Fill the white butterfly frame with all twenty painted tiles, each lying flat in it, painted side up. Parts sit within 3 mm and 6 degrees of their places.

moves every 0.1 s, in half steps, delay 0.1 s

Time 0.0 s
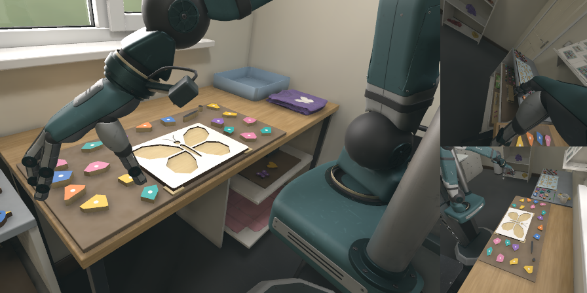C530 R462557320500600499405500469096t515488623i521606624m504606625e566472359

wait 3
Re498492498
hold
R500502500e493486497
Re491482498
Re491478496
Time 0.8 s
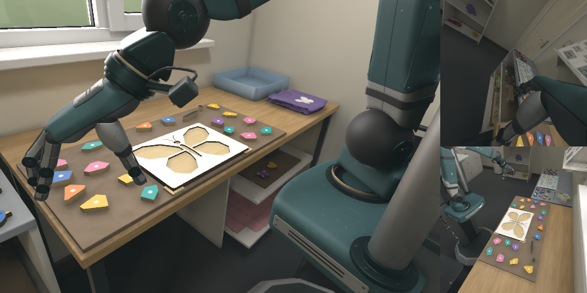C530 R462557320500600499405500469096t515488623i521606624m504606625e564469359

Re489478496
Re489476496
Re487474495
Re485470495
Re482468494
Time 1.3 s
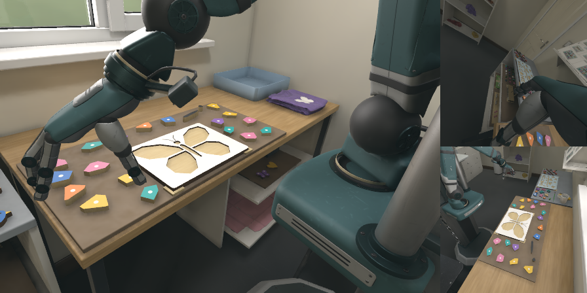C530 R462557320500600499405500469096t515488623i521606624m504606625e561462358

Re482468494
Re480468492
Re478466493
Re478466493
Re476468493
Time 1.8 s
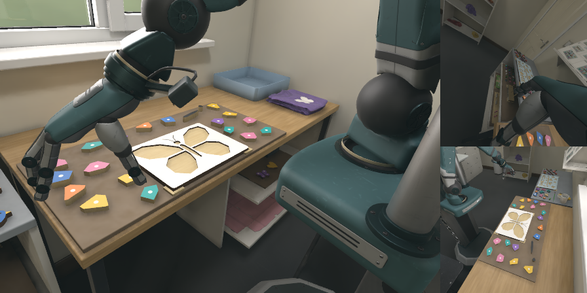C530 R462557320500600499405500469096t515488623i521606624m504606625e555452356

Re475468491
Re475468491
Re474470492
Re474470492
Re473470490
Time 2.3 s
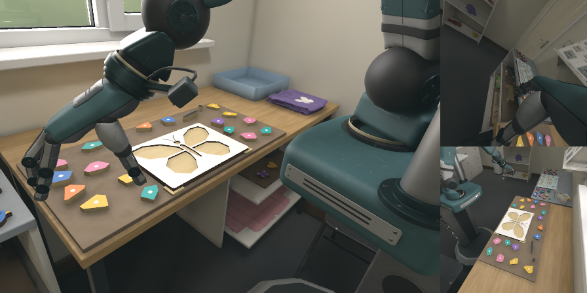C530 R462557320500600499405500469096t515488623i521606624m504606625e548444354

Re471472490
Re471472490
Re471474490
Re471476490
Re471476490
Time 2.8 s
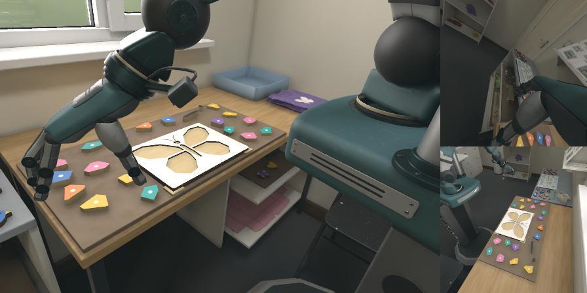C530 R462557320500600499405500469096t515488623i521606624m504606625e540436351

Re471476490
Re471478490
Re471480490
Re474480492
Re478484493
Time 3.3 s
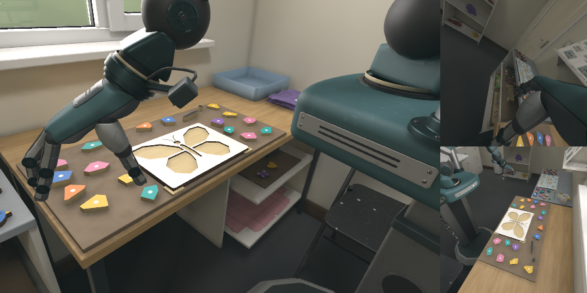C530 R462557320501600499405500469096t515488623i521606624m504606625e532430348

Re482488494
R500498500e487490495
Re489490496
Re489492496
R500498500
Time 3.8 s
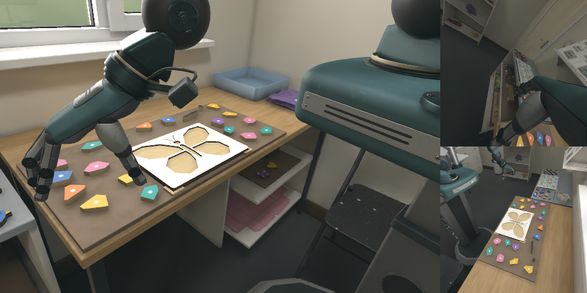C530 R462557320500600499405500469096t515488623i521606624m504606625e528428347

Re496496499
hold
hold
hold
hold
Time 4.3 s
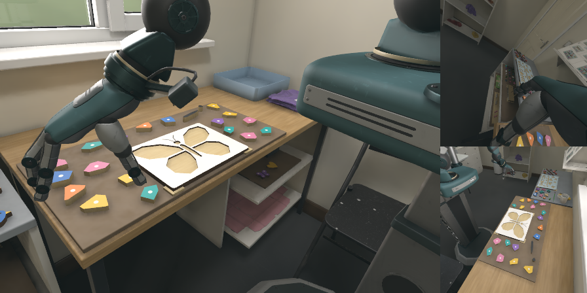C530 R462557320500600499405500469096t515488623i521606624m504606625e527427347

B500500503
B500500512
B500500526
B500500540
R502498498 B500500551
B500500560
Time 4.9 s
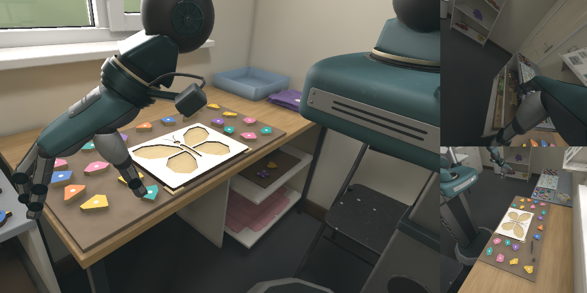C530 R465557309500600499408500460096t515488623i521606624m504606625e529427339

B500500566
B500500571
B500500573
R502500500 B500500573
B500500570
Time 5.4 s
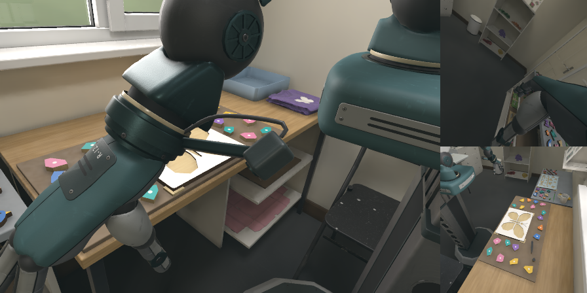C530 R481557277501600499422500438096t515488623i521606624m504606625e534427324

B500500564
B500500555
B500500545
R498500500 B500500534
B500500521
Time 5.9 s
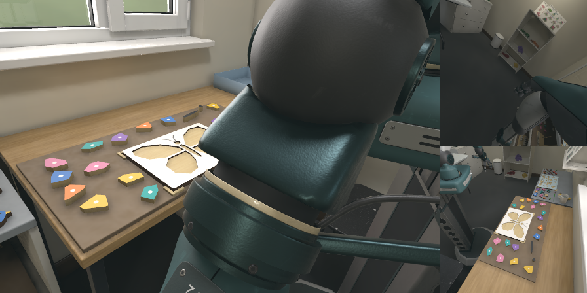C530 R500557256501600500437500422096t515488623i521606624m504606625e541427313

B502500508
R498498502 B511500500
B524500499
B532500500
B529500500
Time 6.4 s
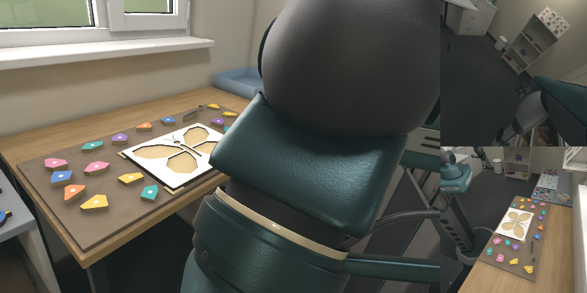C530 R495557256500600500439500421096t515488623i521606624m504606625e533427316

B516500500
hold
hold
hold
hold
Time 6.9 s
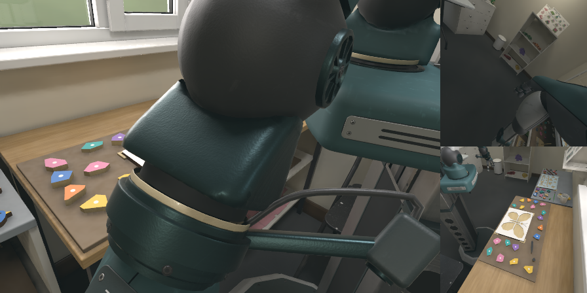C530 R490557258501600500439500421096t515488623i521606624m504606625e529427317

hold
hold
R502500510502500500500
R504500526503502497500
R505498548507506494500
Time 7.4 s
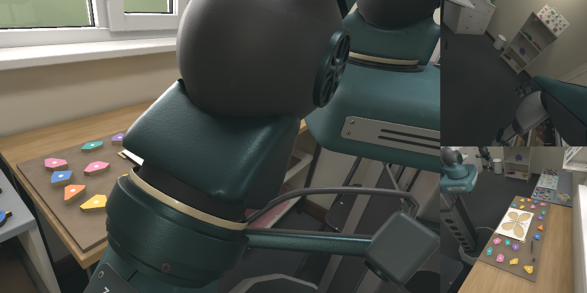C530 R490557259501600501439501421096t515488623i521606624m504606625e529426318

R505500569510508492500
R503500585514510491500
R497502597516514488500
R492502602516516488500
R490502605514518489500
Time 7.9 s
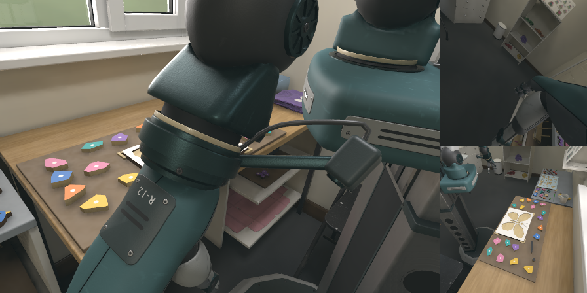C530 R491557281510599511432515429096t515488623i521606624m504606625e529421327

R488504605513520487500
R486504605513522487500
R487506607512524487500
R487506609510526488500
R490504611510528488500
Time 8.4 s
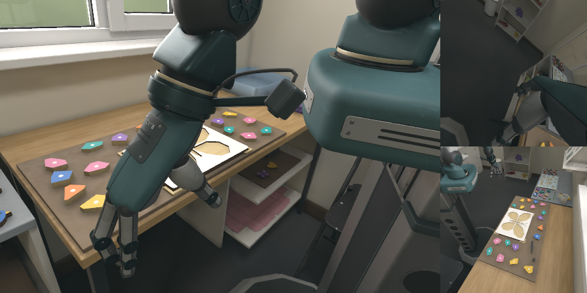C530 R490559309525595518421531447096t515488623i521606624m504606625e526418338

R492504612509528486500
R494506612507530486500
R496506611505532487500
R498506613506534489500
R504506612504534489500
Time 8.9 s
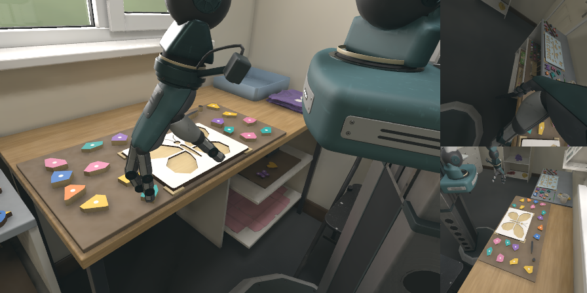C530 R490560337542590514414544473096t515488623i521606624m504606625e522418351

R508508611502534489500
R510508610502536489500
R514508608500536492500
R517508603501536494500
R521510602499536496500
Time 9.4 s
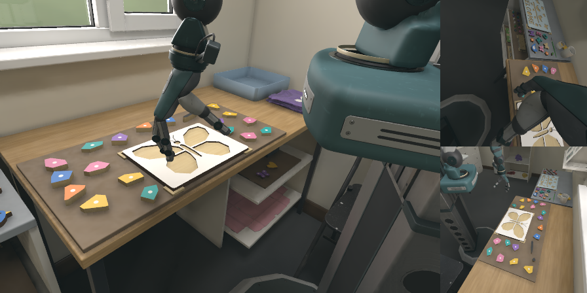C530 R494562365552585498415552504096t515488623i521606624m504606625e520418367

R524510599500536498500
R528512598500536498500
R530512598500536500500
R532514599500536502500
R538516598503536503500
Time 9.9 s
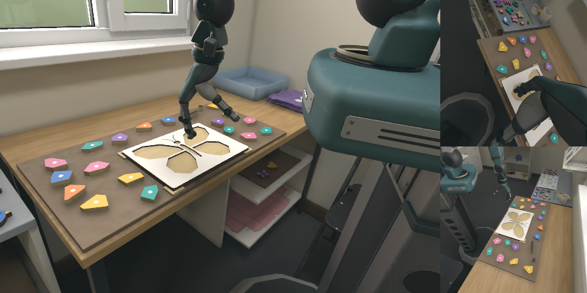C530 R501565390550584480422554533096t515488623i521606624m504606625e522421384

R542516597503536505500
R544518597505536505500
R548518598508536507500
R552518597510534508500
R556518594512532510500
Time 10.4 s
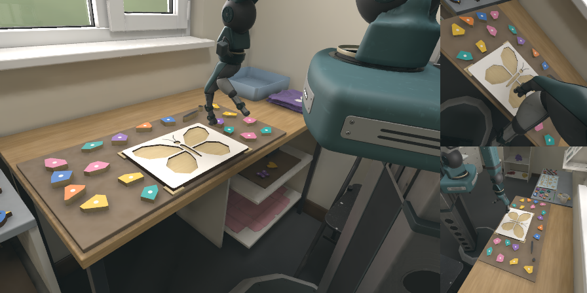C530 R512569414537587468436549560096t515488623i521606624m504606625e530425401

R560518593514532509500
R564518592516530509500
R565518590518528508500
R567516588522526507500
R568514585524526507500
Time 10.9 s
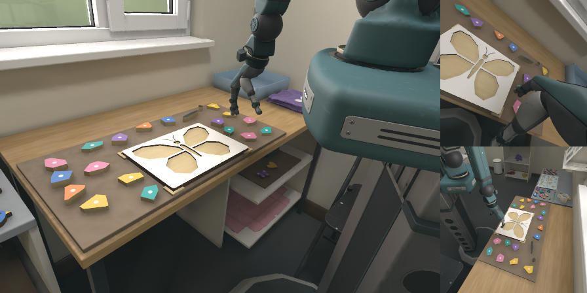C530 R527575438521594472454534582096t515488623i521606624m504606625e542430415

R572510584526524507500
R571508581528522506500
R565504574528520504500
R559500565528516504500
R548498549523512501500
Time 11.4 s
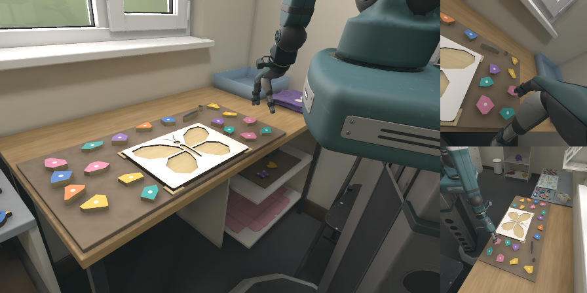C530 R544577460511599492471511595096t515488623i521606624m504606625e553435423

R534498535516508500500
R521500522510506500500
R513500512506504501500
hold
R502500502502500500500
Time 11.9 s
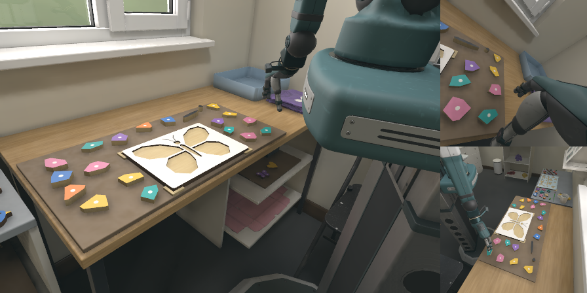C530 R550576467510599502477500597096t515488623i521606624m504606625e557437425

hold
hold
hold
Ri499500500m500493500
Ri497500500m500467494
Ri495500500m501444473
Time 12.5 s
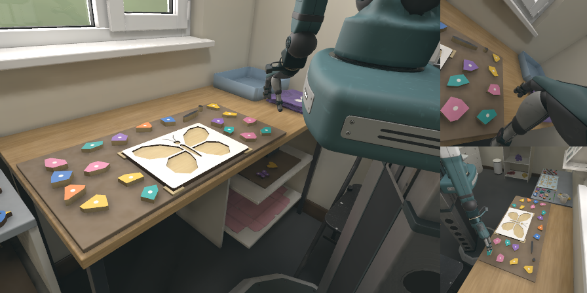C530 R551577467510599503477500597096t515488623i520606624m504595625e557437425

Ri495500500m502449457
Rm502472460
Rm501491477
Rm500497491
Rm500499495
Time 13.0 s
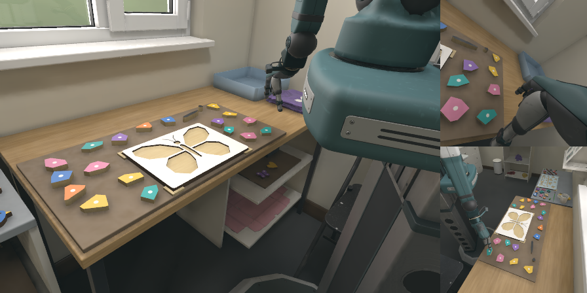C530 R551577467510599503477500597072t515488623i515605624m506543578e557437425

hold
hold
hold
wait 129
R500514502500502502500t500510502i500484502
R503532505498506502500t500512502i500483502
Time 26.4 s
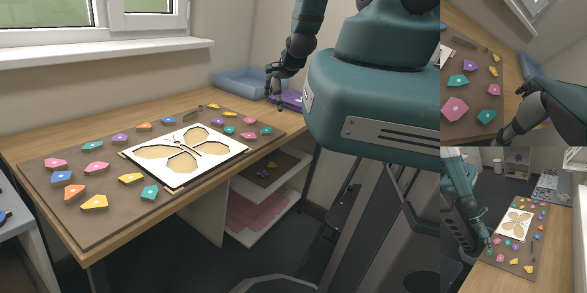C530 R551578467510599503478500598068t515490624i515602625m506543575e557438426

R507560511497510507500t500513501i500485501
R507580515500514508500t500510500i500490500
R507578511500514508500t500509500i500496500
R506558509499512506500t500508500i500496500
R505534505t500507500i500492500m500500499
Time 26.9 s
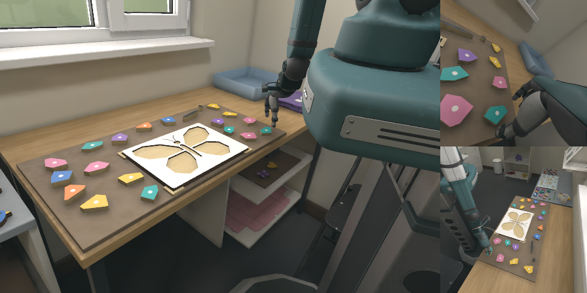C530 R552596470503600500489500599042t515507625i515584626m506543575e557455437

R502518502500504502500t500501500i500498500
R500508500i500499500
Rt500501500i500503500
hold
hold
R500508500
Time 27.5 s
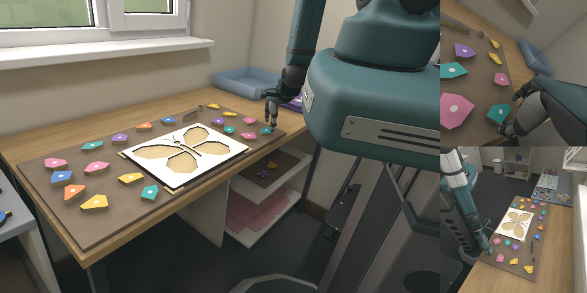C530 R552598470502600500491500600037t515511625i515582626m506543574e558457438

R500518500
R500524500
R500522500
R500516500
R500510500
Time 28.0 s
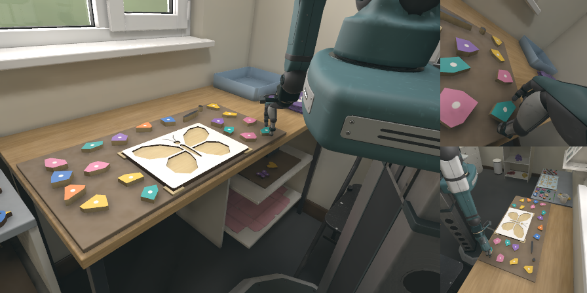C530 R552603470502600500491500600037t515511625i515582626m506543574e558463440

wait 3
Rt500504500i500496500
hold
Ri500496500
Rt500504500i500495500
Ri500494500
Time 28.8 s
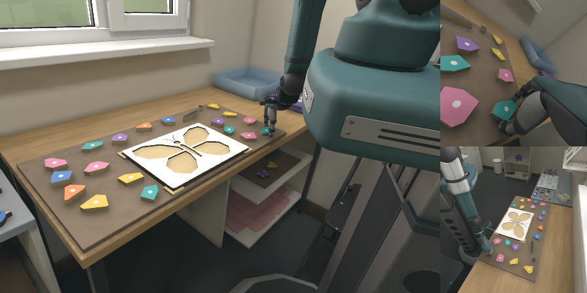C530 R552604470502600500491500600031t515515625i515578626m506543574e558463441

Rt500504500i500494500
Rt500501499i500497499
Rt500505499i500495499m500500498
Rm500500497
Rt500507499i500495499
Rm500500497
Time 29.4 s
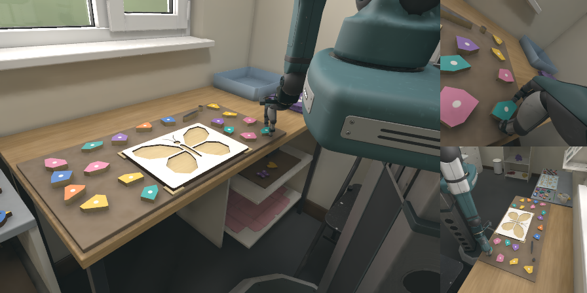C530 R552604470502600500491500600028t515516624i515575625m506543571e558463441

Ri501494499m501500497
Rm501500497
R500500500500498498500
R500500500501494496500t500505500m500501498
R498500500503490493500
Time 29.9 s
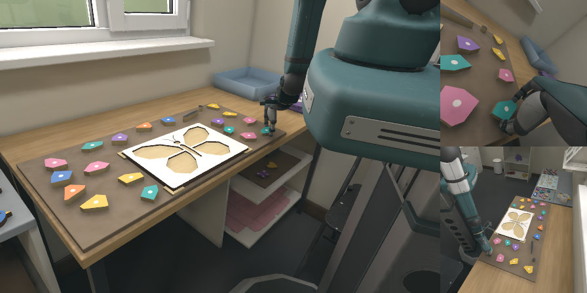C530 R552604471504600501489500599028t515516624i515575625m507543568e557463441

R498500498501482487500
R498500498502476483500
R498500498505476485500
R496500499505476485500
R496500499505476485500
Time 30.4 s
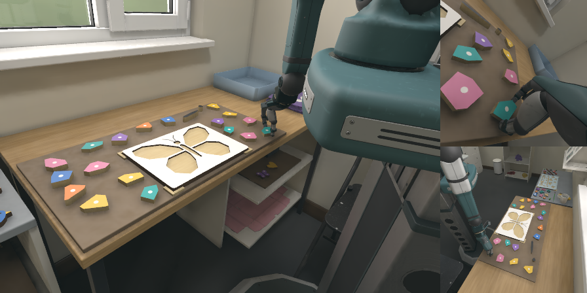C530 R552604470517598506469500595028t515516625i515575625m507544567e556463441

R498500498505480487500
R500500498504486491500
hold
R500500500500498498500
hold
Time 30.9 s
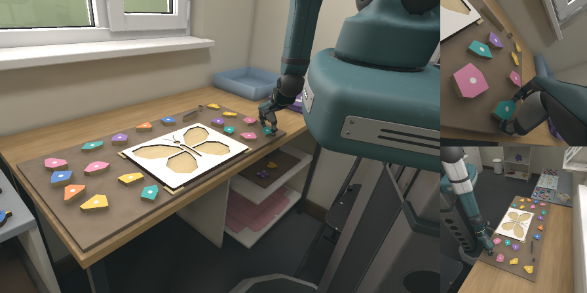C530 R552604470524597510458500591028t515516625i515575625m507544567e555464441

hold
R500492500
R500484498500502502500
R497476495497508507500
R492468493490516512500
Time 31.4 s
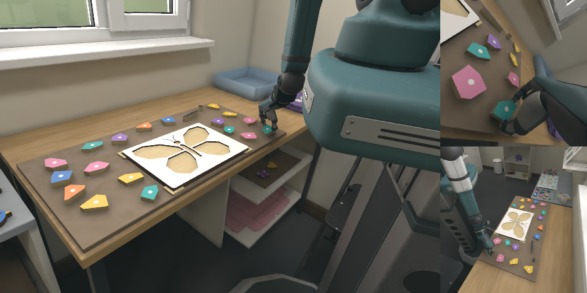C530 R552601470522597509461500592028t515516625i515574625m507544567e555460439

R485468487479532523500
R479470478470550533500
R476478475465560536500
R473486471462566533500
R471492472463568529500
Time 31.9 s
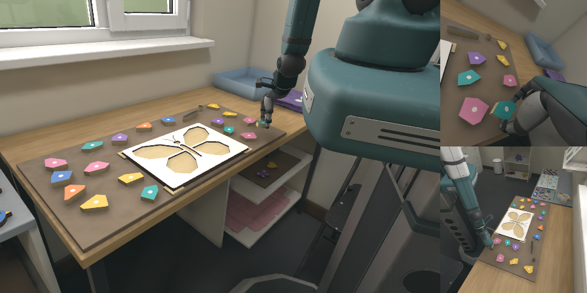C530 R545594463491597479504521598028t515516625i515574625m507544567e554450434

R471498470464570524500
R472502467465572520500
R472502467464572514500
R470502466465570508500
R467502464466568503500
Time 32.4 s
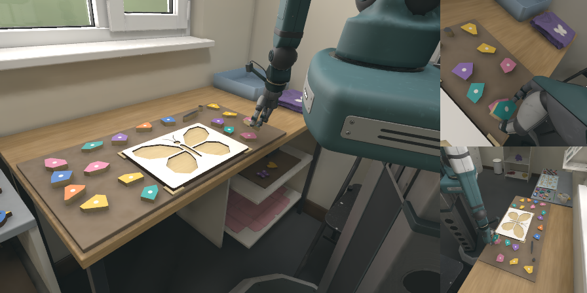C530 R535594453455583468555554563028t515516625i515574625m507544567e548448432

R467502464469568497500
R467500464470568492500
R465500463470564486500t501506499i500495500
R465500463473562479500
R463498463476560475500
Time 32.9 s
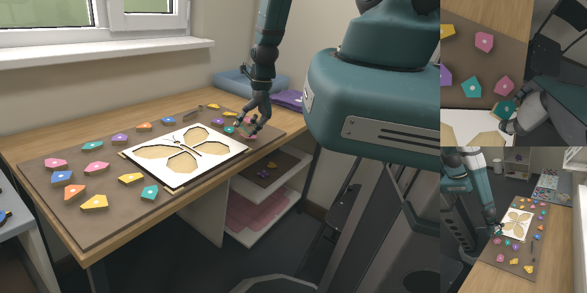C530 R525594443445581478583556502028t515517624i515575626m507544567e538449430

R463498463477558470500
R461498464480554464500
R462498465485552458500
R459500464490548455500
R460502466494544452500
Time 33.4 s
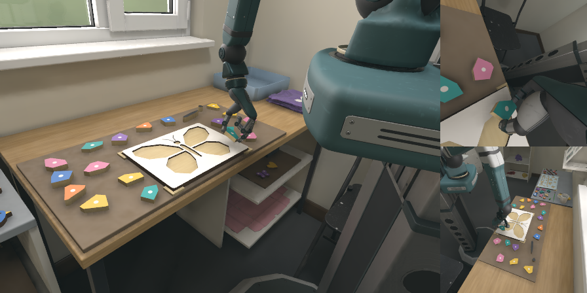C530 R515594433468594488584522450028t516517624i515575626m507544567e522454425

R469508472497534458500
R478514482501524469500
R488518490502514481500
R495520495500508490500
R500516498
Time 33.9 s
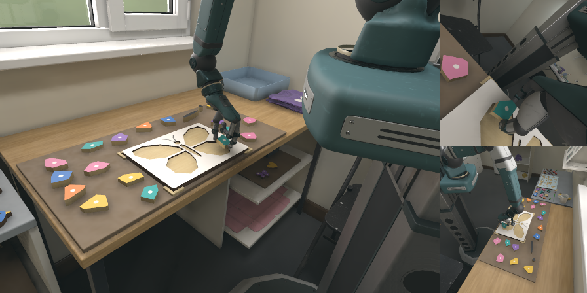C530 R510598428492599491575500433028t516517624i515575626m507544567e511464423

R502510502
R502506502
hold
hold
hold
R498502500498498500500
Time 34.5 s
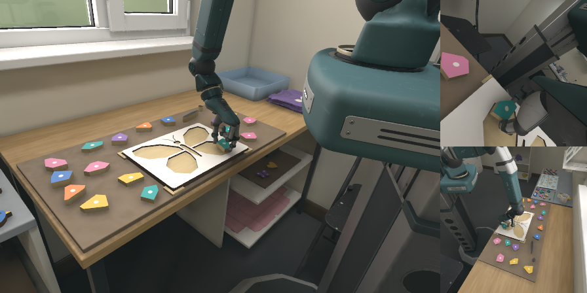C530 R510599428492599491574500433028t516517624i515575626m507544567e511465423

R498504498496496501500
R500506498
R500508500
R500508500
R500506500
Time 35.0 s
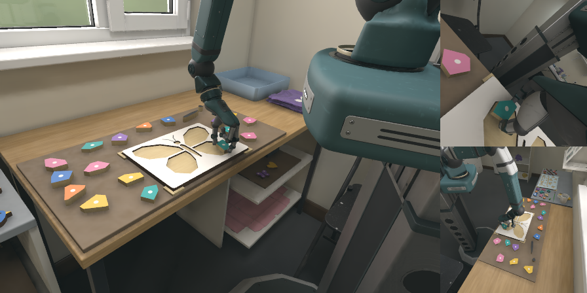C530 R510601428492599489576499435028t516517624i515575626m507544567e511467424

R502502502t499505500i501494499
R506502501498500500500
hold
hold
hold
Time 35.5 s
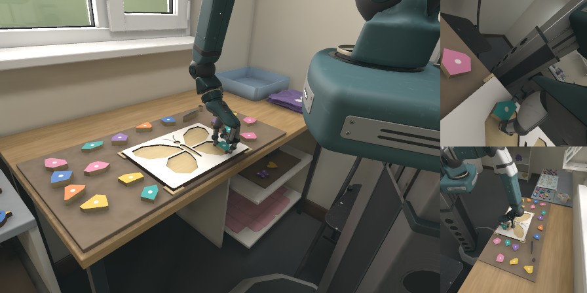C530 R510601428492599488576498435028t515516625i515574625m507544567e511467424

Rt501505500i501496500
Rt500502500i500499500
Rt500499500i500501500
Rt500497500i500503500
Rt500496500i500504500
Ri500504500
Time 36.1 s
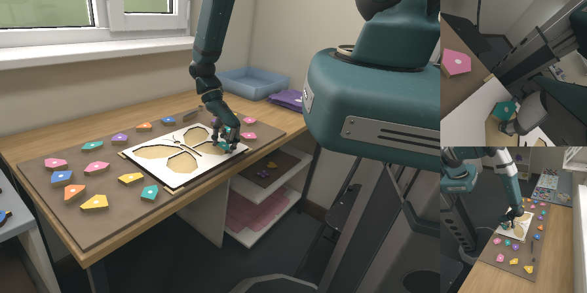C530 R510601428492599488576498435031t515513625i515575625m507544567e511467424

Rt500499500i500504500
hold
Ri500503500
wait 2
R494500501488498490500
R491498504478498482500
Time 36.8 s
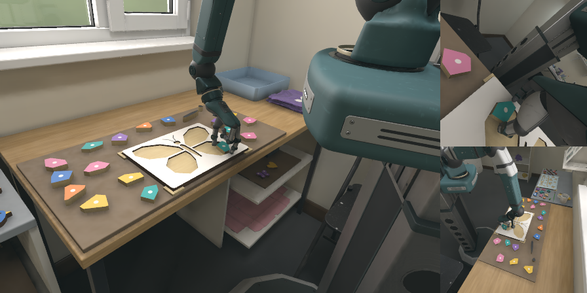C530 R510601428493599487576497435035t514512625i515580625m507544567e511469424

R495500503485500487500t500501500m500500503
R504500499m500499505
R507502496
R503502497t501502499m500500503
R500502500
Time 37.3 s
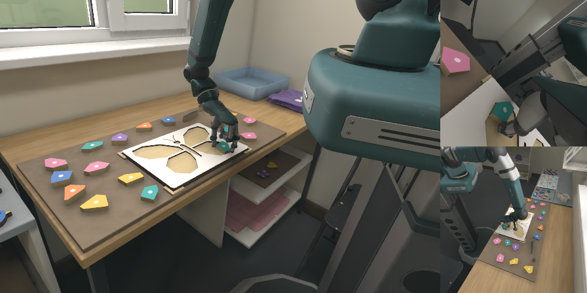C530 R510601428500598478575485436035t514512625i515580625m507543571e510473425

R497502503
hold
R498500500
hold
Rt501499501
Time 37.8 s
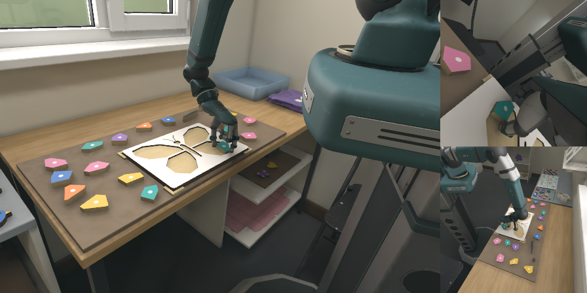C530 R510601428501598478575485436033t515514624i515580625m507544572e510474425

hold
R502500500
R503500497
hold
Rt500499500
hold
R498502502
R497502503
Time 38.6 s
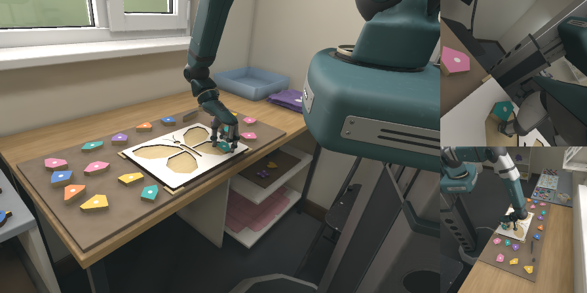C530 R510601428501598478575485436034t515513625i515580625m507544572e510473425

hold
hold
hold
R500492500t501498500
R500484500
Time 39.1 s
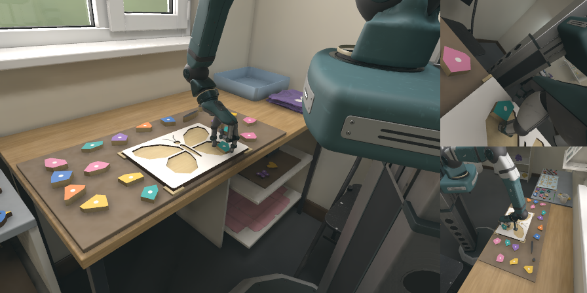C530 R510600428501598478575485436034t515513625i515580625m507544572e510473425

R500478500t500500499m500500501
R498474498t499501500
R491474496499492506500m500500502
R480478492500482516500
R464486483501466531500
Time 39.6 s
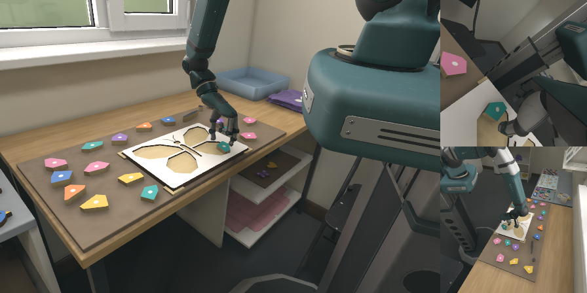C530 R507594427496598478580490441034t515513625i515580625m507544574e510466422

R448494477504450544500
R437498473505440550500
R433498474507436550500
R433500474507432550500
R431502474508430547500
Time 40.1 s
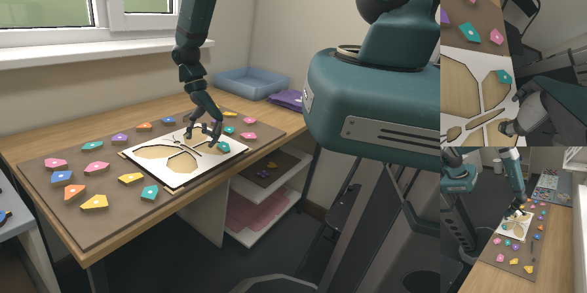C530 R489593420467590472594533494034t515513625i515580625m507544574e505454410

R429502477512428544500
R429500477513428542500
R427500477517428541500
R427502475519426539500
R425500476522426536500
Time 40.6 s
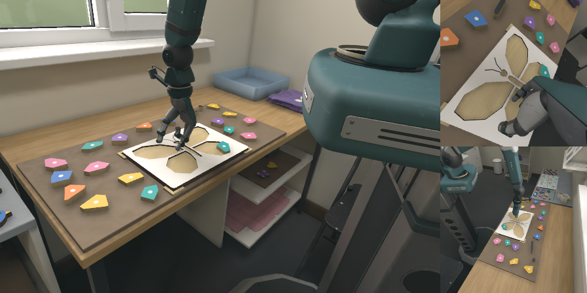C530 R468593412459580456556560557034t515513625i515580625m507544574e500450401

R423500474526428535500
R422502472528430533500
R421504468532430532500
R421508468536430531500
R421512468539432530500
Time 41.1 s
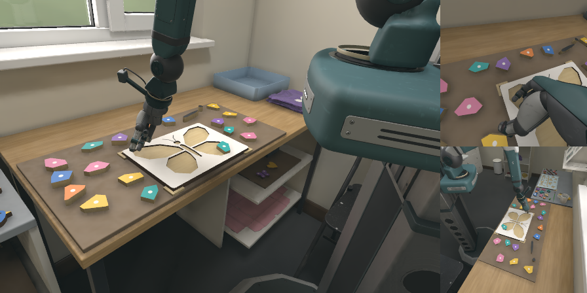C530 R447594404468582453486544588034t515513625i515580625m507544574e493454393

R423516466541436530500
R427518465543440527500
R438514471538452522500
R456512479528466516500
R473508488517480511500
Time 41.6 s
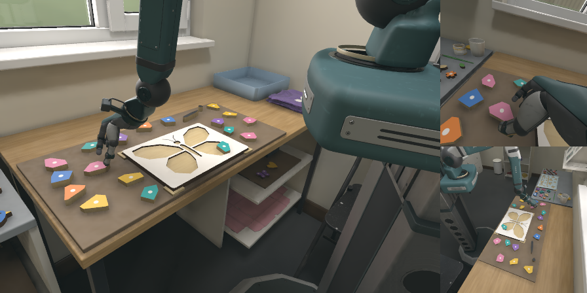C530 R429598398470590469436505577034t515513625i515580625m507544574e486465387

R484502493508492507500
R495502495503496503500
hold
hold
hold
R500508500t501503500i501497500
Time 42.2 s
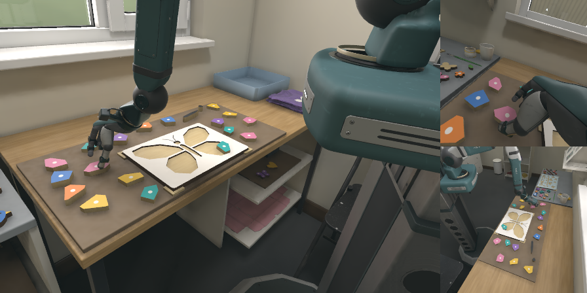C530 R427598397469590471433500574034t515513625i515580625m507544574e485467386

R500516502t501505500i501495500m500500497
R498520502t500502500i500498500m499500500
R500520500i500501500
R500516500t500498500m500500502
R500508500i500501500
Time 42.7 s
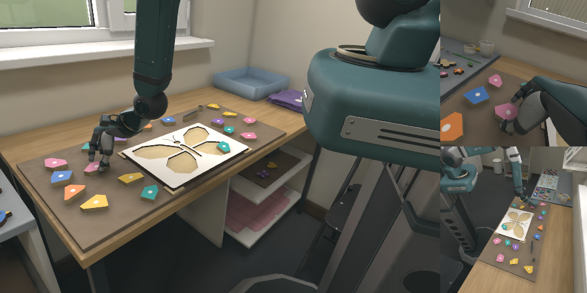C530 R427603397469590471433500574030t515516625i515578625m506544574e484471386

R500504502
hold
hold
hold
Rt500506500i500495500
hold
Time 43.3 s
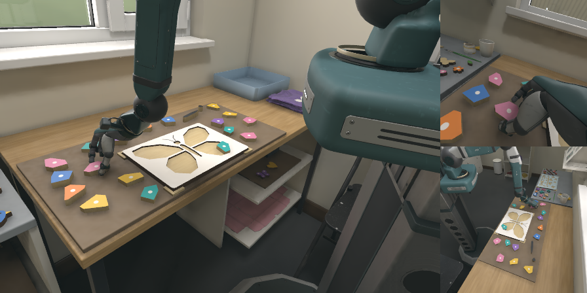C530 R427604397469590471433500574030t515516625i515577625m506544574e484472387

hold
Rt500505500i500496500
Rt500505500i500496500
Rt500500499i500499500
Rt500503499i500497499m500500499
Rt500505499i500496499m500500497
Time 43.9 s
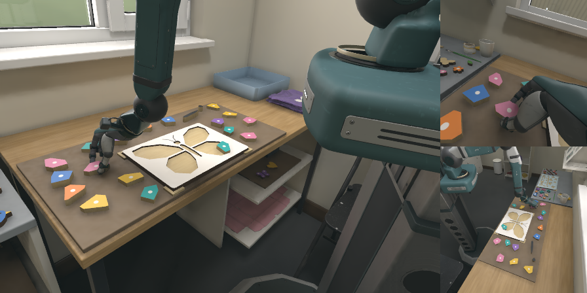C530 R427604397469590471433500574022t515521624i515573625m506544574e484472387

R502500500497504505500
R504500499490512512500i500496500m500500497
R504502501487518517500m500500497
R504502501485520518500i501495499m500500497
R504502501489514515500t501505499i501494499m500500497
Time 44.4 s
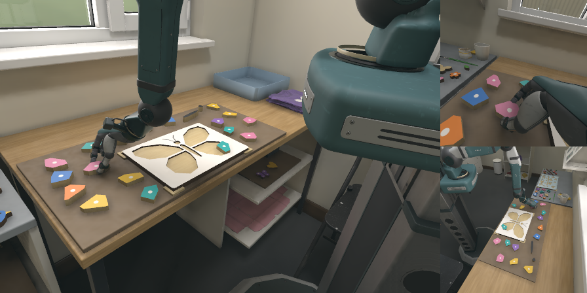C530 R427604397457585469441500580021t515522624i515573625m506544570e483475387

R502502500495506507500
R500500500498502502500
hold
Rt500505499m500500499
R500496500
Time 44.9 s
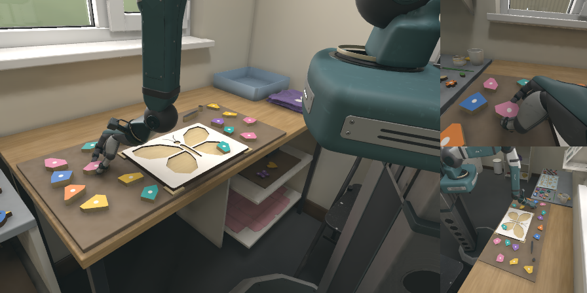C530 R427604397451581468445500583021t515522624i515572625m506544568e483476387

R500490500
R502480502503496495500
R510470506508492490500
R519466512516482478500
R531466520526468461500
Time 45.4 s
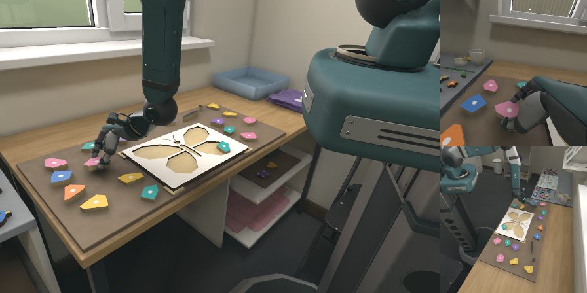C530 R429599398458585469441500581021t515522624i515572625m507544567e486467388

R543472525530456452500
R549480528530448448500
R552488530527440445500
R550496532521436446500
R552500531515436449500
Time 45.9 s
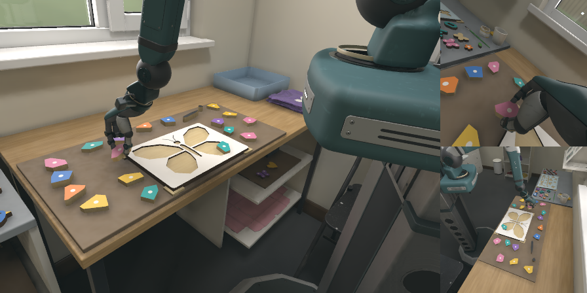C530 R444594405512598487413516547021t515522624i515572625m507544567e492454391

R554502531510432451500
R554502531504430454500
R556502531496430456500
R558504530491430459500
R558504530485430462500
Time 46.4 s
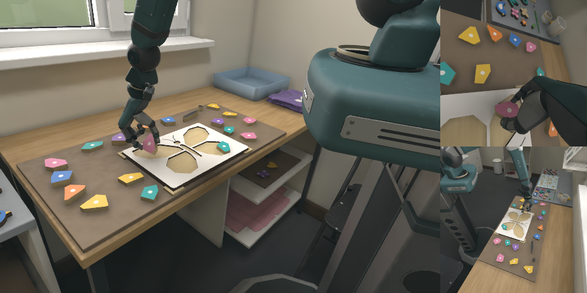C530 R460594414552584514416554489021t515522624i515572625m507544567e494456396

R560504532478430464500
R560502532472430467500
R562502531467434472500
R562502531462436476500
R560500532457440481500
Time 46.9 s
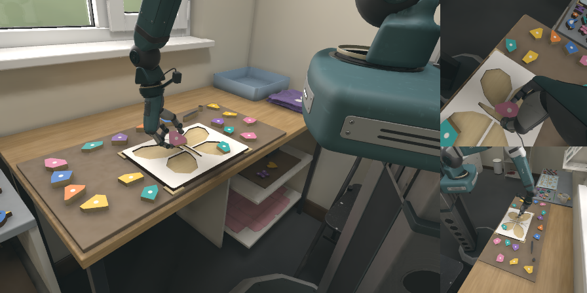C530 R478594424559574533461561431021t515522624i515572625m507544567e495464405

R562500531451444484500
R563500533446448489500
R561498536441452495500
R554500531446462498500
R540504522457474501500
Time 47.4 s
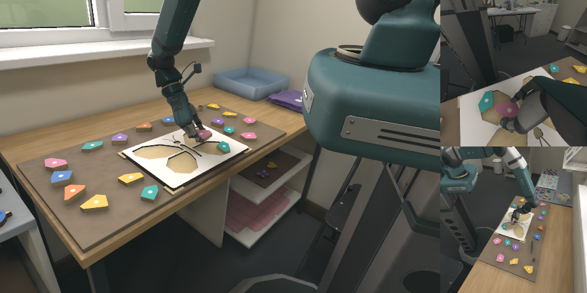C530 R495594434551583522509520402021t515522624i515572625m507544567e501474417

R525506513469484501500
R514510507482490500500
R505512503492496502500
R500512498
R498508498
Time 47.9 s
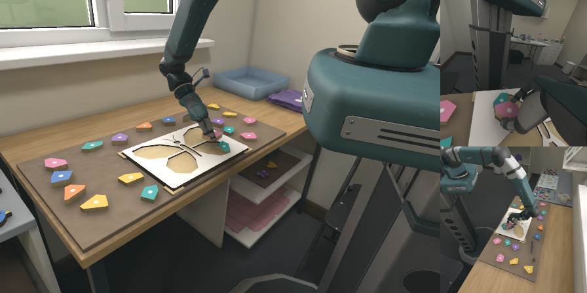C530 R501596436547588510520500402021t515522624i515572625m507544567e503481421

R500504498
hold
hold
hold
R498502500499502496500
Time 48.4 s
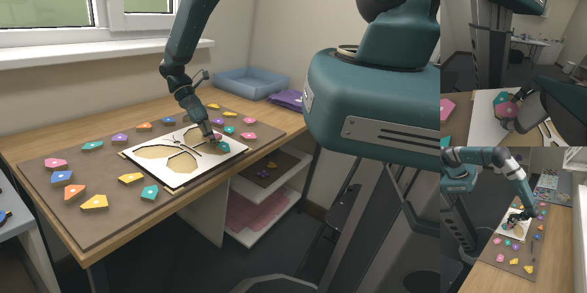C530 R500597436547588510520500402021t515522624i515572625m507544567e503481421

R496504501498504492500
R498510500
R500512498
R499508494502500498500
R497502488501500496500
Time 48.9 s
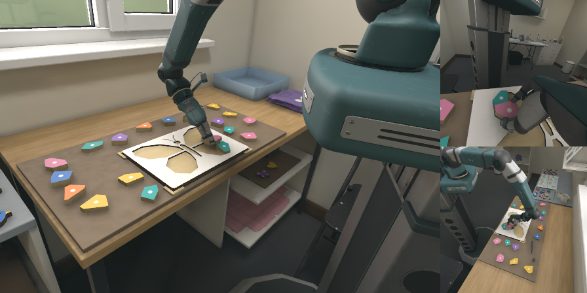C530 R500599436551585509519499402021t515522624i515572625m507544567e503485421

hold
R500502498
R500504500
R500506500
R500508500
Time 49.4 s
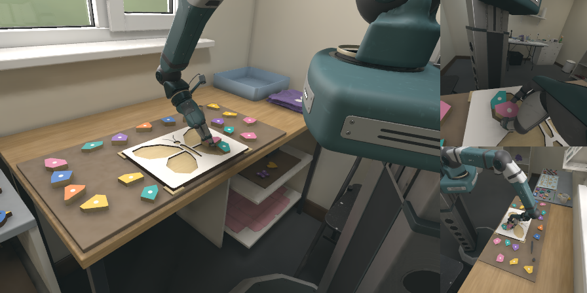C530 R500600434552585509519499402021t515522624i515572625m507544567e502486420

R502508502
R505506505500500502500
R506502509501500504500
R506502507
Rt500504500i500495499
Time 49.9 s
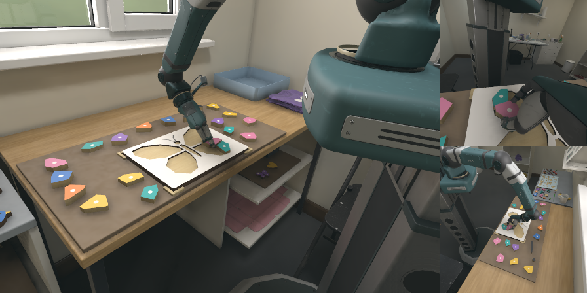C530 R501601436551586509518499402021t515522624i515572625m507544567e503487421

R502502500500500500500t500503500i500496499
Ri500495499
Rt501504499
Rt500503500
Rt500501500i500499500
Rt500499500i500501500
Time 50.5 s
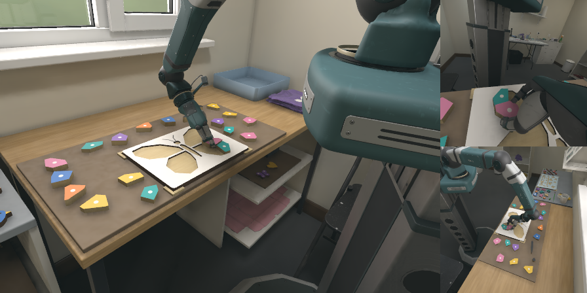C530 R501601436550586509518500402021t515522624i515573625m507544567e503486421

Rt500497500i500503500
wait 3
Ri500499500
Rt499497500
hold
hold
Rt498497501
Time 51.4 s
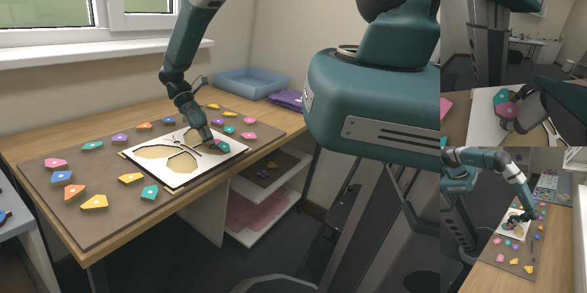C530 R501601436550586509518499402024t516520624i515575625m507544567e503486421

R500500502500500502500
R500500500503500505500
R500500498508498510500t498497500
R499498496514498515500
R499496494518498516500
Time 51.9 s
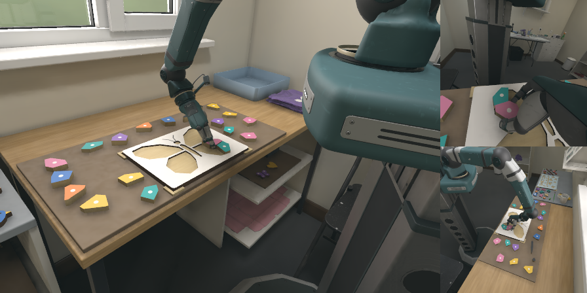C530 R500601435544589515519507402027t514517625i515575625m507544567e503480421

R501496494518500518500t501500500m500500503
R501496496516498515500i500501500m500500505
R500496498508498510500t501501500m500500506
R502498500505500505500
R505500503m500500503
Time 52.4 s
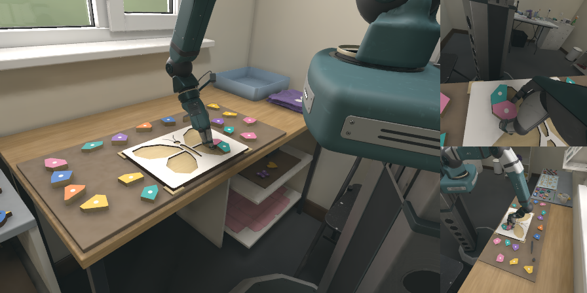C530 R500601435533591526518521404027t515518625i515575625m507544573e504470419

R506500507500502500500
R504500507500502500500
R503500505500502500500
R503500503
R502500500
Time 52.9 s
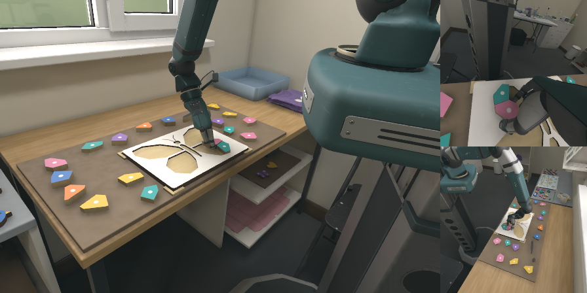C530 R501601436533591526516521404027t515518625i515576625m507544574e505470420

R501500496
R501500494
hold
hold
hold
R500492500t500490500i500510500
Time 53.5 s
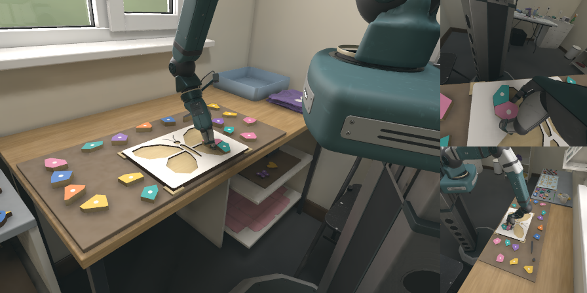C530 R501601435533591526517521404027t515518625i515576625m507544574e505470419

R500482500
R500474500t500492500
R500472502
R498472511506508501500
R499476523513520501500
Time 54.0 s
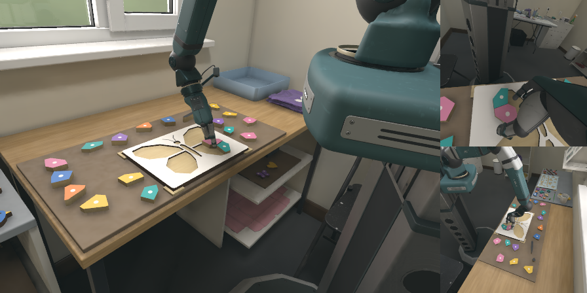C530 R501595436533591526516522404041t515508625i515586625m507544574e506464418

R500482545523536503500
R498490566534552505500
R496496577538562506500
R496500583539568508500
R496502585539570512500
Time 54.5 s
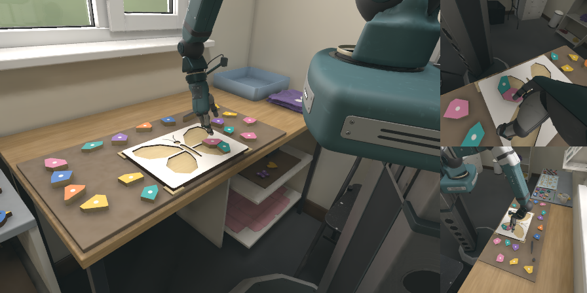C530 R501591452544583533473548416042t515508625i515586625m507544574e514461423

R496502585538570514500
R497500587534572515500
R497500589533572517500
R499500588531570522500
R499500588530570524500
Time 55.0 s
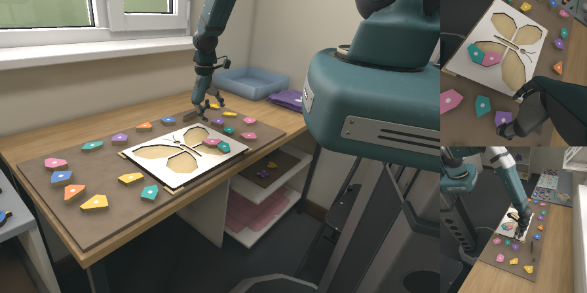C530 R501591476554580525425560472042t515508625i515586625m507544574e522462429

R501502588528568526500
R501504588527566529500
R501510588526566533500
R503516585524564536500
R505522585525562538500
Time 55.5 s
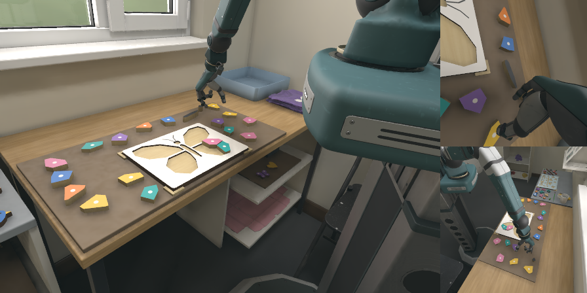C530 R501593500544589512416536540042t515508625i515586625m507544574e528468435

R506522583523558540500
R505516569520548535500
R503510549514532528500
R500506529510520516500
R501504514506510509500
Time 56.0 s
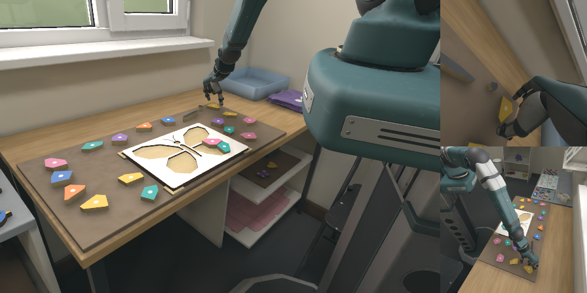C530 R502598518520597513436503577042t515508625i515586625m507544574e532477439

hold
hold
hold
R498510500
R500520500
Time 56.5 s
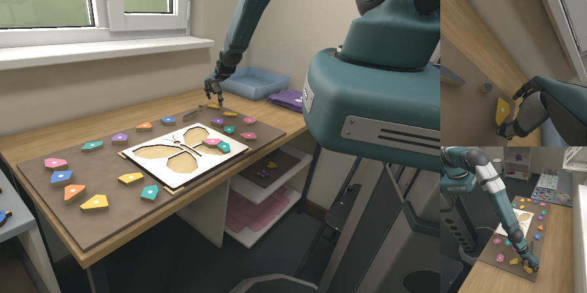C530 R502598519518597514438500579042t515508625i515586625m507544574e533478439

R500524500
R500522500
R500516500
R500510498
hold
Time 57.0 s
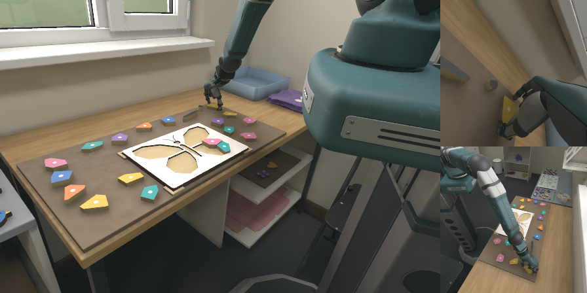C530 R502604519518597514438500579042t515508625i515586625m507544574e532483440

R500500500
hold
hold
Rt500505500i500494500
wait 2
Rt500503500i500495500
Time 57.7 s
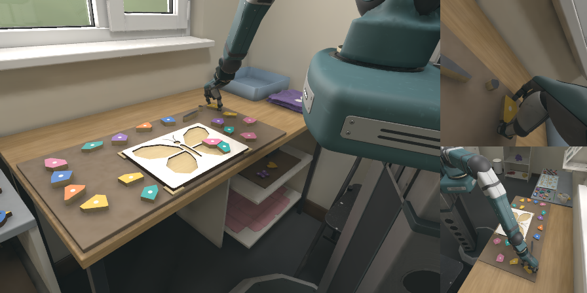C530 R502604519518597514438500579035t515512625i515581625m507544574e532483440

Rt500503500i500495500
Rt500498500i501500500
Rt501503500i501497500m500500499
Rt501505500i501496500m500500497
R500496500i500494500
R500488500t500505499m500500497
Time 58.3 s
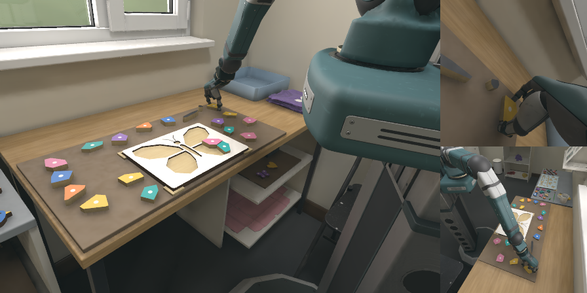C530 R502604519518597514438500579033t516513625i515578625m507544572e532483440

R501480494i500494499m500500497
R500472482t499506499m500500497
R499468459498498500500m500500497
R502470434498498500500
R504476417498498502500
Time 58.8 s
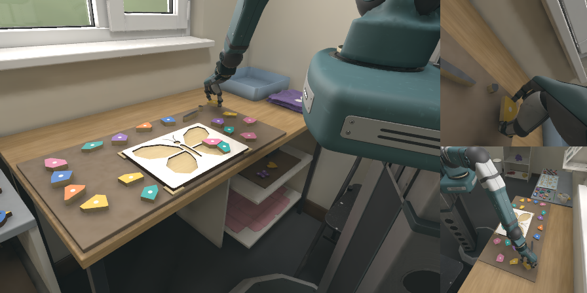C530 R502596510518597514438500578033t514513624i515577625m507544568e532471437

R504484407498496502500
R503492403498496500500
R503498401496496501500
R503500401496496501500
R503500401498494500500
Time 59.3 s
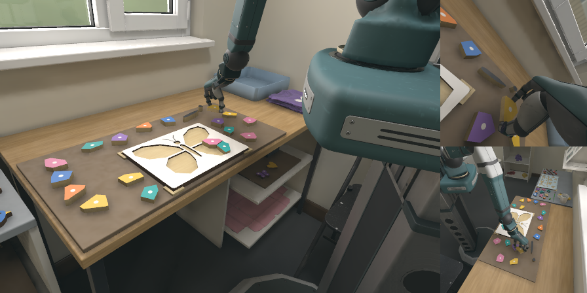C530 R502594484515598514435500576033t514513624i515577625m507544567e529458431

R503500403498494500500
R501502403496494501500
R501502403496492501500
R501500403498492500500
R501500402498490502500t501506500m500500499
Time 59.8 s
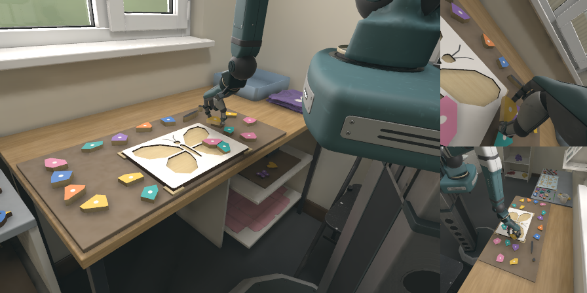C530 R503594457513598513429500571033t514513624i515577625m507544567e523453426

R503502401498490500500
R503502403496488501500
R501500402498488500500
R499502412498488500500
R499502431498490500500
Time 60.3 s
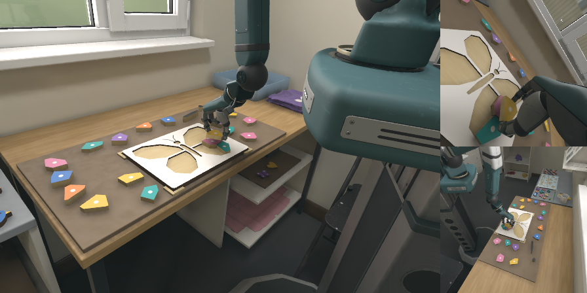C530 R504594431510599513422500562032t515513624i515577625m507544566e515454420

R500504453498492500500
R498506474
R497508486500498500500
R499510494
R500508500500500500500
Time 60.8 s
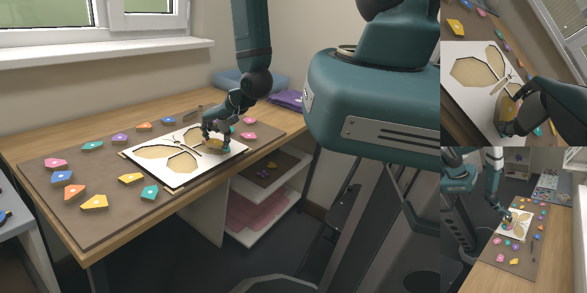C530 R504596424509599513419500559032t515513624i515577625m507544566e511457419

hold
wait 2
R500502500
R500504502
R500508502
R500512500
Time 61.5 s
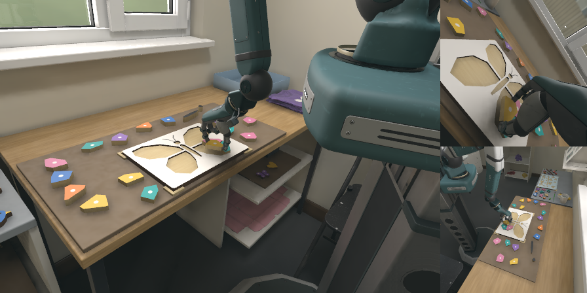C530 R504597424509599513419500559032t515513624i515577625m507544566e510459419

R500512500
R500510500
R500506502
R501502504
R503502503
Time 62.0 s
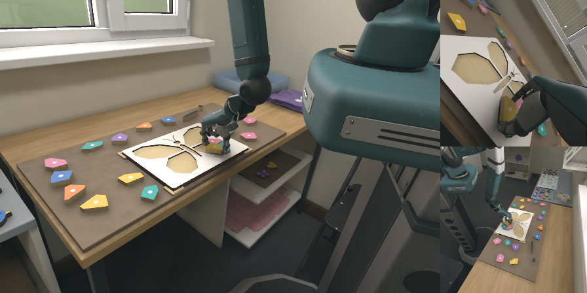C530 R504599425510599513419500559032t515513624i515577625m507544566e510461420

R502502502500500500500
R500502502
R500504500
R500506500
R500508500
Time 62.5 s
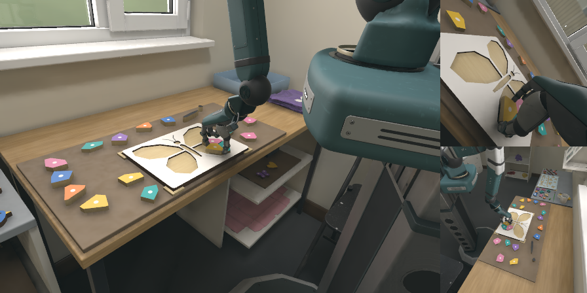C530 R504600425510599513419500559033t515513624i515577625m507544566e510462421

hold
R500502498
hold
hold
hold
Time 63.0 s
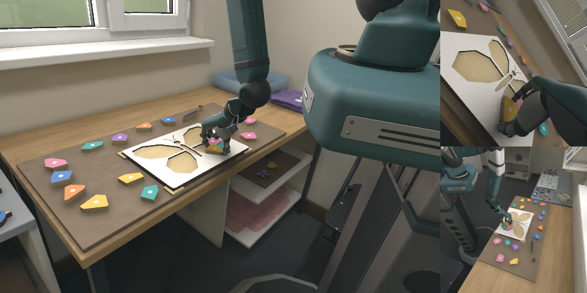C530 R504601425510599513419500559033t515513624i515577625m507544566e509463421

Rt500503500i500497500
Rt500499500i500499500
Rt500498500i500502500
Rt500497500i500503500
hold
Rt500498500
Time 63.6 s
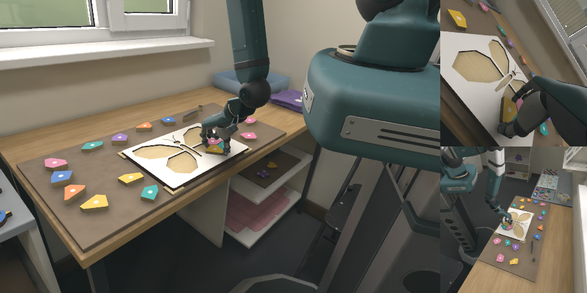C530 R504601425510599513419500559037t515510624i515580625m507544566e509463421

Rt500498500
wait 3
R500492500t501499500i500501500
R500484500
R502478500t500501500i500502500m500500503
R500478498m500500505
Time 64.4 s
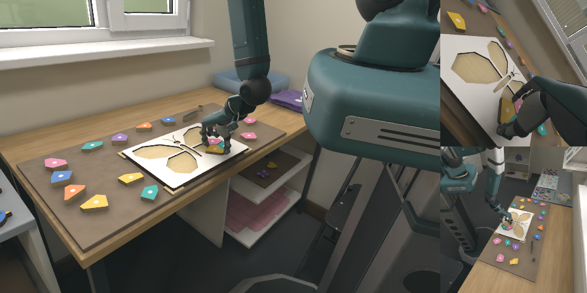C530 R504598425510599513419500559039t515509625i515581625m507544567e510460420

R485484499500496500500t500502500m500500506
R469490501502490500500
R444494498505480497500m500500503
R418498498507472496500
R403500497507468496500
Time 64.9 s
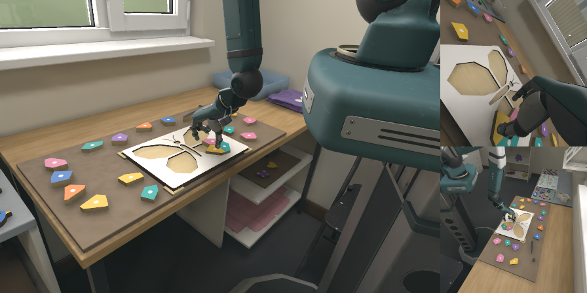C530 R492595425509598518412500547038t515510625i515582625m507544574e506456413

R396500494507468496500
R396500492507470496500
R394500493508472498500
R394500493510472500500
R394500493510474500500
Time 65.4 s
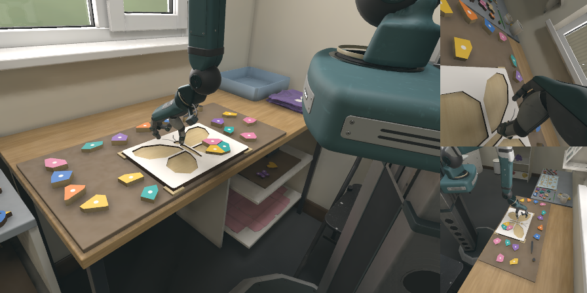C530 R464596425506596528402500520038t515510625i515582625m507544574e497456403

R396500492510476500500
R396500492510476500500
R396500494510478500500
R396502494511480502500
R396506494511480502500
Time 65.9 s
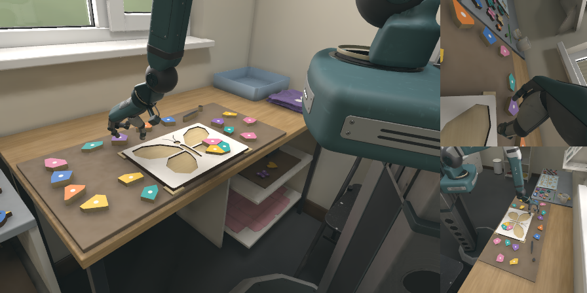C530 R435596425500592538400500498038t515510625i515582625m507544574e491463396

R400508493511480502500
R419508493509484502500
R439508495507490503500
R464506496504494501500
R481502496502496502500
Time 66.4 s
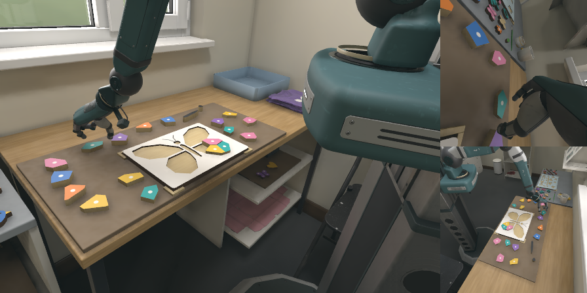C530 R415598424494589544401501485038t515510625i515582625m507544574e486472392

hold
hold
hold
R500510500
R500520500
R500522500
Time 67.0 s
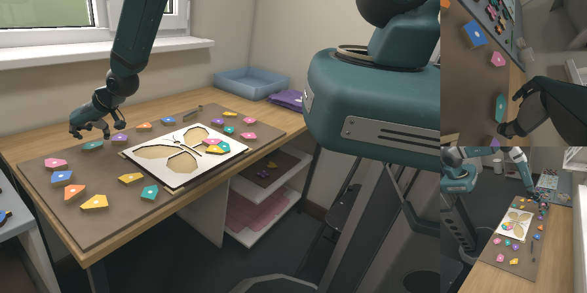C530 R414600424493589545401500485038t515510625i515582625m507544574e485475392

R500520500
R500516500
R500510500
R500504500
hold
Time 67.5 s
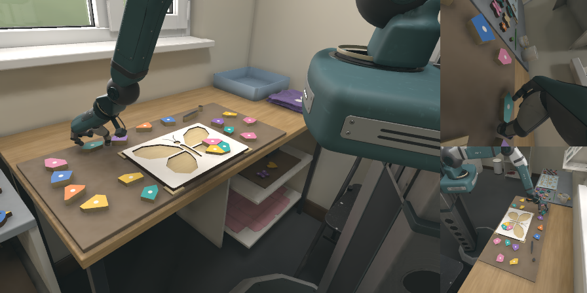C530 R414604424493589545401500485038t515510625i515582625m507544574e485478392

hold
Rt500504500i500495500
hold
Rt500504500i500495500
Rt500504500i500495500
Rt500504500i500495500
Rt500504500i500495500
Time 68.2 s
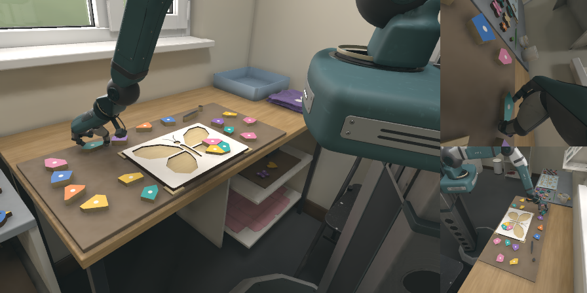C530 R414604424493589545401500485029t515515625i515575625m507544574e485478392

Rt500502500i500498500
Rt501505499i501496499m500500497
hold
R500500500496504499500t501506499i501494499m500500497
R500500500491508498500t500506500m500500497
R498498502485514499500m500500497
R499498504479522498500m500500497
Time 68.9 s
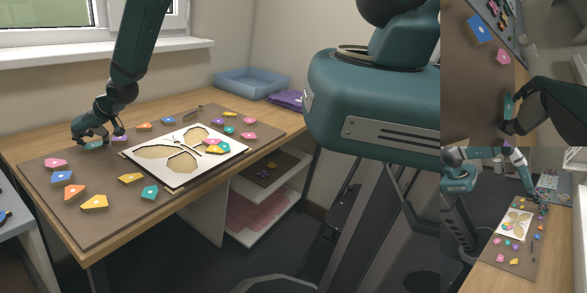C530 R414604424496592539400500491028t515516625i515575625m507544569e485478393

R497498505477524499500
R497498505478526501500
R499498504480526500500
R499500504480526502500
R501500504480526504500
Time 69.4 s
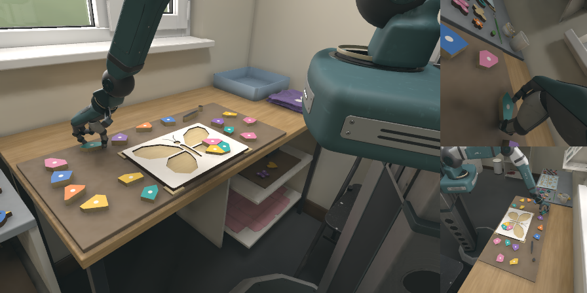C530 R414604424503598519401500516028t515516625i515575625m507544567e485478394

R501500504480526504500
R501500504480526504500
R501500504483526506500
R501500504483526506500
R501500504483526508500
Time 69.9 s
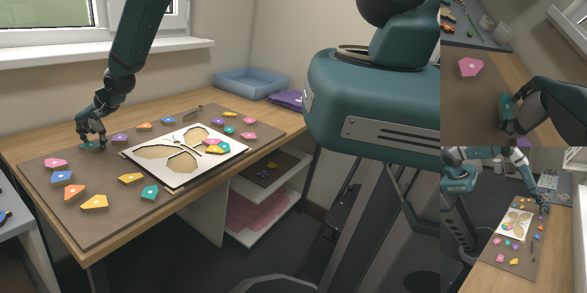C530 R414604425501600501408500540028t515516625i515575625m507544567e486478396

R503500503484526510500
R503500503484526510500
R503500503484526510500
R503502503484526510500
R503502503484526512500
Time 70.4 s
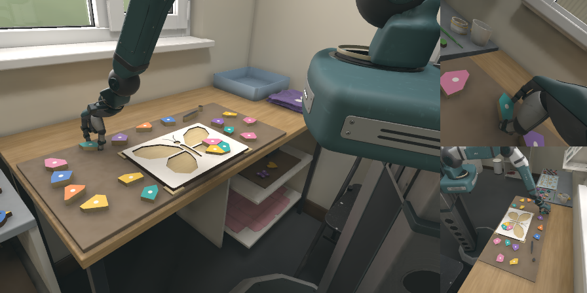C530 R414604425490599487421500562028t515517625i515575625m507544567e487478397

R504502501485526514500
R504500501490518510500
R502500502495510505500
R500494500497504503500
R502484500
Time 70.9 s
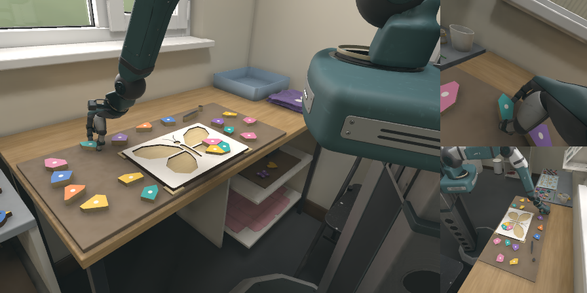C530 R414603425480596480431500573028t515517625i515575625m507544567e487478397

R511476495
R526476490502498500500
R549480483502498498500
R572484476503496495500
R584490471503496495500
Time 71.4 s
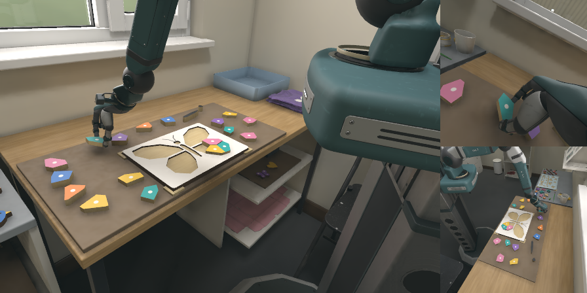C530 R425598421481596482430500571028t515517625i515575625m507544567e490467397

R589496468503496495500t502505499i500495500m500500499
R591500468503496495500
R593500467503496495500
R593500467503496495500
R591502468503496495500
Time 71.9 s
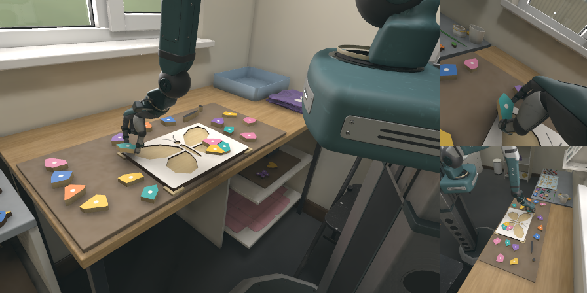C530 R451597412485598485428500569028t517517624i515575625m507544566e493459397

R591500468503496497500
R591500468503496495500
R592502469503498495500t499505499
R590502470503498495500
R572502474
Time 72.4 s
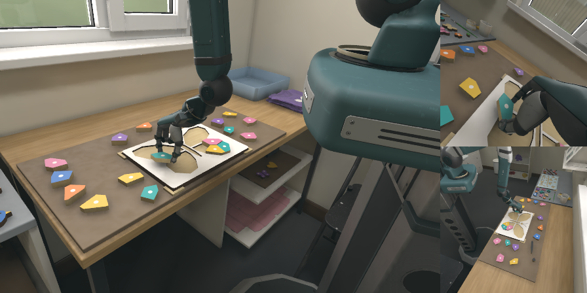C530 R476597404489599488426500567028t516517624i515575626m507544566e495458400

R553502480502500498500
R532504489
R518506496
R506508499
R502510500
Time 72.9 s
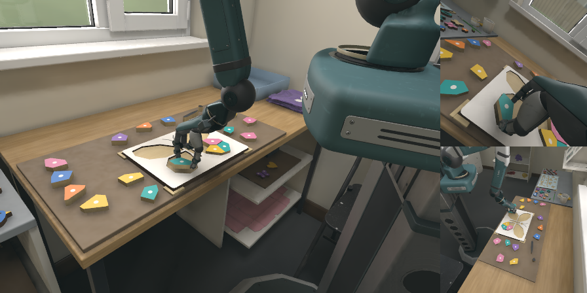C530 R484598401490599489426500567028t516517624i515575626m507544566e494461401

hold
R500502500
hold
hold
R502502500505498503500
R502504502508498507500
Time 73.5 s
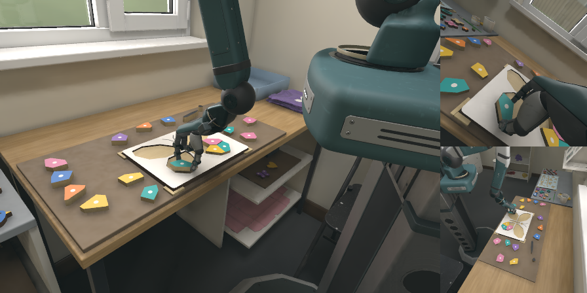C530 R484599401489599490425499566028t516517624i515575626m507544566e494463402

R502506502
R500508500502500502500
hold
R500502498500500500500
R502502498
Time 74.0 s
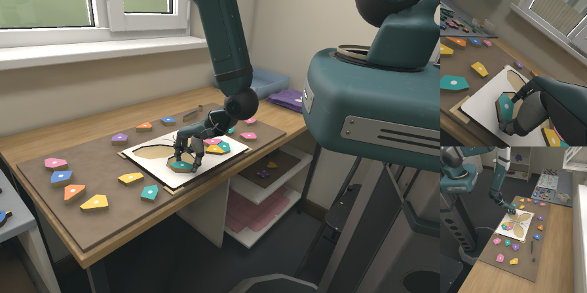C530 R484601401487599492425495566028t516517624i515575626m507544566e493466402

R502500498
hold
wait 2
Rt499502500i500497500
Rt500501500i500499500
Rt500498500i500502500
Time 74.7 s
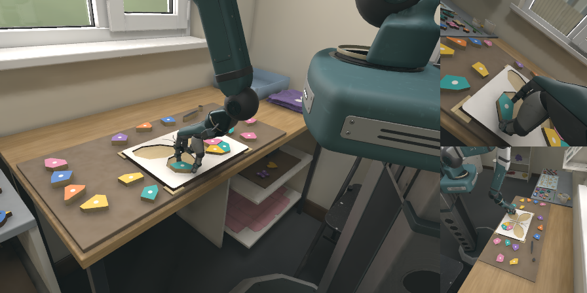C530 R485601401487599492425496566028t515516624i515575626m507544566e493466402

Rt500496500i500504500
hold
Rt500498500i500504500m500500501
Rm500500504
Ri500501500m500500506
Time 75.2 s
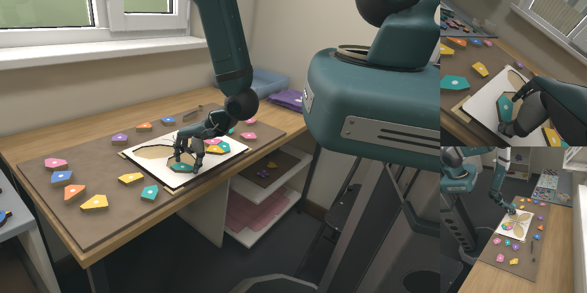C530 R485601401487599492425496566034t515513624i515580626m507544568e493466402

Rm500500505
Rm500500504
hold
hold
R500494500
R502486500
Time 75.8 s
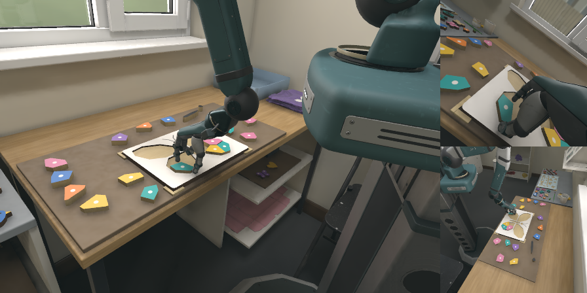C530 R485601401487599492425496566034t515513624i515580626m507543574e493466402

R508486498
R516490498498502498500
R526494498497504495500
R530498497497504495500
R522504497497504497500
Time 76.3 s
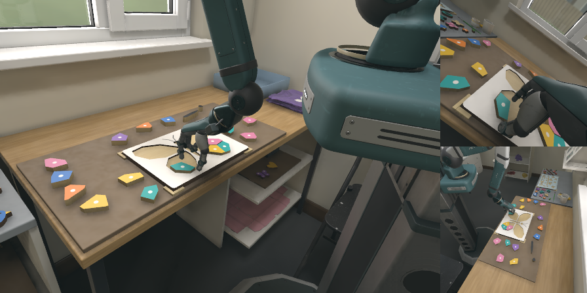C530 R489598400489599491426498568034t515513624i515580626m507543574e495463403

R514510499
R506514501
R502516500
R500514500
R500510500
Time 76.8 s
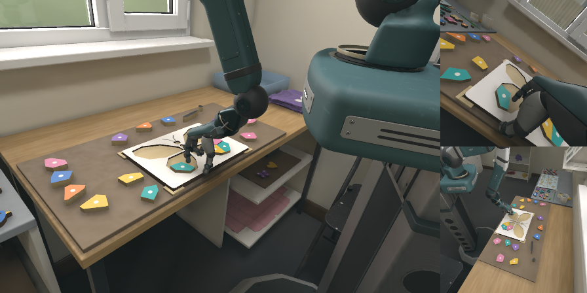C530 R492601399490599490427500569034t515513624i515580626m507543574e494467405

R498506502
R500502500
R501500496
R502500491500498500500
R502500491
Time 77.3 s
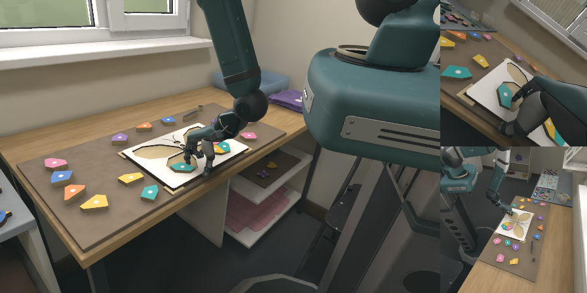C530 R492602399490599490427500568034t515513624i515580626m507543574e493468404

hold
R502500500
R503500503
hold
hold
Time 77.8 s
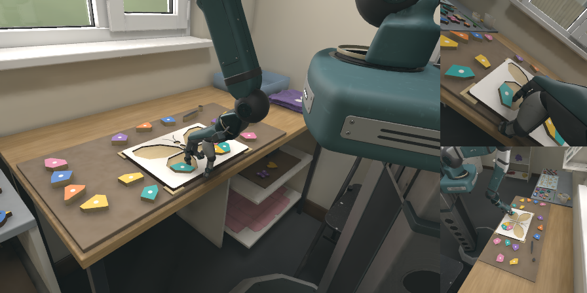C530 R492602399490599490427500568034t515513624i515580626m507543574e493468405

hold
R500492500
R500484500
R500478500
R498476500
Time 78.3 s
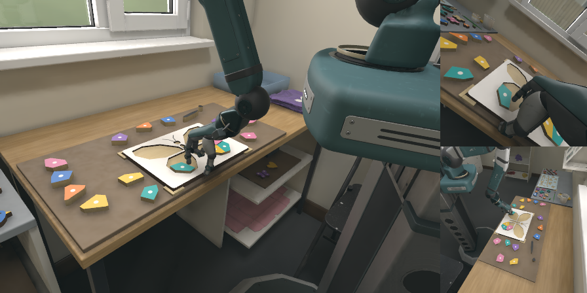C530 R492599399490599490427500568034t515513624i515580626m507543574e494465404

R487482499500496498500
R472488496502490498500
R448492489503480497500
R426496482505472497500
R412498481507470494500
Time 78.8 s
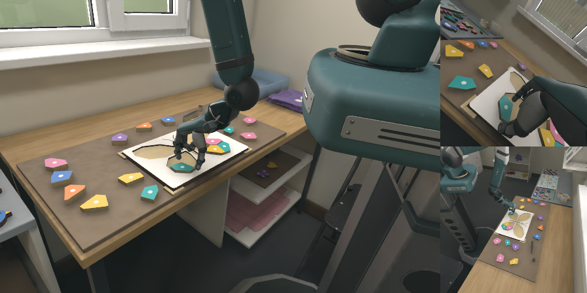C530 R482596397494599492418500557034t515513624i515580626m507543574e493458397

R407498478507470494500
R405498476509470496500
R405498476510470498500
R405498476510472498500
R405498476508474498500
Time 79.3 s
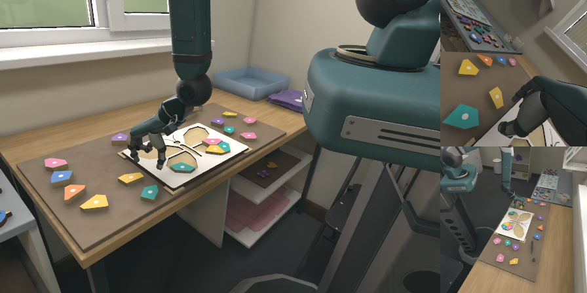C530 R456596392500600500405500532034t515513624i515580626m507543574e490455385

R407500476508476498500
R407500476508476498500
R407500478510478498500
R407500478510478500500
R407504476511478502500
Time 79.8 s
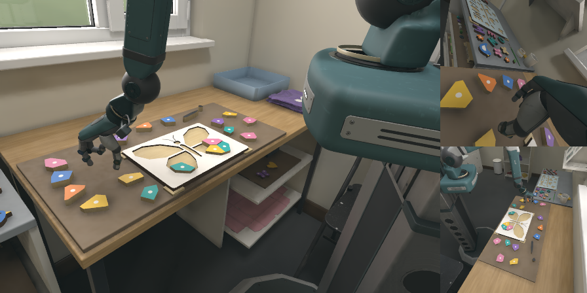C530 R430596386502600508400501510034t515513624i515580626m507543574e485460377

R409506477509480502500
R428508481506484501500
R448508485506488501500
R467504491504492501500
R483502496
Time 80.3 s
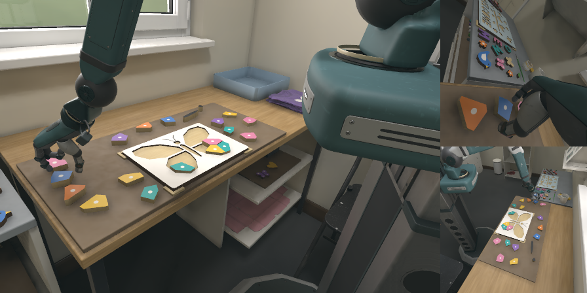C530 R412598383500599515400501496034t515513624i515580626m507543574e482468373

hold
R500500498
hold
hold
R500508500
R500516500
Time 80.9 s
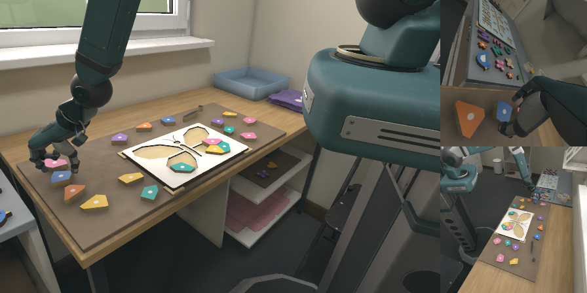C530 R411599382500599515400500495034t515513624i515580626m507543574e481469373

R500518500
R500516500
R500514500
R500508500
R500504500
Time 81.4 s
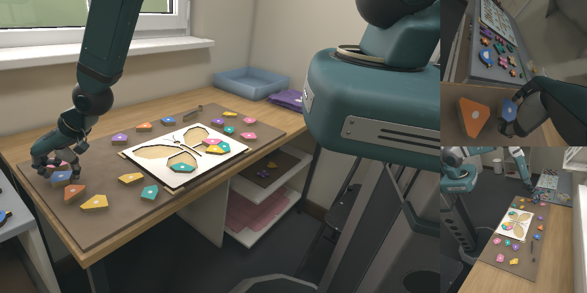C530 R411603382500599515400500495034t515513624i515580626m507543574e481472373

hold
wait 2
Rt500505501i500494500
hold
Rt500505500
Rt500505500i501494500
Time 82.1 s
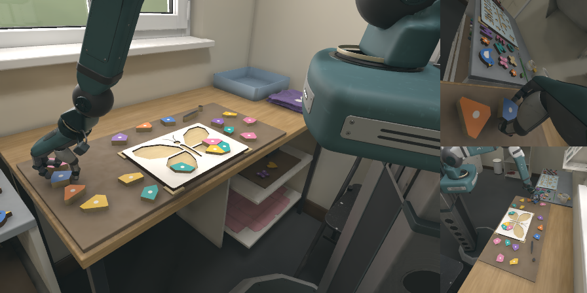C530 R411603382500599515400500495028t515517625i515575626m507543574e481472373

Rt500504500i501493500
Rt500500499i500498500
Rt500504499i500495499m500500499
Rt500506499m500500497
R500500500502498500500t500507500i500494499
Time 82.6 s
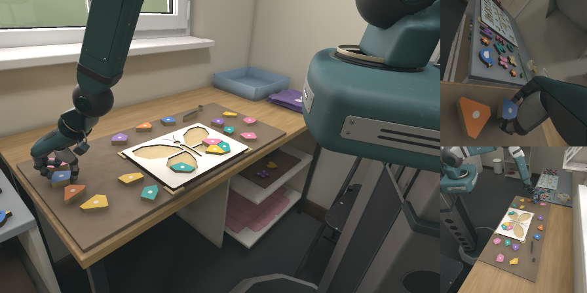C530 R411603382500599515400500495025t515518624i515572626m507544573e481472373

R500498500504494501500t500507499m500500497
R502500498509488502500i501494499m500500497
R502500498513482501500m500500497
R502500498517478502500
R502500498519476504500m500500498
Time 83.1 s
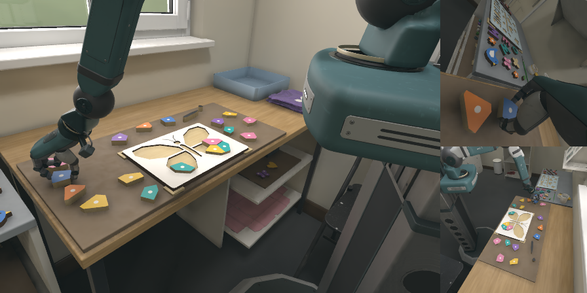C530 R411603382495597525402500482024t515519624i515572626m507544568e480472372

R503502497519476504500
R503502495520478506500
R503502495520478508500
R503502497520478508500
R504502499521478510500
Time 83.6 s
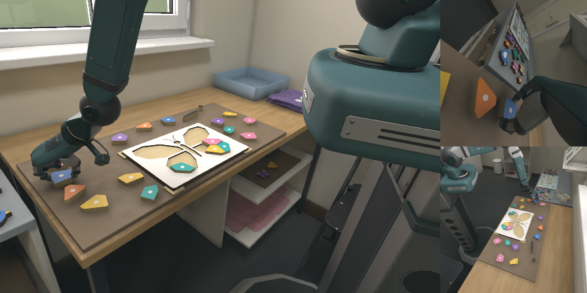C530 R411603382483590540408500461024t515519624i515573626m507544567e480473371

R504504499521478510500
R503504497521480512500
R503504497523480513500
R506502499521482512500
R504502499514490509500
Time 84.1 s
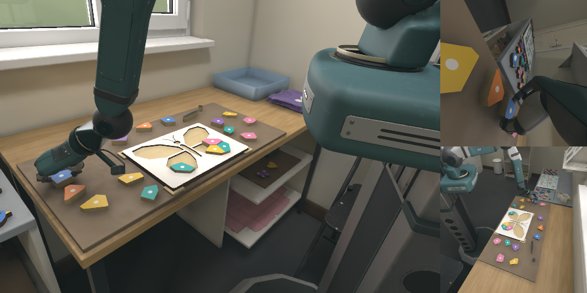C530 R412603382465577553417500444024t515519624i515572626m507544567e479476370

R502502500508494507500
hold
R500500500
hold
Rt501505500m500501499
Rt500503500i500497500
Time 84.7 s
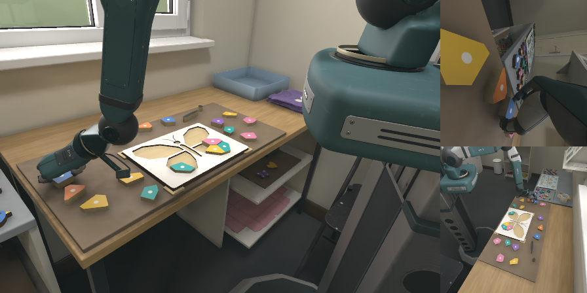C530 R412603382461574554419500442024t515519624i515572626m507544567e479477369

Rt500501500i500501500m500499500
Rt500498500i500502500m500499501
Rt500496500i500504500
hold
Rt500498500i500504500m500500501
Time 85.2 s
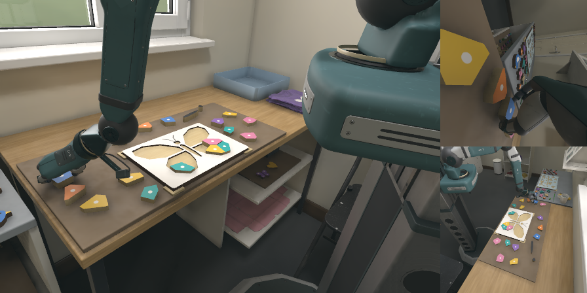C530 R412603382461574554419500442029t515516624i515576626m507543567e479477370

Rt500501500i500502500m500500504
Rt500501500m500500505
Rm500500505
hold
hold
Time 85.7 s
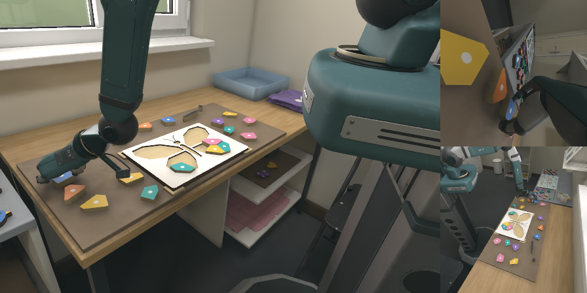C530 R412603382461574554419500442030t515516624i515578626m507543573e479477370

R500492500t500497500i500502500m499500501
R500484500
R500482500
R500484500498502498500
R498488500495504497500
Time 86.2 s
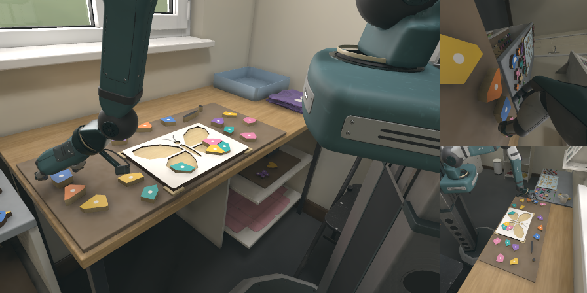C530 R412600381462575554418500442033t515514624i515580626m506543574e480474369

R498492502488508492500
R497494503479518486500
R495494503469528482500
R493494506465534481500
R495496505464538483500
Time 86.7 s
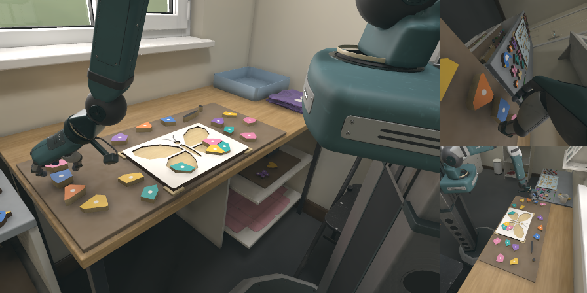C530 R411599382482589541408500460033t515513624i515580626m506543574e481469371

R495496505465538489500
R495498505467540491500
R497498505468540493500
R499498504469540497500
R499498506469542501500
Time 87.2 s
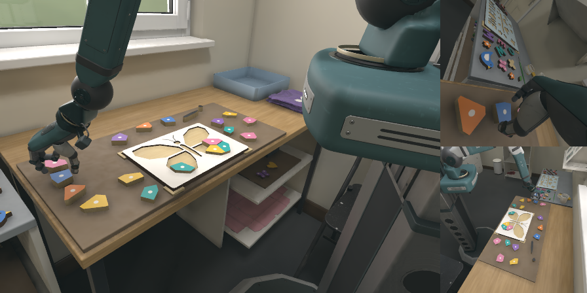C530 R411599382500599513400500498033t515513624i515580626m506543574e482468373

R499500506470542503500
R501500506470542505500
R501500506473540506500
R503500505473540508500
R503502505472540510500
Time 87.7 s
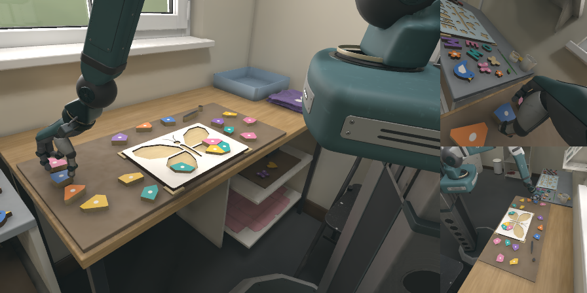C530 R411598382494599486407500537033t515513624i515580626m506543574e482469375

R503502505472540514500
R505502505473538516500
R505500503477530515500
R503498503483522514500
R502498502490514508500
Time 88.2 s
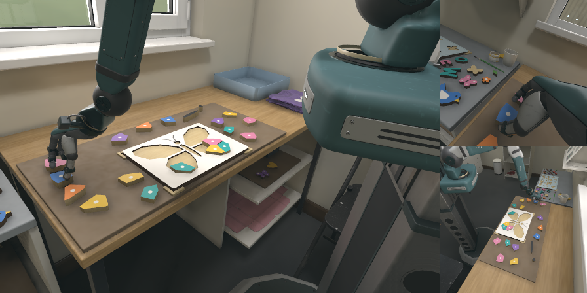C530 R411598383474591469423500564033t515513624i515580626m506543574e482470377

R502500500495506503500
R500500500498502502500
hold
hold
hold
R502508500
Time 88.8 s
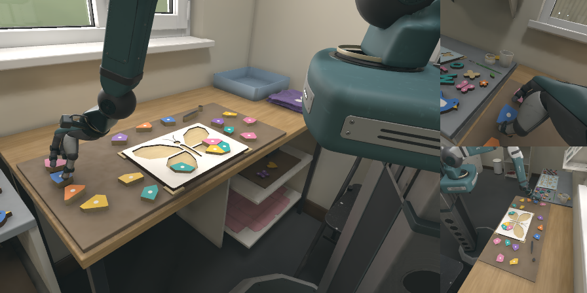C530 R411598383471590467425500566033t515513624i515580626m506543574e482470377

R502516500
R500518500
R500516500
R500512500
R500508500
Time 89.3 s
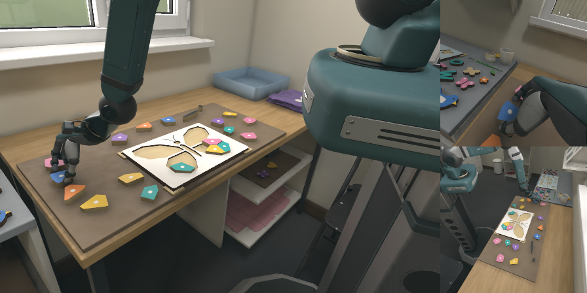C530 R411602383471590467425500566033t515513624i515580626m506543574e481474377

hold
hold
hold
Rt500506500i500494500
hold
Ri500494500
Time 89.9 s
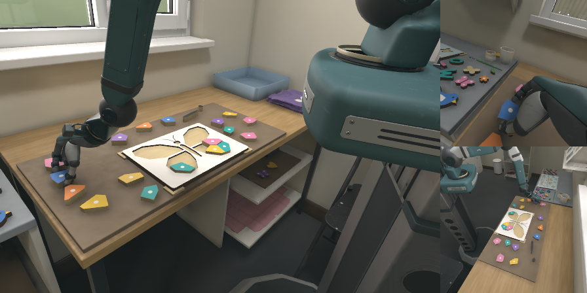C530 R411603383471590467425500566028t515517624i515576626m506543574e481475377

Rt500504500i500493500
Rt500504500i500493500
Rt500502500i500496499
Rt500505499i500494498m500500498
Ri501495498m501500497
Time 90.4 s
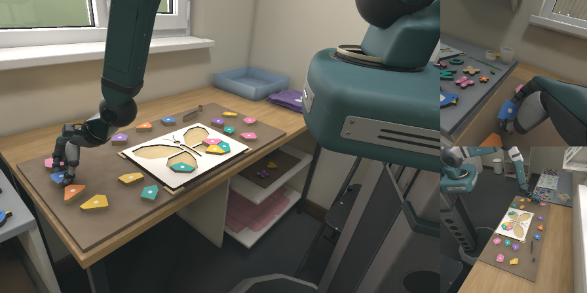C530 R411603383471590467425500566025t515518625i515572626m506543573e481474377

R500500500502498498500t501508499i501493499
R500500500503496497500m500500497
R498498500509490494500
R496498499514482489500t500507499m500500497
R495498497518476488500
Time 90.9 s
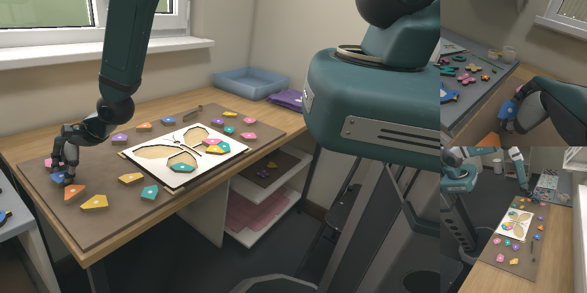C530 R411603383478593471420500560024t516519625i515573626m506543569e481474377

R497498497518474488500
R498498498518474488500m500501498
R498498498518474490500
R497500497519474492500
R497500497519474494500
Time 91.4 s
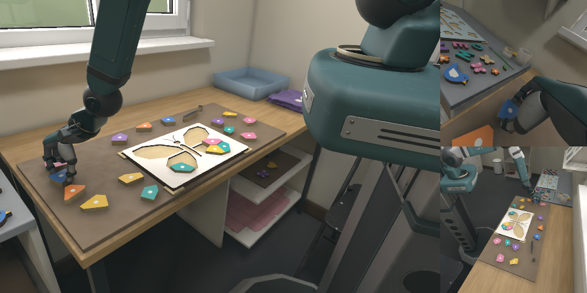C530 R411603382494599485408500538024t515519624i515573626m506544566e481472376

R499500496517474494500
R499498496517474494500
R499498496518474496500
R499500496518474496500
R499500496520472498500
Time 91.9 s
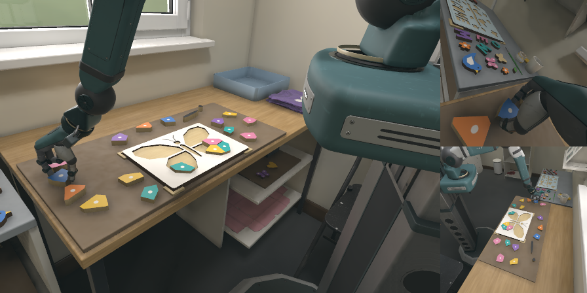C530 R411602382500600502401500514024t515519624i515572626m506544566e481472374

R501500496520472500500
R501500496518474500500
R502502498518474500500
R502502498519474502500
R501502496519474502500
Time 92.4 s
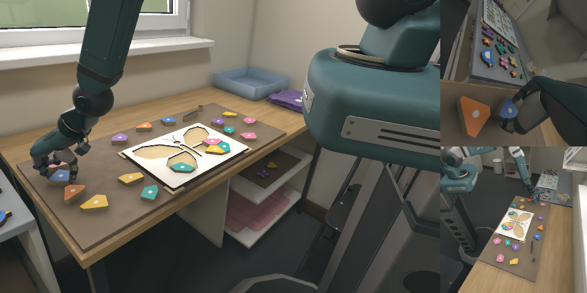C530 R411603382497598520401500488024t515520624i515572626m506544566e481472373

R501500496517478502500
R502500498511486502500
R502500500507492503500
hold
R500500500
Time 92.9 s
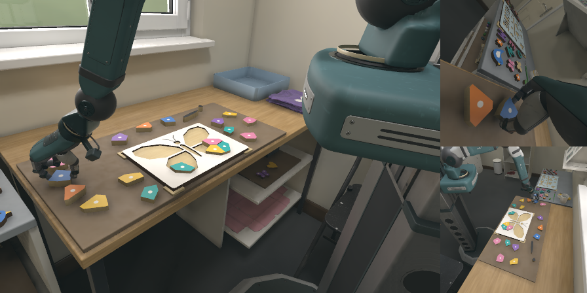C530 R411603382492595529403500476024t515520624i515572626m506544566e480472372

hold
hold
R500492500
R502484502
R511476506500502498500
R523470513500504498500
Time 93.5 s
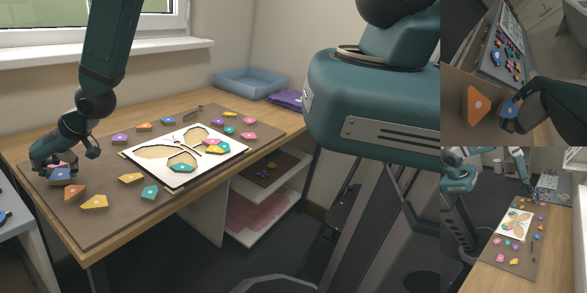C530 R412600382493595529403500476024t515520624i515572626m506544566e481469372

R543470527498508500500
R564474539496514501500
R576480547496516499500
R581488550498518498500
R583496553496518499500
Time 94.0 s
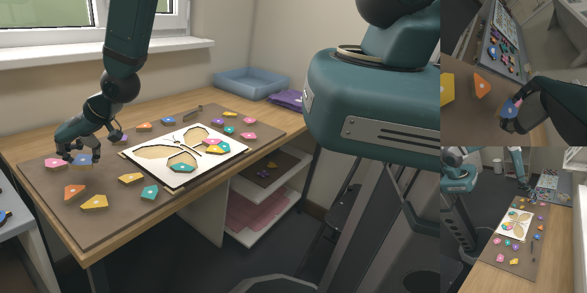C530 R427593391496596527401499487024t515520624i515572626m506544566e486458378

R583500553498520498500
R583500553496520499500
R585500553496522499500
R584500555498522498500
R582500556498522498500
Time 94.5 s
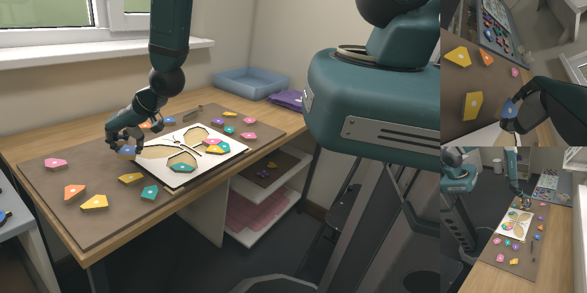C530 R451593404501597524400499507024t515520624i515572626m506544566e492454389

R583500553496524499500
R585500553496526501500
R586502555498526500500
R586502555498528498500
R585500553496530499500
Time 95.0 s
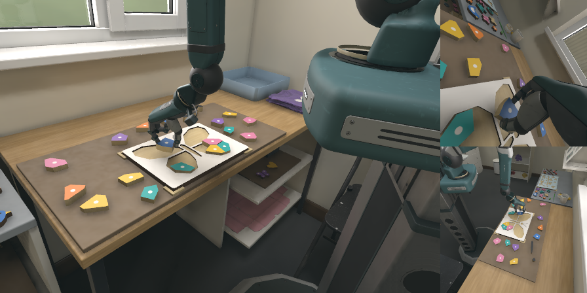C530 R474593417506598520405500530024t515520624i515572626m506544566e500453403

R581500552498530500500
R567500545498524500500
R551502534500518500500
R533504521500512500500
R519508512
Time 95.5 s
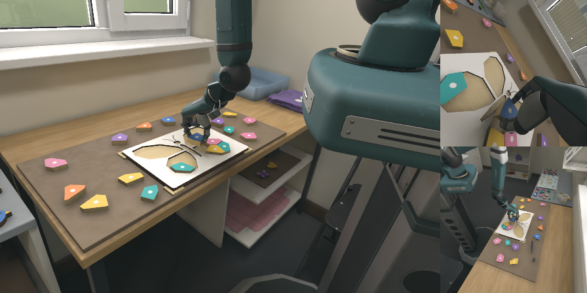C530 R491593427509598515414500551024t515520624i515572626m506544566e508453414

R508510507
R503508503
R502504502
R502502500500500500500
R500500500
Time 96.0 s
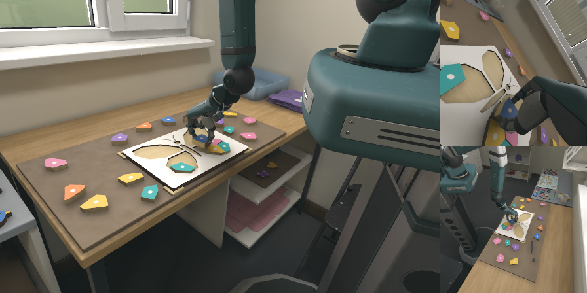C530 R493595429510598515415500552024t515520624i515572626m506544566e508455415

hold
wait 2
R498502500502498500500
R498504498504496499500
R500508498502496500500
R500512498
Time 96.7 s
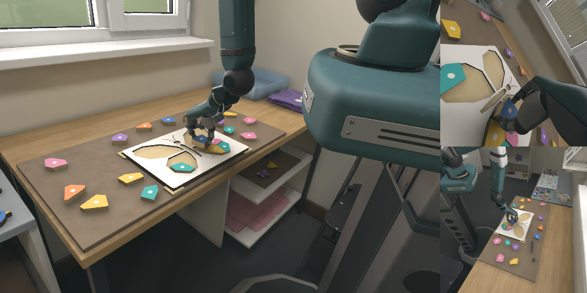C530 R493596429509598517414500550024t515520624i515572626m506544566e508456415

R500512500
R500510500
R502508502
R504504501502500500500
R504500501
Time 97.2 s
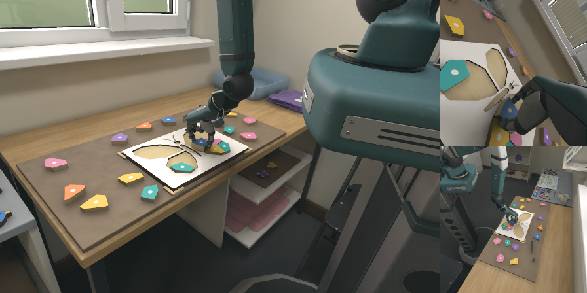C530 R493599429510598517414500550024t515520624i515572626m506544566e507459416

R502500500500500498500
R498502502495500495500
R497504503492500492500
R497504503492500492500
R498504502492500492500
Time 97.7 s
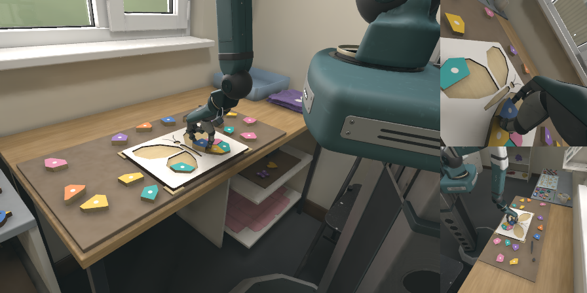C530 R493599429514598514413505550024t515520624i515572626m506544566e507457416

R498504502495500495500
hold
hold
R500500500500500500500t500503500i500496500
Rt499500500i500499500
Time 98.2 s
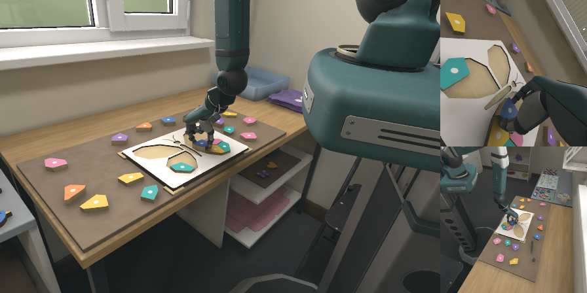C530 R493600429517598510414510550024t515519624i515572626m506544566e508457415

Rt500498500i500502500
Rt500496500i500504500
Ri500504500
hold
Rt501500500i500502500m500499504
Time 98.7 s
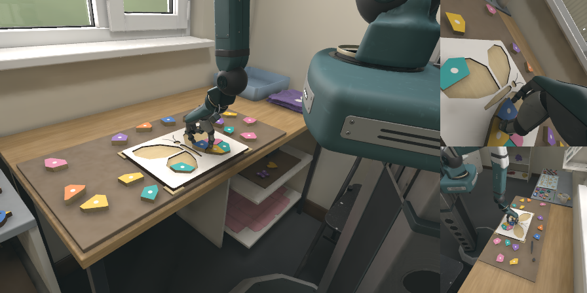C530 R493600429517598510414510550030t515515625i515577626m506544566e508457416

Rm500500505
Rt500501500m500500506
Rm500500504
Rm500500503
hold
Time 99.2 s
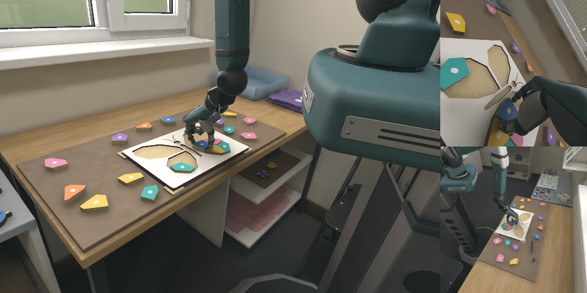C530 R493600429517598510414510550030t515516625i515578626m506544574e508457415

hold
R500494500t500493500i500507500
R498486500
R489480496498500500500
R473480490497502503500
R449484483493504506500
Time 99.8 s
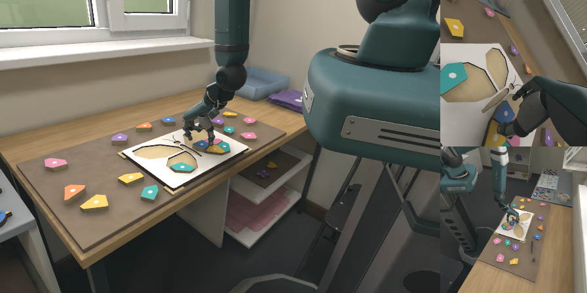C530 R490596428516598509414509550039t515510625i515584626m506544574e508453413

R425490476490504508500
R412496470488506509500
R404498466486508511500
R404498464487508513500
R404500466487508513500
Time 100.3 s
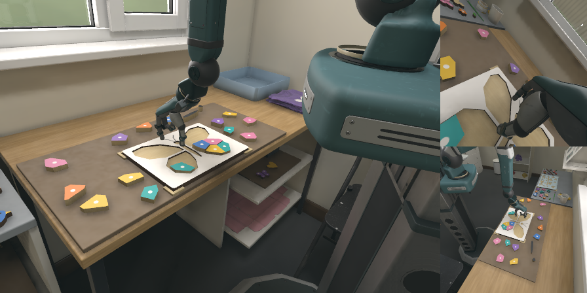C530 R466595420507600497416507554040t515510625i515584626m506544574e500453403

R404500466487510513500
R404500466487512513500
R404500466487512515500
R406500465487512515500
R406500465485512516500
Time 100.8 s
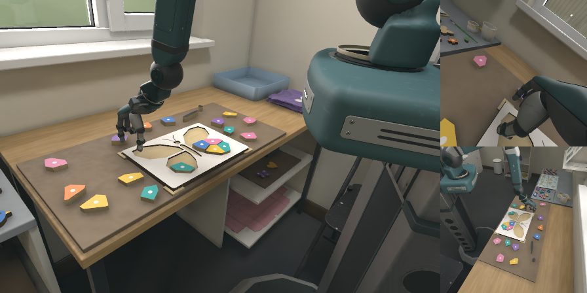C530 R440595411493598484422505562040t515509625i515584626m506544574e492458394

R406500465485514518500
R406502465485514518500
R407506467486514520500
R409512467486514521500
R411514468484512522500
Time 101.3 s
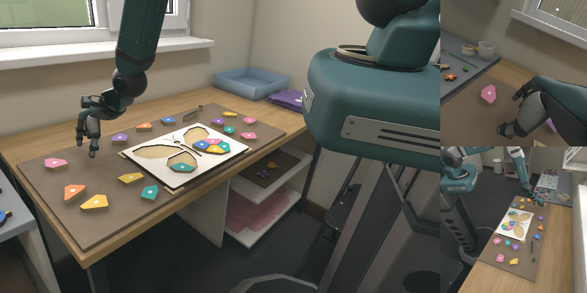C530 R413596402474593472430502571040t515509625i515584626m506544574e485469387

R426514473487510517500
R449510483491508514500
R469506490494506510500
R485502495497504507500
hold
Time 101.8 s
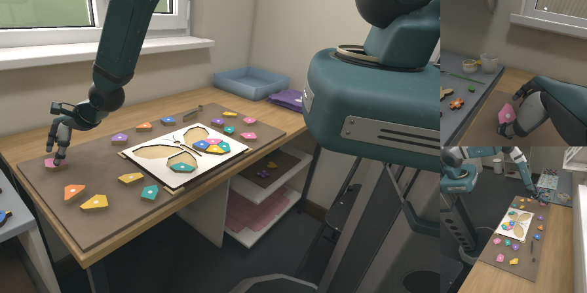C530 R399598397462586467435500576040t515509625i515584626m506544574e482478383

R498500500
R500500500500500500500
hold
R500502500
R500508500
R500516500
R500522500
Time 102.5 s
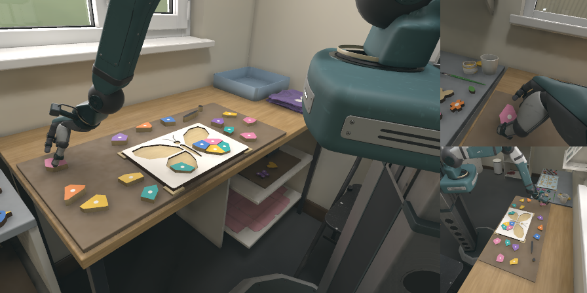C530 R399600397462586467435500576040t515509625i515584626m506544574e481479383

R500522500
R500514500
R502510502
hold
hold
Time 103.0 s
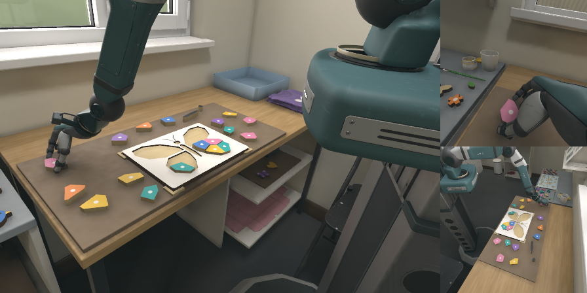C530 R399604397462586467435500576040t515509625i515584626m506544574e481483383

hold
Rt500506500i500497500
hold
Rt500506500i500497500
Rt500504500i500496500
Rt500503500
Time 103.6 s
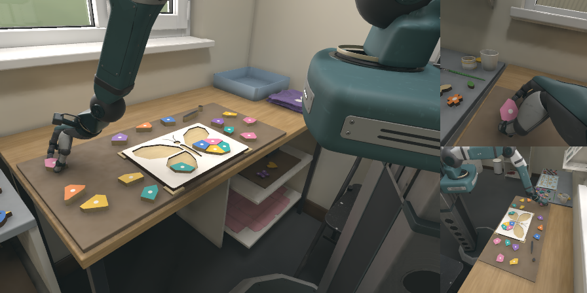C530 R399604397462586467435500576033t515515625i515581626m506544574e481483383

Rt500503500i500495500
Rt500500499i500498500
Rt501504499i501494499m500500498
Ri501495499m500500497
R498500498503496497500t500506500i500494499m500500497
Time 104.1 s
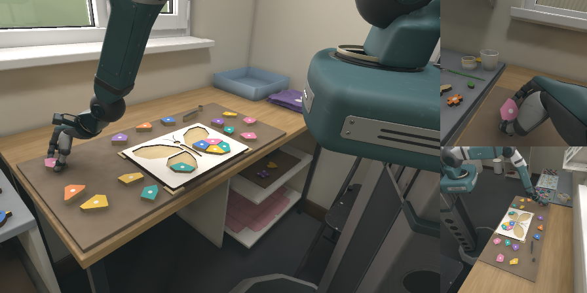C530 R399604397462586467435500576030t515516624i515578625m506544572e481483383

R498498498507492492500m500500497
R498498498512486487500i500495500m500500497
R498498498515480484500m500500497
R496498499517476484500
R496498499519474485500
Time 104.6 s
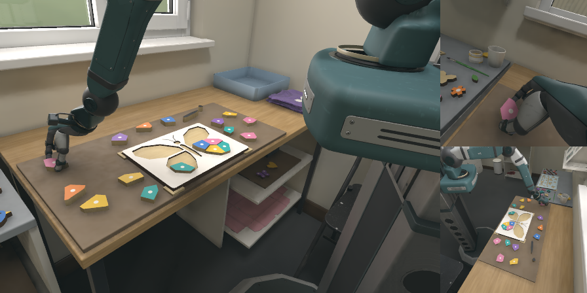C530 R399604397477593473424500565029t515517624i515578626m506544568e481482383

R497498497517474486500
R497498497518474488500
R497498497518474490500m500500499
R497500497518474490500
R498500498518474490500
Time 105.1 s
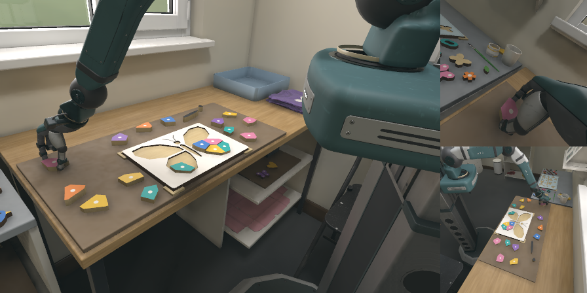C530 R399604397493599486410500544029t515517624i515578626m506544567e481482382

R498500498519474492500
R499500496519474494500
R499500496517474494500
R499498496518474496500
R499500496520472498500
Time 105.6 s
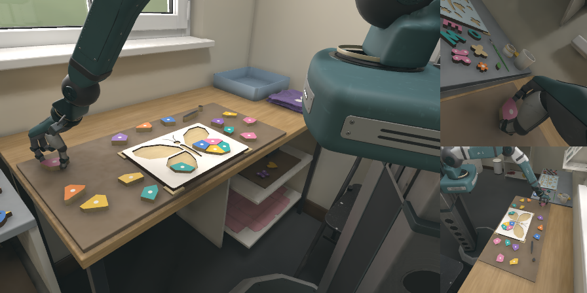C530 R398604397501600503402500520029t515517624i515578626m506544567e480482381

R499500496520472498500
R501500496520474498500
R501500496520474500500
R501502496520474500500
R501502496521474502500
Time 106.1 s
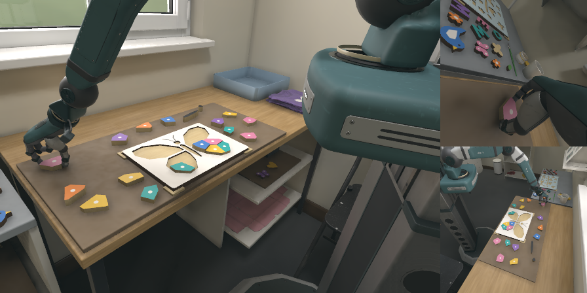C530 R398604396499598522400500493029t515517624i515578626m506544567e480481379

R503502495519476502500
R503500497515482503500
R502500498511488502500
hold
hold
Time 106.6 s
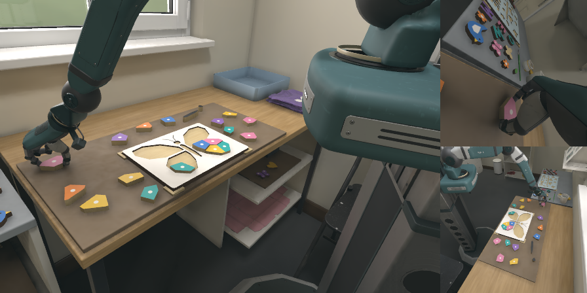C530 R399604396493594533402500478029t515517624i515578626m506544567e480481378

Rt500504499i500496499
Rt500501500i500499500
Rt500499500i500501500
Rt500497500i500503500
Rt500496500i500503500
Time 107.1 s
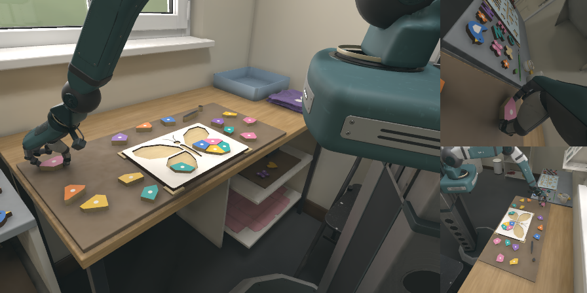C530 R399604396493594533402500479032t515515624i515580626m506544567e480481378

Rt500497500i500503500
Ri500501500m500500503
Rm500500505
Rm500500506
hold
Rm500500503
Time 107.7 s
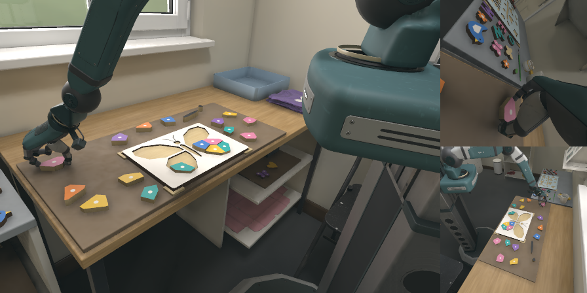C530 R399604396493594533402500479036t515512624i515582626m506544572e480481378

R500498500
R500492500
R500486500
R500484500
R500486500
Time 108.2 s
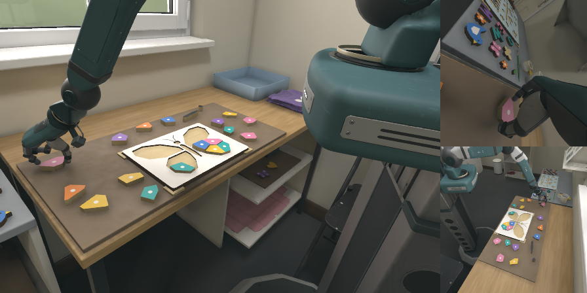C530 R399601396493594533402500479036t515512624i515582626m506544574e480479378

R500490502496506499500
R499494504489514498500
R499496504479526498500
R499498506471536498500
R500498508467544499500
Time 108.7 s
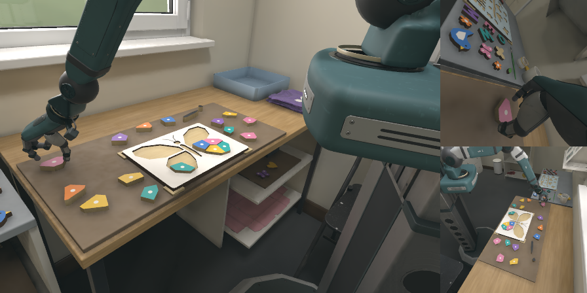C530 R399600396499598519400499497036t515512624i515582626m506544574e480478379

R500498508466548501500
R502500508466548505500
R504500507467548509500
R506496507468548511500
R506494507468546513500
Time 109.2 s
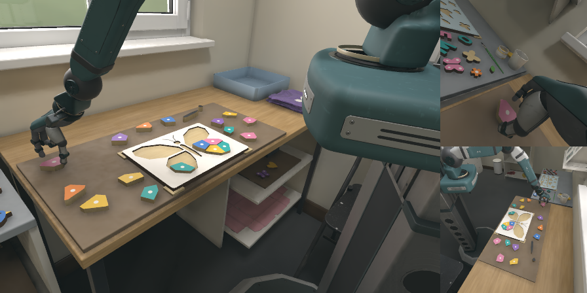C530 R399599397494599488409500542036t515512624i515582626m506544574e481477382

R506494507474538514500
R505496505482526512500
R502498502490516508500
R500498502495508505500
hold
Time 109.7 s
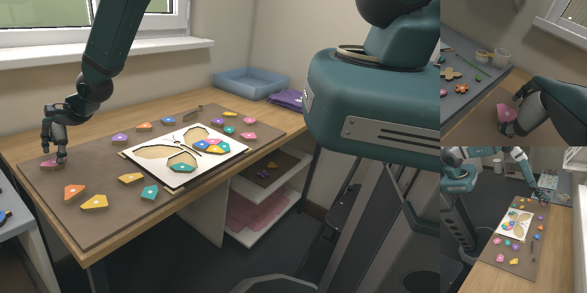C530 R399598398480595475421500562036t515512624i515582626m506544574e482476383

hold
R500500500500500500500
hold
R500502500
R502508500t501504500i501495500m500500499
R502516500t500503500i500496500m499500500
R500520500t501504500i501496500m500500499
R498520500t500499500i500499500m500500501
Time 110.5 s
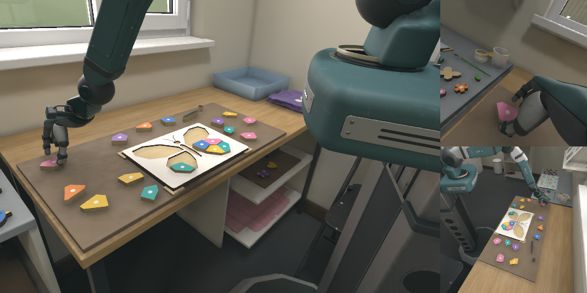C530 R400601398480595475421500562031t515515624i515578626m506544574e481479383

R500514500t500500499
R500508500t500499500i500501500
R500504500
hold
Rt500501500
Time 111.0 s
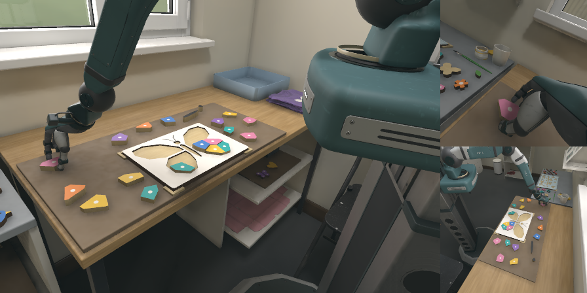C530 R400604398480595475421500562031t515515624i515578626m506544575e481481383

hold
Rt500505500i500495500
Rt500505500
Rt500505500i500495500
Rt500504500i500495500
Rt500504500i500495500
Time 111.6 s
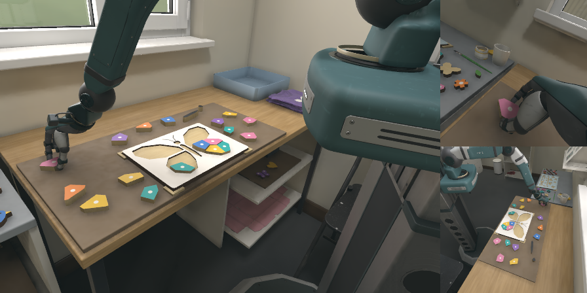C530 R400604398480595475421500562023t515520624i515573626m506544575e481481383

Rt500504500i500494500
Rt500502499i500497499m500500499
Rt500504499i500495499m500500497
hold
R500500500502496498500t500507499i500494499m500500497
R500498500505492495500m500500497
R498498498510484492500i501494499m500500497
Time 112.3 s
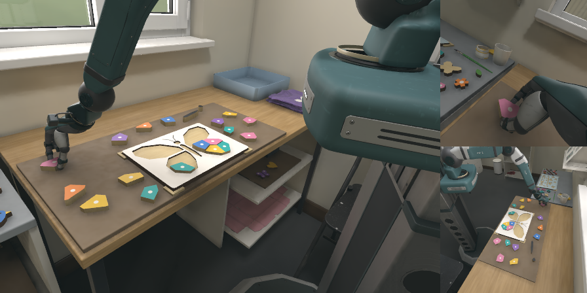C530 R400604398483596476420500560021t515521624i515571625m506544571e481481383

R495498497516476490500
R497498497518472490500t500506499m500500497
R497500497518472490500
R497500497519472492500
R499500496519472492500
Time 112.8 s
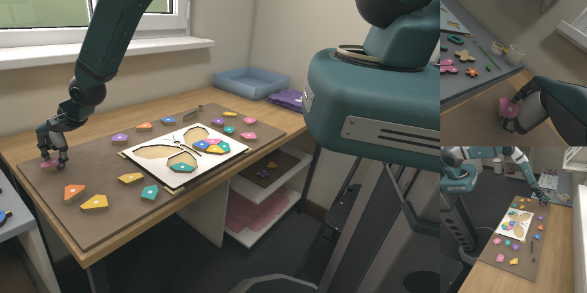C530 R399604397496599491407500538021t515521624i515571626m506544567e481481382

R499498496519472494500
R499500496520472496500
R499500496520472496500
R499500496520472496500
R501500496520472498500
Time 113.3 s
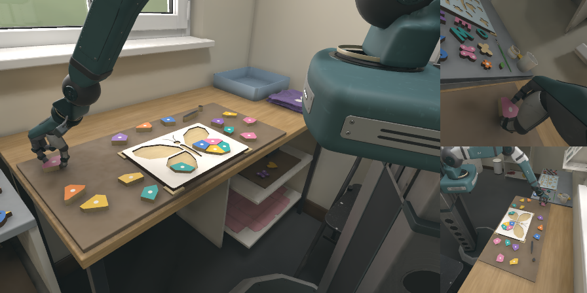C530 R399603397501600509401500511021t515521624i515571626m506544567e480481380

R501502496520472500500
R501500496520474500500
R501500496521474502500
R502500498521474503500
R503502497523474503500
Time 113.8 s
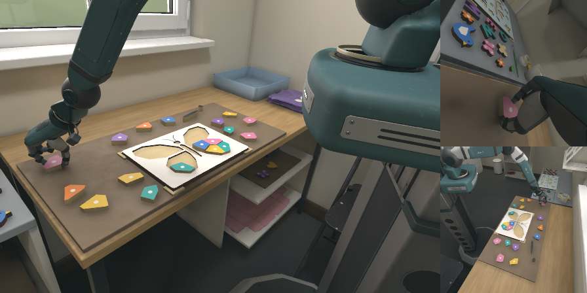C530 R399603397495596529401500485021t515521624i515571626m506544567e480480379

R503502495524472505500
R503502495524474507500
R503502497518482506500
R502500500509490504500
R500492500504496501500
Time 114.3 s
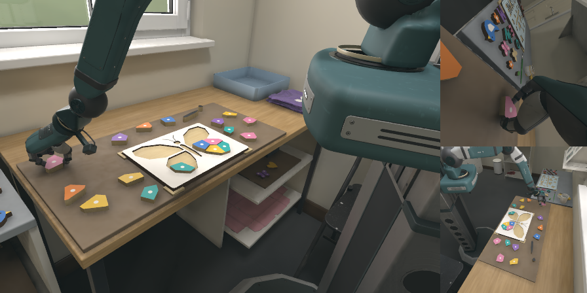C530 R400604397484589543406500466021t515521624i515571626m506544567e480480378

R502484500
R513476501
R528472504498502498500
R553472509498506498500
R579478513496508499500
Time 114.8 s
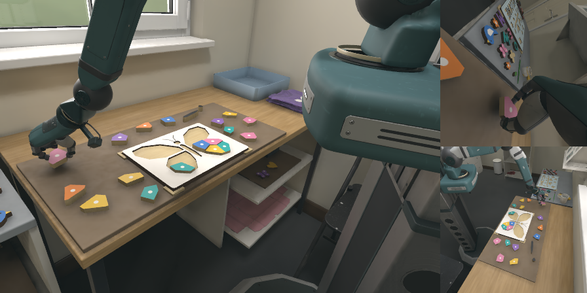C530 R406597397485589543405500467021t515521624i515571626m506544567e482471378

R594484516496512499500
R598490517495512497500
R600496517495512497500
R600500519496514499500
R600500519496514499500
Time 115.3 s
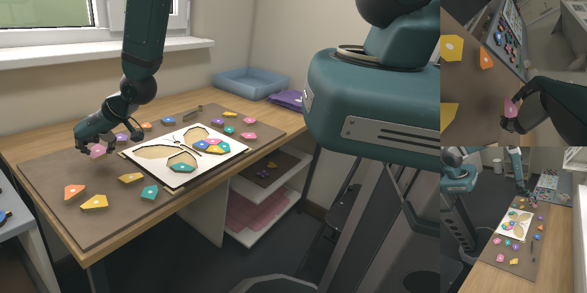C530 R433595401490591541402499478021t515521624i515571626m506544567e487460383

R600500519495514497500
R598500519495516497500t501506500
R601502521496516499500
R600500519496518499500
R596500518496518499500
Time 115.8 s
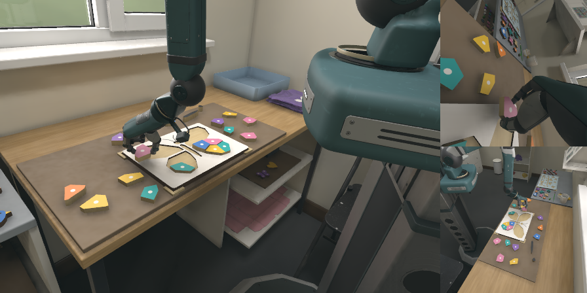C530 R461595404497593537400499493021t515521625i515571626m506544567e491456390

R579502515498514498500
R560504513498512498500
R537504510
R518504506500504500500
R509506504
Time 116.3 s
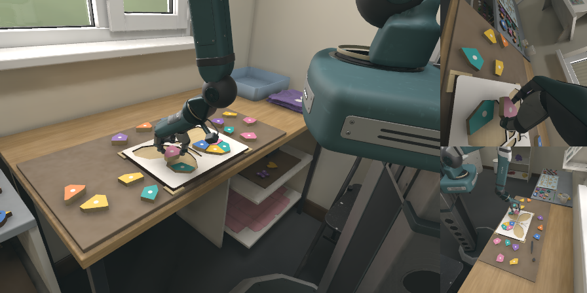C530 R475595407501593536400500503021t515521625i515571626m506544567e493458396

R502508502
R500506502500500498500
R500504500
hold
R500500500
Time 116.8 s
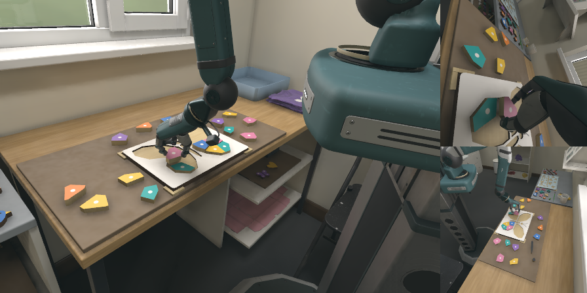C530 R476597407501593536400500503021t515521625i515571626m506544567e493459396

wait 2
R500502500502498500500
R500504498502496500500
R500510498
R500512500
R504510501502500500500
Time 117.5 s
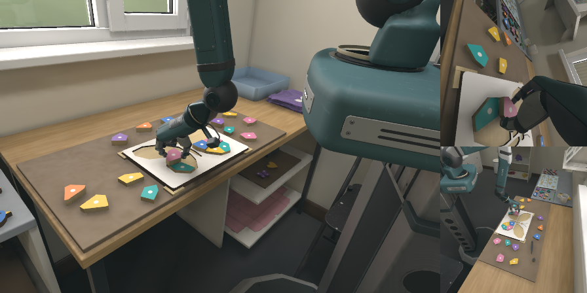C530 R475599407501593537400501501021t515521625i515571626m506544567e492461397

R509504502
R506500501
R502500500
R500504500
R500506500
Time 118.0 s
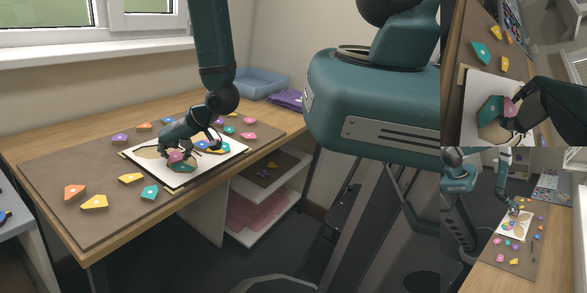C530 R477600407501593537400501501021t515521625i515571626m506544567e492462397

R500506500
R500506500
R498504498
R493502495498500498500
hold
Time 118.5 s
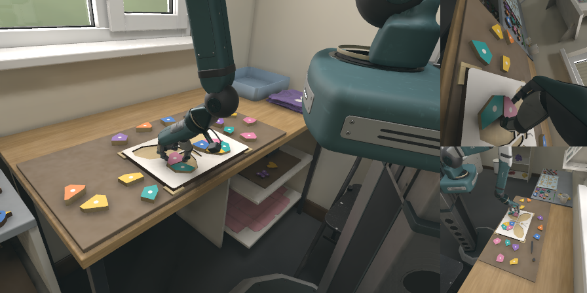C530 R476601406501593537400501501021t515521625i515571625m506544567e491463397

R498502498500500500500
hold
hold
Rt500503500i500497500
Rt500501500i501500500
Rt500498500i500502500
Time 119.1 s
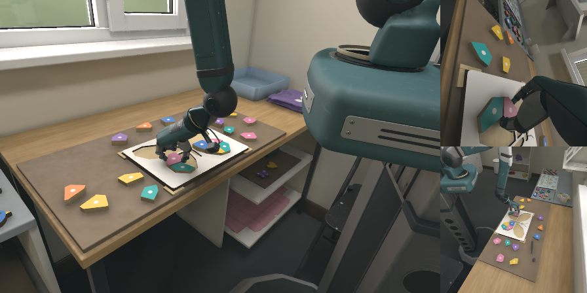C530 R476601406501593537400501501022t515520625i515570626m506544567e491463397

Rt500496500i500505500
hold
hold
Ri500503500
Ri500503500
Ri500503500
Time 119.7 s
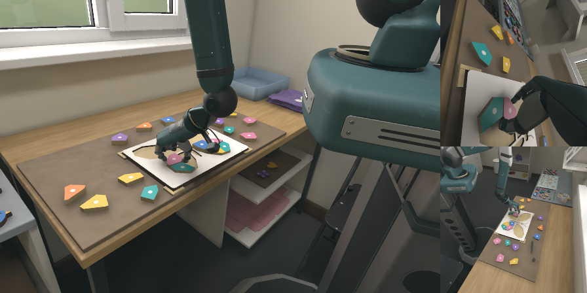C530 R476601406501593537400501501029t515516625i515576626m506544567e491463397

hold
Ri500503501
Ri501502501
Ri501502500
Ri501502500
hold
R500496500
R500490500
R500484500i500499500m500500502
R502478500t500501500m500500505
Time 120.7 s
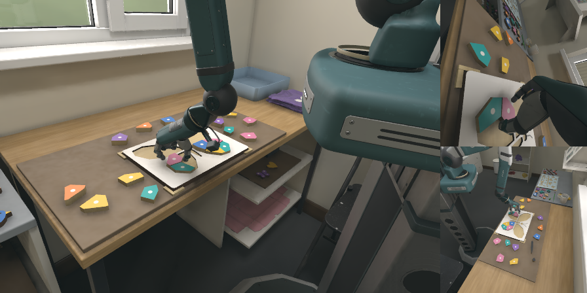C530 R476599406501593537400501501030t515516625i516577626m506544567e492461396

R497480497500498500500m500500506
R487488488500496498500m500500505
R476494473499490494500t500501499
R459498456496484493500
R446498442496480493500m500500501
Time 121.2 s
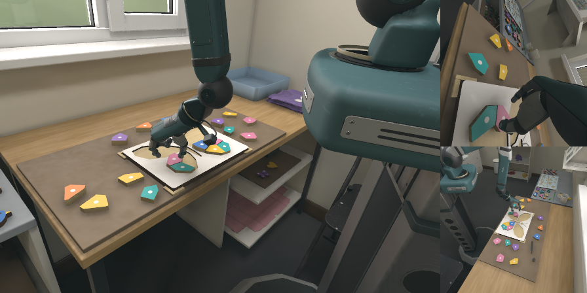C530 R470596401502594535400504494027t515518624i516576626m506544574e491456390

R442498433496478491500
R440500431497478488500
R437500430497478488500
R437498428498480490500
R439498428498480490500
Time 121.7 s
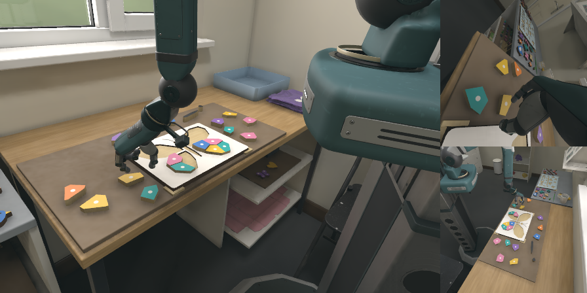C530 R454596383504594533405514473027t515518624i516576626m506543574e488454375

R439500428497482488500
R439502428497482488500
R447502436498484490500
R460504449499488494500
R472506465499492496500
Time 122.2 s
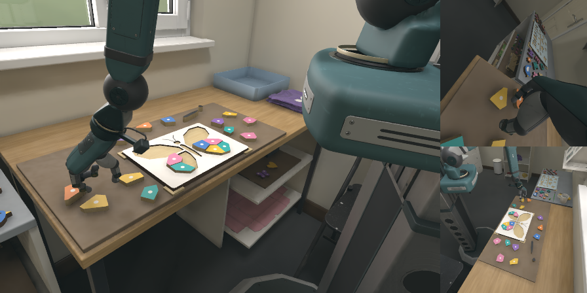C530 R439596366508594533412522458027t515518624i516576626m506543574e485456363

R483508479
R493508487
R497504495500500500500
R500500498
hold
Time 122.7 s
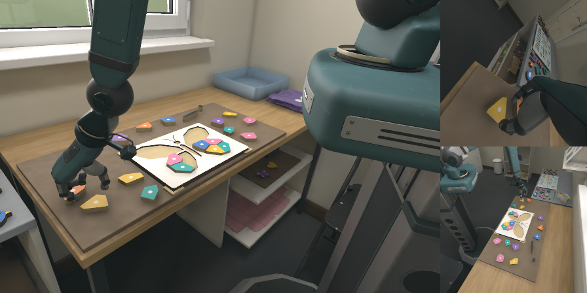C530 R437598363509594533413523457027t515518624i516576626m506543574e485458361

hold
hold
R500510500
R500520500
R500522500
R502518500
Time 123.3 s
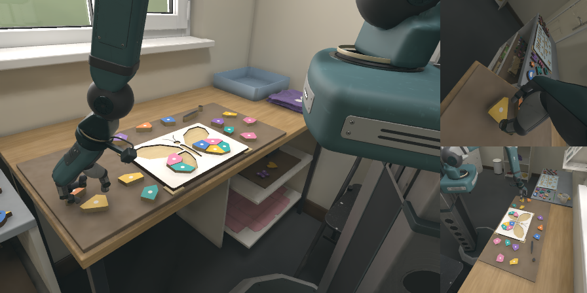C530 R437601363509594533413523457027t515518624i516576626m506543574e483461361

R505512497500498500500
R509504494
R512500491i500499500
R514500491500498500500
R515500493
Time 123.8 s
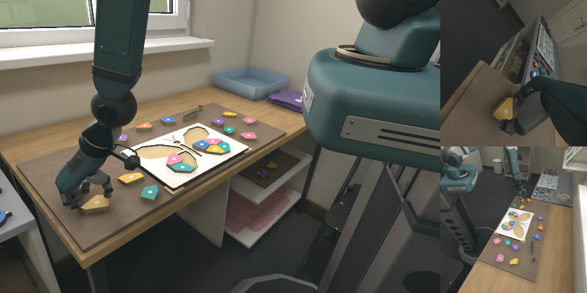C530 R439603362508594533413523456027t515518624i515576626m506543574e483461360

R513500495
R513500495500498500500
R513500495
R515500495
R516500497
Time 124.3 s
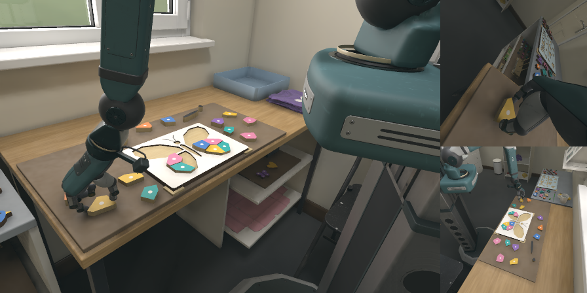C530 R442603360508594533414523454027t515518624i515575626m506543574e483460359

R514500499
R514500499
R514500499
R516500498
R515500501
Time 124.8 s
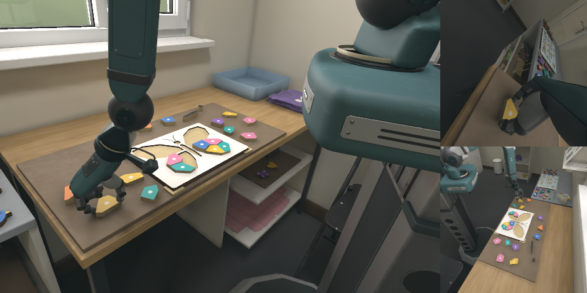C530 R447603360508594533414523454027t515518624i515575626m506543574e484459359

R515500503
R515500503
R513500503
R509500502
R506500501
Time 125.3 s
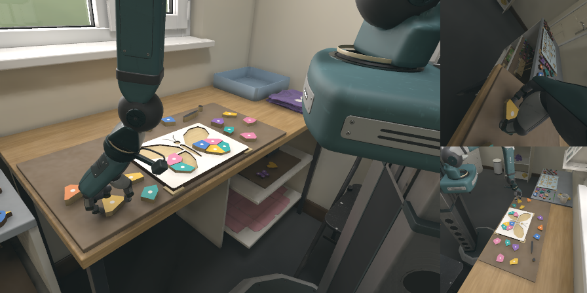C530 R450603360508594533414523454027t515518624i515575626m506543574e484459359

R500500500
R495500497
hold
hold
hold
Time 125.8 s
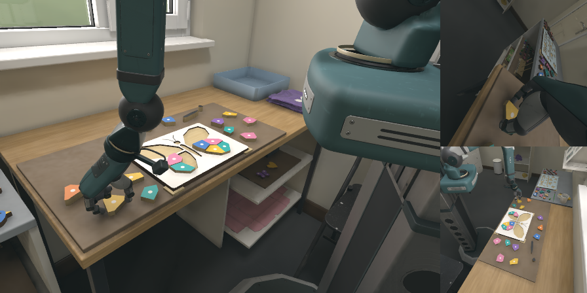C530 R450603360508594533414523454027t515518624i515575626m506543574e484459359

R500492500t500496500i500505500
R500484500
R500484502498506500500
R497486505494512499500
R495490507489524498500
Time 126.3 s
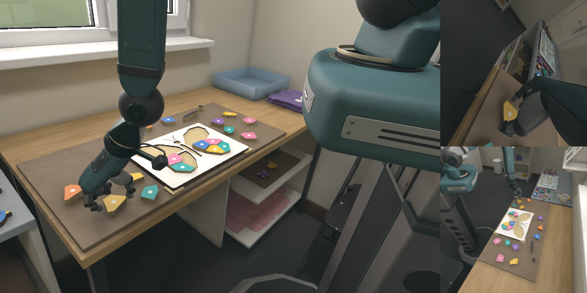C530 R450600360509595531412522458033t515514624i515580626m506543574e485456360

R495494507484536500500
R494496510480542502500
R494498511480544504500
R497500513479544507500
R499500513478544511500
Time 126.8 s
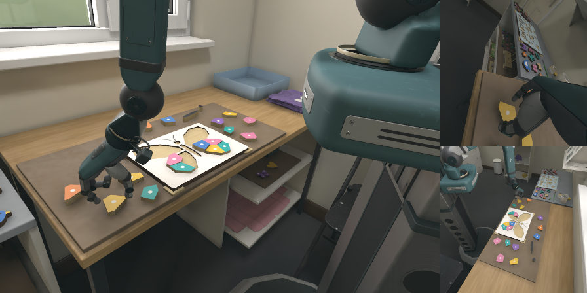C530 R449599362514599508401515491033t515514624i515580626m506543574e486456363

R499500513478544513500
R499500513476544513500
R501500512477542515500
R503498512477540517500
R500498508481532516500
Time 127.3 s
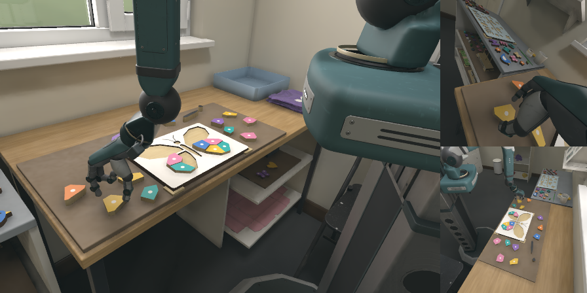C530 R448598364498599483405504530033t515514624i515580626m506543574e485458367

R501498506484522512500
R501498504492514508500
R501498504495508505500
R500500502
hold
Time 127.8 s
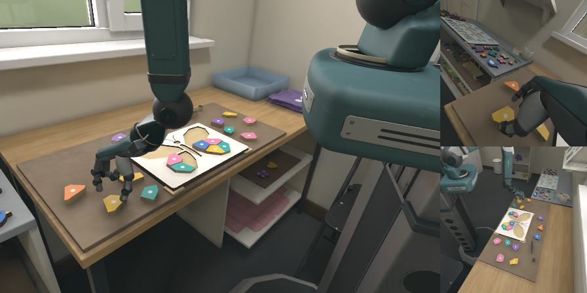C530 R448598364489596476409500542033t515514624i515580626m506543574e484460368

hold
hold
R500510502
R500520502
R500522500
R500520500
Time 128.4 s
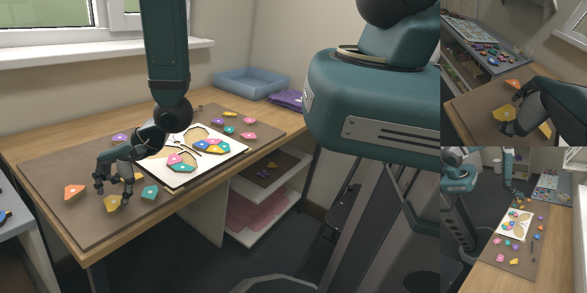C530 R448601365489596476409500542033t515514624i515580626m506543574e483463368

R500516500
R500510500
hold
R500502500
hold
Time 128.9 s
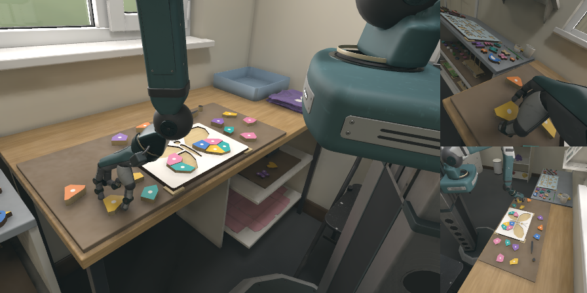C530 R448604364489596476409500542033t515514624i515580626m506543574e482466368

hold
Rt500506500i500495500
hold
Ri500495500
Rt500504500i500494500
hold
Rt500501500i500497500
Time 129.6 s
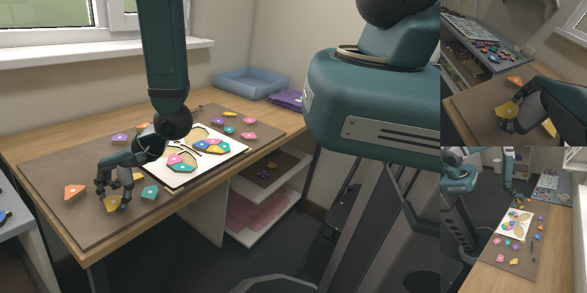C530 R448604365489596476409500542025t515519624i515574626m506543574e482466368

Rt500504499i500496499m500500497
R500500500502496500500
R500500500505492497500t500507499i500494499m500500497
R498498498511484495500m500500497
R497498497517476494500i501494499m500500497
R499498496519472494500m500500497
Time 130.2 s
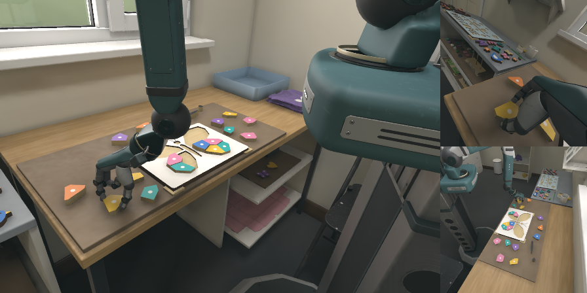C530 R448604365493598482406500534024t515520624i515574625m506544570e482465368

R499498496520472496500
R499500496520472496500m500501498
R499500496520470498500
R499500496520470498500
R499500496520472500500
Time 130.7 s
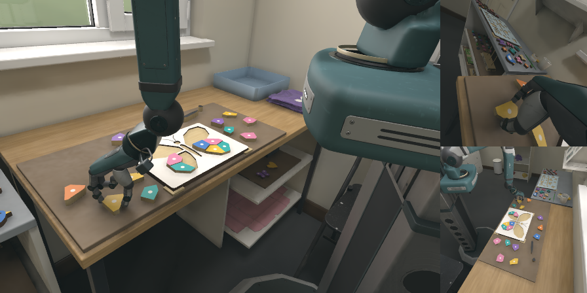C530 R448604364500600500400500506024t515520624i515573625m506545567e482463366

R499500496519472502500
R501500496519472502500
R503500495521472502500
R503500495521472503500
R503502495520472506500
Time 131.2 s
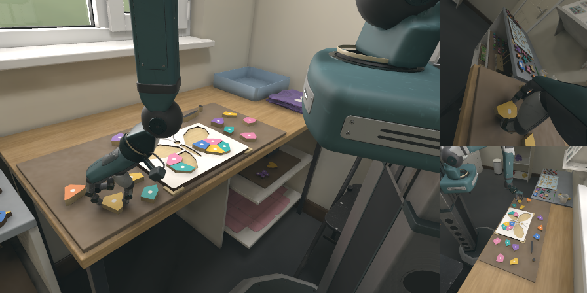C530 R448604364496598519402500479024t515520624i515573625m506545567e482463363

R503502497520472508500
R503502497522472507500
R503502497523472509500
R503502497521474512500
R503502497521476512500
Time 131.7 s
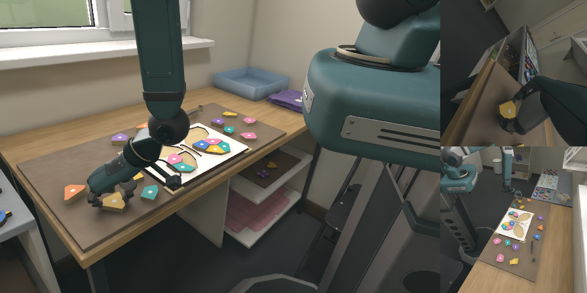C530 R448604364481591536411500454024t515520624i515573625m506545567e481466361

R503502497517482511500
R502500500510490506500
R502500500505496503500
hold
hold
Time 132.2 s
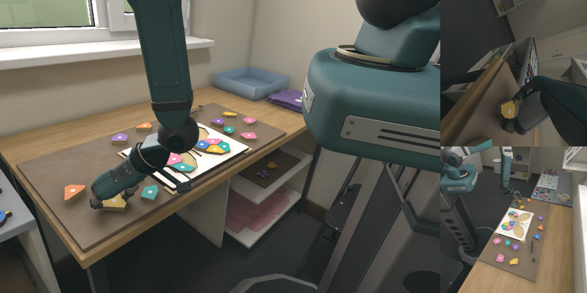C530 R448604364471586542418500443024t515520624i515573625m506545567e481469360

R500500500500500500500
Rt500504500i500496500
Rt500501500i500499500
Rt500499500i500501500
Rt500497500i500503500
hold
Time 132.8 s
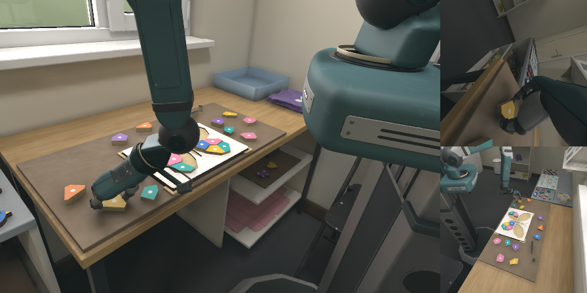C530 R448604363471586542418500443026t515518624i515575626m506545567e481469360

hold
Ri500501500m500499503
Ri500501500m500499505
Rm500500505
Rm500500504
Rm500500503
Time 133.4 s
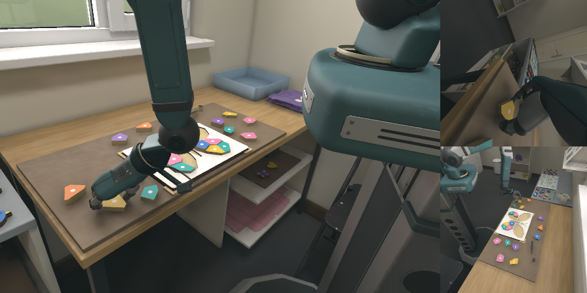C530 R448604363471586542418500443029t515517624i515577626m506544571e481469360

hold
hold
R500492500t500492500i500508500
R500486500
R500482502495504497500
R498482502490512494500
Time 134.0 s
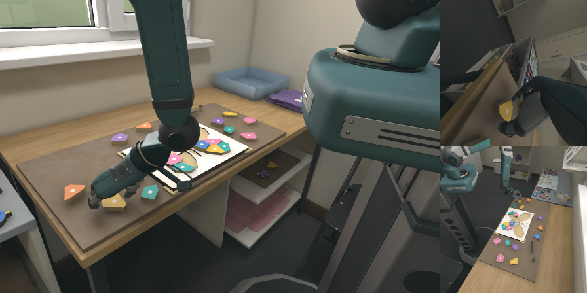C530 R448602363471586542417500444038t514510624i515584626m506544574e481466360

R497488503481522490500
R497492505474530485500
R497494505470536484500
R497496505469540488500
R499498506469542490500
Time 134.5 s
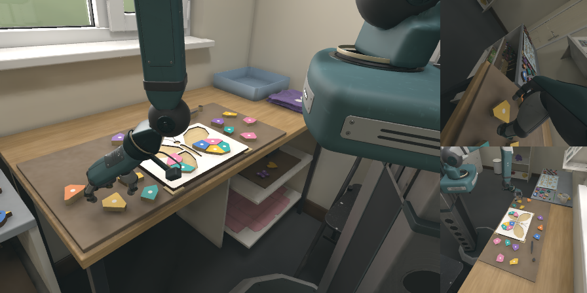C530 R448600364490596527406500467040t514509624i515585626m506544574e484460363

R499498506470542492500
R501498506470542496500
R503498505471542498500
R503496505471542500500
R504494507472542504500
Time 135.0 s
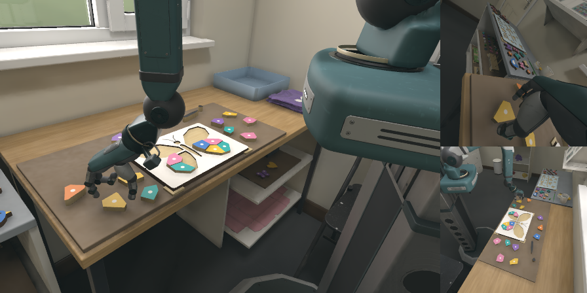C530 R449599364500600499400500507040t514509624i515585626m506544574e484459366

R503494505477534505500
R503496503482524504500
R503498503490514502500
R502498502496506501500
R500498502498502500500
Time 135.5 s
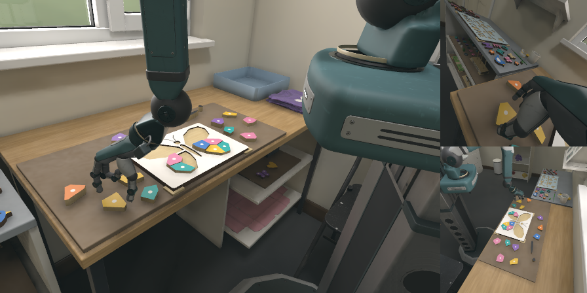C530 R450598365495598483405500531040t514509624i515585626m506544574e484459368

hold
R500500500
hold
R500502500
R500510500
R500518500
R500522500
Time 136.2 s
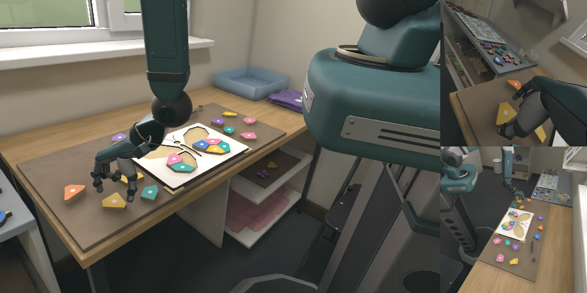C530 R450599364495598483405500532040t514509624i515585626m506544574e484461368

R500522500
R500516500
R500510502
hold
hold
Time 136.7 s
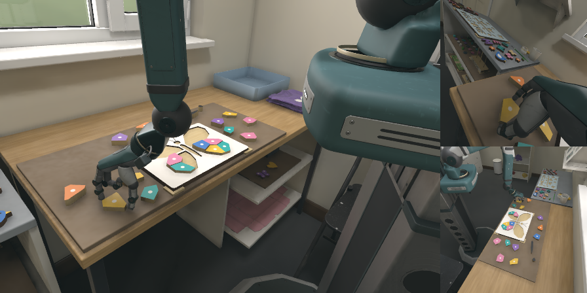C530 R450604365495598483405500532040t514509624i515585626m506544574e482465368

hold
Rt501507500i500496500
hold
Ri500496500
Rt500504500i500495500
Ri500495500
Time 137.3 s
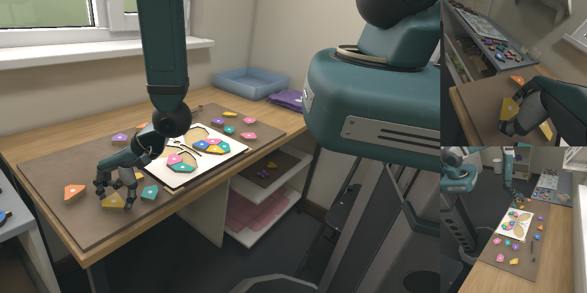C530 R450604365494598483405500532031t515515624i515579626m506544574e482464368

Rt500499500i500499500
Rt500504500i500496500m500500499
Rm500500497
R500496500t501506499i501495499
R500488500t501507499i501494499m500500497
R505480503500502500500m500500497
R513474512500504500500m500500497
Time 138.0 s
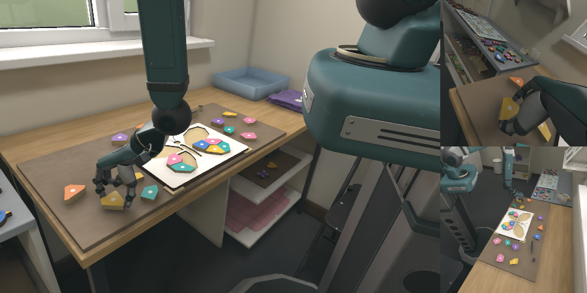C530 R450601365494598483405500532030t516516624i515579625m506544570e483462368

R524472527500508500500t500506500m500500497
R541474544500512500500
R551480556500516500500
R557488563500518500500
R560494567502520500500
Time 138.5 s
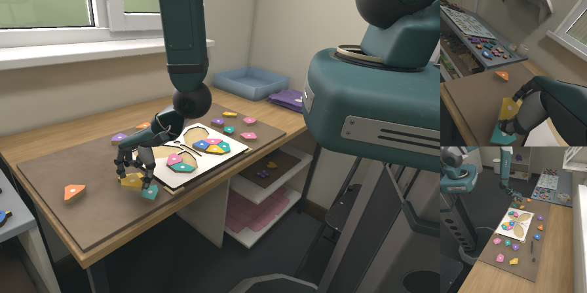C530 R461595377492598484410500544030t515516625i515579625m507544567e487456377

R562498568502522500500
R562500568502524498500
R560500569502524498500
R562500568502524500500
R562500568502526500500
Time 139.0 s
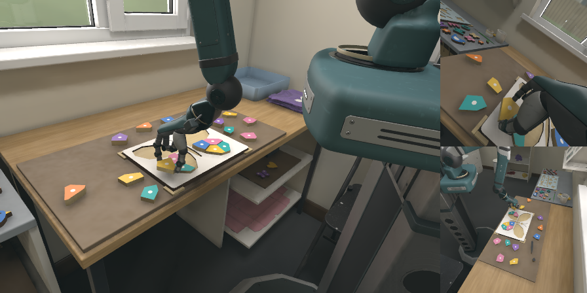C530 R478595395489598486422500563030t515516625i515579625m507544567e493457394

R555502562502524500500
R544502550502518498500
R530502534502512498500
R517502521500508500500
R508504510500504500500
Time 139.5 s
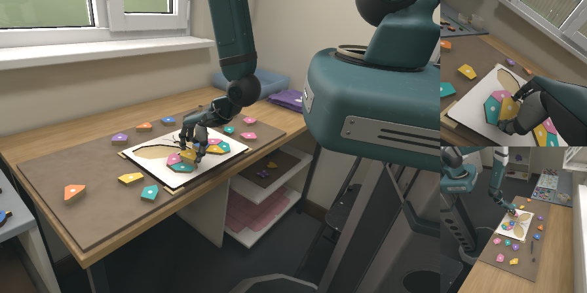C530 R488595406488599489433500574030t515516625i515579625m507544567e499458406

R503506505
R500506502
hold
hold
hold
R502502500500498498500
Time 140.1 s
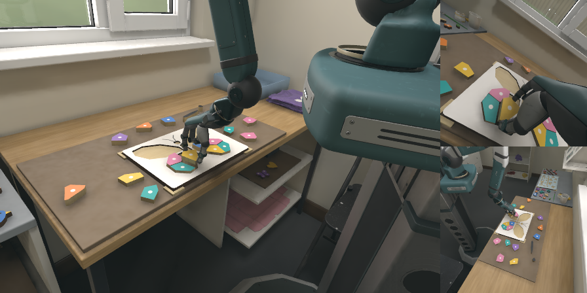C530 R488596406488599489433500574030t515516625i515579625m507544567e498460407

R502506500499498494500
R502508500499498496500
R500508500
R500510500
R500512500
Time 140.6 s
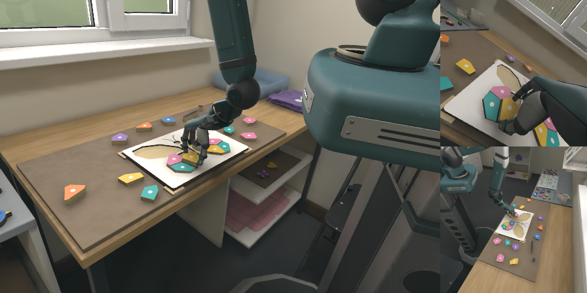C530 R489599406490599488432502573030t515516625i515579625m507544567e498461407

R498508498
R496502499
R496500499
hold
R500502500500500500500
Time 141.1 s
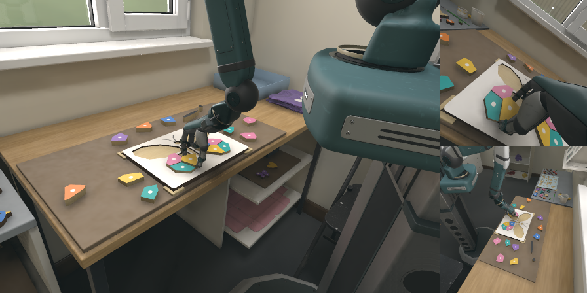C530 R488600406490599488432502573030t515516625i515579625m507544567e497462407

R500504500
R500506500
R500506500
R502504500
R502504500
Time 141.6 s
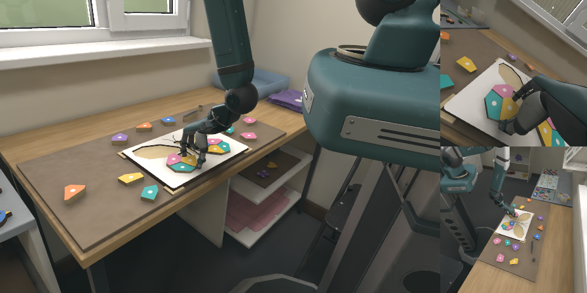C530 R488601406490599488432502573030t515516625i515579625m507544567e497464407

hold
hold
Rt500504499i500496500
Rt500501500i500499500
Rt500499500i500501500
Rt500497500i500503500
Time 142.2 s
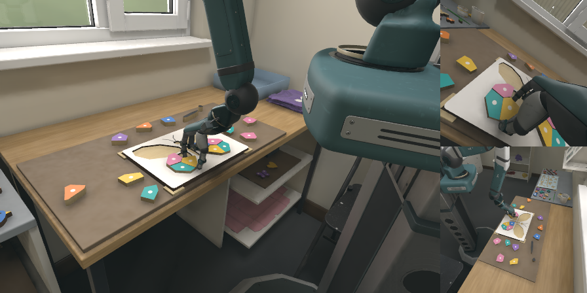C530 R488601406490599488432502573031t515516625i515580625m507544567e497464407

Rt500496500i500503500
hold
Ri500501500
Rt500498500
Rt500498500i500499500
Rt500498500
Rt500498500
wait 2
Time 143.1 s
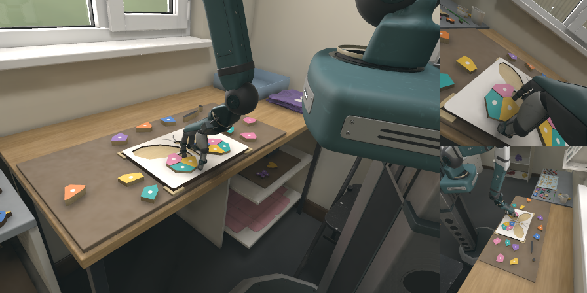C530 R488601406490599488432502573036t515511625i515582625m507544567e497464407

R500492500
R500484500
R502480500m500500503
R500480502m500500505
R494484511500502500500m500500505
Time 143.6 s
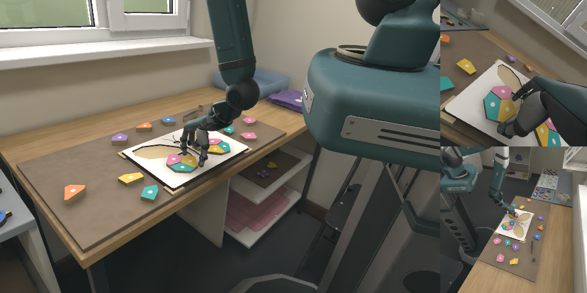C530 R488597406490599488432502573037t515511625i515582625m507544570e498460406

R489490525500504500500m500500504
R480494549500508500500
R470498570502510500500m500500502
R467500583502510500500t500501500
R465500590502510500500
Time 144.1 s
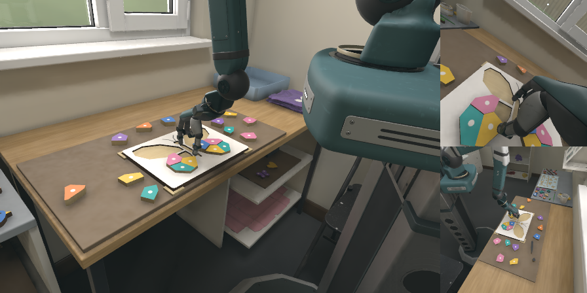C530 R482596421490599490437502578037t515511625i515582625m506544574e503456410

R465498592502510500500
R465498592502508500500
R465500592502508498500
R467500591502506500500
R467500589504506499500
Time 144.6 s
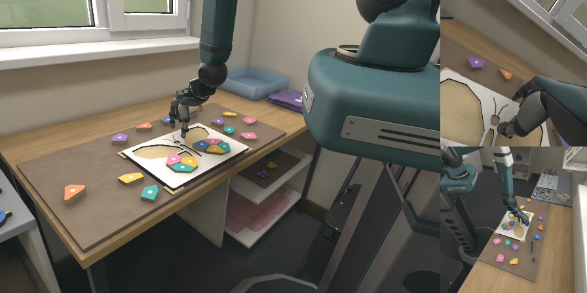C530 R472596446490599492444501583036t515511625i515582625m506544574e508458417

R465500592502506500500
R465502592502506500500
R466504587
R473508572502502500500
R481508553502502500500
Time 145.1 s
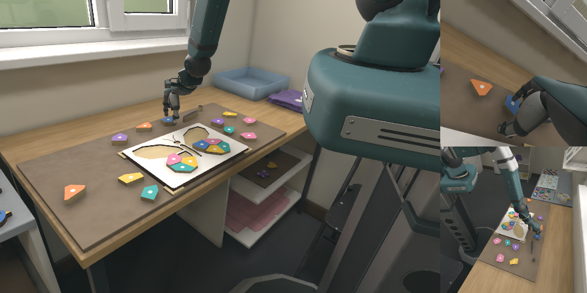C530 R463597469491599493447501585036t515511625i515582625m506544574e510465422

R489504533
R496502517
hold
hold
hold
R500506500t500502500i500498500
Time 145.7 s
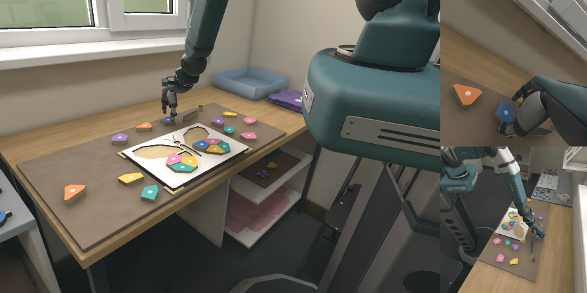C530 R461598474491599494448501585036t515511625i515582625m506544574e510468423

R500514500t500505500i500494500m500500497
R500518500t500502500i500498500m499500500
R500516500t500505500i501495500m500500498
R500512500t500499500i500502500m500500502
R500508500
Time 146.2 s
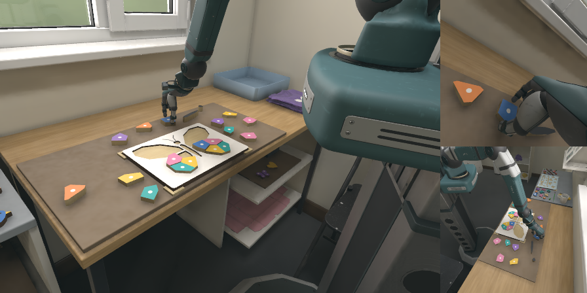C530 R461602474491599494448500585030t516516625i515577625m506544573e510471424

hold
hold
hold
Rt500505500i500495500
hold
Rt500505500i500495500
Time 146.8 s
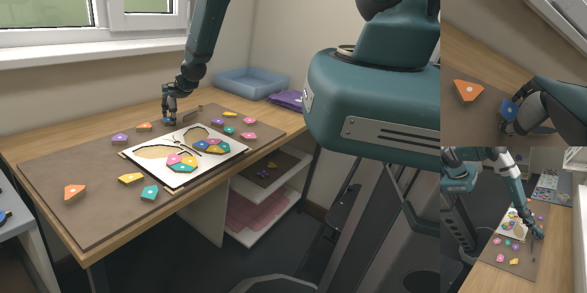C530 R461602474491599494448500585028t516517625i515576625m506544575e509472424

Rt500505500i500495500
Rt500504500i500495500
Rt500501500i500499500
Rt500503499i501496499m500500499
Rt500505499i501495499m500500497
Rt500506499i500494499
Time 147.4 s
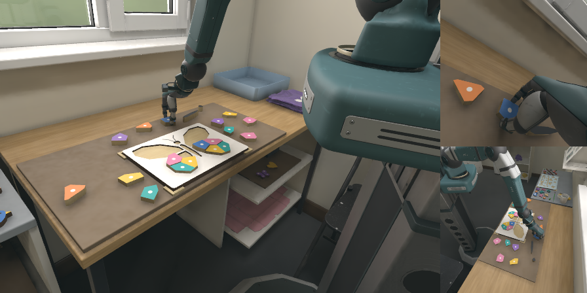C530 R461602474491599494448500585024t516519624i516573625m506544573e509472424

R502500500498504502500m500500497
R502500500497508507500m500500497
R502500502496516511500m500500497
R502500502493522514500m500500497
R504500499491524516500
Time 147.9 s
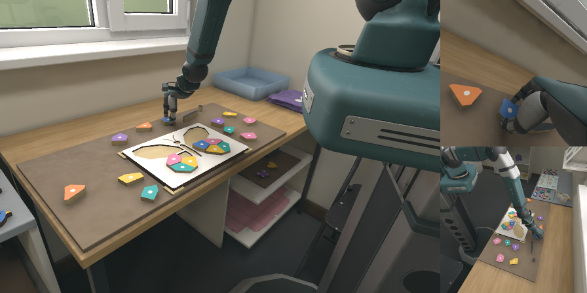C530 R461602474482598492458500591023t515520624i515573625m506544569e510472425

R504502499494524518500m500500498
R504502501495518513500
R502500502497510507500
R500492500499504504500
R502484498
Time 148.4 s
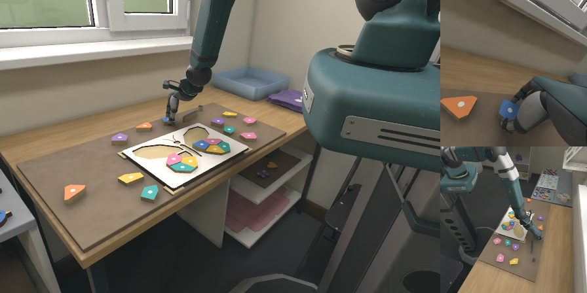C530 R461602474471595491471500596023t515520624i515573625m506544567e510472425

R504476489500498500500
R509472475500496498500
R518472451501492496500
R525476429501490496500
R529484418501488496500
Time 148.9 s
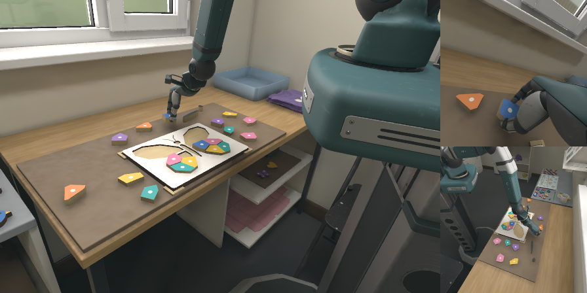C530 R465595464473596491466500594023t515520624i515573625m506544567e511462421

R530490413501486494500
R531496409503484493500
R531500409503484495500
R529500410501484496500
R529500410501484494500
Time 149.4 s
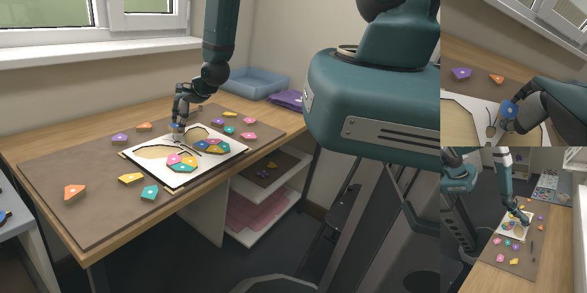C530 R474593440479597490453499588023t515520624i515573625m506544567e508456415

R529500410501482494500
R528500412503482495500
R523502427502484498500
R517502445502488498500
R509502467500492498500
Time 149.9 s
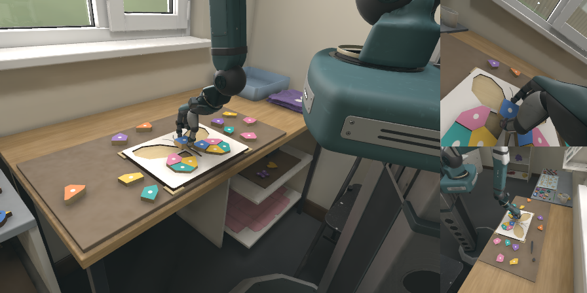C530 R482594419485598489440499580023t515520624i515573625m506544567e503455409

R504504483
R502506491
R499508496
hold
hold
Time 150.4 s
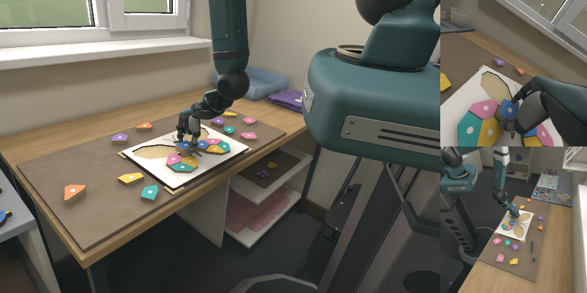C530 R482595417485598489439500579023t515520624i515573625m506544567e502456409

R500500500
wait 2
R498502500
R498504498
R500508498
R500510500
R500512500
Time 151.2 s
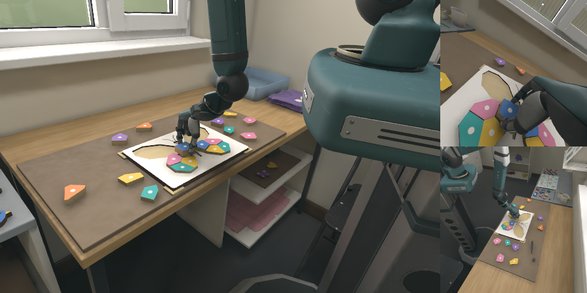C530 R482596417485598489439500579023t515520624i515573625m506544567e501458409

R500512500
R500506498
R499502496
R501500496500500500500
hold
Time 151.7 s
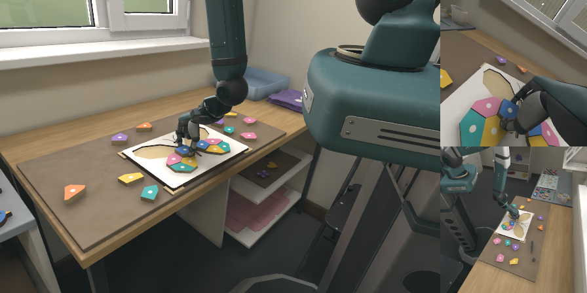C530 R482598416485598488439500579023t515520624i515573625m506544567e500460409

R498502500497500495500
R497506503494500491500
R497506503492500490500
R497504503492500490500
hold
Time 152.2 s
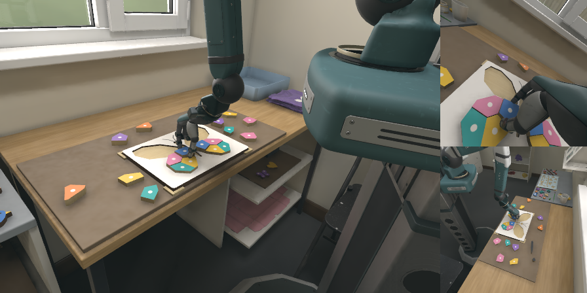C530 R482600416491598483439508579023t515520624i515573625m506544567e501458409

hold
hold
Rt500503500i500497500
Rt499500500i500499500
Rt500498500i500502500
Rt500497500i500503500
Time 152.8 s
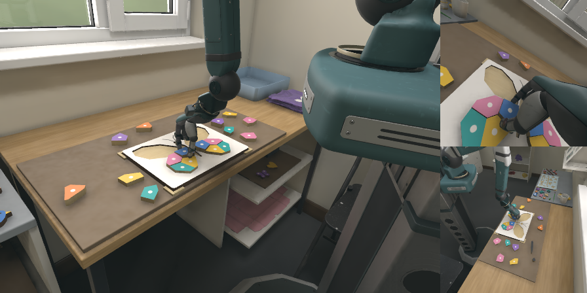C530 R482600416493598482439510579025t515519625i515574625m506544567e501458409

Ri500503500
Rm500500502
Rm500500504
Rm500500505
Rm500500505
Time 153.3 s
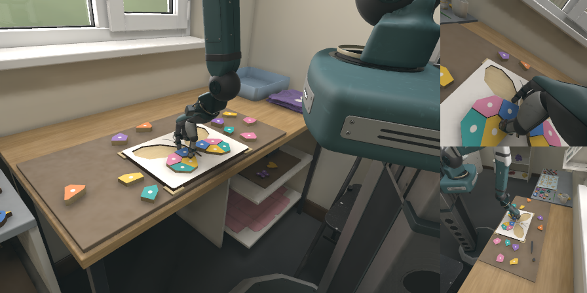C530 R482600416493598482439510579028t515517625i515576625m506544570e501458409

hold
Rm500500502
hold
Rm500500501
R500496500t500495500i500505500
R500488500
R496484501500498498500t500496500
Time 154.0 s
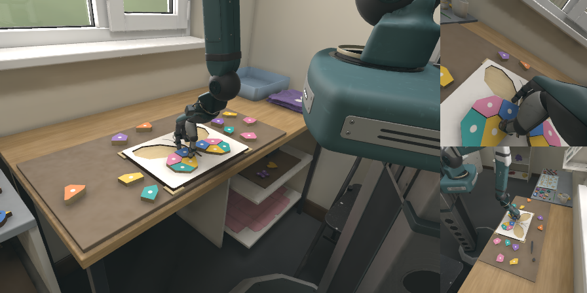C530 R482599416493598482439510579032t515515625i515579625m506543574e502457408

R489482505502494498500
R473486508505486497500
R457490511509478494500
R446494514510472492500
R440498515512470491500
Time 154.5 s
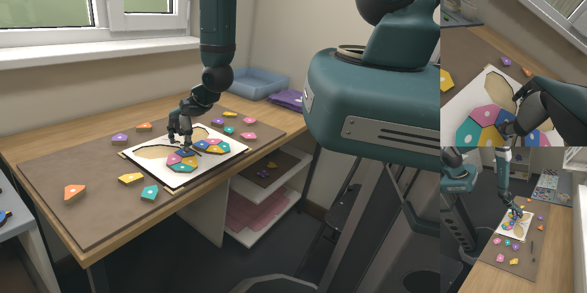C530 R475595419499599487430509571035t515512625i515581625m506543574e501453405

R438500516513470493500
R438500516515470495500
R438500516515470495500
R440498515516470497500
R440498515516470497500
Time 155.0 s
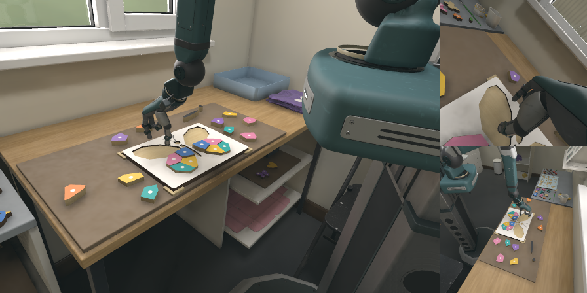C530 R458595424508600501413506548035t515512625i515581625m506543574e498455402

R440500515518472498500
R439502513518472498500
R439502513518472498500
R440504515518472500500
R442508515521474502500
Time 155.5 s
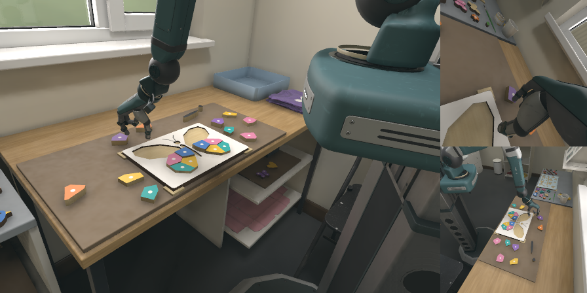C530 R442596429508598520403503523035t515512625i515581625m506543574e493461400

R449510511519476502500
R459510509515482501500
R473508506511488502500
R484504503
R492500502502498502500
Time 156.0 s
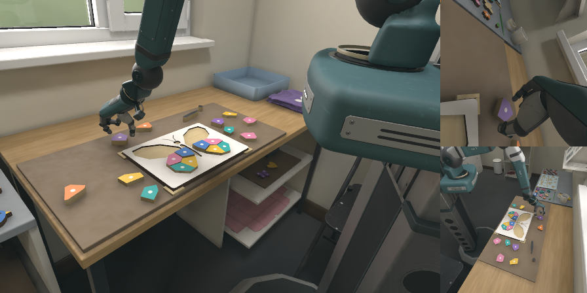C530 R430598433503594534400500506035t515512625i515581625m506543574e491467399

hold
hold
R500508500
R500516500
R500518500
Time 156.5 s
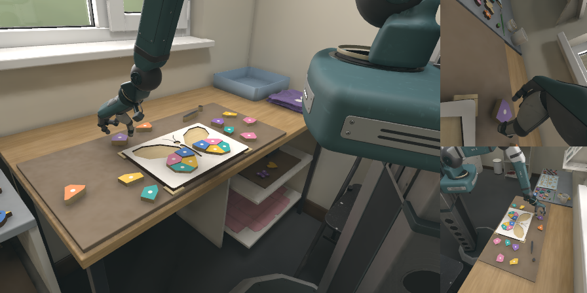C530 R430599433502594535400500506035t515512625i515581625m506543574e490469399

R500516500502498500500
R500512500
R500508500500500500500
hold
hold
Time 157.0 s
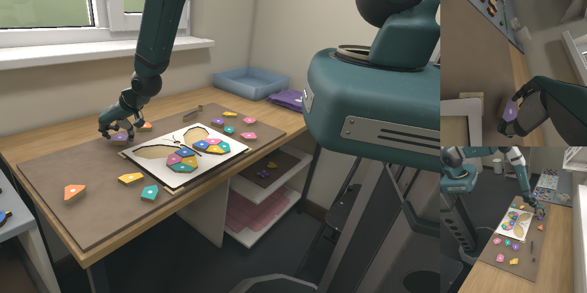C530 R430603433502594535400500505035t515512625i515581625m506543574e490472400

hold
Rt500506500i500495500
hold
Rt500506500i500495500
Rt500504500i500494500
Rt500504500
Rt500501500i501498500
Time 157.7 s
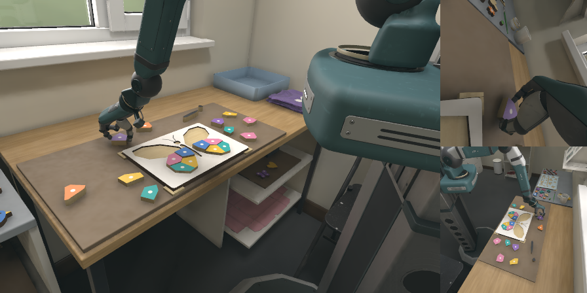C530 R430603433502594535400500505027t515518625i515576626m506543574e490472400

Rt500505499i501495499m500500498
Rm500500497
R500502498502498500500t500507499i500494499m500500497
R502502498504496501500m500500497
R502500498508490500500m500500497
R502500498516484500500t501506499m500500497
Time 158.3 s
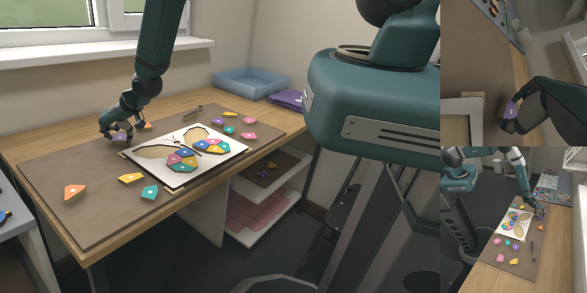C530 R430603433500592539400500501026t515519624i515575625m506544570e489472399

R502502498521480502500
R502502498523480501500m500500498
R503502495523480503500
R503504495526480505500
R503504497526480505500
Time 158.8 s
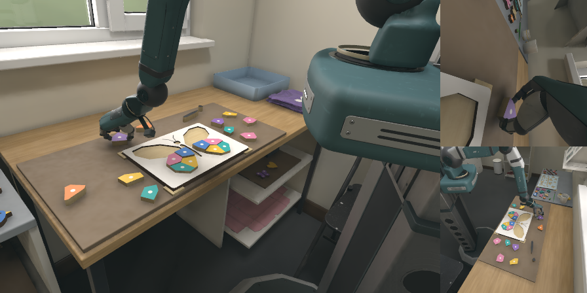C530 R430603433489581557402500482025t515519624i514575625m506544567e488474398

R503504497526482507500
R502504498524486507500
R502504500517490504500
R502498500509494502500
R502488500
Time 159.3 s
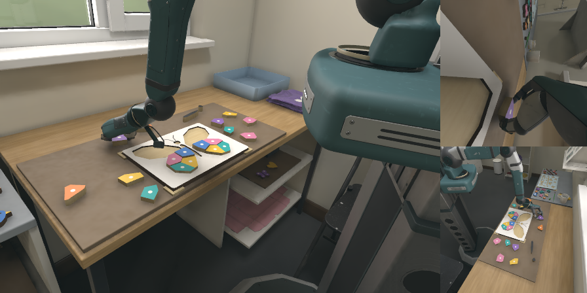C530 R430603433479569569405500470025t515519624i515575625m506544567e487478398

R506482501500502500500
R519476504
R543478507498506500500
R569482513496510499500
R588490517496514499500
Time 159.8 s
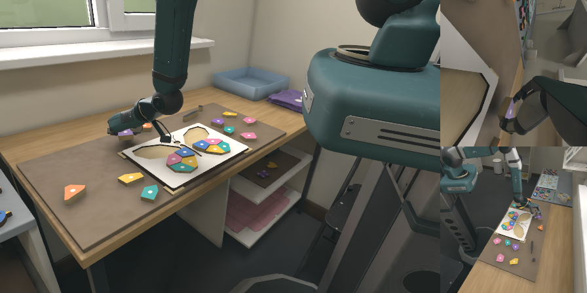C530 R439597434482570569403500475025t515519624i515575625m506544567e490471400

R598494519496516499500
R603498520496518499500
R603500520496518499500
R603500520496520499500
R605500522496522499500
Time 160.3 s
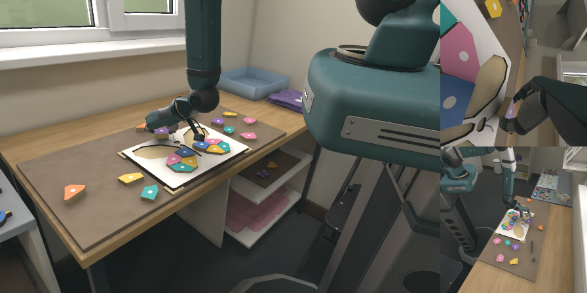C530 R467597438494574567400500491025t515519624i515575625m506544567e497467409

R593500520496520499500t499505499i501494499m500501499
R571500517498516498500
R550502512498512498500
R530504508
R515504505
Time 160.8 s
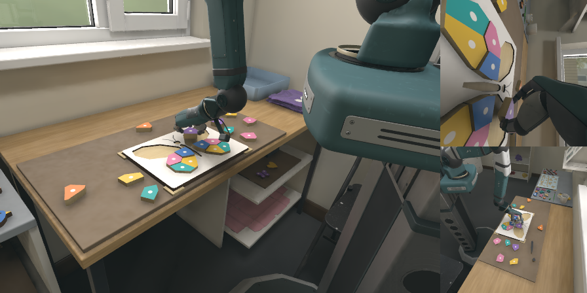C530 R485597440503576565400500504026t515519624i515574625m506545566e503467417

R505506503500502500500
R500508502
hold
hold
hold
R500502500500500502500
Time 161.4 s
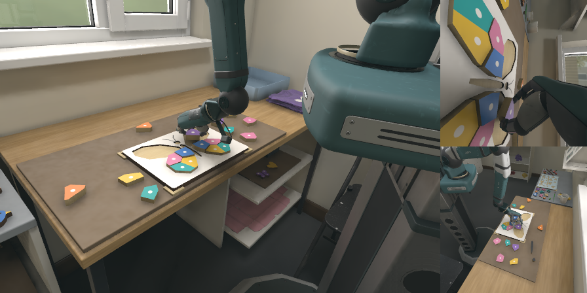C530 R485598441503576565400500505026t515519624i515574625m506545566e503469417

R500504500
R500506502500502502500
R500506502
R500506500
R500506498
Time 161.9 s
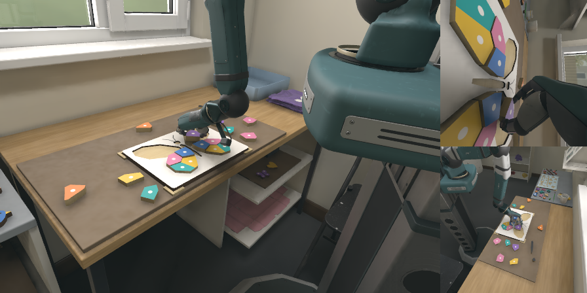C530 R486600441503576565400498506026t515519624i515574625m506545566e503471418

R500506498
Rt501506500
R498502500
R500500500500500500500
R500500500
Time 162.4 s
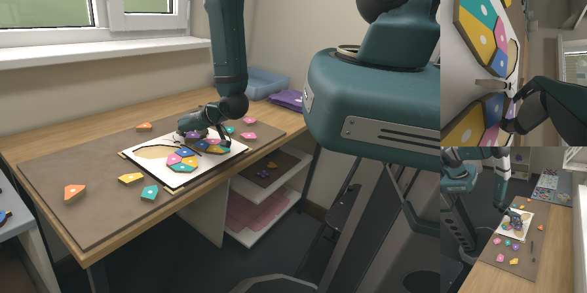C530 R485601441502576565400498506026t515519624i515574625m506545566e503472418

hold
Rt501504500i501496500
Rt500501500i500499500
Rt500499500i500501500
Rt500497500i500503500
Rt500496500i500503500
Rt500497500
Rm500499503
Ri500501500m500499505
Rm500500506
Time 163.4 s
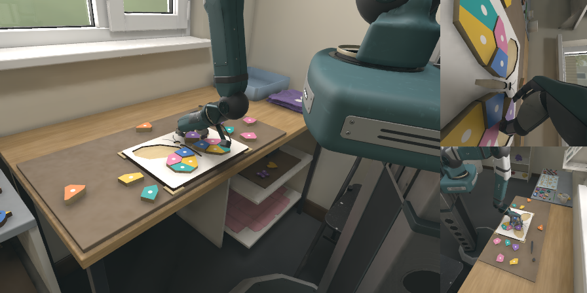C530 R485601441502576565400498506031t514515625i515578625m506544569e503472418

Rm500500505
hold
hold
R500492500t501498500i500503500m500500501
R500484500
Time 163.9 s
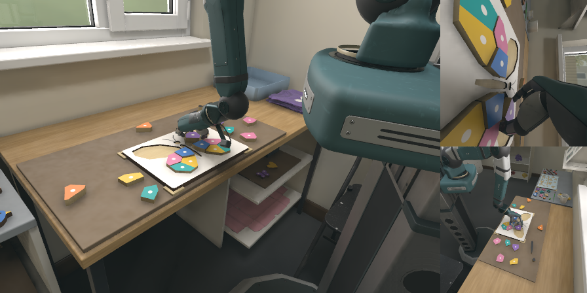C530 R485600441502576565400498506032t515514625i515579625m506544574e503471418

R500482500498502498500
R500484502494504499500
R501494504490506500500
R499502504487508499500
R498504502489506498500
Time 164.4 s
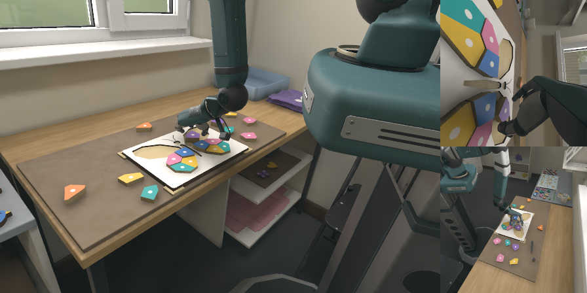C530 R485598441506580560401500510035t515513625i515581625m506544574e504466417

hold
R500500500
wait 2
R500504500
R500508500
R500510500
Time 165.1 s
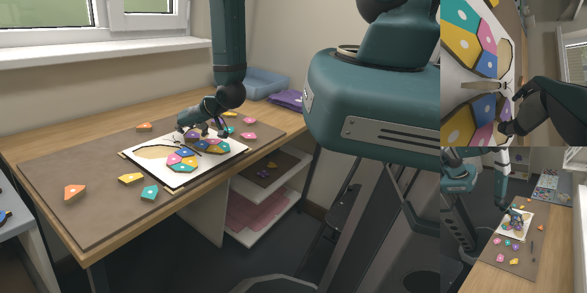C530 R485599441507581558401500511035t515513625i515581625m506544574e504466417

R500510500
R500506500
R500502500
R500502500
hold
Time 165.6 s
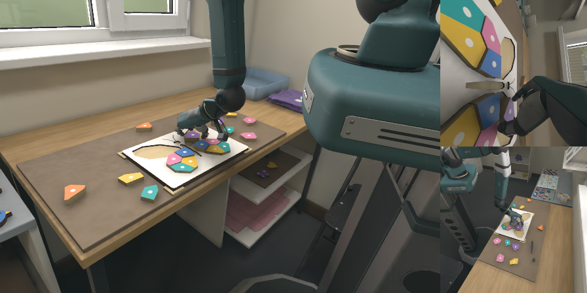C530 R485600441507581558401500511035t515513625i515581625m506544574e504468418

hold
hold
Rt500506500i500495500
hold
Ri500495500
Rt500505500i500495500
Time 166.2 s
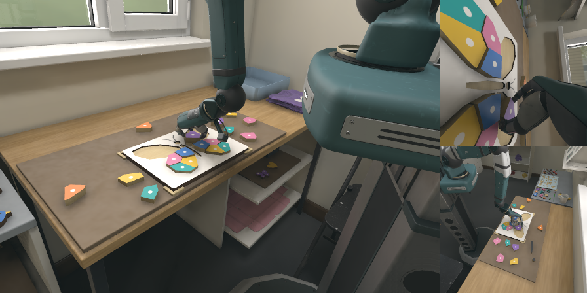C530 R485601441507581558401500511028t515518625i515577625m506544574e504468418

Ri500495500
Rt500501500i501498500
Rt500504499i501495499m500500498
Rm500500497
R500496500t500507499i500494499m500500497
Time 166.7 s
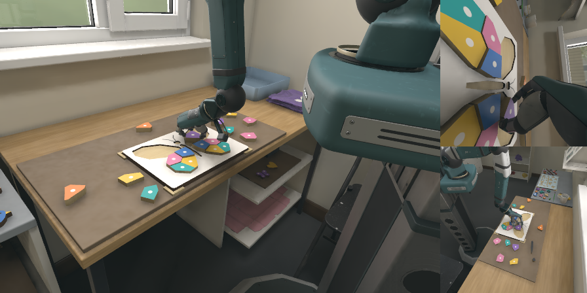C530 R485601441507581558401500511026t515518625i515575625m506544572e504468418

R500488500m500500497
R495484505m500500497
R486486511t500506499m500500497
R472492523
R453496539m500500498
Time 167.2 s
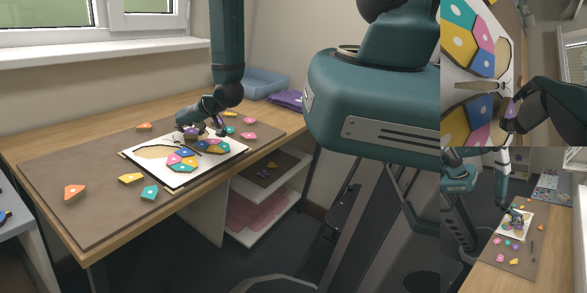C530 R482598444506581558401500511025t515519624i515575625m506544568e505464417

R439498550
R434498555500498500500
R439498550
R451500538
R466506524
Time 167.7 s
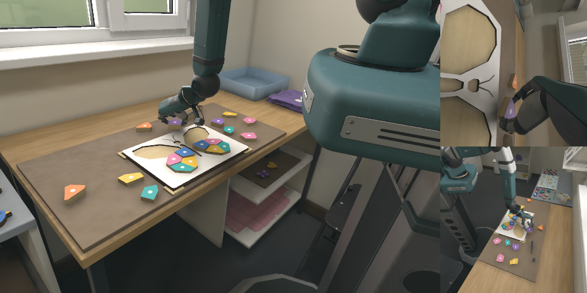C530 R466598458506581558401500510025t515519624i515575625m506544567e504466417

R482512512
R491516506
R496518501
R500518498
R500512500
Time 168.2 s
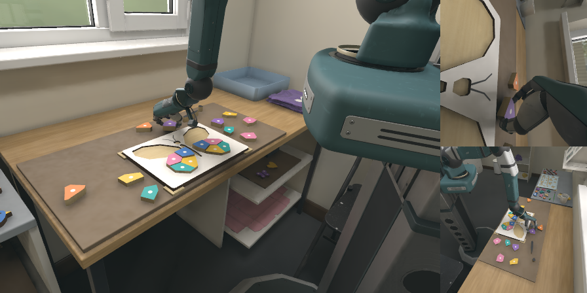C530 R464602460506581558400500510025t515519624i515575625m506544567e503470417

R500506500
R500504500
R500502498506496501500
R502502498514490499500
R503502495520486500500
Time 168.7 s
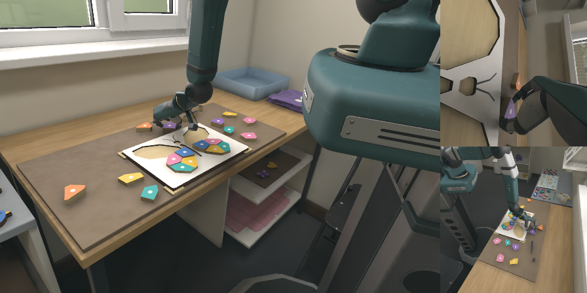C530 R464603460504578562400500506025t515519624i515575625m506544567e502473418

R503502495525486501500
R502498498520488500500
R500490500
R505484497
R514478489498502500500
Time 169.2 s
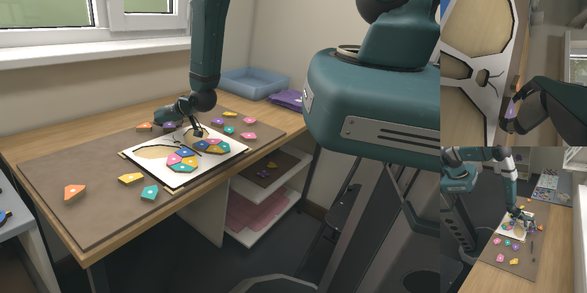C530 R464601459499569572400500498025t515519624i515575625m506544567e501474417

R527478476496502501500
R547484461494504499500
R559490450494504499500
R566496445492504500500
R561500450492506500500
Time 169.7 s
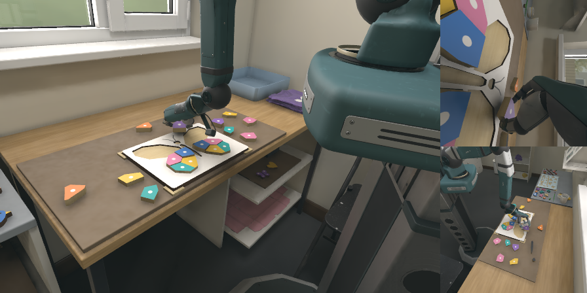C530 R477597447501573568400500502025t515519624i515575625m506544567e503468416

R547500461
R533500474498502500500
R519500485498502498500
R509504494
R504506499
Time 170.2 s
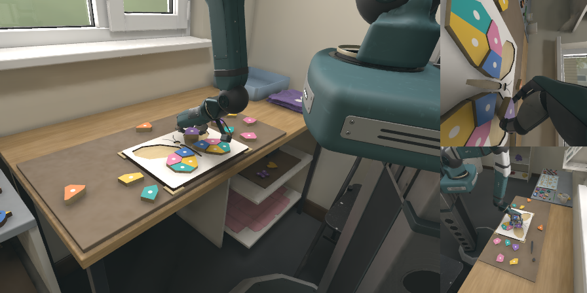C530 R485597440503575566400500504025t515519624i515575625m506544567e503468417

R500506500
R500504500
R500502500
hold
hold
R500502500498502500500
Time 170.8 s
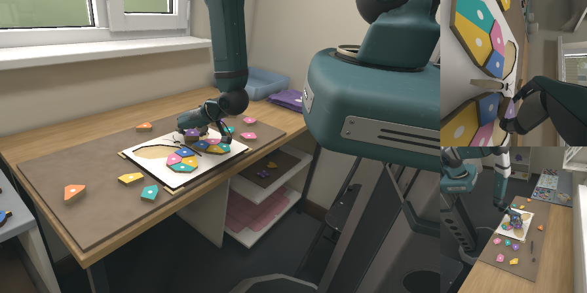C530 R485598441503575566400500504025t515519624i515575625m506544567e503469417

R500504498496502501500
R500506498
R500508500
R500508500
R500506500
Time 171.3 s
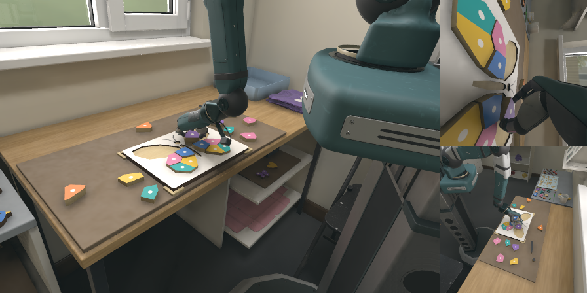C530 R485600440503576565400500505025t515519624i515575625m506544567e503470417

R500504502
hold
R500502500
hold
hold
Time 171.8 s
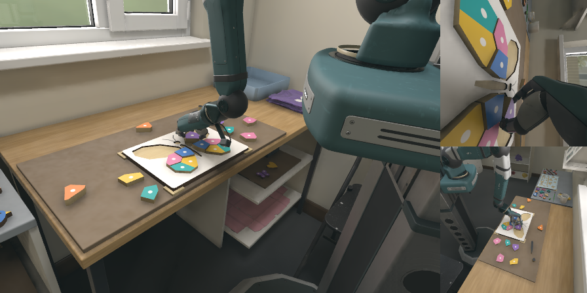C530 R485601440503576565400500505027t515518625i515576625m506544567e503471417

Rt501504500i501496500
Rt500501500i500499500
Rt500499500i500501500
Rt500497500i500503500
Rt500497500i500503500
hold
Ri500501500m500500503
Rm500500505
Rm500500506
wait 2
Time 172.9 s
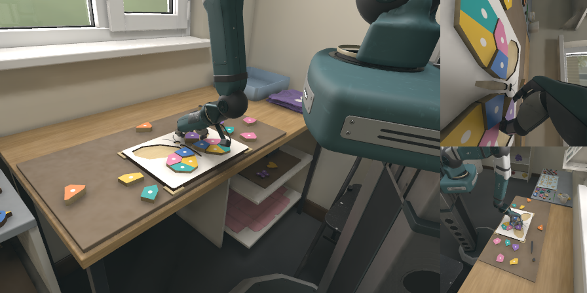C530 R485601440503576565400500505031t515515625i515578625m506544572e503471417

R500492502t500497500i500503500m500500501
R500484502498502500500
R500486500496504499500m500500501
R498490500494504499500
hold
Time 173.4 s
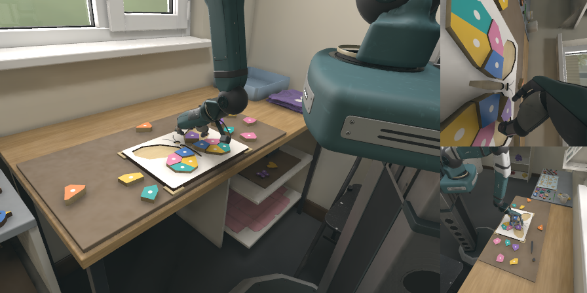C530 R485599440504578563400500506035t515513625i515581625m506544574e504467417

hold
hold
R500504500
R500508500
R500510500
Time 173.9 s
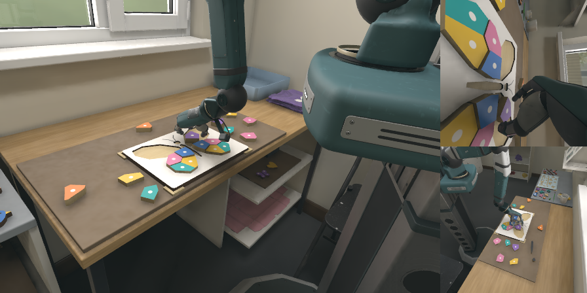C530 R485599441505578562400500507035t515513625i515581625m506544574e503468417

R500508500
R500506500
R500504500
hold
hold
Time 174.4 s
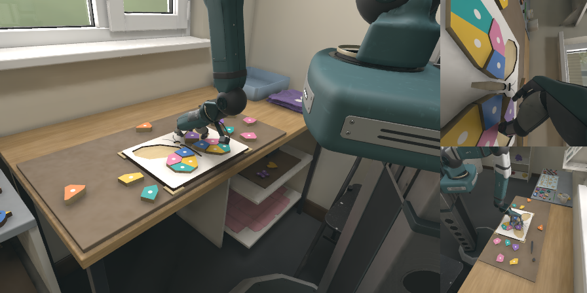C530 R485601441505578562400500507035t515513625i515581625m506544574e503469417

Rt500506500i500495500
hold
Ri500495500
Rt500504500i500495500
Rt500504500i500495500
Rt500501500i500498500
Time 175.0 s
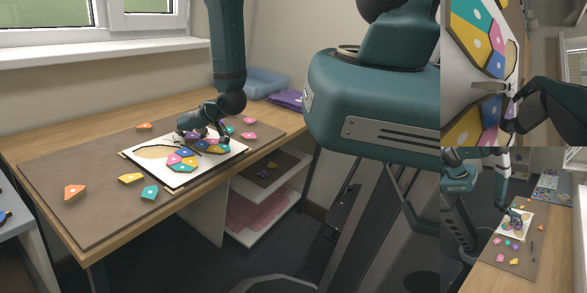C530 R485601441505578562400500507026t515518625i515575626m506544574e503469417

Rt501505499i501495499m500500498
Rm500500497
Rt501507499i501494499m500500497
R500492500t500506499m500500497
R498486500m500500497
R492486508m500500497
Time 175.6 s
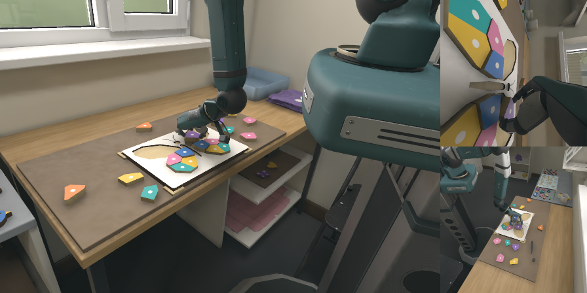C530 R485599441505578562400500507025t515519624i515575625m507544570e503468417

R481490516
R462494533m500500498
R447496549
R437498557
R434498555
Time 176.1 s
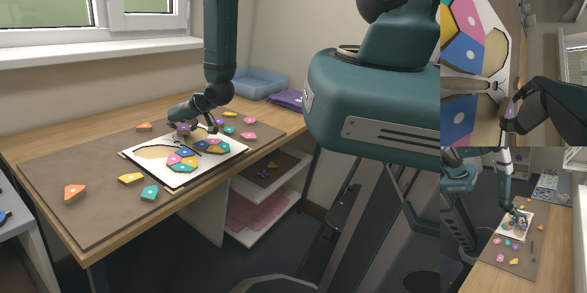C530 R474598451505578562400500507025t515519624i515575625m507544567e504466417

R444500545
R460504533
R476508520
R488512509
R494516501
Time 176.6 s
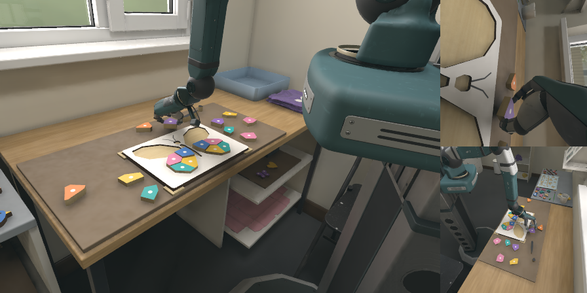C530 R464599460505579562400500507025t515519624i515575625m507544567e503469417

R498518500500500502500
R500516500
R500510500
R500504500
R500502498
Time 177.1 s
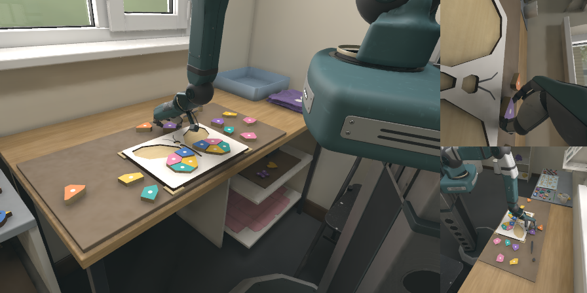C530 R464603460504578562400500507025t515519624i515575625m507544567e502472418

R500502498508494498500
R502502498514490499500
R502502498518490500500
R502502498516490500500
R502494498510494500500
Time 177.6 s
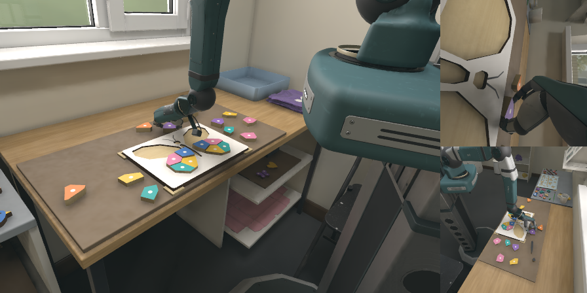C530 R464603460500571571400500500025t515519624i515575625m507544567e501476418

R502486498
R508478492
R519476484498502500500
R538482469496502499500
R554488455494504499500
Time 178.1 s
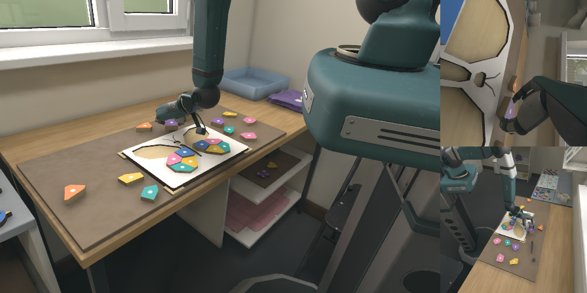C530 R468598455500571571400500499025t515519624i515575625m507544567e502470417

R562494447492506500500
R566498445492506500500
R555500453494504499500
R540500467496504501500
R525500482498502500500
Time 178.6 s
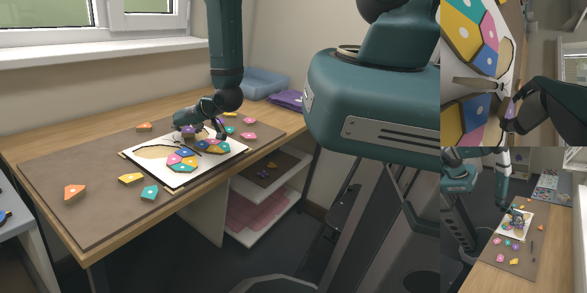C530 R483597442502575566400500504025t515519624i515575625m507544567e503468417

R514500491
R505504497
R502508500
hold
R500502500
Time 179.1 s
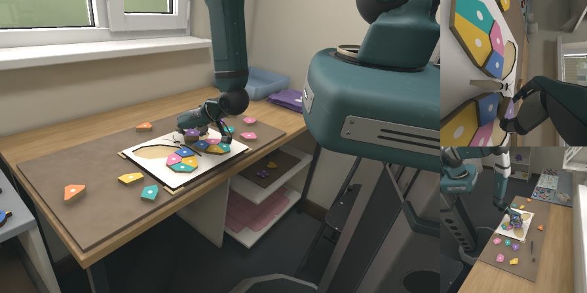C530 R485598440502575566400500504025t515519624i515575625m507544567e503469417

hold
hold
R500502502498502500500
R500504502
R500506500
R500506500
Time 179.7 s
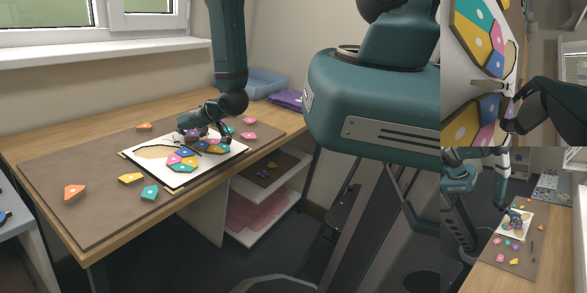C530 R485599441503576565400500505025t515519624i515575625m507544567e503470417

R500506500
R500506500
R500506500
hold
hold
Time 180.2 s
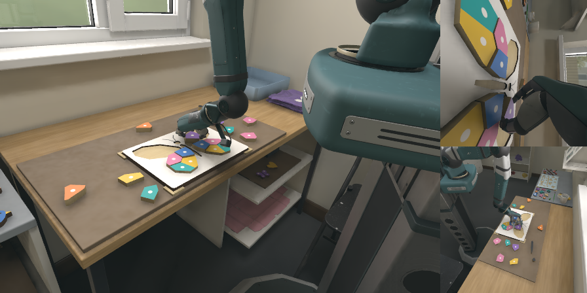C530 R485601441503576565400500505025t515519624i515575625m507544567e503471418

hold
Rt500503500i500497500
Rt499500500i500499500
Rt500498500i500502500
Rt500497500i500503500
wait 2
Rm500500504
Rm500500505
Rm500500506
hold
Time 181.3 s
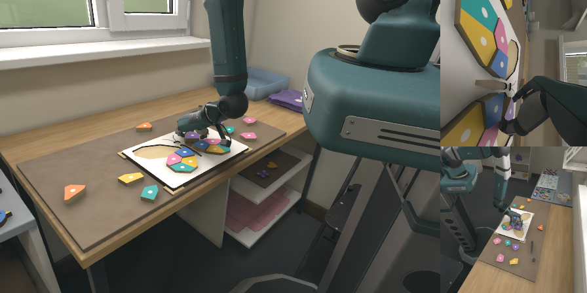C530 R485601441503576565400500505030t515516624i515578625m507544571e503471418

hold
R500492500498500500500t500497500i500503500m500500501
R500486500498502500500
R500486500496502499500i500503500
R500492500496502499500
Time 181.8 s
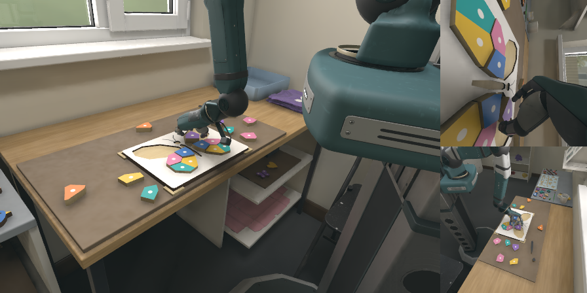C530 R485599441503576564400500505034t515513624i515580625m507543574e503468417

R500498500496502501500
hold
hold
R500502500
R500508500
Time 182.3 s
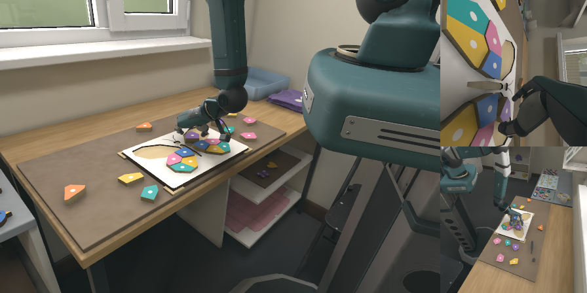C530 R485599440504578563400500507035t515513624i515581625m507543574e503468417

R500510500
R500510500
hold
R500504502
hold
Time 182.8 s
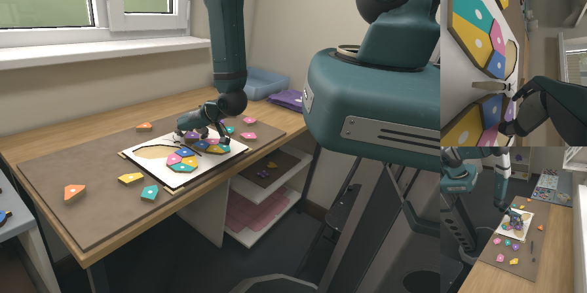C530 R485601441504578563400500507035t515513624i515581625m507543574e503470417

R500500500
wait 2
Rt500506500i500495500
hold
Ri500495500
Rt500504500i500495500
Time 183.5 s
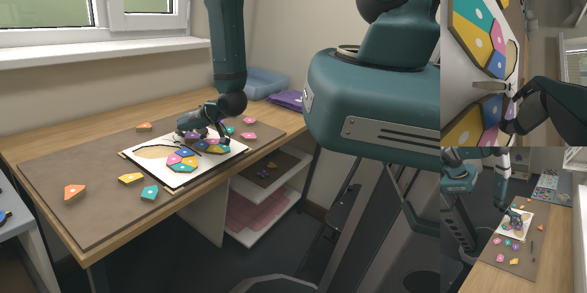C530 R485601441504578563400500507028t515518624i515577625m507543574e503470417

Rt500504500i500495500
Rt500501500i500498500
Rt501504499i501495499m500500498
Rm500500497
Rt501506499i501494499m500500497
R500492500m500500497
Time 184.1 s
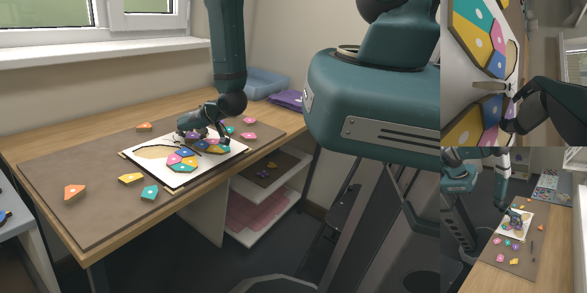C530 R485601441504578563400500507026t515518624i515574625m507544571e503470417

R498486502m500500497
R492486508m500500497
R481490516
R462492533m500501498
R447496547
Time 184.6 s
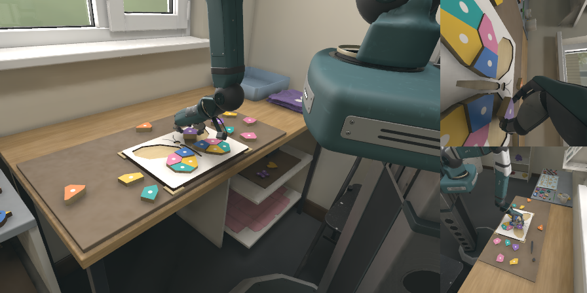C530 R480598445504578563400500507026t515518624i516574625m507544567e504466417

R436498555
R435500557
R445500547
R460502533
R476508520
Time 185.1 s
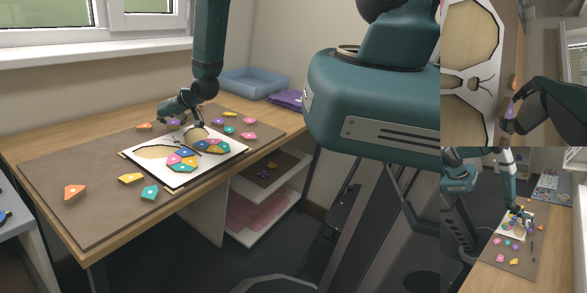C530 R466598458504578562400500506026t515518624i516574625m507545567e503467417

R486512509
R495518503
R498518500
R500514498
R500510498
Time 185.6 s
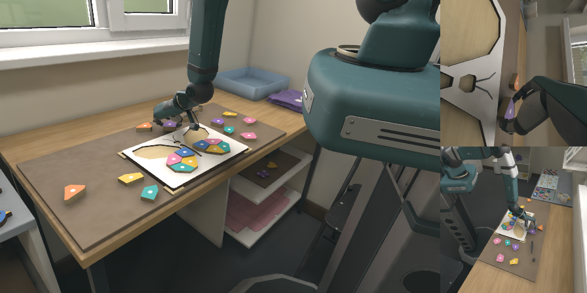C530 R464602460504578562400500506026t515518624i516574625m507545567e502472417

R500506500
R500502500502498500500
R502502498508494498500
R502502498512492499500
R502502498515492501500
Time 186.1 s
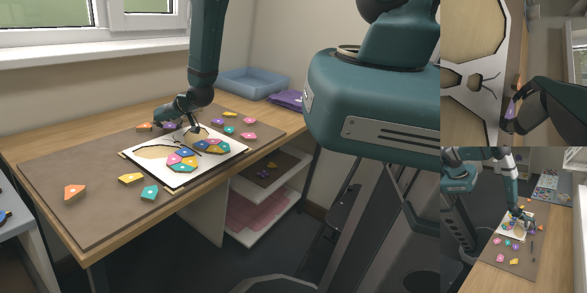C530 R464603460502575566400500503026t515519624i515574625m507545567e502474418

R502502498516490500500
R502494498
R502486500
R509478494
R519476484498500500500
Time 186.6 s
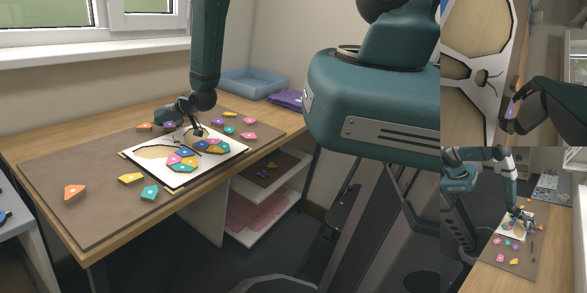C530 R465600459499570572400500499026t515519624i515574625m507545567e502473417

R536482467496502501500
R553488453494504499500
R564494447492504500500
R566496446492506500500
R556498455494504499500
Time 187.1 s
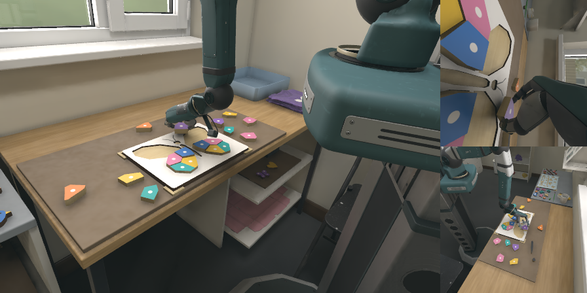C530 R479597446501574567400500502026t515519624i516574625m507545567e503467416

R540500467496504501500
R524502480
R512502491
R505504497500500498500
R502506500
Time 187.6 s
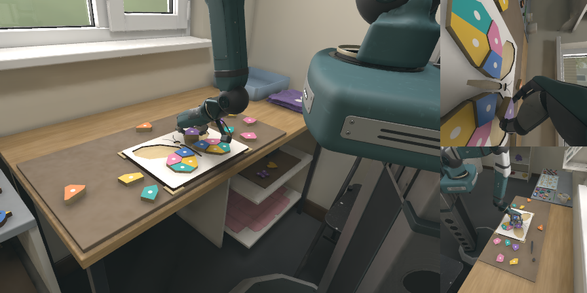C530 R485598440502575566400500504026t515519624i516574625m507545567e503468417

R500506502
hold
hold
hold
R500502500498502500500
R500504500
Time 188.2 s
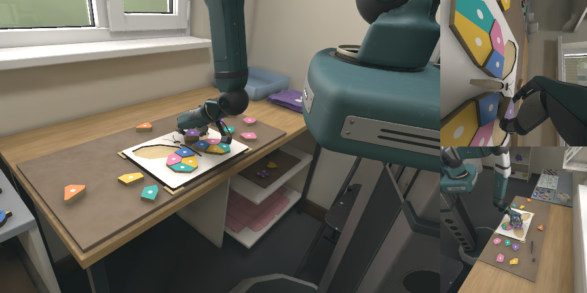C530 R485599441503576565400500504026t515519624i516574625m507545567e503469417

R500506500
R500506500
R500506500
R500506500
R500506500
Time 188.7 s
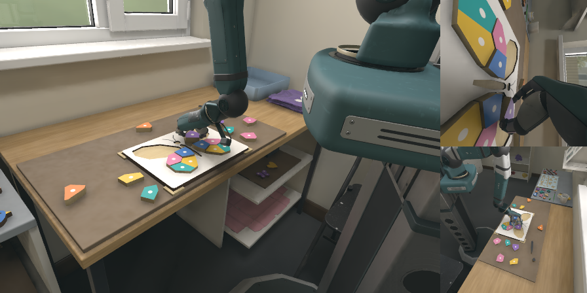C530 R485600441503576565400500505026t515519624i516574625m507545567e503471417

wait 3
Rt500503500i500497500
Rt500499500i500499500
Rt500498500i500502500
Rt500497500i500503500
hold
hold
Ri500501500m500499504
Rm500499505
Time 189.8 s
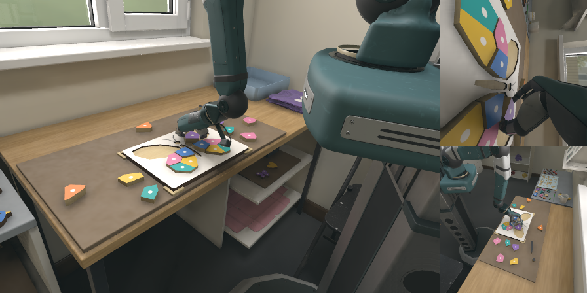C530 R485601441503576565400500505031t515515624i515578625m507544567e503471418

Rm500500505
Rm500500504
hold
hold
R500492500498502500500t500497500i500503500
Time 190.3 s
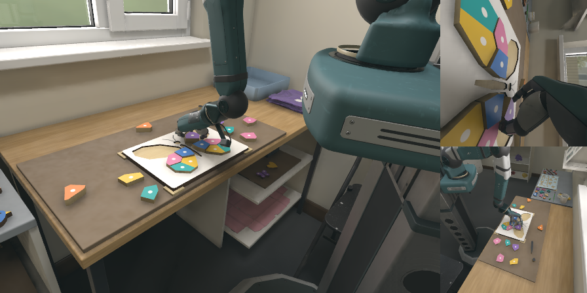C530 R485601441503576565400500505031t515515624i515578625m507544574e503471418

R500486500
R500488500496502499500m500500501
R500492500494504499500
hold
hold
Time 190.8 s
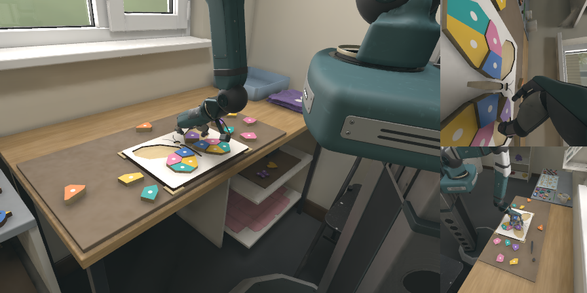C530 R485598441504578562400500507035t515512624i515581625m507544574e504467417

hold
R498504500
R498508500
R500508500
R500508500
R500508500
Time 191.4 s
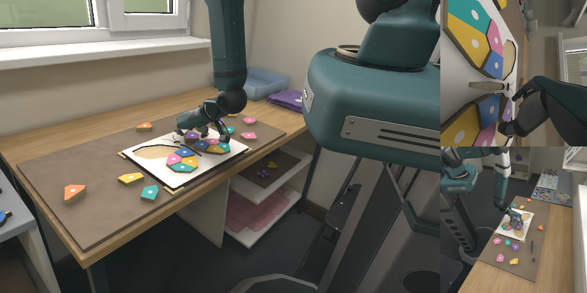C530 R485600441504578562400500507035t515512624i515581625m507544575e503469417

hold
hold
R500500500
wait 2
Rt500506500i500495500
hold
Ri500495500
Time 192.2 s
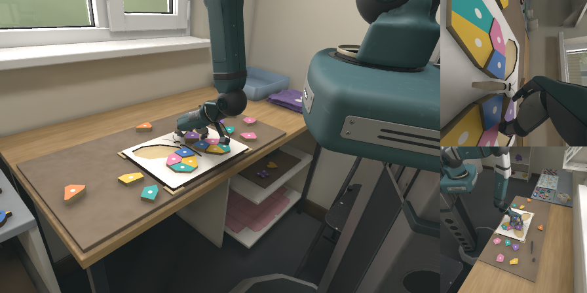C530 R485601441504578562400500507029t515516624i515577625m507544575e503470417

Rt500504500i500495500
Rt500504500i500495500
Rt500501500i500498500
Rt500504499i500496499m500500497
hold
R500496500t500506499i500494499m500500497
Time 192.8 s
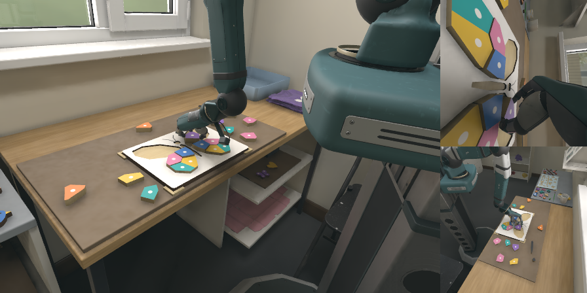C530 R485601441504578562400500507026t515518624i515575625m507544573e503470417

R500488500m500500497
R497484505m500500497
R488488511m500500497
R473492524
R454494541m500500497
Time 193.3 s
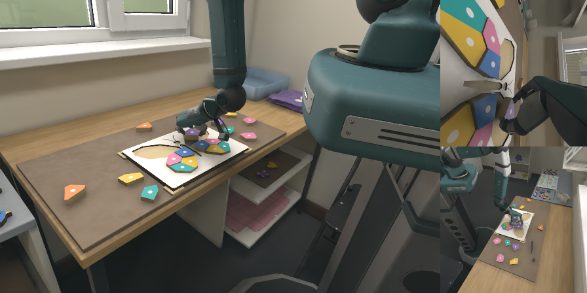C530 R483598442504578562400500507026t515518624i515574625m507544568e504466417

R440498552
R433500558
R438500553
R451500539500500500500
R467504526
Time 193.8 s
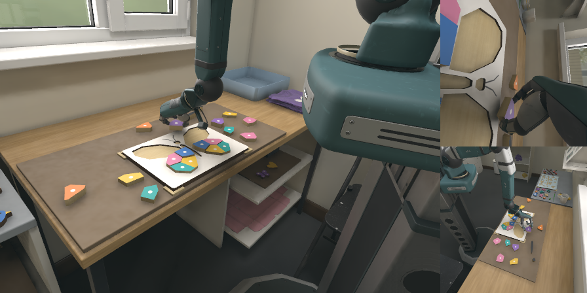C530 R467598457504578562400500507026t515518624i515574625m507544566e503467417

R481510515
R491516506
R498518500
R500516498
R500512498
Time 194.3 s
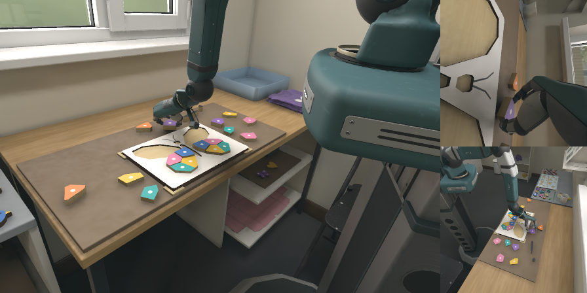C530 R464601460504578562400500507026t515518624i515574625m507544566e502471417

R500508500
R500504500
R500502500504498499500
R500502498510492500500
R501502496516490500500
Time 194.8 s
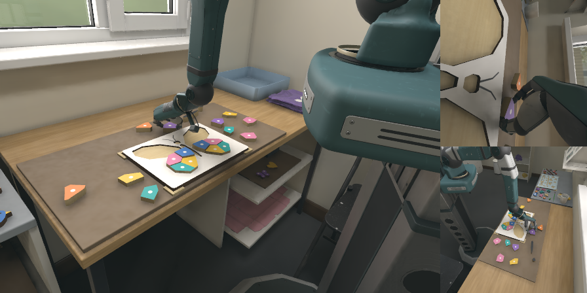C530 R464603460503577564400500505026t515518624i515574625m507544566e502474418

R503502497518490500500
R502498500514492499500
R500490500
R505482495
R514476489498502500500
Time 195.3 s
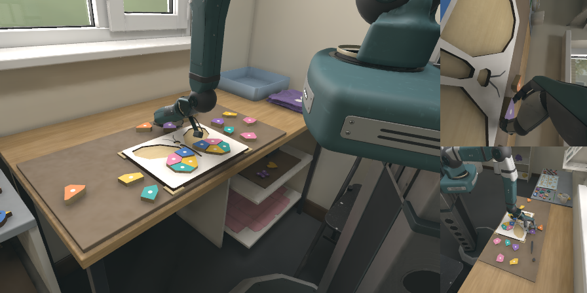C530 R464602460499569572400500498026t515518624i515574625m507544566e502474417

R527478476496502501500
R544484459494504501500
R559492450494504499500
R566496445494504499500
R561498450492506500500
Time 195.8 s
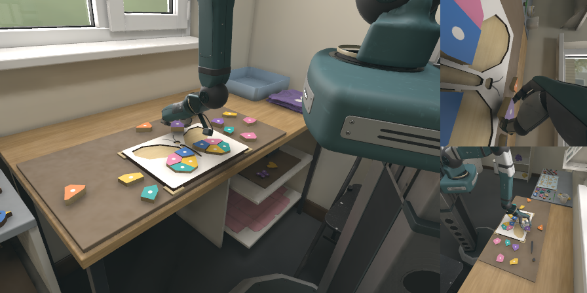C530 R475597449501572569400500501026t515518624i515574625m507544566e503468416

R549500461
R533500474496502499500
R519502485
R509502494
R504506499
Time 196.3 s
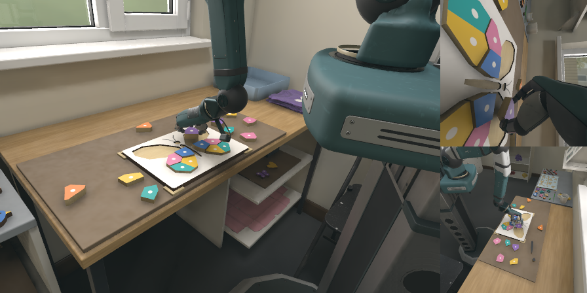C530 R485597440503575566400500504026t515518624i515574625m507544566e503468417

R500508502
Rt499506500i502494500
hold
hold
hold
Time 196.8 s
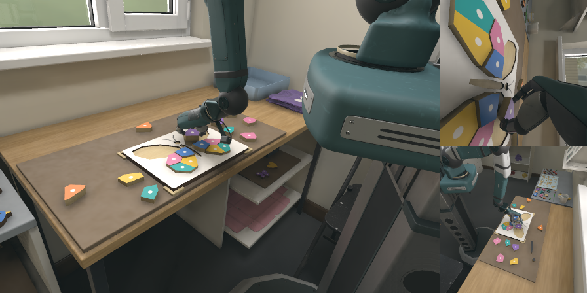C530 R485598441503575566400500504026t514518625i516574626m507544566e503469417

hold
R502502498498502500500
R502504498
R500506500
R500508500
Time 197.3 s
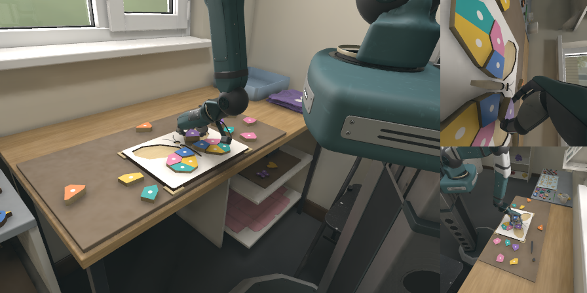C530 R485599440503576565400500504026t514518625i516574626m507544566e503469417

R500508500t502506499i500494499
R498506500
R500504500
R500504500
hold
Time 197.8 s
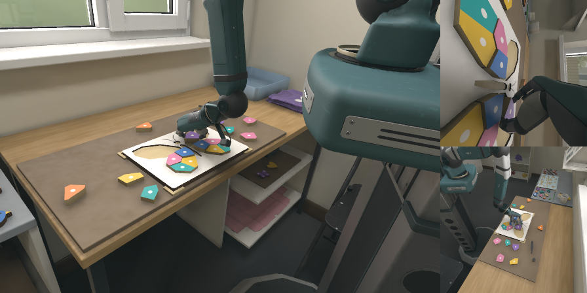C530 R485601440503576565400500505025t515519624i516574626m507544566e503471417

hold
Rt500504499i500496499
Rt500501500i500499500
Rt500499500i500501500
Rt500497500i500503500
Rt500496500i500504500
hold
Rt500499500m500500503
Rm500500506
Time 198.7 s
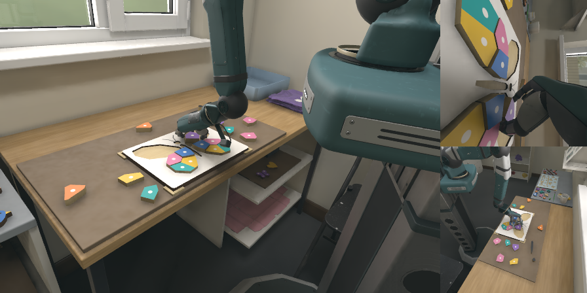C530 R485601440503576565400500504032t515514624i515579626m507544566e502471417

Rm500500506
Rm500500505
hold
hold
R500492500
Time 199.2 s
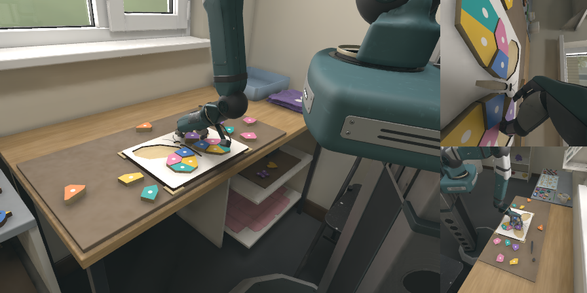C530 R485601440503576565400500504032t515515624i515579626m507543574e502471417

R500484500
R500478500
R500476500498502500500m500500501
R502480502494504499500
R504484507487508497500
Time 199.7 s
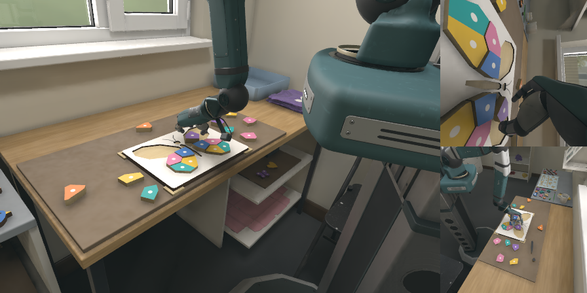C530 R485596441504577563400500506032t515515624i515579626m507543574e504465416

R507488513474518493500
R508492519464526494500
R511494522461532492500
R511496524459536493500
R513498524462538494500
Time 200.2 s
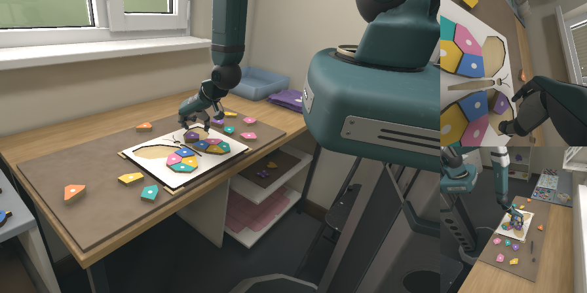C530 R488594444521592533405511529032t515515624i515579626m507543574e511453416

R513498524466536493500
R510500518472530494500
R509502514481524496500
R506508509489514498500
R503512505496508499500
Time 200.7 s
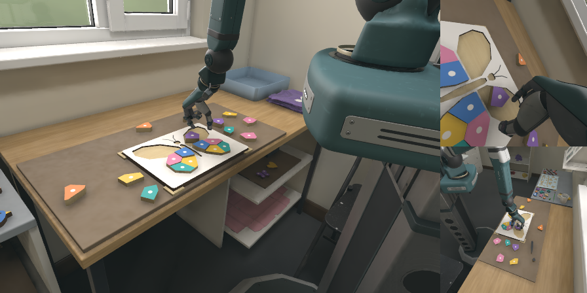C530 R491595448530595505416524548032t515515624i515579626m507543574e515452419

R502516502
R500518500
R500516500500500500500
R500510500
R500506500
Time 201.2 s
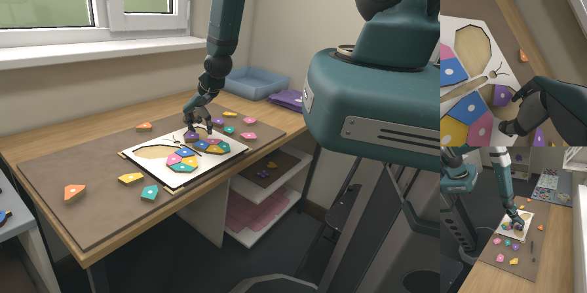C530 R492599448530595503417524549032t515515624i515579626m507543574e514455420

hold
R499500494500498500500
R495500489
R495500487500496500500
R497500488
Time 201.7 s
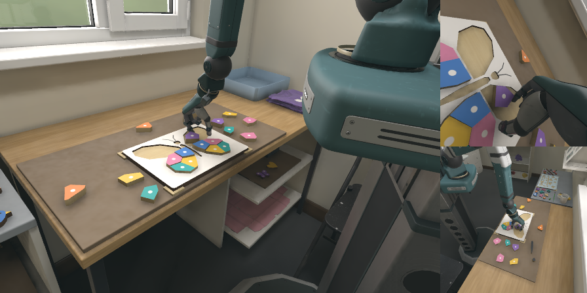C530 R491600446530595504416524548032t515515624i515579626m507543574e513456420

R497500488500498500500
R497500486500498500500
R497500486500498500500
R499500488500498500500
R501500487500498500500
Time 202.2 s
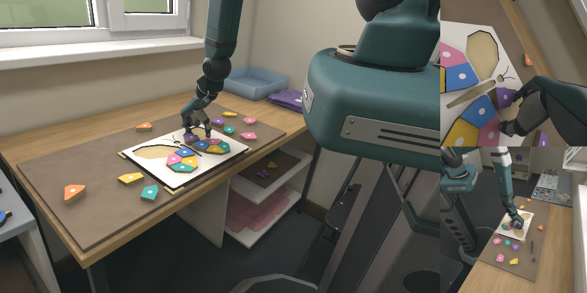C530 R490600443530595504415524546032t515515624i515579626m507543574e512455418

R503500485500498500500i500499500
R502500489
hold
hold
R499500504
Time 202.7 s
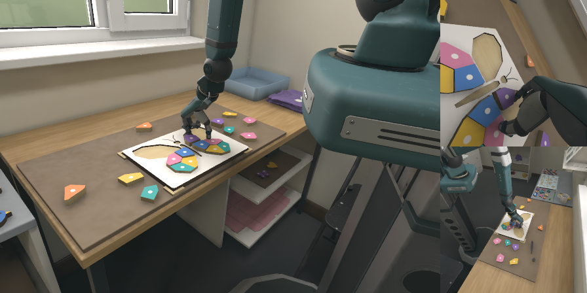C530 R491600441530595505414524546032t515515624i515579626m507543574e511455418

hold
hold
hold
R498500502
R499500504
R500500502
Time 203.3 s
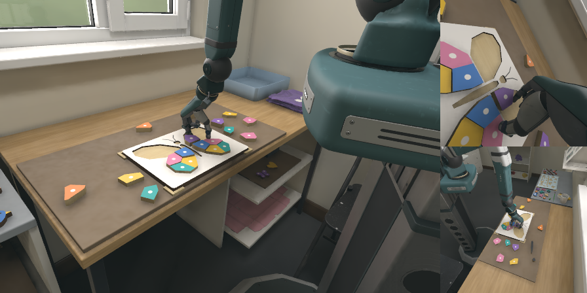C530 R490600442530595505414524546031t515515624i515579626m507543574e511455418

R503500497
R505500495
R505498495
hold
R502500500
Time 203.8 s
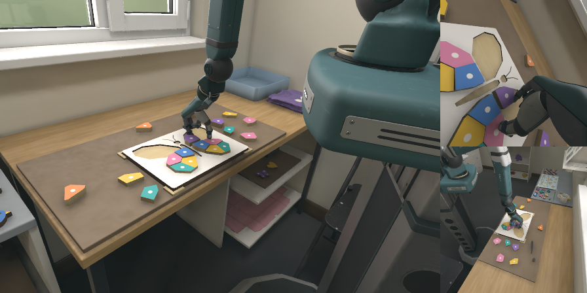C530 R491600441530595505414524546032t515515624i515579626m507543574e512455418

R502500502
R501500504500502500500
hold
hold
hold
R498500498500498500500
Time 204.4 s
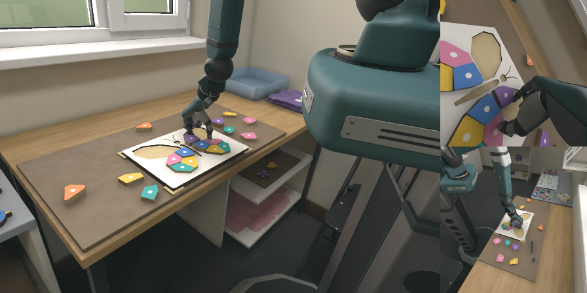C530 R492600441530595504415524546031t515515624i515579626m507543574e512455418

R495500497
R495500495
hold
R498500502
R499500504
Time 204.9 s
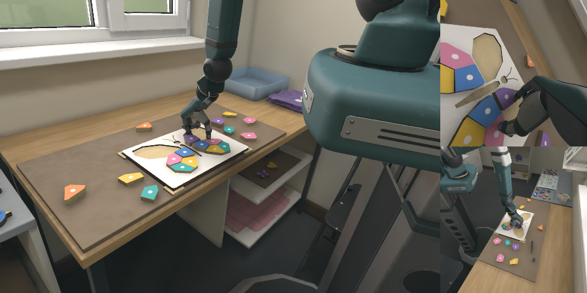C530 R491600441530595505414524546031t515515624i515579626m507543574e511455418

R499500504
hold
hold
hold
R500492500
R500484500
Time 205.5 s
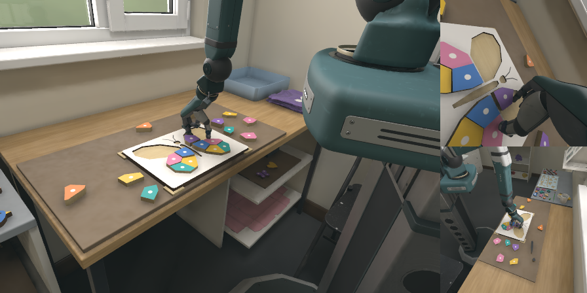C530 R491600441530595505414524546031t515515624i515579626m507543574e512454418

R502478500
R502478500
R508484507500500498500
R516490517
R532496532501502496500
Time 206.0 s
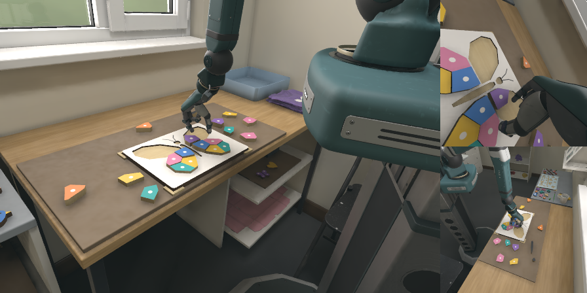C530 R492595442530595505415525546031t515515624i515579626m507543574e514450417

R545498545503504495500
R553500554503504493500
R558500557503502493500
R560504558503502493500
R558506557503502493500
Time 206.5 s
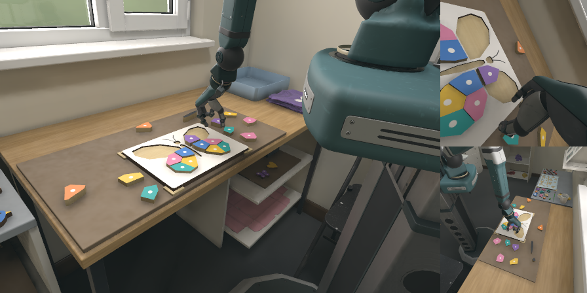C530 R505594455536593506417528549031t515515624i515578626m507543574e524451425

R549510546503502495500
R536514535503502495500
R523512521
R513510512
hold
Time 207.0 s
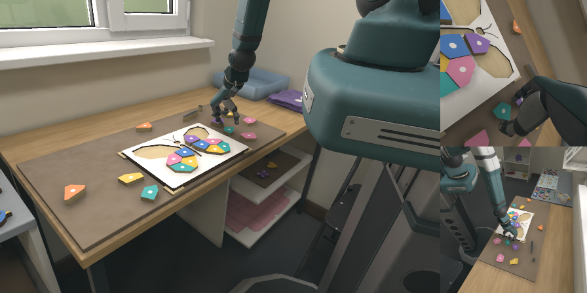C530 R515597465539592507419531550031t515515624i515578626m507543574e529454430

R502502502
hold
hold
hold
R500508500
R500518500
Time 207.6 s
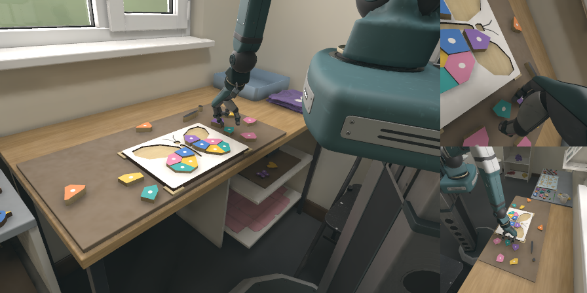C530 R515598465539592507419531550031t515515624i515578626m507543574e529455430

R500520500
R502516500
R506508499
R510504500500502500500
R513502501500504500500
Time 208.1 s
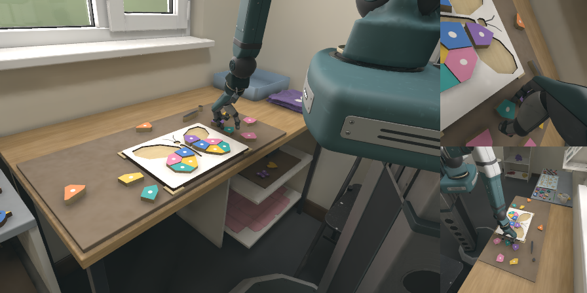C530 R516602465539592507419531551031t515515624i515579626m507543574e529458432

R514500499
R514500499500502500500
R514500499500504500500
R514500499
R514500499500502500500
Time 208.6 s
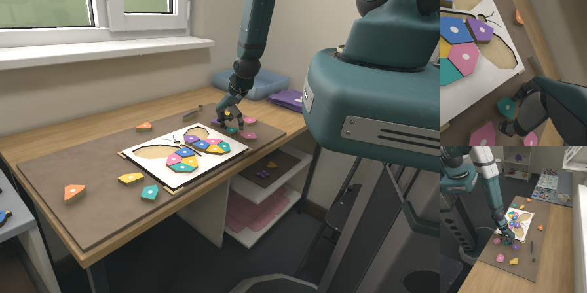C530 R520602465539592506421531553031t515515624i515578626m507543574e531458432

R514500497500502500500
R514500497500504500500i500500499
R514500497
R514500497500502500500
R509500496i500501500
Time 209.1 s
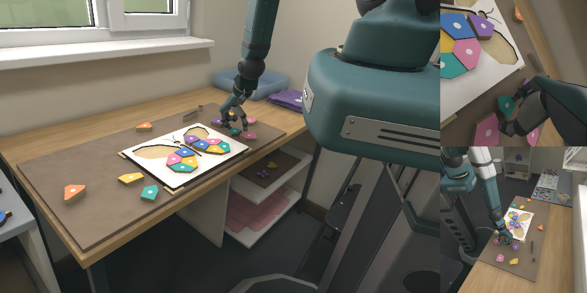C530 R523602464540592505422531555031t515515624i515578625m507543574e533458433

Ri500500501
R500500502
R497500505
hold
hold
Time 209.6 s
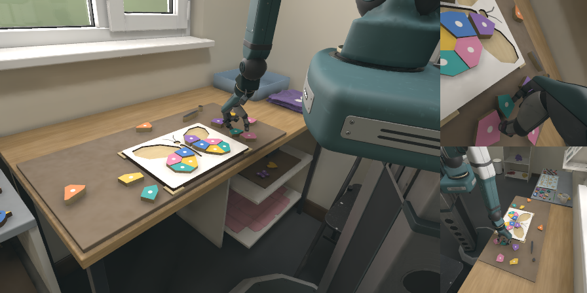C530 R524602464540592505423530555031t515515624i515578626m507543574e533458433

Ri500501500
hold
R500498500
R500492500
R500486500
R500482500
R502482500
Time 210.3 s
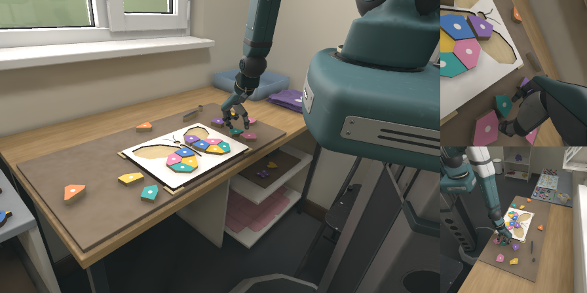C530 R524599464540592505423530555032t515515624i515579626m507543574e534455432

R512486499500502500500
R526490498500506500500
R540496497500510500500
R546502496500512500500
R534508497
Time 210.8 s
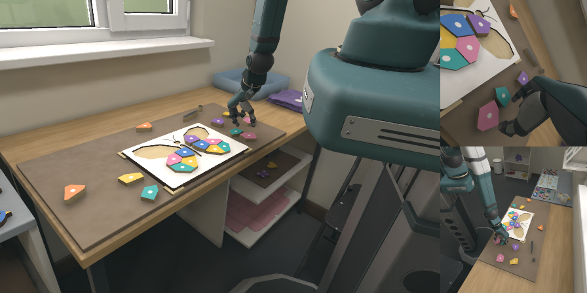C530 R531597463540592502426530561032t515515624i515579626m507543574e539453432

R520512498500504500500
R510514500
R504516501
R502514502
R500510500
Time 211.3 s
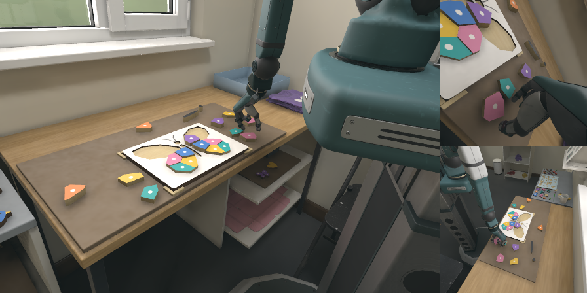C530 R534601463540592501428531562032t515515624i515579626m507543574e540456435

R500506500
hold
R497500497
R494500491500498500500
R493500489
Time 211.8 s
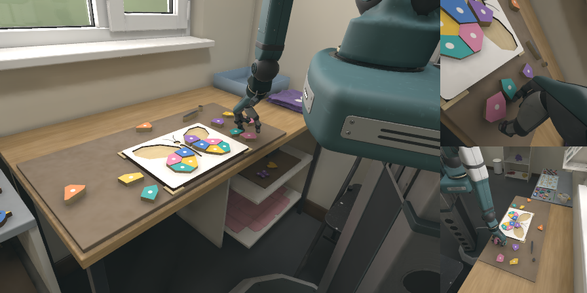C530 R533602462540592502427530561032t515515624i515579626m507543574e539457435

R495500489500498500500
R496500491
R494500491500496500500
R492500492
R492500492498498500500
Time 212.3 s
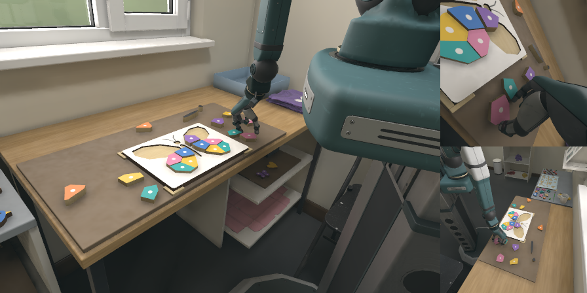C530 R532602460540592503426530560032t515515624i515579626m507543574e538457434

R494500493
R497500497500498500500
R500500500
R503500503500500500500
R503500503500502500500
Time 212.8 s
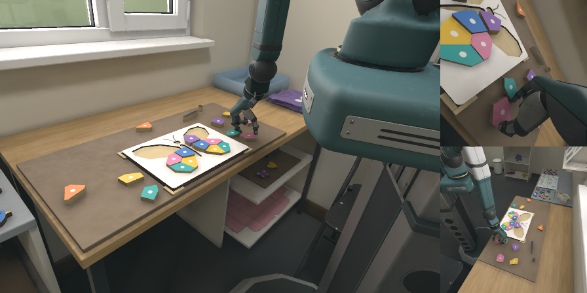C530 R531602459540592503425531559032t515515624i515579626m507543574e537456434

hold
hold
R500492500t500503500i500497500
R500486500t501506499i501494499m500500497
R498484498500502502500
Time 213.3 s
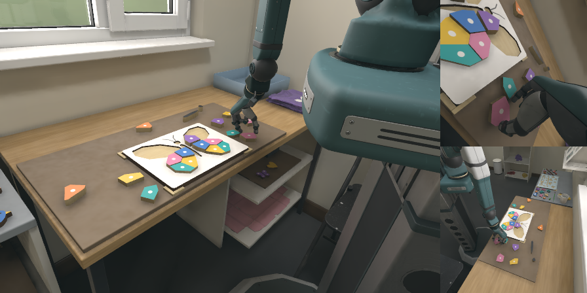C530 R531600459540592503426531559028t515517624i515576625m507543574e538455433

R492484500501506504500t500501500i500501500m499500500
R484486502504512509500t500498501m500500502
R478492501507518515500m500500502
R473496500508520517500
R473498498508522519500
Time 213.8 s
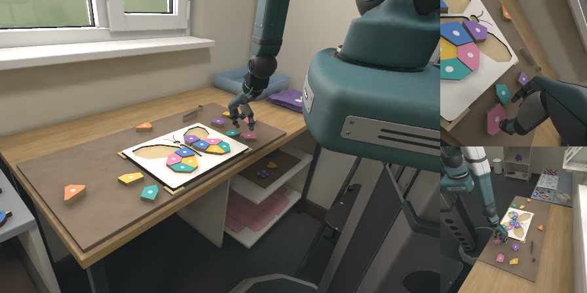C530 R526598459531595502431520570028t515517625i515577625m506543574e536453432

R473500498511522522500
R473500498511520522500
R477500499510516518500
R483502498507512515500
R489504498504506509500
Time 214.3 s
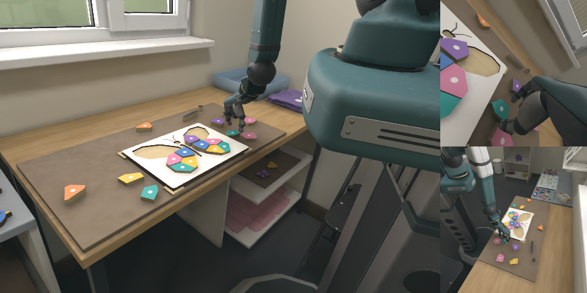C530 R519598459514599507443502582028t515517625i515577625m506543574e532456432

R494502499503504505500
hold
R500500500500500500500
hold
hold
R500508500
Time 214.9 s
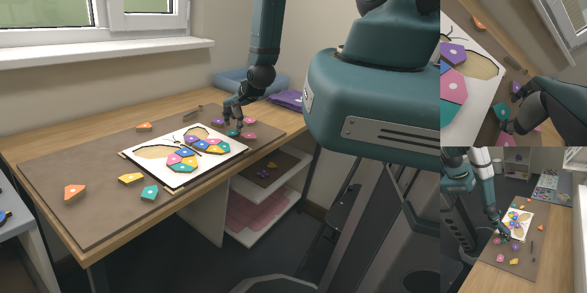C530 R519598459512599508444500583028t515517625i515577625m506543574e532457432

R500518500
R500524500
R500522500
R500516500
R500510500
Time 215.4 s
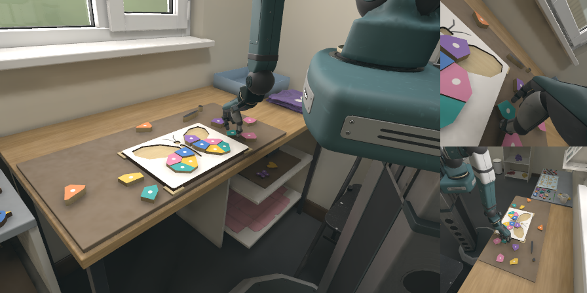C530 R519603459512599508444500583028t515517625i515577625m506543574e531462434

hold
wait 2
Rt500506500i500495500
hold
Rt500506500i500495500
Rt500505500i500495500
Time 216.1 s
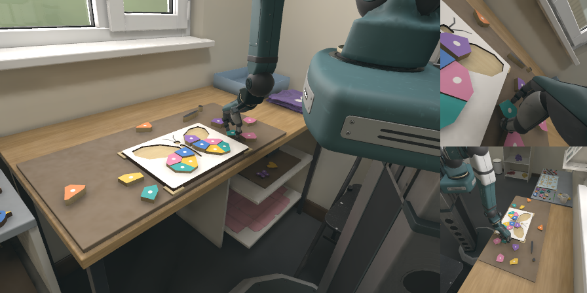C530 R519604459512599508444500583021t515522625i515573625m506543574e531463434

Rt500505500i500495500
Rt500501500i500499500
Rt500504499i500496499m500500499
Rt500505499i500495499m500500497
R500500500502498500500t500507499i500493499
R498500498503494497500m500500497
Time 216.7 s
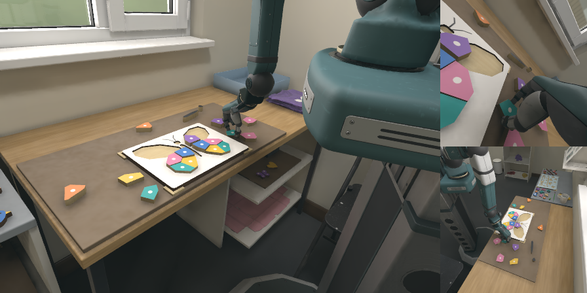C530 R519604459512599508444500583018t515524625i515570625m506544572e531463434

R498500498505488493500m500500497
R495500497508482490500i501494499m500500497
R495500497510478488500m500500497
R495502495512476487500
R493502495512476487500
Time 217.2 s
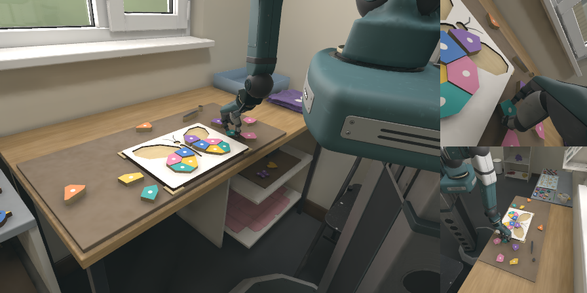C530 R518604459519597518432500573017t515525625i515570626m507544568e529464434

R493500495514478489500
R495500497516478488500
R495502497516478488500
R495502495516478488500
R496502493518478488500
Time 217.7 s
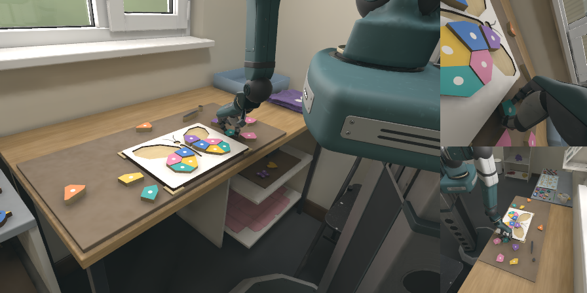C530 R517604459524591535417500556017t515525625i515570626m507544567e526467434

R497502495516482490500
R497502497511488493500
R498498498507494496500
R500488500
R500480500
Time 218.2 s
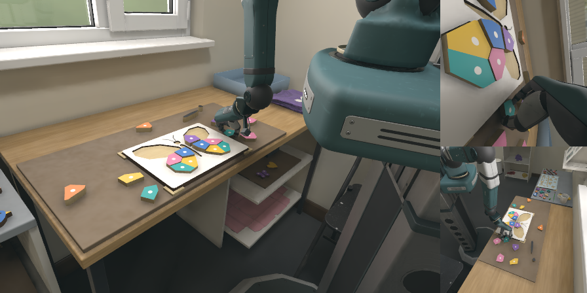C530 R516603458524584548411500546017t515525625i515570626m507544567e525469433

R500474500500500500500
R495472497
R486472493498498500500
R470478484494494501500
R449486472493492504500
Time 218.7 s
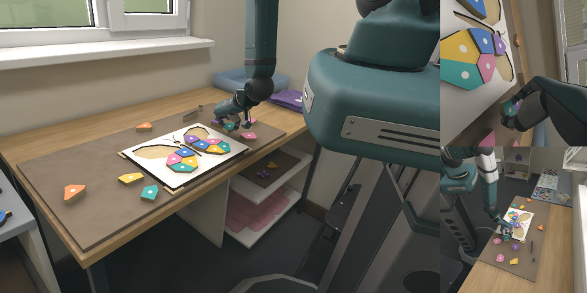C530 R514596457523585547410500544017t515525625i515570626m507544567e524461430

R433492468491490504500
R426496463491488504500
R433498464493488504500
R446500469493490504500
R460500478494494501500
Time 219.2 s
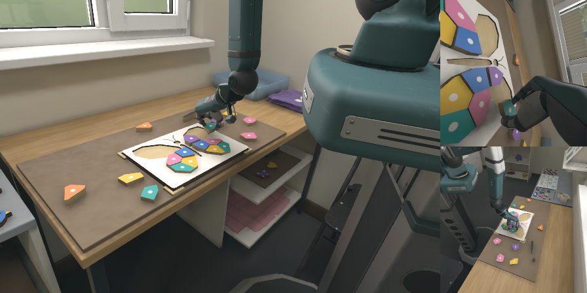C530 R496595448516589543406500535017t515525625i515570626m507544567e513458421

R477500487
R489502494
R495504497
R498506498500500500500
hold
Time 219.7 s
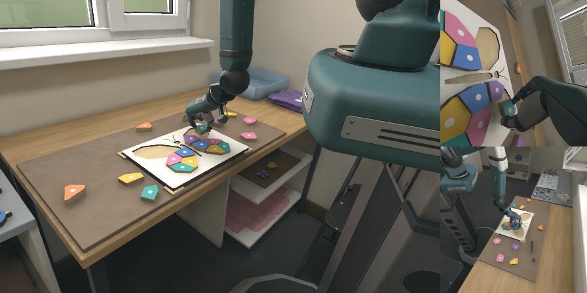C530 R492596446514590541406500533017t515525625i515570626m507544567e511458420

hold
hold
R502502498502498502500
R501504496504496501500
R500510498
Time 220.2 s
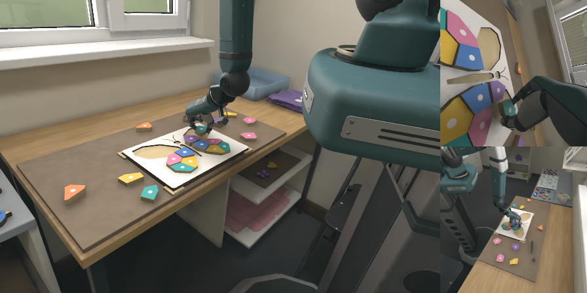C530 R492596445514589543405499532017t515525625i515570626m507544567e511460420

R500518500502498500500
R500520500
R500518500
R500512500
R502506500
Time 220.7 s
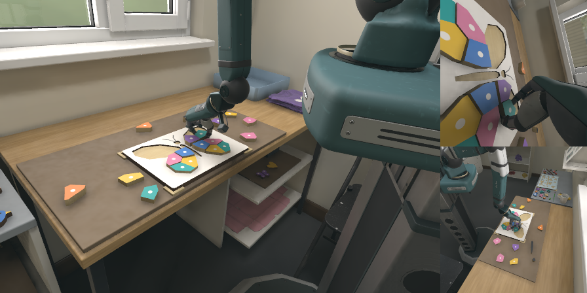C530 R492601446513589544405499531017t515525625i515570626m507544567e510464421

R502502498
R503502493
Rt502505499m500501499
Rt502504499i500495499
Ri501495499m500500501
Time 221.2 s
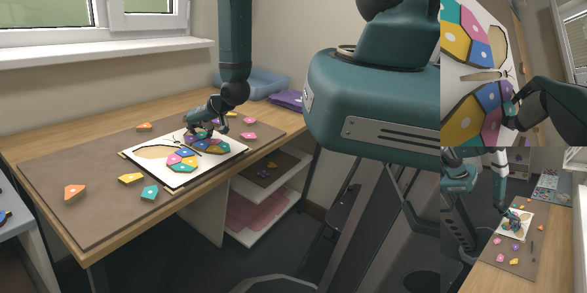C530 R492601445513589544405499531017t514525625i515570626m507544566e509465421

hold
hold
hold
Rt501502500i500497500
Rt500501500i499500500
Rt500498500i500502500
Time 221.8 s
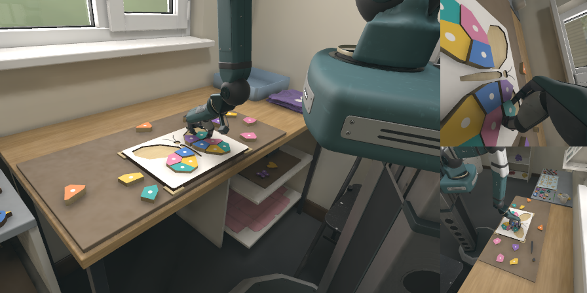C530 R492601445513589544405499531018t514525624i515571626m507544568e509465421

Rt500495500i500504500
hold
Ri500502500
hold
hold
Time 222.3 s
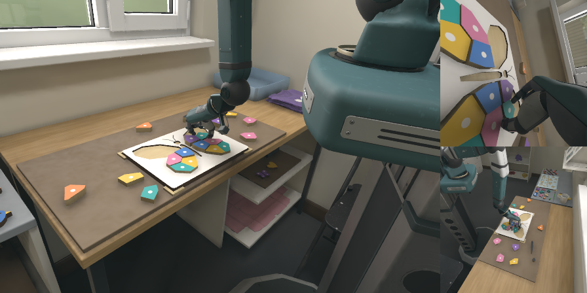C530 R492601445513589544405499531024t513520624i515575626m507544568e509465421

Rt501499500
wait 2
Rt501499500
hold
R500496500
R500488500
R500482500i500499500m500500502
R500482498m500500504
R503486503496502499500t501500500m500500505
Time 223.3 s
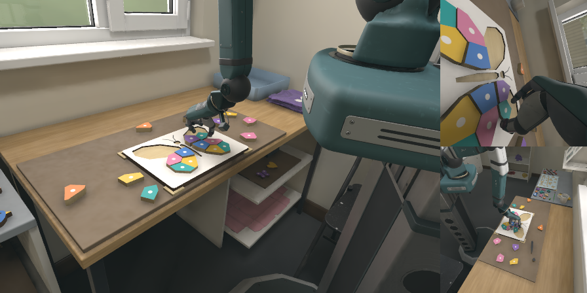C530 R492598445513589544405499531024t514520624i515574626m507544570e510461420

R507492513492504493500
R511496522490506490500m500500502
R517498529485508487500m500500501
R516502527485508487500m500500501
R510506518490506492500
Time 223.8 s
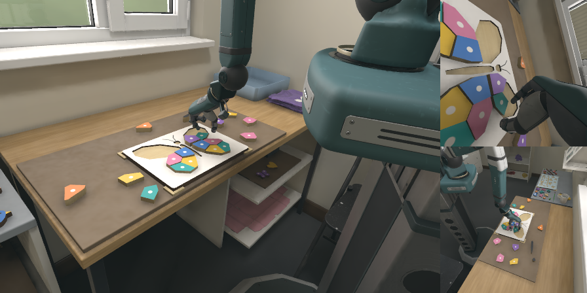C530 R496597450524592532407511536024t515520624i515574626m507544573e515456422

R506510509
R503516503
R500516502500500500500
R500512500
R500508500
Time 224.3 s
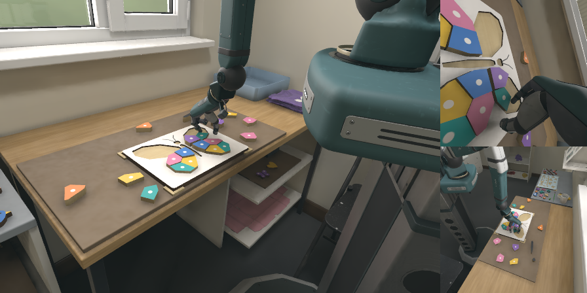C530 R497601451525592530408513537024t515520624i515574626m507544574e515459423

hold
R502500498
R503500495
R503500495
R503500495
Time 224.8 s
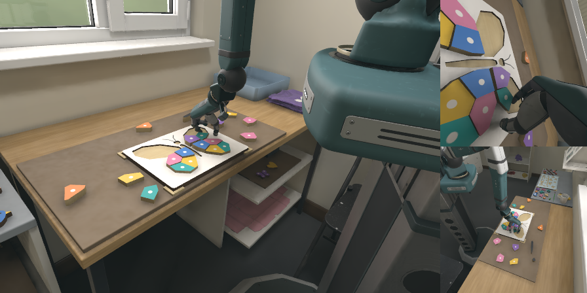C530 R497601450525592530408513537024t515520624i515574626m507544574e515460423

R503500495
R505500497i500499499
hold
R501500504
R499500506
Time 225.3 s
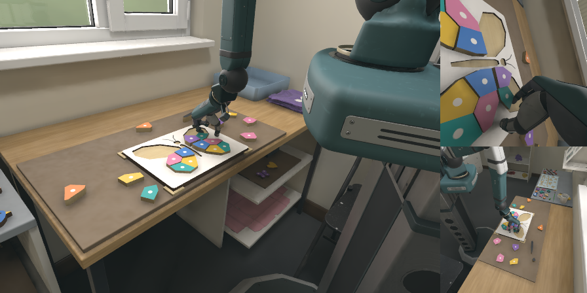C530 R498601450525592530408513537024t515520624i515573625m507544574e515460423

R499500504
hold
hold
R500492500t500494500i500507500
R500484502500502500500t500493500i500508500
R505484511
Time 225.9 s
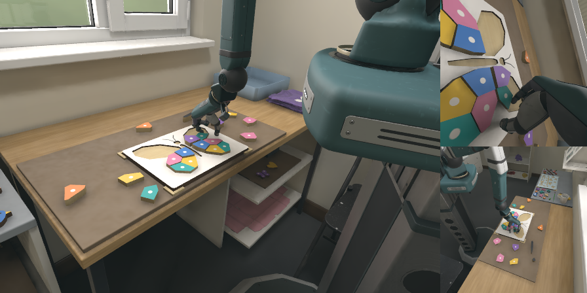C530 R498600450525592530408513537028t515517624i515576625m507544574e515458423

R508486525502506502500
R513490550507510505500
R520494571510514506500
R524496583512516508500
R525500585512516508500
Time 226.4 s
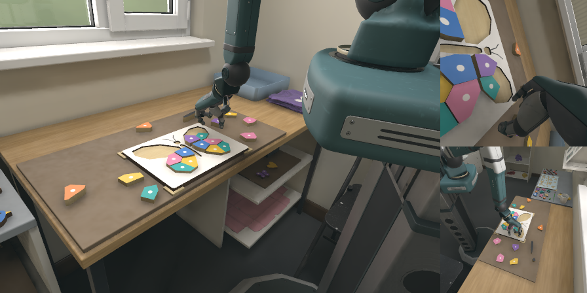C530 R501597463525591533411508545034t515513624i515581625m507544574e522458428

R522504571511512506500
R516506554509508504500
R511504532
R506502517502502502500
R504500507
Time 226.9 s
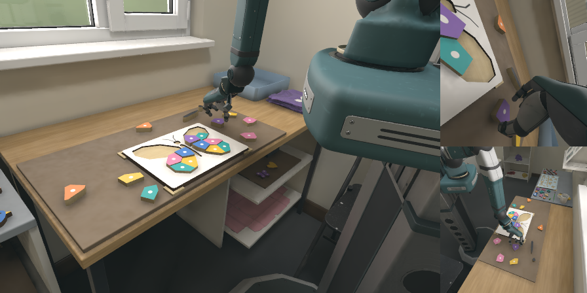C530 R505598478524590537415501553034t515513624i515581625m507544574e526463432

hold
R502500500500500500500
hold
hold
R500508500
R500514500
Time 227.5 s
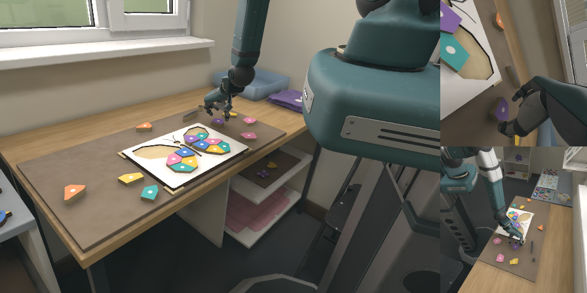C530 R506599479524589538416500554034t515513624i515581625m507544574e526463432

R500518500
R500518500
R498512500
R500508500
hold
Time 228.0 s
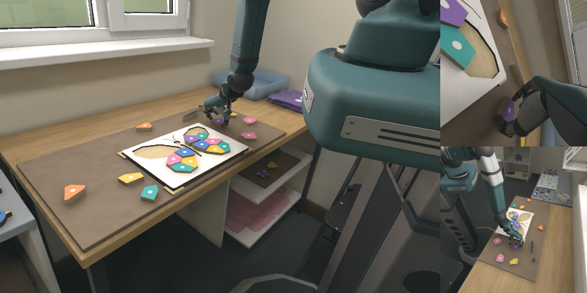C530 R506603479524589538416500554034t515513624i515581625m507544574e526467433

R500500500
hold
hold
Rt500506500i500495500
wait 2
Rt500504500i500496500
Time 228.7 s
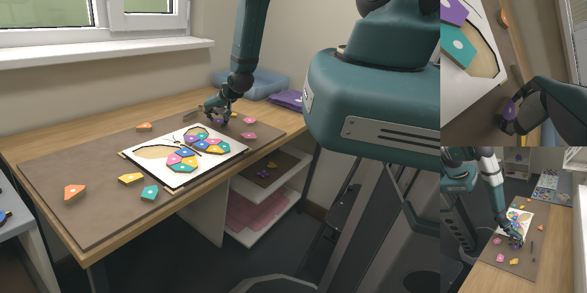C530 R506603479524589538416500554027t515518624i515576625m507544574e526467433

Rt500504500i500496500
Rt500501500i500499500
Rt500504499i500496500m500500498
Rm500500497
R500500500502498500500t501506499i501495499m500500497
R500500498505494497500i501494499m500500497
R500502498509490494500t500505500m500500497
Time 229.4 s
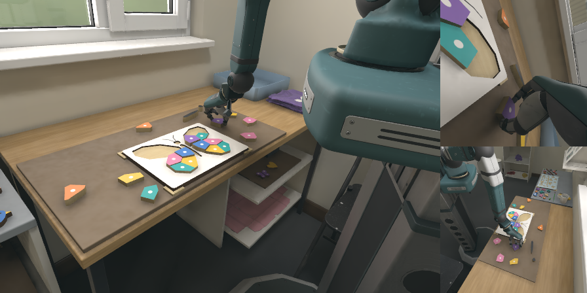C530 R506603479524588540415500552025t515519624i515575625m507544571e526467433

R501502496516484490500m500500497
R501502494522480489500
R501504494526480488500i500495500m500500498
R501504496523482491500
R500504498515488495500
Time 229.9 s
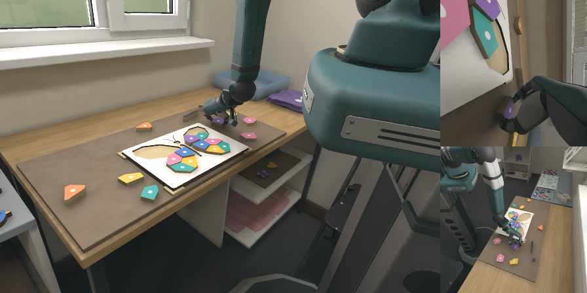C530 R506603478524576560407500537025t515519625i515575625m507544567e524472434

R500498500509494496500
R500488500
R497480495500498500500
R491472486
R480468467498494500500
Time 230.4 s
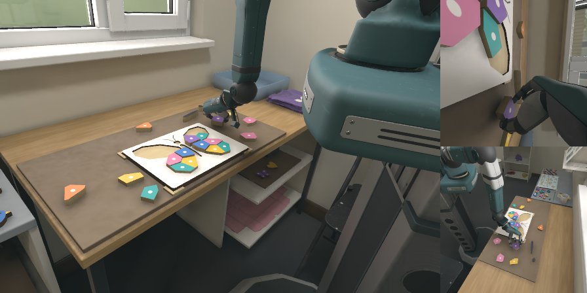C530 R505599477523574564406500533025t515519625i515575626m507544567e523469433

R466468448496490501500
R457474434496486501500
R451484427496484501500
R448492423496482501500
R448496421494482501500
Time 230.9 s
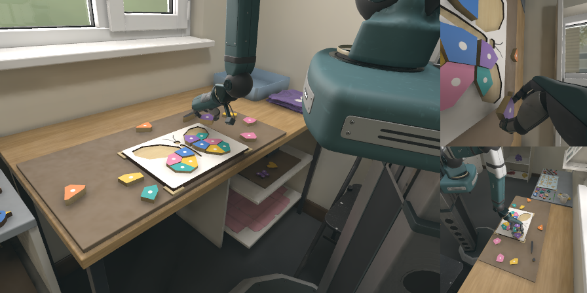C530 R493593459513576563402500520025t515519625i515575626m507544567e514462424

R448498421494482501500
R448500421496482501500
R448500421496480501500
R448500421494480501500
R448500421494480501500
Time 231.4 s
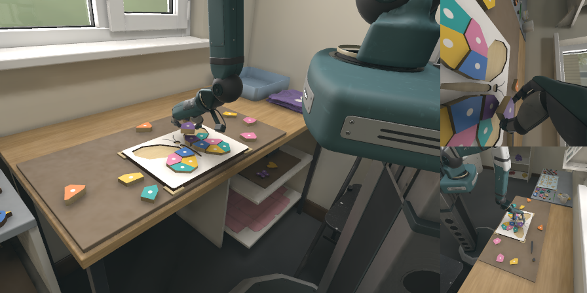C530 R478593438501579561400500502025t515519625i515575626m507544567e502461412

R448502421494480499500
R451506429496482499500
R463510443496486501500
R475514461498490500500
R485518477498494500500
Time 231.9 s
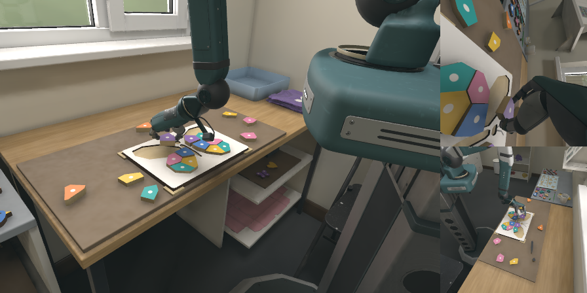C530 R467595422493581558401500487025t515519625i515575626m507544567e494462401

R491518488
R497514495
R500508498
hold
hold
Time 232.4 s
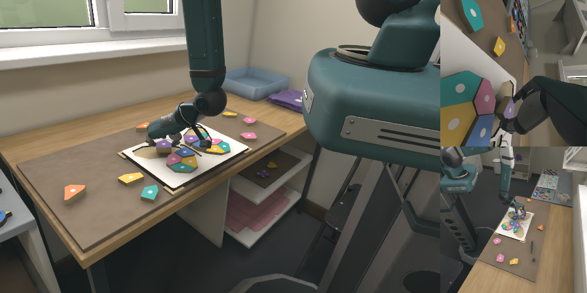C530 R466598420492581557401500486025t515519625i515575626m507544567e492465401

hold
R500502500
R500504500
R500506500
R500508500
R500508500
R500506500
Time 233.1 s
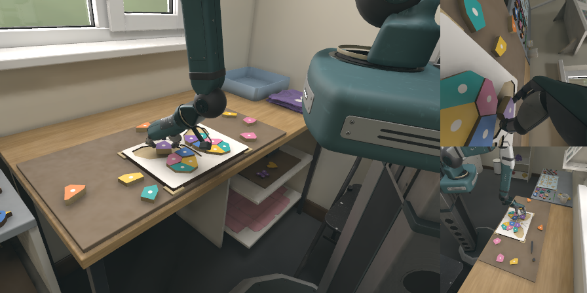C530 R466600420492581557401500486025t515519625i515575626m507544567e492467401

R500504500
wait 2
Rt500504499i501496499
Rt500501500i500499500
Rt500499500i500501500
Rt500497500i500503500
Rt500496500i500504500
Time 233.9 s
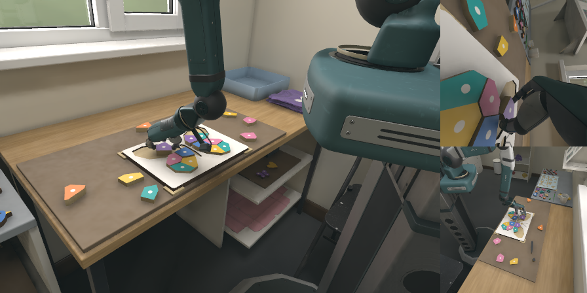C530 R466601420492581557401500486028t515517625i515576625m507544567e492468401

hold
Rt500498500m500500503
Ri501500500m500500505
Ri500499500m500500506
hold
Rm500500503
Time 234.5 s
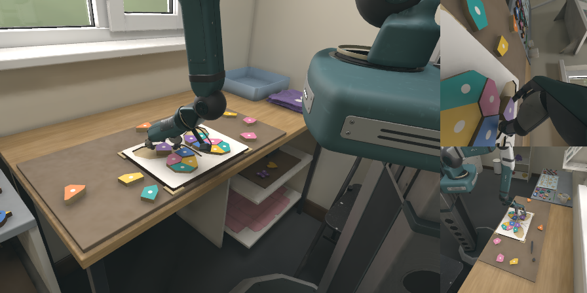C530 R466601420492581557401500486032t515514625i515579625m507544572e492468401

Rt500501500
hold
hold
R500500500499500494500
R500498498495498489500
R497496497489498480500
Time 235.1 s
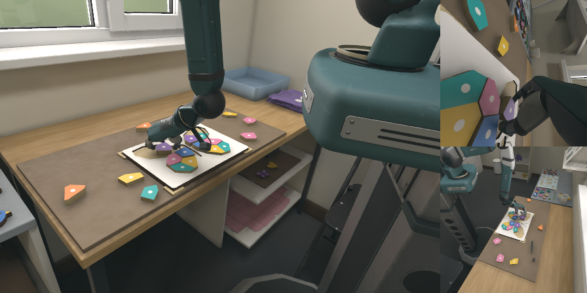C530 R466601420495583556401504486031t515515625i515578625m507544574e492466401

R495494497484500473500
R495494497483500469500
R495494497483498469500
R495494497487500478500
R497496497493500487500
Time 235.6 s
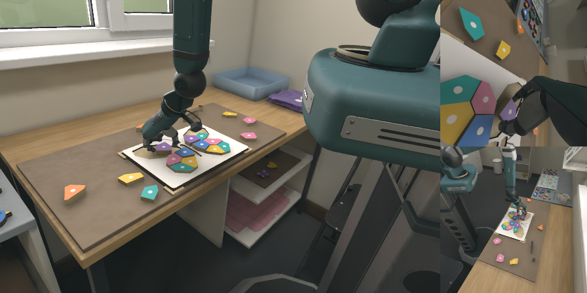C530 R466600419516588544405526483031t515515625i515578625m507544574e495457398

R504498499496500493500
R510500500
R514500499500502500500
R516500500
R516500500500502500500
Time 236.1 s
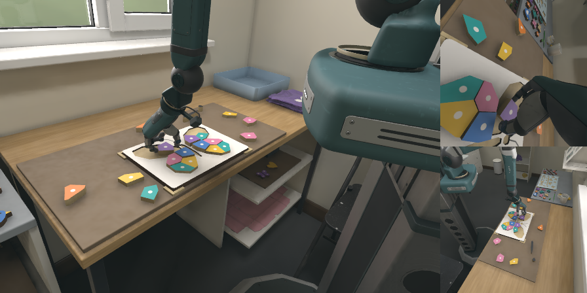C530 R469599419519589542406529483031t515515625i515578625m507544574e495456399

R515500501500502500500
R515500501500502500500
R516500498500502500500
R516500500500502500500
R515500501500502500500
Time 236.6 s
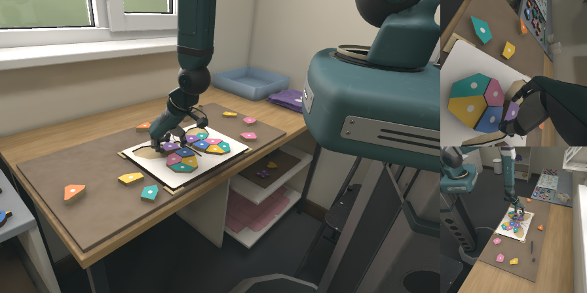C530 R473599418520589542405528485031t515515625i515578625m507544574e496455400

R515500501500502500500
R515500501500502500500
R513500501500502500500
R506500501
R500500498
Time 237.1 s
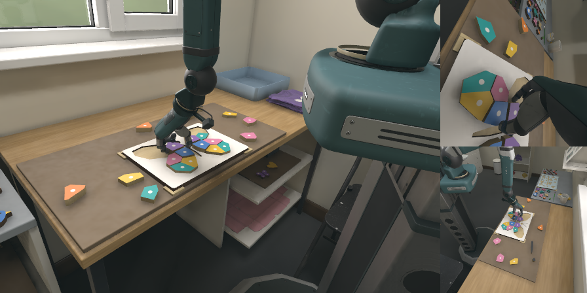C530 R476599418520589542405528486031t515515625i515579625m507544574e497455401

R497500495
R497500497500498500500
hold
hold
R500492500t500501500i500499500
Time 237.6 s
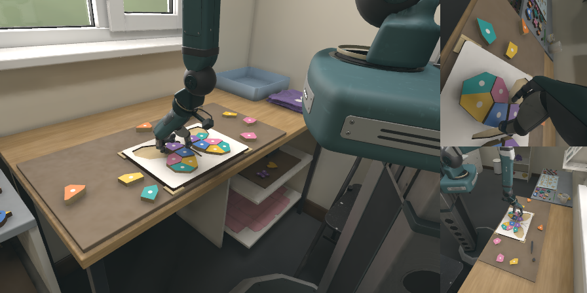C530 R476599418520589542405528485031t515515625i515579626m507544574e497455400

R500484500t501505499i501495499m500500499
R500478500t500501500i500499500m499500500
R500478498t500504500i500496500m500500499
R498484490498502500500t500499500i500501500m500500501
R495488479494504501500
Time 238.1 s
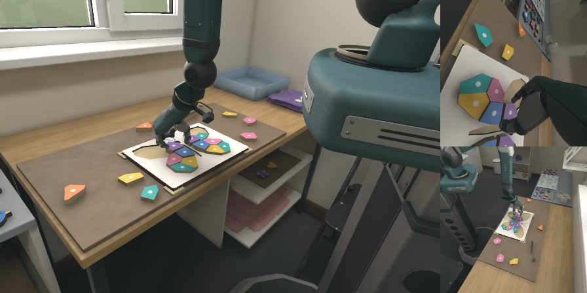C530 R475594417520589541405528486026t515518624i515575625m506543574e498451398

R492494457491508504500t500499500
R488496437488512509500
R484498426486514511500
R482502420484512512500
R484506418485512514500
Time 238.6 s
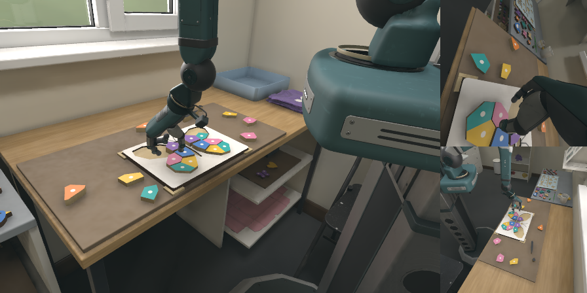C530 R472594400516594529402519493028t515517624i515576625m506544575e494450389

R484508418485512516500
R483512416484512518500
R486516417484510518500
R489514433485508514500
R491510451488506511500
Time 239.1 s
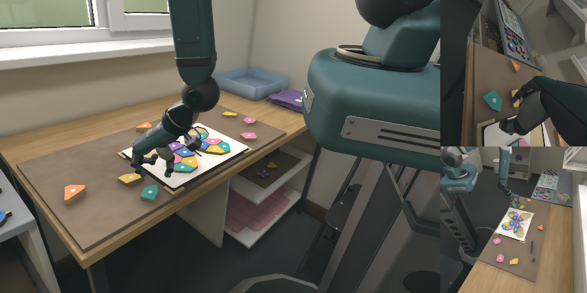C530 R467597379504599514400504502028t515517624i515576625m506544575e487455376

R495506468493502508500
R498502482497502505500
hold
R499500496
R500500498500500500500
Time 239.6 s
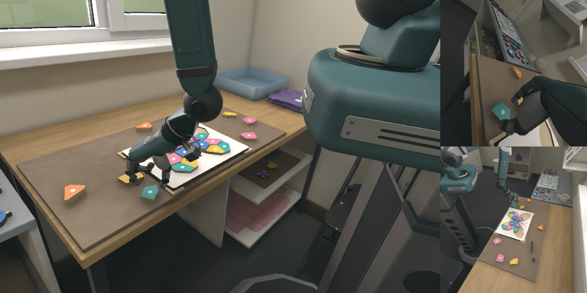C530 R466598374500600510400500503028t515517624i515576625m506544575e486457373

hold
R500502500
R500510500
R500518500
R500522500
R500520500
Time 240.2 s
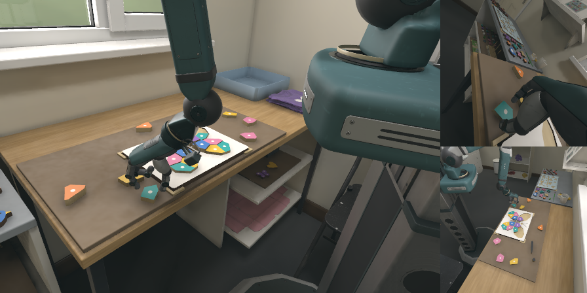C530 R466601374500600510400500503028t515517624i515576625m506544575e484461373

R500516500
R500510500
hold
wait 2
Rt500505500i500496500
hold
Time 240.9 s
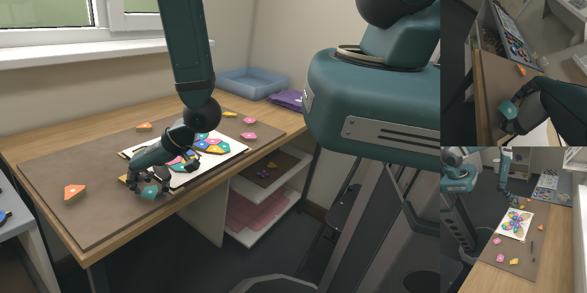C530 R466604374500600510400500503026t515518624i515576625m506544575e483463374

Rt500505500i500496500
Rt500504500i500496500
Rt500504500
Rt500504500i500496500
Rt500501500i500499500
Rt500504499i500496499m500500497
R500500502500502500500
R500500502496506501500t500506499i500495499m500500497
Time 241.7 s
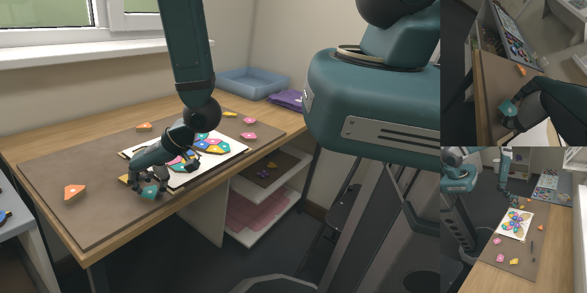C530 R466604374500600510400500504018t515524624i515570625m506544572e483463374

R500500502492512500500m500500497
R500500502486520501500m500500497
R501500504482526502500m500500497
R501500504480528504500
R501500504480528504500i501495499m500500497
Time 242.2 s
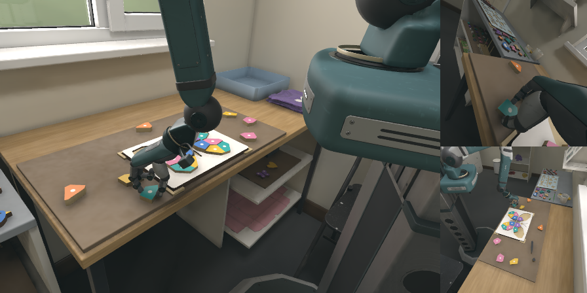C530 R466604374499600496403500523017t515525624i515571625m507544568e483464375

R501500504482528504500
R503500503481528506500
R503500503481528508500
R503502503484526510500
R503502503484526510500
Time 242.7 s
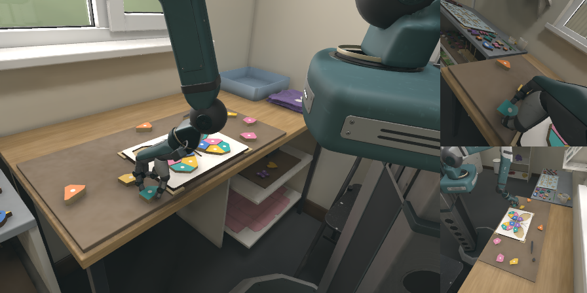C530 R466604374489597480412500548017t515525624i515570625m507544566e483467377

R503502503482526510500
R505502503482526512500
R505502503483526514500
R505502503483524516500
R505502503482524518500
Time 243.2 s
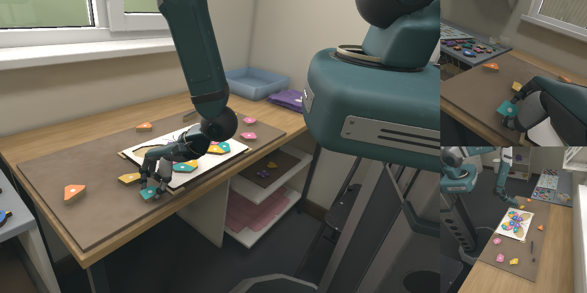C530 R467604375471590469426500568017t515525624i515570625m507544566e482473379

R504502501482524518500
R504502501485518518500
R502502502490512512500
R502498502493506508500
R500490500
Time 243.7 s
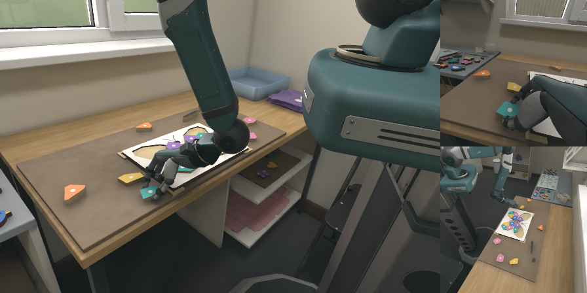C530 R467604375455581464437500578017t515525624i515570625m507544566e480480381

R499480506500502500500
R500472518502504498500
R500470539502508498500
R496472564503514495500
R496478585505518493500
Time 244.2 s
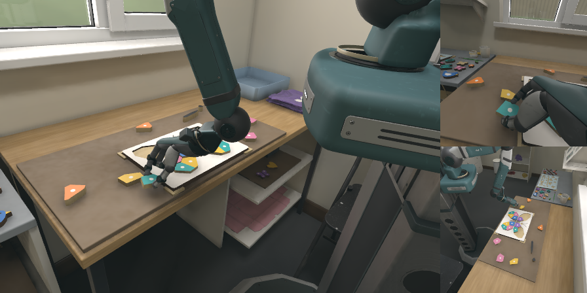C530 R467597383454583468443500582017t515525624i515570625m507544566e484471387

R496486593505518493500
R497492597505518493500
R498496601505518493500
R498498591505516493500
R499498570503510495500
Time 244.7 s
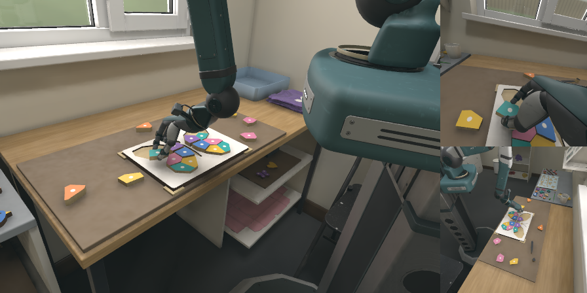C530 R465595409455587478457500590017t515525624i515570625m507544566e494463402

R500498547503508497500
R501500531
R502502516
R501506506
R502506502
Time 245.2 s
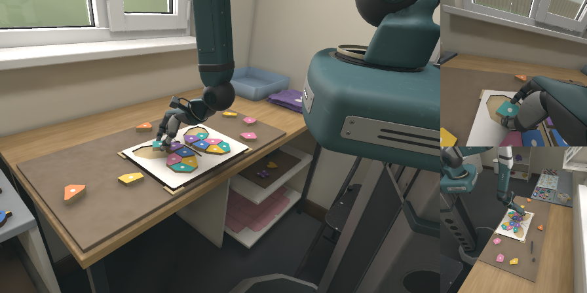C530 R465595416455587481460500592017t515525624i515570625m507544566e496463406

hold
hold
R500502500
hold
hold
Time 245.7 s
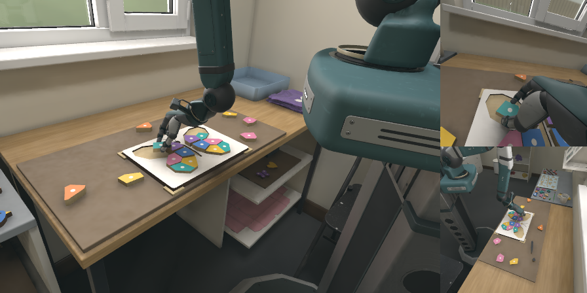C530 R466596416455587481460499592017t515525624i515570625m507544566e496464406

hold
R502500500498502502500
R502504500497504505500
R502512500
R502516500
R502518500
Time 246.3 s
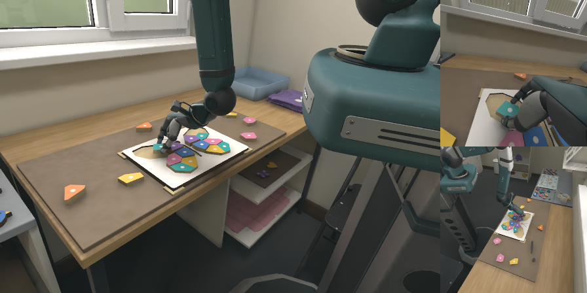C530 R466598416453586481462500593017t515525624i515570625m507544566e495467406

R500518500
R500514500
R500508500
R502502500t501505499
R506502499
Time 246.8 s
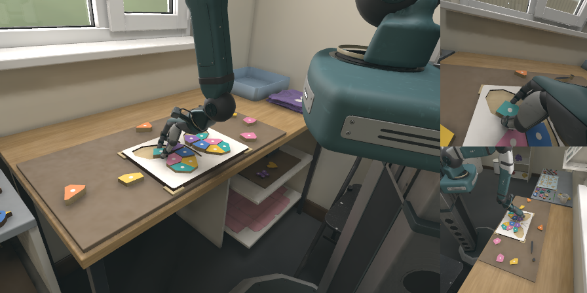C530 R466601416453586481462500593017t515525624i515570625m507544566e494470407

Rt501504499i500496500
Rt500503499m500500501
R500500500
Rm500500502
Rt499503500
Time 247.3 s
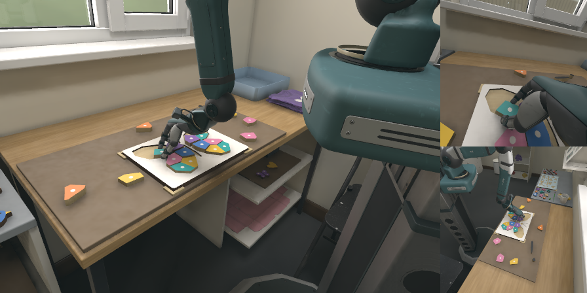C530 R466601415453586481462500593017t516525624i515571626m507544567e494470407

hold
Rt499502500i500497500
Rt500501500i500499500
Rt500499500i500501500
Rt500497500i500503500
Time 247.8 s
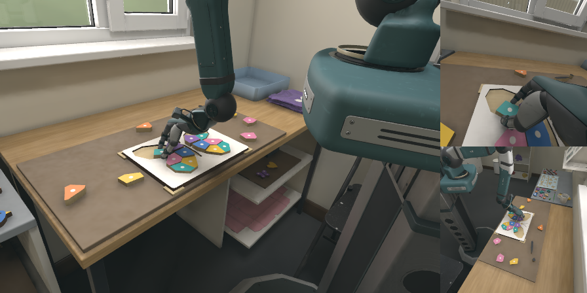C530 R466601415453586481462500593018t516525624i515572626m507544568e494470407

hold
hold
Rt500498500
hold
hold
Rt500498500
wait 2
R500492500t499490500i500507500m500500502
R500484500t499489500m500500504
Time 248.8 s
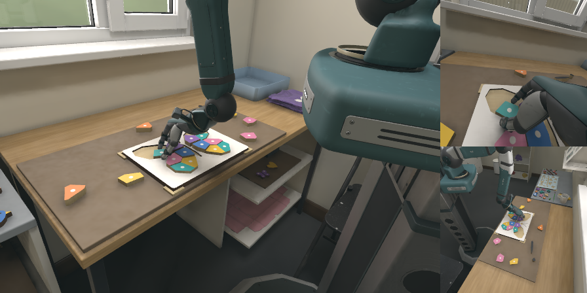C530 R466601415453586481462500593023t516521624i515574626m507544568e494469407

R500478500t499493500m500500505
R502476502500500500500
R512480508502502498500t500501500m500500502
R526486515503502493500i501500500m500500501
R547490528504502489500
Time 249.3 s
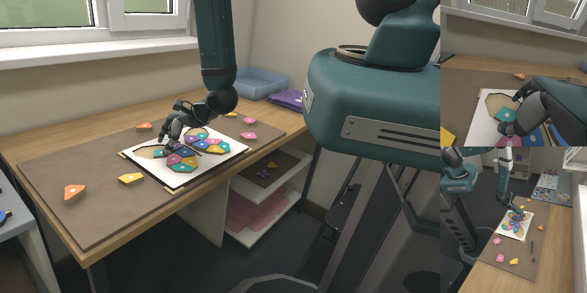C530 R468596417454587482463500593035t515513624i515581626m507543573e497463407

R566494541507504484500
R580496548506506482500
R587498552506508480500
R590500556506508480500
R590500556508506480500
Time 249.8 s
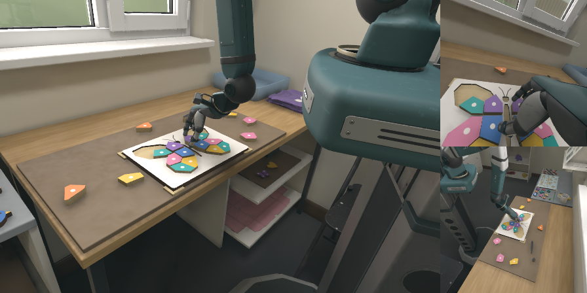C530 R489594428468594489468500595034t515513624i516581626m507543574e511459419

R590498556506506480500
R590498556506508482500
R590502556506508482500
R592506555504508483500
R592510555504508483500
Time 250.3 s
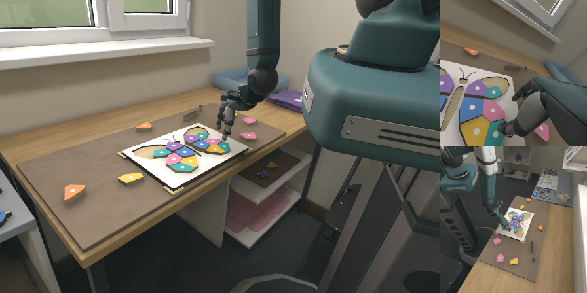C530 R513595443484599496474500597034t515513624i516581626m507543574e529456430

R590512556504508483500
R575512545503506485500
R556510533502504489500
R535506521503502493500
R519502512
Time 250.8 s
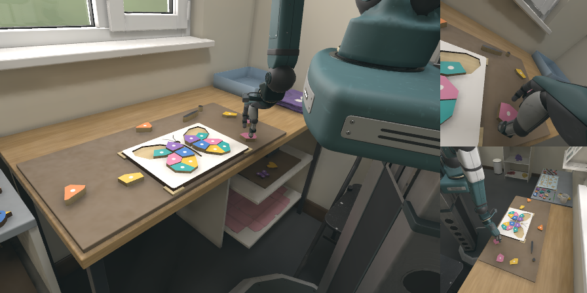C530 R533598455496600499480500598034t515513624i516581626m507543574e543458436

R510500506
hold
R502500500500500500500
hold
hold
R500508500
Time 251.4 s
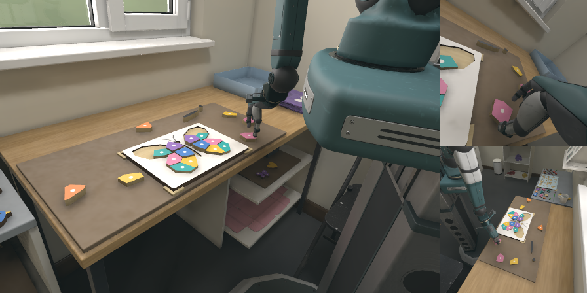C530 R535598456497600499480500598034t515513624i516581626m507543574e544458436

R500516500
R500520500
R500520500
R500516500
R500508500
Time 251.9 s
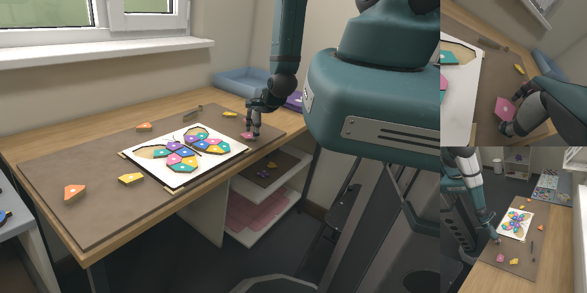C530 R535603456497600499480500598034t515513624i516581626m507543574e543463438

hold
hold
Rt500505500i500495499
hold
Ri500495500
Rt500504500i500496500
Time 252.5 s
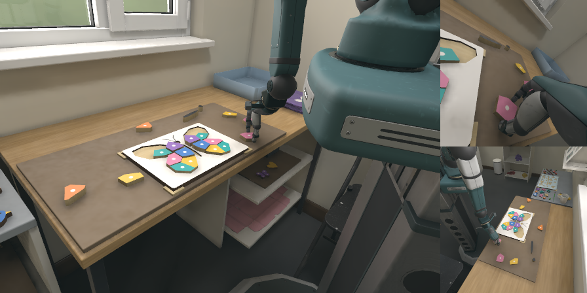C530 R535603456497600499480500598028t516517624i516577625m507543574e543463438

Rt500504500i500496500
Ri500495500
Rt500502500i500498500
Rt500504499i500496499m500500497
R500502500
R500502500500496498500t500506499i500494499m500500497
R498500500501492494500m500500497
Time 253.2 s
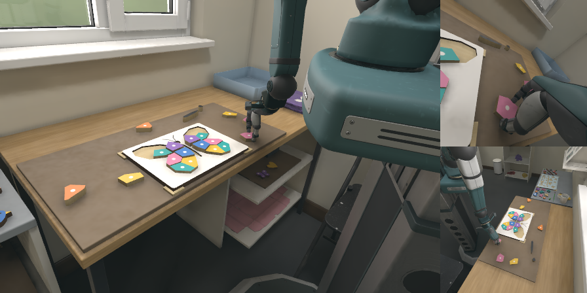C530 R535603456498600499479500598025t516519624i515574625m507544571e543463438

R498500498504484489500m500500497
R498500498505478487500m500500497
R498500498505476485500
R498500498507476484500
R498500498507474484500
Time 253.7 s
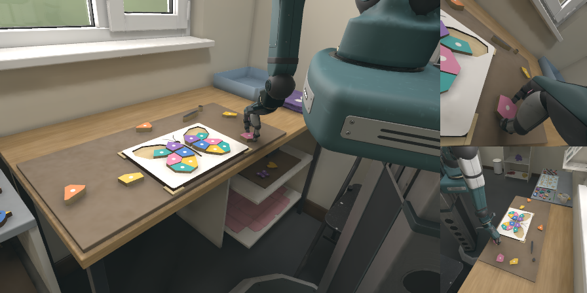C530 R535603456510599505460500592024t516519624i515573625m507544567e542463438

R495500497507474484500
R495500497509476486500
R497502497511476485500
R499502496511476485500
R497502497511476485500
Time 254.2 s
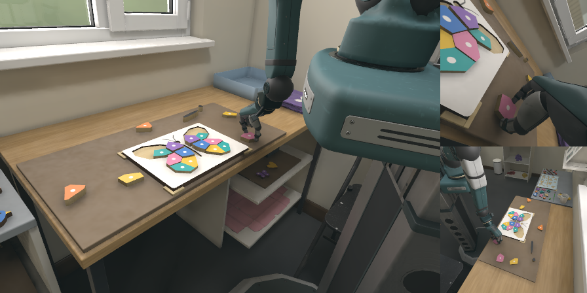C530 R534603455522596517439500580024t515519624i515573625m507544567e539464438

R497502497513476485500
R499500496515476484500
R499502496515476484500
R499502496517478486500
R499502496519478485500
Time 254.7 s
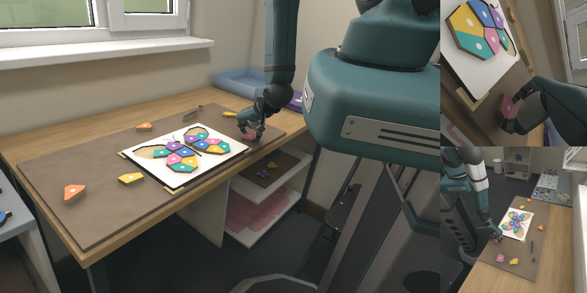C530 R534603455530588536423500564024t515519624i515573625m507544567e537469439

R499502494519478485500
R499502496514484491500
R500500498509492494500
R500494500
R498486500502498500500t499505499m500501499
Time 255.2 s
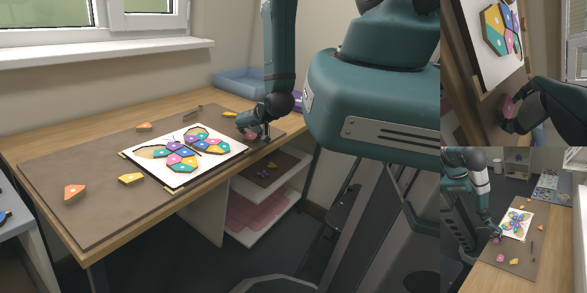C530 R534603455532581550416500554024t515519624i515573625m507544567e535473439

R488476501500496500500
R475472499498494500500
R452474496497490503500
R430476497497486503500
R416482498495482503500
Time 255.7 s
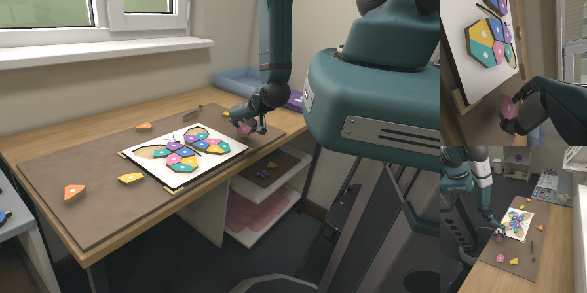C530 R524596455527582551412500547025t514519624i515573625m507545566e529464434

R407490496495482503500
R405496496495482503500
R405498496494484501500
R405498495492484502500
R408498494495486503500
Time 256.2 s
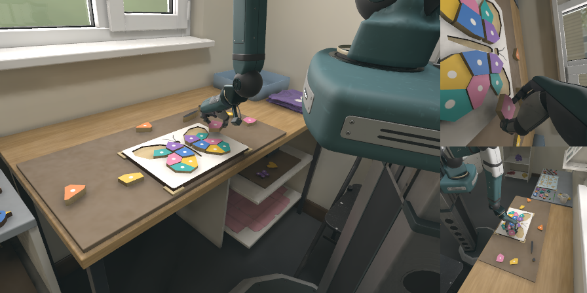C530 R498595455517585550405501532025t514519624i515573625m507545566e516460424

R425500494497488503500
R443502494496492501500
R464502496
R479502498498498502500
R491506498
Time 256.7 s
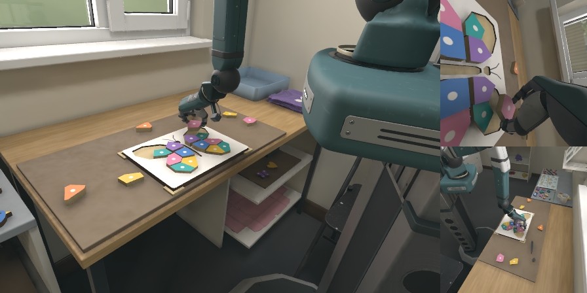C530 R485595454513586548403500526025t514519624i515573625m507545566e511460420

R498508498
hold
R500502498
hold
R500500500
hold
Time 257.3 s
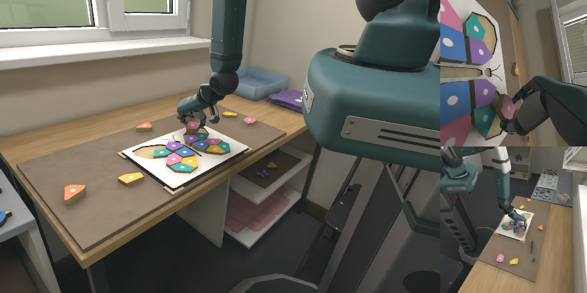C530 R484597454513587548403500526025t514519624i515573625m507545566e510461420

hold
R500502500502498502500
R500504498
R500510498502500502500
R500512500
R502510500
hold
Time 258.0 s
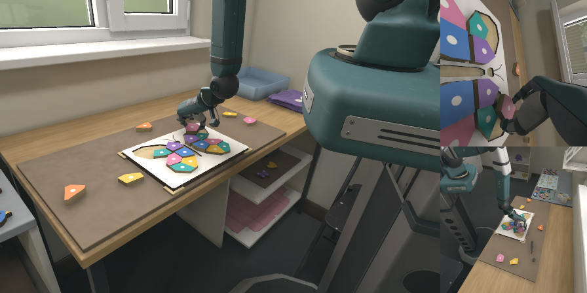C530 R484599454512586550403498525025t514519624i515573625m507545566e509464421

Rt501506500
hold
R500502500
R500504500
R500506500
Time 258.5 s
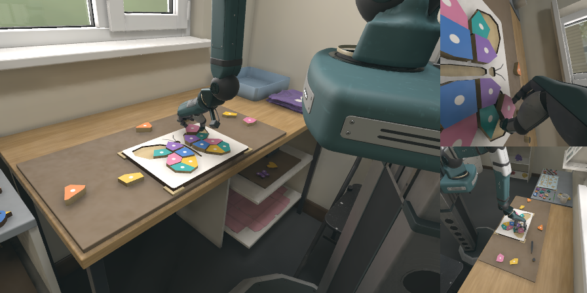C530 R485599454512586550403498525025t515519625i515573625m507545566e509465421

R500506500
R500508500
R500508500
hold
hold
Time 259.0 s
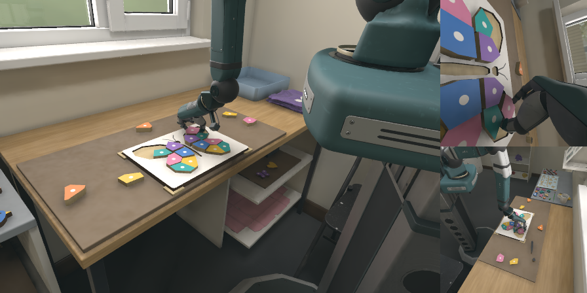C530 R485601454512586550403498526025t515519625i515573625m507545566e509466422

hold
Rt500503500i500497500
Rt500499500i500499500
Rt500498500i500502500
Rt500496500i500503500
Ri500503500
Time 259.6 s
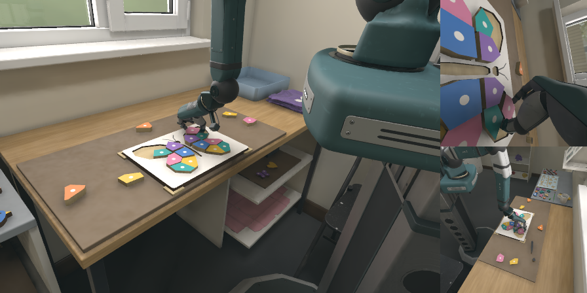C530 R485601454512586550403498525029t514516625i515576625m507545566e509466422

hold
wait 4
R500492500
R502484500t501500500
R502482500m500500502
R500482502m500499505
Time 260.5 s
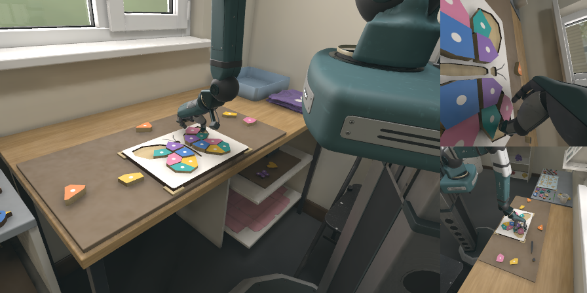C530 R485599454512586550403498526031t515515625i515577625m507545566e509464421

R501484504497504503500m500500505
R502490510491512506500m500499505
R504494518484522512500
R505496523480532519500m500500502
R508498527479538523500m500500501
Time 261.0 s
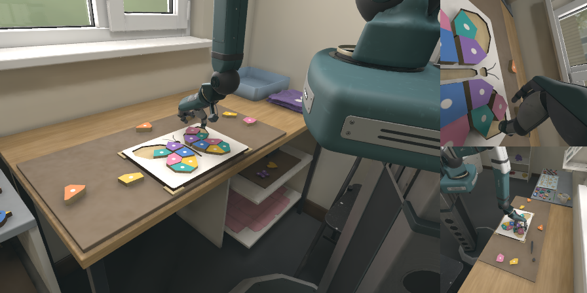C530 R485596456511590541408495538030t515515625i515577625m507543573e512460422

R510498528479540525500
R508500525484534522500
R506502519489524517500
R504504509494516511500
R503508505497508507500
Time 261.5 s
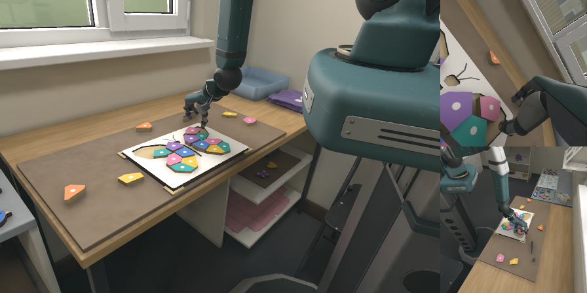C530 R487597462502597524425486565030t515515625i515577625m507543574e516461425

R503514503
R500516502
R500514500
R502510498
hold
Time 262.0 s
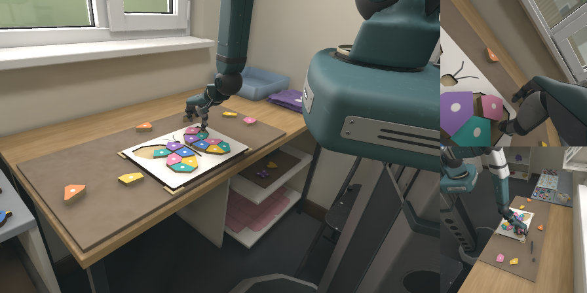C530 R487600462501597524427485567030t515515625i515577625m507543574e515465426

R500502500
R495500497
R490500494500498500500
R490500492500496500500
R490500490
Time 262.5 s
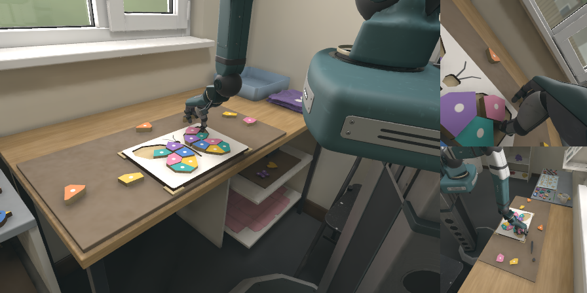C530 R486600461501597524426485566030t515515625i515577625m507543574e514465425

R490500490500498500500t500501500
R490500490500496500500
R492500493
R495500497
R500500500
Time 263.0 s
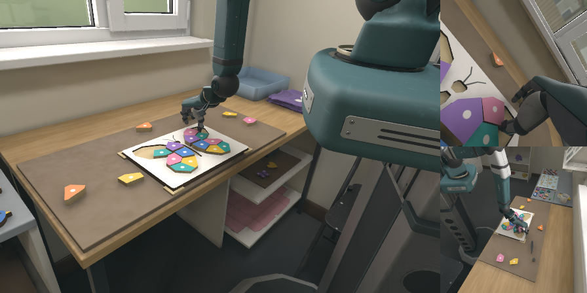C530 R484601459500597524425485564030t515516625i515577625m507543574e513465424

R505500503500502500500
R505500503
hold
hold
R498500498
hold
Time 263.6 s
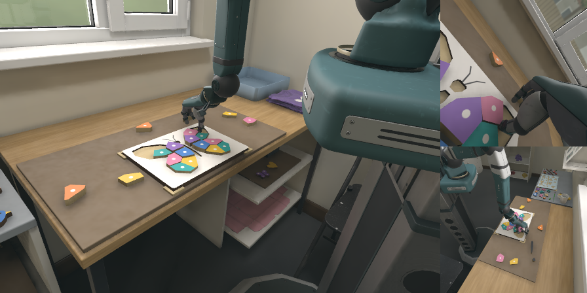C530 R484601459500597524425485565030t515516625i515577625m507543574e513465425

R497500497500498500500
R497500497
R500500500500500500500
R505500505
R505500505500502500500
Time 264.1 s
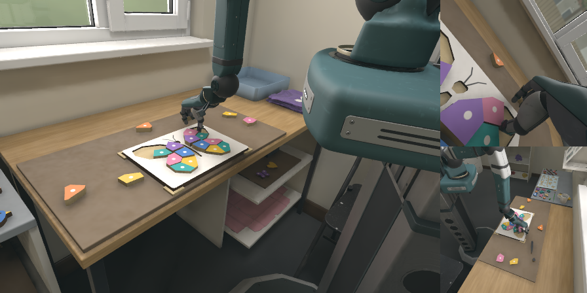C530 R484601459500597524425485564030t515516625i515577625m507543574e513465425

hold
hold
R500492500t500495500i500506500
R500484500t500494500i500507500
R500478498t500494500
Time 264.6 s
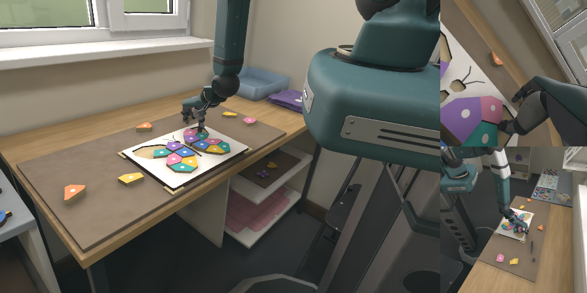C530 R484599460500597524425485565033t515514625i515580625m507543574e513464424

R502478500
R510484506500502500500
R521490514498506498500
R543496525494514499500
R564498537494520499500
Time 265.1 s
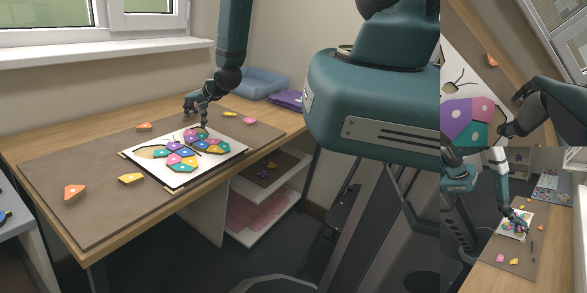C530 R488595461502597522428486567039t515510625i515584625m507543574e517460425

R575500545494522499500
R580500548491524498500
R583500549491526498500
R583498549492526500500
R585500549492524500500
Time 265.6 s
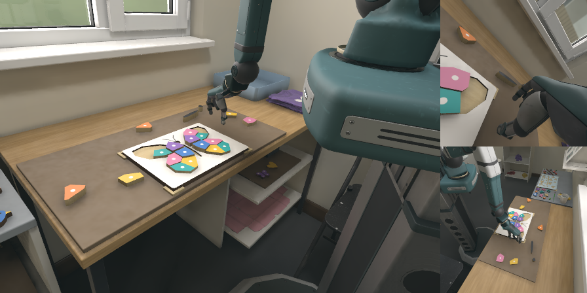C530 R509595473506599514445492583039t515510625i515584625m507543574e531458432

R585502549494524499500
R585506549494524499500
R582510547492524500500
R568510538494520499500
R552508530496514499500
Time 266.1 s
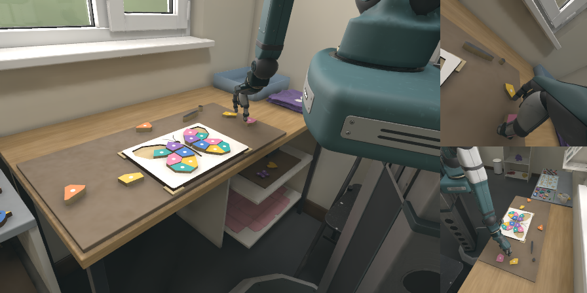C530 R530597485508600505465498594039t515510625i515584625m507543574e545459437

R533504519498508500500
R518502508500504500500
R509500504
hold
hold
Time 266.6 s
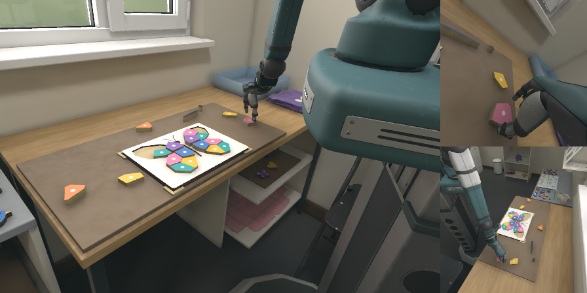C530 R536598489508600503471500596039t515510625i515584625m507543574e548460438

hold
R502508500
R500518500
R500522500
R500520500
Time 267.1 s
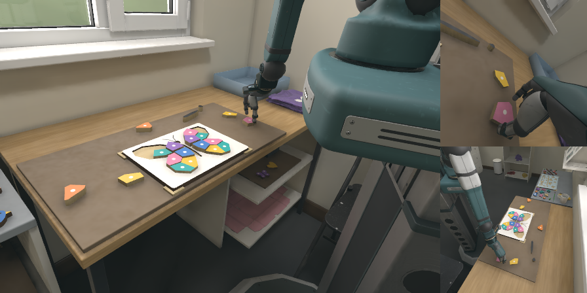C530 R537601489508600503471500596039t515510625i515584625m507543574e548463439

R500516498
R500510498
hold
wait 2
Rt500506500i500495500
hold
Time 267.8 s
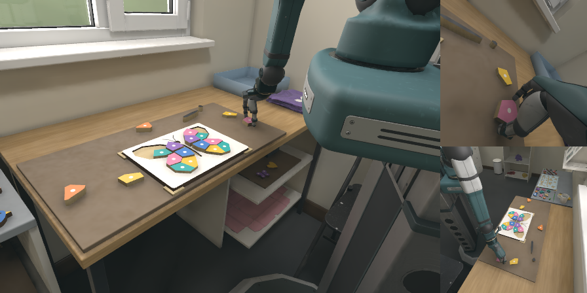C530 R537603489508600503470500596039t515510625i515584625m507543574e548465440

Ri500495500
Rt500504500i500495500
Ri500495500
Rt501499500i501499500
Rt501503499i501496499m500500499
Rt501505499m500500497
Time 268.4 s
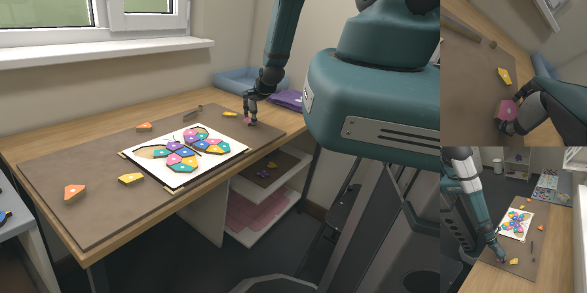C530 R537603489508600503470500596031t515514625i515577625m507543574e548465440

R500500500500498498500t500506499i500495499
R500500500501496496500i500495500m500500497
R498500500503488493500m500500497
R498500498505480487500m500500497
R498500498507476484500m500500497
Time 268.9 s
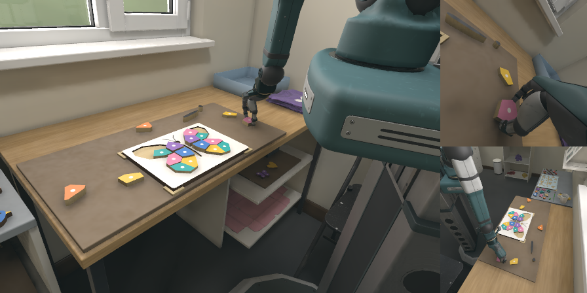C530 R536603489514599506462500592030t515516624i515577625m507543569e547465440

R497500497509476484500
R497502497509476484500
R497502497511476483500
R497502495511474483500
R497502495513476483500
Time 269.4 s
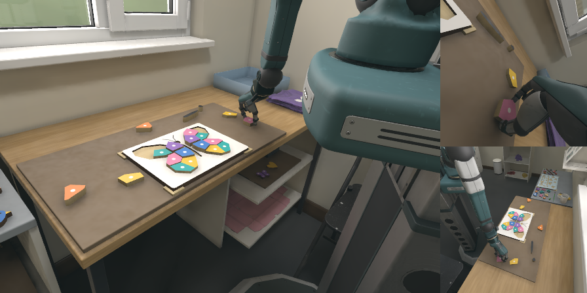C530 R536603488527594520441500581030t515516624i515577625m507543567e546466440

R499502496515476482500
R499502496516476482500
R499502496513480485500
R500502498508488490500
R500500498505494495500
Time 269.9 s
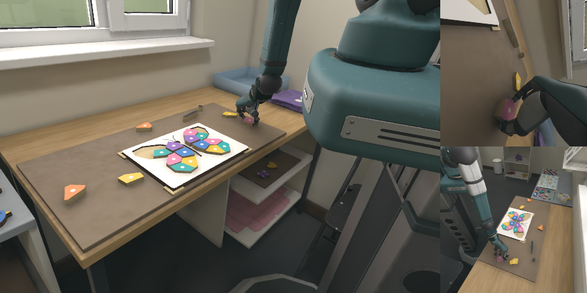C530 R536604488535586536427501568029t515516624i515577625m507543567e544469441

hold
hold
hold
Rt500502500i500497500
Rt501500500i500499500
Rt500498500i500502500
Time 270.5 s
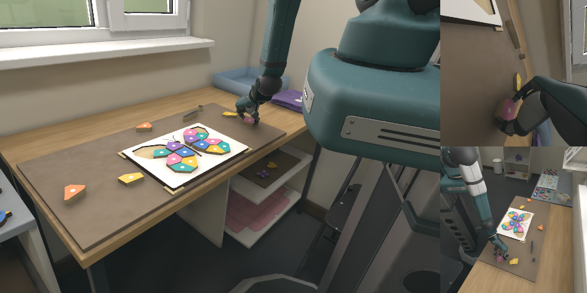C530 R536604488535586538426500567030t515515624i515577625m507543567e544469441

Rt500496500i500504500
hold
Rt500498500i500503500m500500501
Rm500500504
Rm500500506
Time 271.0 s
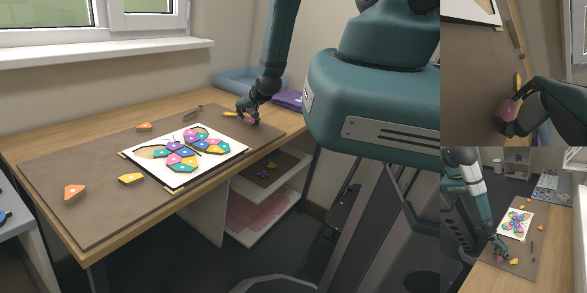C530 R536604488535586538426500567036t515512624i515581625m507543568e544469441

hold
Rm500500503
Rm500500502
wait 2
R500492500t500498500i501503500
R500486500
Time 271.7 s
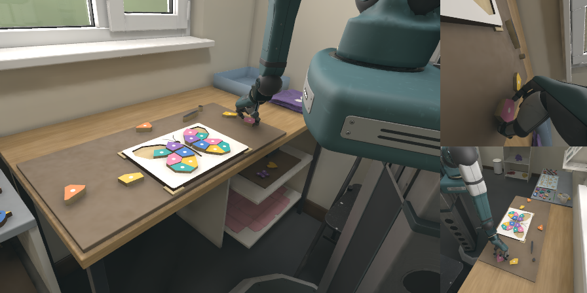C530 R536603488535586538426500567036t515512624i515582625m507543574e544468440

R500482500497504505500
R500482502492512510500
R503486503485522518500
R505490505479532523500
R505494505477538528500
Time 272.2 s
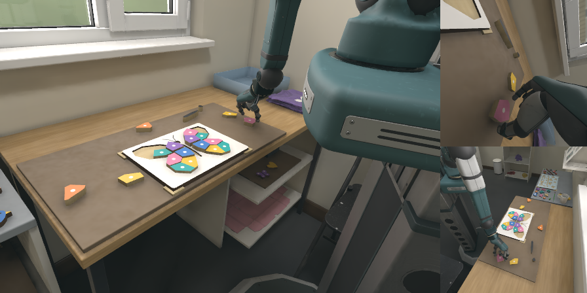C530 R536599488530592526435499576039t515510624i516584625m507543574e546463439

R505498505480542529500
R505498505484544530500
R507498503486546530500
R508498500490544531500
R508500500492544530500
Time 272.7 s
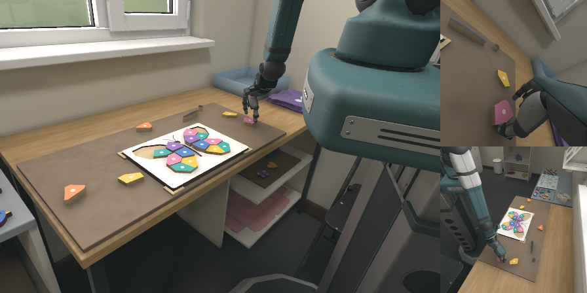C530 R537599488508600502472500596039t515510624i516584625m507543574e549461439

R508500498494544530500
R508500498499544531500
R507498496501544533500
R509498496503542532500
R507496496504534528500
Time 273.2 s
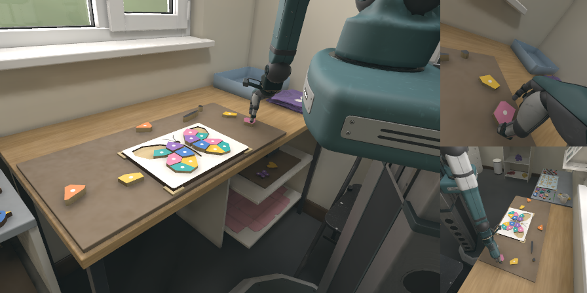C530 R538599488478598503514500599039t515510624i516584625m507543574e552462440

R505496497504524520500
R504498499505514511500
R502500500504508507500
hold
hold
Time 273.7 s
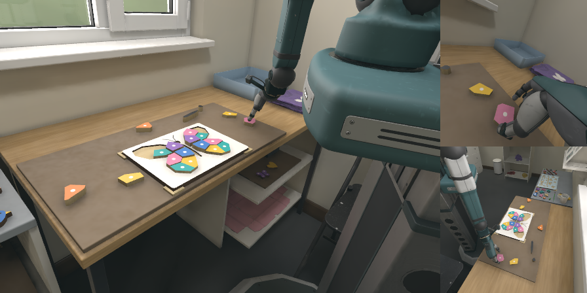C530 R538598487466593511531500595039t515510624i516584625m507543574e552463440

R500508498
R500518498
R500520500
R500518502
R500514500
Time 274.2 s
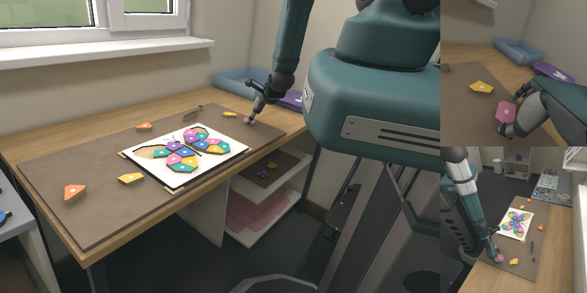C530 R538601487466593511531500595039t515510624i516584625m507543574e552467441

R500508500
R500504500
hold
hold
hold
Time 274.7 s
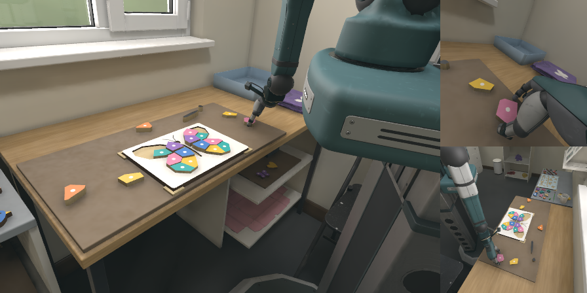C530 R538603487466593511531500595039t515510624i516584625m507543574e552468442

Rt500506500i500495500
hold
Ri500495500
Rt500504500i500495500
Rt500503500i500495500
Rt500499500i500499500
Rt500504500i500496500m500500499
Rm500500497
R500500500500498498500t500506499i500495499
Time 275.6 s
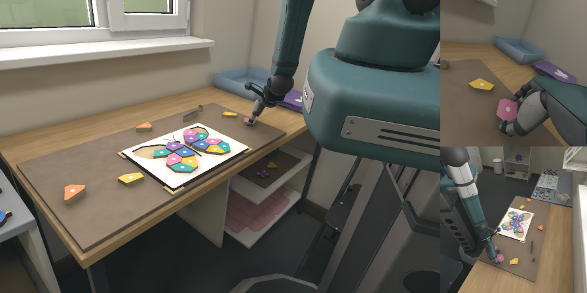C530 R538603487466593511531500595030t515515624i515578626m507543574e552468442

R500500500497494495500t500506499i500494499m500500497
R498498500496488491500m500500497
R497498503497480484500m500500497
R497498503496476480500m500500497
R497498503498474480500
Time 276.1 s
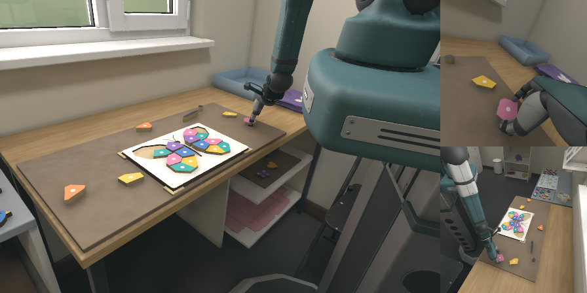C530 R538603487474596505520500598029t515516624i515577625m507543569e551466441

R496500501498474480500
R496500499498472480500
R496500501500472480500
R496500501502472481500
R496500499502474481500
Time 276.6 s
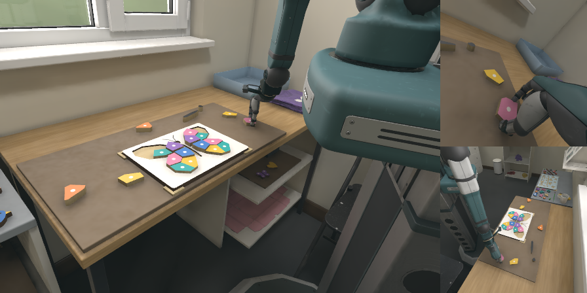C530 R538603487493600500494500600029t515516624i515577625m507543567e550465440

R496500499502474481500
R496500499504472481500
R496500499504472483500
R496500499506474482500
R496500499506474482500
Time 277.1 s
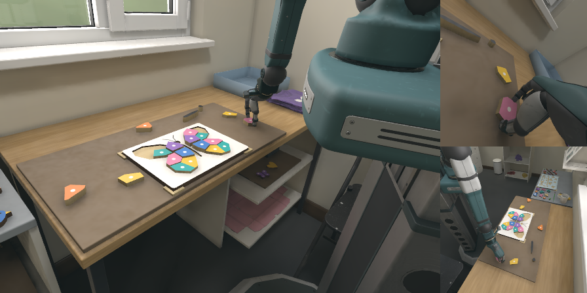C530 R538603487510599504468500595029t515516624i515577625m507543567e548465440

R497500497508472482500
R497500497508472482500
R497502497510474481500
R497502497513474483500
R497502495513474483500
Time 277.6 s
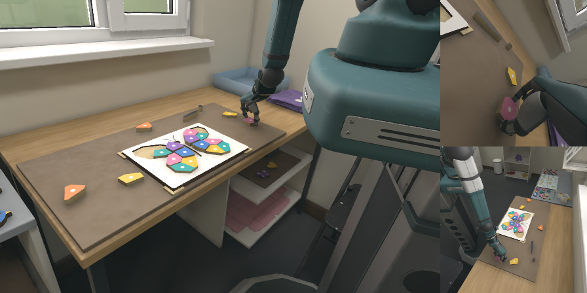C530 R537603487525595517445500583029t515516624i515577625m507543567e546466440

R497502495515474482500
R499502494516476482500
R499504496518476482500
R499504496520476481500
R499504494522476481500
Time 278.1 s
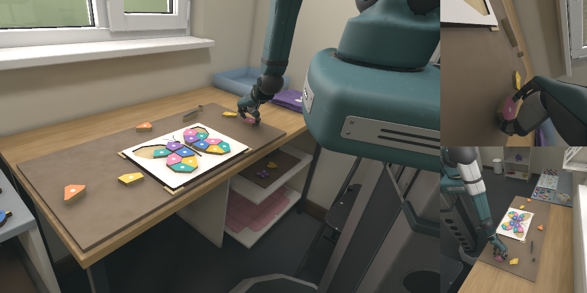C530 R537604487535585538426500568029t515517624i515577625m507543567e544469441

R499502494519482484500
R499502496514488489500
R500502498509494494500
hold
R500500500
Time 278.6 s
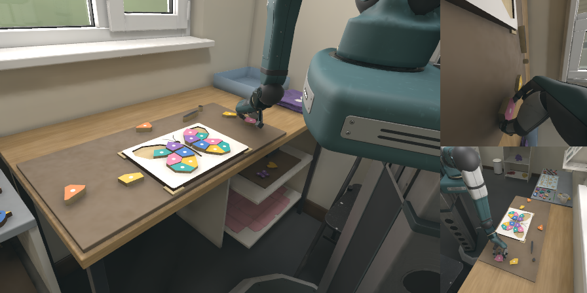C530 R537604486538575554418500558028t515517624i515577625m507543567e543473442

hold
hold
R500492500
R498484498500500500500
R490474492500498500500
R477468480498494500500
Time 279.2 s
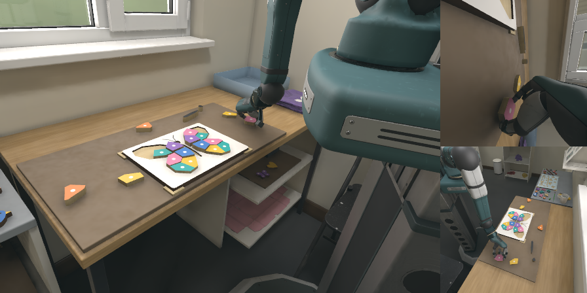C530 R537601486538575554418500557028t515517624i515577625m507543567e543470441

R457468464498490500500
R439470448498484502500
R427476438498482502500
R420484434496478501500t499505500i501495500m500501499
R417492432496478501500
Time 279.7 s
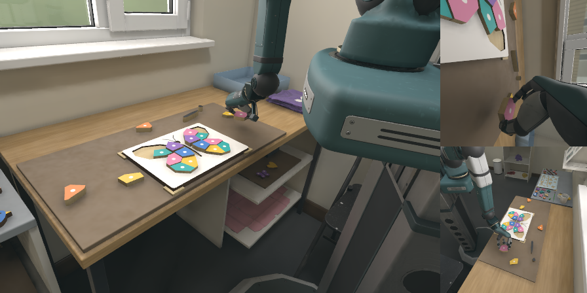C530 R521594474529577557411500546028t515517624i515577625m507543567e531462434

R417496432497478503500
R417500432496476501500
R417500432496476501500
R417500430496476501500
R417500430496476501500
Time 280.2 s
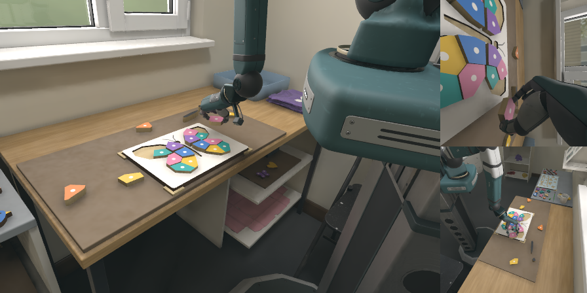C530 R499593456516579559403500525029t514517624i516576626m507544566e514460423

R417500430496476501500
R417500430496476501500
R415500431496476501500
R415500431496478501500
R417500430496478501500
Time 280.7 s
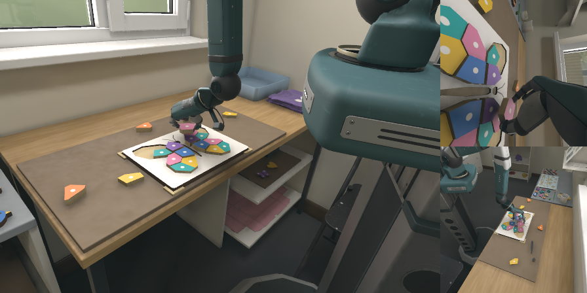C530 R476593438502581559400501502029t514517624i516576626m507544566e501460409

R419500432496478501500
R434502443496484501500t501505499
R452506457496488501500
R469512472498492500500
R484516485
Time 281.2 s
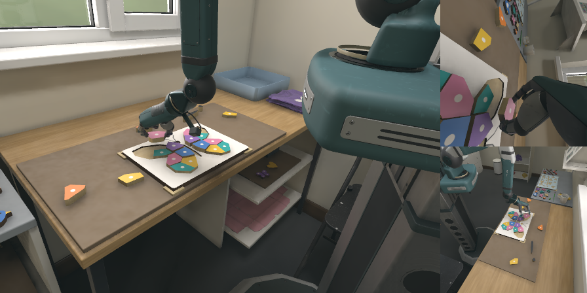C530 R458594424493583556401500487029t514517624i516577626m507544566e493461399

R492514493
R497510497
hold
hold
R500500500500500500500
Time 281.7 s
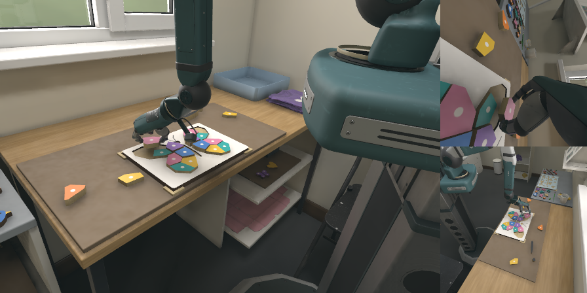C530 R457597422492583556401500486029t514517624i516577626m507544566e492463399

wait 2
R502502498503500503500
R503506497503500505500
R502512498503500503500
R500514500t502505500
R500510498
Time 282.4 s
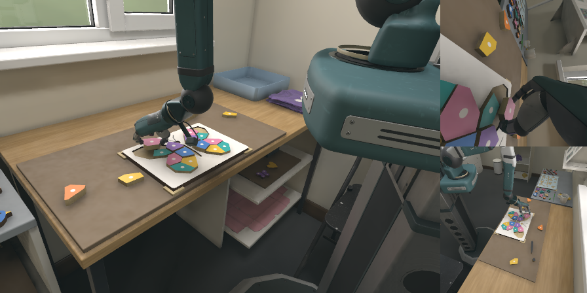C530 R457599422490582557401497485029t514517624i516577626m507544566e491466399

R501504496500500500500
hold
R500500498
R500502500498500498500
R498504500497500495500
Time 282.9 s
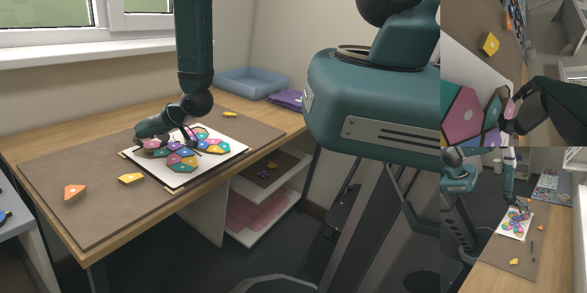C530 R457600421489582557401497485029t516517624i516577626m507544566e491467399

R498504500496500493500
R498504500497500495500
hold
Rt499505499
hold
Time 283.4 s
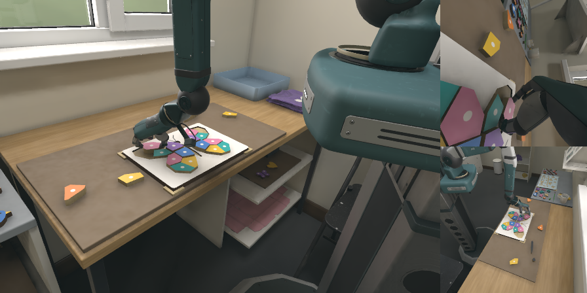C530 R457601421493583555401501485029t516517624i516577626m507544566e491466399

hold
Rt500503500i500497500
Rt501500500i500499500
Rt501498500i500502500
Rt501496500i500504500
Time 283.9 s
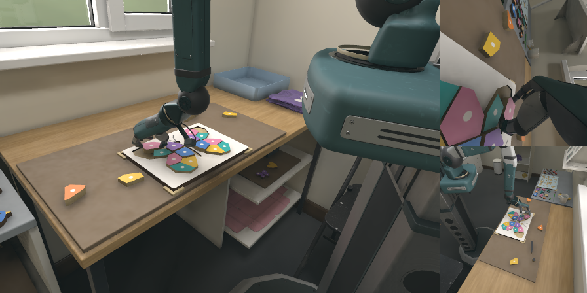C530 R457601421493583555401501485030t515516624i515577626m507544566e491466399

Rt500496500i500504500
Rm500500502
Rm500499504
hold
hold
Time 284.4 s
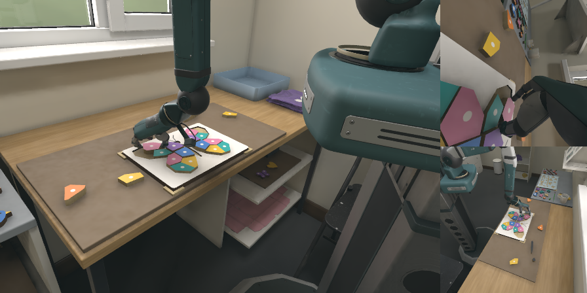C530 R457601421493583555401501485035t516513624i515581626m507543570e491466399

hold
R500492500
R500484500500500498500
R500480500497500497500m500500501
R500480500496500493500m500500503
R498484500492500483500
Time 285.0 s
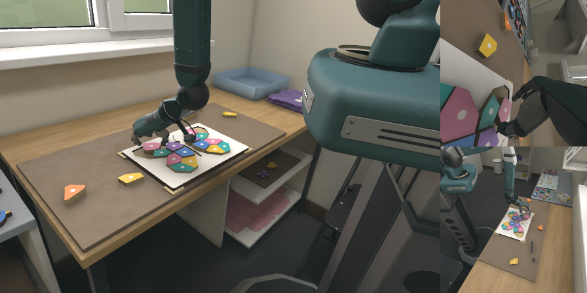C530 R457597421495584554401503485035t516512624i515581626m507543571e492461398

R496488501489500478500m500500503
R494494499486500474500
R494498499486500472500
R496502501489500476500
R498506500490500482500
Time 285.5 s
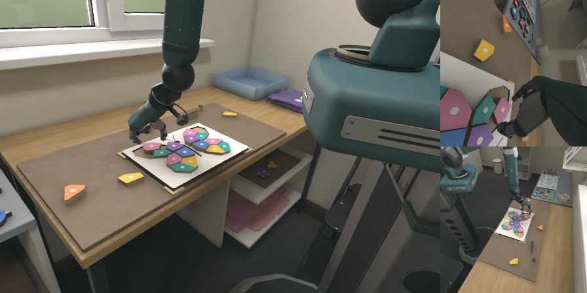C530 R457596421513589544404523483035t516512624i515581626m507543574e495455397

R498510498493500489500
R498514498
R500514500500500498500
R500510500
R500506500
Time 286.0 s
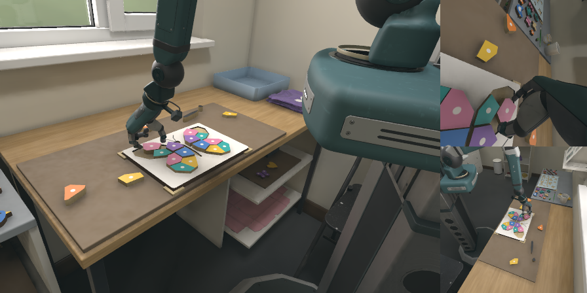C530 R456599421520589540406529482035t516512624i515581626m507543574e494458397

hold
R504500501
R511500502500502500500
R513500503
R511500506500502500500
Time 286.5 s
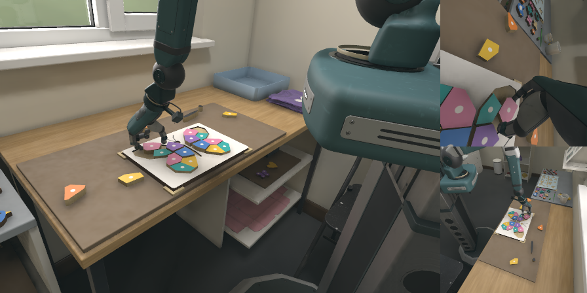C530 R458599421520589540406529483035t516512624i515581626m507543574e494458398

R511500506500502500500
R511500506500502500500
R511500506500502500500
R511500504500502500500
R509500504500502500500
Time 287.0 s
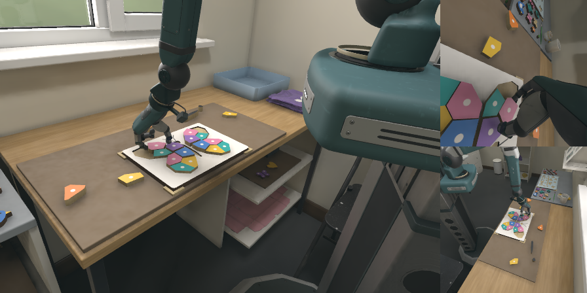C530 R461599423521589540405529485035t516512624i515581626m507543574e495457399

R505498503500502500500
R500498500
R496500499
R496500499500498500500
R498500498
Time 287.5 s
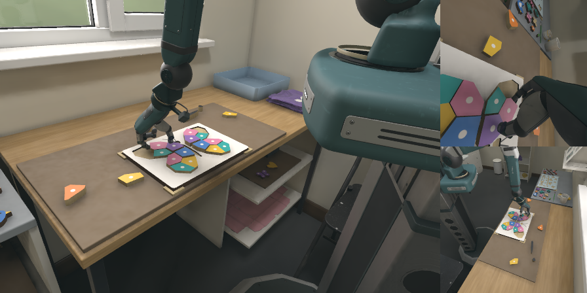C530 R461599423521589540405529486036t516512624i515581626m507543574e495457399

hold
hold
R500492500
R500484500
R500482500
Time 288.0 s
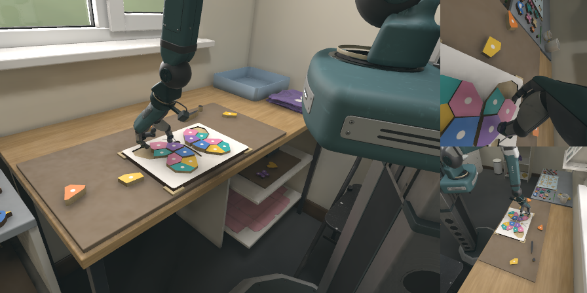C530 R461598423521589540405529485036t516512624i515581626m507543574e496456399

R500484500500502500500
R497488495496506499500
R495492487492512500500
R490494474484524502500
R485498460479536505500
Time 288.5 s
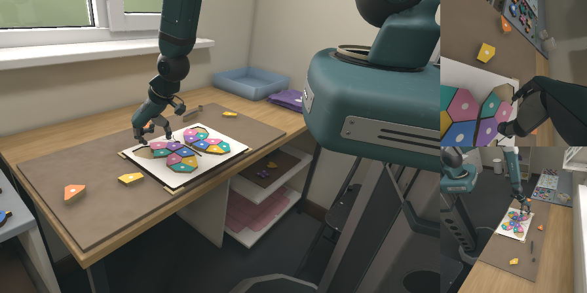C530 R460595419524592531404528493036t516512624i515581626m507543574e496453397

R483498452477542509500
R482498449476544511500
R484498446477546515500
R484500446478546519500
R486502446479544523500
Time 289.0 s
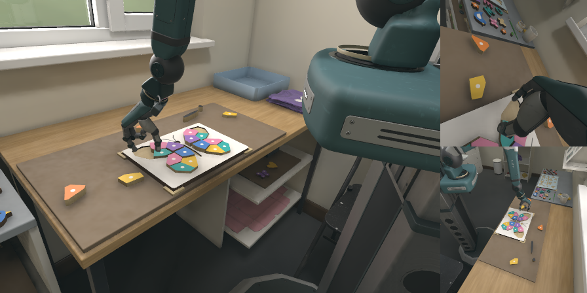C530 R455595404518598501406517529036t516512624i515581626m507543574e493452391

R488504445479542527500
R488510445476542530500
R490514447476540532500
R492514455480532529500
R495512466485522524500
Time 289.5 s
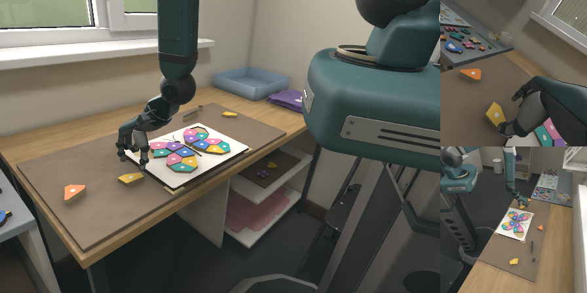C530 R451597390487597478420503560036t516512624i515581626m507543574e488458385

R496506480489512515500
R497502488493506508500
R501502494
hold
hold
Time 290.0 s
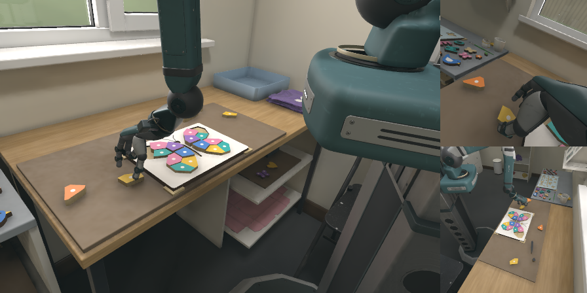C530 R450598387479594475424500565036t516512624i515581626m507543574e486461384

hold
R500508500t500502500i500498500
R500518500t500506500i500495499m500500498
R500522500t500502500i500499500m499500500
R500522502t500506500i500495500m500500498
R500516502t500501500i500498500m500500501
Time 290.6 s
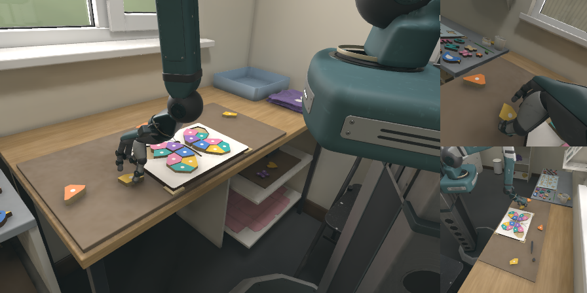C530 R450602386479594475424500565031t516515624i515579625m506543573e485466384

R500510500t500505500i500494500m500500499
R500504500t500499500i500501500m500500501
Rm500500501
Rt499498500
hold
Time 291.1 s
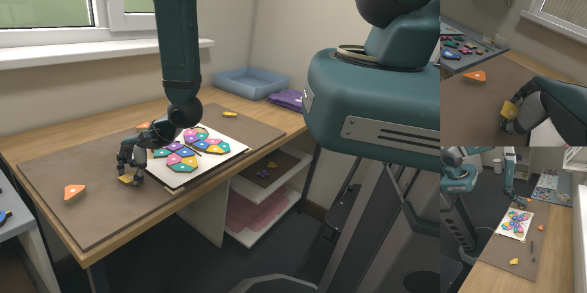C530 R450604387479594475424500565028t516517624i515577626m506543574e485467384

Rt500505500i500495500
hold
Rt500505500i500495500
Rt500504500i500495500
Rt500504500i500495500
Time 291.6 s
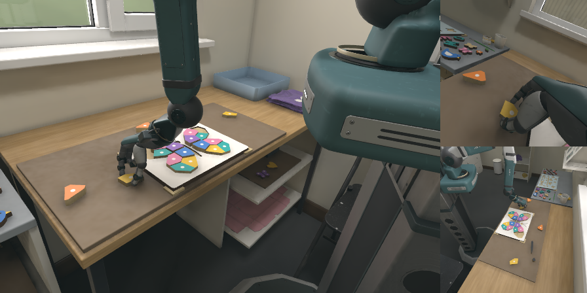C530 R450604387479594475424500565021t515522624i515571626m506543574e485467384

Rt500504500i500497500
Rt500503499i500496499
Rt500504499i500495499m500500497
hold
R500500500502498500500t500506499i500493499m500500497
R498500500505492497500m500500497
R498498498510484492500i501494499m500500497
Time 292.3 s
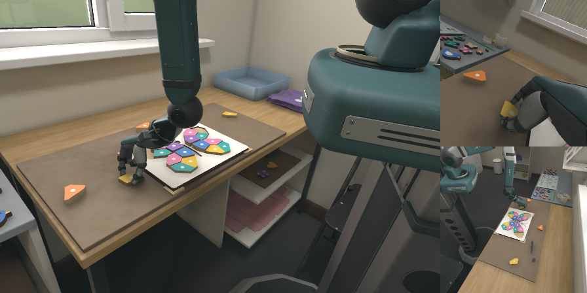C530 R450604387481595476422500563019t515522624i515569626m506543570e485467384

R497498497514478489500
R497500497516476490500m500500497
R498500498516474490500
R498500498516474490500
R497500497517474492500
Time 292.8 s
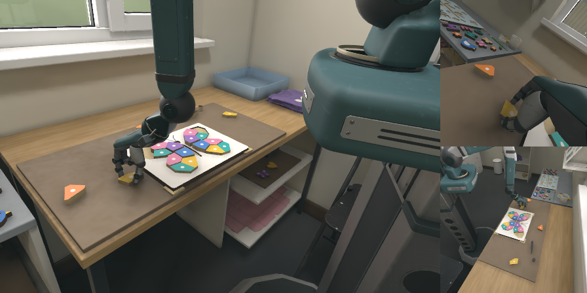C530 R450604387494599488410500543019t515523624i515569626m506543566e485464382

R497500497517474494500
R499500496517474494500
R499500496517474494500
R499500496518474496500
R501500496518472496500
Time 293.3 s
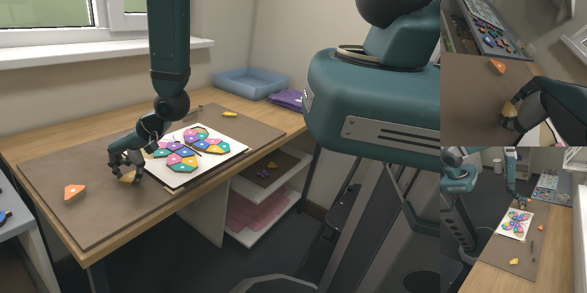C530 R450604386500600504402500519019t515523624i515569626m506543566e485463381

R501500496518474498500
R501500496518474498500
R501502496518474500500
R501502496518474500500
R501502496521474502500
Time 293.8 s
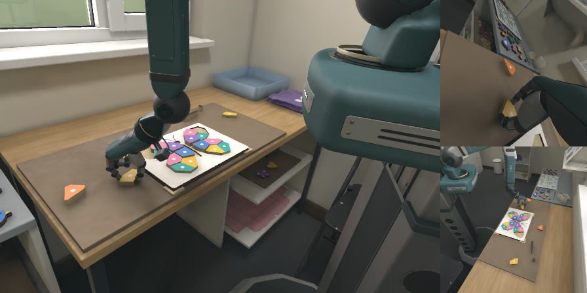C530 R450604386499598522400500494019t515523624i515569626m506543566e484464379

R502502498521474503500
R502502498521474503500
R503502495521476503500
R503502495522476505500
R503502497522476507500
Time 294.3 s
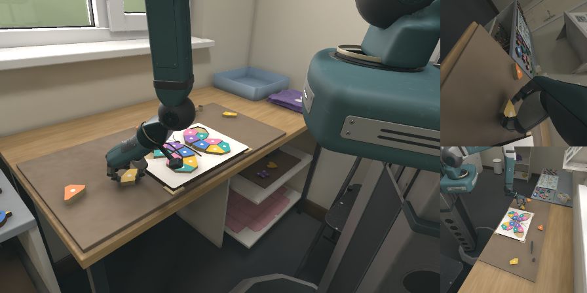C530 R450604386487591540405500470019t515523624i515569626m506543566e483466377

R503502497523478509500
R503502497516484509500
R502502500511490504500
R502502500
hold
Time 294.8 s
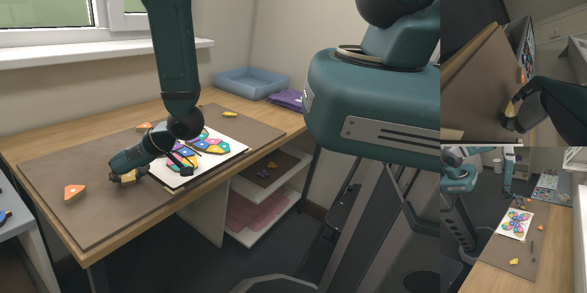C530 R450604386477584549410500457019t515523624i515569626m506543566e482470376

hold
hold
R500492500
R500484502
R505474511500504500500
R510470525498508500500
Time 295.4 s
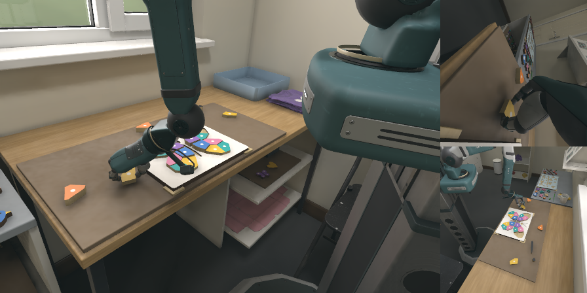C530 R451602386477584549409500458019t515523624i515569626m506543566e483466376

R521468547498514500500
R529470567498520498500
R534478581495524497500
R537486586496528499500
R538494588496528499500
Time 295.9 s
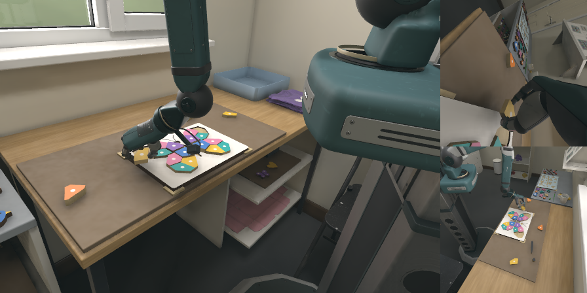C530 R458594401487586550403500474019t515523624i515569626m506543566e489459389

R538498590496528499500
R538498590496528499500
R538498590496528499500
R540500589498528498500
R540500587498526500500
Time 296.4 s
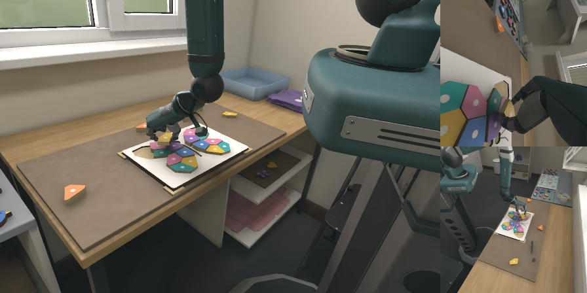C530 R469594425501588548400500501019t515523624i515569626m506543566e498457405

R540498587496526501500
R540498589496526501500
R542500589496526501500
R539500585496524501500
R532500571498520500500
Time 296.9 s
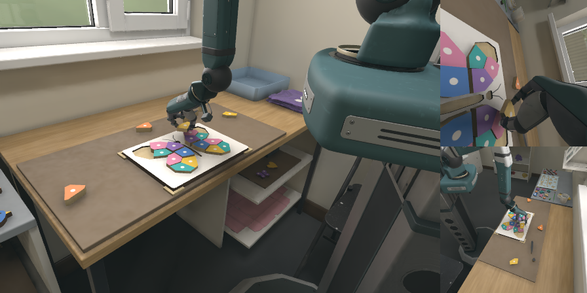C530 R480594448511590543403500526019t515523624i515569626m506543566e509457417

R526502552498514500500
R518508533500508500500
R510512518500504500500
R504512507
R502508502
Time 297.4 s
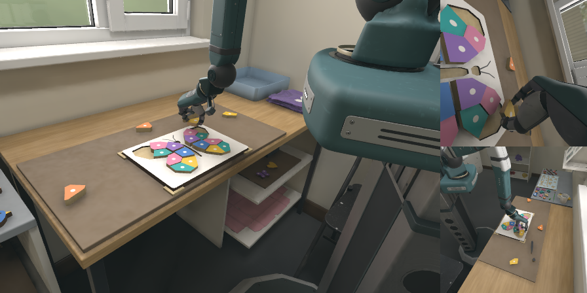C530 R485596458515590540406500535019t515523624i515569626m506543566e512460421

R502504500
R500502500
hold
hold
hold
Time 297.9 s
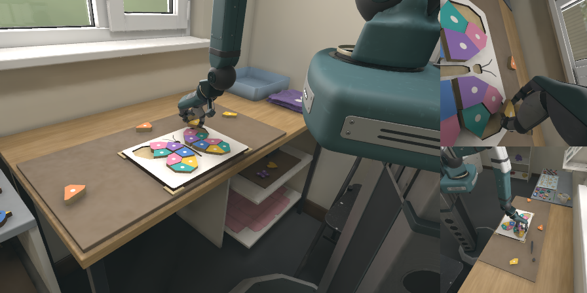C530 R485597458515590540406500535019t515523624i515569626m506543566e512460422

R500502500504496499500
R498504498506494499500
R498508498504496499500
R500510500
R500512500
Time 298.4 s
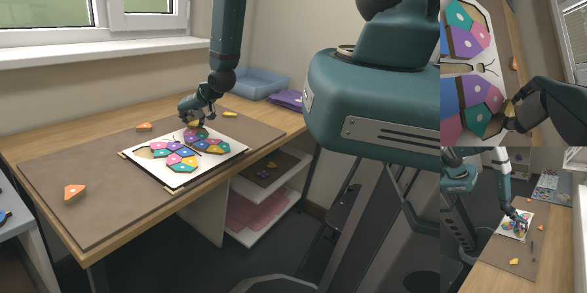C530 R484599458515589543405500533019t515523624i515569626m506543566e511462422

R500510500
R499506496
R501502494
hold
R500502498
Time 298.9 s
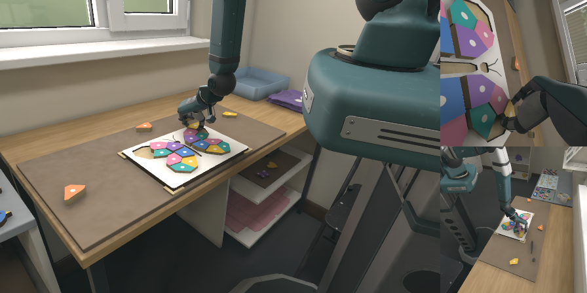C530 R485600458514589543405500532019t515523624i515569626m506543566e511464422

R500504498500500502500
R500504498503500503500
R502506498505500503500
R502506500505500505500
hold
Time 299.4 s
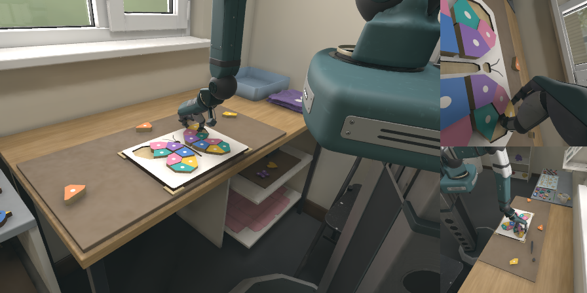C530 R484601457512588546406496533019t515523624i515569626m506543566e510466423

hold
hold
Rt501503500i500497500
Rt500501500i500500501
Rt500498500i500502500
Rt500496500i500504500
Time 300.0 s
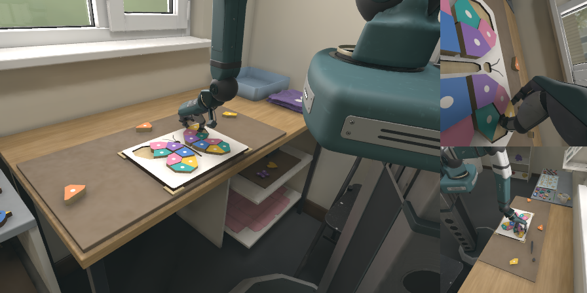C530 R485601457512588546406495533020t515521625i515570626m506543566e510466423

hold
Rt500498500i500503500
Rt500501500
Rt500501500i501502500
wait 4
R500494500t500495500i500508499m500500503
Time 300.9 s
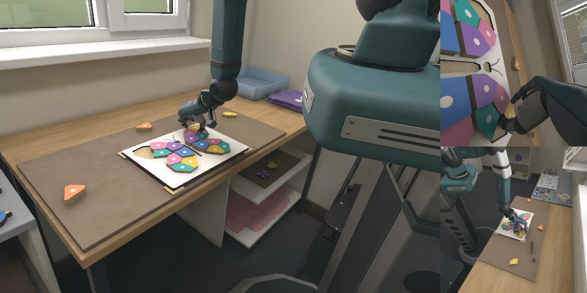C530 R485601457512588546406495533024t515519624i516574626m506543566e510466423

R500486500i500509499m500500505
R500480500i499505500m500500506
R500478500i499500500m500500505
R492482502494504501500t500499500
R482488504487510505500
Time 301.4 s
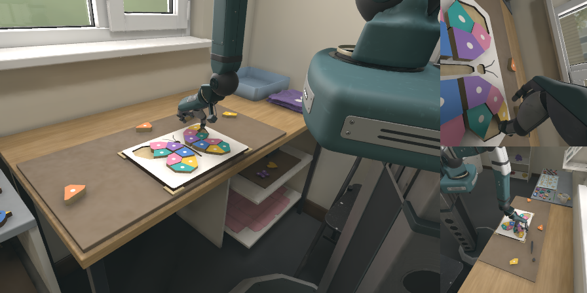C530 R484597457512589544406496534032t515515624i515580625m506543573e511462421

R467492507475520510500
R452496506466530514500
R443496509463536518500
R441498509465540520500
R441498509468542523500
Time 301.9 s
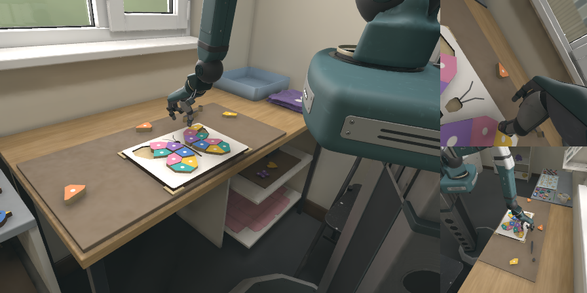C530 R471596459506599514420497560032t515514625i515580625m506543574e509460419

R440498507471542525500
R442500505473542526500
R444504504475542528500
R446506504476542532500
R448508503479540533500
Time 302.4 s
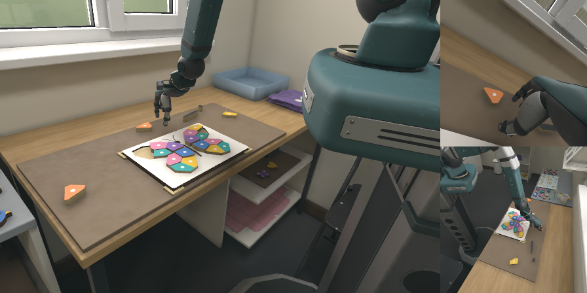C530 R454597460480598490452499588032t515514625i515580625m506543574e505465418

R458508503486532528500
R469510501491522523500
R480506500495514515500
R492504500496508509500
R496500501
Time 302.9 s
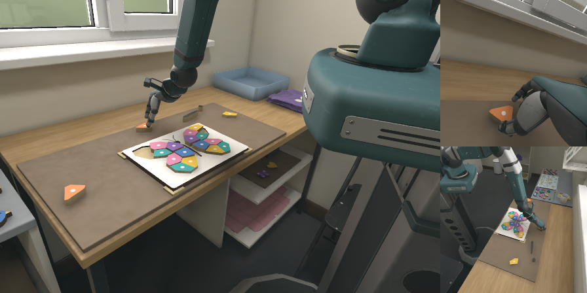C530 R446598460460591487470500595032t515514625i515580625m506543574e503470417

hold
hold
R500508500
R502514500
R502518500
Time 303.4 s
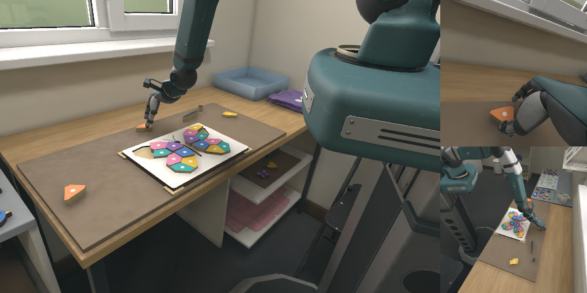C530 R445600460460591487470500595032t515514625i515580625m506543574e502472418

R500516500
R500512500
R500508500
hold
hold
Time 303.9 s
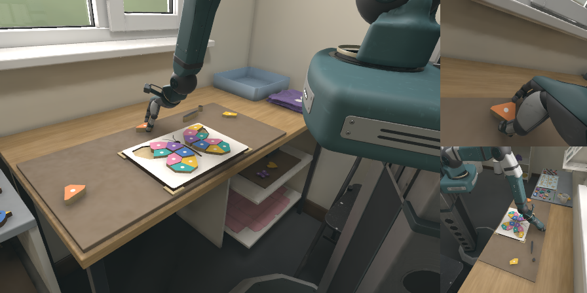C530 R445603460460591487470500595032t515514625i515580625m506543574e502474418

hold
Rt500505500i500495500
hold
Ri500495500
Rt500504500i500495500
Rt500504500i500495500
Rt500504500i500495500
Rt500503499i501497499
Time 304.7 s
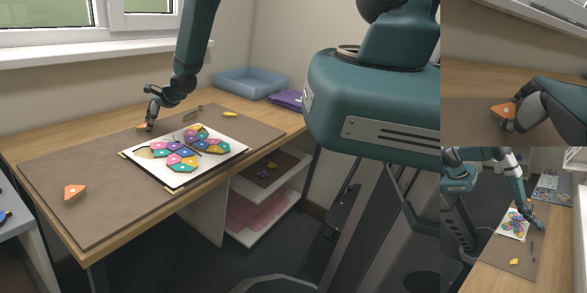C530 R445603460460591487470500595023t515520625i515573625m506543574e502474418

Rt500505499i501496499m500500497
hold
R500500500501496496500t500506499i500494499m500500497
R498498500504488489500m500500497
R496498501507482484500
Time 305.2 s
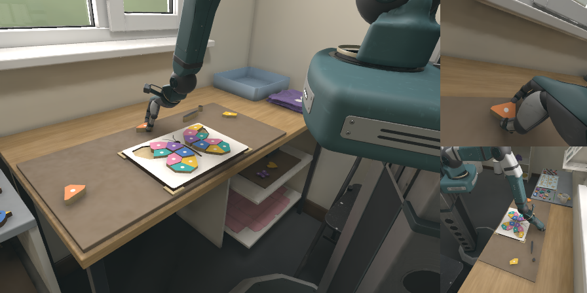C530 R445603460464592487466500594023t515520624i515573625m507543570e502474418

R496498499508478482500m500500497
R496498499510476479500
R496498499510474481500
R496500499511474483500
R496500499511474483500m500501499
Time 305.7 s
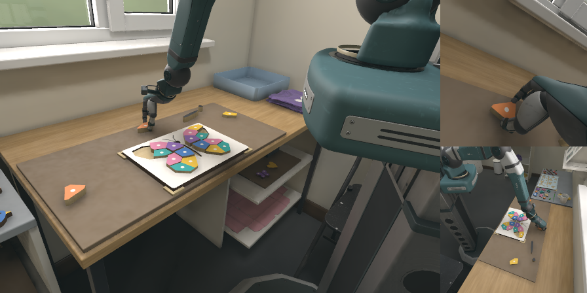C530 R445603460483598490446500584023t515521624i515573625m507543567e501473417

R498500498511474483500
R498498498511474485500
R497498497513474487500
R497500497514474489500
R497500497514474489500
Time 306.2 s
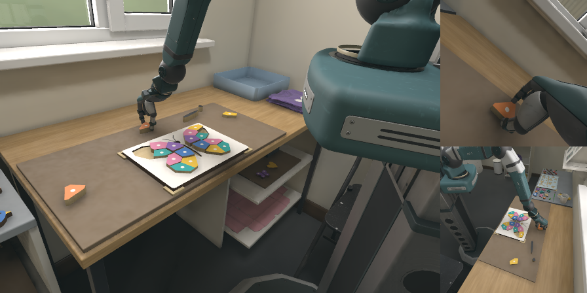C530 R445603460499600499426500568023t515521624i515573625m507544566e500472416

R498500498514474489500
R498500498514474489500
R499500496514474491500
R499502496516474490500
R499502496517474492500
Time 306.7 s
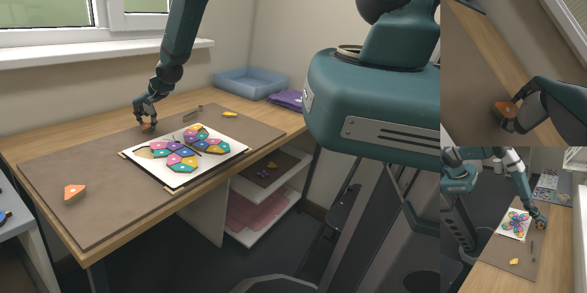C530 R445603460508599515412500547023t515521624i515573625m507544566e500472415

R499500496519474492500
R499500496519474492500
R499502494519474494500
R501502494521476495500
R501502496521476495500
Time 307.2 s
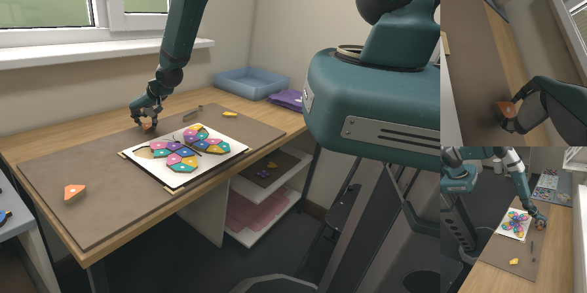C530 R445603459508593535403500524023t515521624i515573625m507544566e498473413

R501502496523476495500
R503504495524476497500
R503504495526478498500
R503504495528478498500
R502502498524482499500
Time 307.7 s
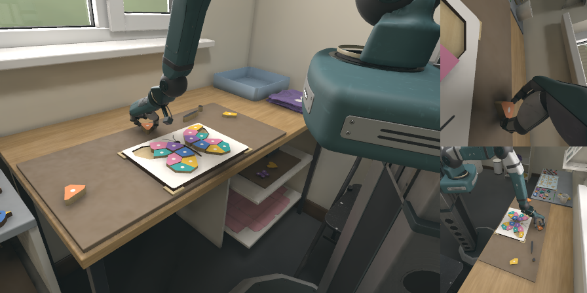C530 R445603459501582558400500502023t515521624i515573625m507544566e497475413

R502502498516488500500
R502502498510494500500
hold
hold
R500492500
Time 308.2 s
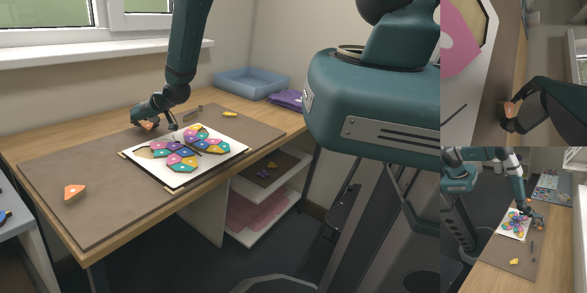C530 R445603459497577564400500496023t515521624i515573625m507544566e497476412

R500484500498502500500
R504474501492506502500
R509466504482514502500
R518464506464530502500
R526464507449546501500
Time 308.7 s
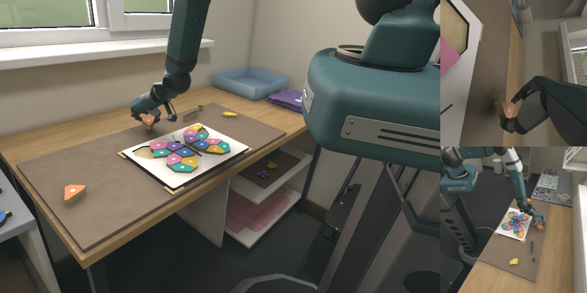C530 R447596459504585552400499509023t515521624i515573625m507544566e499467412

R532470507443556500500
R535478509441564501500
R537486510442568498500
R537494510446572496500
R539498510450574495500
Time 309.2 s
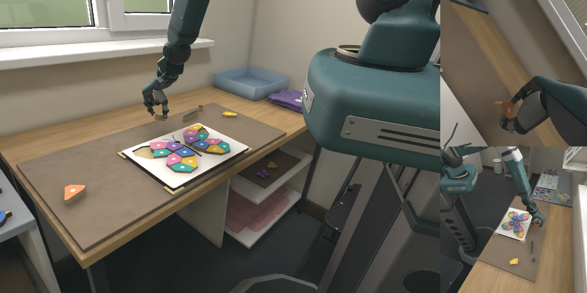C530 R457592458517598493423518561023t515521624i515573625m507544566e506460415

R541500509455576492500
R541502509457578489500
R543504507460578484500
R544504505463578482500
R544502503467578479500
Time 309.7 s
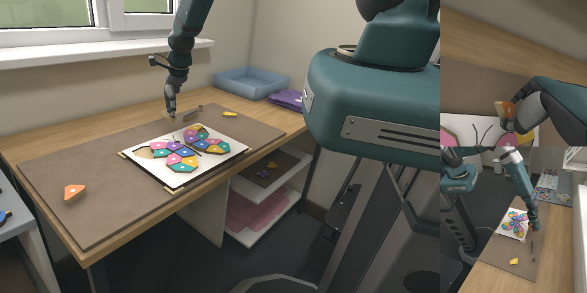C530 R468592458503584446486554583023t515521624i515573625m507544566e510463421

R543502501470578476500
R543504499474580473500
R542502497477578468500
R542502495478576464500
R538500496481574461500
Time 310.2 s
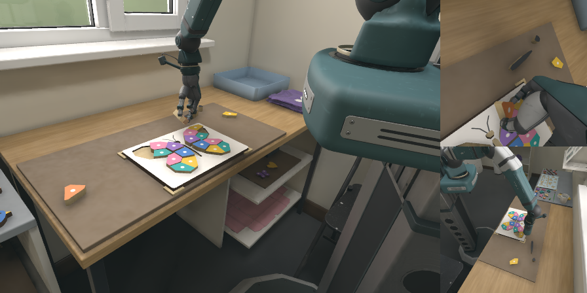C530 R479592458477572434557565551023t515521624i515573625m507544566e514469427

R538500494484572456500
R537500492485568452500
R535500492489566449500
R533500493492562446500
R533500493494556444500
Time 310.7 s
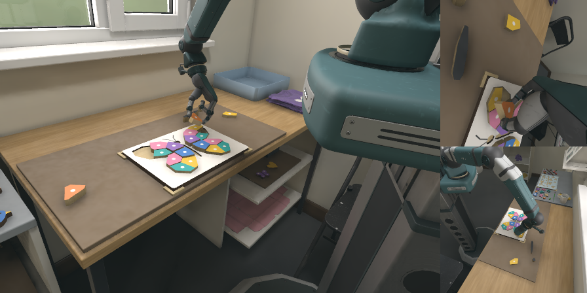C530 R490592456471577444595531492023t515521624i515573625m507544566e515480430

R527504494495544452500
R520508496496530462500
R511512495497518476500
R505516497499510488500
R502514500
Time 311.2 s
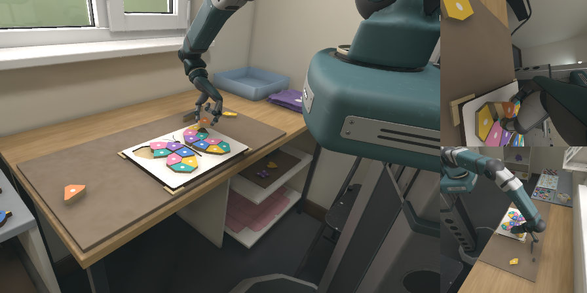C530 R495594455481583448594500466023t515521624i515573625m507544566e515492432

R500512500
R498506500500500500500
hold
hold
hold
R500504500496498501500
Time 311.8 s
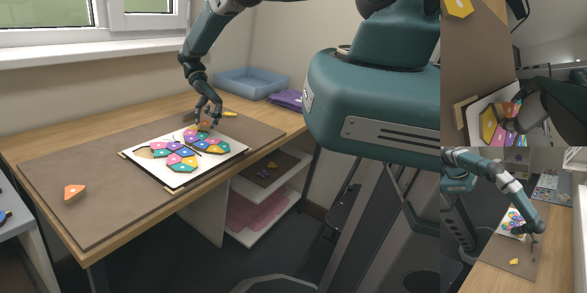C530 R495596456481583448594500465023t515521624i515573625m507544566e515494432

R498506502492496502500
R498508502492496502500
R500510500
R502510500500500500500
R500510500
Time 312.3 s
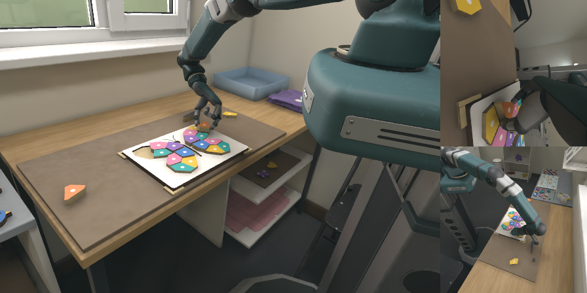C530 R495598456482581444595499468023t515521624i515573625m507544566e516500431

R495508497502500500500
R493502495504500499500
R495498497
R498500498
R500502498505500503500
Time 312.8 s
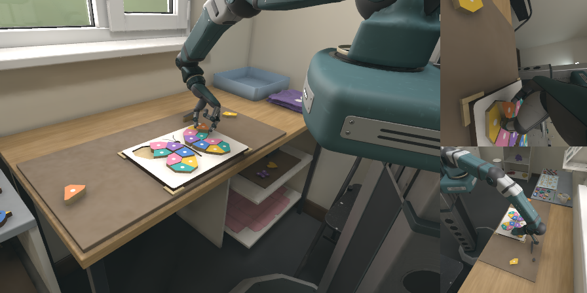C530 R494599455482582446595499468023t515521624i515573625m507544566e515500431

R502504498510500506500
R503502495512500508500
R503502495512500508500
hold
hold
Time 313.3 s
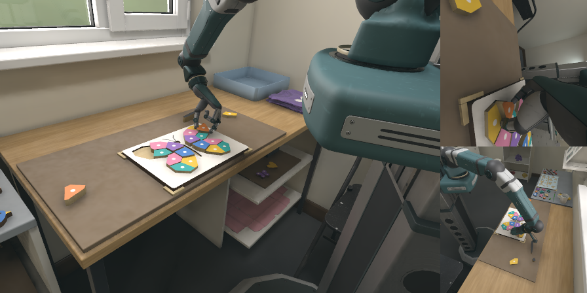C530 R494600454477585453594508468023t515521624i515573625m507544566e515490431

hold
Rt501503500i501497500
Rt500499500i500499500
Rt500498500i500502500
Rt500497500i500503500
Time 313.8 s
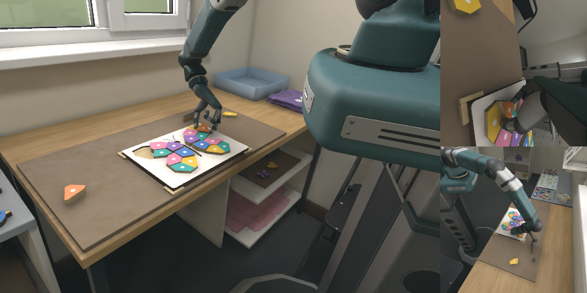C530 R494600454477585453594508468024t515520624i515573625m507544566e515490431

Ri500502500
hold
Rt500499500m500500501
Ri500501500m500499504
Rm500500505
Rm500500506
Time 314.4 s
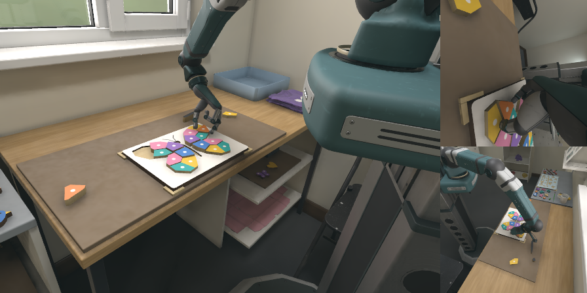C530 R494600454477585453594507468027t515517624i515576625m507544569e514490431

hold
R500496500
R500488500
R502484502501498504500m500500501
R506484507502496510500
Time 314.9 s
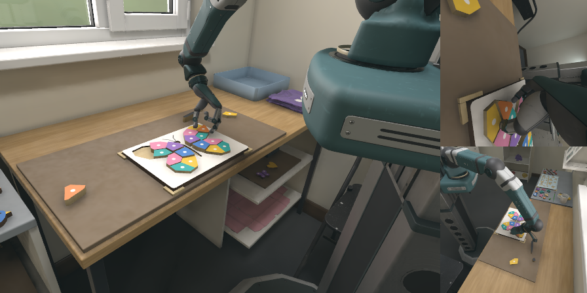C530 R494598455477585453594508468028t515517624i515576625m507544574e515488431

R510486518504490520500
R517492529509482531500
R522496536515476540500
R525498539519472541500
R524500542521468538500
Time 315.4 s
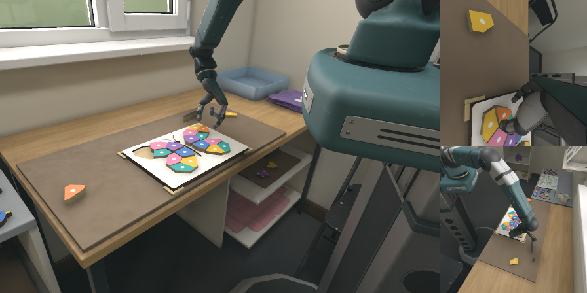C530 R498596462462581456592535485028t515517624i515577625m507544574e522475434

R522500542524464536500
R522500542526462533500
R521500540529462528500
R519500541530462524500
R520498543533460521500
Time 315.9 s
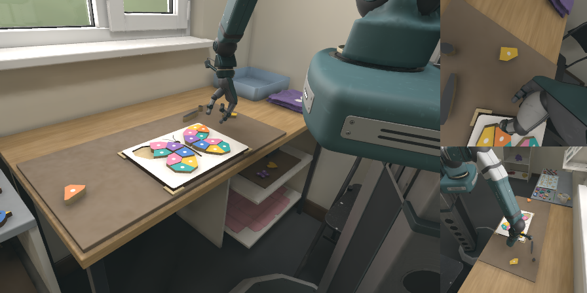C530 R504596474452578459575560528028t515517624i515577625m507544574e531465435

R520498543534458517500
R519498541536456513500
R519498541537456508500
R519498541540456505500
R521498540541458501500
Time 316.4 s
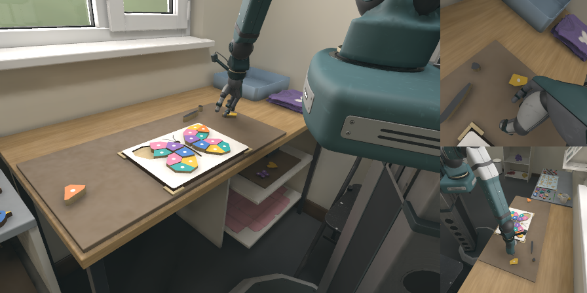C530 R510596486458585467546551573028t515517624i515577625m507544574e537462436

R521500540540458497500
R519504539541458493500
R519508539543458490500
R518510533541466489500
R513510524530474489500
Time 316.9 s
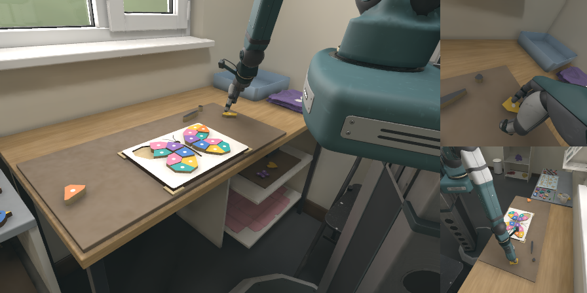C530 R516597498473596489512515598028t515517624i515577625m507544574e541464438

R508508517521482491500
R505504511513490495500
hold
R502500500502500500500
R500500500
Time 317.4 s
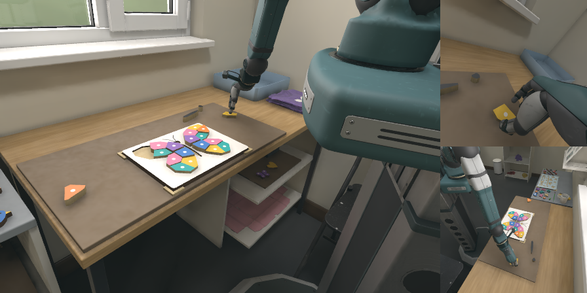C530 R518598501479598500501500600028t515517624i515577625m506544574e541466439

hold
hold
R500508500t501503500i501498500
R500518500t501506500i501495500m500500497
R500524500t500502500i500498500m499500500
R500522500t500499500i500501500m500500501
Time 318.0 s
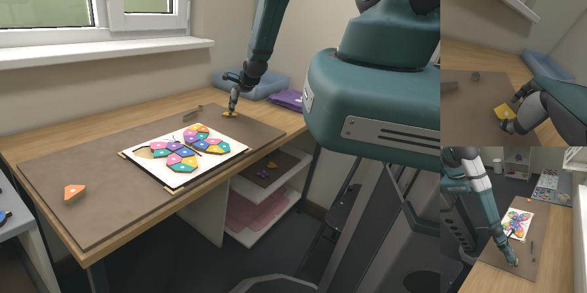C530 R518601502479598500501500600023t515521624i516574625m506544573e541469440

R500516500
R500508500i500501500
R500504498
hold
hold
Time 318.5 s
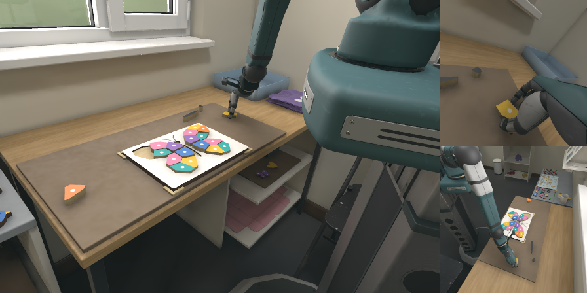C530 R518604501479598500501500600026t515519624i515575625m506544575e541472441

hold
Rt500505500i500496500
hold
Rt500505500i500496500
Rt500504500i500496500
Rt500504500i500496500
Rt500504500i500496500
Rt500502499i500498499m500500499
Rt500504499i500496499m500500497
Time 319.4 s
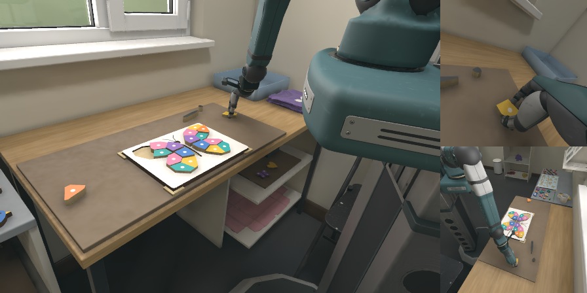C530 R518604501479598500501500600017t515525624i515570625m507544573e541471441

hold
Rt500505499i500495499m500500497
Rm500500497
Rm500500497
Rm500500497
R500496500
R500488500m500500498
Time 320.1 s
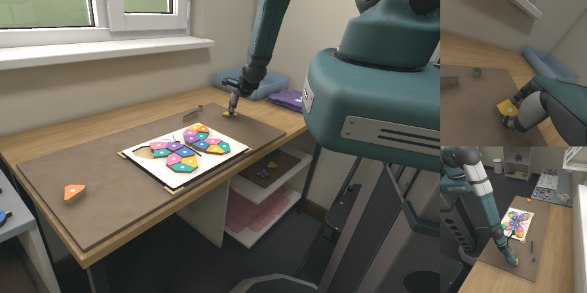C530 R518604501479598500501500600016t515525624i515569625m507544568e541471440

R497480497499496496500
R490472490498488492500
R477466479494474483500
R461466464489454470500
R451468454486440464500
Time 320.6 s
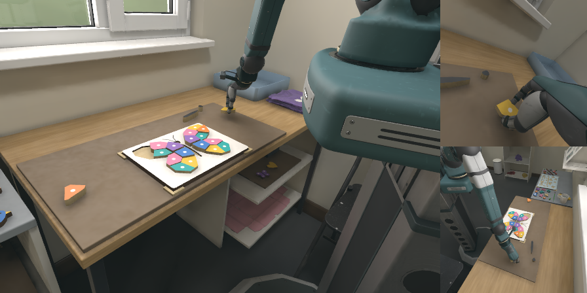C530 R514596496493600493480506598016t515525624i515569625m507544567e538463437

R445474447485432462500
R442482441485426462500
R440490440484424465500
R441496439484424467500
R443500437485420469500
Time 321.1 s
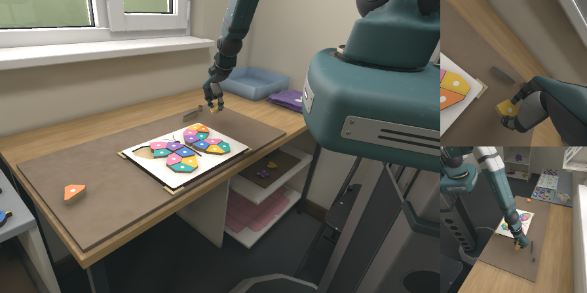C530 R500592481535593490429533562016t515525624i515569625m507544567e527458430

R443502437483420471500
R445502436482420473500
R447502436482418475500
R449502436483416477500
R451502435481418480500
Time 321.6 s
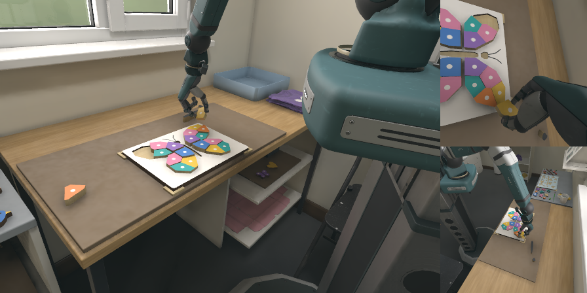C530 R487592465556582514419557490016t515525624i515569625m507544567e513461423

R453502435479418480500
R453502437478418482500
R456500438476418485500
R458500440474420485500
R458500442472420486500
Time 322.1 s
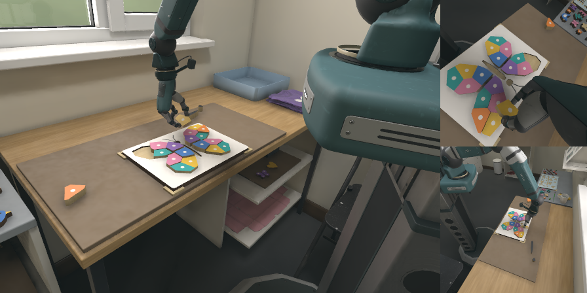C530 R473592448547579539463558427016t515525624i515569625m507544567e500467413

R459500444471422488500
R459498444469424488500
R459498444467426489500
R459498446463428490500
R458500448461430490500
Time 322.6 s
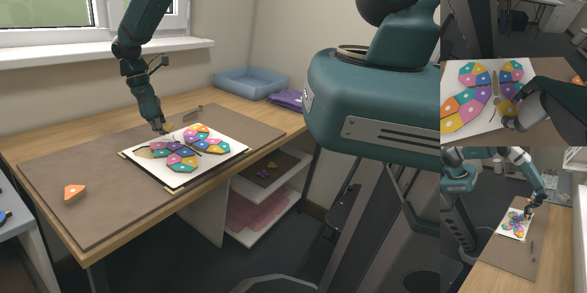C530 R461591432525589539530531410016t515525624i515569625m507544567e491476404

R456502448459430491500
R461506453461440492500
R470510466470456494500
R481514478479472497500
R489518486487484499500
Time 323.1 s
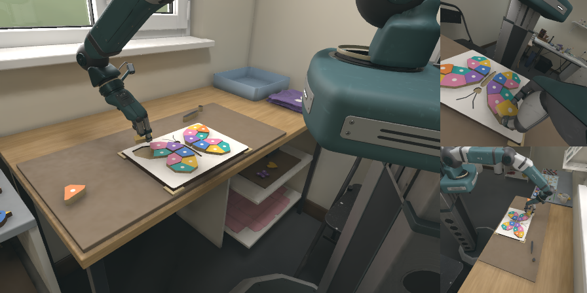C530 R451594420516597519572502431016t515525624i515569625m507544567e485492397

R495518495494492499500
R498512498498498500500
R498508500
R500504500
hold
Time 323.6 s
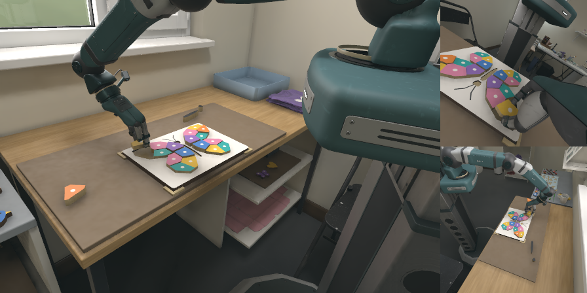C530 R450597419516597517575500433016t515525624i515569625m507544567e485497396

hold
hold
R500502502
R500504502498498502500t499505499i501495499m500500499
R500508502
R500510500
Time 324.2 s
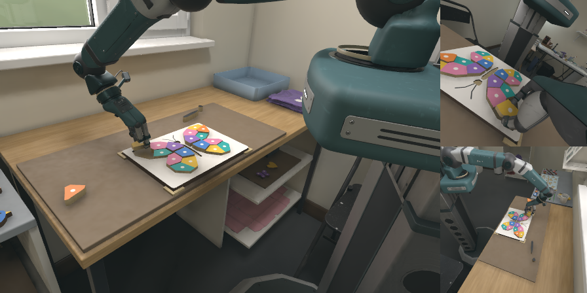C530 R450598420515597517575500434016t514525624i515569625m507544566e485497396

R500512500
R500510500
R502506502
R504502501
R504500499
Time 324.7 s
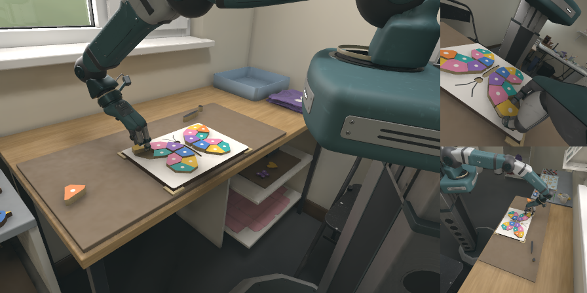C530 R451600420515597517575500434016t514525624i515569625m507544566e485499396

R502500500
R500502500500500502500
R502506500503500505500
R502506500504500507500
R502504500503500505500
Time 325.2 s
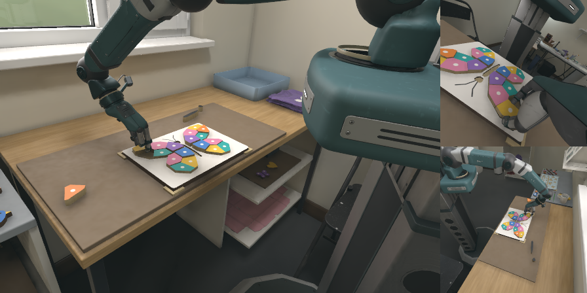C530 R451601420511598518575504434016t514525624i515569625m507544566e485496397

hold
Rt502505499
hold
hold
Rt500502500i500498500
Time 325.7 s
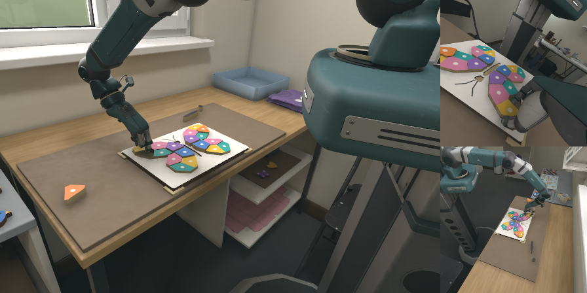C530 R451601420510598519575505434016t515525624i515569625m507544566e485495397

Rt499500500i500501500
Rt499498500i500502500
Ri500502500
hold
R500502500t500498500m500500501
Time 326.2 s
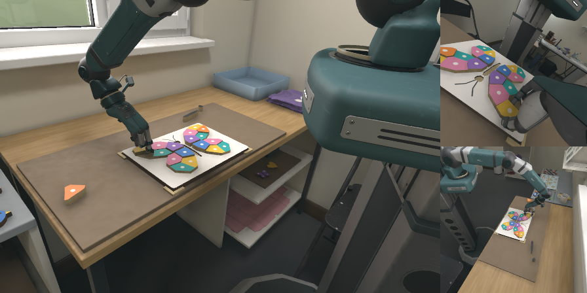C530 R451601420510598519575505434019t514523624i515571625m507544566e485495397

Rm500500504
Rt501498500m500500505
R500500500t501498500
hold
hold
R504500499505500513500m500500502
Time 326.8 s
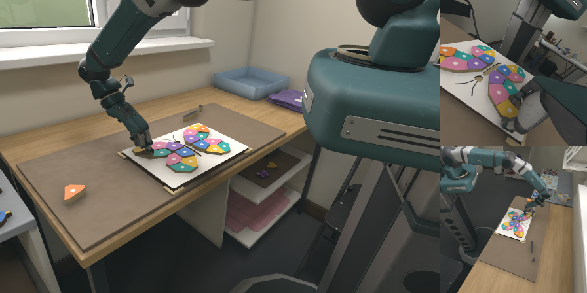C530 R451601420510598519575505434022t515521624i515572625m507544571e485495396

R508498498511500524500
R512494499511500524500
R510494500509500521500i500501500m499500501
R502496502505500513500m499500501
R496498501m500500501
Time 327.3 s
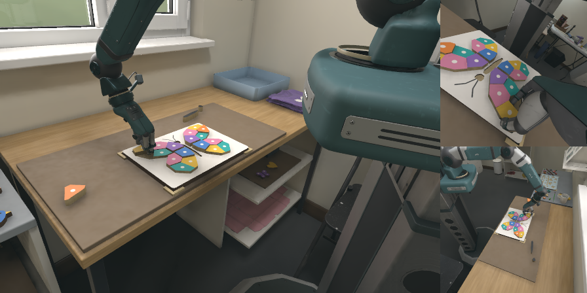C530 R452601419492596527572524435022t515521624i515572625m506544573e486478396

R494500501m500500501
R492500502
R494500501
R494500501500500500500
R500500498
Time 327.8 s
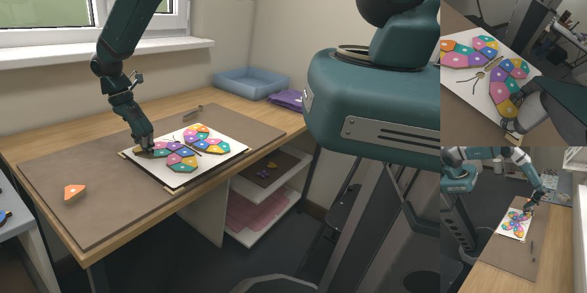C530 R450601420492596528572525435022t515521624i515573625m506544574e486479396

R505500495
R503500495
hold
hold
hold
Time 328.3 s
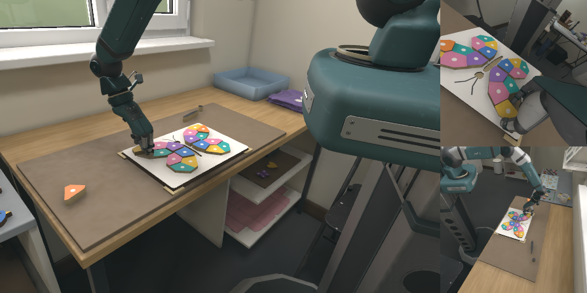C530 R451601419492596528572525435022t515521624i515573625m506544574e486478396

R500492500t500493500i500506500
R500484500
R499478494505504503500
R495476485510510506500i500502500
R488482472516522509500
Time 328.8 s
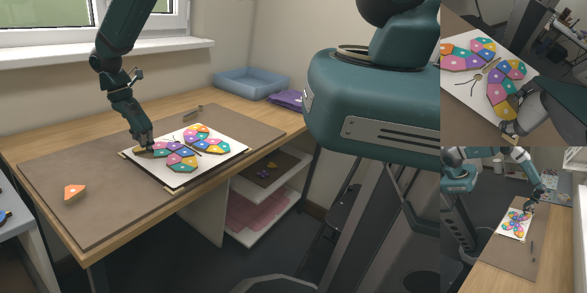C530 R450596418491594531569529434032t515515624i515579625m506544574e486473394

R481490461522532516500
R477496454525540521500
R479498453522544524500
R477500454518544525500
R477500454514546526500
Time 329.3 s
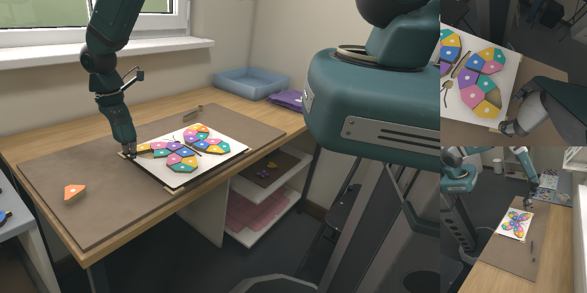C530 R444595406490584554533554422032t515514624i515579625m506544574e485464384

R476500456510546528500
R476502456506546529500
R476500454503548530500
R476500454499548531500
R476500454495548532500
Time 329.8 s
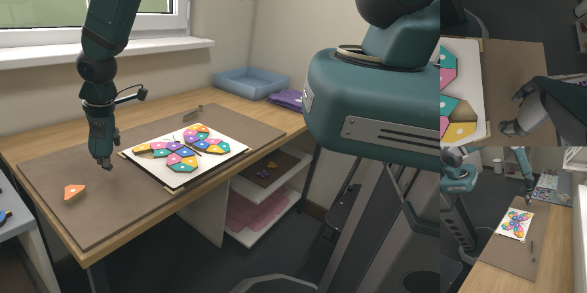C530 R437595394495578562480560423032t515514624i515579625m506544574e485459376

R476498454491548533500
R476498454489548533500
R477500454485548532500
R478502456481548533500
R476504456477546534500
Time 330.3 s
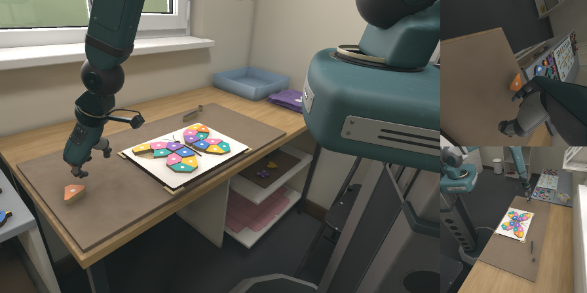C530 R430595382497584553431537438032t515514624i515579625m506544574e485458370

R478508456474544532500
R480512457472542531500
R484512465475534526500
R488510474480524521500
R492506483488514513500
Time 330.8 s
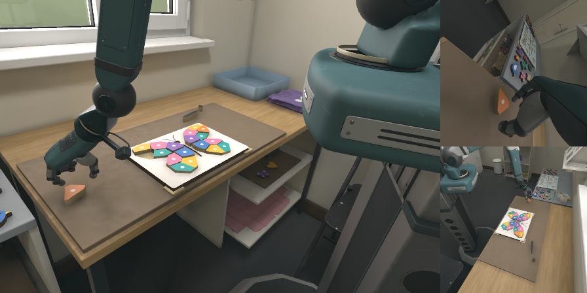C530 R425598372490593534408504462032t515514624i515579625m506544574e483462366

R496502491493506506500
hold
hold
hold
R500508500
R500514500
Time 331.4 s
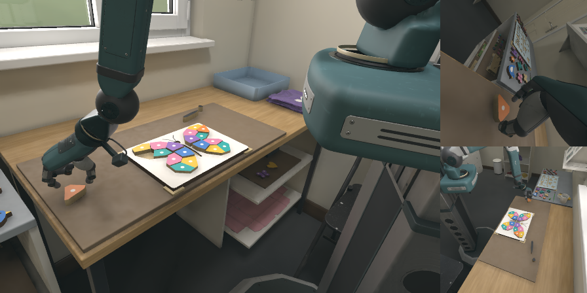C530 R424598371488594532407501464032t515514624i515579625m506544574e482464366

R500518500498502500500
R500516500
R500512502
R500506500
R500502500
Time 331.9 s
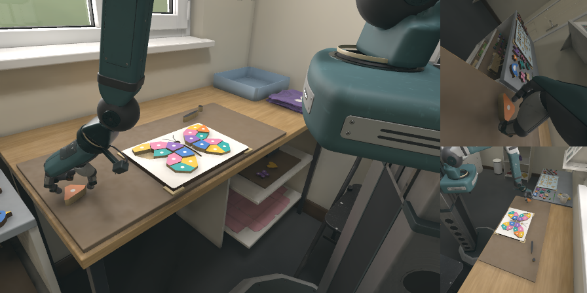C530 R424602371489594532406500465032t515514624i515579625m506544574e481467366

hold
hold
R500500500t500506500i500495500
hold
Ri500495500
Rt500504500i500495500
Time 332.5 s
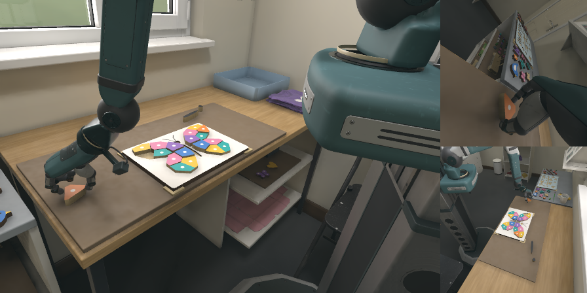C530 R424603371488594532406500465025t515520624i515574625m506544574e481467366

Rt500503500i500495500
Rt500499500i500499500
Rt500503499i500496499m500500499
Rt500504499m500500497
Rt500506499i500495499
R500500502496504499500m500500497
R498500502489512496500m500500497
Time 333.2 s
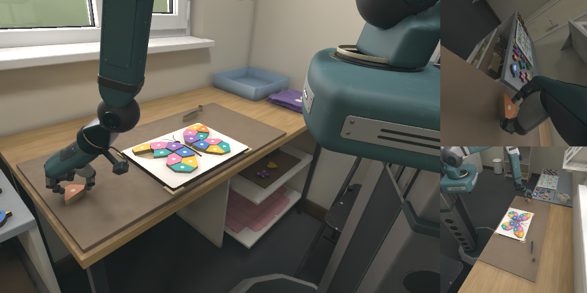C530 R424603371489594531406500466023t515520624i515572625m506544571e481467366

R497498503485520495500m500500497
R497498503481526496500t501505500m500500497
R497498505479528497500
R499498504481526496500
R501500504481526498500
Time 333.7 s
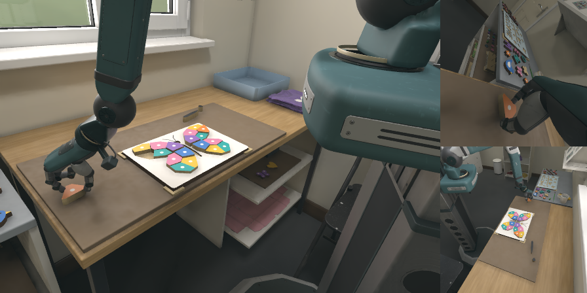C530 R424602371498599517401500487023t515520624i515572625m506544567e482466368

R501500504481528498500
R499500504482528500500
R499500504482528502500
R501500504482528502500
R503500503482526502500
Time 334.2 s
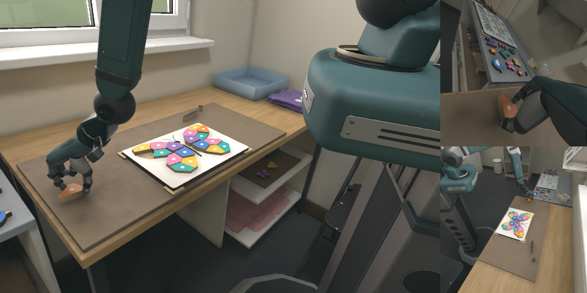C530 R424602371500600498401500513023t515521624i515572625m506544567e482467369

R503500503482526504500
R501502504480528504500
R501502504481528506500
R503500503481526508500
R503500503481526508500
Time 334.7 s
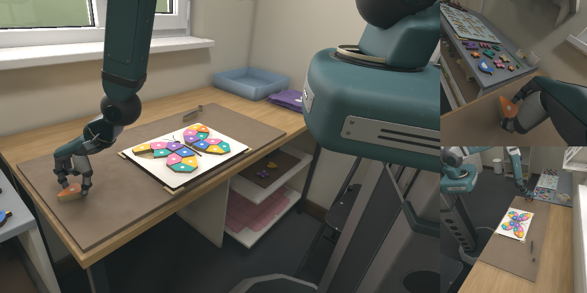C530 R424602371492598481408500538023t515521624i515572625m506544567e482467371

R503502503482526510500
R505502503482524510500
R505502503480524513500
R505502503481524515500
R505504503481524515500t499505499i501495500m500500499
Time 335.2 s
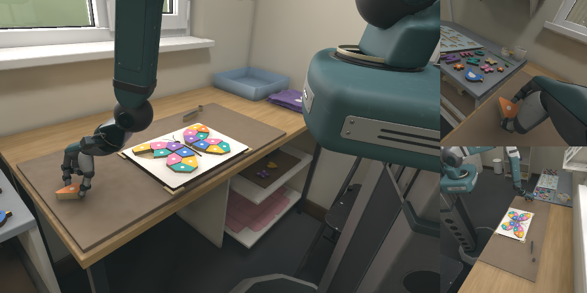C530 R425602372476591467419500559023t515521624i515572625m506544567e481470372

R505504503479524517500
R504504501483520516500
R502502502488512511500
R502496502493506506500
R502488500
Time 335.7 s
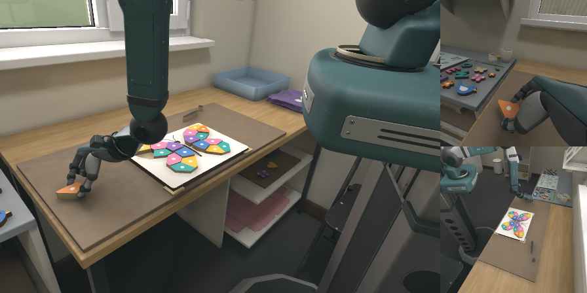C530 R425603372459582460431500572022t514521624i515573626m506544566e480474373

R503480505
R509474514502502500500
R523472532502506500500
R540476551503510497500
R551482564503512495500
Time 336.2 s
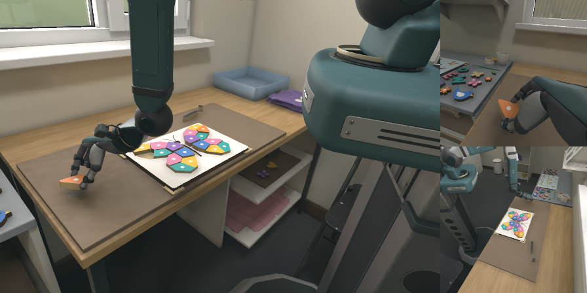C530 R429596377457582462433500574022t514521624i515573626m506544566e483467377

R555488574503514495500
R558494577505514495500
R558498577505516495500t501504499
R558500577503516495500
R559500579503518493500
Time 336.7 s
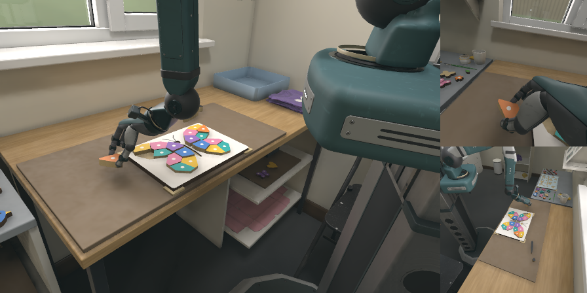C530 R445594397456585471444500583022t514521624i515572626m506544566e488463391

R554500570503516493500
R541500554503512495500
R529500537502508498500
R517500523502504500500
R509502512502502500500
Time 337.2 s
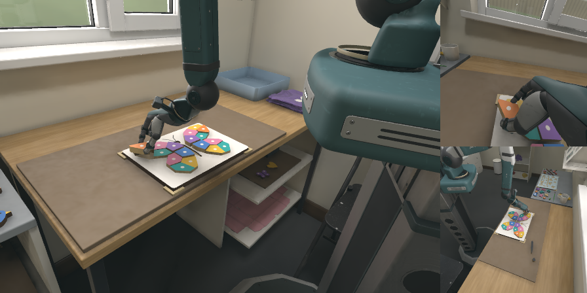C530 R456594412456587477454500589023t515520624i515572626m506544566e493462400

R503506505
hold
hold
R500502500
hold
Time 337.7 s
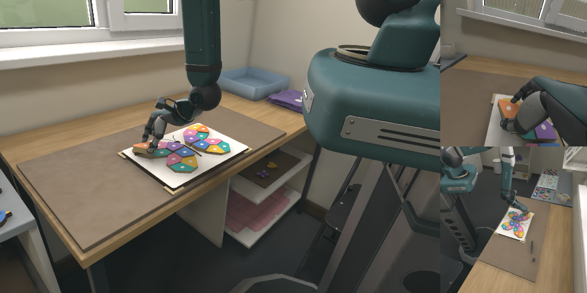C530 R457595413456587478455500589023t515520624i515572626m506544566e493463401

R500500500
hold
hold
R502502500497506505500
R504504501496510511500
R504504501498508511500
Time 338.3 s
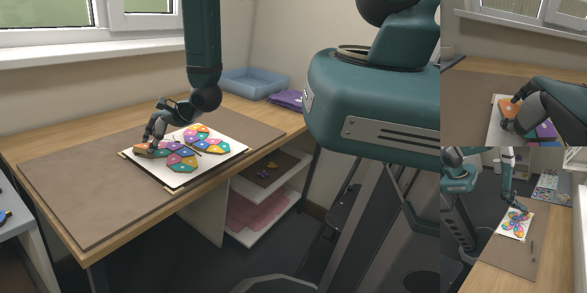C530 R457596413452585478458500591023t515520624i515572626m506544566e493465402

R502502500497504507500
R500506500
R500510500t501505500i500496499
R500510500500500500500
R500508502
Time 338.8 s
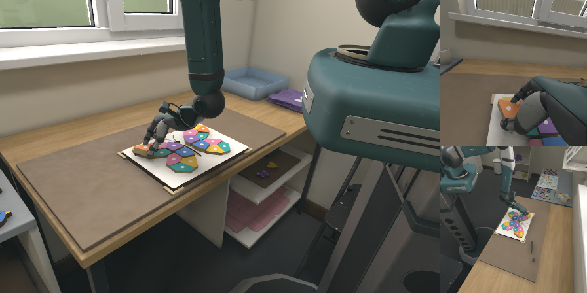C530 R457598413449583478460499592023t515521624i515572625m506544566e492468402

R501506504
R504502507502500498500
hold
R500500502500500500500
R500504500503500503500
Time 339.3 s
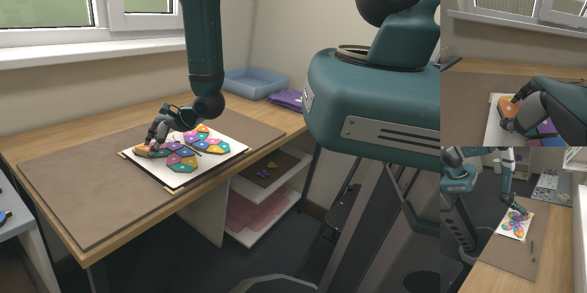C530 R457598414450584479460499592023t515521624i515572625m506544566e492468403

R502506500504500509500
R502506498505500511500
R502506498504500509500
R502504500503500505500
hold
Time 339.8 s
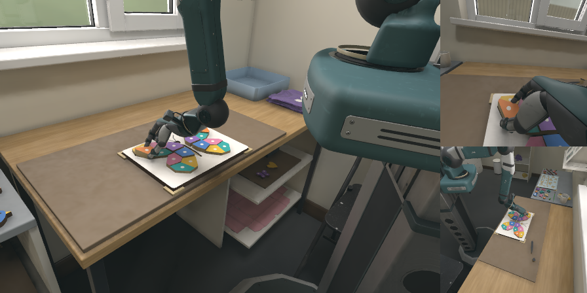C530 R457600413444581482460493592023t515521624i515572625m506544566e491474403

hold
Rt501503499i501497499
Rt500501500i500499500
Rt500499500i500501500
Rt500497500i500503500
Rt500497500i500503500
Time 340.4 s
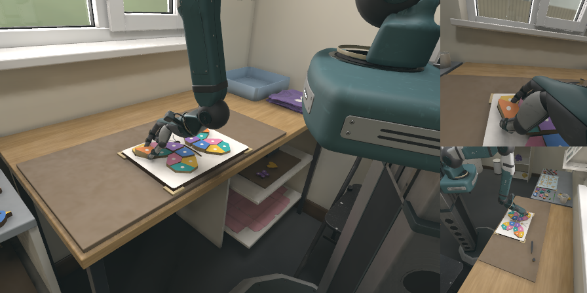C530 R457600413444581483460492592024t515519624i515573625m506544566e491474404

Ri500503500
Rm500500503
Rm500500506
Rm500500506
Rm500500505
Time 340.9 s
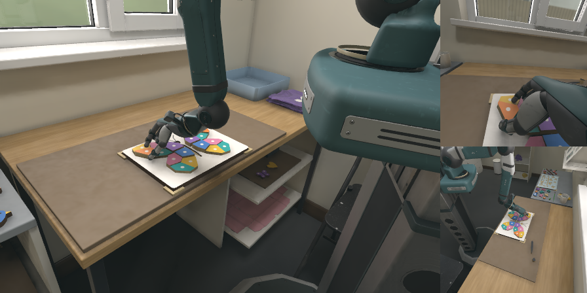C530 R457600413444581483460492592028t515517624i515577625m506544571e491474404

hold
hold
R500492500
R500484502
R503480512500502500500
R508478527500506498500
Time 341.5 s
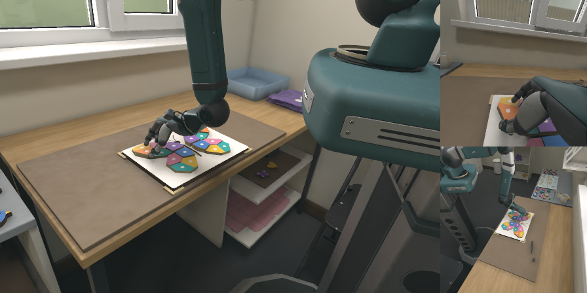C530 R458597414444581483461492592028t515517624i515577625m506544574e492471404

R518482553499512496500
R526486578501516496500
R529492592501518494500
R530496598501520494500
R532500599499520494500
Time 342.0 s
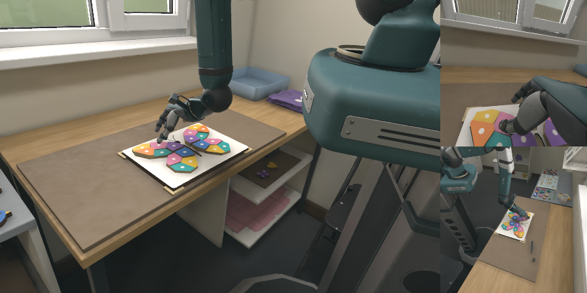C530 R463594433445583490473494596029t515517624i515577625m506544574e502465414

R533500601499518494500
R535498603500518492500
R535498603501516494500
R535498601499516494500
R535500601499516494500
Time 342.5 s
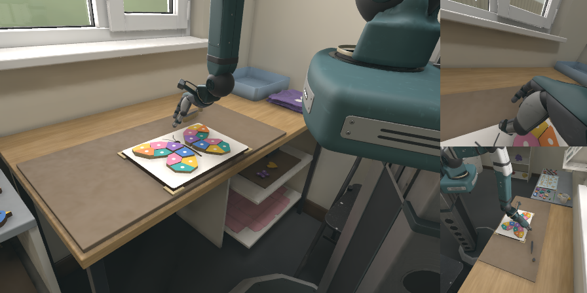C530 R472594460449586498489496599029t515517624i515577625m506544574e513464424

R535500603499514494500
R535500603499514494500
R535504603499512494500
R535508601499512494500
R535512601497510495500
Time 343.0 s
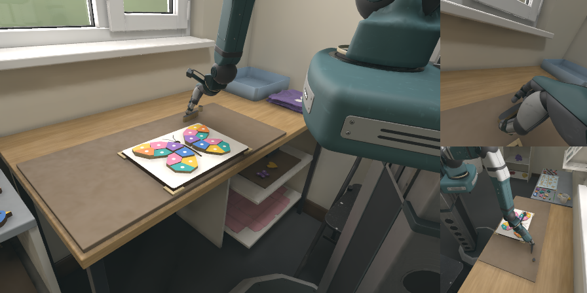C530 R481595488454589503502498600029t515517624i515577625m506544574e523468432

R534514597499510494500
R530512579499508496500
R523510558499506496500
R516506537
R509502521
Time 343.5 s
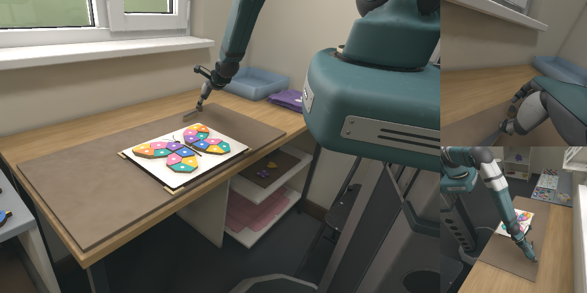C530 R488598509458591504509500600029t515517624i515577625m506544574e529476437

hold
hold
hold
R502498500t500505500i500495500
R502500500
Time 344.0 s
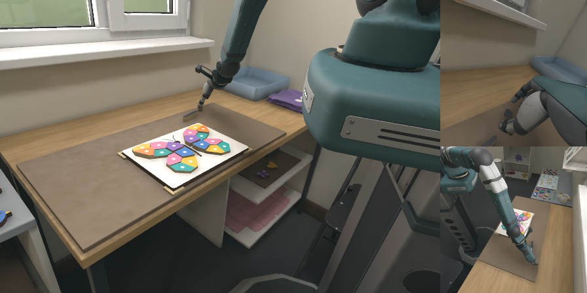C530 R488598511458591504510500600027t515517624i515576625m506544574e529477438

R500506500t500505500
R500512500t500504500i500495500
R500516500t500501500i500499500
R500516500t500505499i501495499m500500498
R500512500t500502500i500498500m500500501
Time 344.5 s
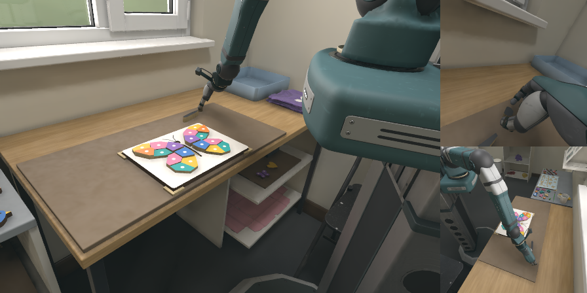C530 R489601511458591504510500600019t515523624i515570625m506544573e529480438

R500506500t500505499i500495499m500500499
Rt500501500i500501500m500500501
Rt500504499i500497499m500500498
Rt499500500i500500501m500500501
Rt500503500i500497500m500500498
Rt500502501i500499501m500500502
Ri500496500
Rt500503500
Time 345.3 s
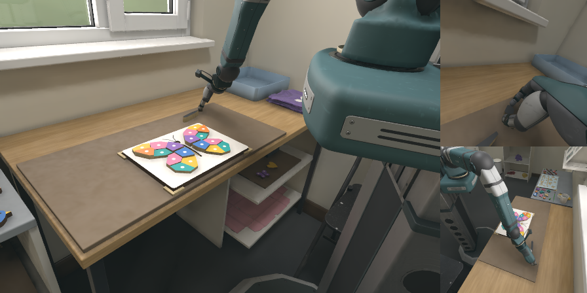C530 R489602511458591504510500600011t515529624i516566625m506543573e529480438

Rt500504500i500495500
Rt500504500i500496500
Rt499500500i499500500
Rt500504499i500496499m500500499
Rt500505498m500500497
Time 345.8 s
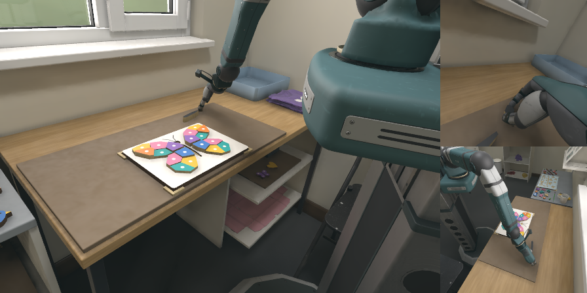C530 R489602511458591504510500600008t515531625i515563626m506543574e529480438

Rt501506498i501494498
R500502500500504502500m500500497
R502502500500508508500t500505499m500500497
R504502499501514514500m500500497
R503502497504518520500m500500497
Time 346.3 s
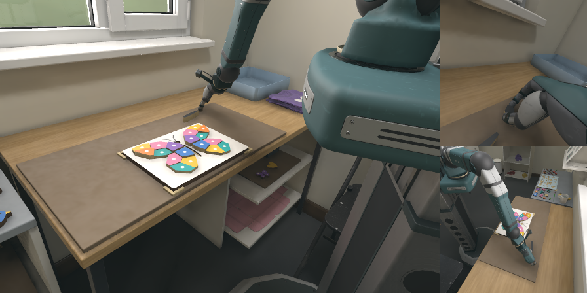C530 R489602511454589506514500599006t515531624i515562625m507544570e529481438

R503504497506520525500
R503504495506520525500m500500498
R503504497504514520500
R502504498505508511500
hold
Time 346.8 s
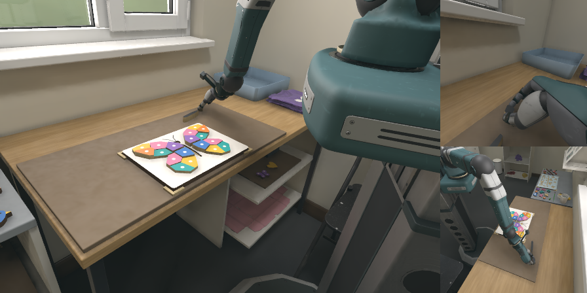C530 R489603510439577518529500596006t515531624i516562625m507544567e529484439

hold
R500500500500500500500
hold
Rt500504499i500496499
Rt500501500i500499500
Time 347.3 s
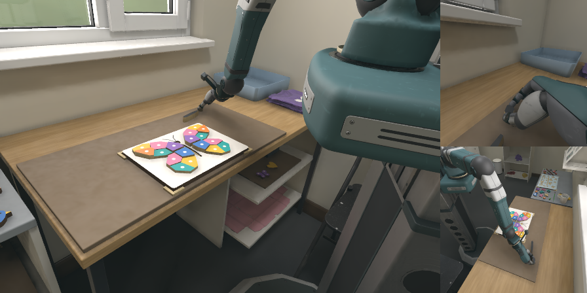C530 R489603510439577519530500595006t515532624i516562625m507544567e529484439

Rt500499500i500501500
Rt500497500i500502500
Rt500498500
hold
Rt500499500i500501500m500500502
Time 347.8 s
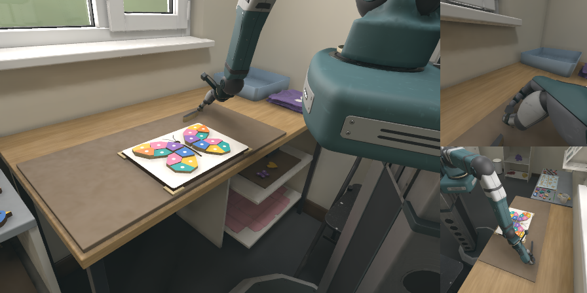C530 R489603510439577519530500595010t515529624i515564625m507544567e529484439

Ri500501500m500501503
Ri500501500m500501504
hold
hold
R500500500499498496500m499500502
R500498502496496493500
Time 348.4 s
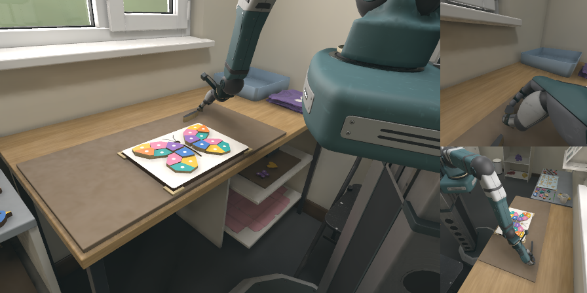C530 R489603510439577519529500596012t515528624i515565625m507545571e529484439

R500496502497496495500m500500502
R500498500
Rm500500501
Rm500499501
Rt500505500i500496500m500499501
hold
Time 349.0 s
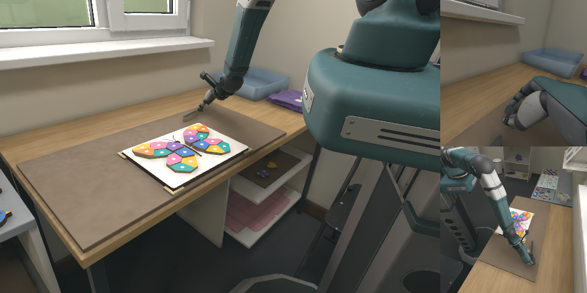C530 R489602510441579517528500596010t515529624i516565625m506544574e529483439

Ri500496500
Rt500501500i500499500
Rt501505498i501495498m500500498
Rm500500497
Rt501506499i501494499m500500497
R500500500501502504500m500500497
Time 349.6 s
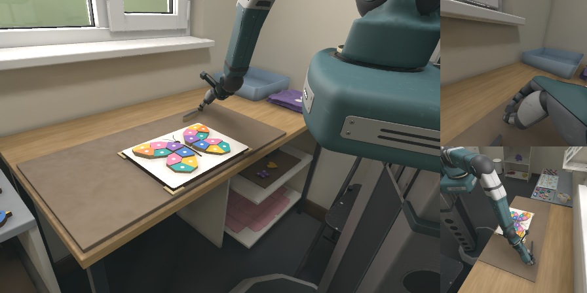C530 R489602510441579517528500596006t515532624i516562625m507544571e529483439

R502502500504504507500m500500497
R502504498505508513500m500500497
R503504497507512521500
R503504495508514525500m500501498
R502506498510512526500
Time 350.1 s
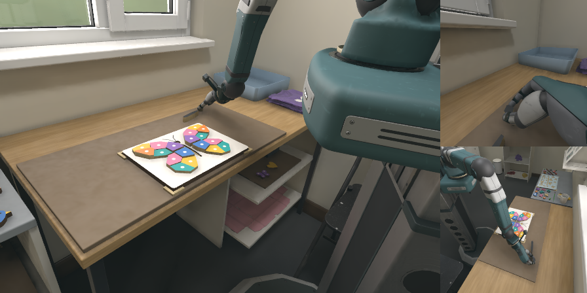C530 R489603510432568526536500593006t515532625i516562626m507544568e529487439

R502506498509510521500
R502502500505506513500
hold
hold
Rt500504499i500496499
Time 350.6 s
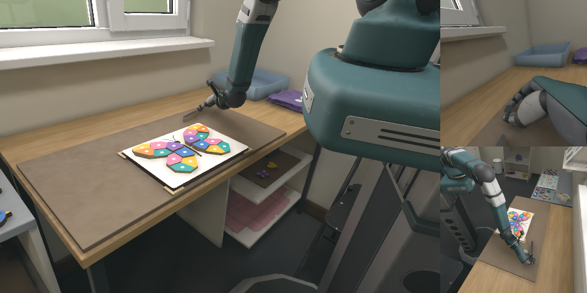C530 R489603510427560532541500591007t516532625i516562626m507545567e529491439

Rt500501500i500499500
Rt500499500i500501500
Rt500497500i500503500
Rt500496500i500504500
hold
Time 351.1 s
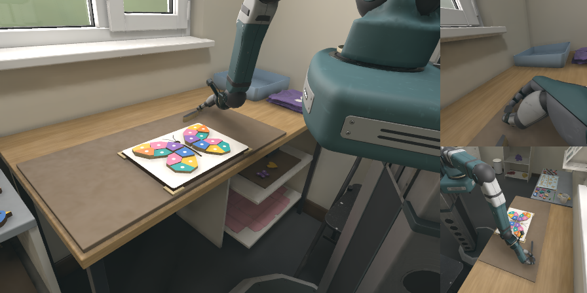C530 R489603510427560532541500591011t515529625i516565626m507545567e529491439

Rm500500502
Ri499500500m500498504
Rm500499505
Rt500500499m500499504
Ri500499499
Rm500500502
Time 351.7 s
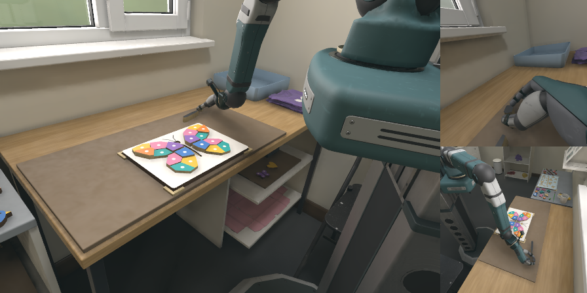C530 R489603510427560532541500591012t515527624i515566625m507543573e529491439

hold
Rt500498500i500502500
R500492500m499501501
R500486500
R500482500i500501500
R500484498
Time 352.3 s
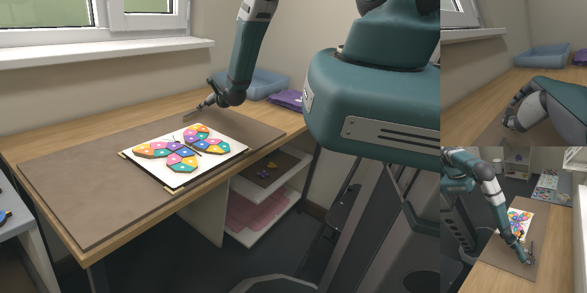C530 R489600510427560532541500591015t515526624i515568625m506544574e529489439

R498486500496496493500
R497490503494492483500
R497494503490486472500
R495492505487478460500
R493492506488470454500
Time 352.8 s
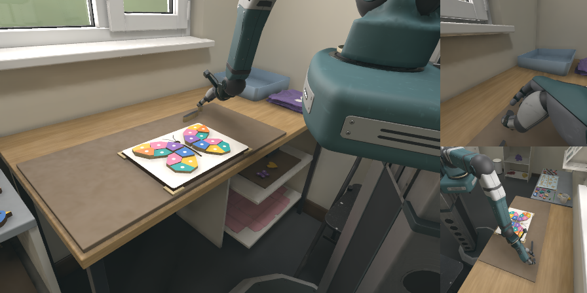C530 R489598511438576520530499595015t515526624i515568625m506544574e529481438

R493494504488468454500
R495494503490466457500
R495494505495462460500
R495496503500460463500
R494498501502460465500
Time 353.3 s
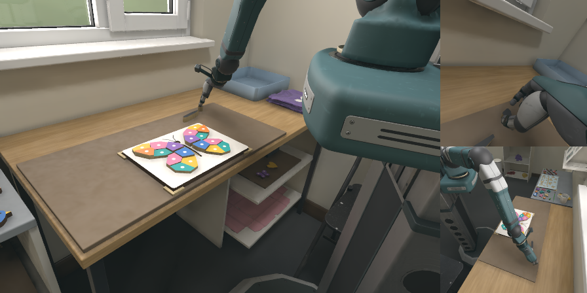C530 R489598511470595499496500600015t515526624i515568625m506544574e529476437

R494498501503460469500
R492498502506460470500
R492500500508458472500
R493500497510458473500
R495500497514458472500
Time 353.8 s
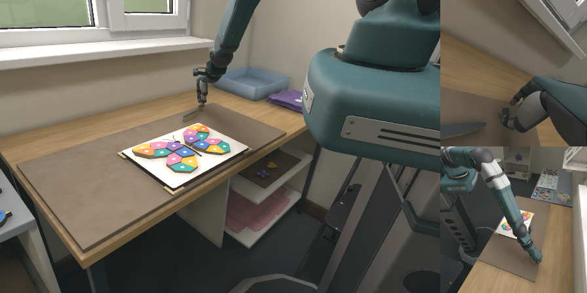C530 R488598511500600500458500591015t515526624i515568625m506544574e527476437

R495500497517458474500
R495500495517458476500
R495500495519458475500
R497502495523460476500
R498502492526460478500
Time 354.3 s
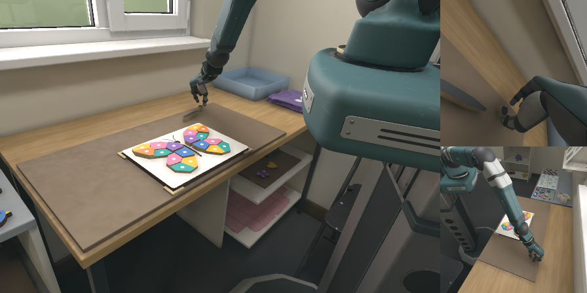C530 R488598511520596522426500567015t515526624i515568625m506544574e525476436

R498502492530460479500
R498504492533464480500
R501504494529472483500
R501504496522480489500
R500502498515488493500
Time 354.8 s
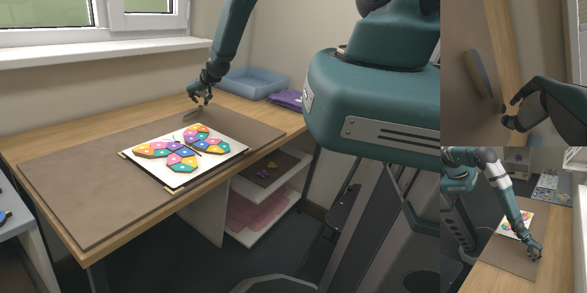C530 R488598510524582553409500542015t515526624i515568625m506544574e523477435

R500502498507494496500
R500502498504496499500
hold
R500498500500500500500
R500498502
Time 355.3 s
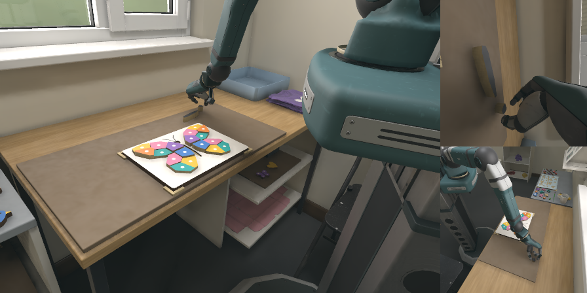C530 R488598510524579557408500539015t515526624i515568625m506544574e523477435

R500500502
R500506500
R500512500
R500516500498502500500
R500516500
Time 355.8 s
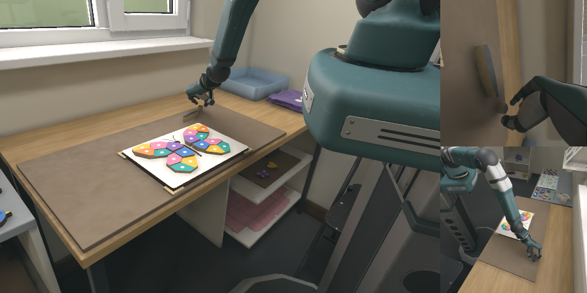C530 R488601510524579556408500539015t515526624i515568625m506544574e523479435

R500510500
R500506500
hold
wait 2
Rt500504500i500496500
hold
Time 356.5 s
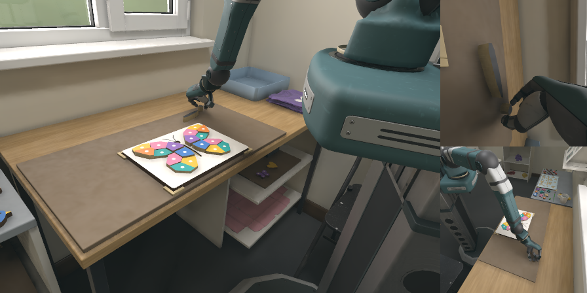C530 R488602510524580556408500539015t515526624i515568625m506544574e523481435

Ri500496500
Rt500503500i500496500
Rt500503500i500496500
Ri500495500
Rt500501500i500497500
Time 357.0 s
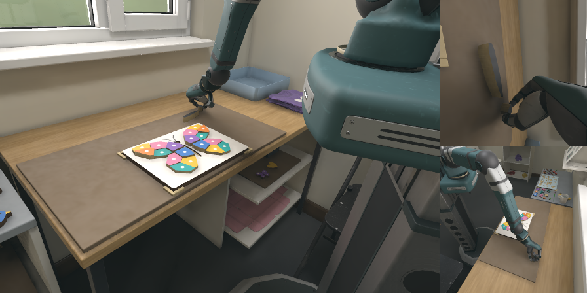C530 R488602510524580556408500539007t516531624i516562626m506544574e523481435

Rt500502500i500496499m500500499
Rt500504499i500496498m500500497
Rt500507498i501494498
R500500500498502500500m500500497
R500500500495504503500m500500497
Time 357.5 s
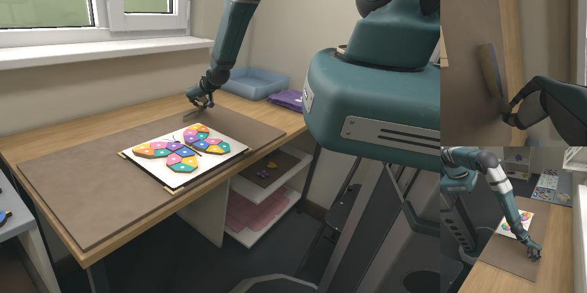C530 R488602510524580555408500539006t515531624i516560625m506544572e523481435

R498498502489510507500t500505499m500500497
R499496504481516508500m500500497
R501498504478520511500
R501498504478522513500t501506499m500500498
R501498504478524513500
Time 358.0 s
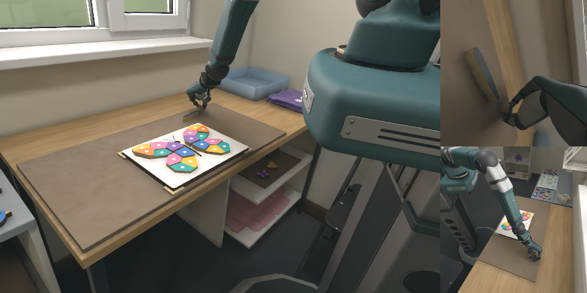C530 R488602510524589540414500552006t515531624i516560625m506544568e524480436

R501498506480524513500
R501500506483524514500
R501500504485524514500
R500500502485524514500
R500500502487524513500
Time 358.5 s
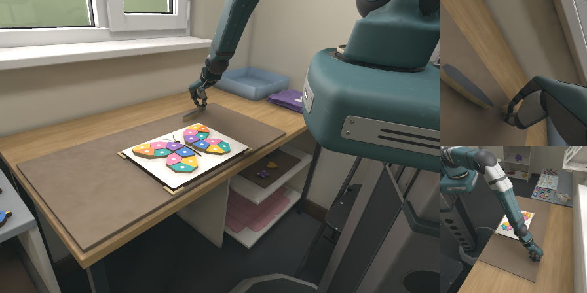C530 R488602511518596519428500570006t515531624i516560625m506544567e525480436

R503500503489524515500
R503500503489526515500
R503500503489526515500
R502502502489524515500
R502502502491524514500
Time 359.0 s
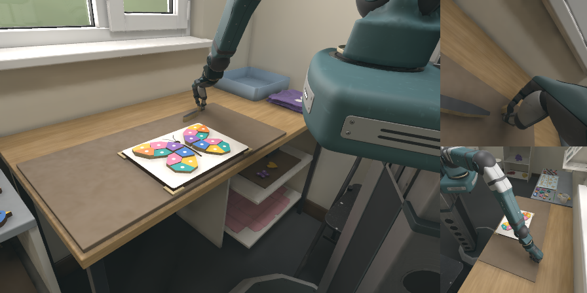C530 R488602511507600504447500585006t515531624i516560625m506544567e526481437

R502500502491526516500
R504502501493526516500
R504502501493524516500
R502502502495522513500
R502502500496514511500
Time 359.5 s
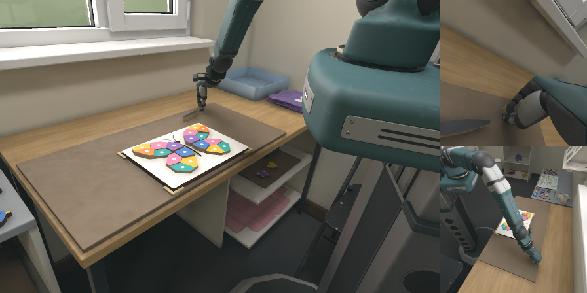C530 R488602511492600497469500595006t515531624i516560625m506544567e527481438

R502498500499508504500
R500490500500502502500
R499480494
R496470480502496500500
R492468457504492499500
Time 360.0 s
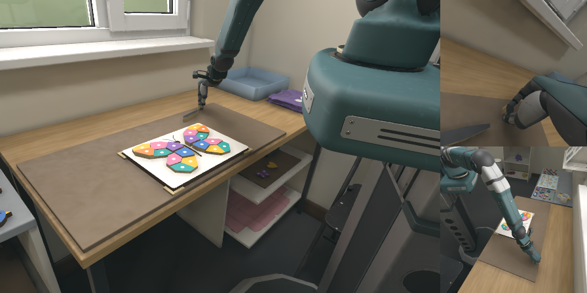C530 R488600510488599497474500596006t515531624i516560625m506544567e527476437

R487472431504488499500
R485478413506486499500
R482486402506482499500
R481494398506480499500
R479498398506480499500
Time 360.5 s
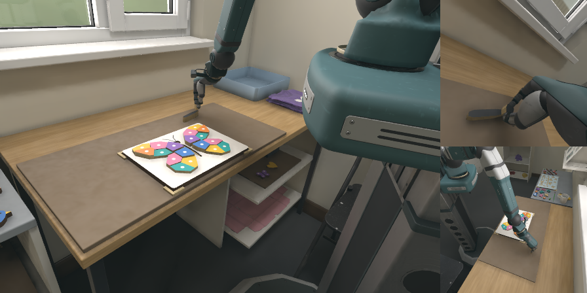C530 R484593489489599502461494592006t515531624i516560625m506544567e522462430

R479500396506480499500
R479500396506480499500
R479500396508478500500
R479502394508476500500
R479502396506476501500
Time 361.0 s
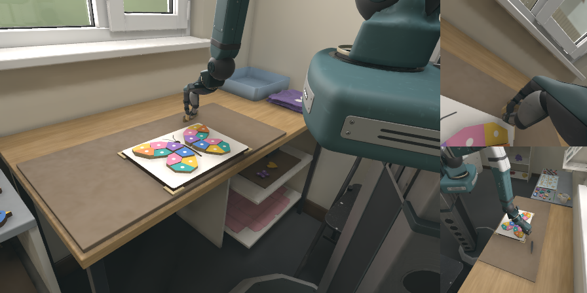C530 R479593461489599507443488582006t515531624i516560625m506544567e514458421

R479502396506476501500
R482506408506478501500t502506498i500496499
R486508427504482501500
R491512449502488500500
R493516469502492500500
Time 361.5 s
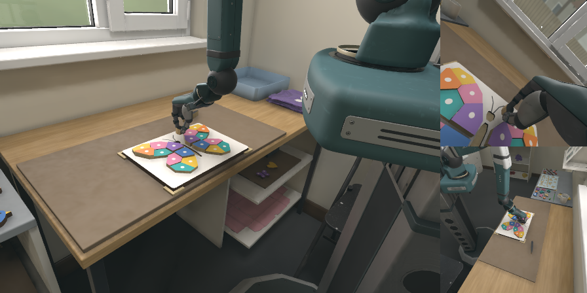C530 R475594438487599511429483568006t516532624i515561625m506544567e505459414

R495516485
R497512495
R500508498
R500504498500500500500
hold
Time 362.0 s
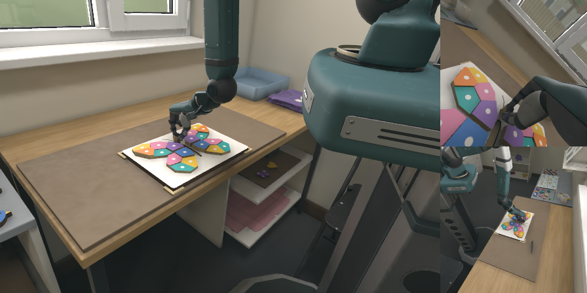C530 R475598435487599511427483566006t517532624i515561626m506544567e503462414

hold
hold
R500502500508494500500t499505499i501495499
R502504500515490501500
R502506500511494502500
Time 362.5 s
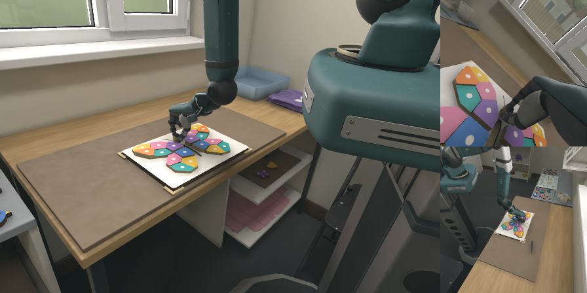C530 R475598435486598516424479562006t516532624i516561626m506544567e502464414

R500506500
R500504500
R502502498
R503500497
R503500497
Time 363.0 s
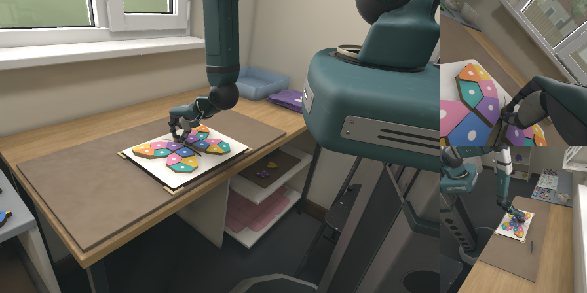C530 R475599434486597518424478561006t516532624i516561626m506544567e502466415

hold
hold
R500502500497500497500
R498502500494500491500
R497500503492500492500
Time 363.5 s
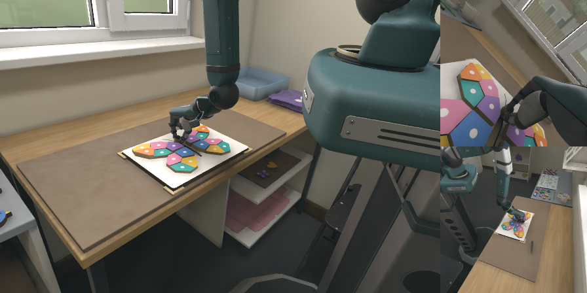C530 R475599434489598515423481561006t516532624i516561626m506544567e502465414

R497500503492500492500
R498502502494500491500
R498502502494500491500
R497502505492500492500
R497504505492500492500
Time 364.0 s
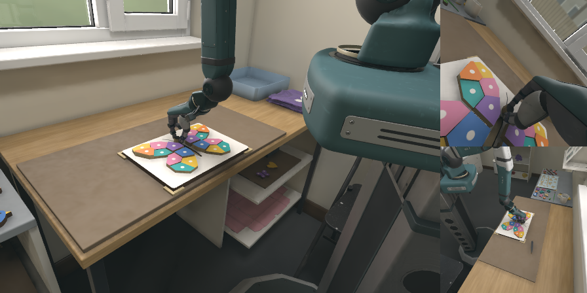C530 R475600435496600508422492562006t516532624i516561626m506544567e503462414

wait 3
Rt500502499i500497499
Rt501500500i500499500
Rt500498500i500502500
Rt500496500i500504500
Rt500497500
Rt500499500i500504500m500500501
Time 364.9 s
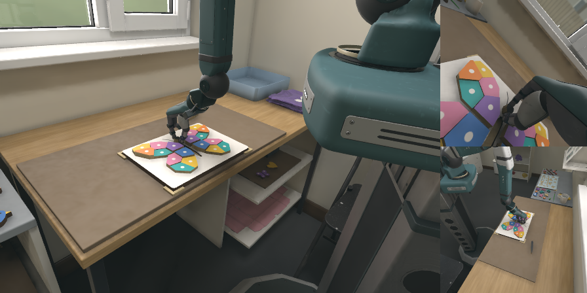C530 R475600435499600507422495563010t516529624i516564626m506544567e503461414

Ri500502500m500499503
Rm500499504
Ri499499499m500499504
Rm500499503
Rm500500502
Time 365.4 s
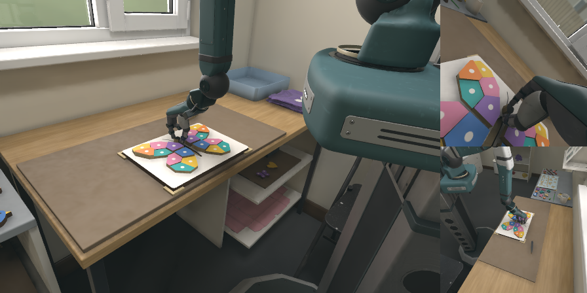C530 R475600435499600507422495563011t516529624i515566625m506543572e503461414

Rm500500502
hold
R500496500t499499500i500501500m500501502
R500488500
R500482500
R500478500
R500478508500500498500
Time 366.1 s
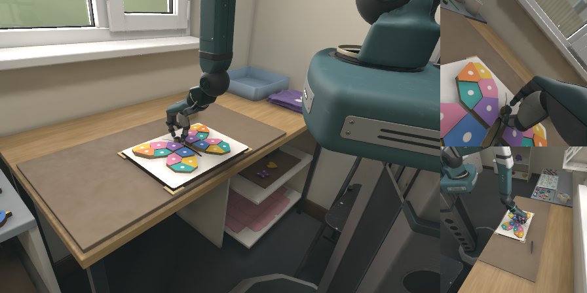C530 R475597435498600507422495563012t515528624i515567625m506544574e504458413

R502484518502500498500
R503490540505498495500
R505494567508496490500
R505498587510496490500
R507500597512496489500
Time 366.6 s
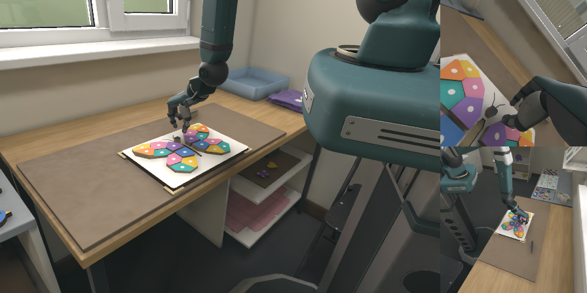C530 R475594446504599511421496561013t515528624i515567625m506544574e509456417

R508502599512494487500
R508504599512492487500
R509508598514492489500
R510514600514492489500
R507514589512492491500
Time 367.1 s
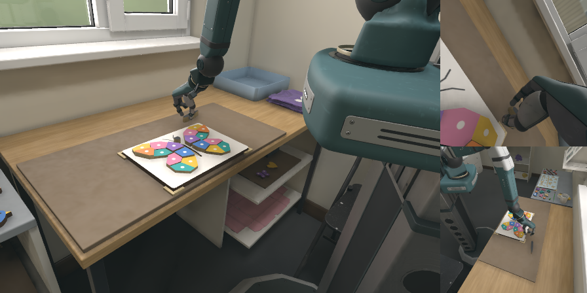C530 R478596474514596523417499555013t515528624i515567625m506544574e515463425

R507510568511494493500
R506506546507496496500
R504504526505498497500
R503502512
R501500504
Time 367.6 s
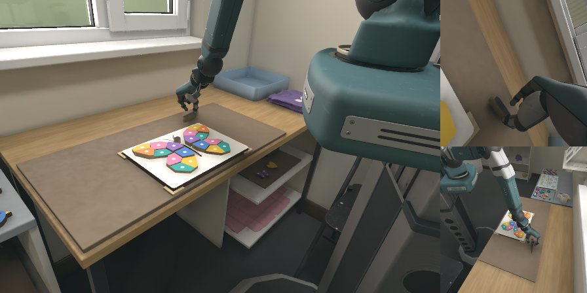C530 R479598488518594530415500552013t515528624i515567625m506544574e517468429

hold
hold
hold
R500508500
R500514500
R500516500
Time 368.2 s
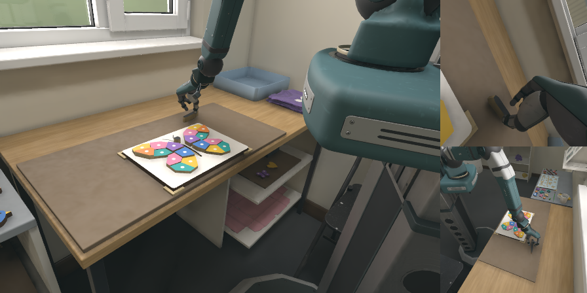C530 R479599488518594530415500552013t515528624i515567625m506544574e517469429

R500516500
R500512498
R500506498
R500502500
hold
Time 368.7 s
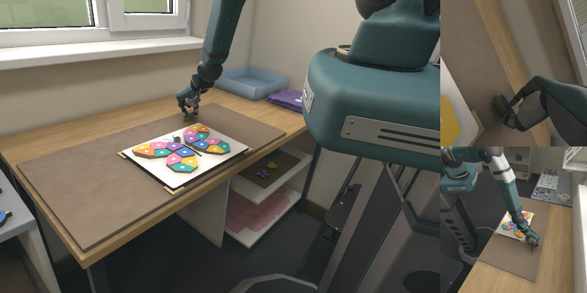C530 R479602488518594530415500552013t515528624i515567625m506544574e517472430

hold
hold
Rt500505500i500496500
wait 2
Rt500504500i500496500
Rt500504500i500496500
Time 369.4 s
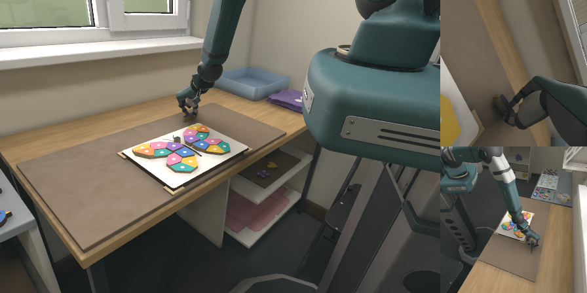C530 R479602488518594530415500552006t515532624i515563625m506544574e517472430

Ri500496500
Rt501500500i500499500
Rt501504499i501496499m500500499
R500500500498502500500m500500497
R500500500497506503500t500506498i501495498
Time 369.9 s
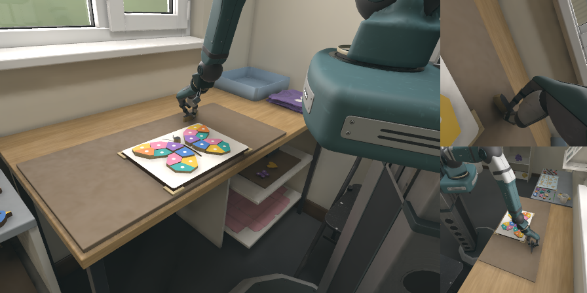C530 R479602488518594530415500552003t515534624i516560625m506544574e517472430

R500500502491512506500m500500497
R501498504486520509500i500495499m500500497
R501498504484524512500m500500497
R501500504484526512500m500500497
R503500503485526514500
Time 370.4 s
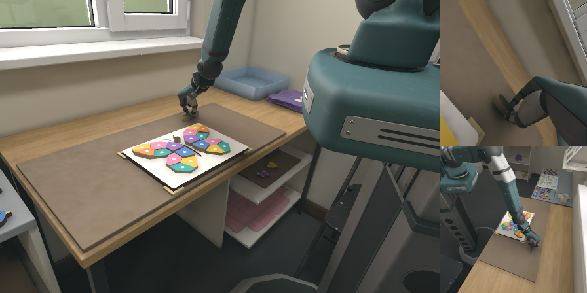C530 R479602489514598517424500565002t515535624i515560625m506544569e518472430

R503500503487526513500
R503500503489526515500
R503500503489526515500
R504500501489526515500
R504500501489526515500
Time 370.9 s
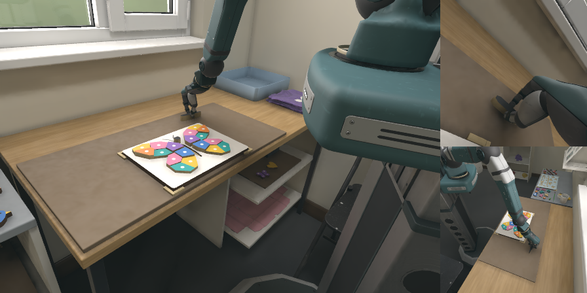C530 R479602489503600502443500582002t515535624i515560626m506544568e519472431

R502500502491526516500
R502500502491526516500
R504500501492526518500
R504500501494526518500
R504500501494526518500
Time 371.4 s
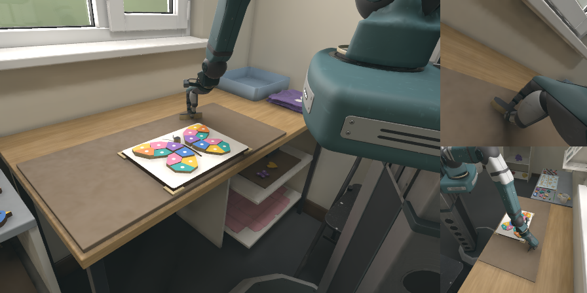C530 R480602489486599495466500594002t515535624i515560626m506544568e520472432

R504500501494526520500
R506502499496526519500
R506502499497524521500
R504500499498524521500
R504502499499524523500
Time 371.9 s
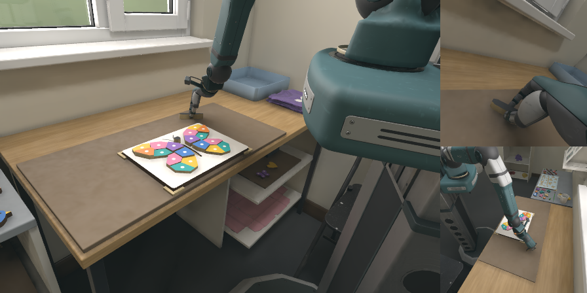C530 R480602489467594497490500599002t515535624i515560626m506544568e521473433

R504502499499524525500
R503502497499522525500
R505504497502522526500
R505504497502522528500
R503504497503518524500
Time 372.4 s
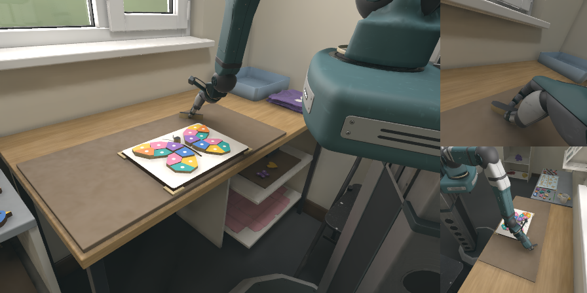C530 R480602489445583507512500599002t515535624i515560626m506544568e522477434

R502502498504512518500
R500500500502506510500
hold
hold
Rt501503500i501496499m500500499
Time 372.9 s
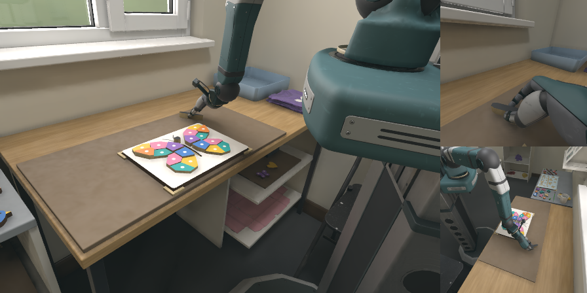C530 R480602489437577512519500598002t515535624i515560626m506544568e521479434

Rt500501500i500499500
Rt500499500i500501500m500500501
Rt500497500i500503500m500500501
Ri500503500
hold
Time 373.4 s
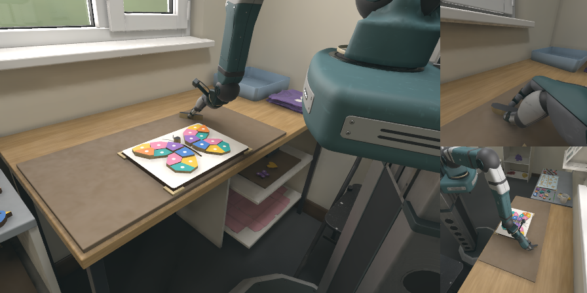C530 R480602489437577512519500598006t515532624i516562626m506544568e521479434

Rm500500502
Rt500499500m500499503
Rm500499504
Rm500499503
Rm500500502
Rm500500502
Rm500501502
Rt500494500i499504500
R502492500t500490500i499509500
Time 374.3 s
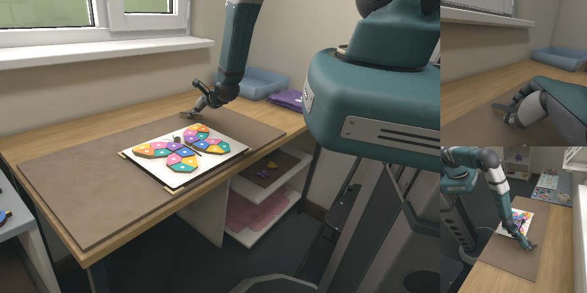C530 R480602489437577512519500598008t515531624i516564626m507543574e521479434

R500484500
R500482500
R500482500
R498486498499496494500
R496490499499490486500
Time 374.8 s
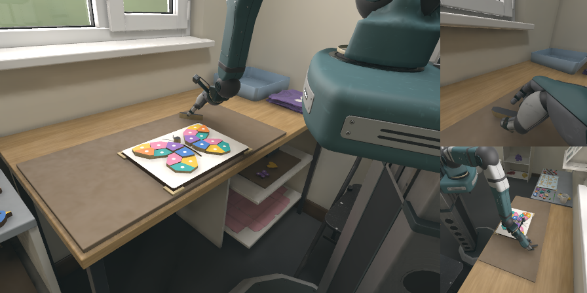C530 R481599489438577512519500598022t515521624i515573626m507544574e522474433

R494494499498480474500
R491496498496470464500
R489494498499464459500
R491496496501460459500
R489496494503458460500
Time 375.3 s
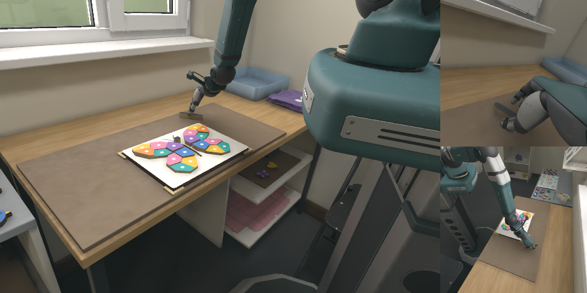C530 R480598488462593498493499600022t515521624i515573626m507544574e521468431

R490498494506456464500
R490498494509456467500
R490498492512454471500
R490498490516454472500
R492498490517454474500
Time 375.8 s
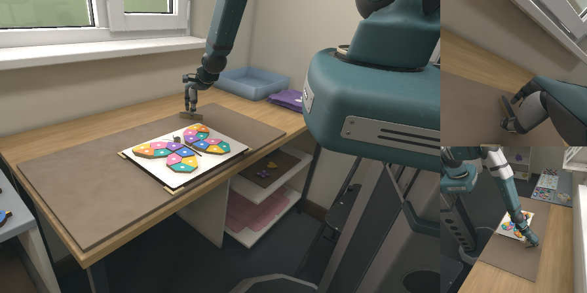C530 R478598486495600498452499588022t515521624i515573626m507544574e519467429

R492500490519454473500
R491502488521454475500
R493502485524454478500
R495502487526456480500
R497504488523464485500
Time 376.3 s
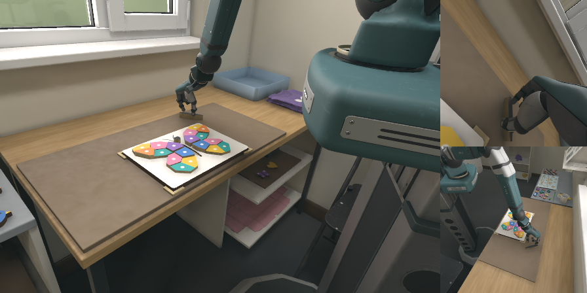C530 R477598484515596521419500559022t515521624i515573626m507544574e516466427

R496508493518474490500
R497514495513484493500
R499518496507492496500
R500520498
R500522500
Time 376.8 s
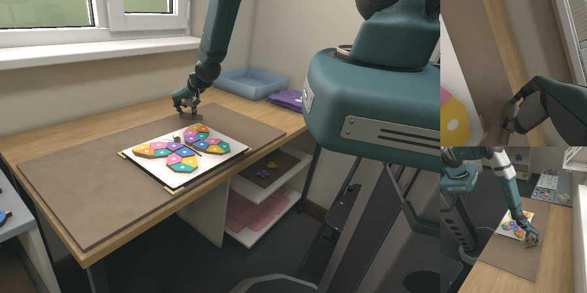C530 R477601483518591537410500543022t515521624i515573626m507544574e514470427

R500516500
R500510500
R500506500
hold
R498500502
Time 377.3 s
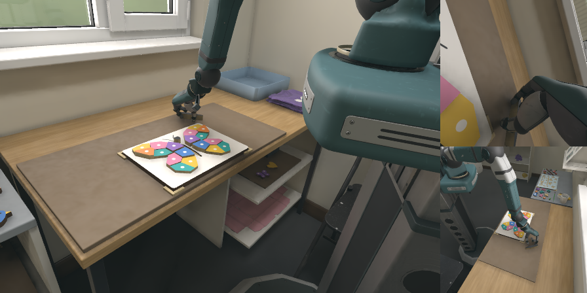C530 R477604483518591537410500543022t515521624i515573626m507544574e514473428

R500500508498504500500
R499500515489514507500
R498498519484524510500
R500498520482526512500
R502498520482528512500
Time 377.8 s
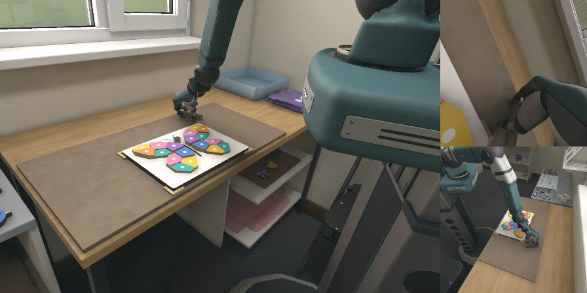C530 R476604486517595526416500554022t515521624i515573626m507544574e515473429

R504498520482530512500
R506498519483530514500
R506498519485530516500
R508500517487530515500
R512500516489530515500
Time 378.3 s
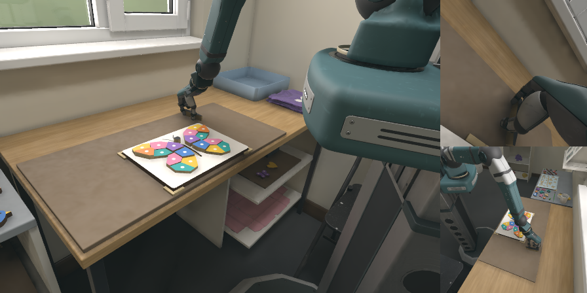C530 R477604490508599507435500576022t515521624i515573626m507544574e518474431

R514498515489528515500
R515498513492522510500
R515500511497514507500
R512500508
R507500505500502500500
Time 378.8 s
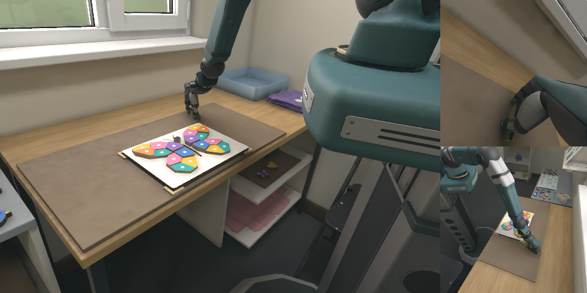C530 R481604493499600499451500587022t515521624i515573626m507544574e521475433

R500500500
R495500497
R496500499500498500500
hold
hold
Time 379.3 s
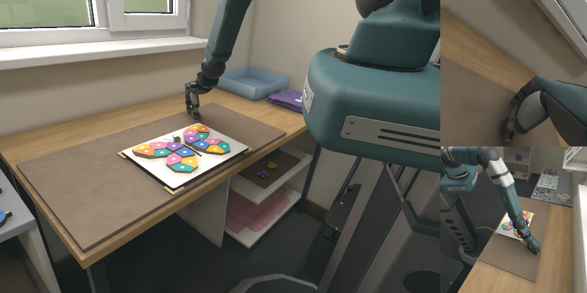C530 R480604493499600499451500587022t515521624i515573626m507544574e520475433

R500492500t500495500i500504499
R500482500t500484500i500516499
R502474500t500473500i500527500
R502474500500500500500t501478500
R505478503t501483498i501515498
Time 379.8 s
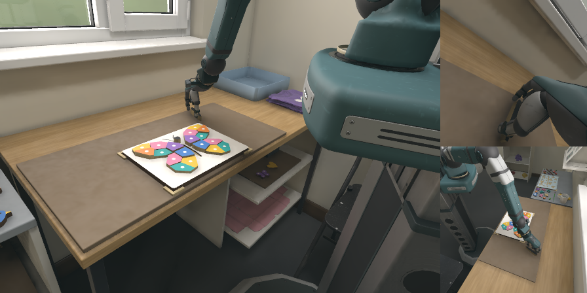C530 R481600493499600499451500587053t514501625i514595626m507544574e521471432

R509488504t501493499
R514496507500502500500t500496499
R517500511500502500500
R512502508
R507500505
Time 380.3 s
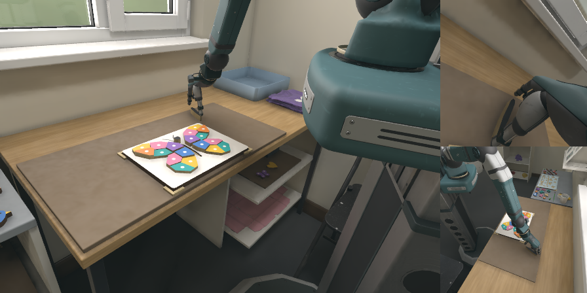C530 R484598495499600500453500588067t515490624i515600625m507544574e523469433

R505500503500500500500
hold
hold
hold
R500506500
R500514500
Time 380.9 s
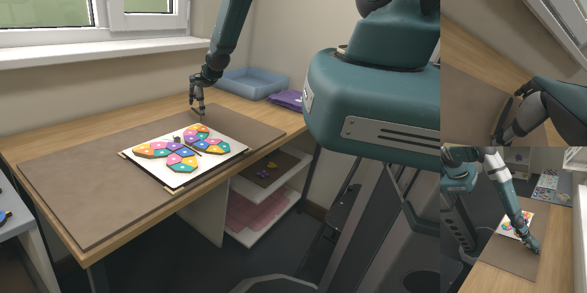C530 R484598496499600500453500588067t515490623i515600625m507544574e523470433

R500518500
R500516498
R500512500
R500506500
hold
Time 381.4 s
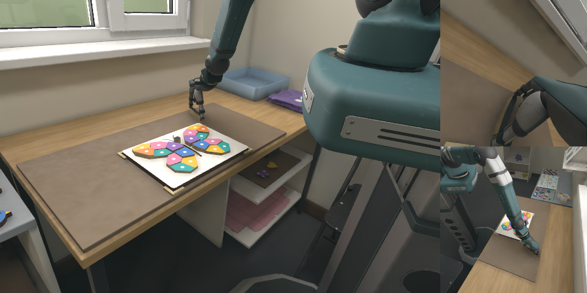C530 R484602496499600500453500588067t515490623i515600625m507544574e523473434

hold
hold
Rt500508501i500497500
Ri500497500
Rt500507501i500498500
Ri500501500m500500499
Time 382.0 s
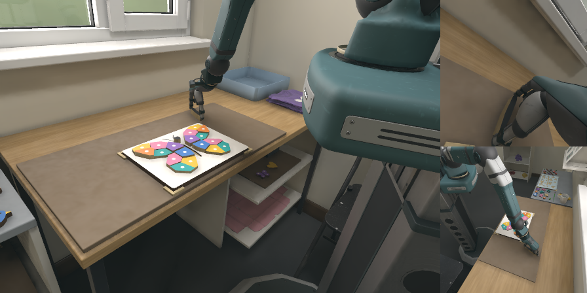C530 R484602496499600500453500588062t515493624i515597626m507544574e523473434

Rt500507502i500499501m500500497
hold
R500496500i500495501m500500497
R500488500m500500497
R501480494
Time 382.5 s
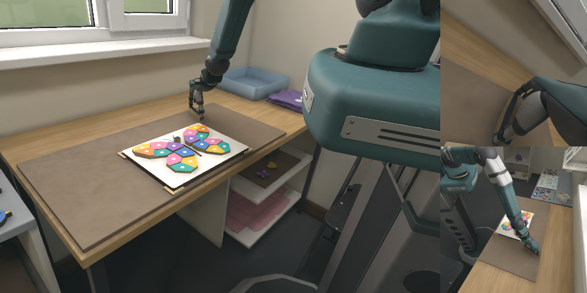C530 R484601495499600500453500588061t515496625i515599626m507544570e523472433

R500472484m500500497
R502468461498496498500
R504468436498494498500
R504472417498492498500
R502480407495490497500
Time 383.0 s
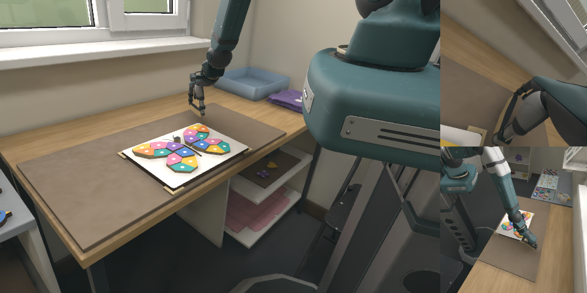C530 R485593482500600499449501586061t515496625i515599626m507544568e522460428

R504488405495490497500
R503494403495490497500
R503498401495488497500
R503500403495488497500
R503502403495486497500
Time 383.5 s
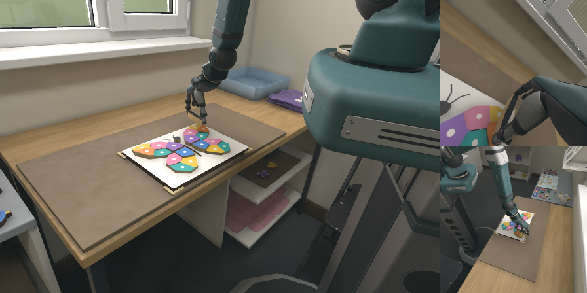C530 R487591455503600496440505580061t515496625i515599626m507544568e518451421

R501502403495486497500
R501502402495484497500
R503500401497484497500
R503502413498484498500
R501506432498488498500
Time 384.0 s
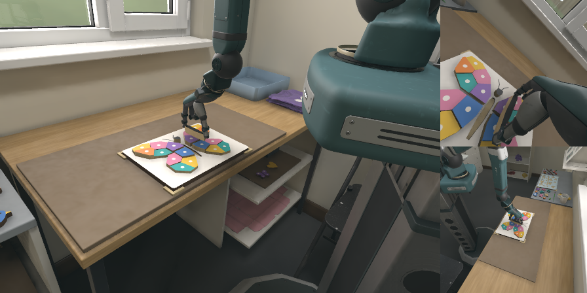C530 R488591430506600494429509570061t515496625i515599626m507544568e511448412

R498510453498492498500
R498514472498494498500
R498516484
R497512495
R498508498
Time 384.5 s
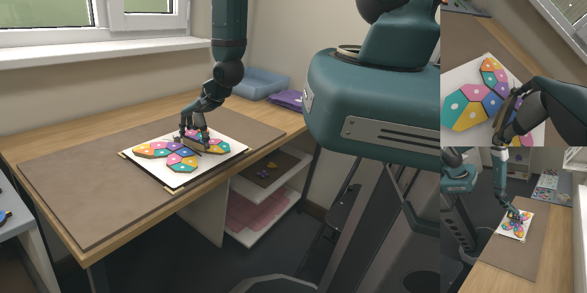C530 R488595423508599493426510567061t515496625i515599626m507544568e507451411

hold
hold
R500500500
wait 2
R500504500
R502508500500500498500
R502508502497500497500
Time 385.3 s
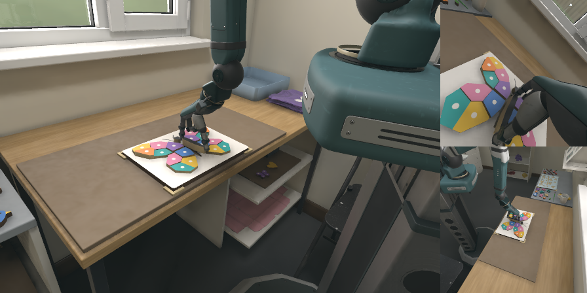C530 R488596423508599493426511567061t515496625i515599626m507544568e506453411

R500508502
R500506500
R502506498
R500506500
R500506500
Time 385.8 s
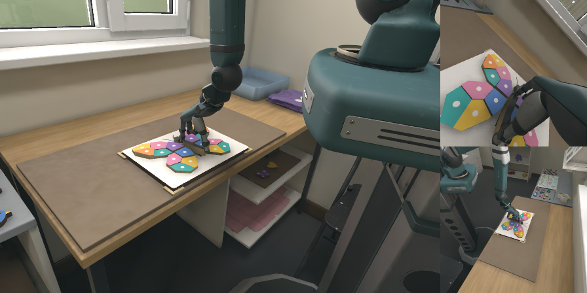C530 R488598423509599492426512567061t515496625i515599626m507544568e506454412

R500504500
R500502500
hold
hold
Rt500503500m500500499
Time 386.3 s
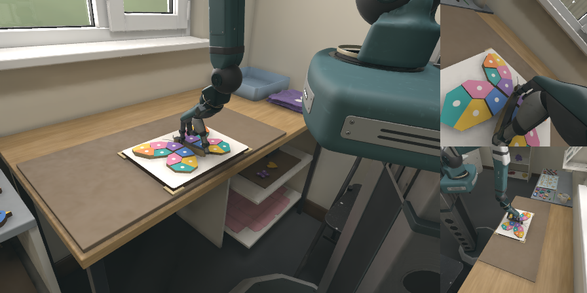C530 R488599423509599492426512567061t515496625i515599626m507544568e506455412

Rt500501500i500499500
Rt500499500i500501500m500500501
Rt500498500i500503499m500500501
hold
hold
hold
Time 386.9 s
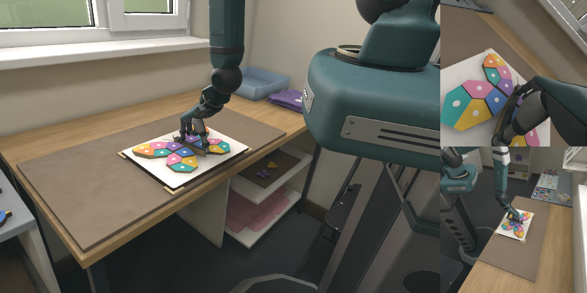C530 R488599423509599492426512567064t515492624i515599626m507544568e506455412

Ri500504499
hold
Ri500505498
Ri500501499m500500501
R500500500502500502500
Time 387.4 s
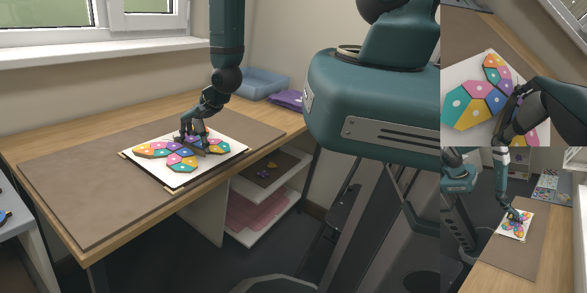C530 R488599423509599492426512567065t515492624i515601625m507544568e506455412

R502494498508500510500
R503490497516500519500t500499500i500503499
R505492495521500522500i500504499
R505496495522500524500i500504499m500500501
R500498500519500520500m500500503
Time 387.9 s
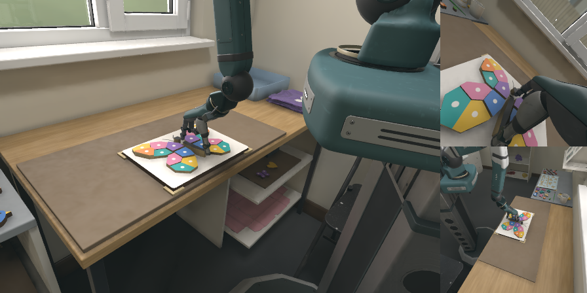C530 R488597422493600506426490567066t515491624i515601625m507544569e504460414

R495498503514500515500m500500504
R491498506
R492500508m500500502
R492500508
R493500506
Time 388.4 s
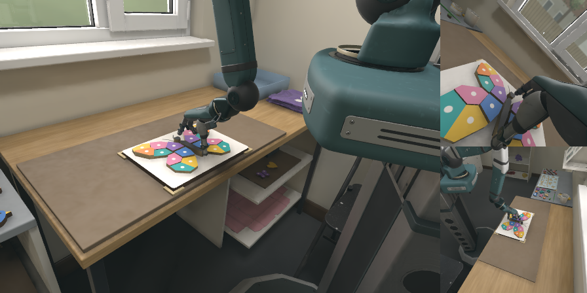C530 R486597424486598512427481566067t515491624i515602625m507544573e503464414

R495500503m500500501
hold
R498502502
R500506500
R500508500
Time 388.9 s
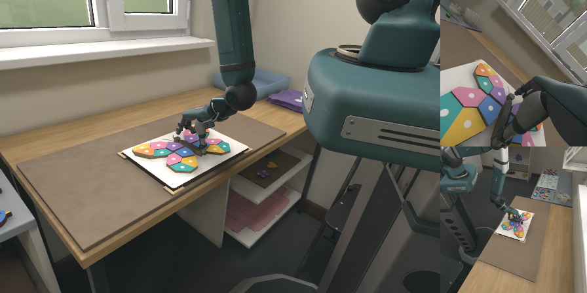C530 R485597425486598512427481566068t515490624i515602625m507544574e503464414

R500506500
R503502497
R505498495497500497500
R503494497494500491500
R502490500489500488500
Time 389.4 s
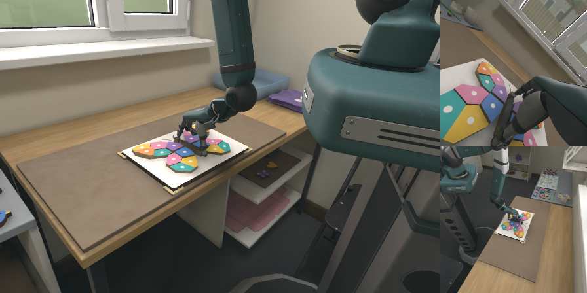C530 R486597424489599510426485566067t515491624i515602625m507544574e503463414

R500488500489500488500
R500486500492500490500
R500490500
hold
hold
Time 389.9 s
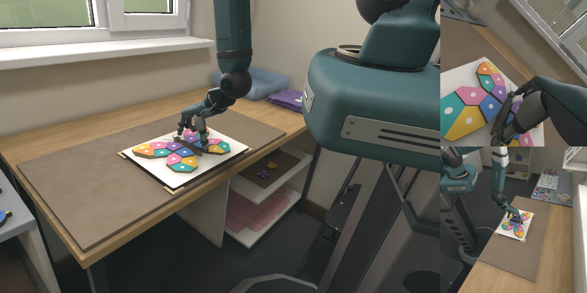C530 R486595424496600504426494567067t515491624i515602625m507544574e505456412

hold
R500492500t500499500i500501500
R500482500
R500472500
R500462500
R500446500
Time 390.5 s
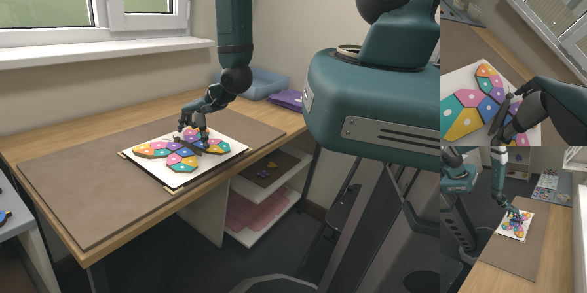C530 R486590424496600504426494567068t515490624i515602625m507544574e507450410

R500432500
R500430500
R500438500
R500454500
R500466500
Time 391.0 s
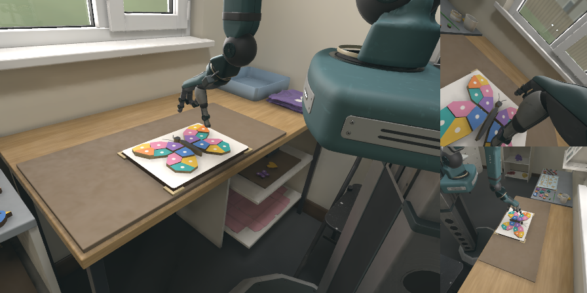C530 R486573424496600504426494567068t515490624i515602625m507544574e517433402

R498480500
R500490500
hold
R500498500
hold
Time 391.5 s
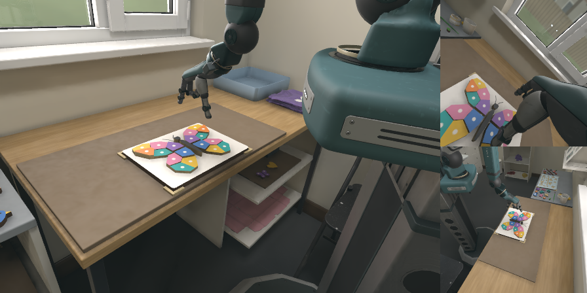C530 R487569424496600504426494567068t515490624i515602625m507544574e519430400

hold
hold
hold
hold
hold
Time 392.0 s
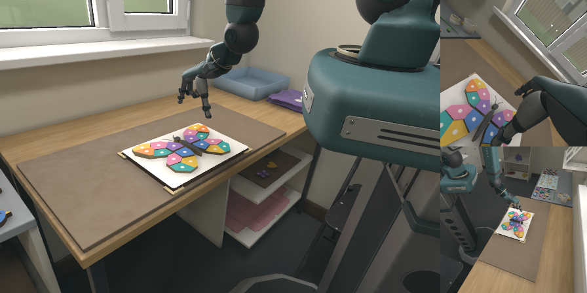C530 R487569424496600504426494567068t515490624i515602625m507544574e519430400

hold
hold
hold
hold
hold
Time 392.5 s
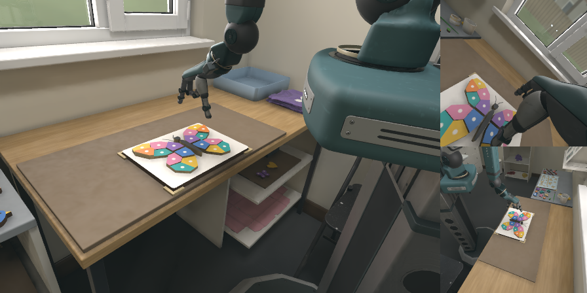C530 R486569424496600504426494567068t515490624i515602625m507544574e519430400

done
